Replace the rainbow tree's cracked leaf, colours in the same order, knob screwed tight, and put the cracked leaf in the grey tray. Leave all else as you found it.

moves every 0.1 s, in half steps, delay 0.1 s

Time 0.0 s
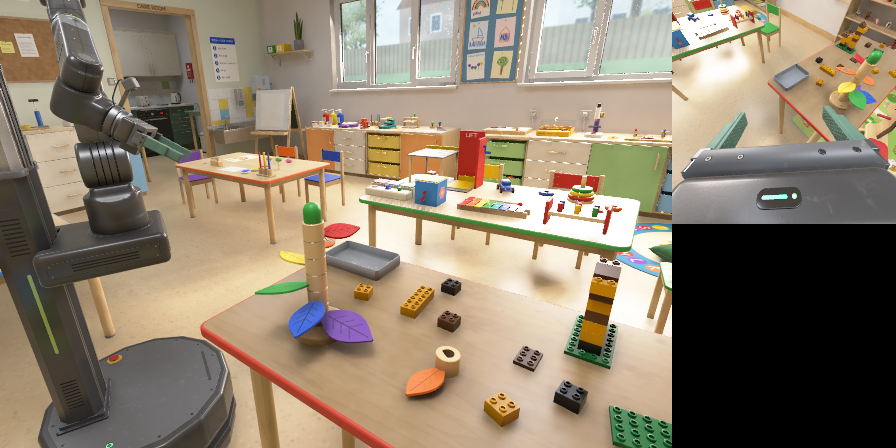C520 R414534463582555514523489403110e336435515

hold
B502499496
B507497487
R502500501 B515494475
B522491463
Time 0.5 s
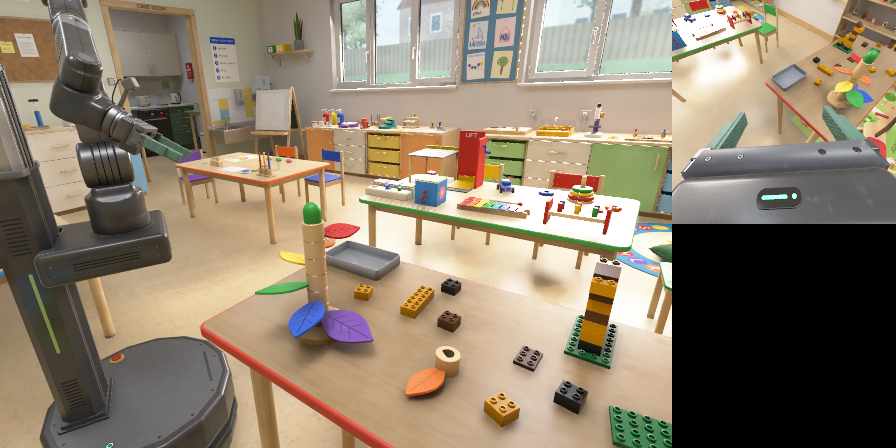C520 R415534461583555511520489403110e338435515

B528488451
B533486442
B537484435
B539482430
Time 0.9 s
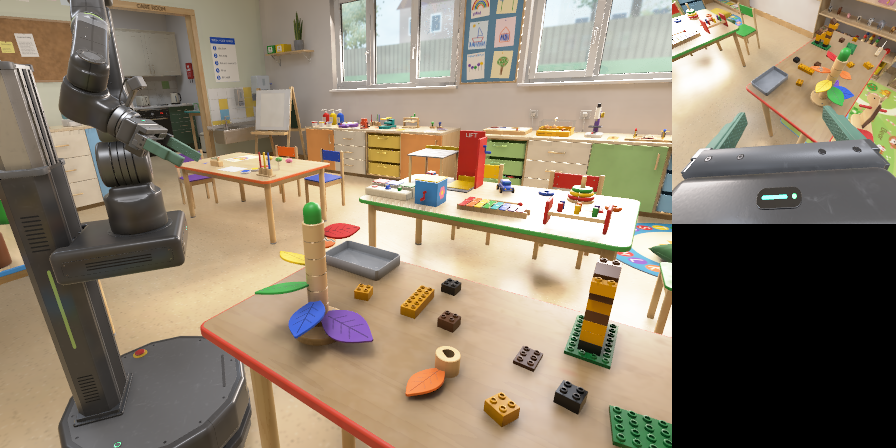C520 R423534448584555498505489401110e353435514

B541481426
B541481425
B541481427
B539482430
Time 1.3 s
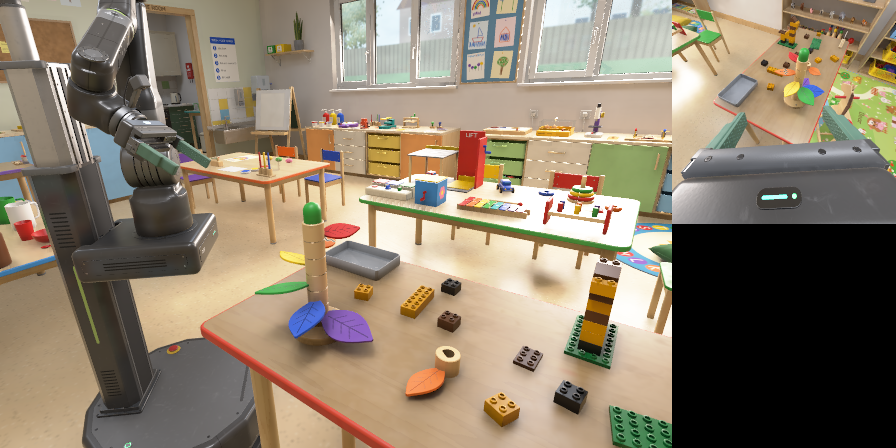C520 R431534429581555479482489402110e377435509

B536484436
B531486444
B526488453
B520491463
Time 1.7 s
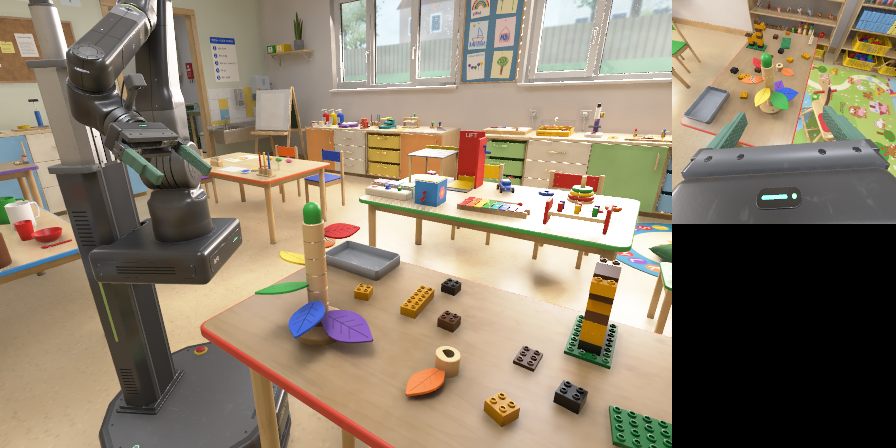C520 R434534411576555464464490407110e396435500

B514495476
B507498489
hold
hold
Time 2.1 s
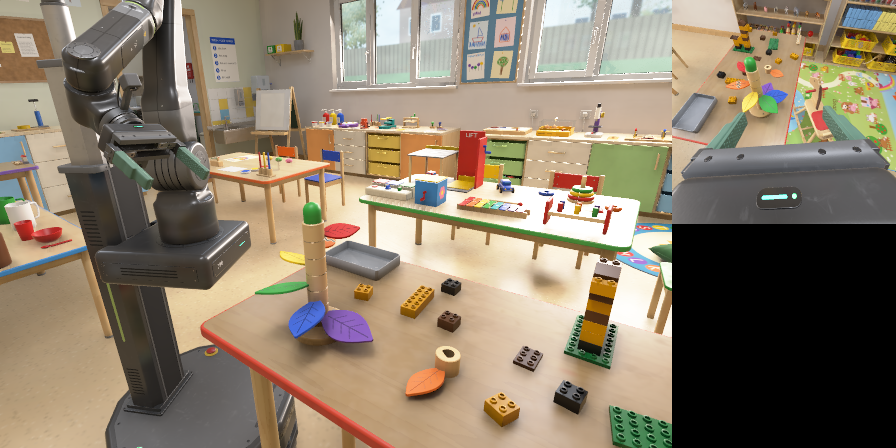C520 R434534405573555460458490410110e404435495

hold
hold
R512500481505500507460
R526500464510498516460
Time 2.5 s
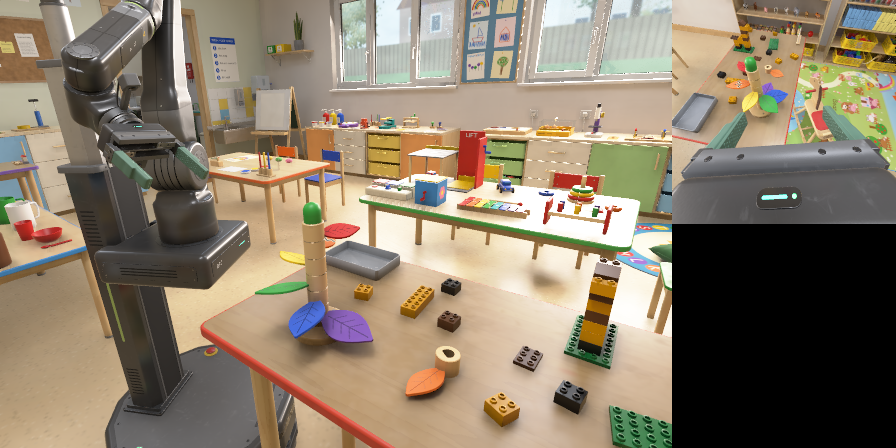C520 R434534405573556460458490410110e404435495

R545496456516498522460
R563490458517498526460
R579486468518498529475
R586482478518500529500
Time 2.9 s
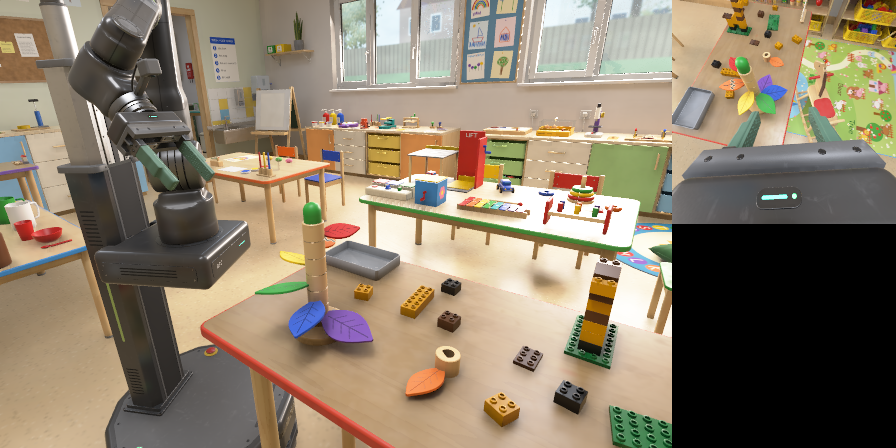C520 R445533396562572469462494408070e400434490

R590482489517500531500
R590484499518500532500
R589488506518500532500
R588492511517500531500
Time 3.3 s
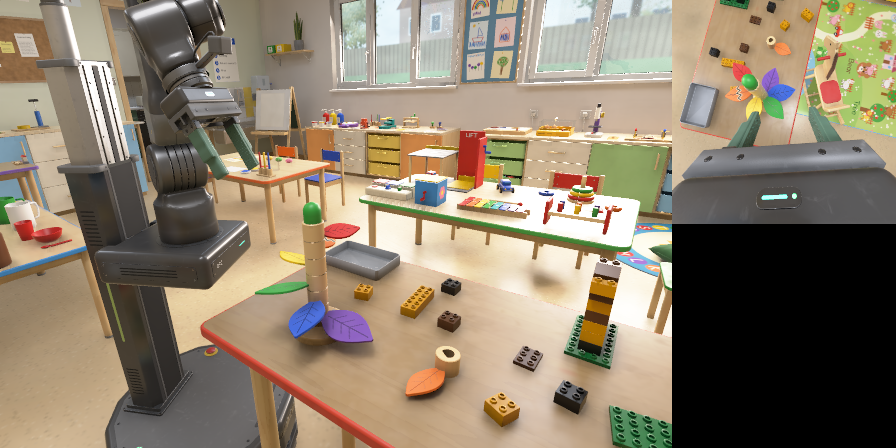C520 R464529394542589481464497407063e401434480

R589498513517500531500
R586506517515500532500
R575520518514500531500
R559532518513498525500
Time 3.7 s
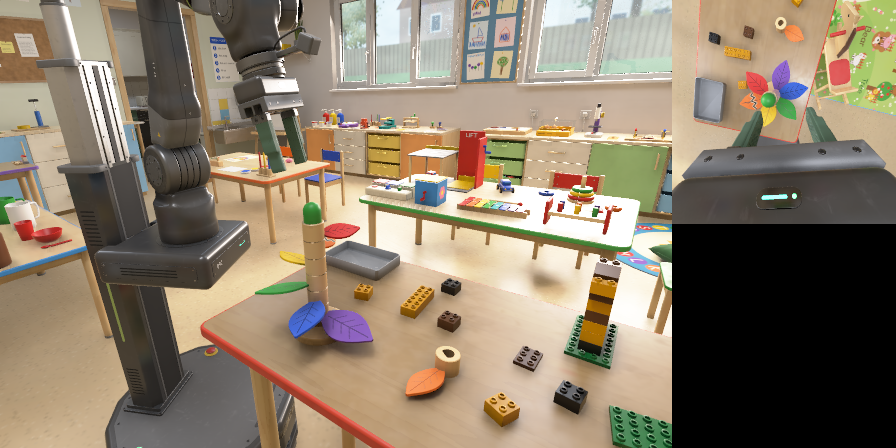C520 R486530397515599493464499407062e420436465

R539540515510498520500
R521542509508500516500
R508532506506500512500
R500522503504500508500
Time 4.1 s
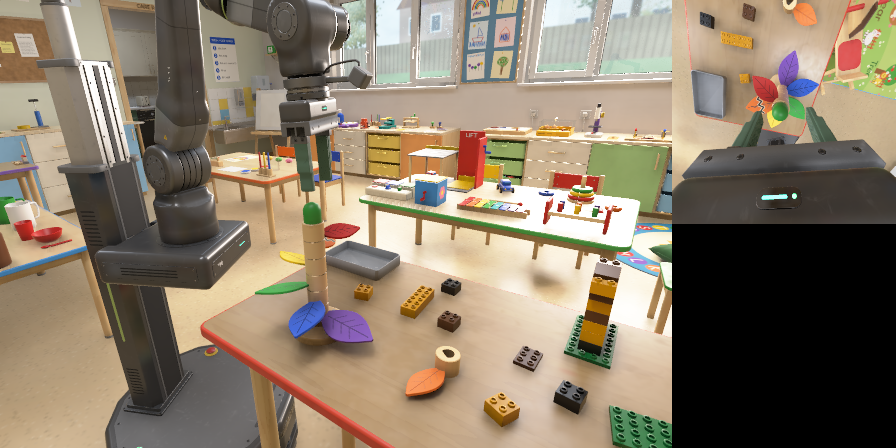C520 R492538399503600499465500407062e430439460

R498510503
R499504502
R499500502500500500500
hold
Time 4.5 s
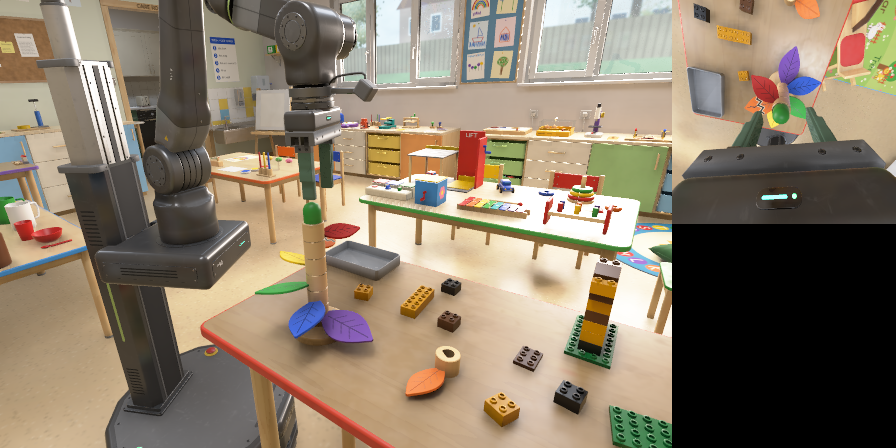C520 R492541399500600500465500407062e433440458

hold
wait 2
R498496503
hold
hold
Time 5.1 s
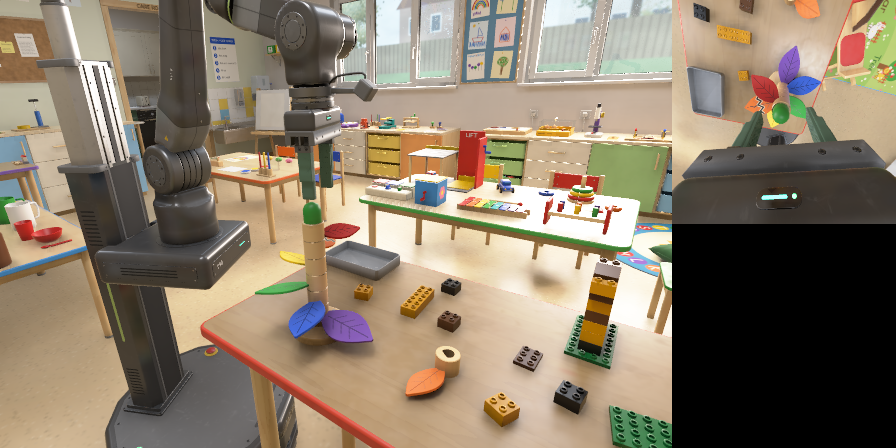C520 R492540399500600500464500407062e433440458

hold
R487510510
R478524518
R478536518
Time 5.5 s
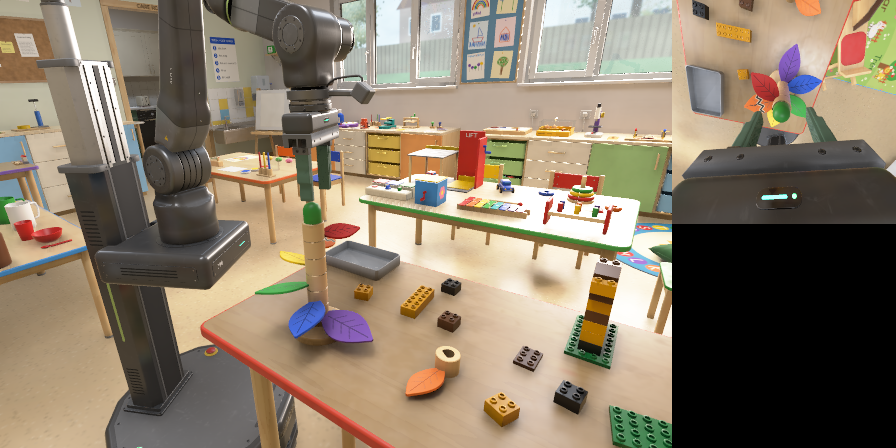C520 R489543401500600500464500407062e432440459

R486542512
R492538507
R498530503
R499520502
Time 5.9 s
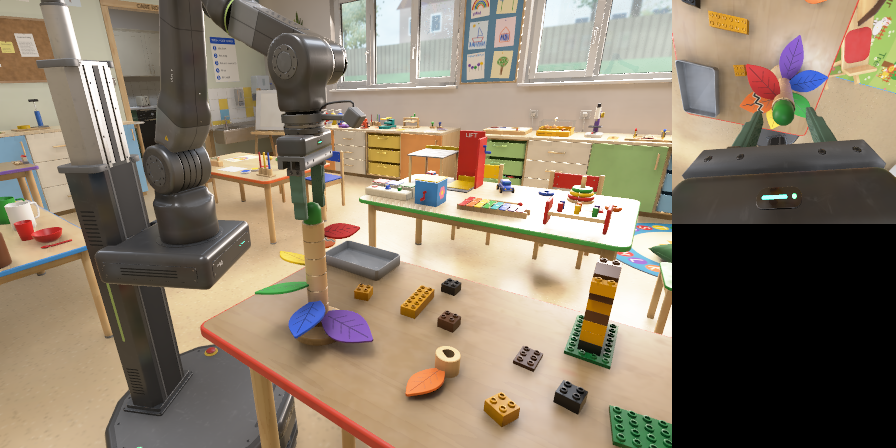C520 R487551403500600500465500407062e433440458

R500512500
hold
hold
R499498502498500499460
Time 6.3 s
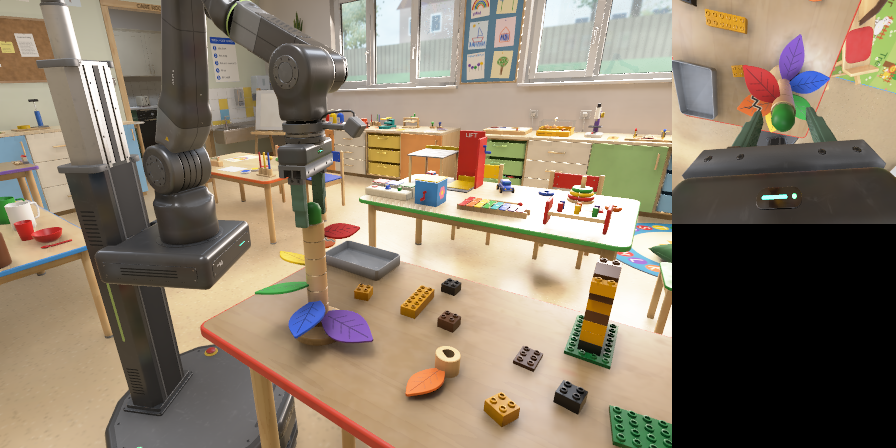C520 R488553403500600500465500406062e435441457

R499498502498500499460
R498498503500500500460
R499500502500500500460
R497500500500500500468
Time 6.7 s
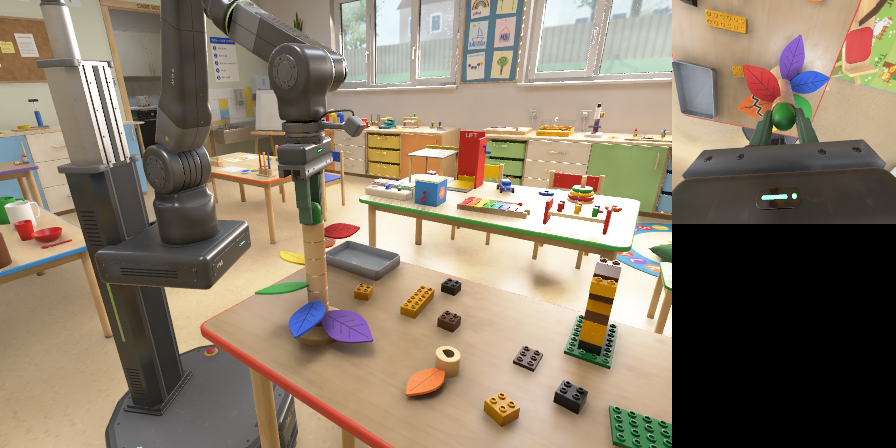C520 R487553403500600500465500407031e435441458

hold
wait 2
R499500502499454502500
R499500502499408502500
R499500502500394500500
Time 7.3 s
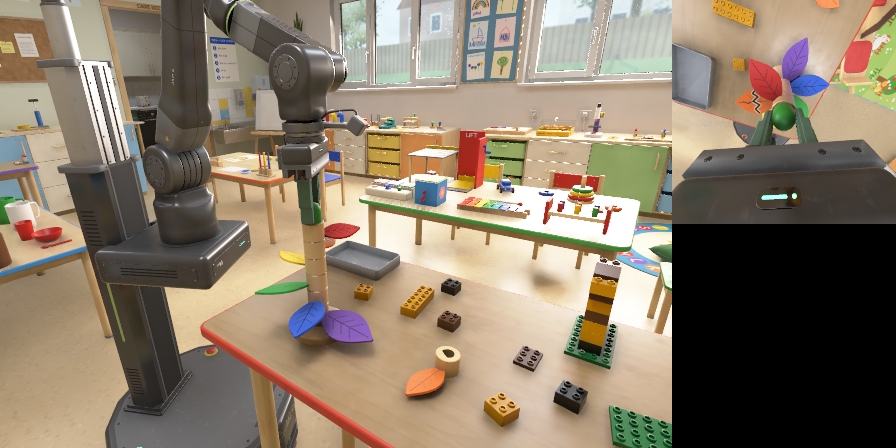C520 R487553403500600500488500401030e435441457

R499500502500394500500
R499500502500392500500
R498500503498392499500
R498500503498392499500
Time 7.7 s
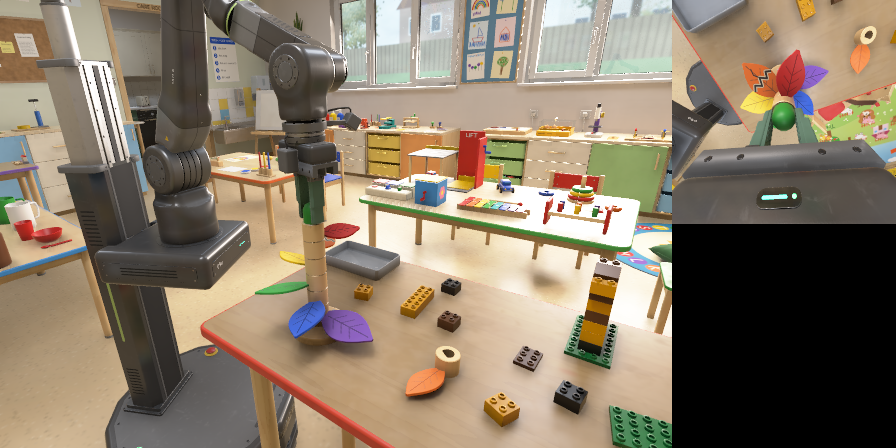C520 R488553402500600500564500423030e435441457

R496500505499392502500
R496500505497394500500
R496500505500394500500
R495500506500392500500
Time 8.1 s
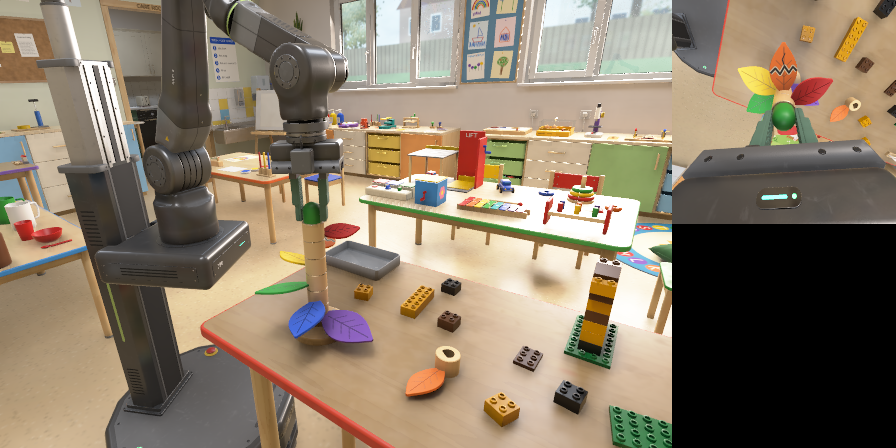C520 R488553402500600500600500505030e435441457

R495500506500392500500
R493500505499392502500
R493500505499392502500
R491500505499394502500
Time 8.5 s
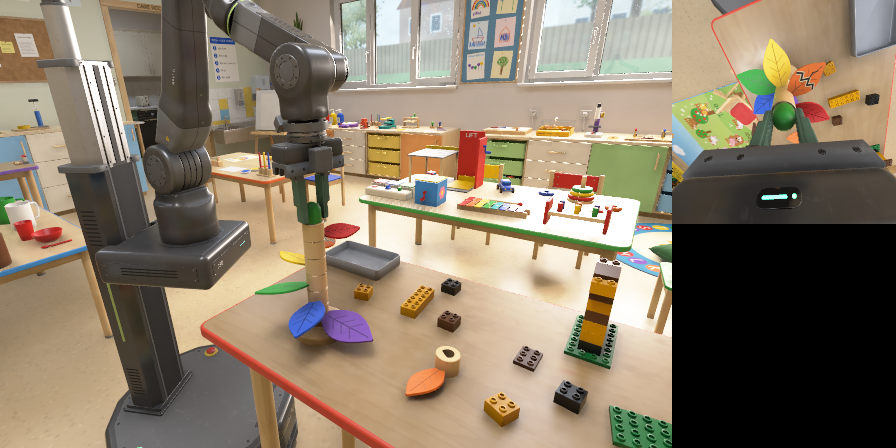C520 R488553402501600500572500570030e435441457

R491500505499394502500
R492500504498392503500
R490500503498392503500
R490500503498392503500
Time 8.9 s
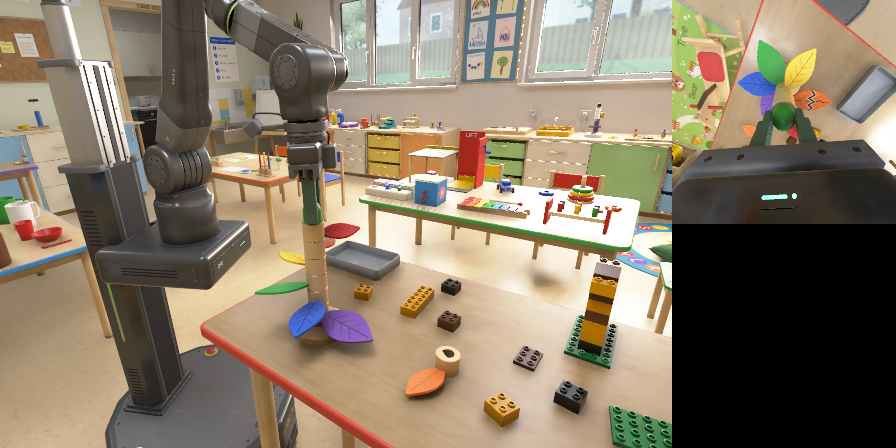C520 R489553403501600500498500600030e435441457

R490500503498394503500
R490500500496394502500
R490500500497392500500
R491500498497392500500
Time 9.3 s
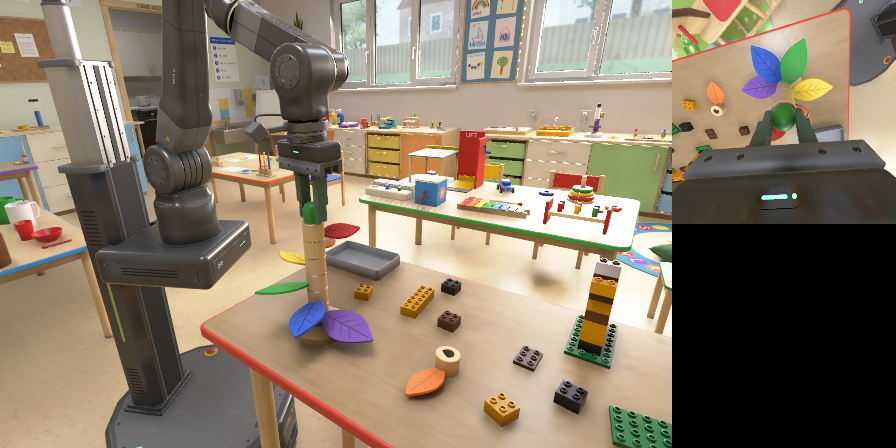C520 R488553403500600501419500559030e435441457

R491500498497394500500
R494500498497394500500
R494500498497392500500
R494500498497392500500
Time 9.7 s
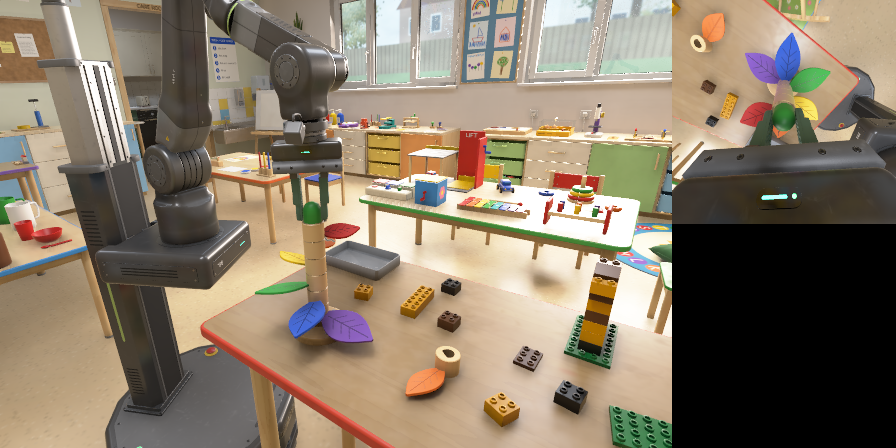C520 R488553403500600501400500492030e435441457

R494500498497398500511
R497500498497426500500
R497498498497458500500
R497498498500482500500
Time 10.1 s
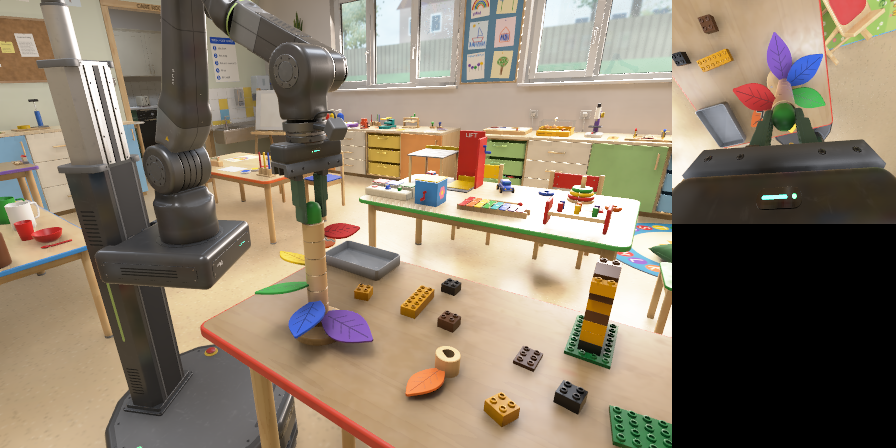C520 R488553403500600500426500433030e435441458

hold
hold
hold
hold
hold
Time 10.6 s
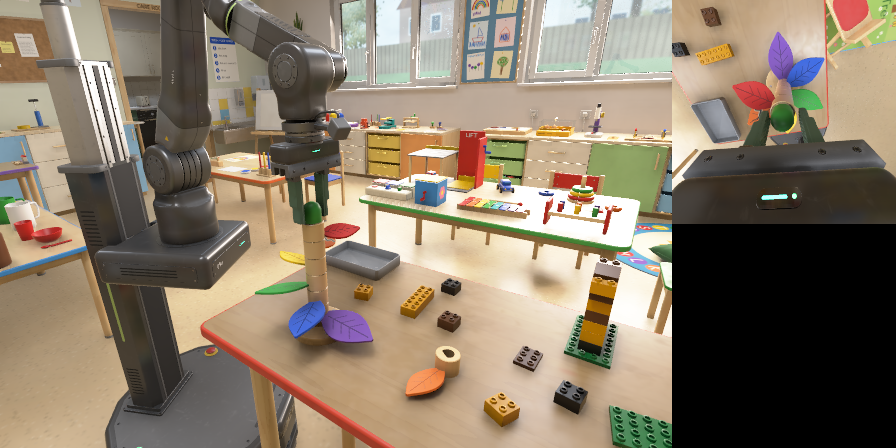C520 R487553402500600500429500430041e435441457

R499500502500544500500
R499500502500586500500
R499498502500600500500
R499498502500600500500
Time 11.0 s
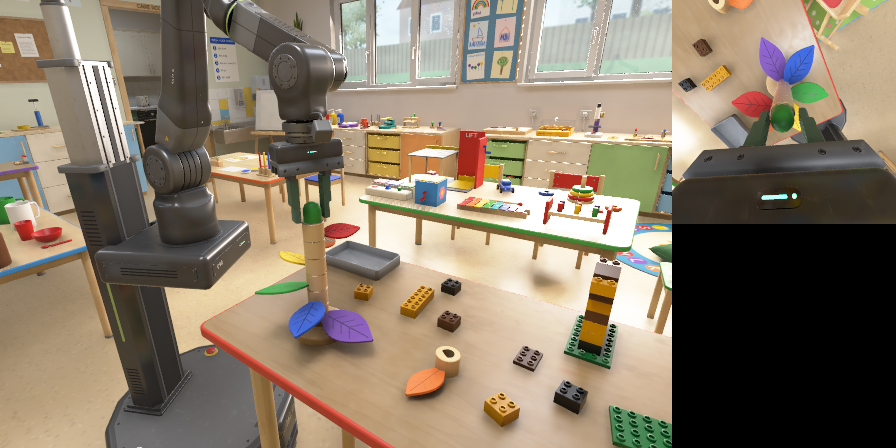C520 R487553403500600500406500465041e435441457

R499498502500602500500
R499500502500602500500
R499500502500600500500
R499498502500600500500
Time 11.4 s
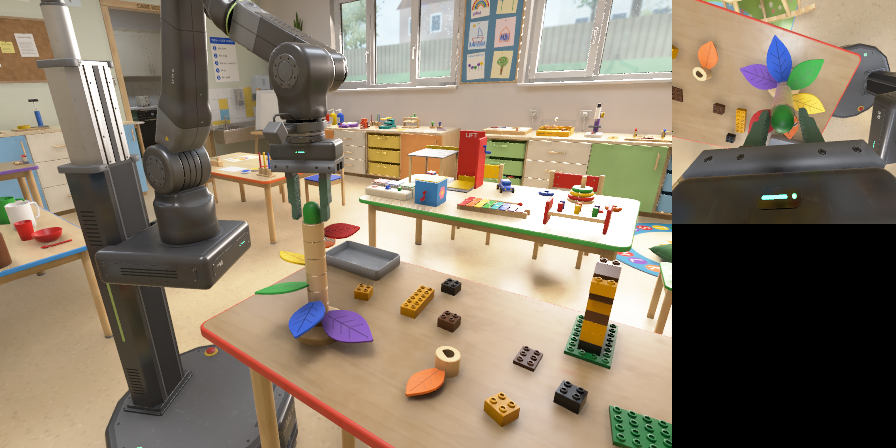C520 R487553403500600500413500549041e435441457

R499498502500602500500
R499498502500602500500
R499500502501602498500
R499500502501602498500
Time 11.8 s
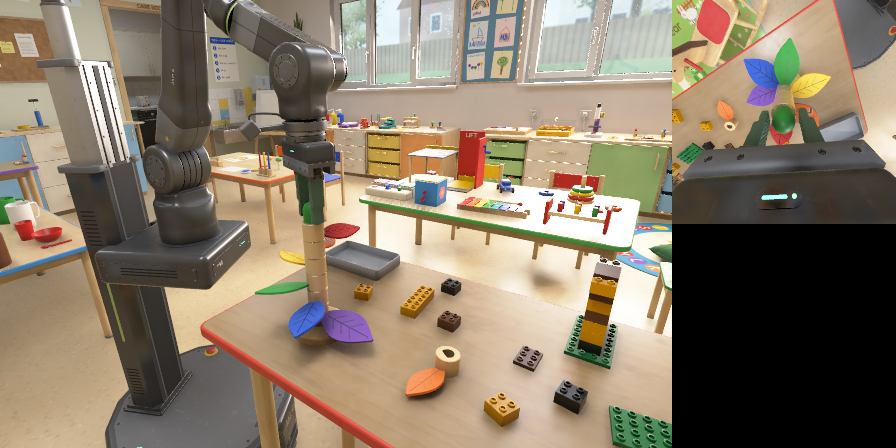C520 R488553403500600500463500593041e435441457

R499498502500600500500
R499498502500600500500
R499498502500602500500
R499500502501602498500
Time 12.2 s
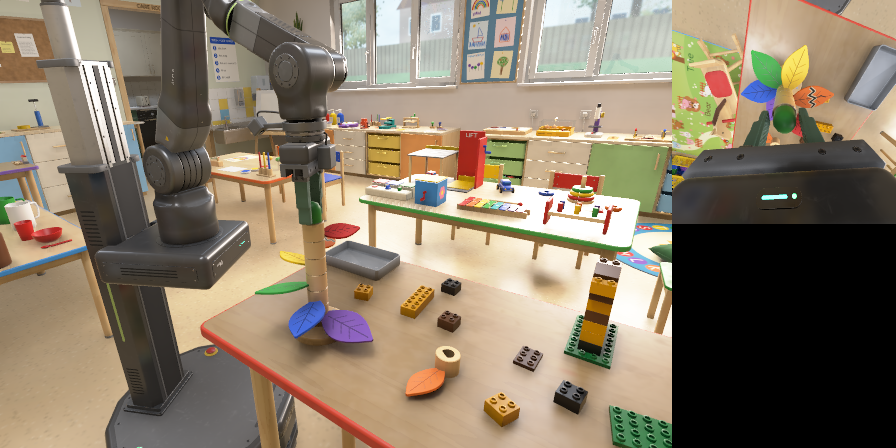C520 R487553403500600500539500592041e435441458

R499500502501600498500
R499498502500600500500
R499498502500602500500
R499498502501602498500
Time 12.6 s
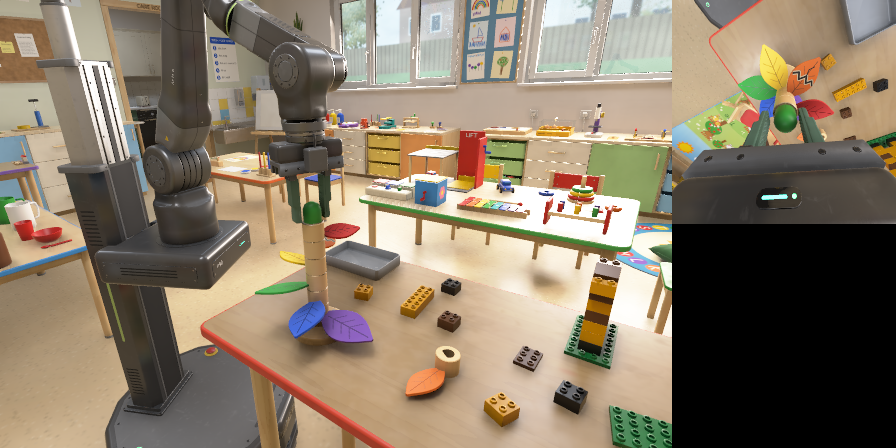C520 R488553403500600500592500539041e435441458

R499500502501602498500
R499500502500600500500
R499498502500600500500
R499498502500596500460
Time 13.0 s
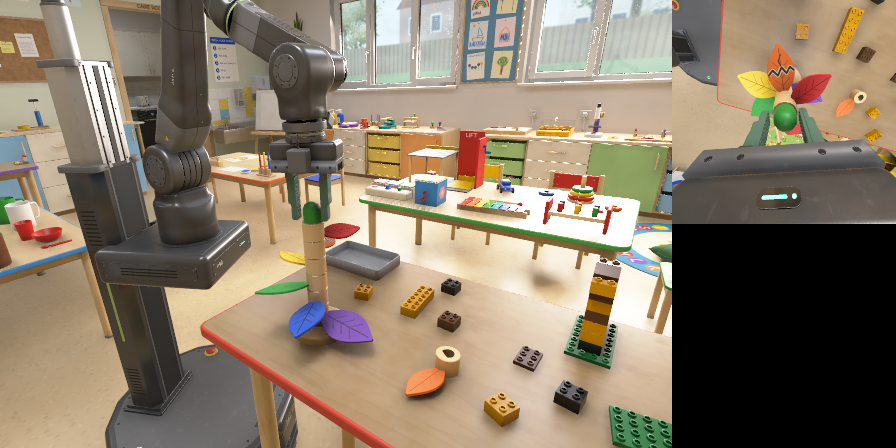C520 R487553403500600500593500463041e435441457

R499498502500570500500
R499500502500540500500
R499500502501518498500
hold
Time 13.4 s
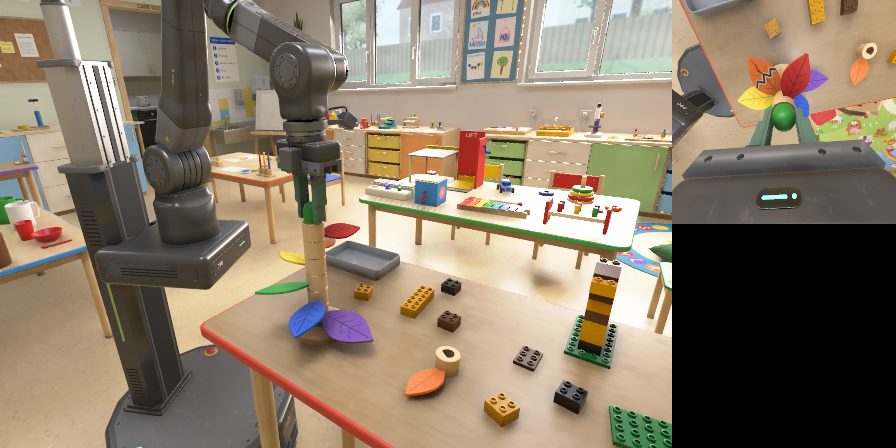C520 R488553402500600500567500426030e435441457

R498500503500500500500
hold
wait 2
R498500503500456500500
R498500503500412500500
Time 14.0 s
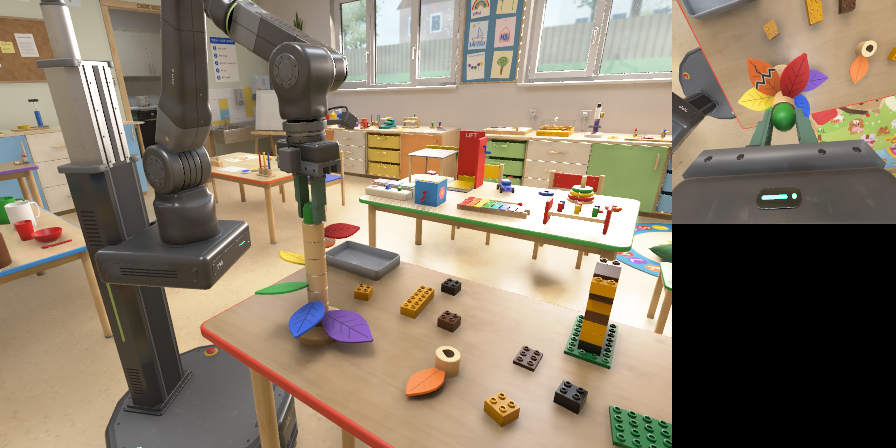C520 R488553402500600500575500434030e435441457

R495500503499398502500
R495500503499398502500
R495500503500396500500
R495500503500396500500
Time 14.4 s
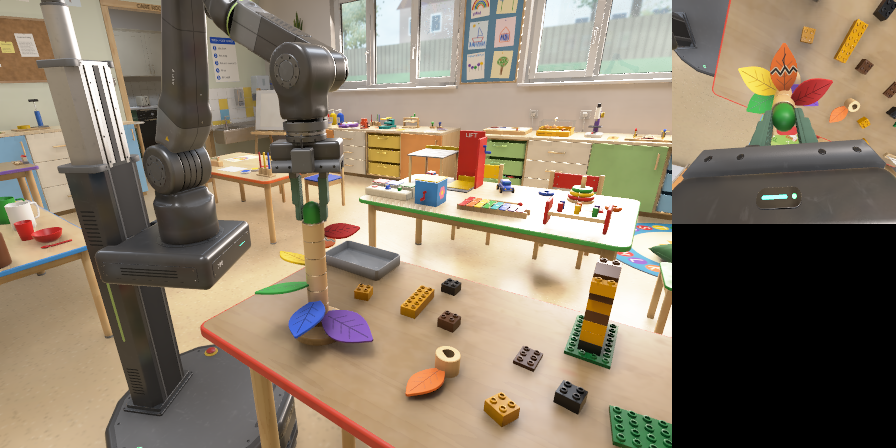C520 R488553402500600500600500495030e435441457

R495500503499396502500
R493500505499396502500
R493500505499396502500
R492500504499396502500
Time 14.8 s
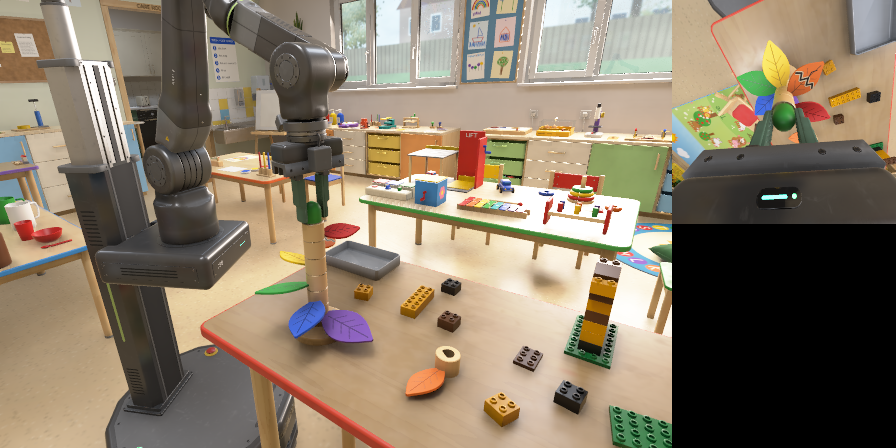C520 R488553402500600500568500574030e435441458

R492500504499398502500
R492500504499398502500
R493500502499396502500
R492500501498396503500
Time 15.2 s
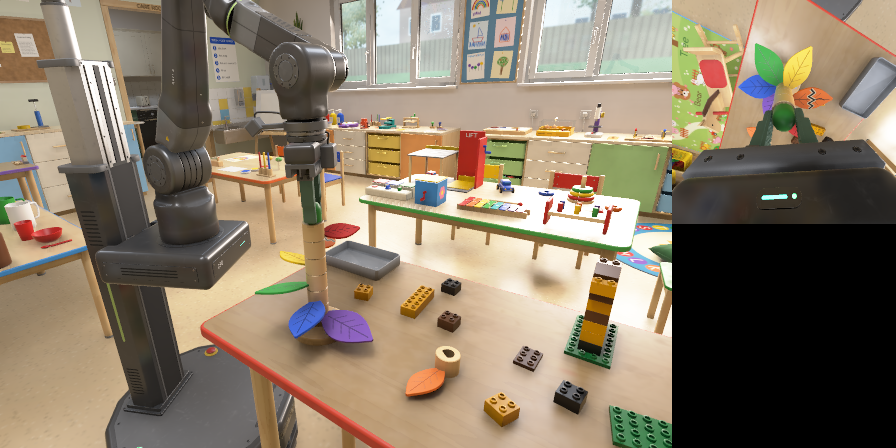C520 R488553403501600500507499600030e434441457

R492500501496396502500
R492500501497396500500
R492500501497396500500
R493500499497396500500
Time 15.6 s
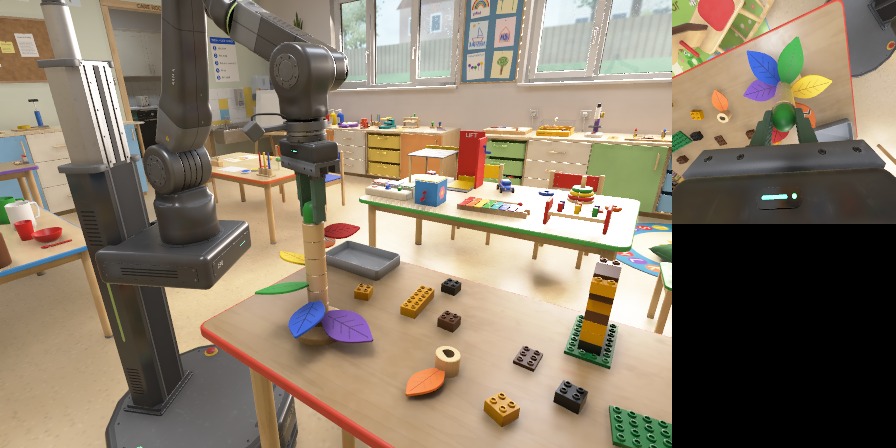C520 R488553403501600501435500576030e435441457

R493500499497396500500
R493500499497396500500
R493500499497396500500
R493500499497398500500
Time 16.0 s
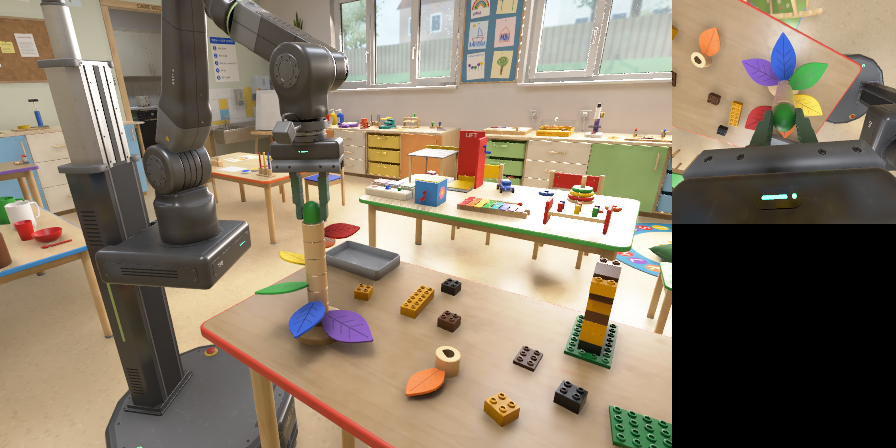C520 R488553403500600501400500509030e435441457

R496500499497398500500
R496500499497402500511
R496500499499426502500
R496500499499456502500
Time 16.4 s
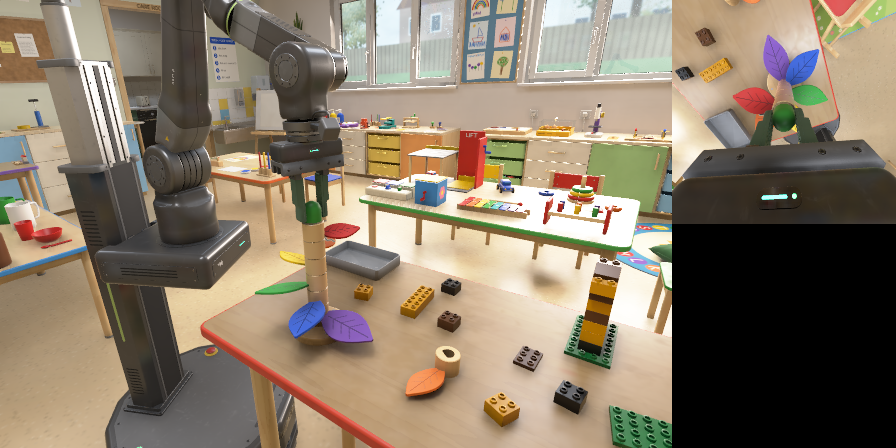C520 R488553403500600500419500441030e435441458

R496498499500480500500
hold
R499498502
hold
hold
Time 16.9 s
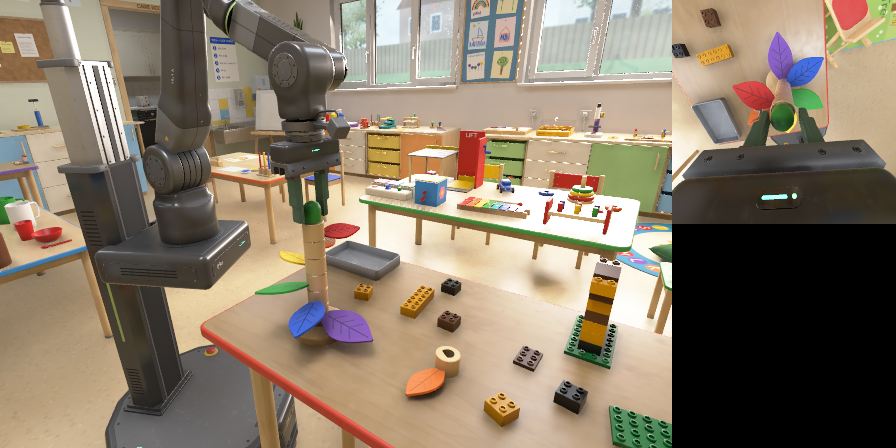C520 R487553403500600500428500431041e434441457

hold
R499500502500542500500
R499500502500586500500
R499498502500600500500
R499498502500600500500
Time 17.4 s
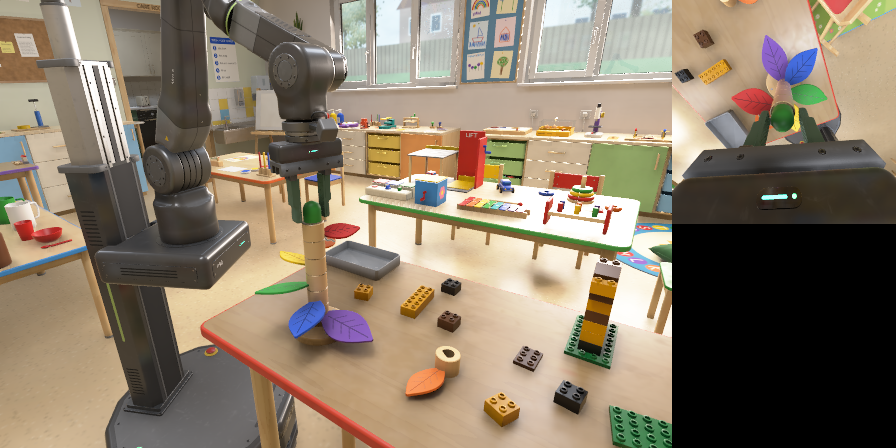C520 R487553403500600500410500457041e435441457

R499498502500600500500
R499500502500602500500
R499500502500602500500
R499498502500600500500
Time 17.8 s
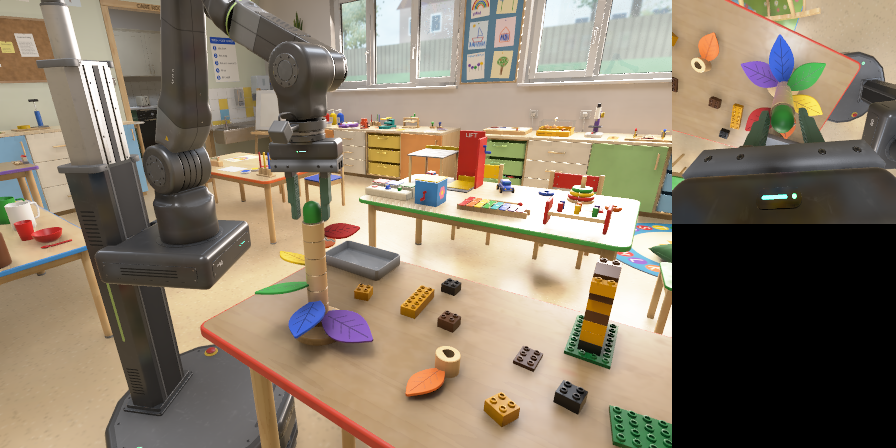C520 R487553403500600500409500541041e435441458

R499498502500600500500
R499498502500602500500
R499500502501602498500
R499500502501600498500
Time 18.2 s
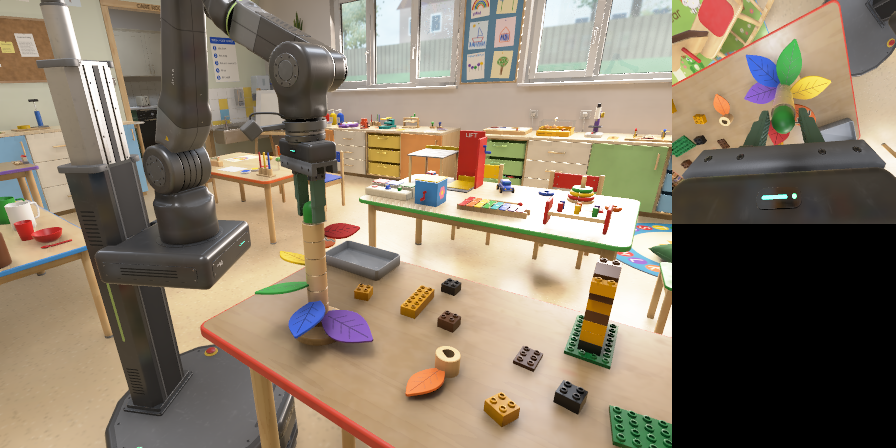C520 R487553403500600500455500589041e435441458

R499498502500600500500
R499498502500602500500
R499498502500602500500
R499498502500600500500
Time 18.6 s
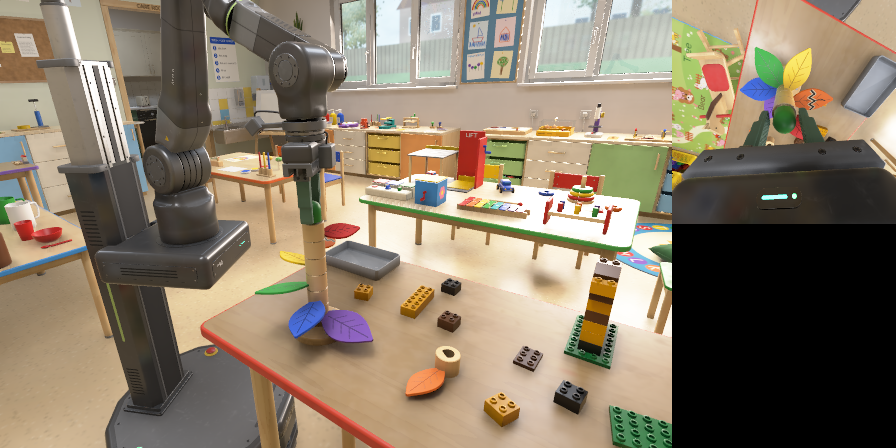C520 R487553403500600500530500595041e434441458

R499500502501600498500
R499500502501600498500
R499498502500602500500
R499498502500602500500
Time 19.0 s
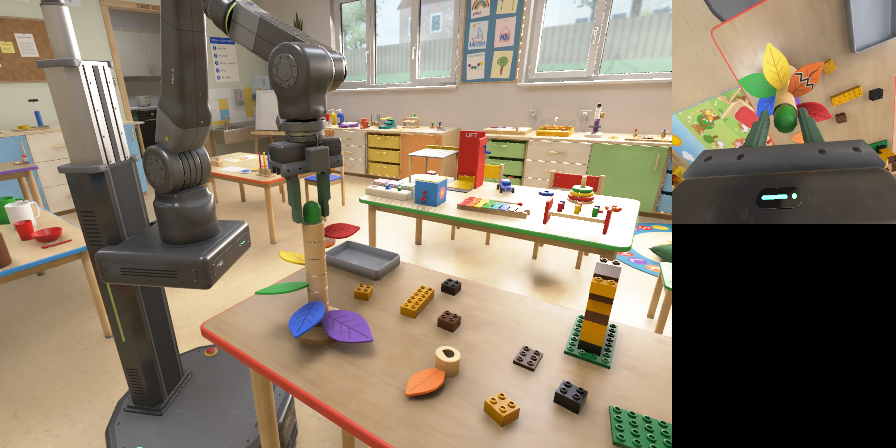C520 R487553403500600500588500548041e434441458

R499498502501600498500
R499500502501600498500
R499500502500600500500
R499498502500596500460
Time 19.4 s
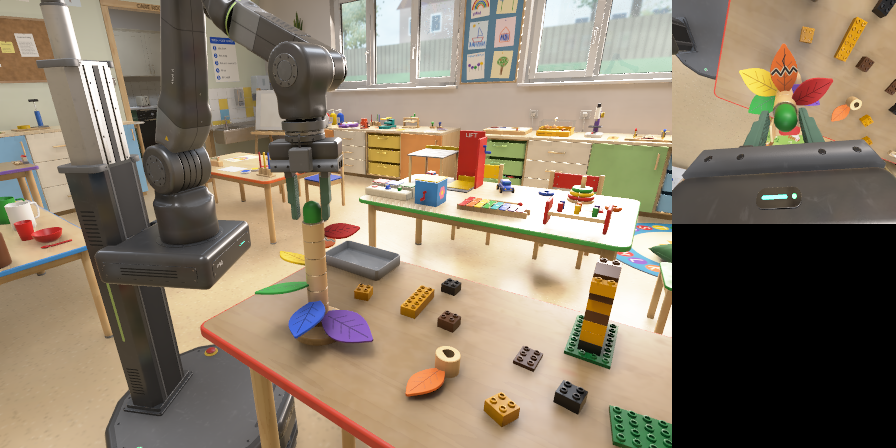C520 R487553403500600500596500473041e434441458

R499498502500570500500
R499498502500540500500
R499500502500518500500
hold
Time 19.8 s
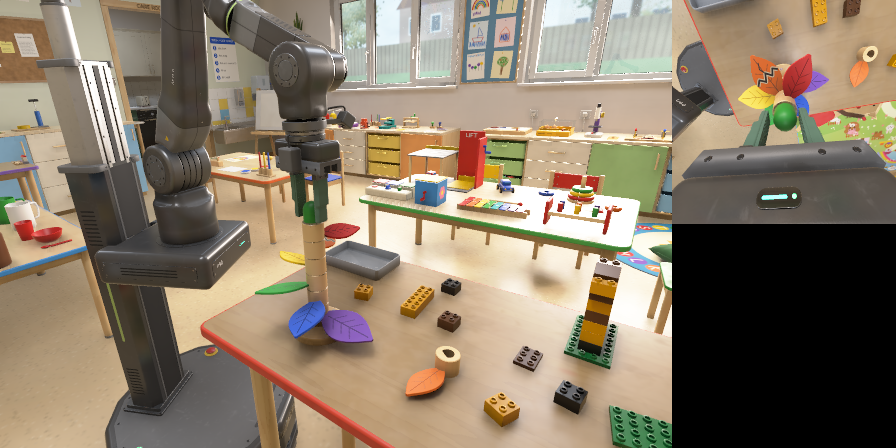C520 R488553402500600500568500426031e435441458

hold
hold
hold
R498500503500456500500
R498500503500412500500
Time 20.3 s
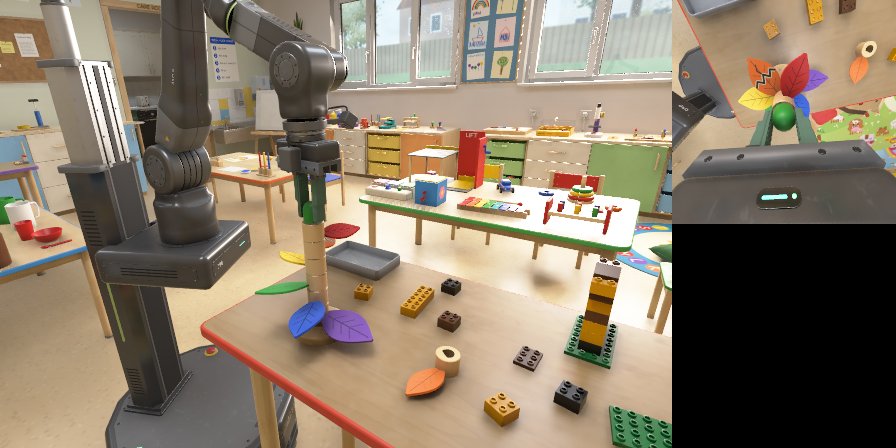C520 R488553402500600500570500428030e435441458

R496500505500398500500
R495500503500398500500
R495500503499396502500
R495500503499396502500
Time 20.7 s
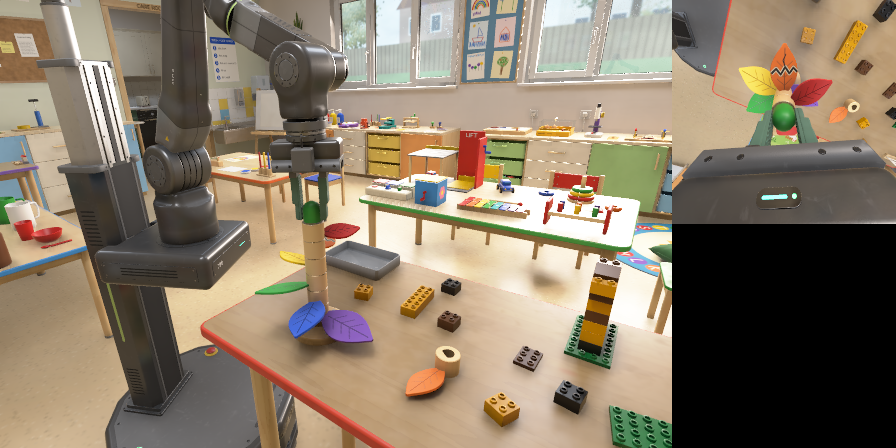C520 R488553402500600500600500496030e435441457

R495500503500396500500
R493500505500396500500
R493500505499396502500
R492500504499398502500
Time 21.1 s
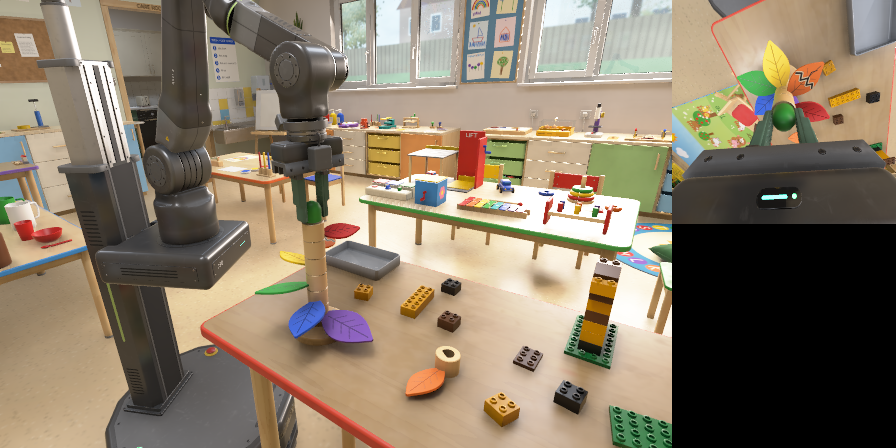C520 R488553402500600500574500567030e435441458

R492500504499398502500
R492500504499396502500
R493500502499396502500
R492500501498396503500
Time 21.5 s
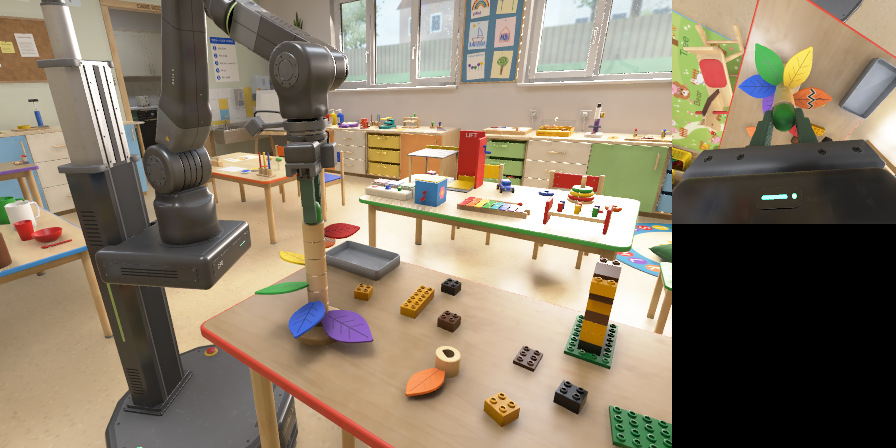C520 R488552403501600500507499600030e434441458

R492500501496396502500
R492500501497396500500
R492500501497396500500
R493500499497396500500
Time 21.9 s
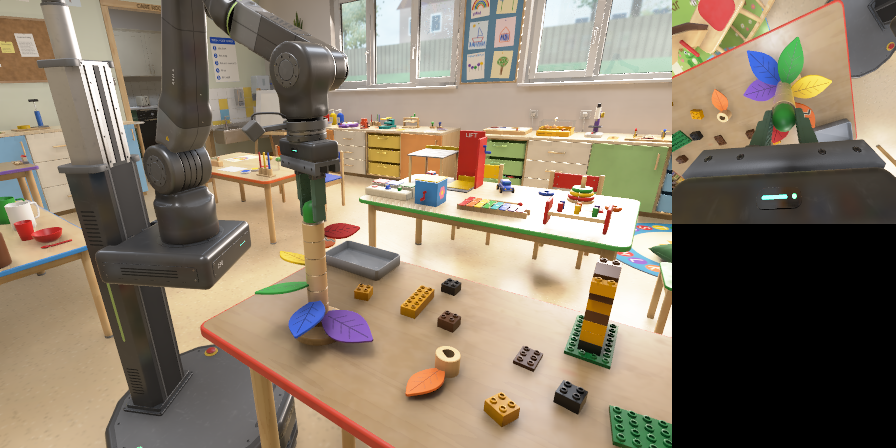C520 R488552403500600501435500576030e434441458

R493500499497396500500
R493500499497396500500
R493500499497396500500
R493500499497398500500
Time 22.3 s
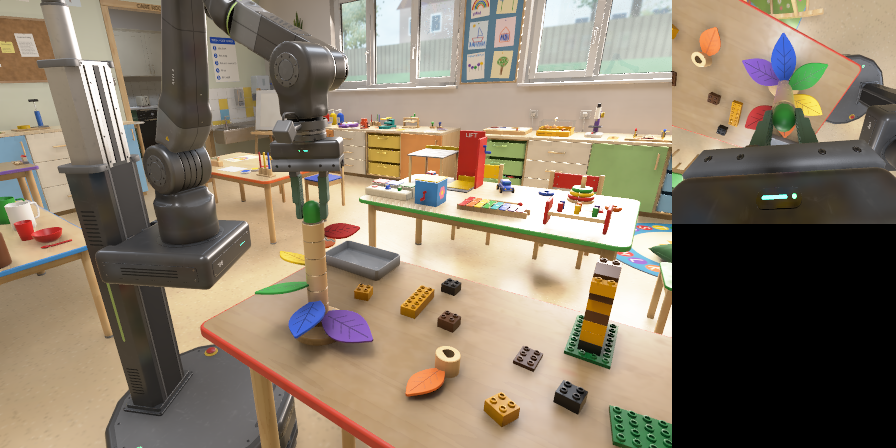C520 R488552403500600501400500508030e434441458

R496500499497398500500
R496500499497402500511
R496500499499426502500
R496500499499456502500
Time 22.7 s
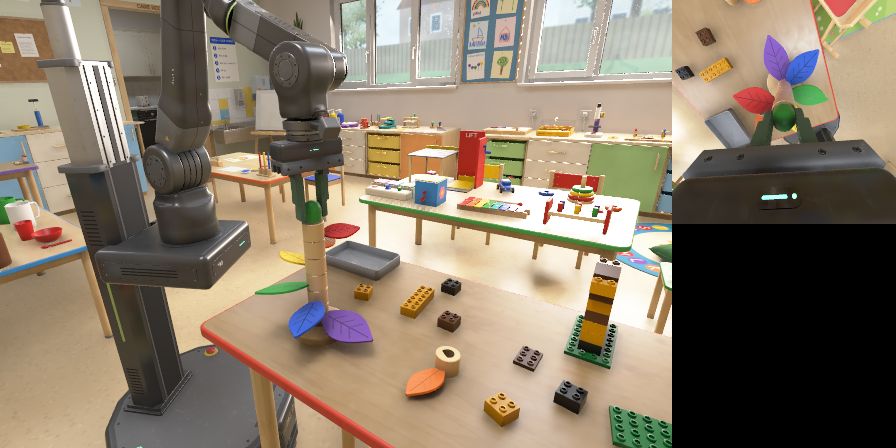C520 R488552403500600500423500437036e434441458

R496498499500480500500
R499498502
hold
hold
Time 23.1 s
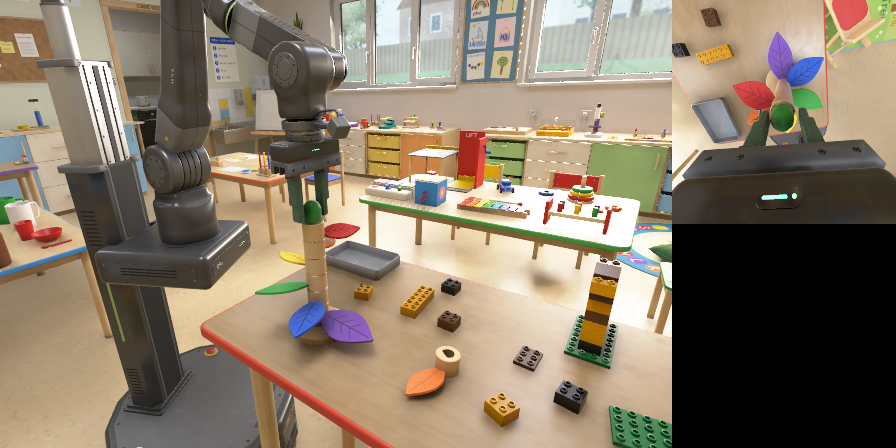C520 R487552403500600500428500430041e434441457

hold
hold
R499498502498542499500
R499498502500586500500
R499498502500600500500
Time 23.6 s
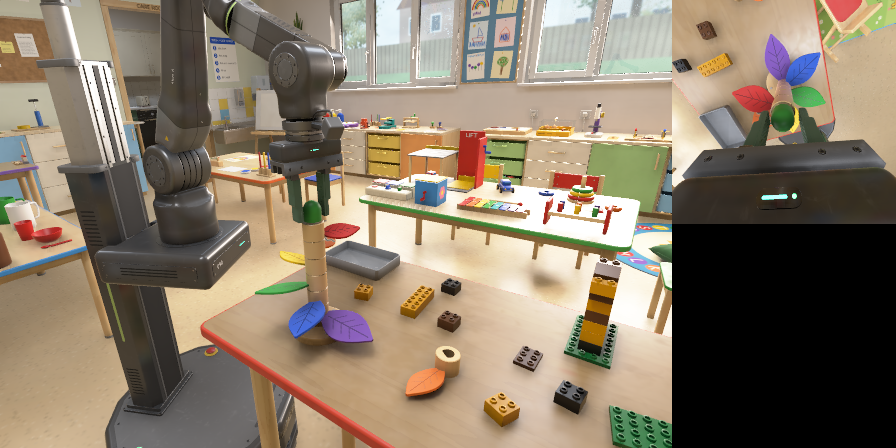C520 R488552403500600500415500448041e434441458

R499500502500600500500
R498500503500600500500
R499498502500602500500
R499498502501602498500
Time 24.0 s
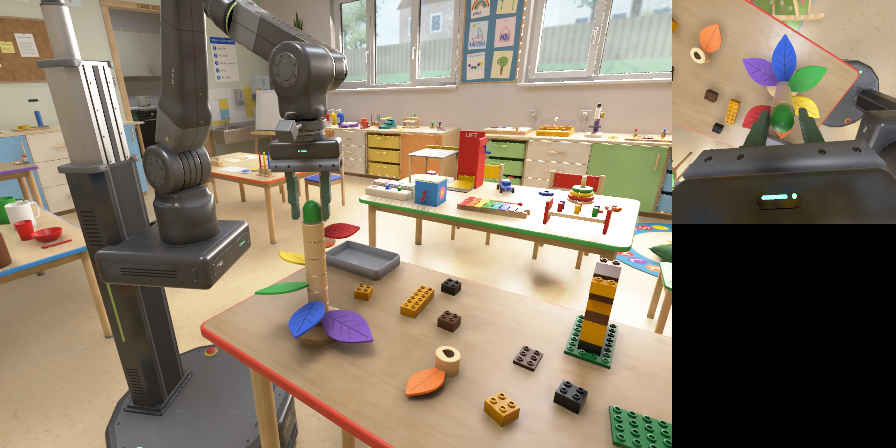C520 R487553403500600500402500522041e434441458

R499500502501600498500
R497500500500600500500
R499498502500602500500
R499498502500602500500
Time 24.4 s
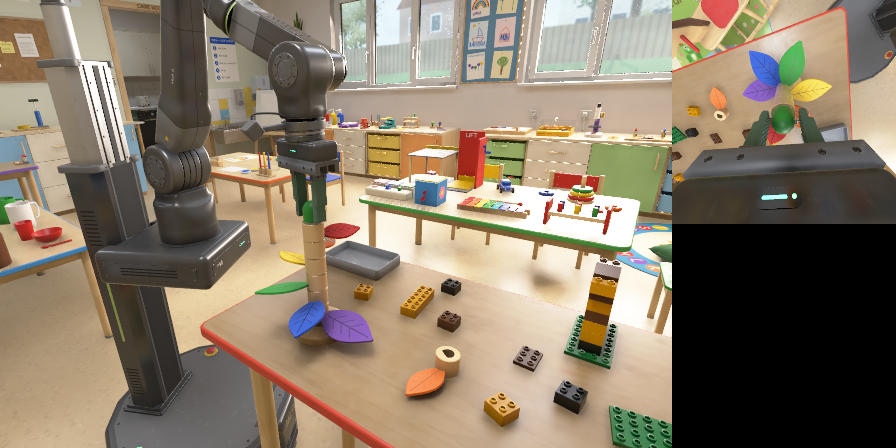C520 R487553403500600500446500584041e434441458

R499498502500600500500
R499500502500600500500
R499500502501602498500
R499498502501602498500
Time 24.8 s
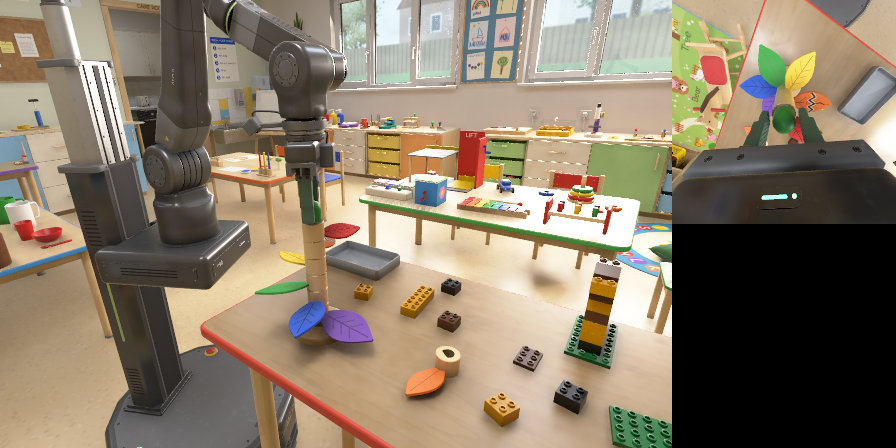C520 R487553403500600500520501598041e434441458

R499498502500600500500
R499498502500600500500
R499500502501602498500
R499498502501602498500
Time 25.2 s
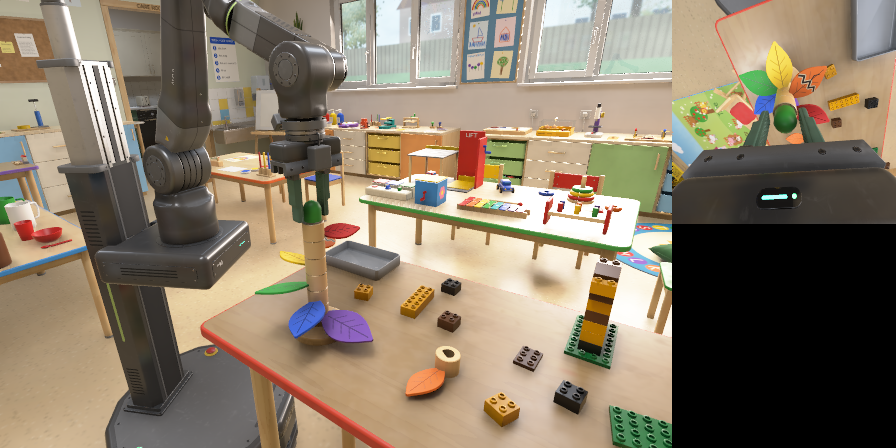C520 R487552403500600500588500548041e434441458

R499498502500600500500
R499498502500600500500
R499500502501602498500
R499500502501602498500
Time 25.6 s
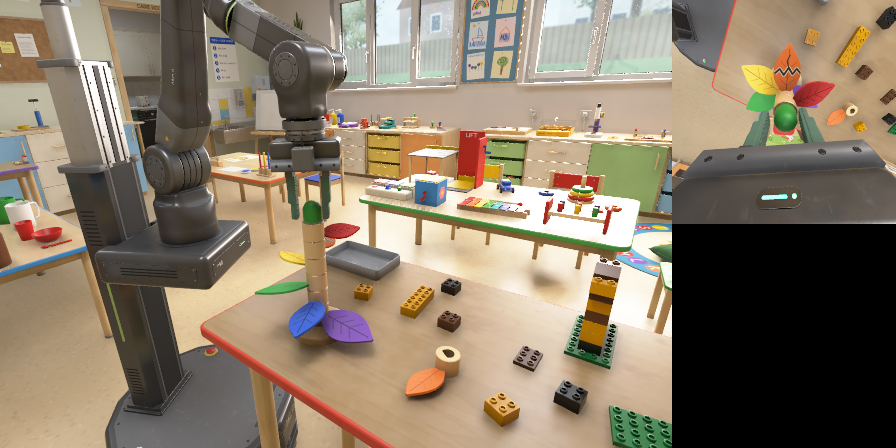C520 R487552403500600500596500473041e434441458

R499498502500596500460
R499498502500568500500
R499498502500540500500
R499500502500518500500
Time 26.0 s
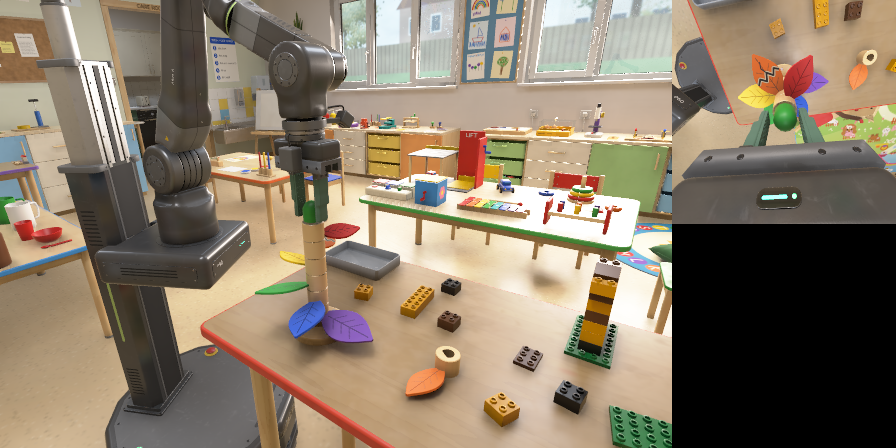C520 R487552403500600500571500429041e434441458

hold
hold
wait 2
R498496503500484500500
R498494503500464500500
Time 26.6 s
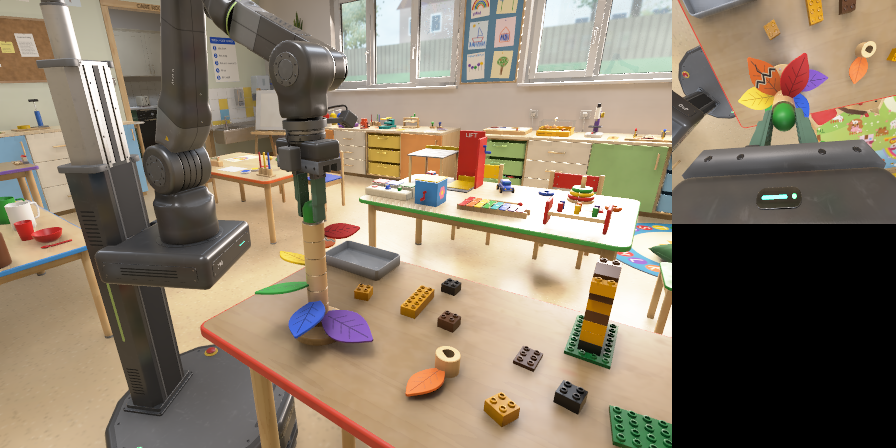C520 R488552402500600500568500427031e434441458

R498494503500432500500
R496494505500404500500
R496494505500394500500
R495494503499392502500
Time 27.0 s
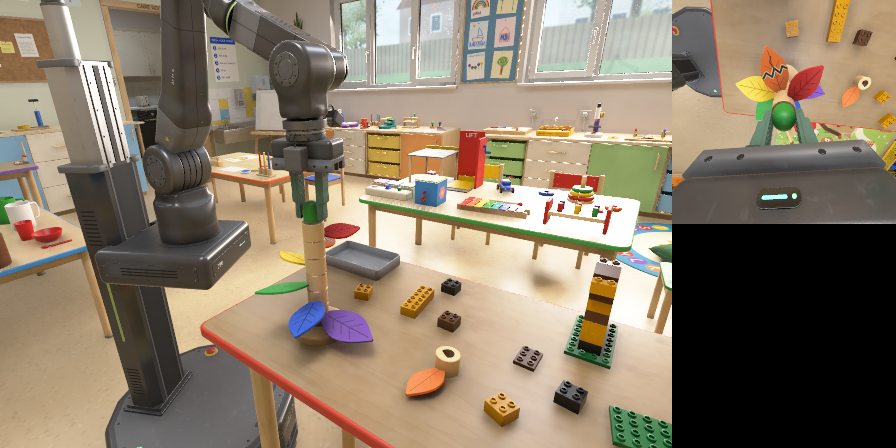C520 R488552402500600500593500464031e434441458

R495494503499390502500
R495494503499390502500
R493494505499390502500
R493494505499390502500
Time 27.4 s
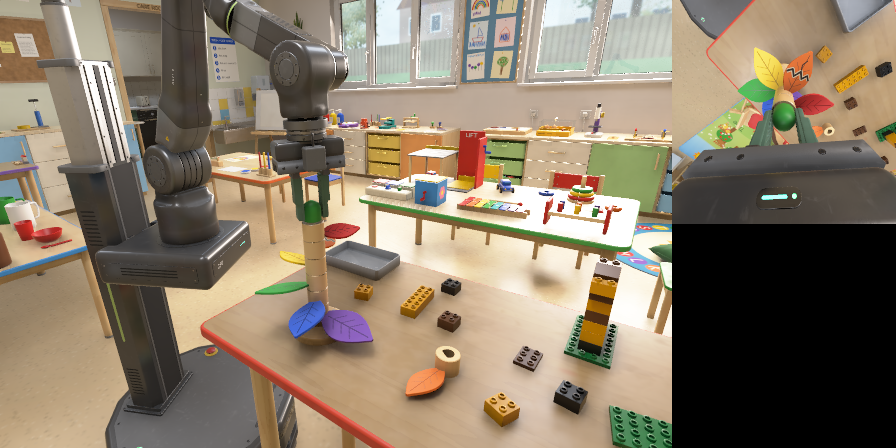C520 R488552402500600500590500543031e434441458

R492494504499390502500
R492494504499390502500
R492494504499390502500
R492494504499390502500
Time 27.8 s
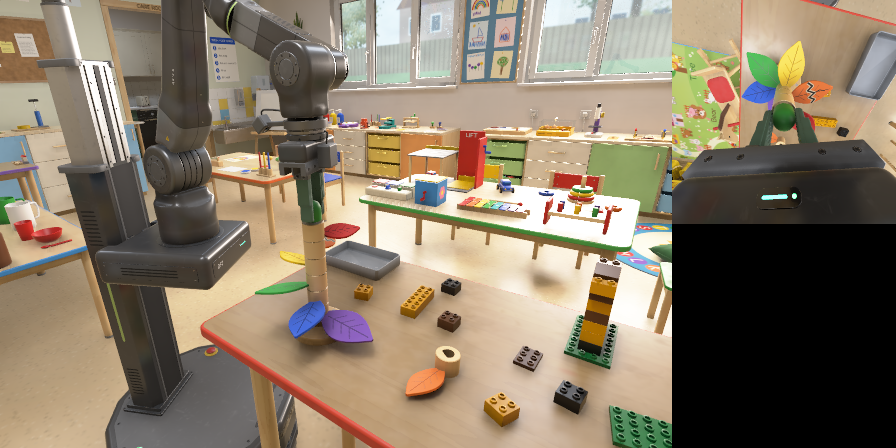C520 R488552403501600500519500598031e434441458

R492494501497390500500
R492494501497390500500
R492494501496390502500
R492494501496390502500
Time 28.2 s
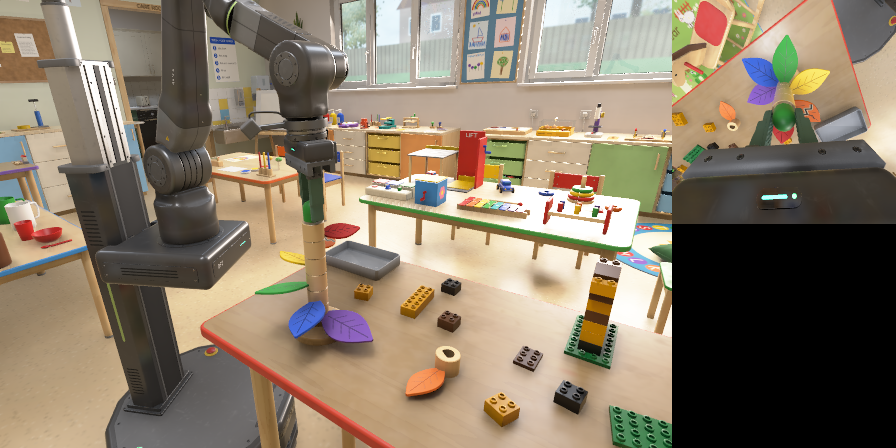C520 R488552403500600501441500581031e434441458

R493494499497390500500
R493494499497392500500
R493494499497392500500
R493494499497390500500
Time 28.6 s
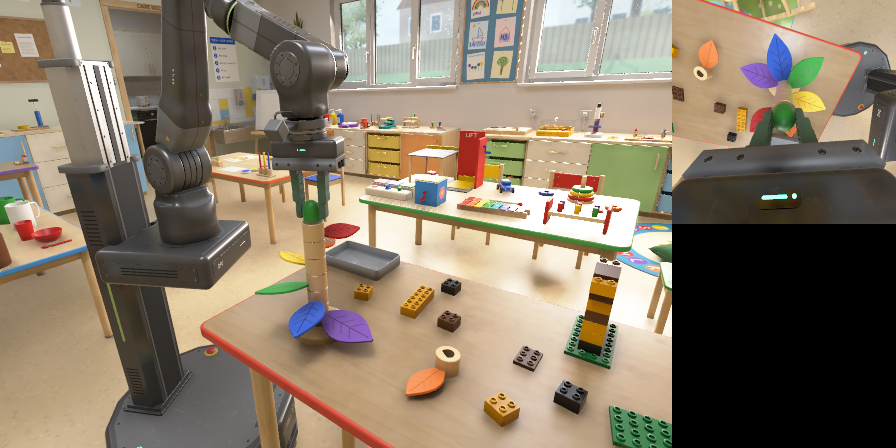C520 R488552403500600500403500523030e434441458

R496496499497390500500
R496498499499396502500
R496498499499424502500
R496498499500456500500
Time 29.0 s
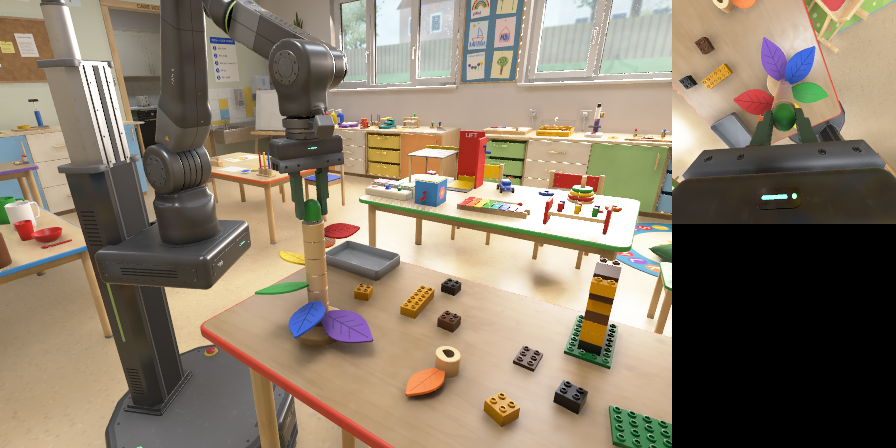C520 R488552403500600500416500446030e434441458

R497498500500480500500
hold
hold
R497474500
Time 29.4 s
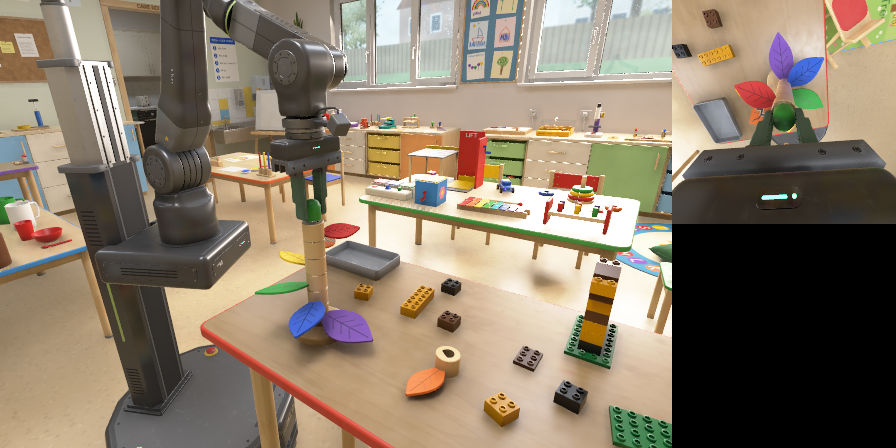C520 R488552403500600500428500430030e434441458

R505452497
R534460486500504500500
R565486475500506500500
R579522470500508500500
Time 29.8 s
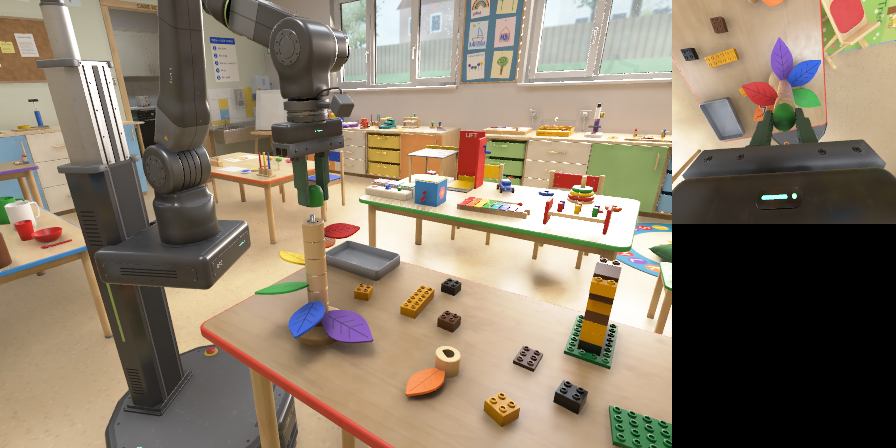C520 R493545400500600500427500432030e437442457

R578554472500508500500
R569572473498508499500
R561580477498510499500
R554586479498510499500
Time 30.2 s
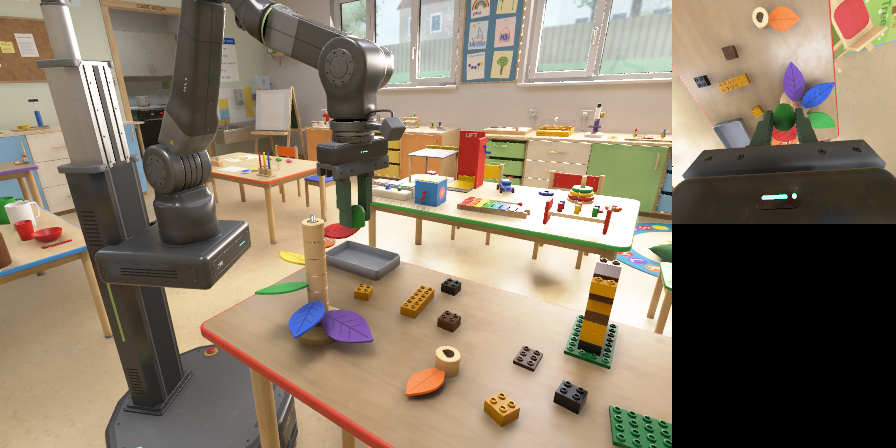C520 R509557394499600500423499437030e454452448

R550588481498508499500
R546590483500508497500
R544592483500508497500
R541594484500508500500
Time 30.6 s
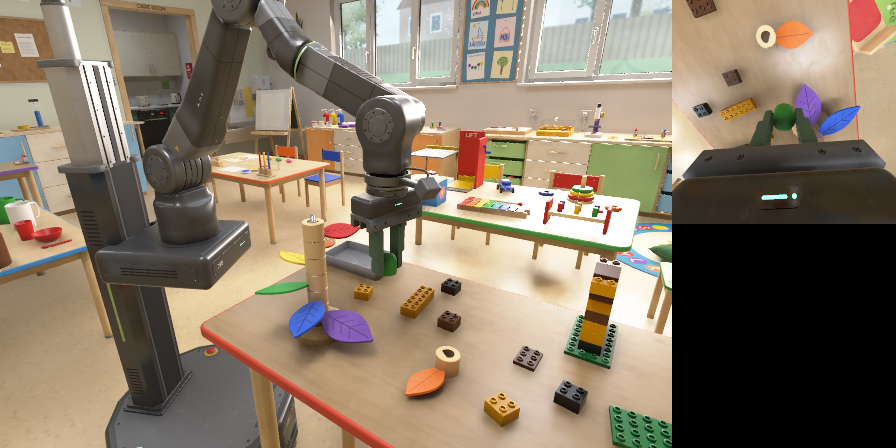C520 R521578389500600500418500442030e468465440

R538592487500508500500
R531582489498508499500
R522572492498508499500
R514558495
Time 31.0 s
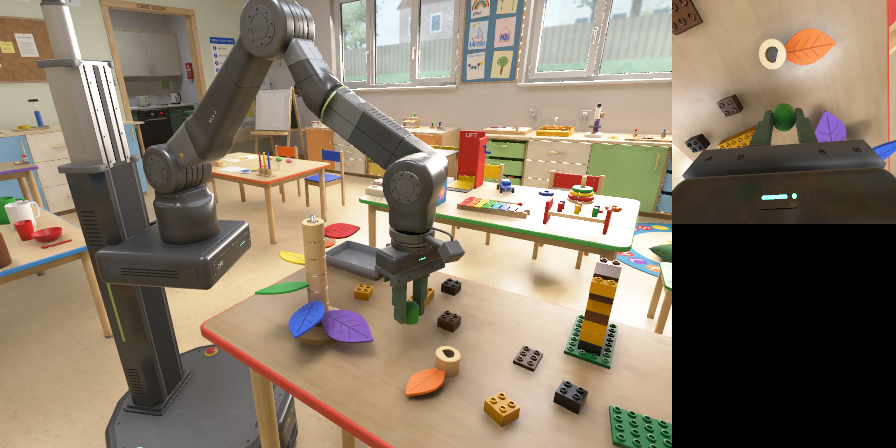C520 R528595386499600500415499447030e477477436

R507546498
R500530500
R499518502
hold
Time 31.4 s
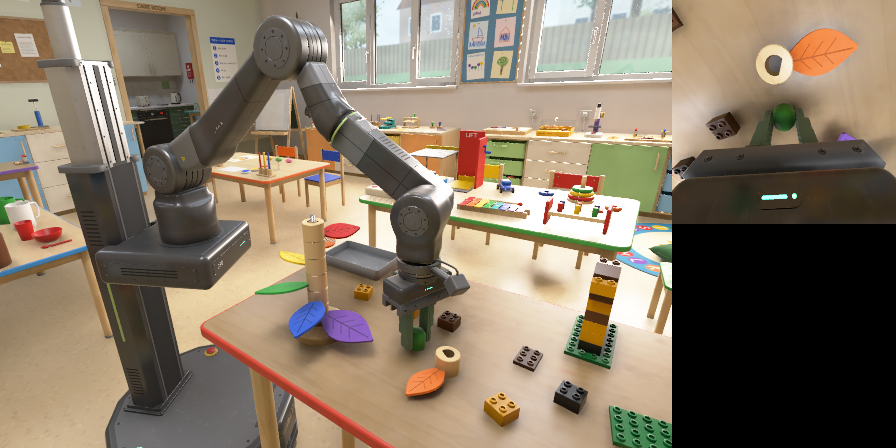C520 R530606385500600500415499448030e481484433

R498500503
hold
hold
R498500503500500500529
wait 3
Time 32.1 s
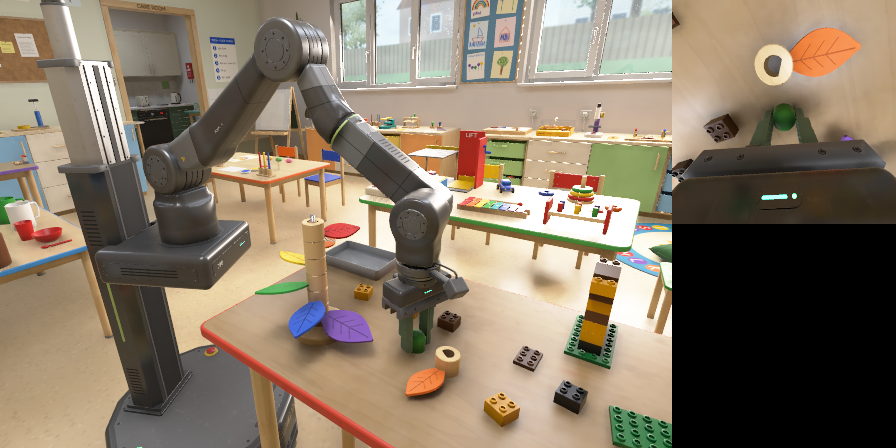C520 R530607385500600500414500448030e482485433

hold
R499498502
hold
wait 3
R499474502
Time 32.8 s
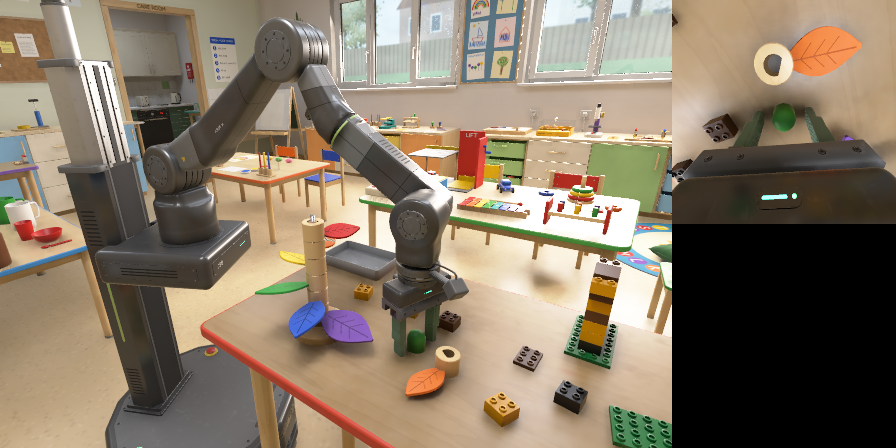C520 R530607386500600500415500448059e482485433

R499448502498502499500
R495424503491508493500
R489412504481512488500
R481400511474516487500
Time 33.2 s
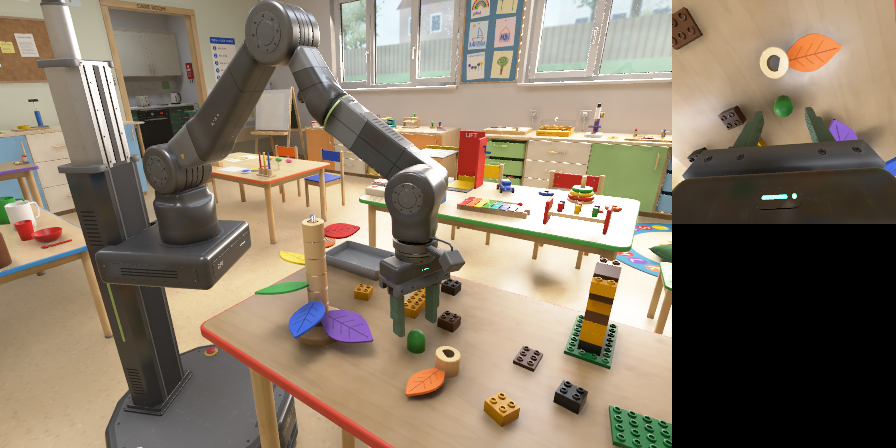C520 R530595386503600495412500452059e478478436

R475398516471518488500
R467398520471518488500
R461402520471518488500
R457404525470518489500
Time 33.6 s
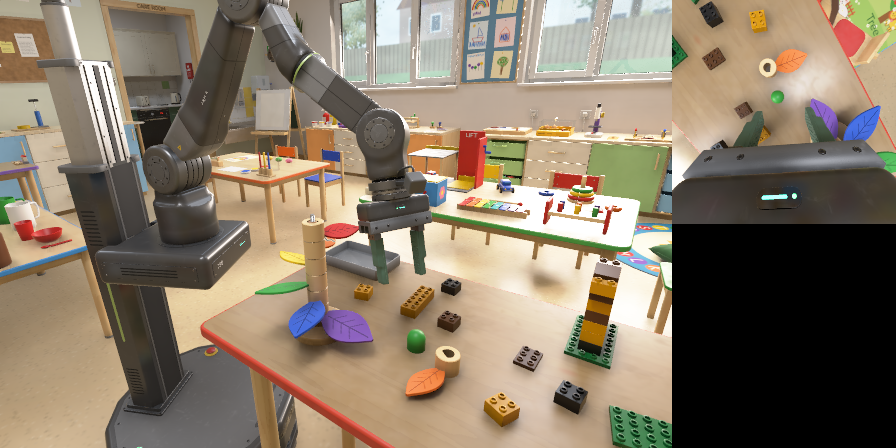C520 R523573389511596473407500464059e464459448

R452408529470518489500
R445412531469518491500
R437418535469518494500
R429428538469518494500
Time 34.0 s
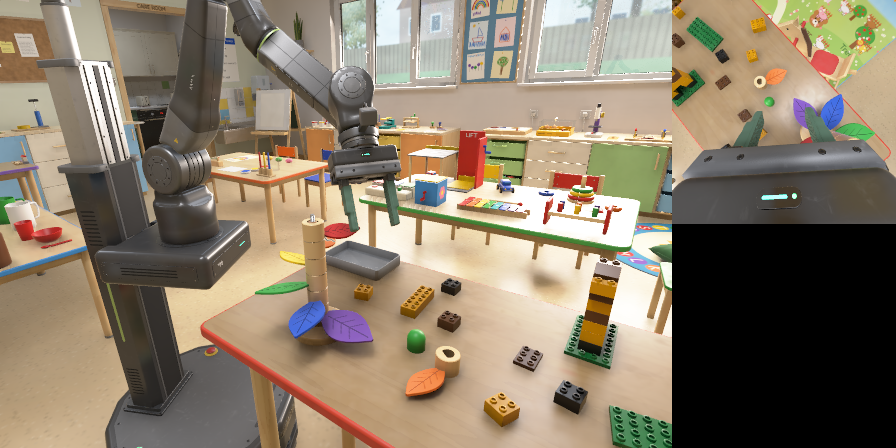C520 R512553395512586450403500477059e448446460

R422442541469518494500
R414468542471518495500
R415496537471518498500
R435526518474516497500
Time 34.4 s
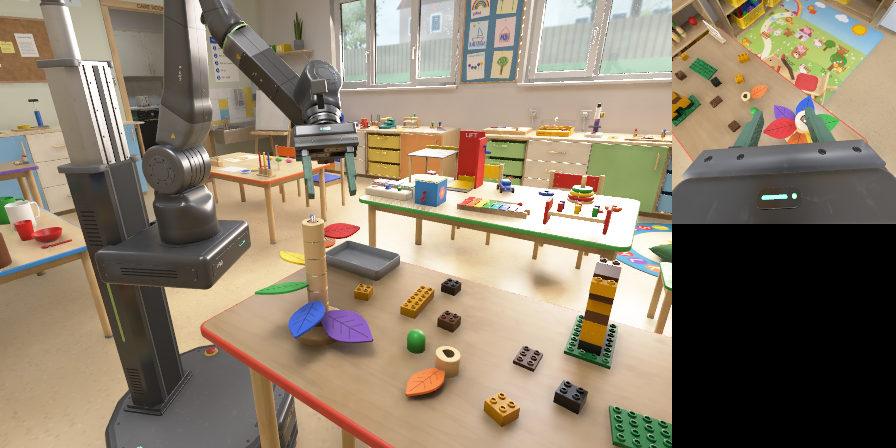C520 R495543404507571430401500490059e431438470

R461550495481512498500
R482554481490506500500
R494544478
R498530483
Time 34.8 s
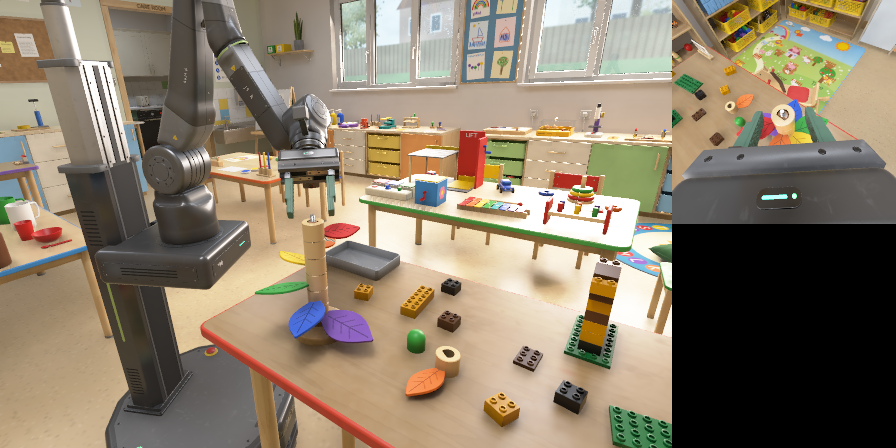C520 R487552403503562421400500496059e437440468

R500516490
R498506496
hold
hold
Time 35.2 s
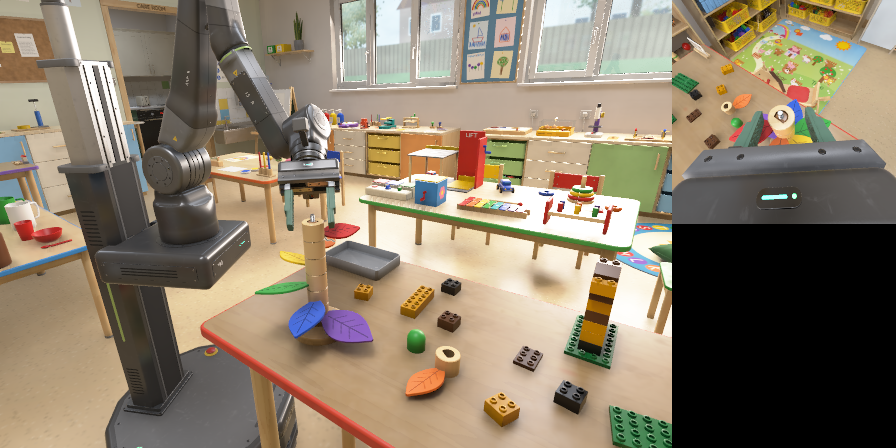C520 R487556401503562421400500496059e442442464

R500498500500500500460
R500498500500500500460
R499500502500500500460
R499500502500500500460
R493500502500502500490
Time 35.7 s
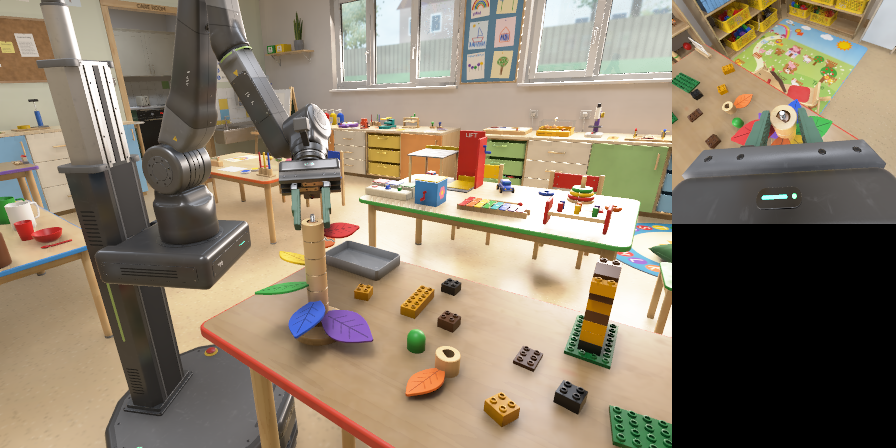C520 R488556401503562421400500496037e442442464

R494500501500502500490
R494500501500500500490
hold
hold
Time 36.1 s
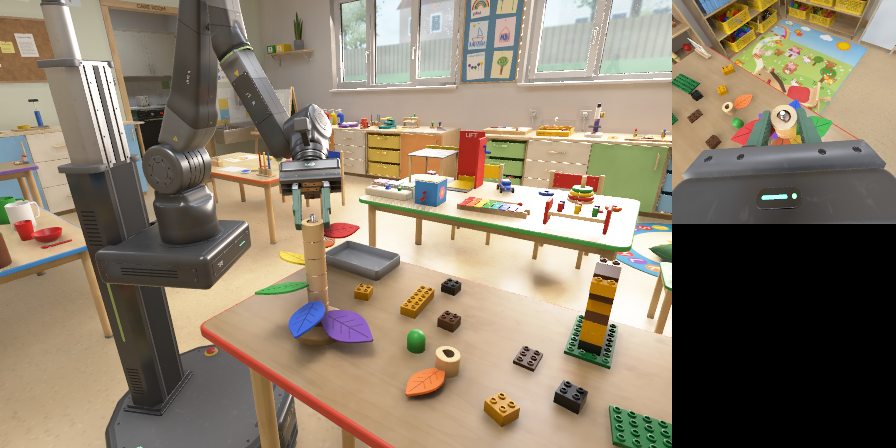C520 R488556401504562421400501496037e442442464

hold
hold
R493476502
R493452502
R493436502
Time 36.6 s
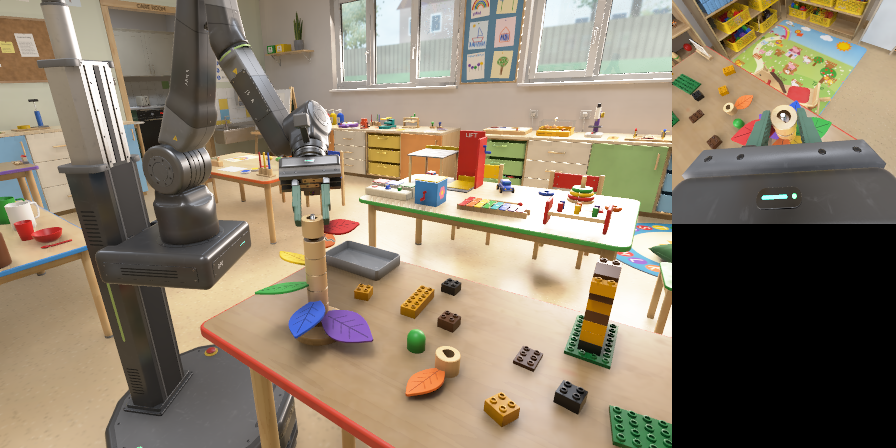C520 R488552401503562421400501496037e440442465

R489438504
R470452522500496500500
R447474542499492502500
R443510560500490500500
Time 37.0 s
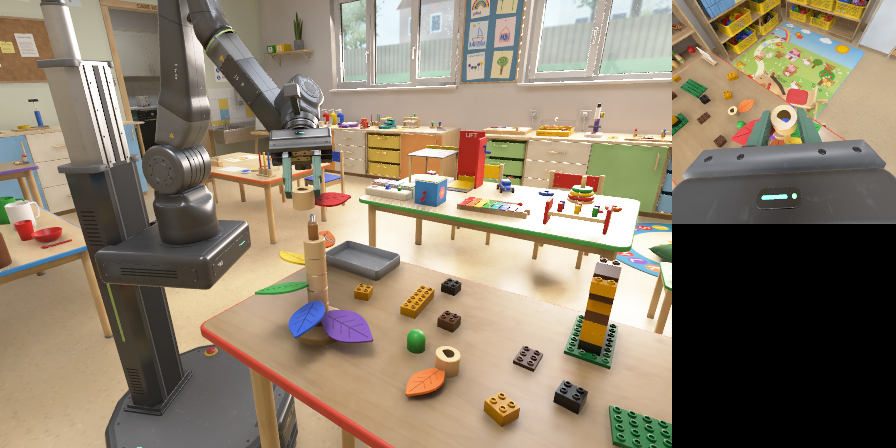C520 R483541404505562422400500494037e427437471

R454546568500488500500
R477568568500488500500
R498580567502490501500
R516586561502490501500
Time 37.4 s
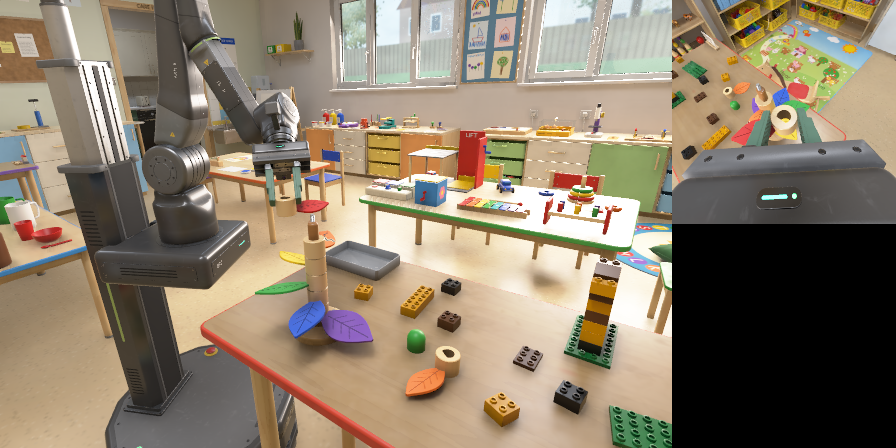C520 R475552419512561422401501486037e424436474

R526590554502488501500
R533592546502488501500
R536594538501488498500
R535596530501488498500
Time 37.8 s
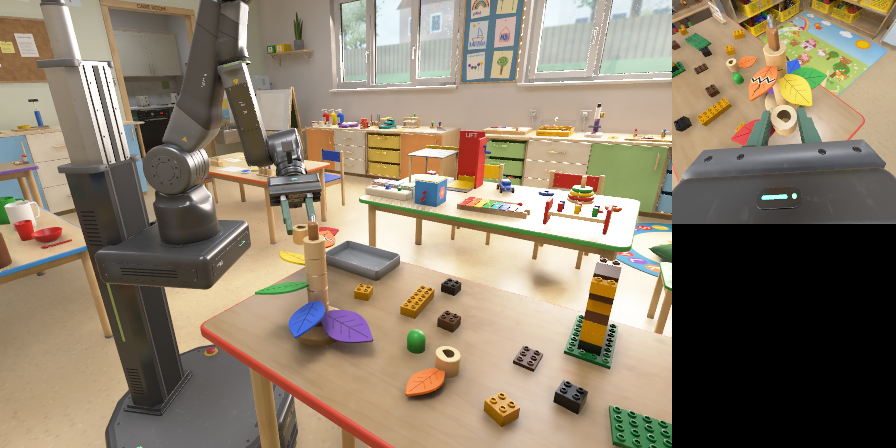C520 R481571430518561423403500477037e449445474

R530594523502488501500
R522588514502490501500
R514578508501492498500
R505562504
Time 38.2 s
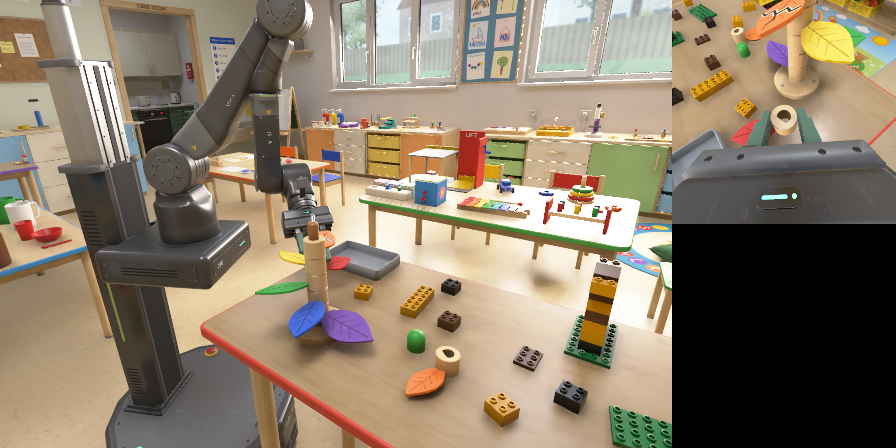C520 R488592435524562425405500469037e476463472

R499548502500498500500
R498532499
R500518500
R497506500
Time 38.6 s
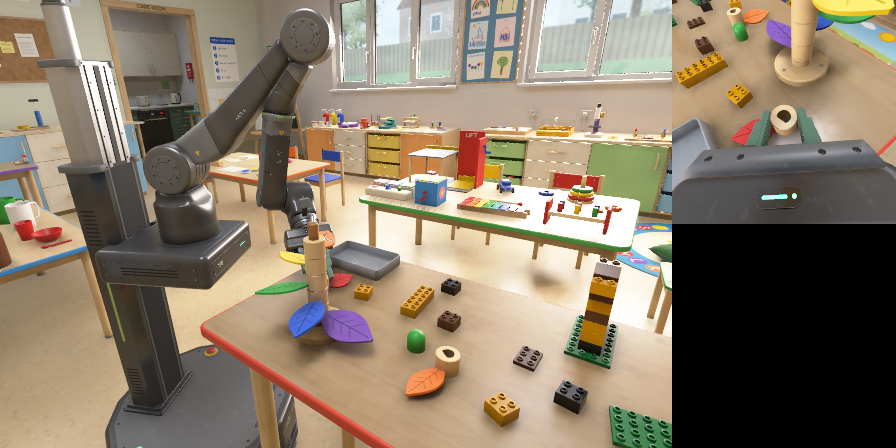C520 R488602435525562425405500468037e488477468

hold
hold
R497500500500500500523
hold
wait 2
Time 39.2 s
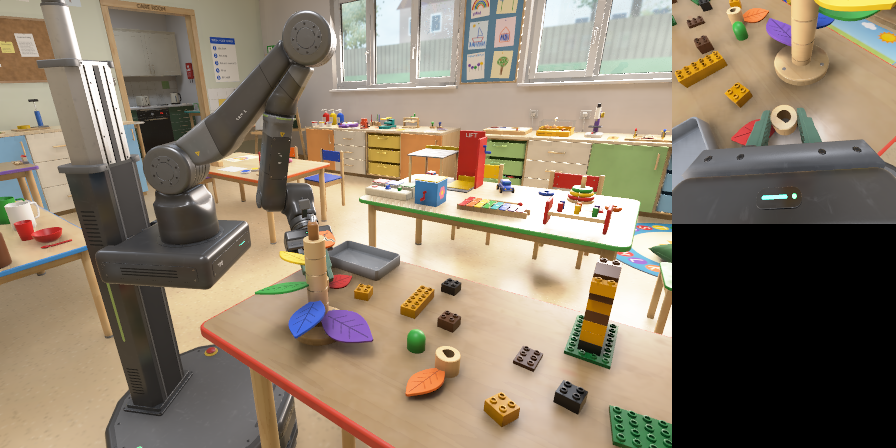C520 R488602435526561425405500468038e488477469

hold
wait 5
R498500499
hold
hold
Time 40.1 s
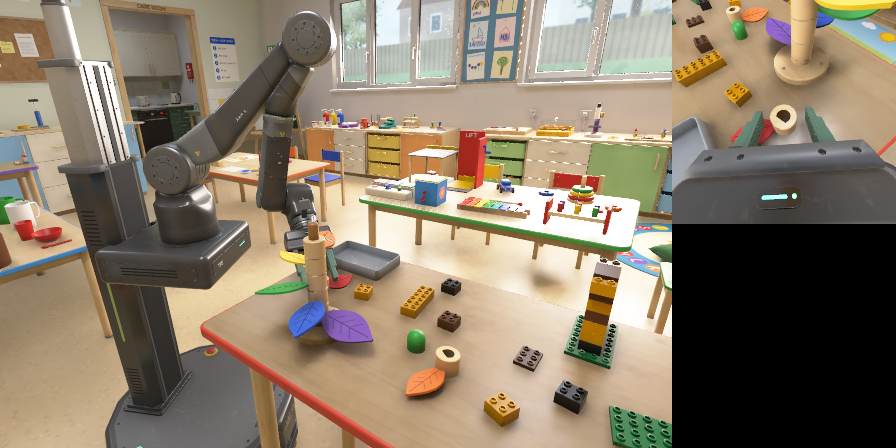C520 R488602435525561425405500468060e488477468

R500498500
hold
R499496502
R494480511
R490460520
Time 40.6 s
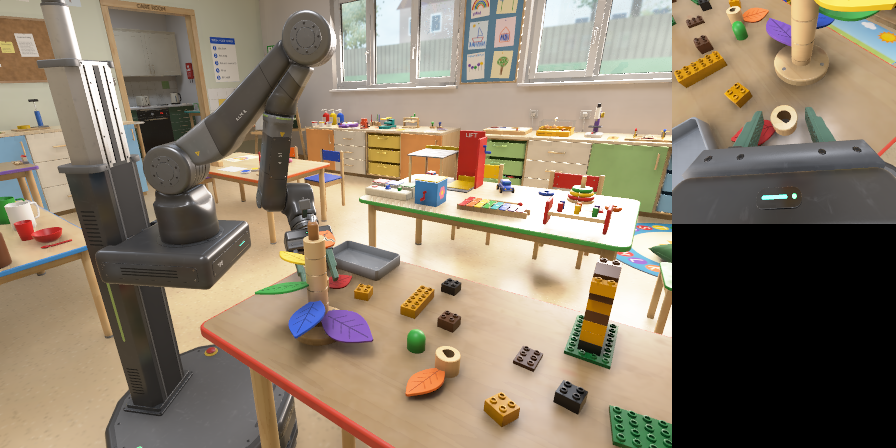C520 R488600436525561425405500468060e487475470

R489438517500506500500
R492422507500514500500
R494410495500518500500
R495406483500520500500
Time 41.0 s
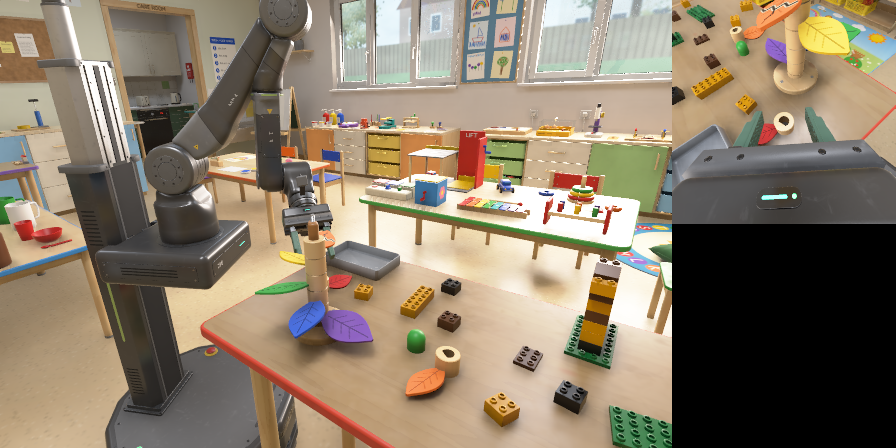C520 R486587438520561424403500474060e476463477

R498404473501522498500
R500406467501522498500
R502408458500522500500
R504414450499522502500
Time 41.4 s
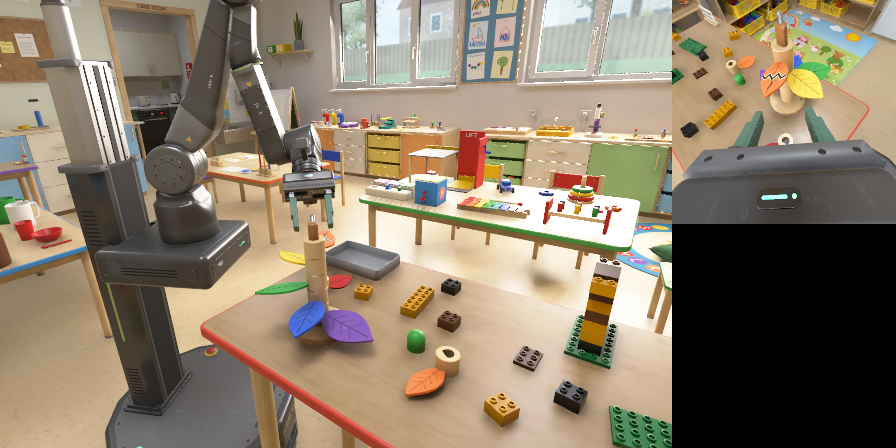C520 R486563430507563422400501492060e447444479

R504426437499520502500
R505442425499520502500
R507476419497520500500
R507512419498520499500
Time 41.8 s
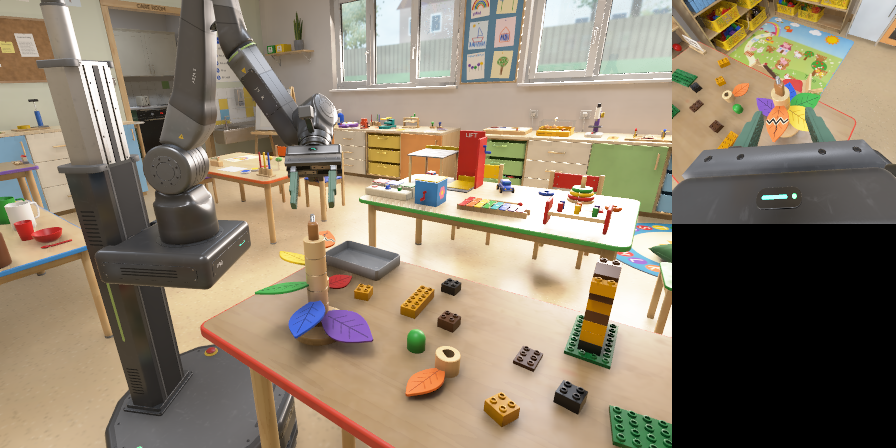C520 R488551417495563422400500506060e439440475

R501538434500516500500
R496550453500510500500
R496546469
R496538479497502500500
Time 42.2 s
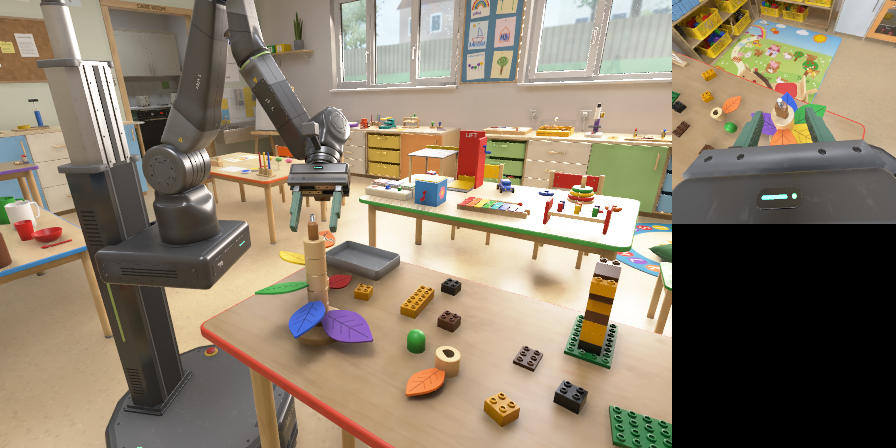C520 R488561403487563423401500517060e451447465

R494526488
R496514492500500500500
R497506498
hold
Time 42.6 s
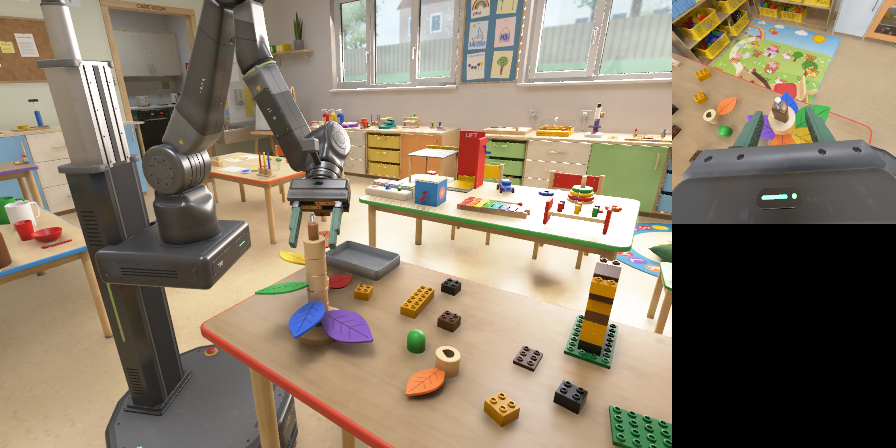C520 R487565401486562423401500517060e455449463

hold
R500498500500500500460
R500498500500500500460
R497498500500500500460
hold
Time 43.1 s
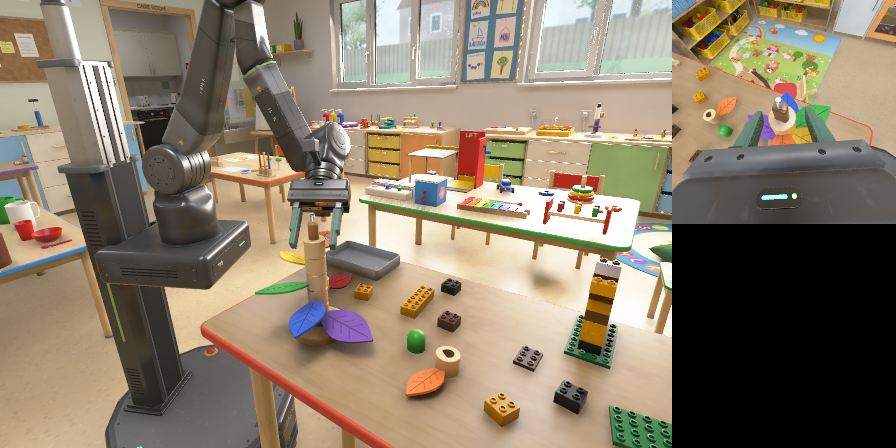C520 R487565401486562423401500517060e455449463

R499498502500500500460
R494500501500500500463
hold
hold
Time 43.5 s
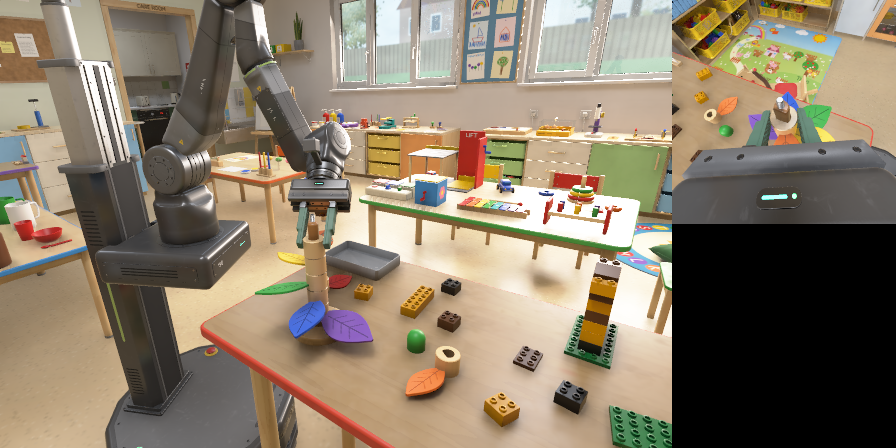C520 R488565401487562423401500517036e455449463

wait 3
R494476501
R494452501
R494438501
R494436501
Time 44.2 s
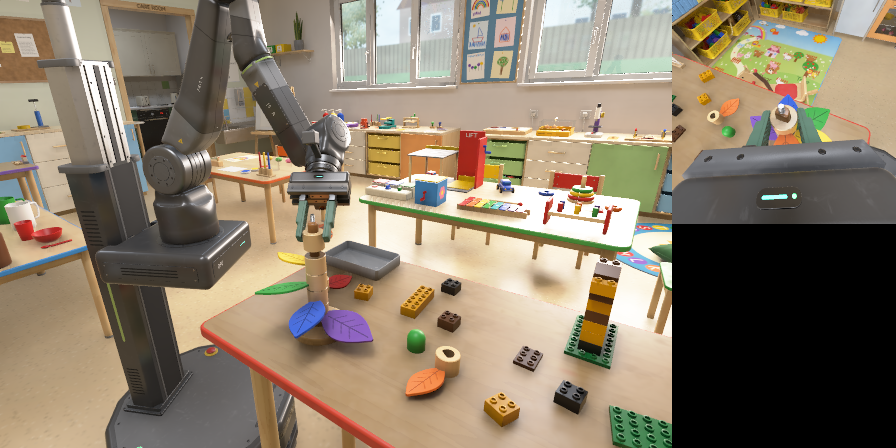C520 R488560401487563423401500517036e451446464

R494432501
R496432505500498500500
R510436523498488499500
R527446547498476499500
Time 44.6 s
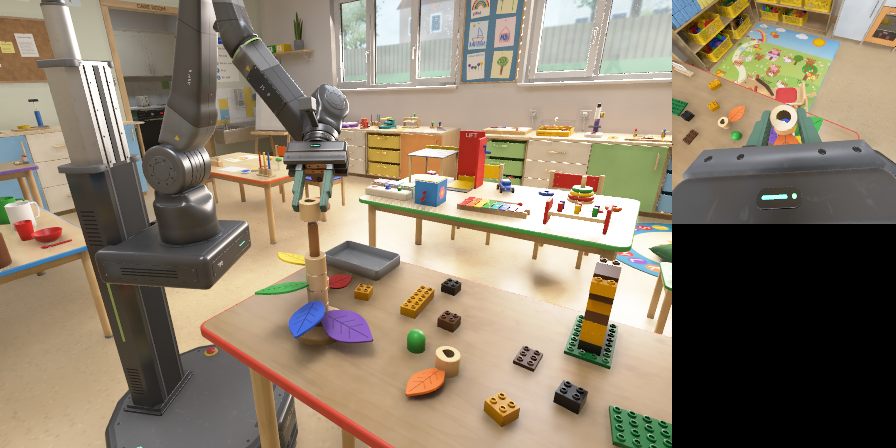C520 R488544401489563423401500515036e436440470

R538474568499468502500
R545504581500464500500
R549530584500464500500
R545544581500464500500
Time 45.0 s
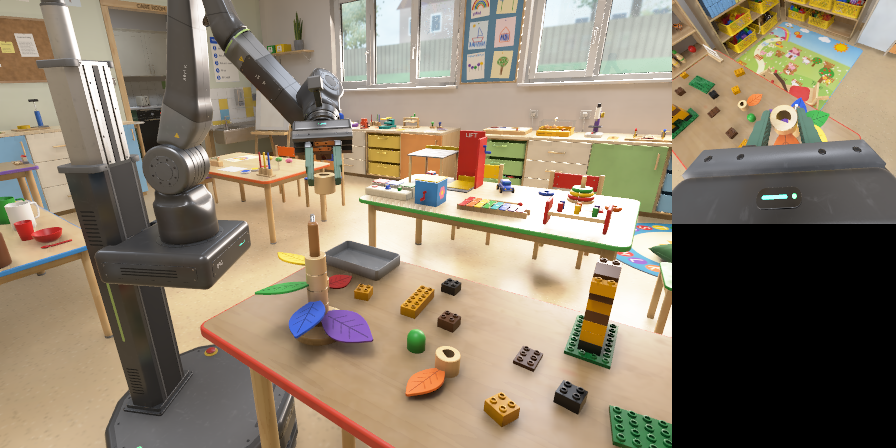C520 R495540415505562422400500494036e432438475

R545556576501462498500
R540564572503462500500
R538570568503464500500
R538572565500464500500
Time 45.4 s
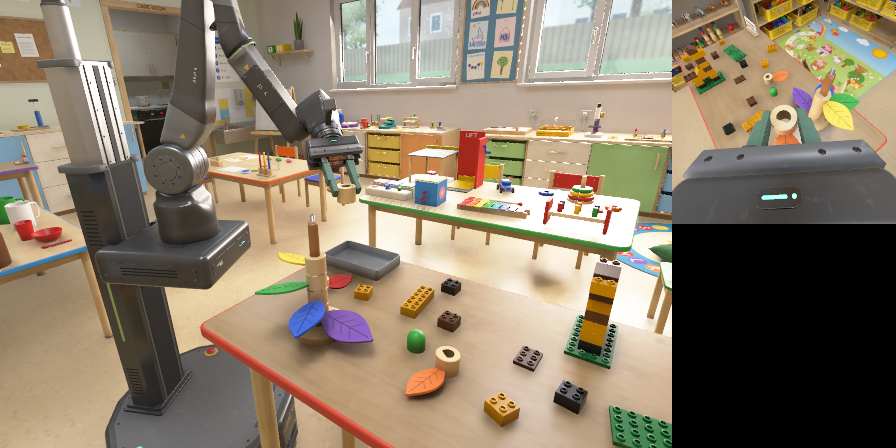C520 R506553433529562427407500463036e442441479

R535576563500462500500
R532580560503462500500
R528582558503462500500
R528582552503464500500
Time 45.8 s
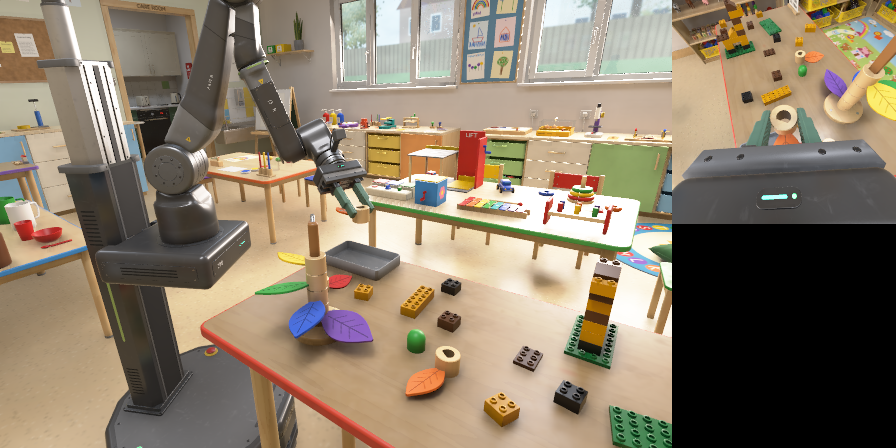C520 R513568446546562436419500442036e454447478

R523576546502468501500
R519566538502472501500
R513552528501478498500
R510542520501482498500
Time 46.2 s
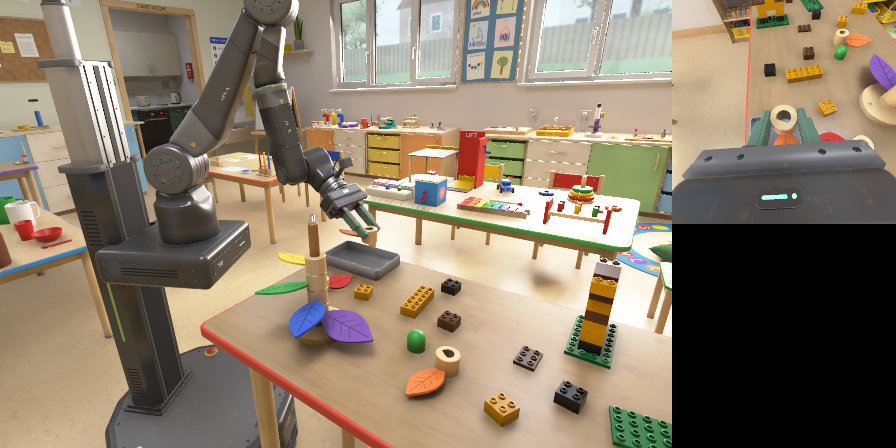C520 R519584456559562449435500424036e470458475

R506528512500488500500
R502516507500494500500
hold
hold
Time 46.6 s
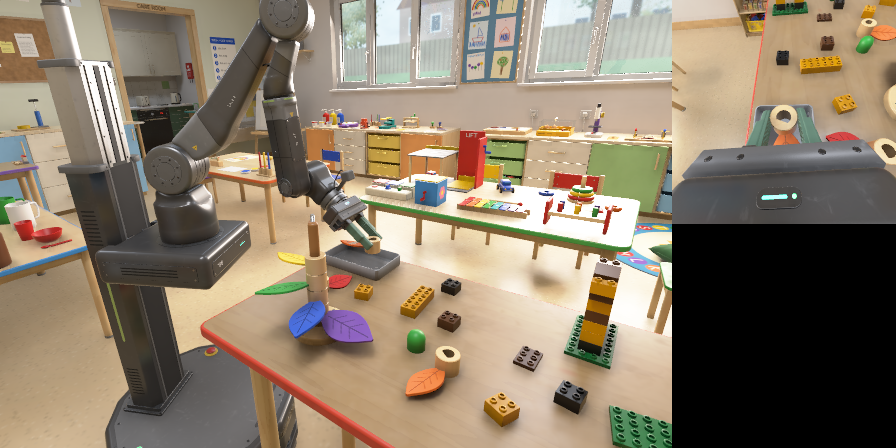C520 R521591459564562455443500418036e477464473

R498500499
hold
hold
hold
R497518500
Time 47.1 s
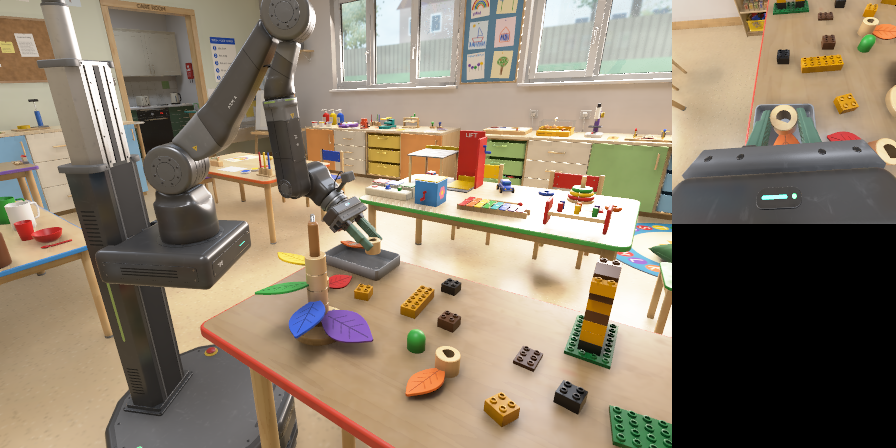C520 R521591459564562455443500418036e477465473

R498538499500498500500
R500542500
R498536499
R497526500
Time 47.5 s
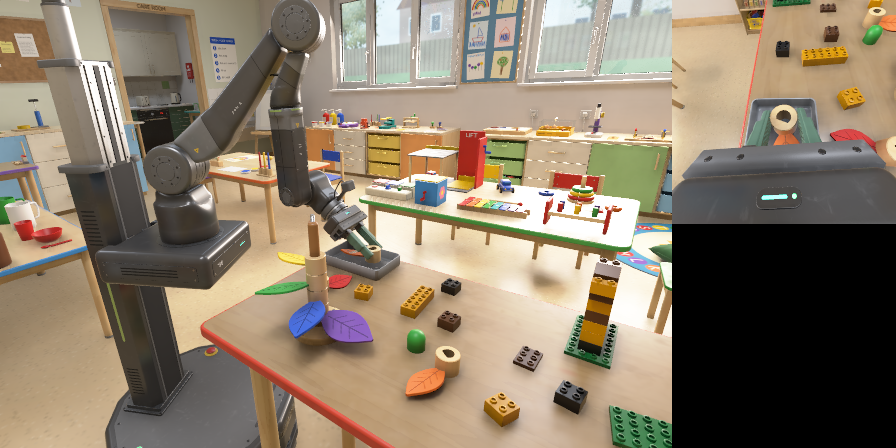C520 R521598459565562456443500418036e483471471

R497516500
hold
hold
hold
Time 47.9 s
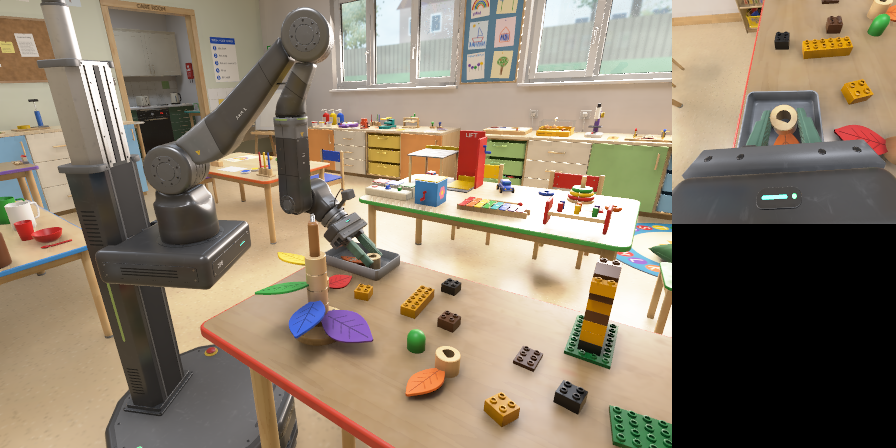C520 R521602459565562456444500417036e487475471

R499500502500500500516
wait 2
R498500499
R498498499
hold
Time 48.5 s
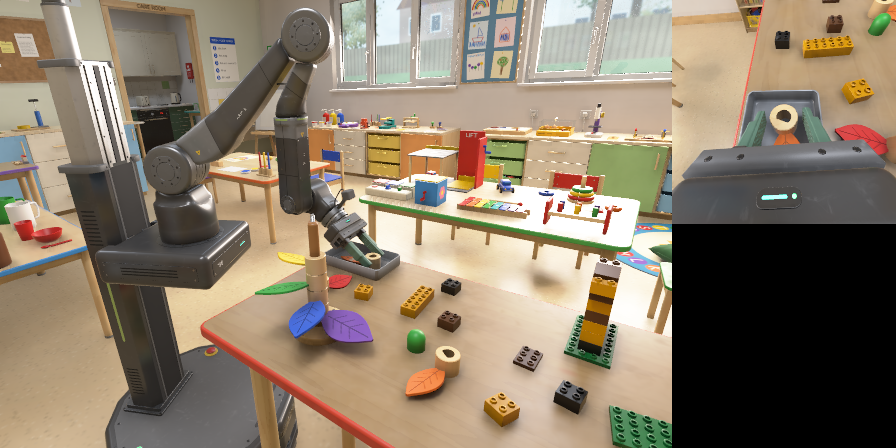C520 R521602459565562456444500417052e487475471

hold
hold
R488478506500500500508
R483456509502502501500
R501448488507504508500
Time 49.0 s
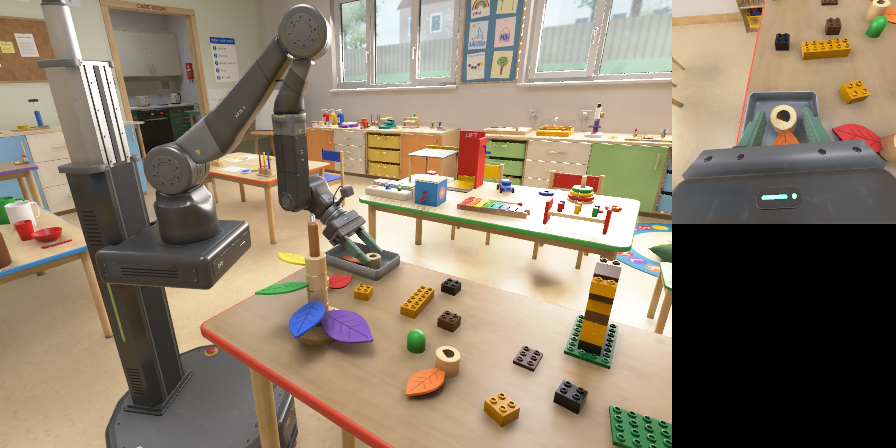C520 R519599460564562456443500418052e486474471

R528454458510506516500
R543464432515508520500
R549472421517508521500
R547478417515508520500
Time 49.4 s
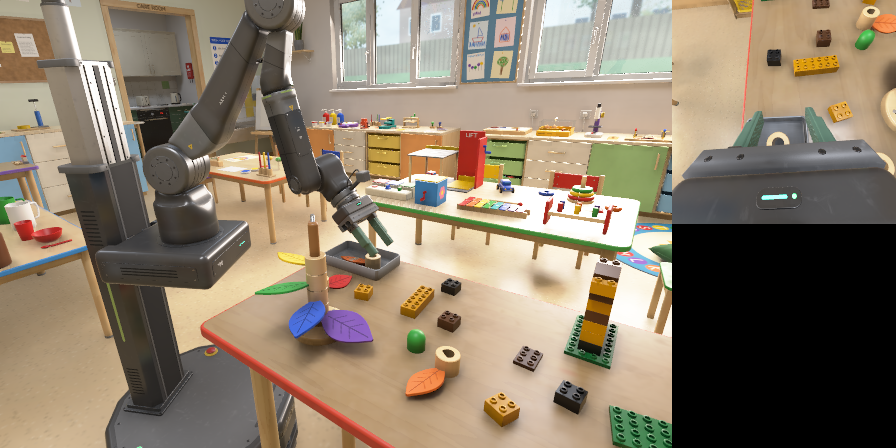C520 R527590447552575460439500421060e470459464

R542484421514508518500
R532488433512506514500
R521490448510504510500
R516492454507504511500
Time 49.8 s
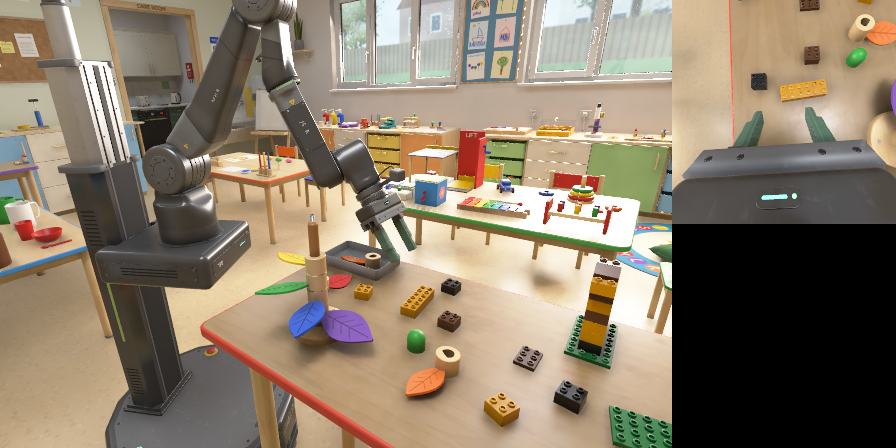C520 R535587432541584465435501424060e468458460

R514494460505504509500
R510498462505506509500
R508496461505506509500
R509496459505504509500
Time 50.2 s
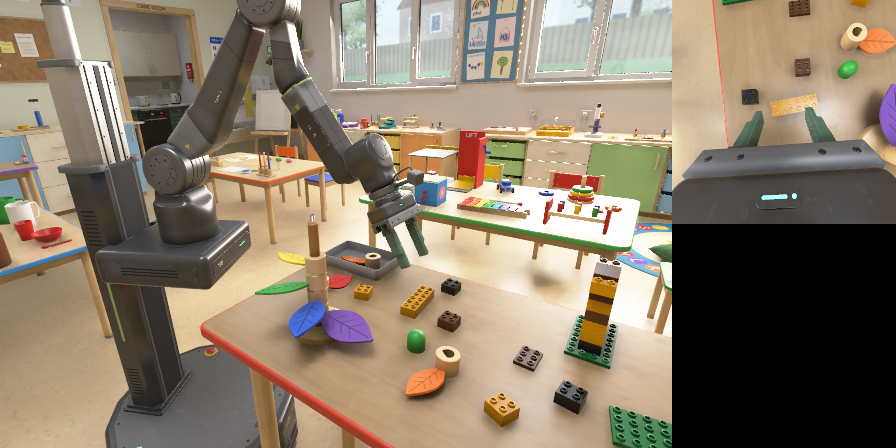C520 R538586424535588468433501426060e470459462

R510496445509504512500
R510498432512506514500
R510500422515508517500
R509498411516508518500
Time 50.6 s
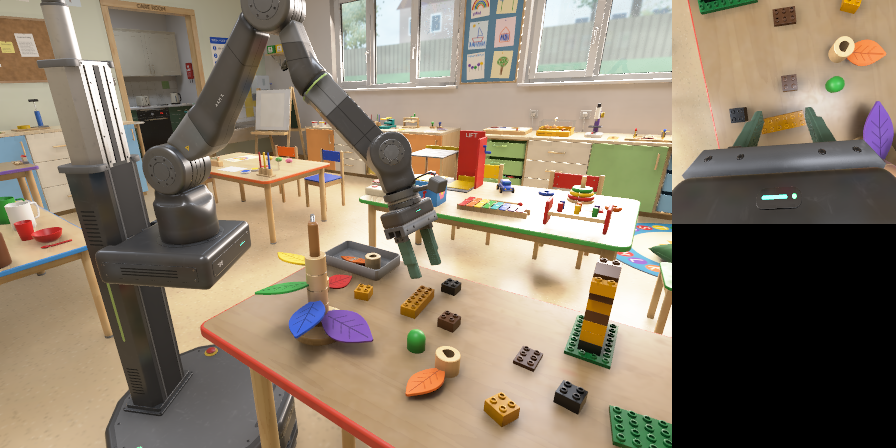C520 R541586410526593475430500429060e472462459

R505500402518508519500
R501502399518508519500
R495504402518508516500
R491506411516508515500
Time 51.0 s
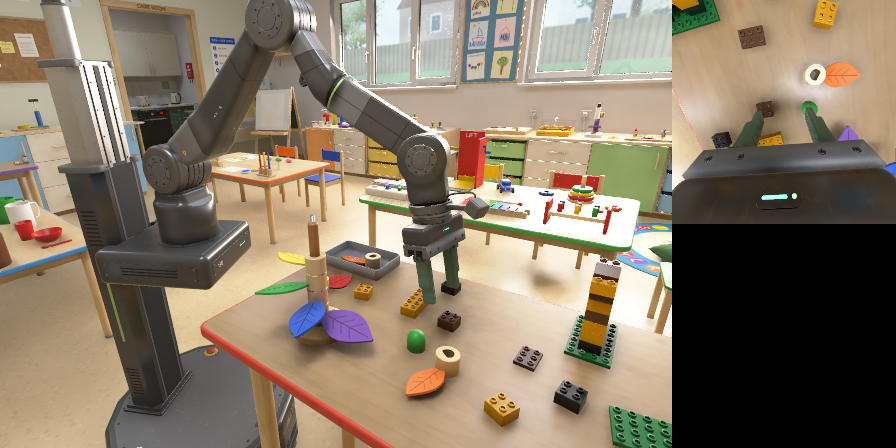C520 R542586388511599487425500433060e476471445

R488510427515506514500
R487516442513506510500
R488518460509504507500
R492516478506502505500
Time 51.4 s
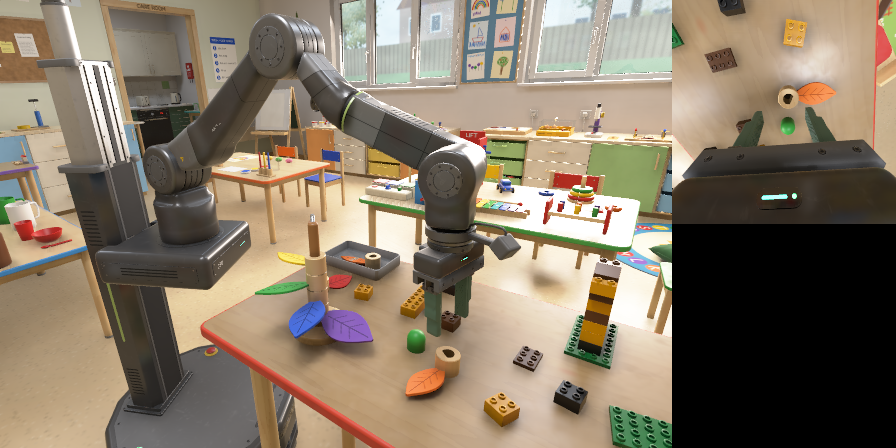C520 R540589373502600498422500437060e480483431

R496510492
R498504499499502502500
hold
R500498503500500500500
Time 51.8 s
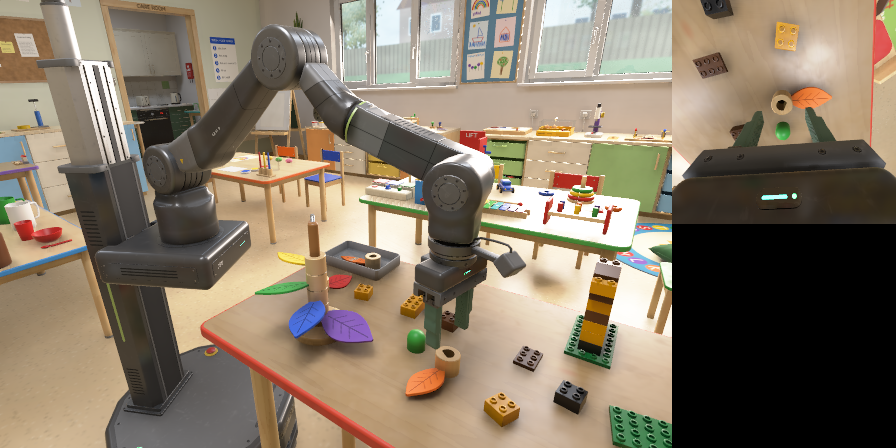C520 R539592371500600500421500438060e481488428

hold
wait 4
R499498504
hold
hold
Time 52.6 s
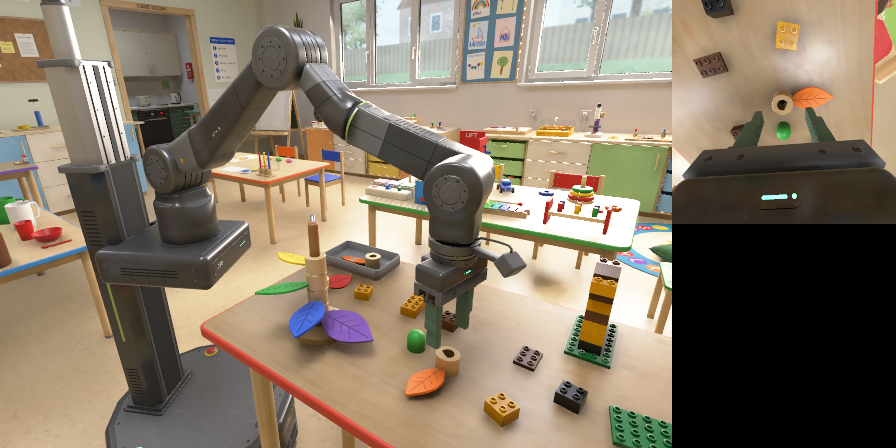C520 R539592371500600500422500438060e481488428

R499500502
R499520502500506500500
R500540503500512500500
R500548503
R500542503498502499500
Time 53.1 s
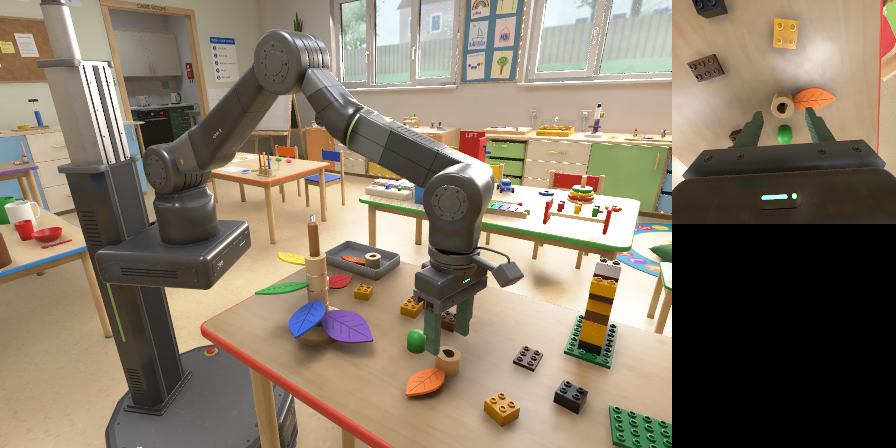C520 R539598371500600500418500442060e483492427

R498528503
R499516502
R499506502
hold
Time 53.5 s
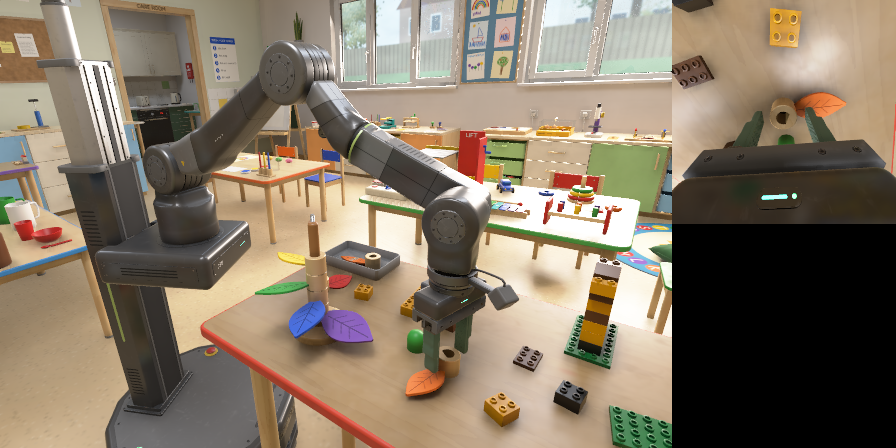C520 R539603371500600500418500442060e484494427

R499498502500500500460
R499498502500500500460
R499498502500500500460
hold
R499498502500500500460
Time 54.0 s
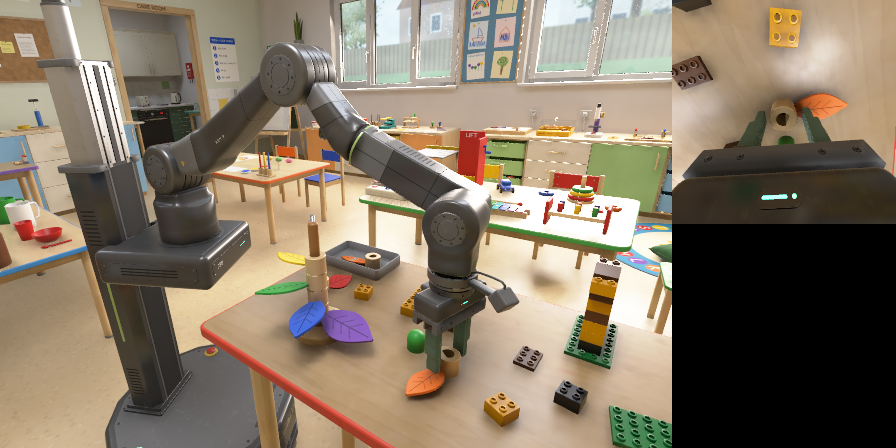C520 R540604371500600500418500442041e484494427

R499498502500500500490
R499498502500500500490
R499498502500500500490
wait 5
R498474503
R498452503498502499500
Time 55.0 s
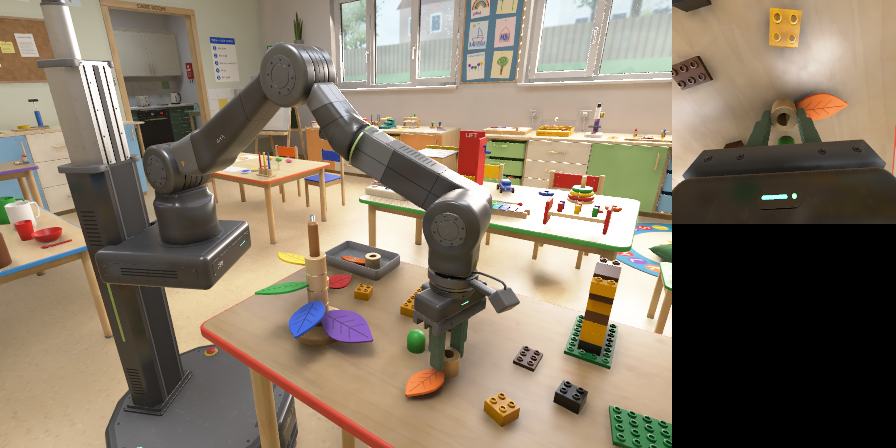C520 R540604371500600500418500442036e484495427

R493446505498512499500
R489452507500522500500
R485454509500530500500
R483456512502534501500
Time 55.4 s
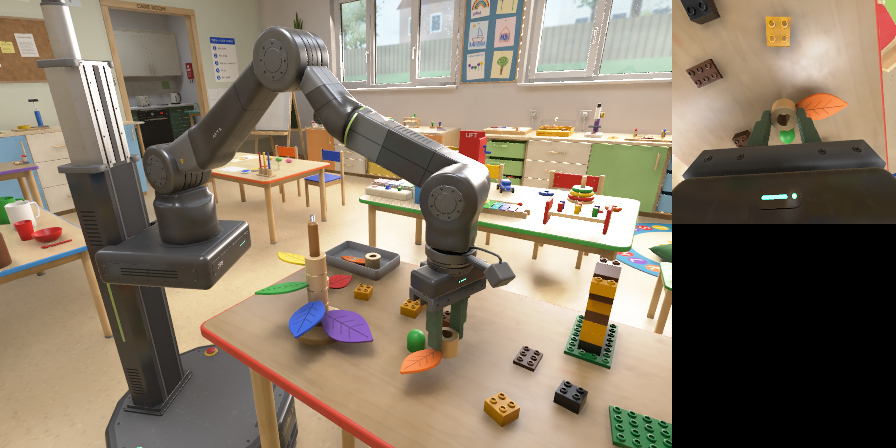C520 R538594372500600500414500450036e481488429

R479456514502536501500
R480456512500538500500
R479456514500538500500
R479458514500536500500
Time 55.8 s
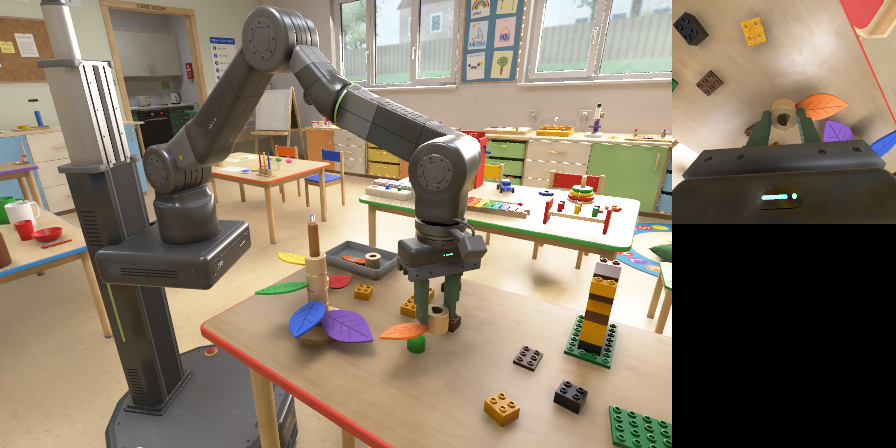C520 R534583375500600500402500479036e475478432

R478458516500536500500
R476458514500536500500
R476458514500536500500
R475460516500538500500
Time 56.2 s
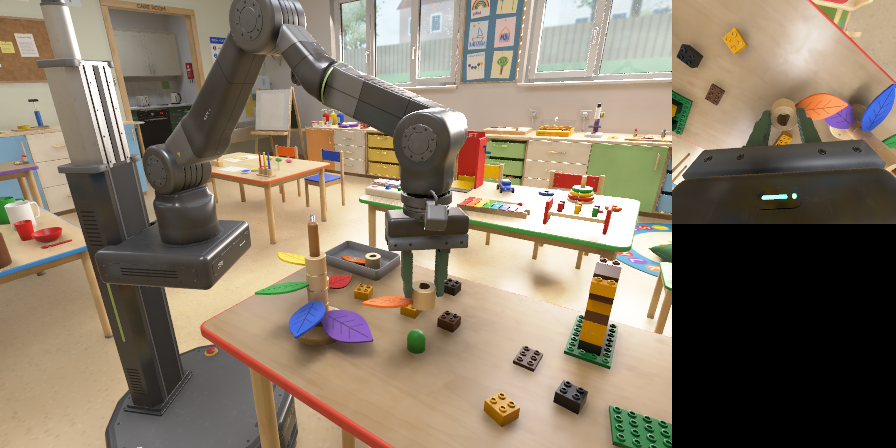C520 R530575377500600500400500504036e471472435

R476460517500538500500
R476458517500536500500
R474460517502536501500
R474462517501536498500
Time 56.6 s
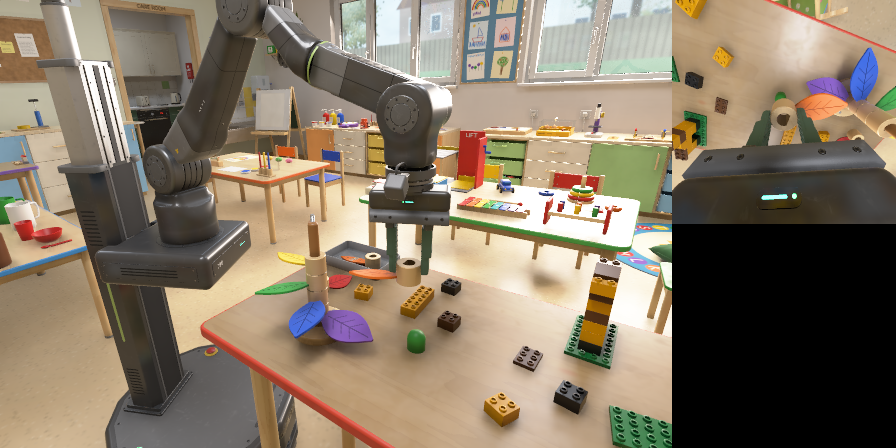C520 R525567380500600499405500532036e466464438

R472462516501536498500
R471462518500536500500
R472464519500536500500
R471464521502536501500
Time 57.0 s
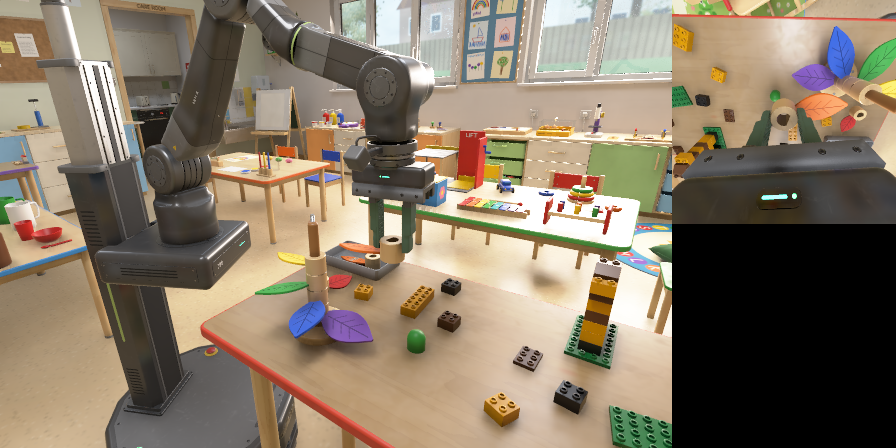C520 R519559384501600500418501557036e459458442

R470464519502536501500
R468466518500538500500
R468468518500538500500
R468468521500536500500
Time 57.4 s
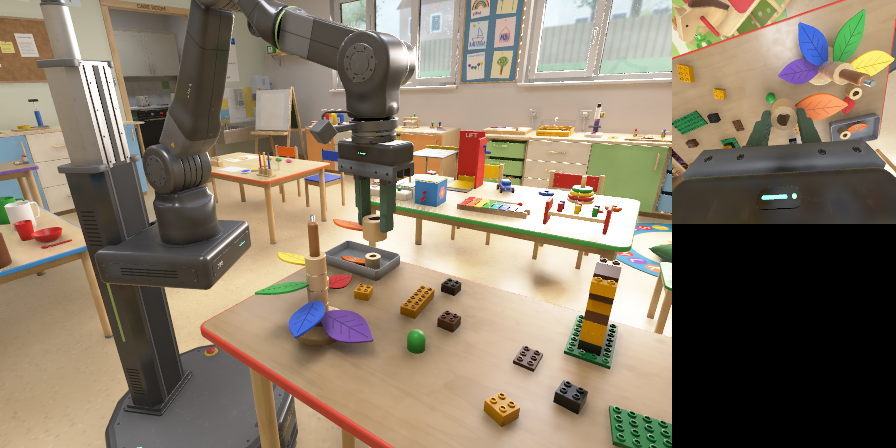C520 R512551388501600500438500578036e452452446

R467470522500536500500
R466470521500536500500
R463474522500536500500
R461476523502536501500
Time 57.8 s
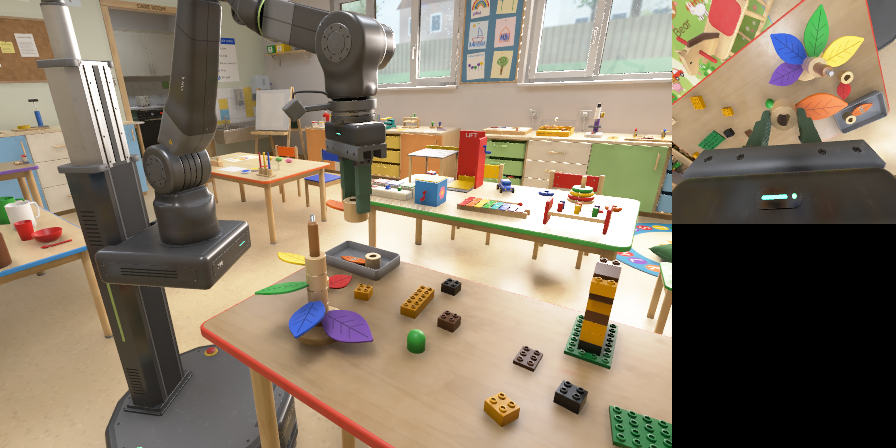C520 R505545392501600499462501593036e445446451

R461478523502536501500
R461482523500538500500
R459490526500538500500
R459494526500536500500
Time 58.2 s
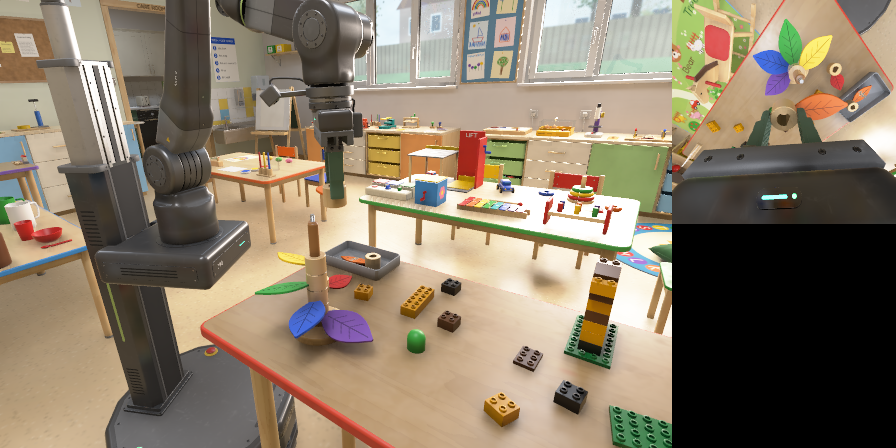C520 R496540397500600499494501600036e435441457

R464502523500532500500
R468510518500530500500
R476516514500524500500
R484516510501520498500
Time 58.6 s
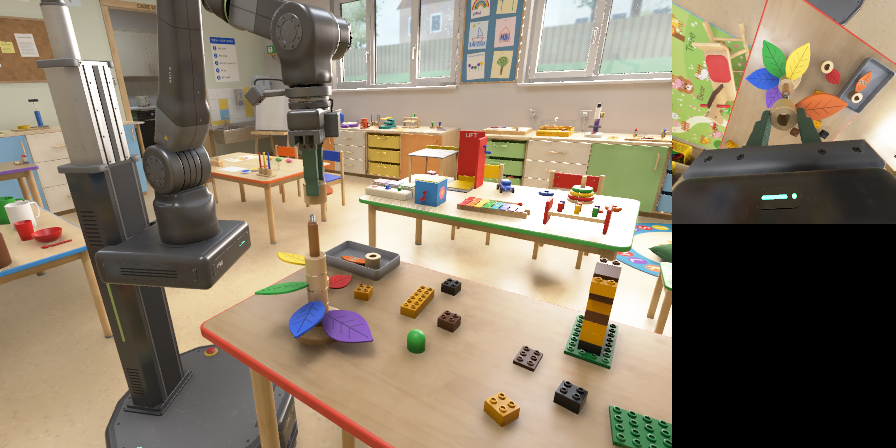C520 R489542402500600499518501598036e430439460

R492512507501514498500
R496510502500508500500
R499506502500504500500
R499500502500502500500
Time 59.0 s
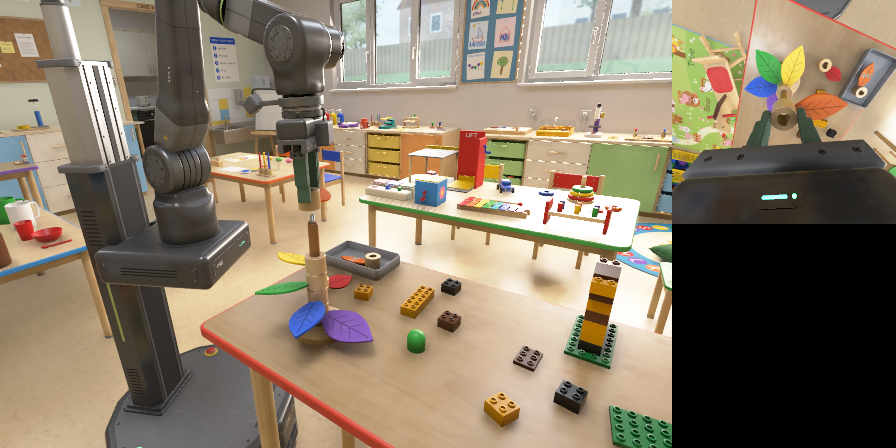C520 R487544403501600499527500596036e430439460

hold
R499498502
hold
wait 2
R500510500500502500500
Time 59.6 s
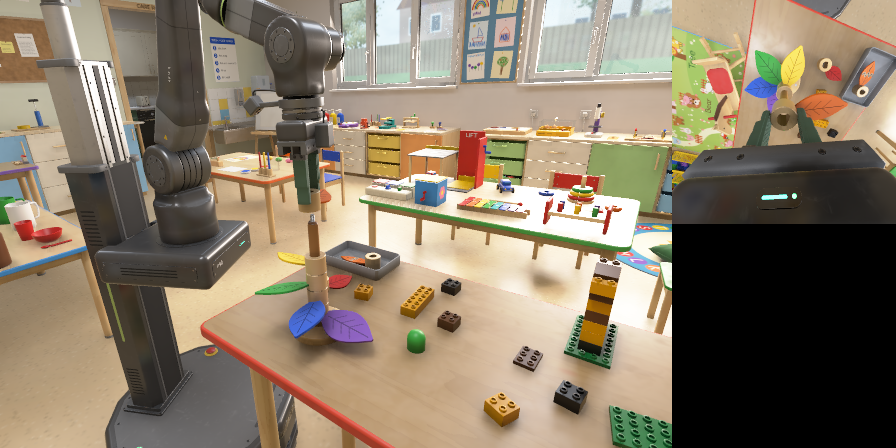C520 R487544403501600499528500596036e430439460

R502522497500504500500
R501528498
R500528500
R499528502
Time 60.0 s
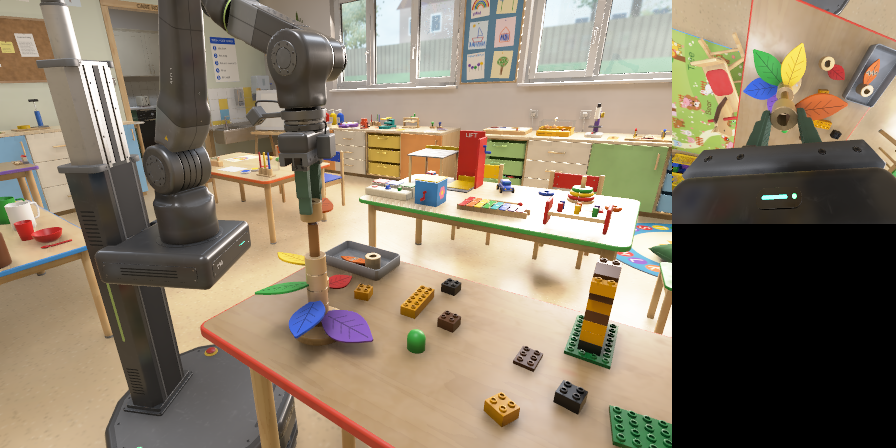C520 R488549402501600500530500596036e433440459

R499530502
R497540500
R497548500
R497546500
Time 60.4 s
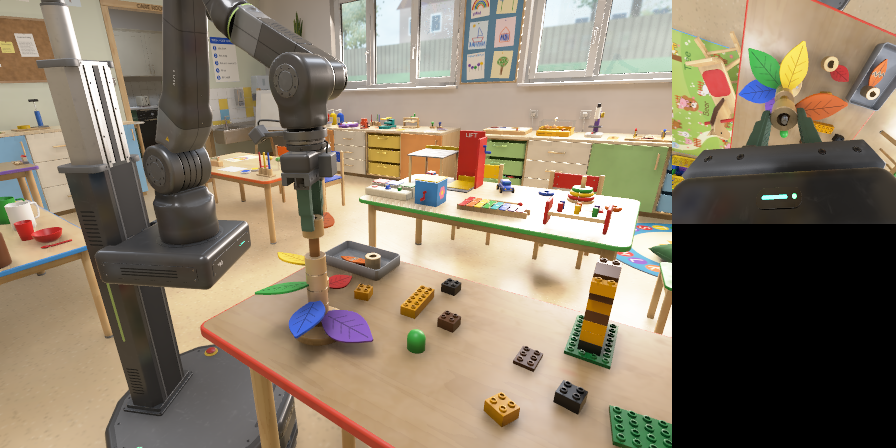C520 R488558402501600500529500596036e436442456

R496540499
R496528499
R496518499
hold
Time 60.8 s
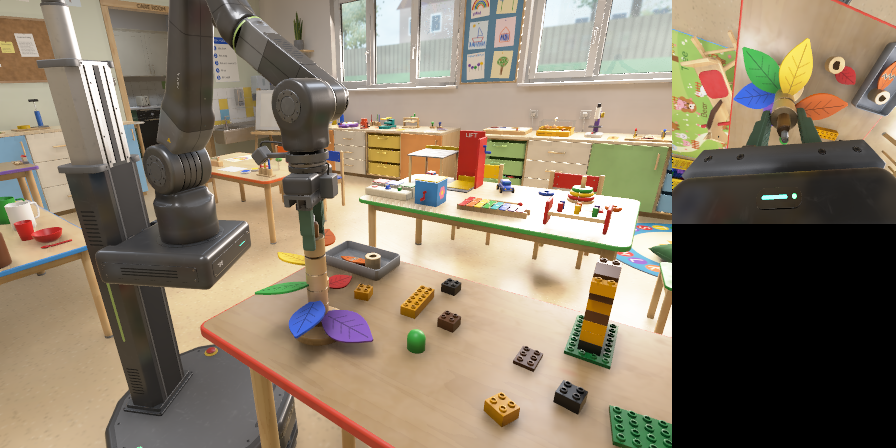C520 R488565402501600500529500596036e441444453

hold
R496500499500500500524
hold
hold
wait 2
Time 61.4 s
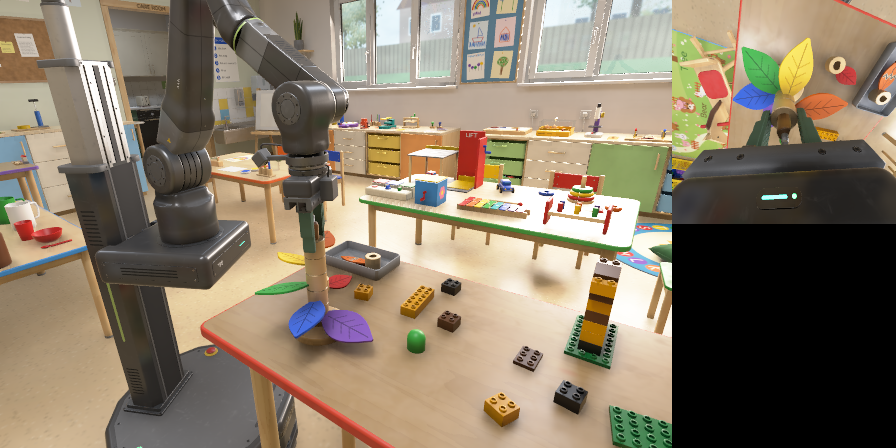C520 R488566402501600500529500596049e441444453

R499498502
hold
hold
hold
R499474502
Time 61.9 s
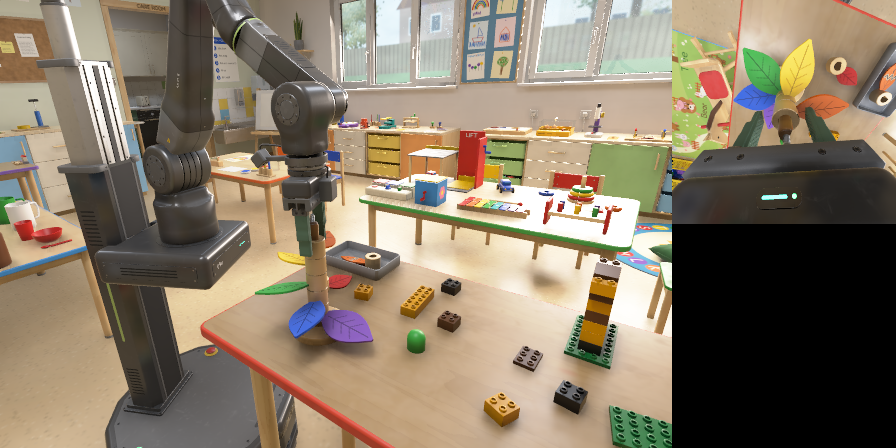C520 R488566402501600500529500596060e441444453

R499452502499498502500
R498448503501488506500
R499454507503476510500
R503456510502468514500
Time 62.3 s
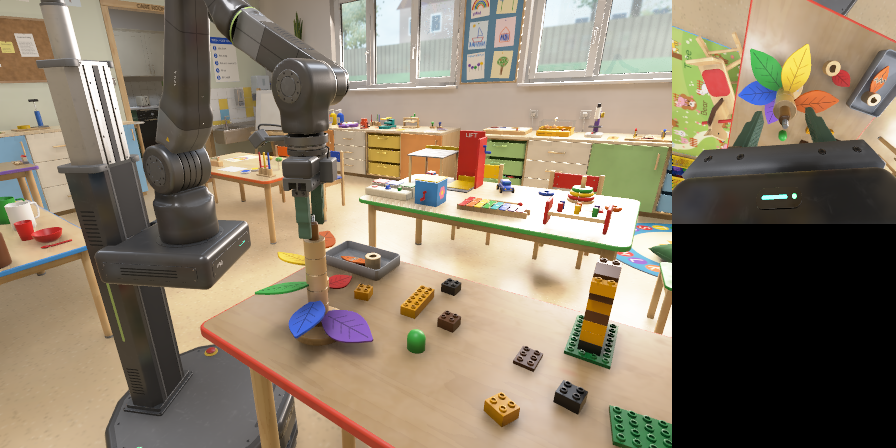C520 R488556403497600500520500598060e437442456

R506456515500466516500
R510460523502466514500
R512464530500464513500
R514476537499464514500
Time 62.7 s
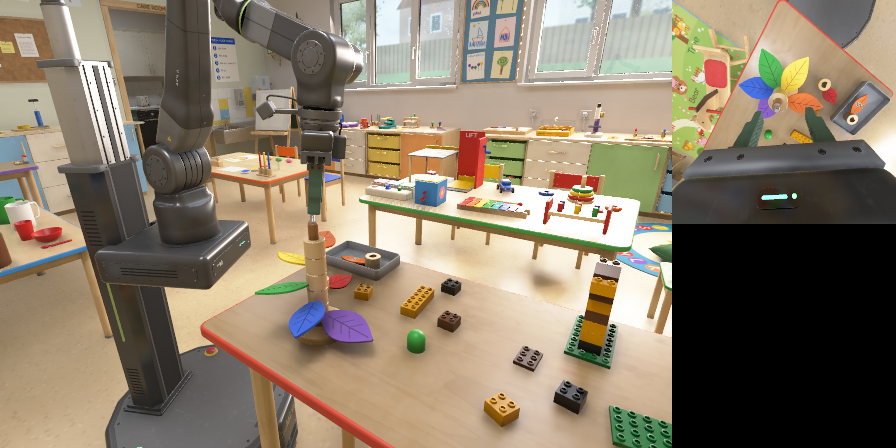C520 R489548406487599499497500600060e437442459

R516486541498466516500
R515498542496466515500
R512504543497466513500
R507512543495466513500
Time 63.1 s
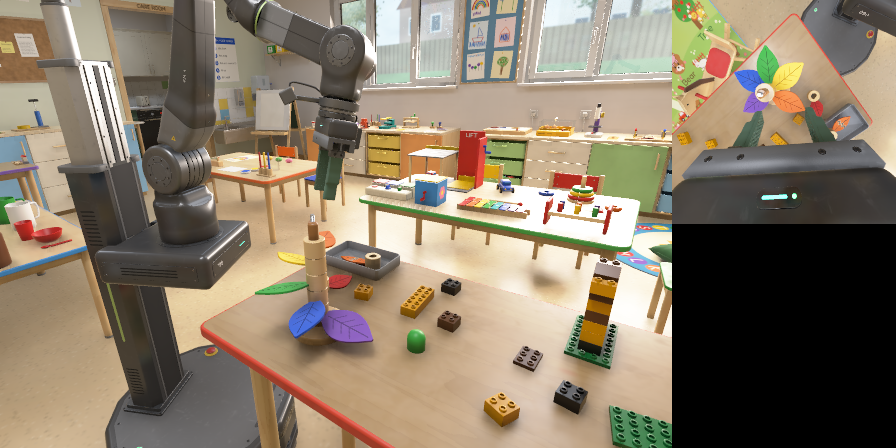C520 R493546415477597492470501596060e440442463

R505518542495466513500
R504520541495466513500
R502524537493466512500
R497528536491466511500
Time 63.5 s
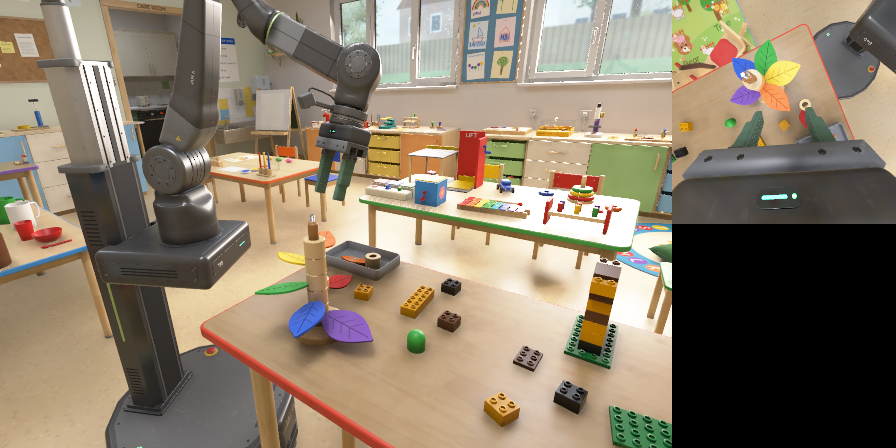C520 R495550424470594481446500584060e443442468

R494528533491466511500
R493528532490466510500
R491532531491466508500
R489534530491466508500
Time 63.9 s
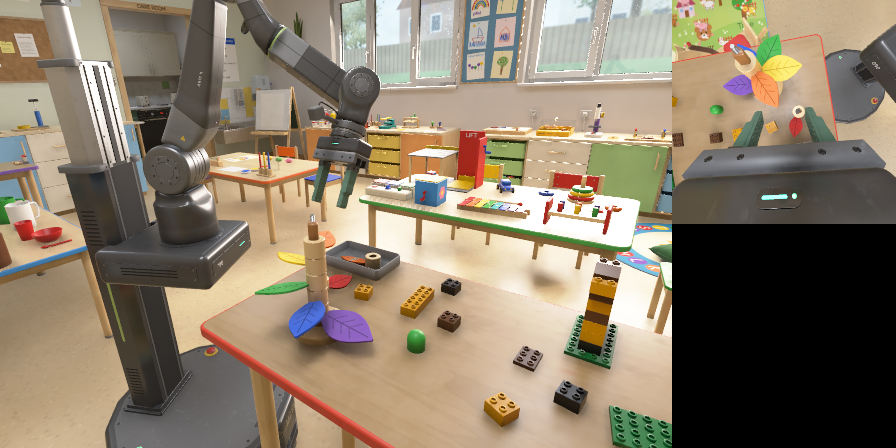C520 R494556431470589466426500567060e446443473

R487534526488466509500
R487534523487466507500
R487534523488466506500
R486536522488464506500
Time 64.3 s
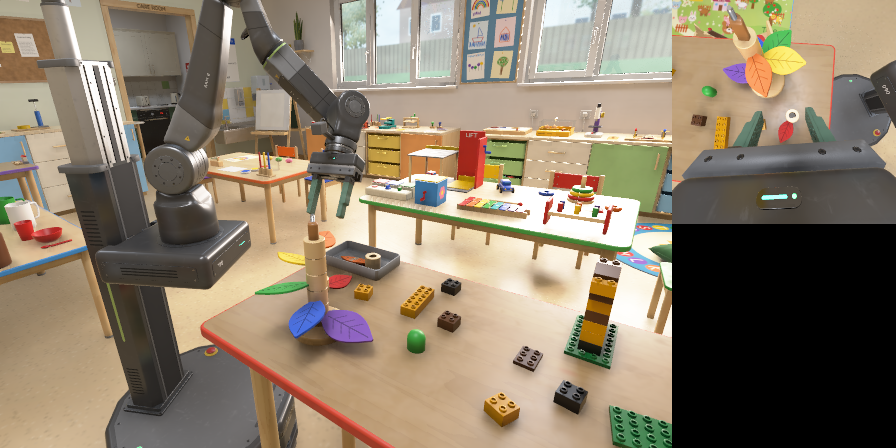C520 R492564437475583451411500545060e449444478

R485536519488464506500
R485538516488466503500
R486538515486466502500
R486538512486466502500
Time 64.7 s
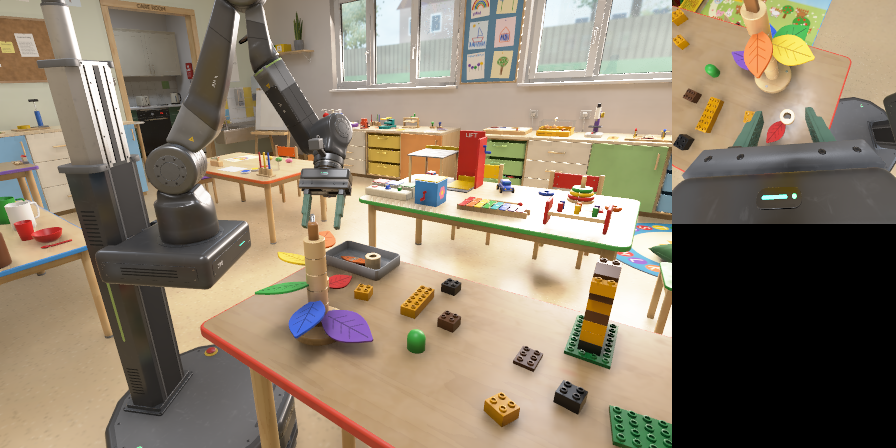C520 R489573441488577437402500520060e453447484

R485540509486466502500
R487542507487466500500
R489540504487466500500
R491538498488468499500
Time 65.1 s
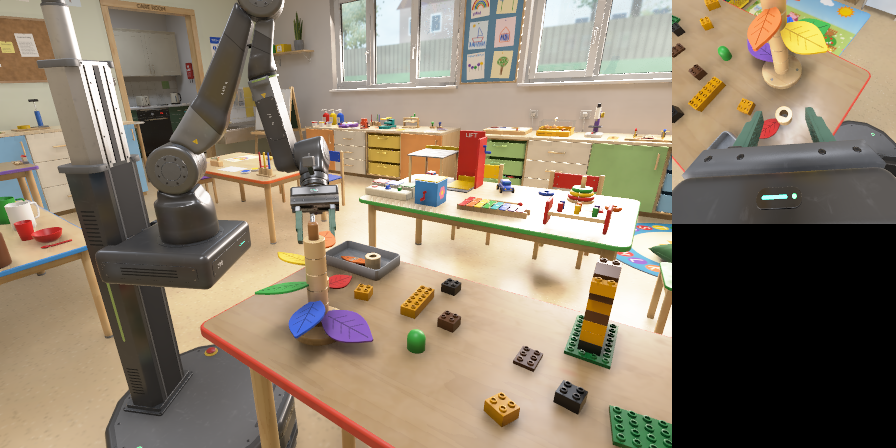C520 R486582443505569428400500493060e461452487

R495536496490472497500
R498530493491476498500
R501524493492480497500
R502516494494486498500
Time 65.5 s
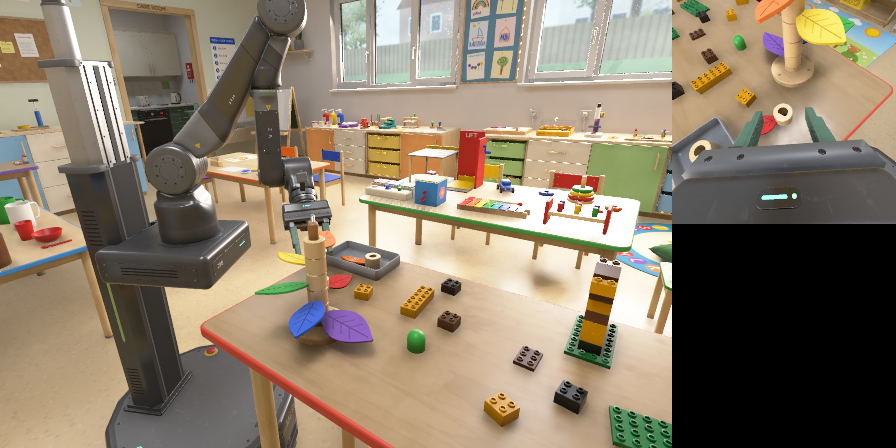C520 R485589442520563425404499473060e473461483

R502510497498490499500
R501504498
R500500497498498499500
hold
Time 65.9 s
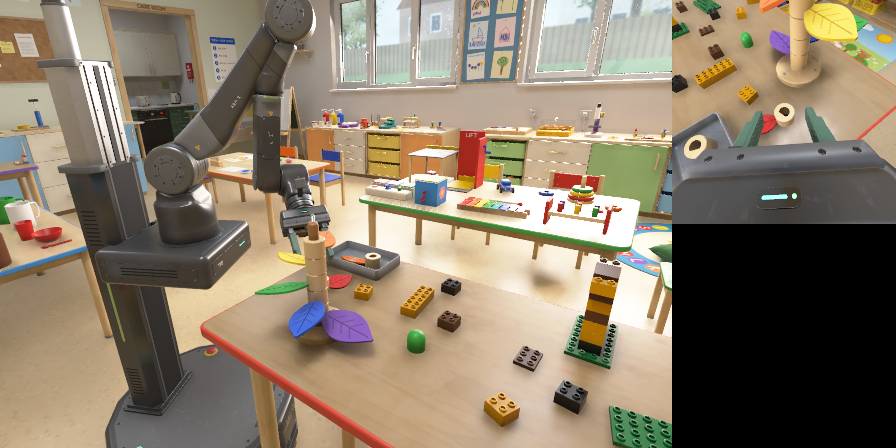C520 R486591441526562426405500468060e478465479

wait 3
R498500499
R497500498
hold
hold
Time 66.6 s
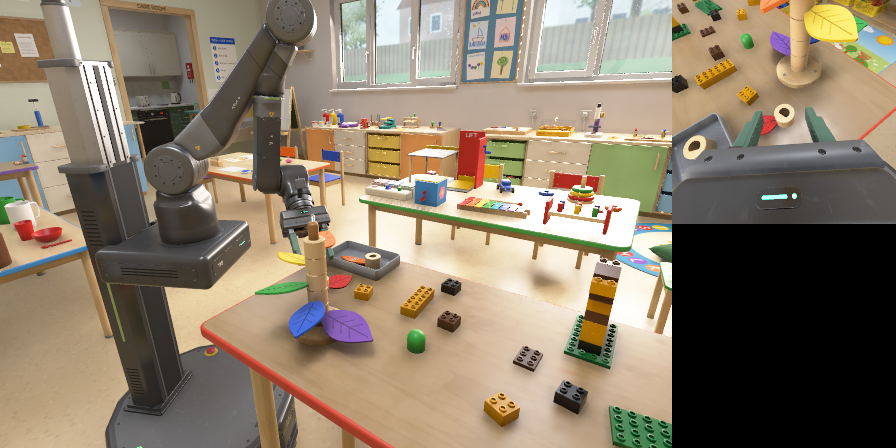C520 R486591441526561425406500467060e479465478

hold
R501518488502500501500
R506538477
R508542473
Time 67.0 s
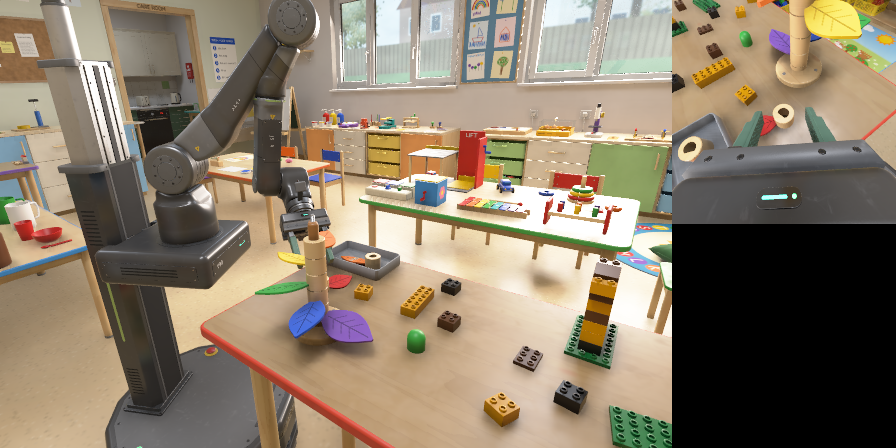C520 R486594439525562426406499467060e480467476

R507536478
R504526485
R502514491
R500506497
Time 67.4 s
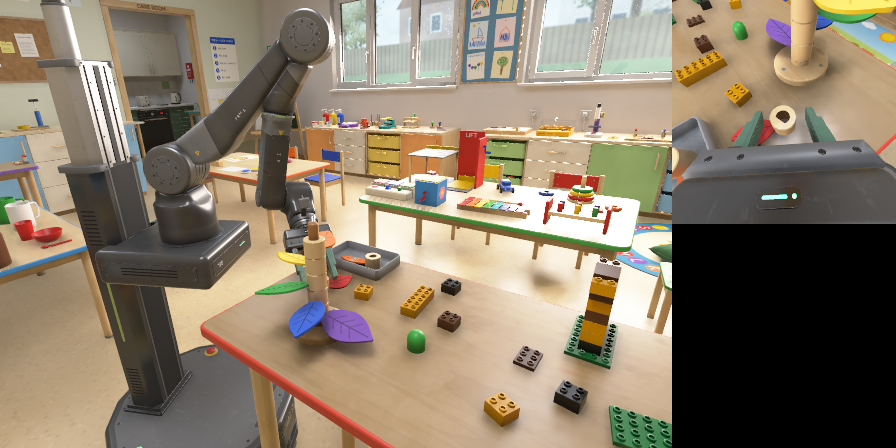C520 R488602435525562426406499467060e487476468

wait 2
R497498500500500500460
R497498500500500500460
R497498500500500500460
hold
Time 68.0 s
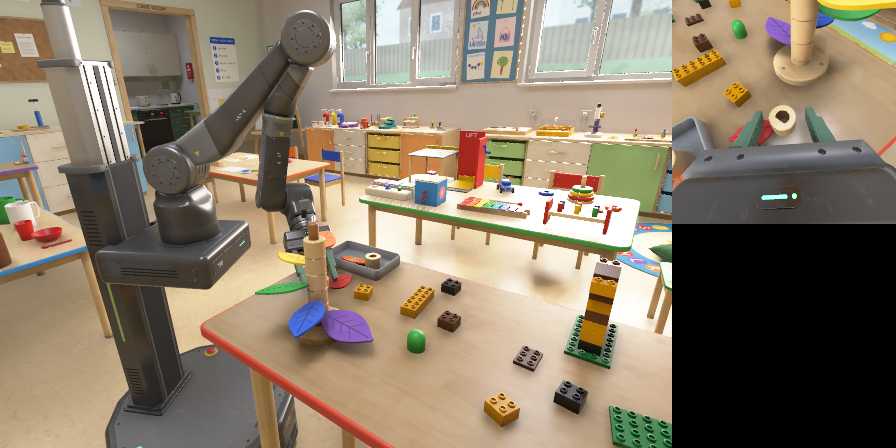C520 R488602435525562426406499467060e488477467

hold
R500498500500500500460
hold
hold
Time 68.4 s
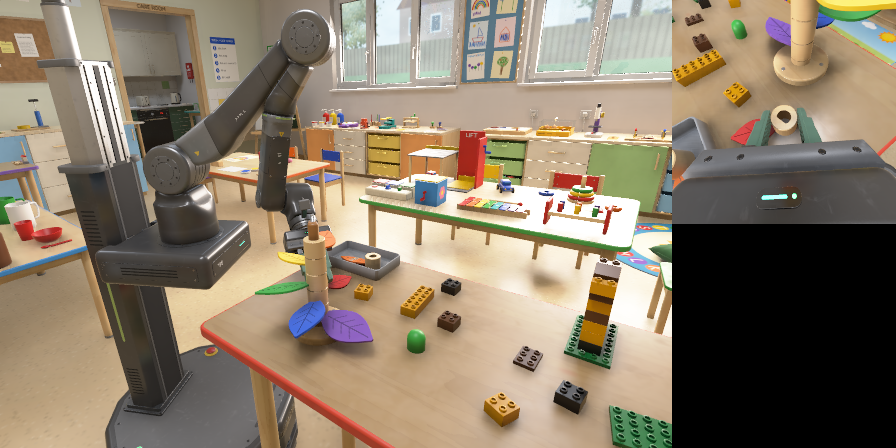C520 R488602435525562426406499467037e488477467

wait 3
R497478500
R497454500
R493436499501502498500
R492426497500506497500
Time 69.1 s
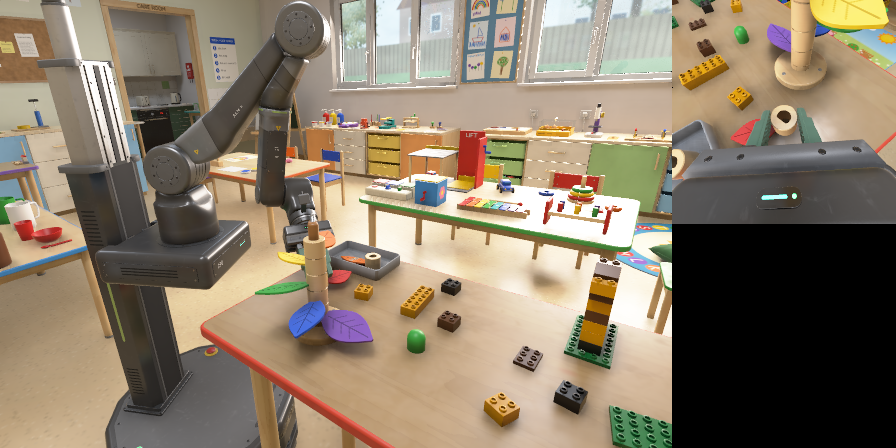C520 R488597435525562426406499467037e483471468

R485414490498508499500
R475408483500510500500
R467406477500512500500
R465410470500512500500
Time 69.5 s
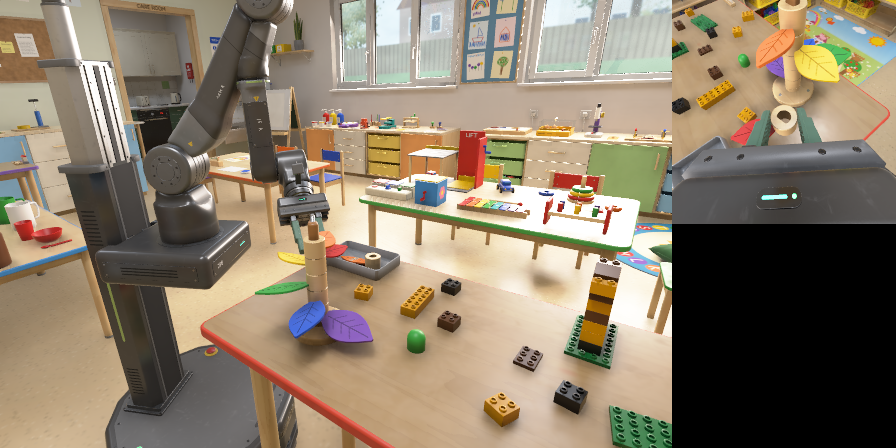C520 R484576432521562425404500474037e455448473

R466412463498510499500
R466414456498510499500
R474418449500510500500
R486420443499510502500
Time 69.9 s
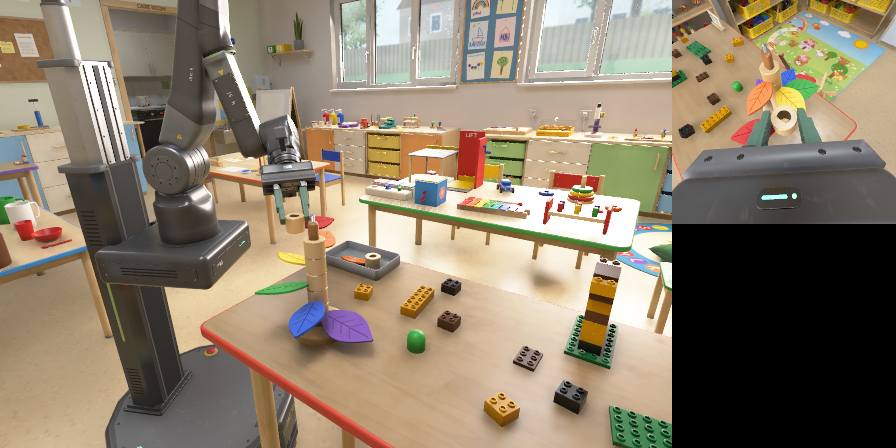C520 R477559424516562423402501480037e434439474

R501426437497512500500
R516436434498512499500
R533452439498510499500
R544470448497508500500
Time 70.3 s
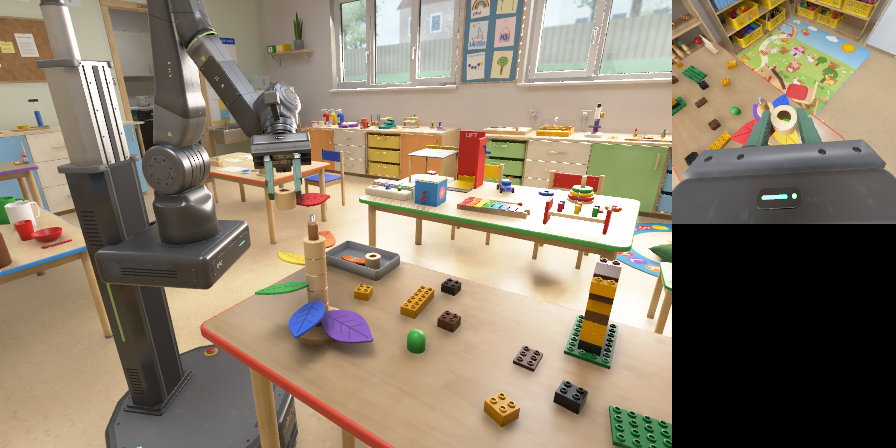C520 R477542409509563423401501490037e419435474

R545490462499506502500
R539504472500504500500
R525512484498502499500
R512514494498502499500
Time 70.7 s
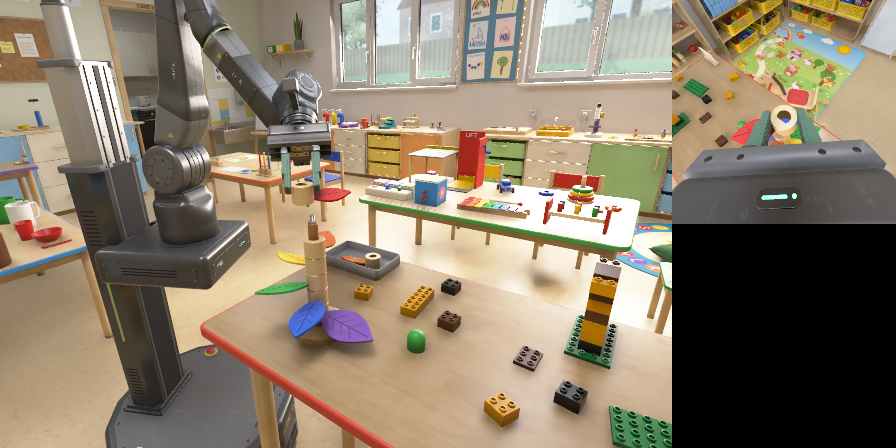C520 R486540402505562422400500494037e426437471

R503510500
hold
hold
hold
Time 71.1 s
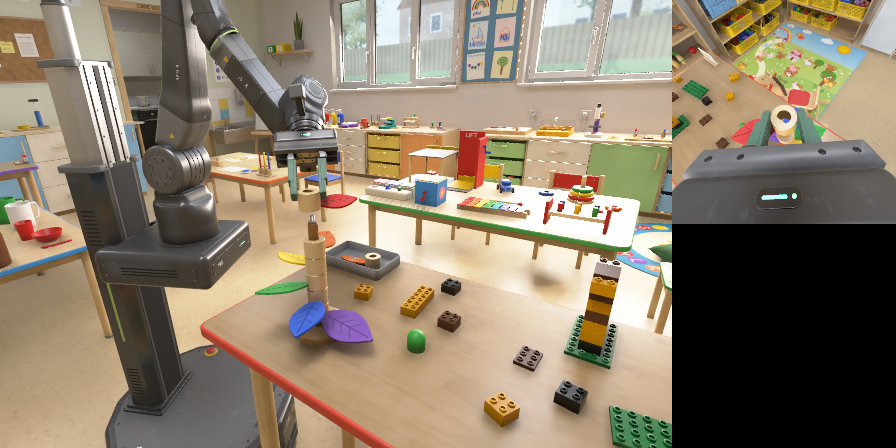C520 R487542401505562422400501495037e430438469

R502510501
R504522501
R503526500
R500526500
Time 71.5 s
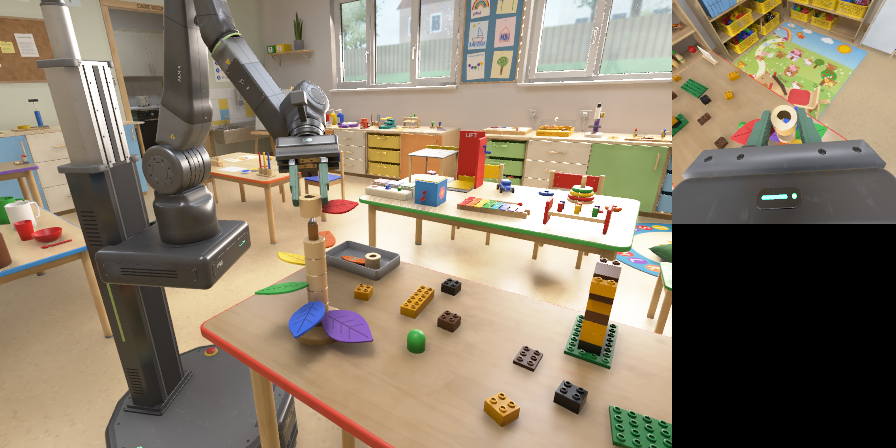C520 R488546401504562422400501495037e432439468

R499526502
R499526502
R499528502
R498528499
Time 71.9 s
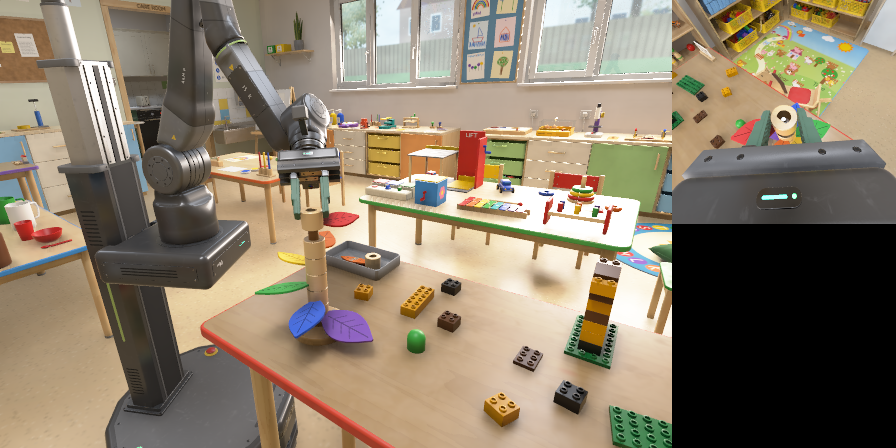C520 R488552401505562422400501495037e439441465

R497522500
R497514500
R497506500
hold
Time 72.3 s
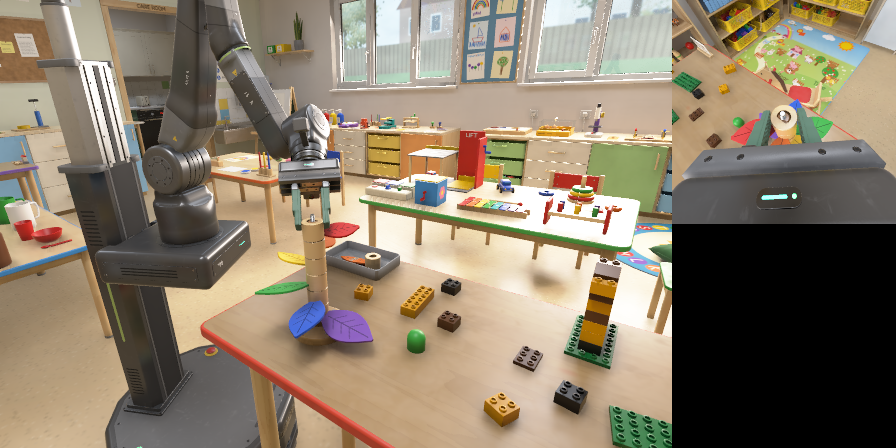C520 R488556401505562421400501495037e441442464

hold
R497500500502500501523
hold
R497500500500500500500
hold
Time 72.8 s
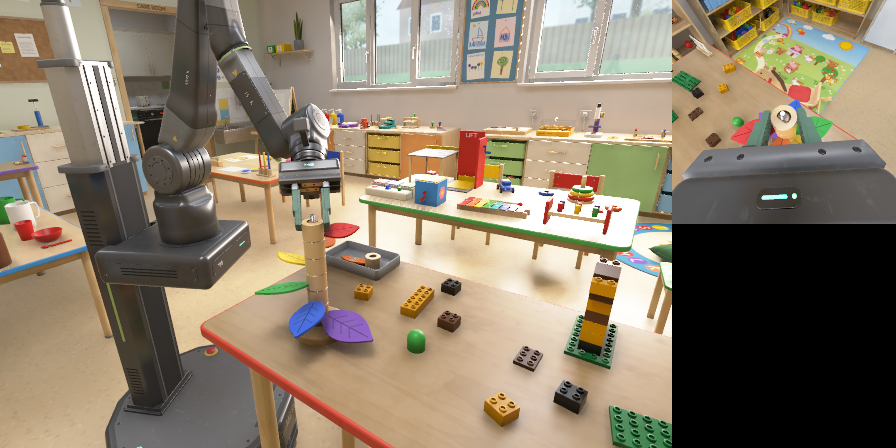C520 R488556401505562422400500494047e441442464

hold
hold
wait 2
R499480512
R501458521503500500500
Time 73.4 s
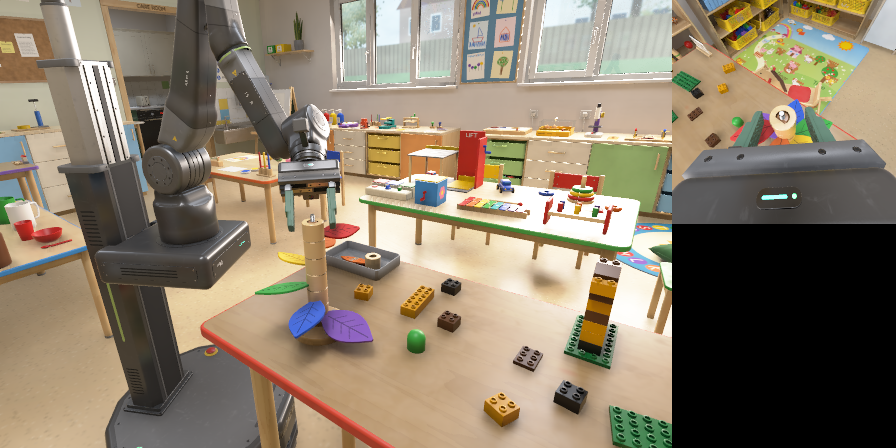C520 R488556401504562422400500495060e441442464

R518442519510494500500
R539440505522488502500
R565460485528484504500
R582488467529482505500
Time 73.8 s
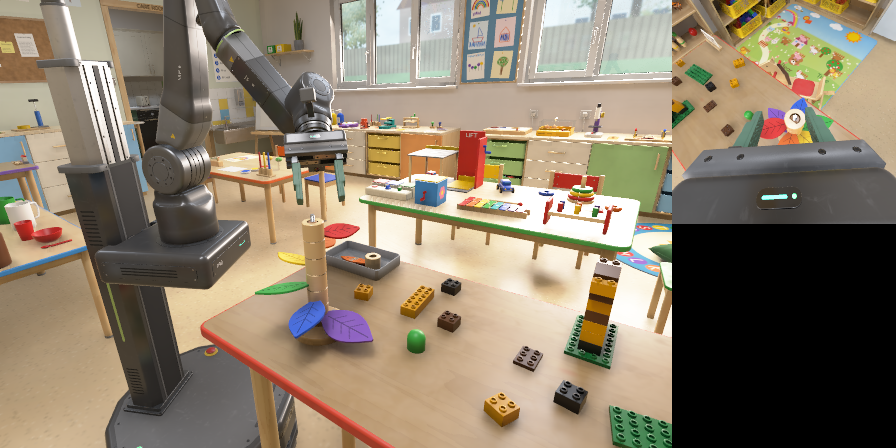C520 R494544403508571430401501489060e431438470

R585520460531482506500
R579544460531482506500
R570562463531482506500
R562574467529482508500
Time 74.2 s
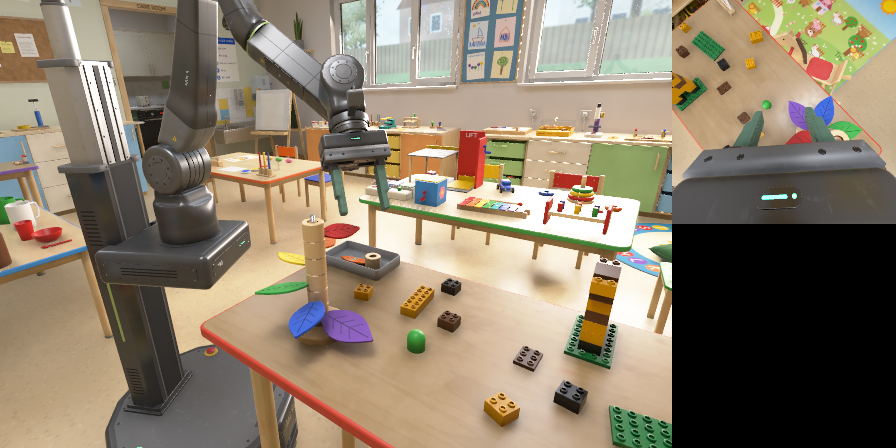C520 R512550394513586450403500475060e442442463

R553582471528482509500
R547586476530482511500
R539588480530484511500
R534590483529484512500
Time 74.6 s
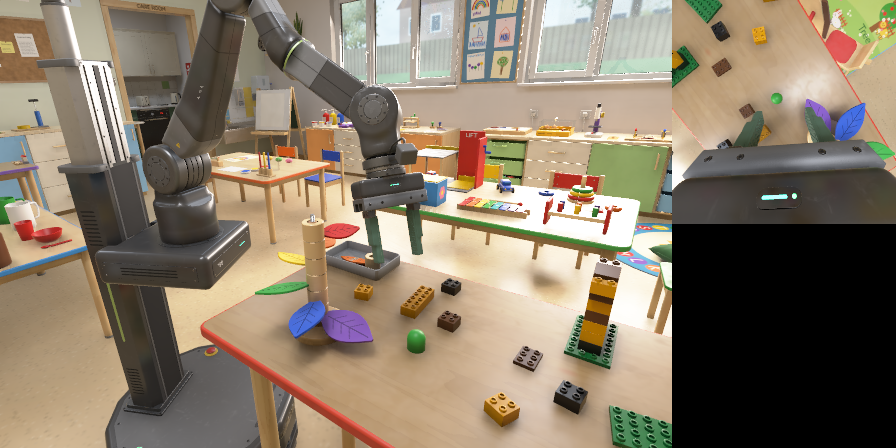C520 R524569388511596473407500463060e459454451

R527586488526484513500
R521578493523484510500
R511564496518488509500
R504550498515492507500
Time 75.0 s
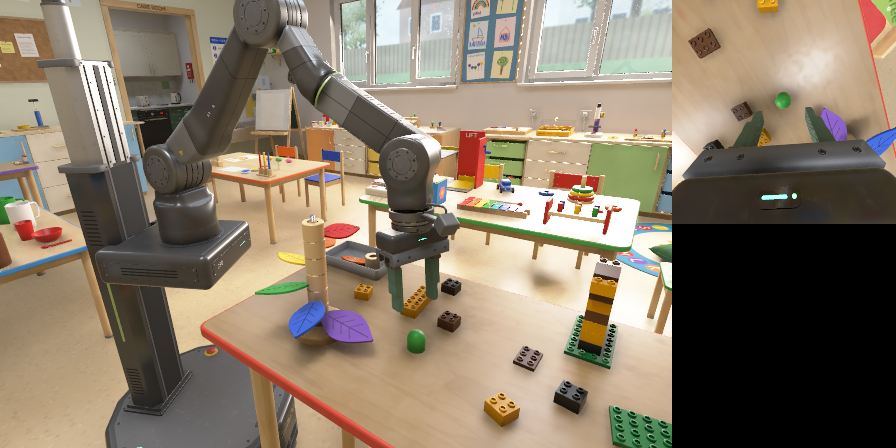C520 R530590385503600494412500452060e475473438

R502536501509494505500
R499522502505496504500
R499510502503498502500
hold
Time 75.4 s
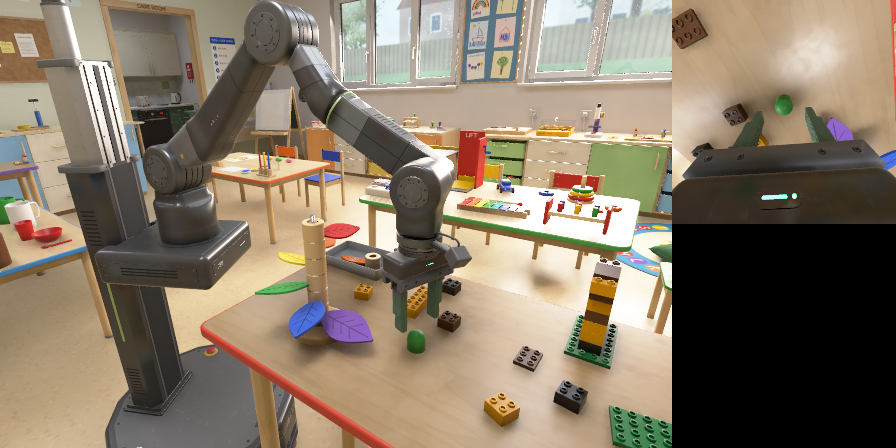C520 R530595385500600500414500449060e477478435

R499500502
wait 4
R499496504
hold
hold
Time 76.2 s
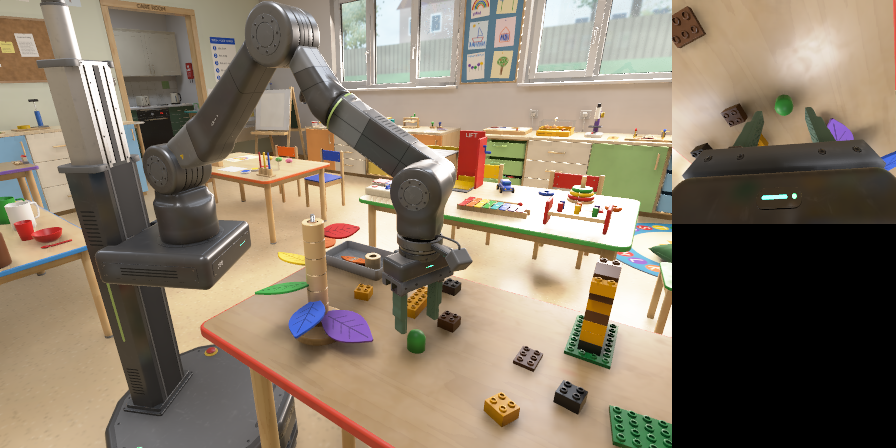C520 R530596385500600500414500449060e478478435

hold
R497520500
R496540502
R496546502500498500500
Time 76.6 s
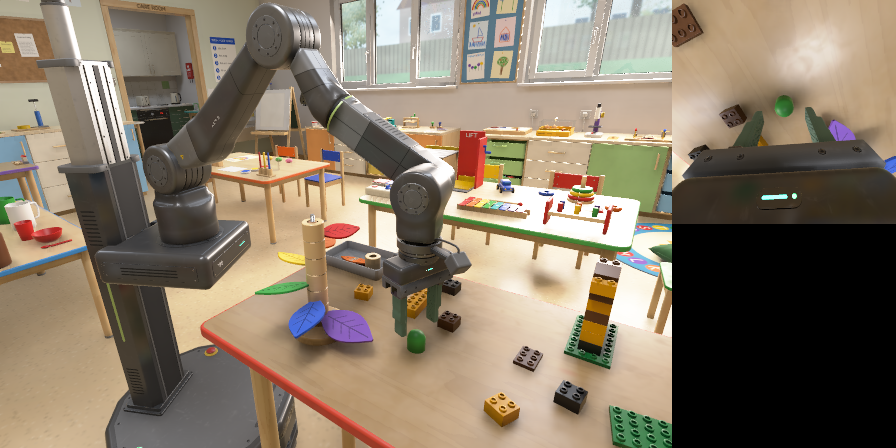C520 R530600385500600500414500449060e479481434

R499538502
R499526502
R499514502
R499506502
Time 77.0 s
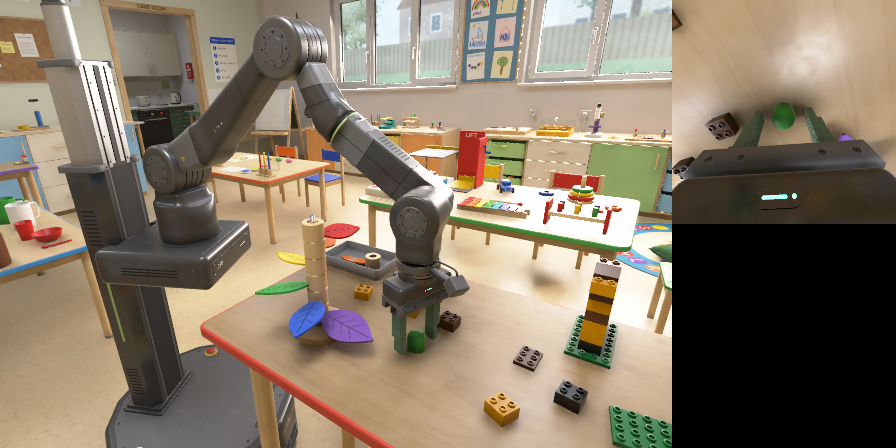C520 R530607385500600500415500448060e481484433

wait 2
R499498502500500500460
R499498502500500500460
R499498502500500500460
hold
R499498502498500499460
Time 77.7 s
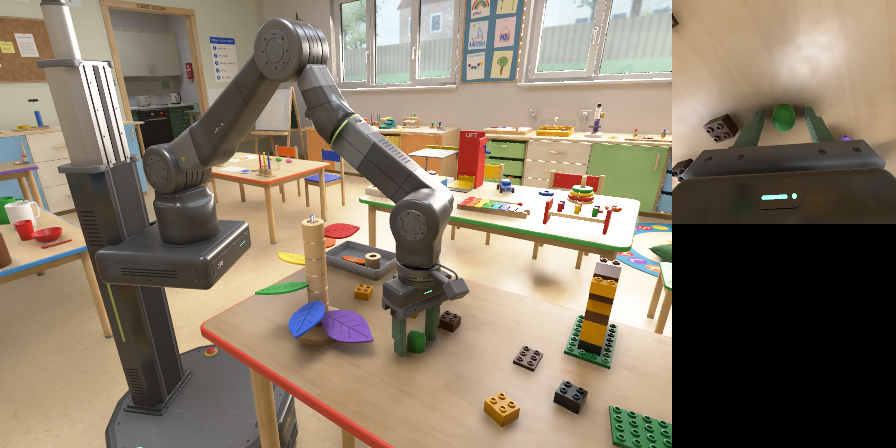C520 R530607385500600500415500448056e482485433

R499498502498500499466
hold
hold
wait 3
R499476502
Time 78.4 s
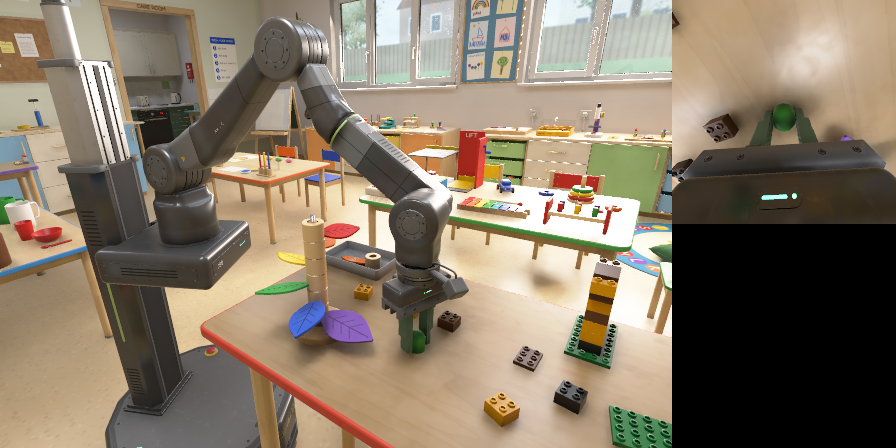C520 R530607385500600500415500448030e481485433

R495452503
R484430508500498500500
R476418511500494500500
R469410514502492501500
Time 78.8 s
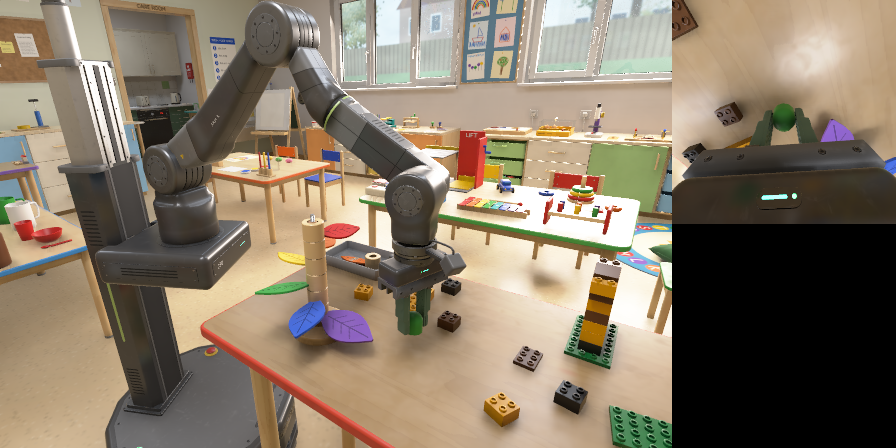C520 R528596386501600499415500447030e478478435

R463408514502492501500
R458410518500492500500
R457410519500492500500
R454412520500492500500
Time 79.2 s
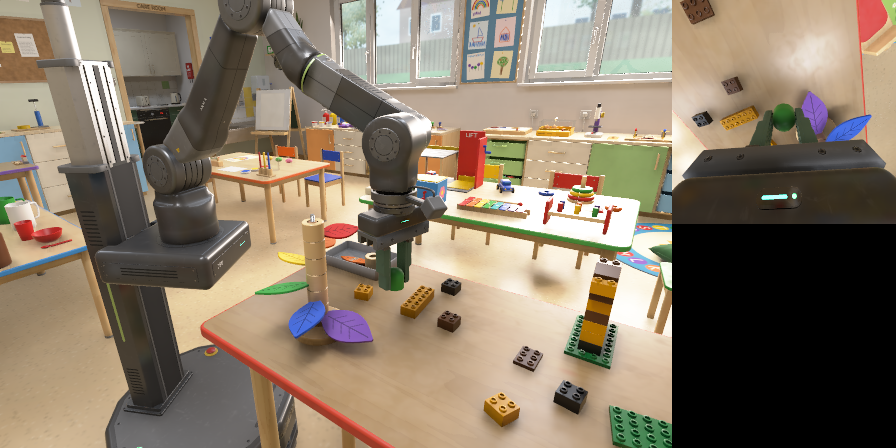C520 R520576389501600500419500442030e467464441

R451414520502492501500
R447416522502492501500
R443420524500492500500
R439426526499492502500
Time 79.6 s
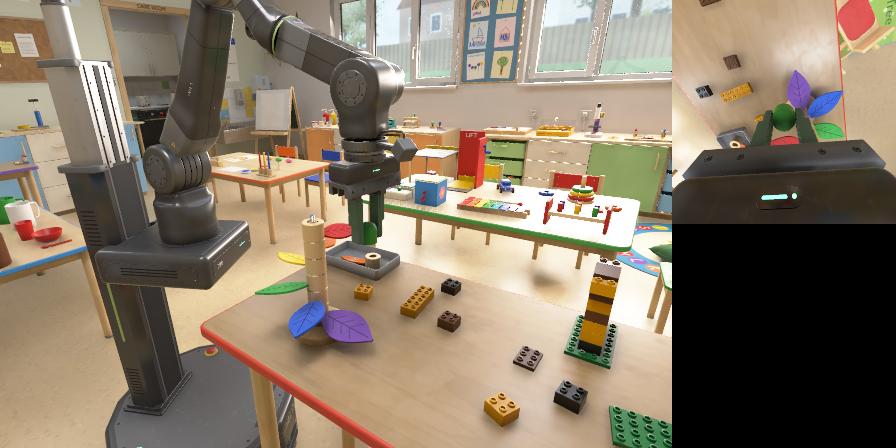C520 R509557394501600500423501437030e453452448

R435434528499492502500
R435450528500494500500
R436468526502494501500
R447492522
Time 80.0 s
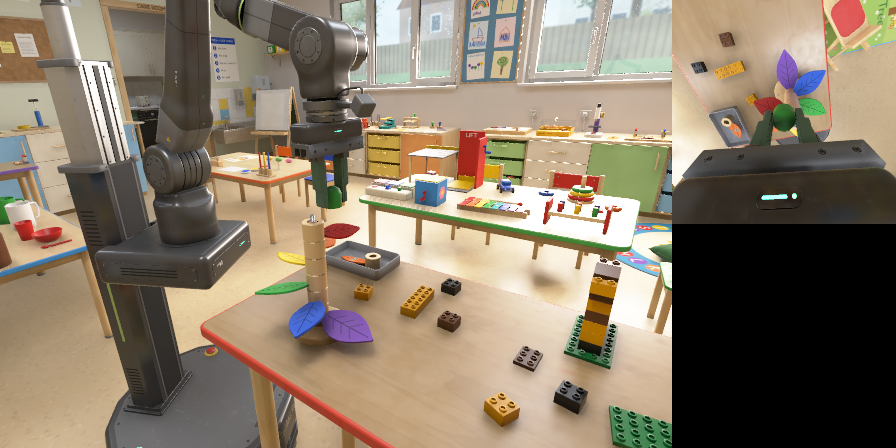C520 R495545400501600500426500433030e438442456

R461512518500496500500
R476520511
R488518506500498500500
R496510502
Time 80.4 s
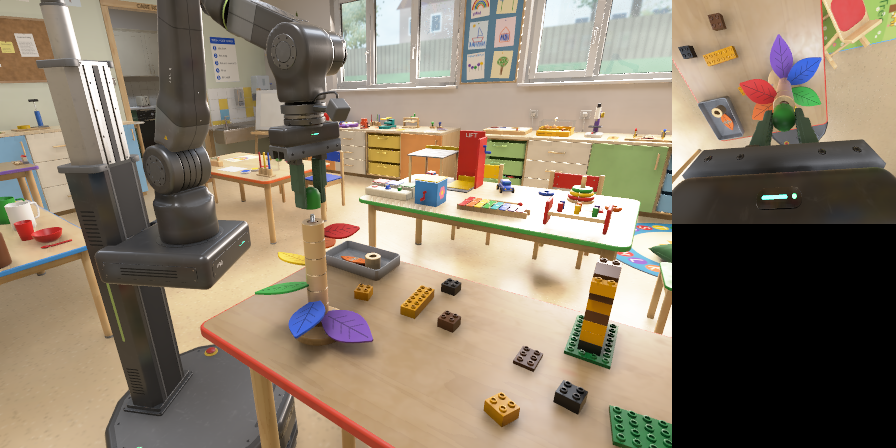C520 R487547403500600500428501431030e432440459

hold
R499500502
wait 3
R500510500
R503518500499498502500
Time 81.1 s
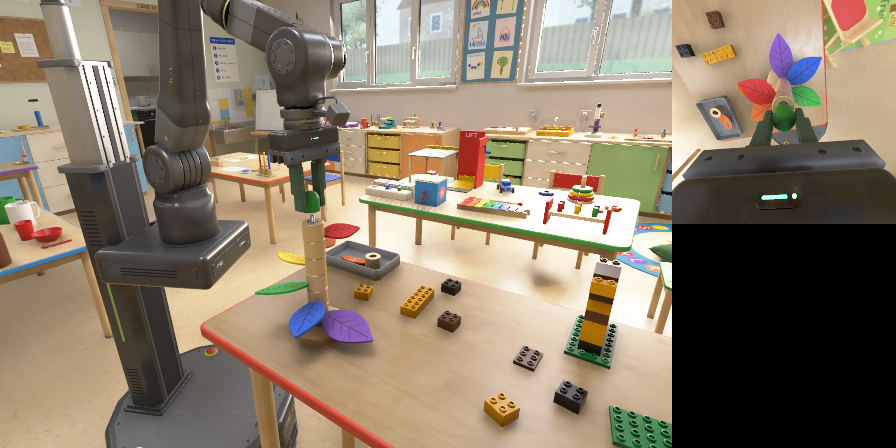C520 R487548403500600500428500431030e432440459

R502518501
R500516500498500499500
hold
hold
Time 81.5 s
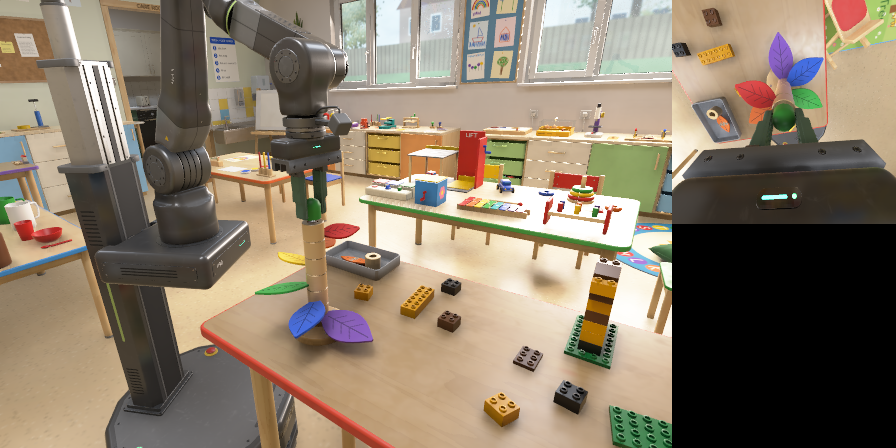C520 R488552403500600500429500430030e434441458

hold
R500500500500546500500
R500500500500592500500
R498500499500606500500
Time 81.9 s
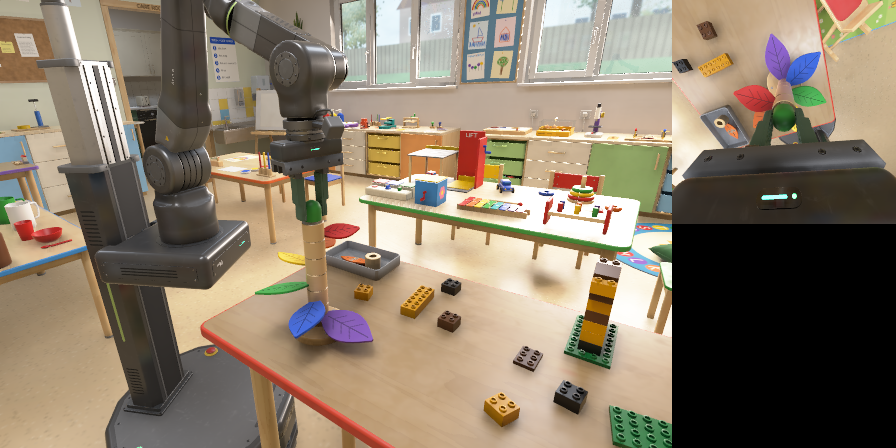C520 R488552403500600500409500458030e435441458

R498500499500608500500
R498500499500608500500
R498498499501608498500
R498498499501610498500
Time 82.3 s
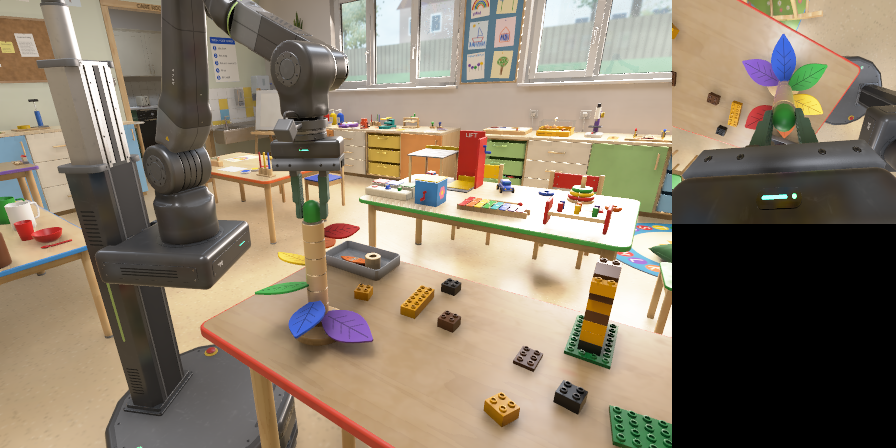C520 R488552403500600500404500527030e435441458

R497498498500610500500
R496498499500608500500
R496498499500608500500
R496498499500610500500
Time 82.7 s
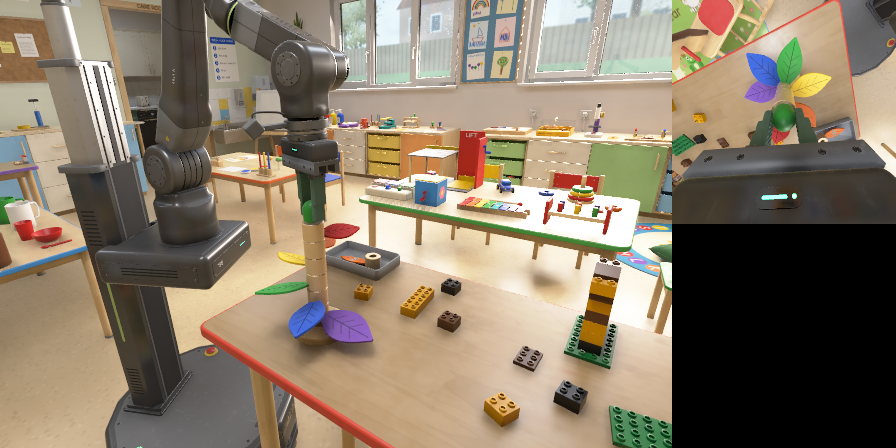C520 R488552403500600500464500593030e435441458

R496498499501610498500
R496498499501608498500
R494498501500608500500
R496498502500610500500
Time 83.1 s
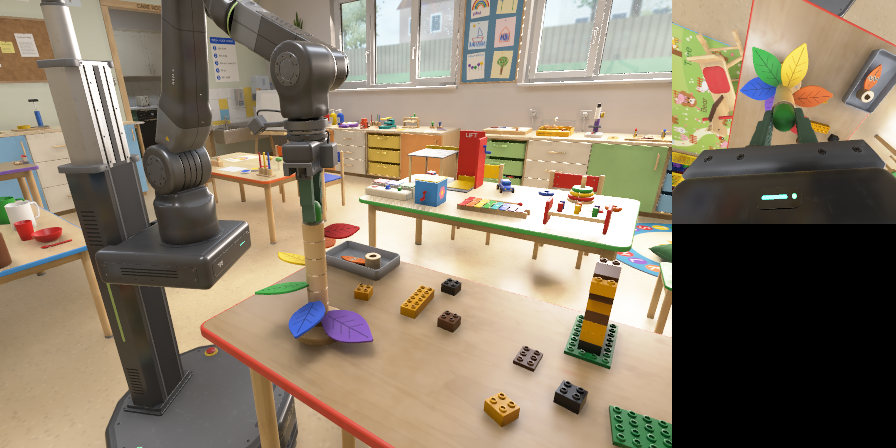C520 R488552402500600500534500594030e435441458

R496498502500610500500
R496498502501608498500
R496498502501608498500
R496498502501608498500
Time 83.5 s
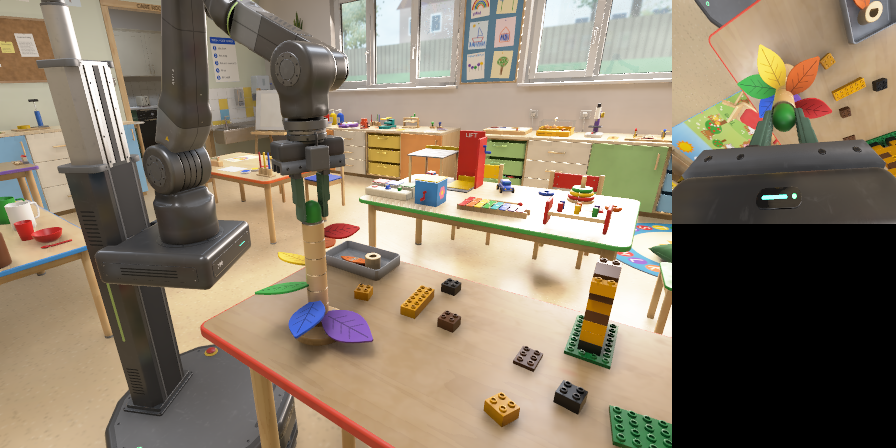C520 R488552402500600499592501539030e435441458

R498498503501608498500
R498498503501610498500
R498498503501610498500
R498498503501608498500
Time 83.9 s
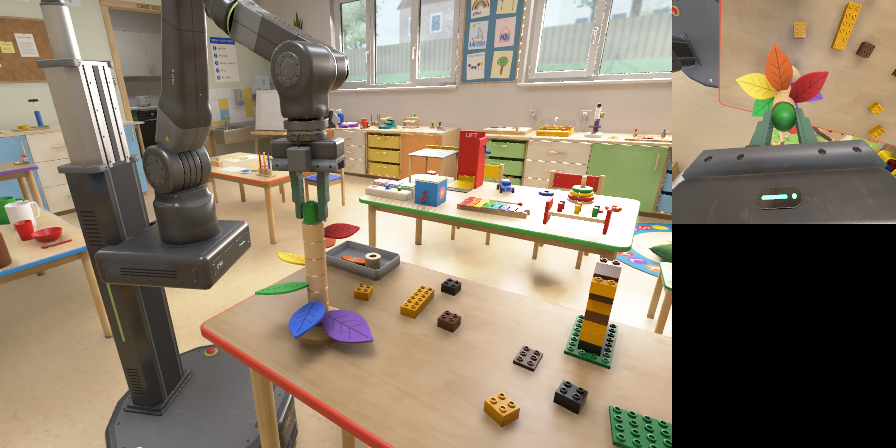C520 R488552402499600499591501458030e435441458

R499498502500608497500
R499498502500608497500
R499498502500606497500
R499498502500606497500
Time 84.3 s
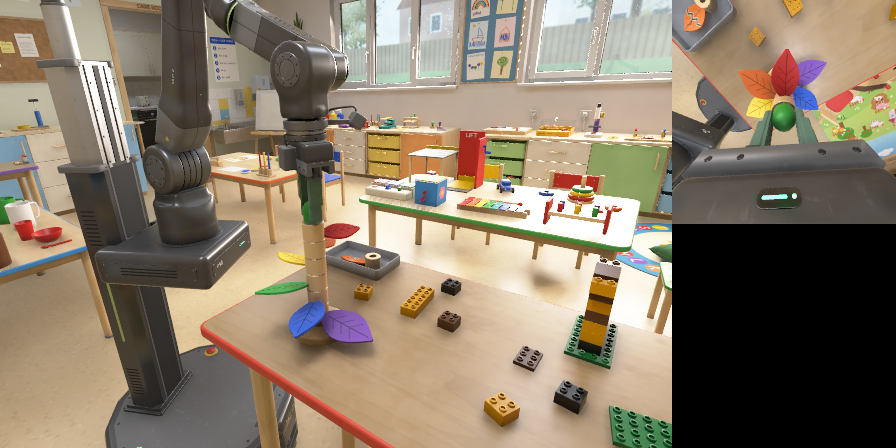C520 R488552403499600500531500405030e435441457

R500498500500602497511
R500498500500574500500
R500498500500542500500
R500498500498518499500
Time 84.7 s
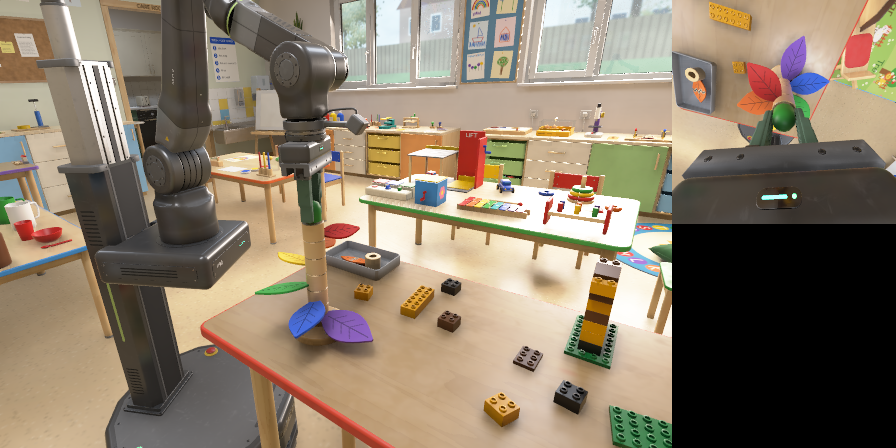C520 R488552403499600500465500406041e435441457

hold
R499500502500500500500
hold
hold
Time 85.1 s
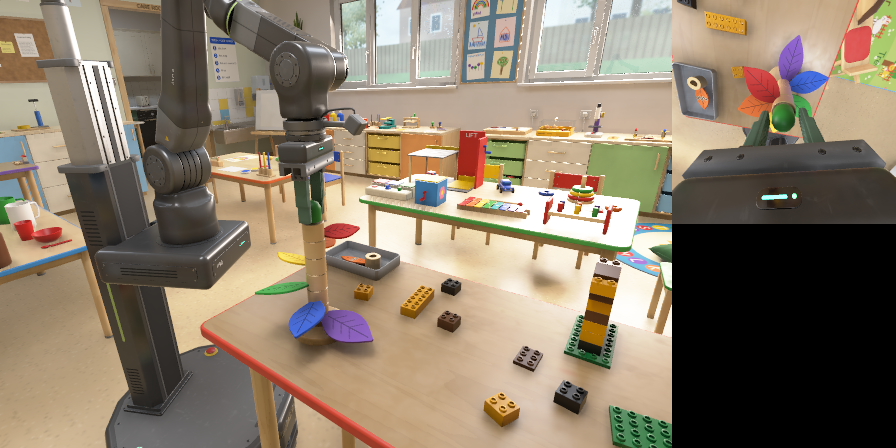C520 R488553402500600500463500407041e435441457

hold
R498498503500484500500
R495498503500464500500
R496498502500434500500
R499500502500410500500
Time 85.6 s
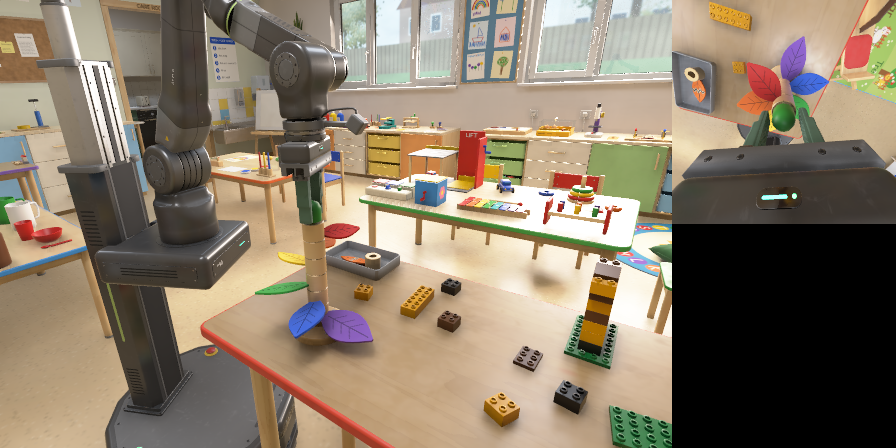C520 R487552403500600500482500402041e434441458

R499500502500398500500
R499498502498396499500
R499498502498396499500
R499498502499394502500
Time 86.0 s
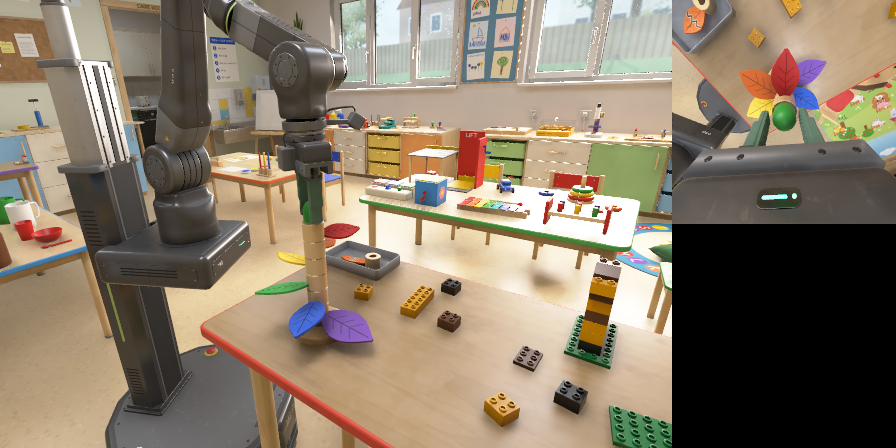C520 R487552403500600500556500417041e434441458

R499500502499394502500
R499500502500396500500
R499498502500396500500
R499498502500394500500
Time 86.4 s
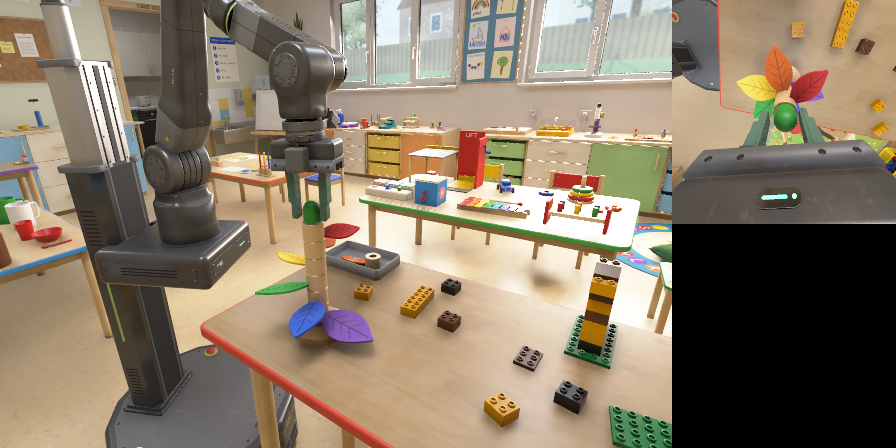C520 R487553403500600500596500473041e434441458

R499498502500394500500
R499498502499396502500
R499500502499396502500
R499500502500396500500
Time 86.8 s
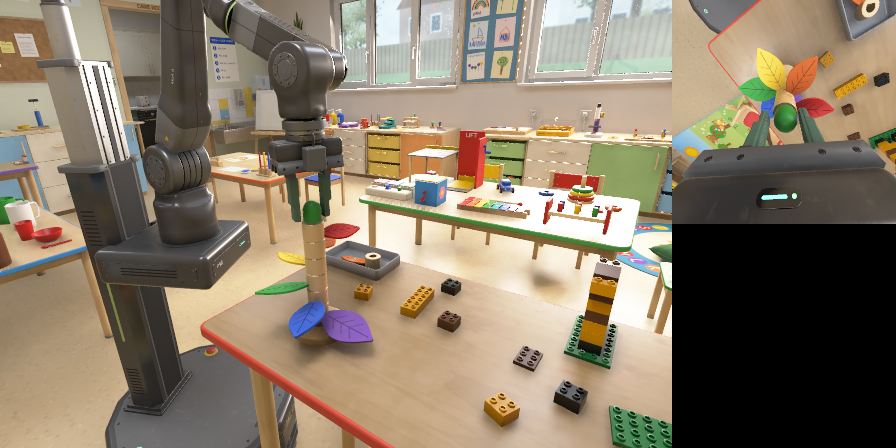C520 R487552403500600500580500559041e435441458

R499498502500396500500
R499498502498394499500
R499498502498394499500
R499498502499396502500
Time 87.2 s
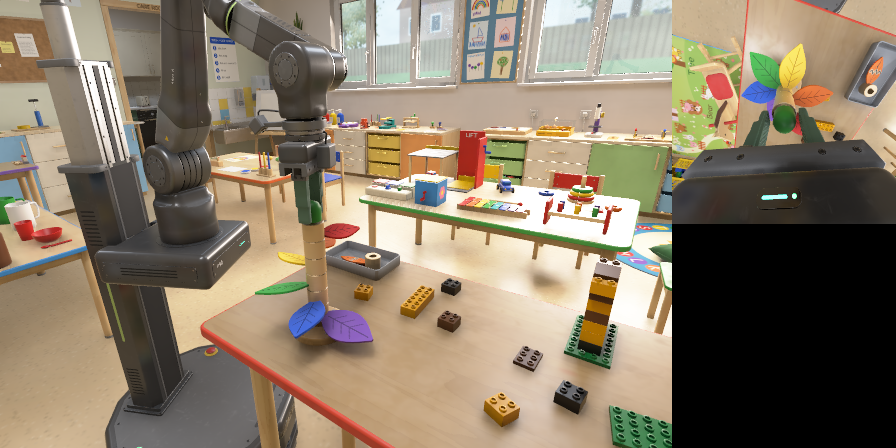C520 R488552403500600500523500597041e434441458

R499500502499396502500
R499500502500396500500
R497498500500396500500
R499498502500394500500
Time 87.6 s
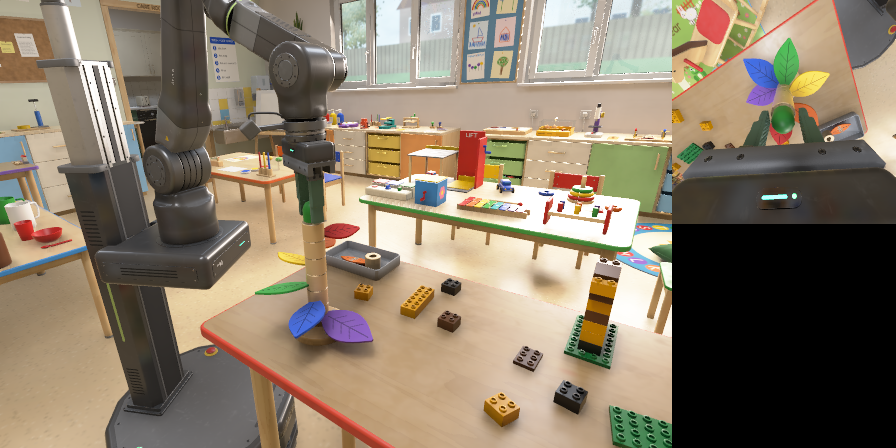C520 R487553403500600500446500584041e434441458

R499498502498394499500
R499500502498396499500
R499500502499396502500
R499498502499394502500
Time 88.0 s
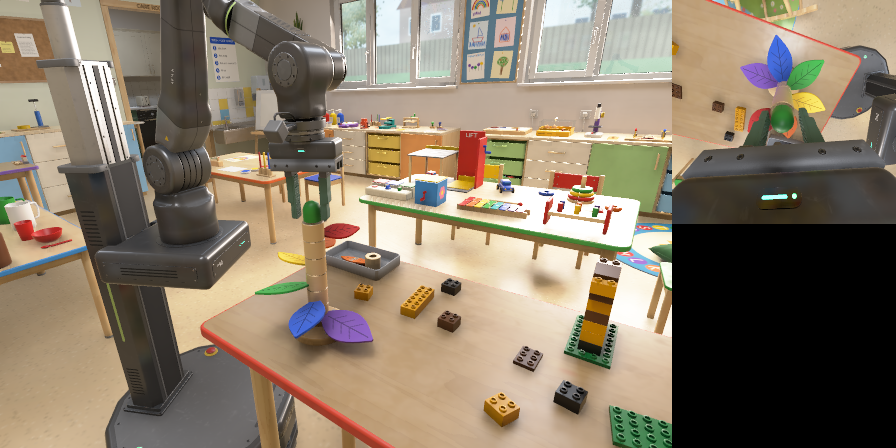C520 R487552403500600500402500520041e434441458

R499498502500394500500
R499498502500402500460
R499500502498428499500
R499500502498458499500
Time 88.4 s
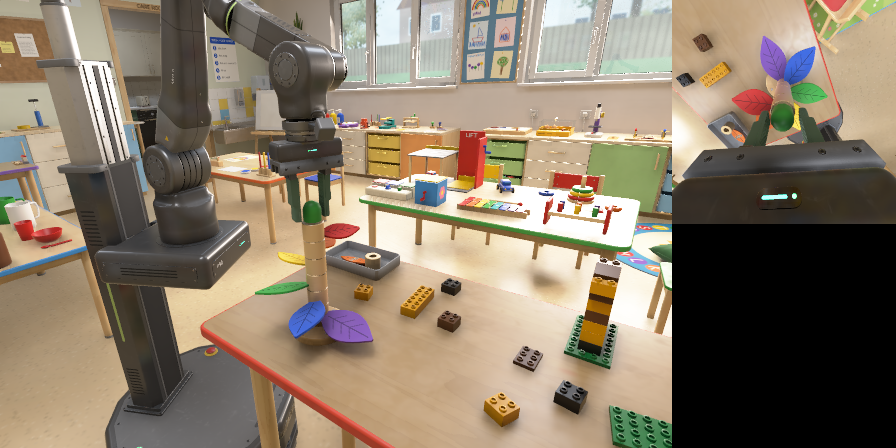C520 R487552403499600500417500444041e434441458

R499498502500482500500
hold
hold
hold
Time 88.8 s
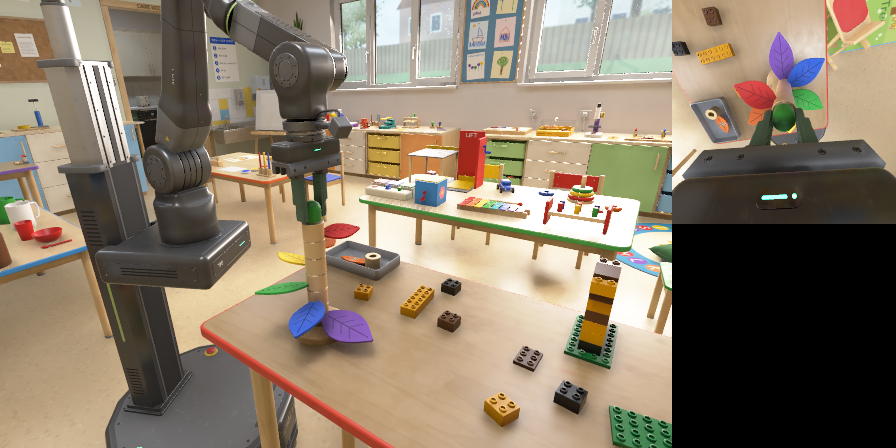C520 R488553403500600500429500429031e434441458

hold
R497498500500548500500
R497498500500594500500
R496498499500608500500
R496498499501608498500
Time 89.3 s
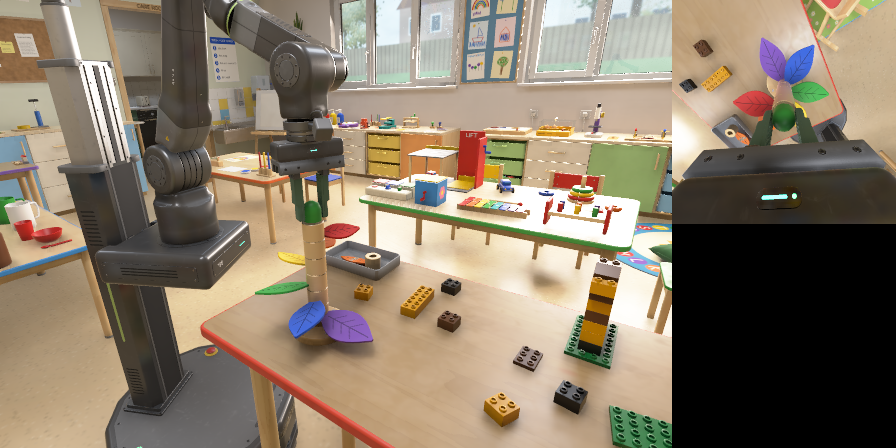C520 R488553403500600500403500476031e434441458

R496498499501610498500
R496498499501612498500
R493498499500610500500
R493498499500610500500
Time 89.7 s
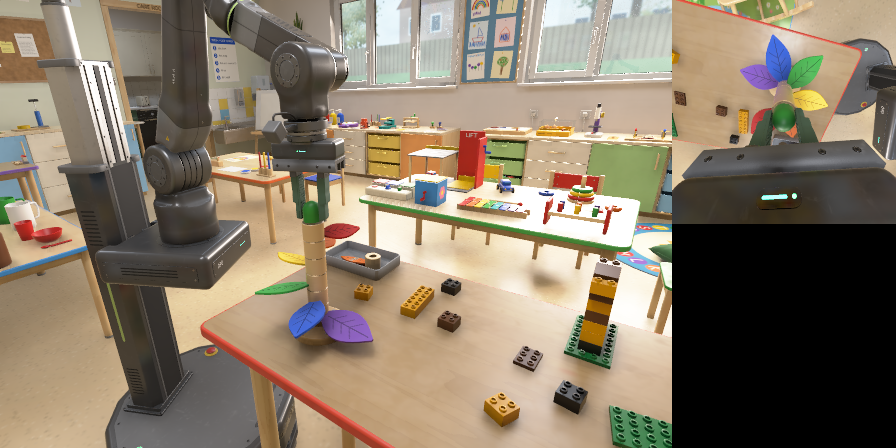C520 R488553403500600500411500546031e435441458

R493498499500610500500
R493498499500610500500
R492498501500612500500
R492498501500612500500
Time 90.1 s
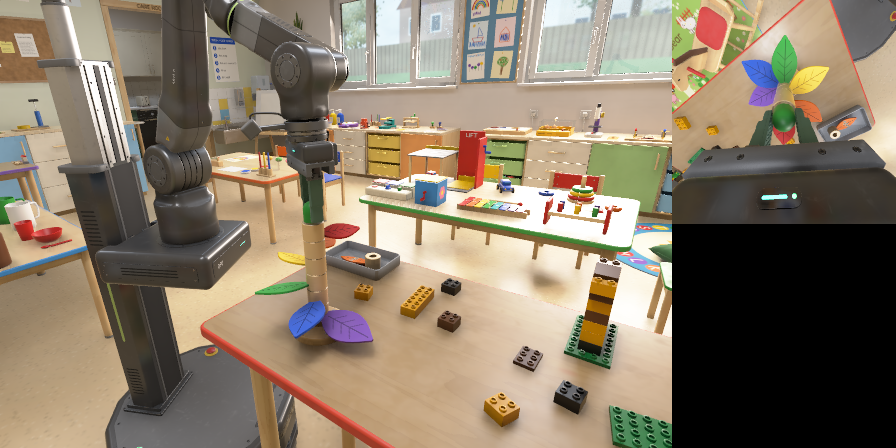C520 R488553403500600500483500599031e434441458

R492498501502610501500
R492496501502610501500
R490496503502610501500
R492496504503610500500
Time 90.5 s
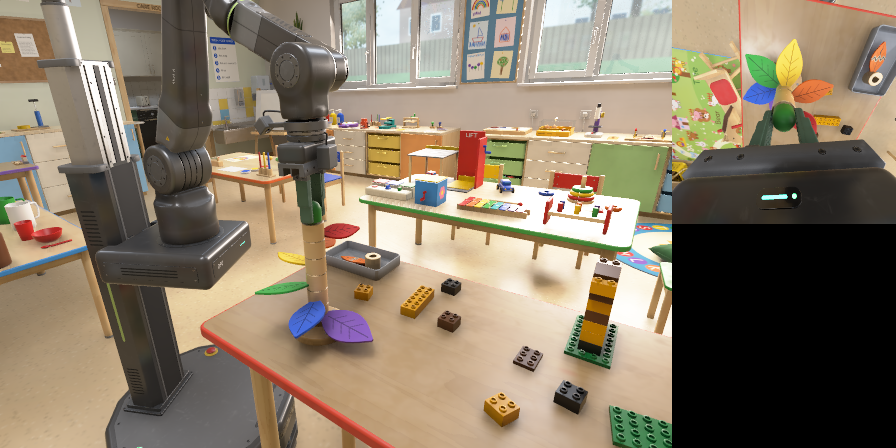C520 R488553402500600499552501585031e434441458

R492496504503610500500
R492496504503610500500
R492496504503612500500
R493496505503612500500
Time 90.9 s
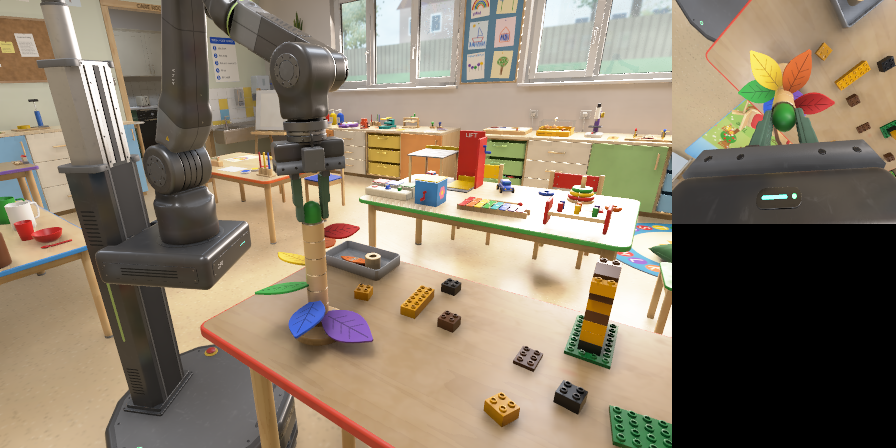C520 R488553402500600499598500520031e434441458

R493496505503610500500
R493496505501610498500
R495496503501610498500
R495496503501610498500
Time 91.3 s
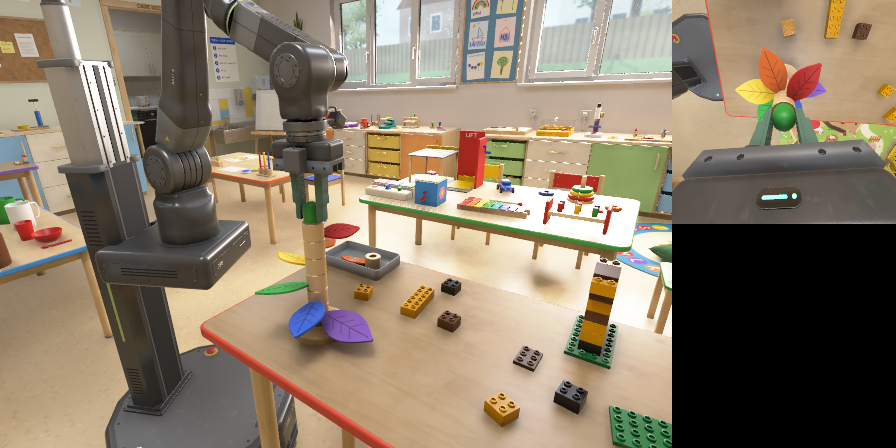C520 R488553402500600500581500441031e434441458

R495496503501610498500
R496496505500610500500
R498496503500610500500
R496496502500606500510
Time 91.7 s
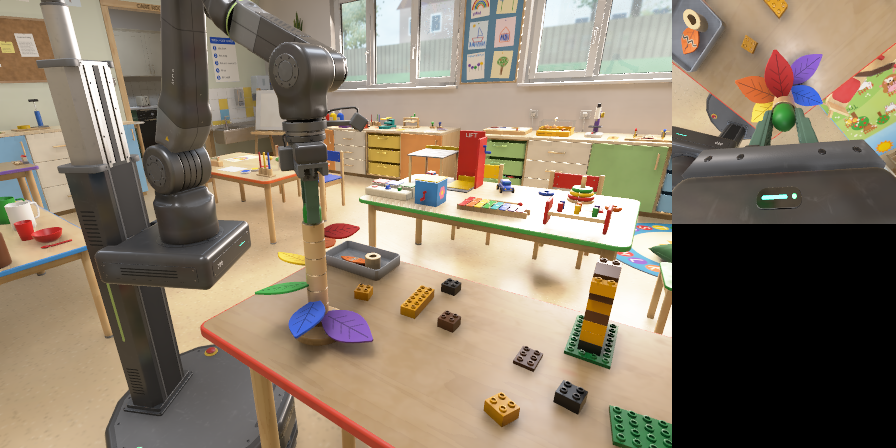C520 R488553403500600500512500401031e434441458

R496498502500578500500
R496498502501544498500
R499498502501520498500
hold
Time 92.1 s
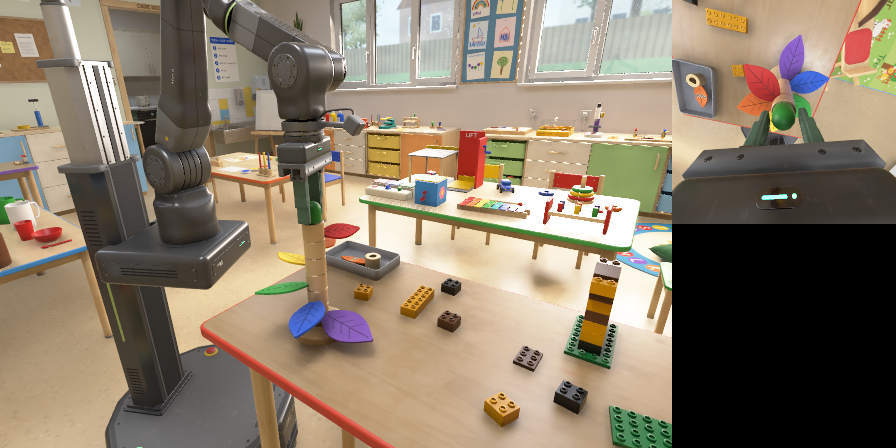C520 R487553403500600500464500407041e434441458

R499500502
hold
hold
R499498502
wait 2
R499498502500454500500
R499498502499408502500
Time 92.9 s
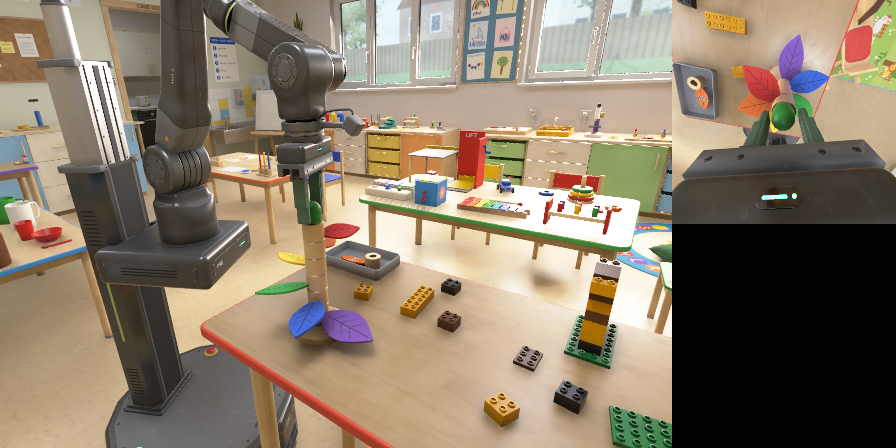C520 R487553403500600500463500407041e434441458

R499500502499394502500
R499500502500394500500
R499498502500394500500
R499498502500392500500
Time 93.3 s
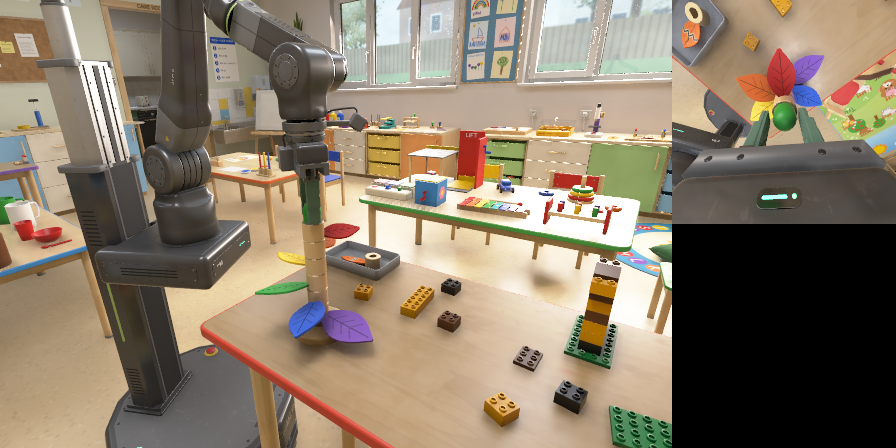C520 R487553403500600500536500407041e435441458

R499498502500392500500
R499498502498392499500
R499498502498392499500
R499500502499394502500
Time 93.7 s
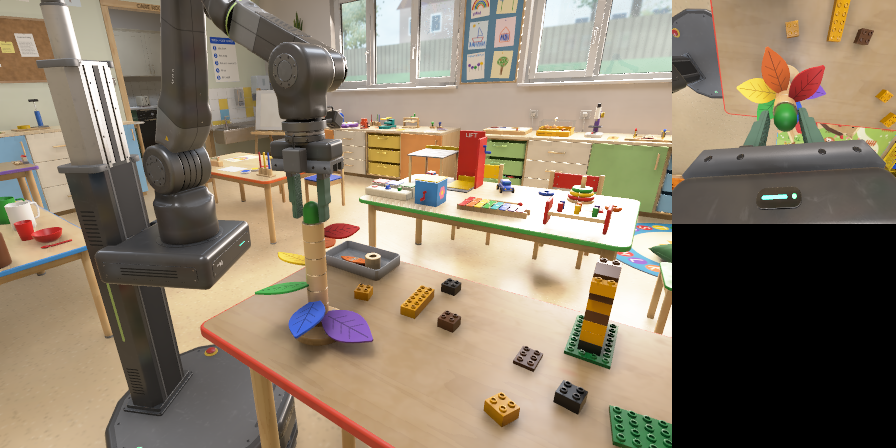C520 R487553403500600500593500464041e434441458

R499500502499394502500
R499498502500392500500
R499498502500392500500
R499498502499392502500
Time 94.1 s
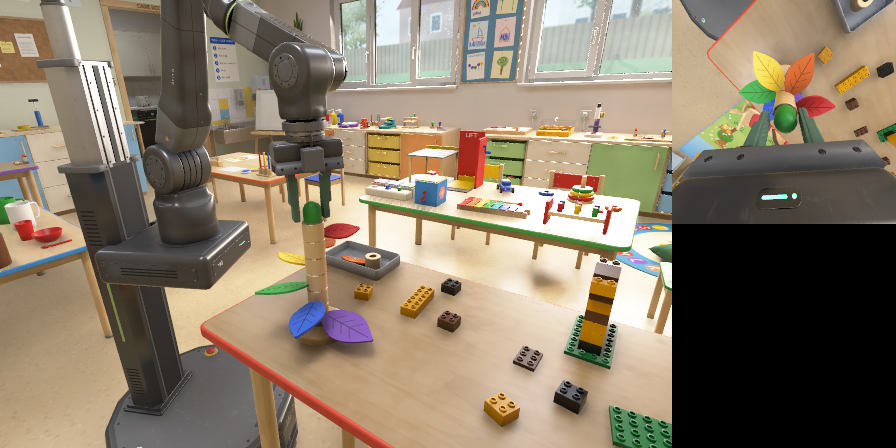C520 R487553403500600500590500543041e434441458

R499500502499392502500
R499500502500392500500
R499498502500394500500
R499498502498394499500
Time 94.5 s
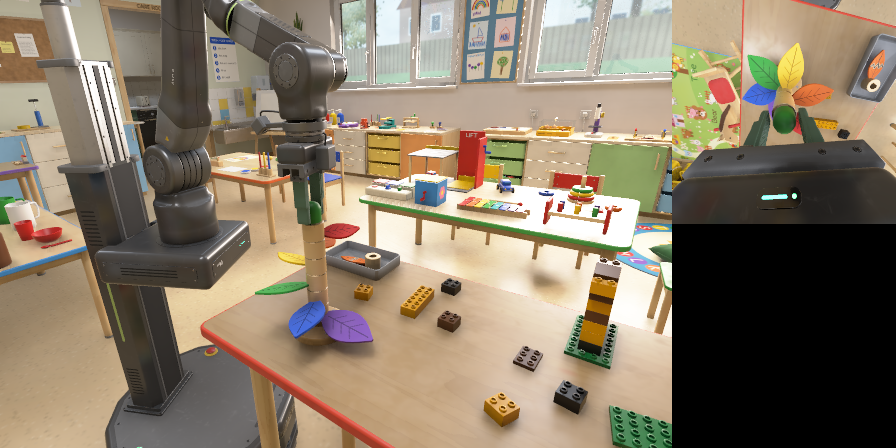C520 R487553403500600500529500596041e435441458

R499498502498392499500
R499498502500392500500
R499498502499392502500
R499500502499392502500
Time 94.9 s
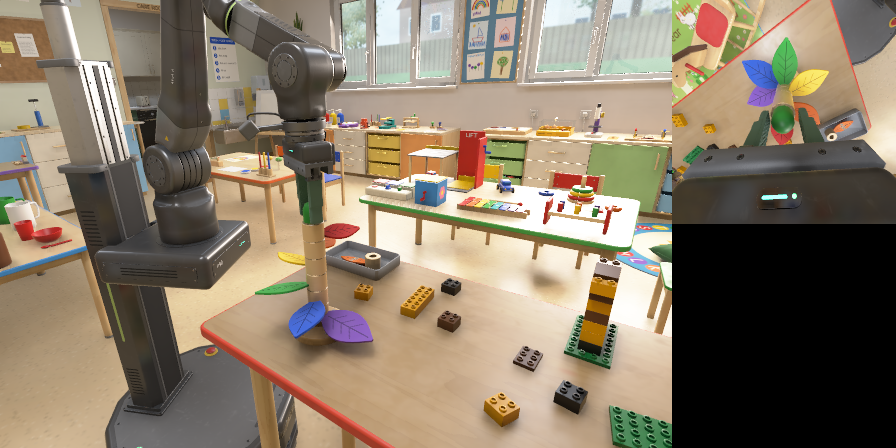C520 R487553403500600500450500587041e434441458

R499500502500394500500
R499500502498394499500
R499498502498392499500
R499498502500392500500
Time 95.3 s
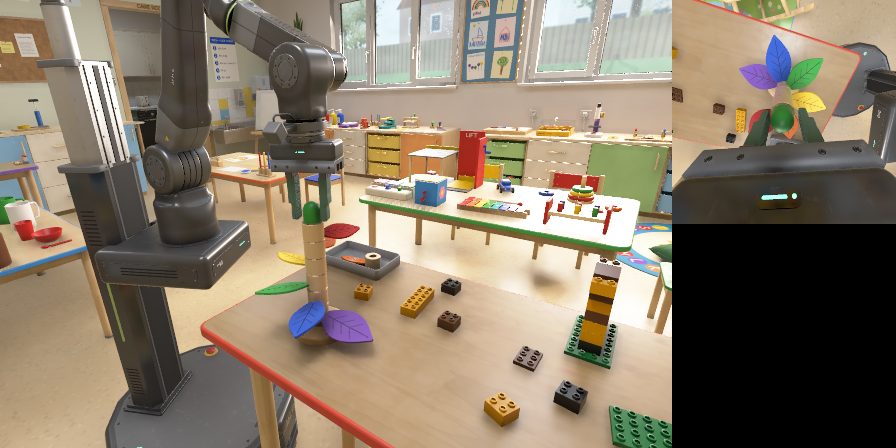C520 R487553403500600500401500512041e434441458

R500498500500392500500
R499498502499398502460
R499498502497428500500
R499500502498460499500
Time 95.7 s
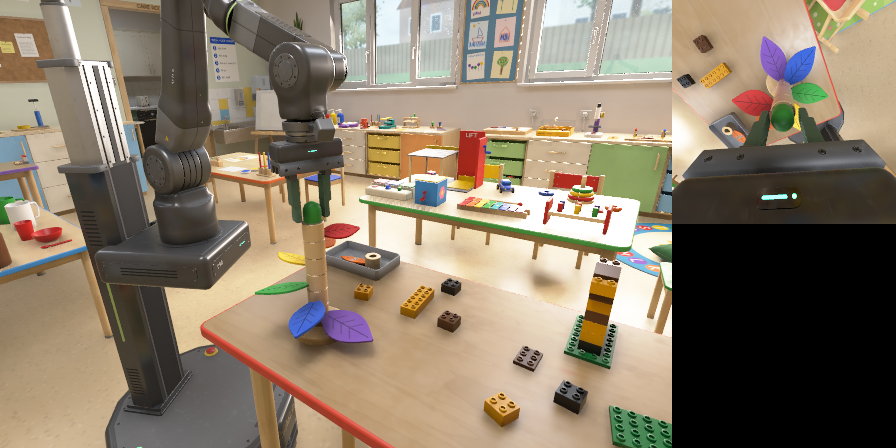C520 R487553403499600500420499440041e434441458

R497500500500482500500
hold
R497498500500500500500
hold
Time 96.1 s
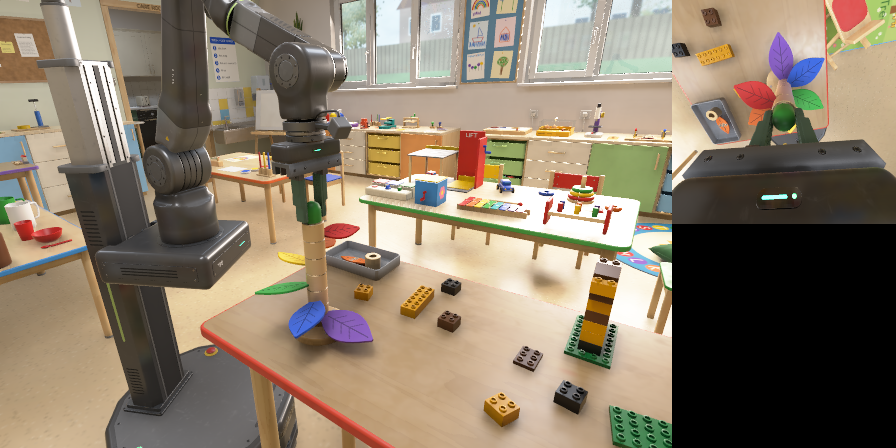C520 R488553403500600500429500430031e434441458

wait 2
R497498500500546500500
R497498500500592500500
R496498499500608500500
R496498499501610498500
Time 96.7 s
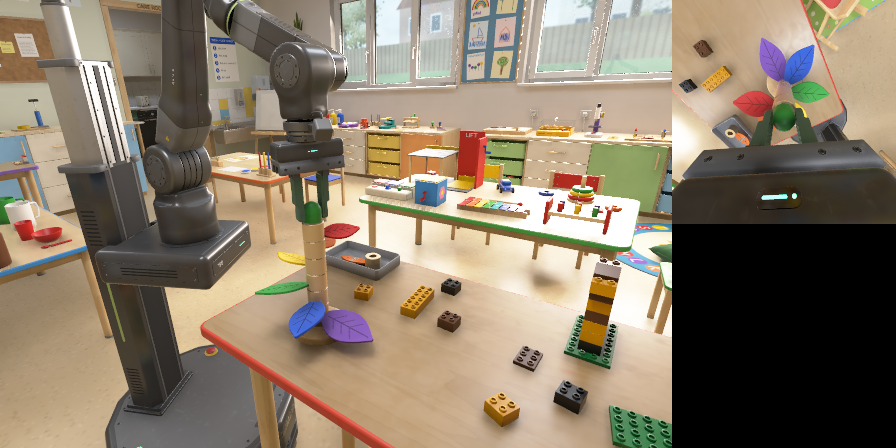C520 R488553403500600499406500466031e435441458

R496498499501610498500
R496498499501610498500
R493498499501610498500
R493498499500610500500
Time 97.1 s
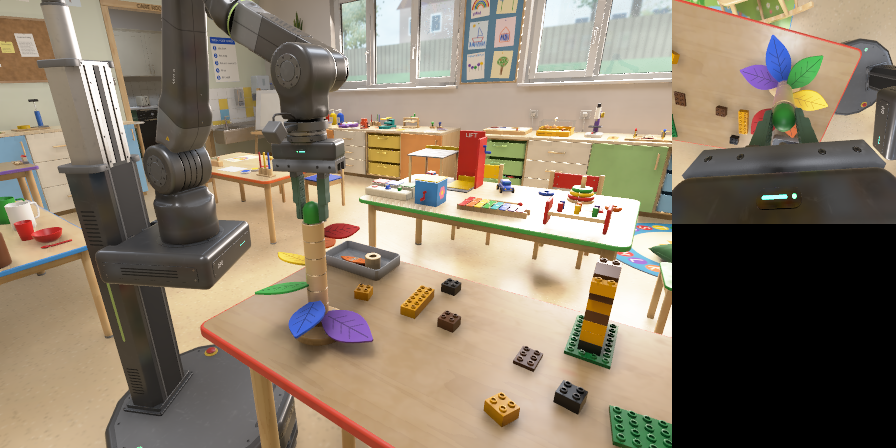C520 R488553403500600500411500546031e435441458

R493498499500610500500
R493498499500610500500
R492498501500610500500
R492498501500610500500
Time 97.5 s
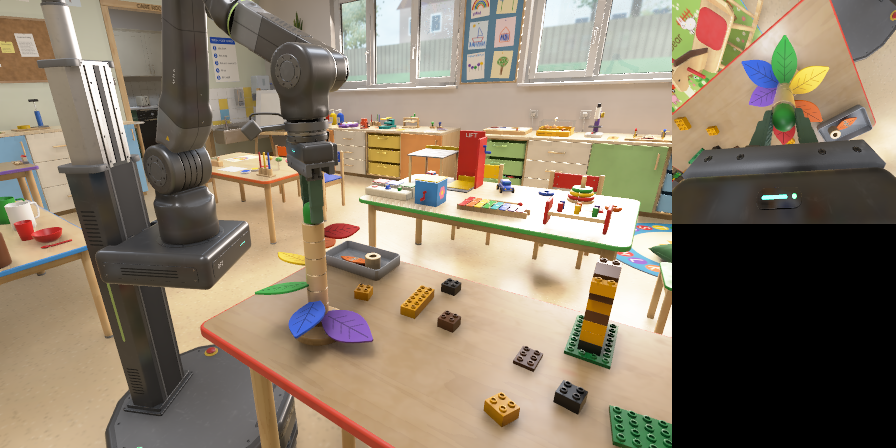C520 R488553403500600500473500596031e435441458

R492498501502612501500
R490498503502612501500
R490498503503610500500
R492498504503610500500
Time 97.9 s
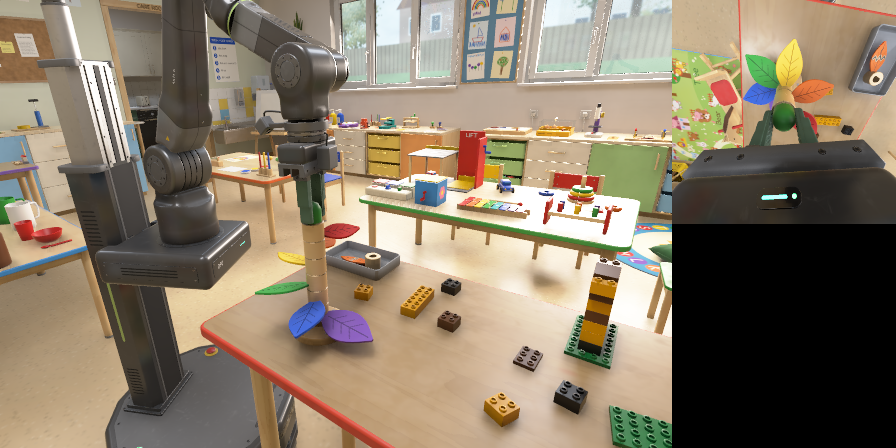C520 R488553402500600499561501579031e435441458

R492498504503610500500
R492498504503610500500
R492498504503610500500
R493498505501610498500
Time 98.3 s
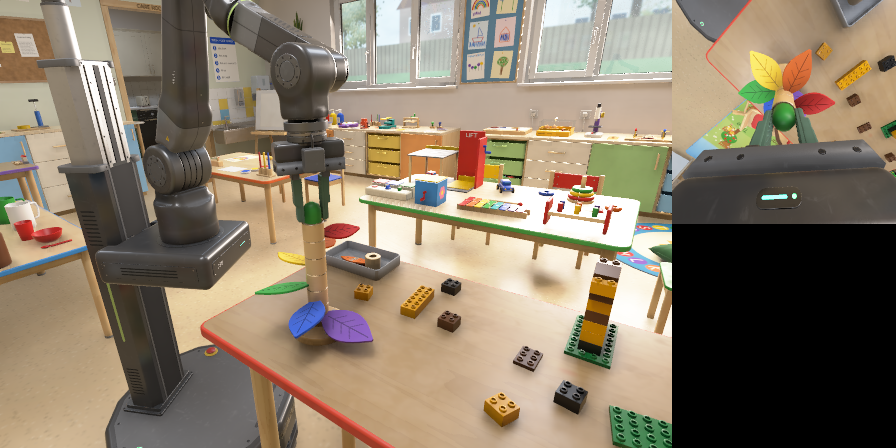C520 R488553402500600499598500519031e435441458

R493498505501610498500
R493498505501610498500
R495498503501610498500
R495498503501610498500
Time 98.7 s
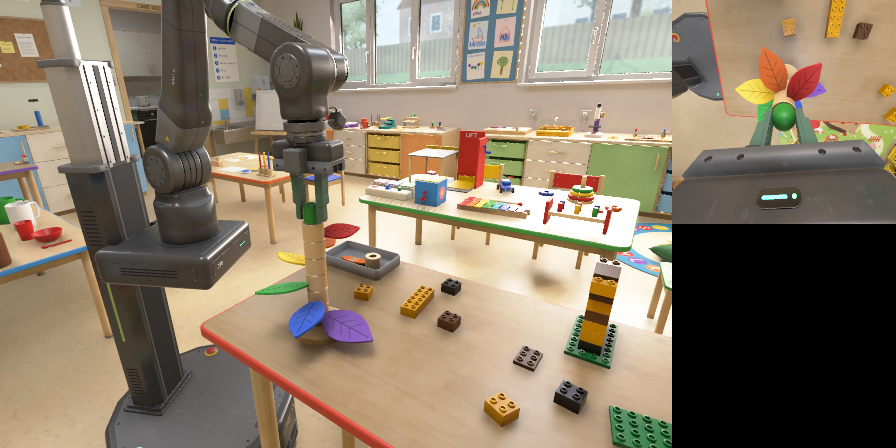C520 R488553402499600500574500433031e435441457

R496498505501610498500
R496498505501610498500
R498496503501610498500
R496498502500604500510
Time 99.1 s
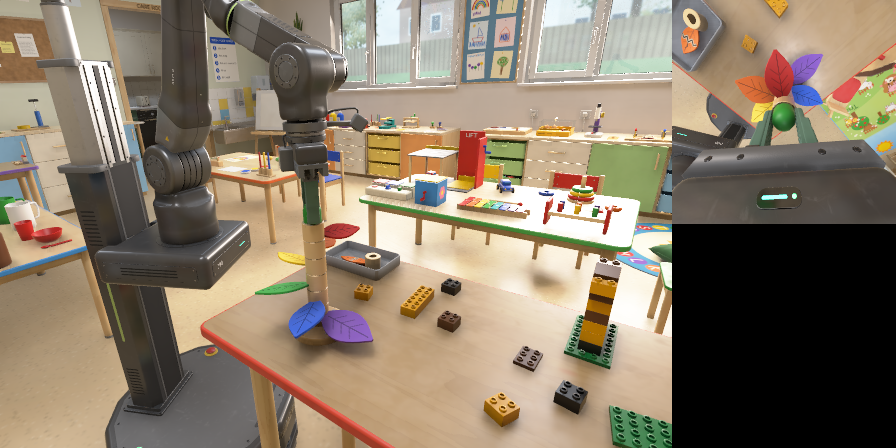C520 R488553403500600500512500401031e435441457

R496498502500576500500
R496498502501544498500
R496500502500520500500
R499500502500506500500
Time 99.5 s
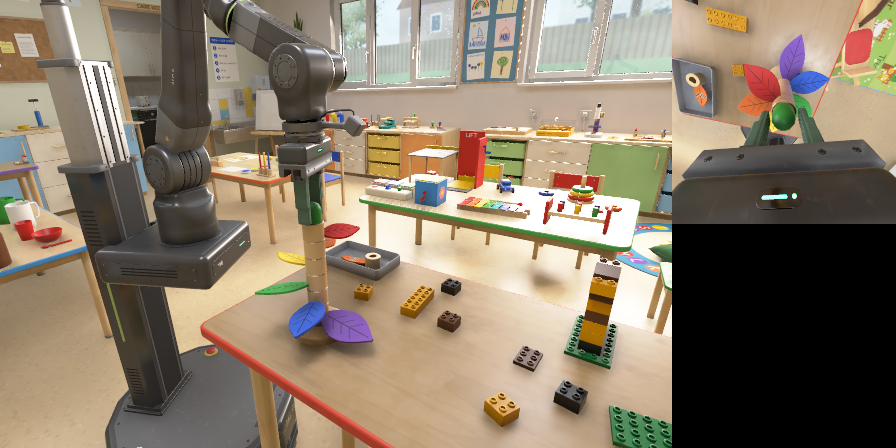C520 R487553403500600500465500406041e434441458

hold
hold
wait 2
R499498502500456500500
R499498502500412500500
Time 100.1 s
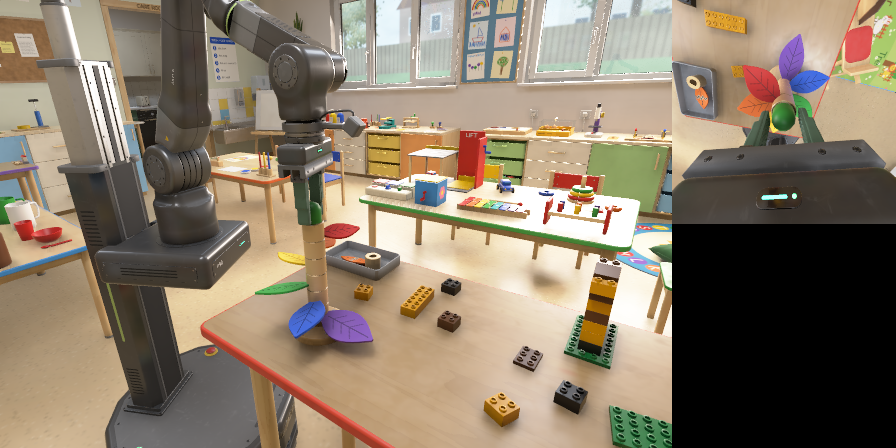C520 R487553403500600500477500403041e435441457

R499498502500398500500
R499498502498396499500
R499500502498394499500
R499500502499394502500
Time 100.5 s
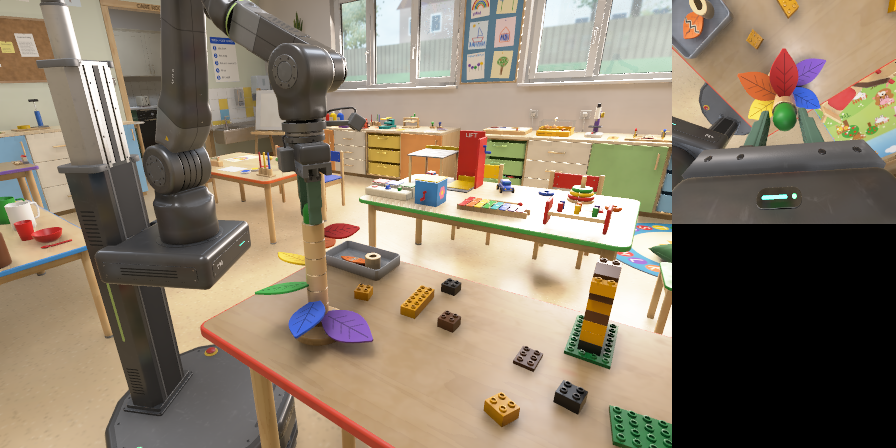C520 R487553403500600500544500410041e434441457

R499498502499396502500
R499498502500396500500
R499498502500396500500
R499500502500396500500
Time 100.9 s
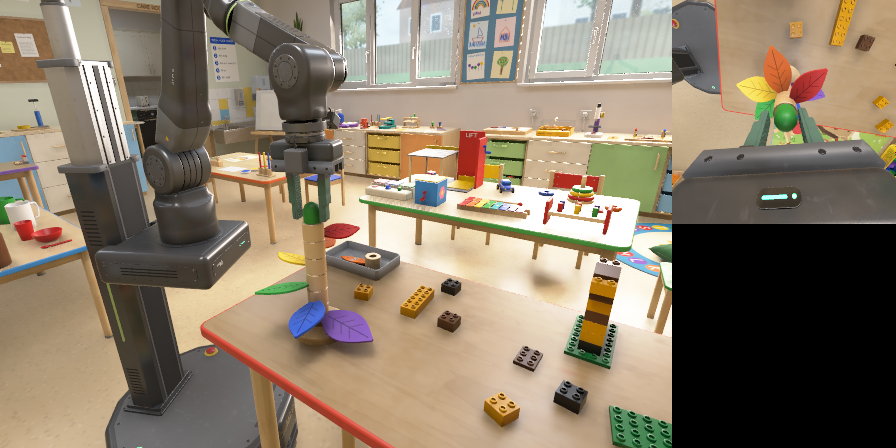C520 R487553403500600500598500479041e435441457

R499500502500394500500
R497498500498400499460
R499498502498428499500
R499498502499460502500
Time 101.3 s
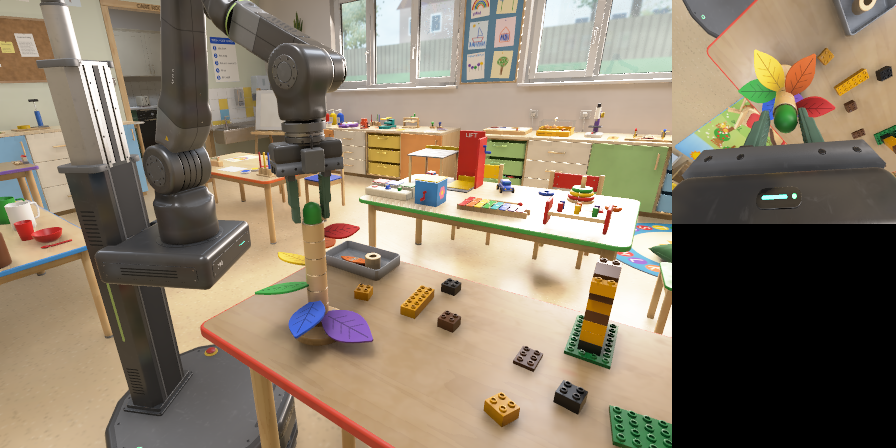C520 R487553403500600500590500543041e434441457

R499500502499482502500
hold
hold
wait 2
R496500499500546500500
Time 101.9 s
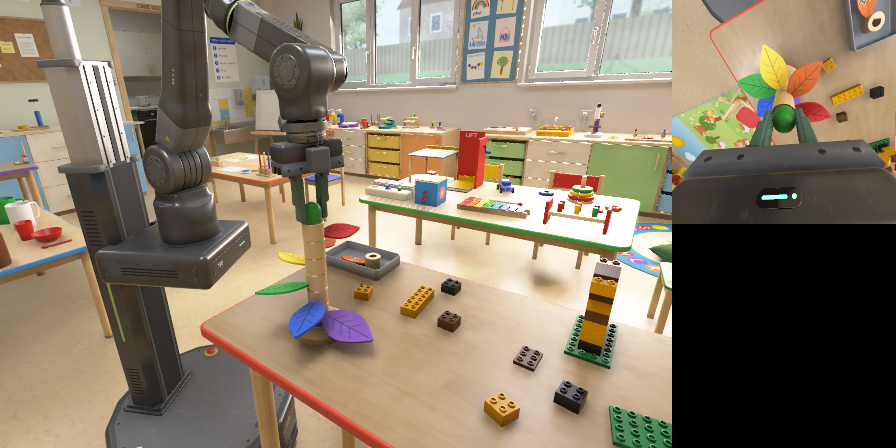C520 R488553403500600500584500554030e435441458

R496500499500590500500
R496500499501606498500
R496498499501608498500
R494498501501608498500
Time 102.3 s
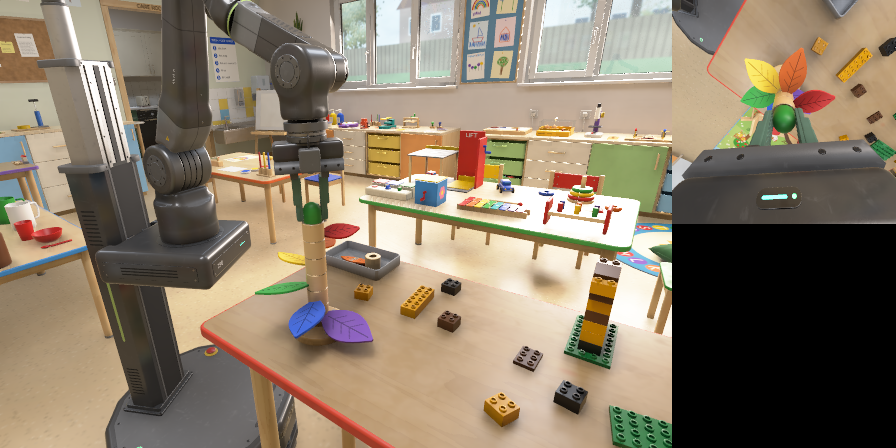C520 R488553403500600499600500504030e435441458

R493498499501606498500
R493498499501606498500
R493498499500608500500
R493498499500608500500
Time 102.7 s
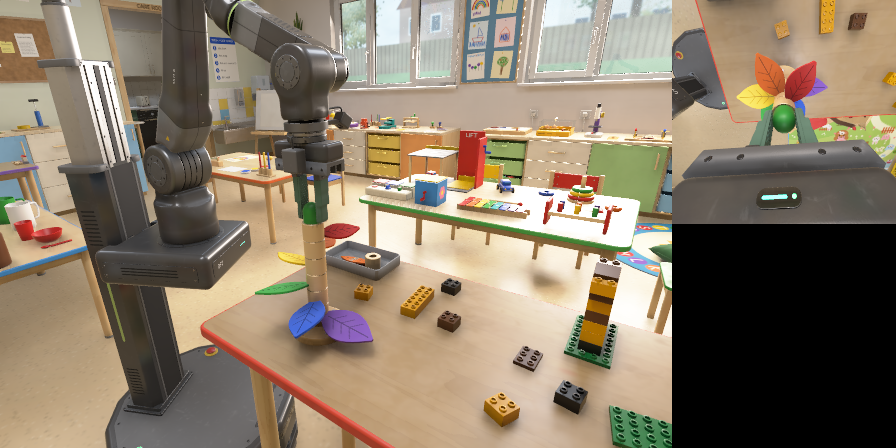C520 R488553403500600500573500432030e435441457

R492498501500608500500
R492498501500608500500
R492498501502604501500
R496498502500578500500
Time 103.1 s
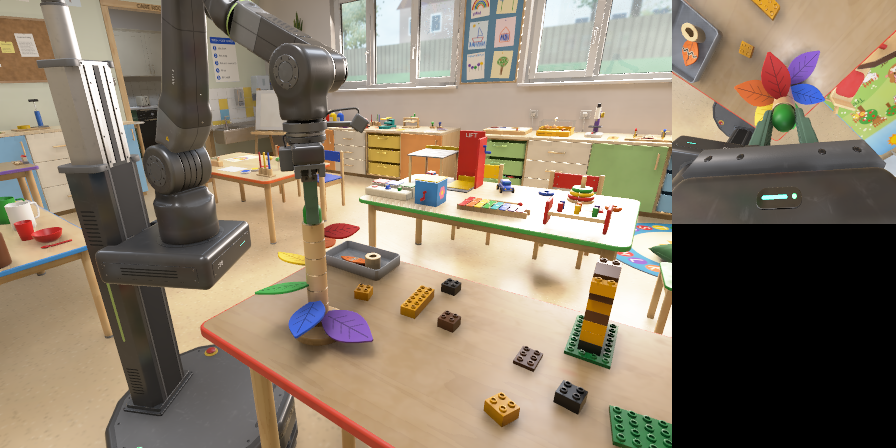C520 R488553403500600500502500400031e435441457

R500498500500544500500
R500498500500520500500
hold
hold
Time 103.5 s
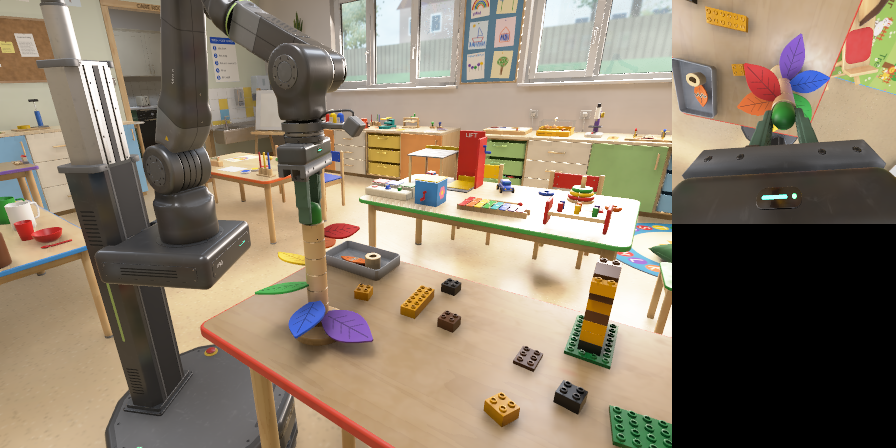C520 R487553403500600500465500406031e434441457

R500498500500504500529
hold
hold
hold
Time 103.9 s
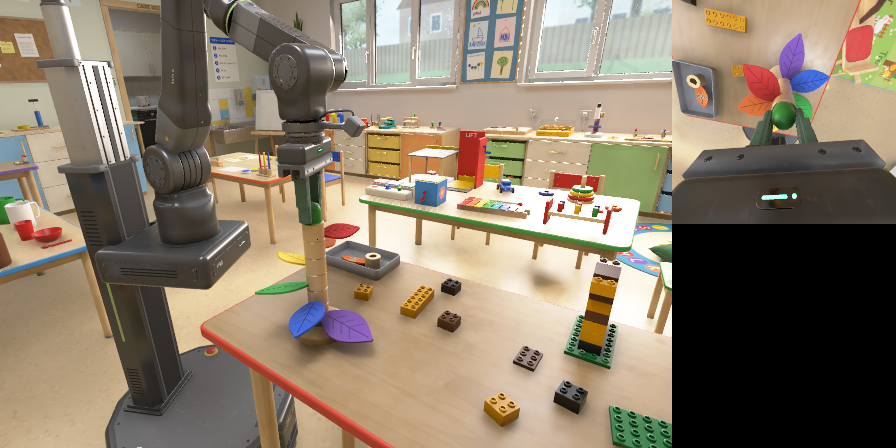C520 R487553403500600500464500407038e435441457

hold
R499500502
R499496502498500499528
R499480502
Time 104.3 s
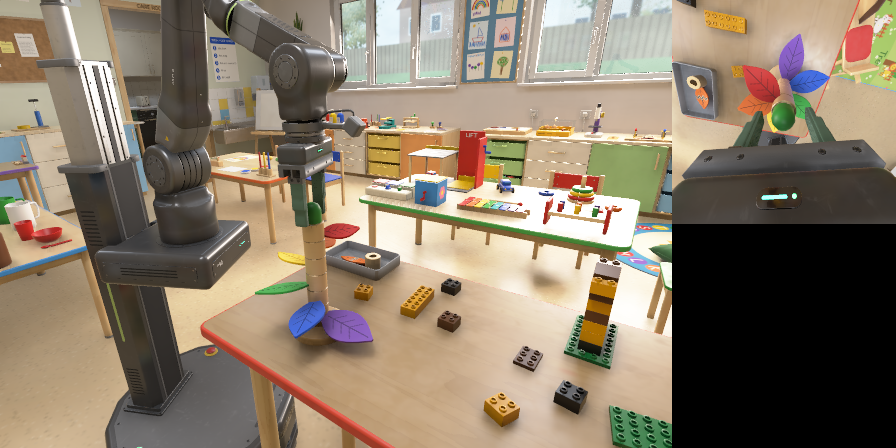C520 R487553403500600500463500407080e434441458

R498460503500500500500
R493444505
R490436510
R483440515
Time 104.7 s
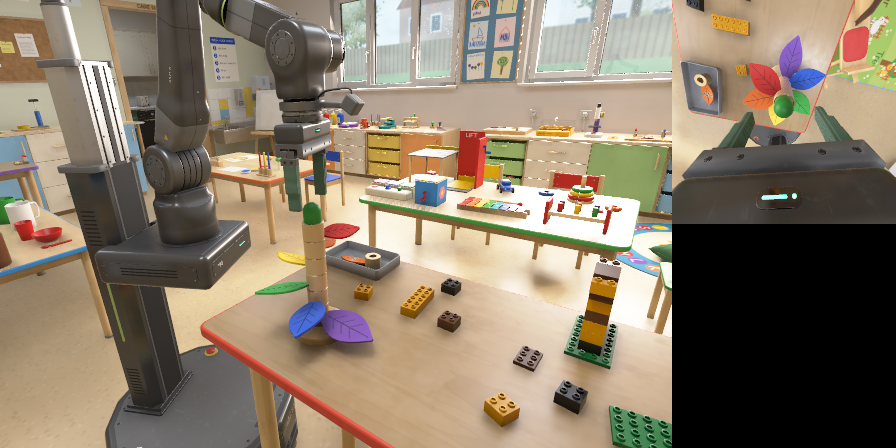C520 R487544403500600500463500407088e431439460

R482450516
R482462516
R485472516
R487484513
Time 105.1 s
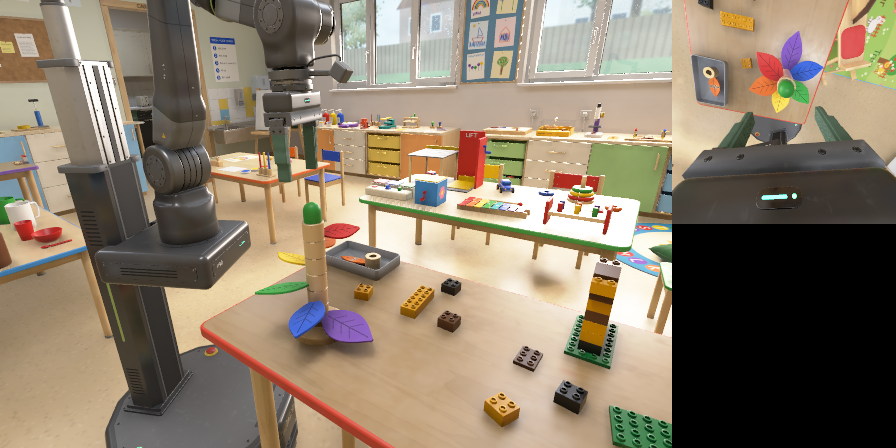C520 R483533407500600500463500407088e422436466

R491490508
hold
hold
hold
hold
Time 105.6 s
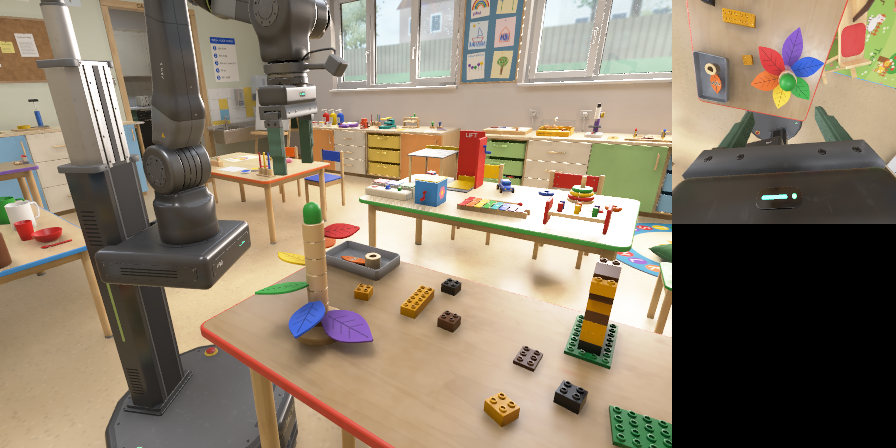C520 R482532408500600500463500407088e421436467

hold
hold
R500500500
hold
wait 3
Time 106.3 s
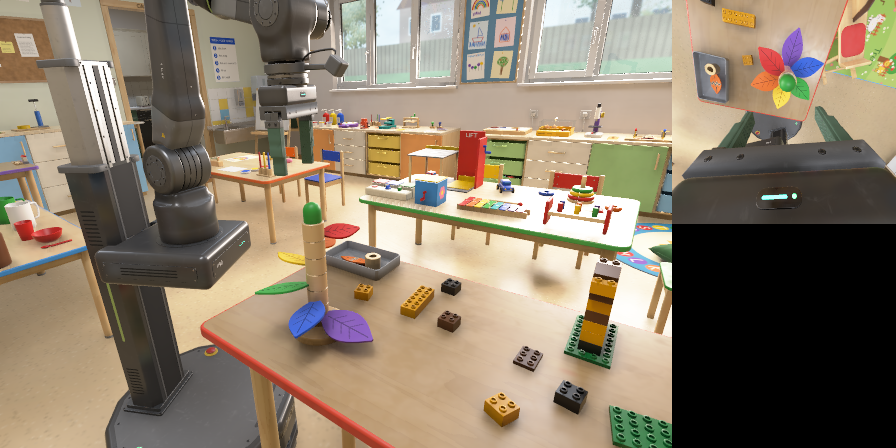C520 R482532408500600500463500407088e421436467

hold
hold
hold
hold
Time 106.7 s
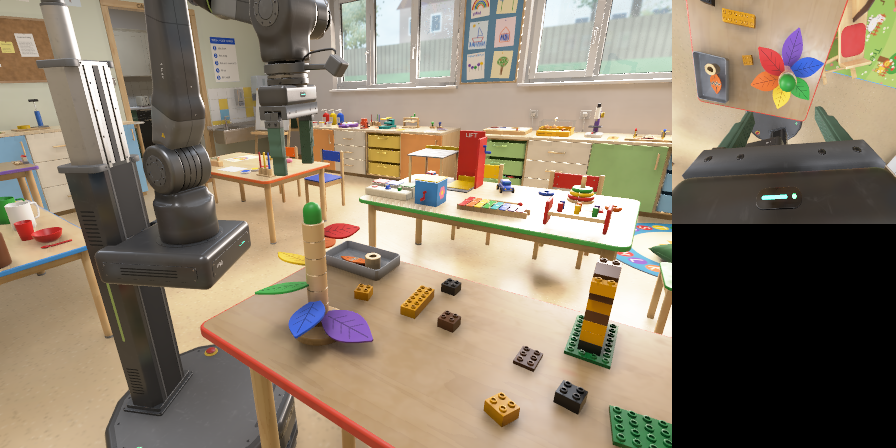C520 R482532408500600500463500407088e421436467

hold
hold
hold
hold
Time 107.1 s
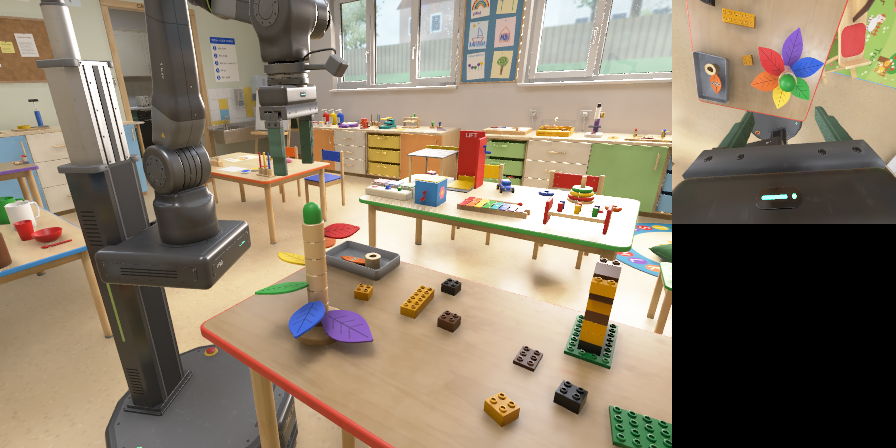C520 R482532408500600500463500407088e421436467

done
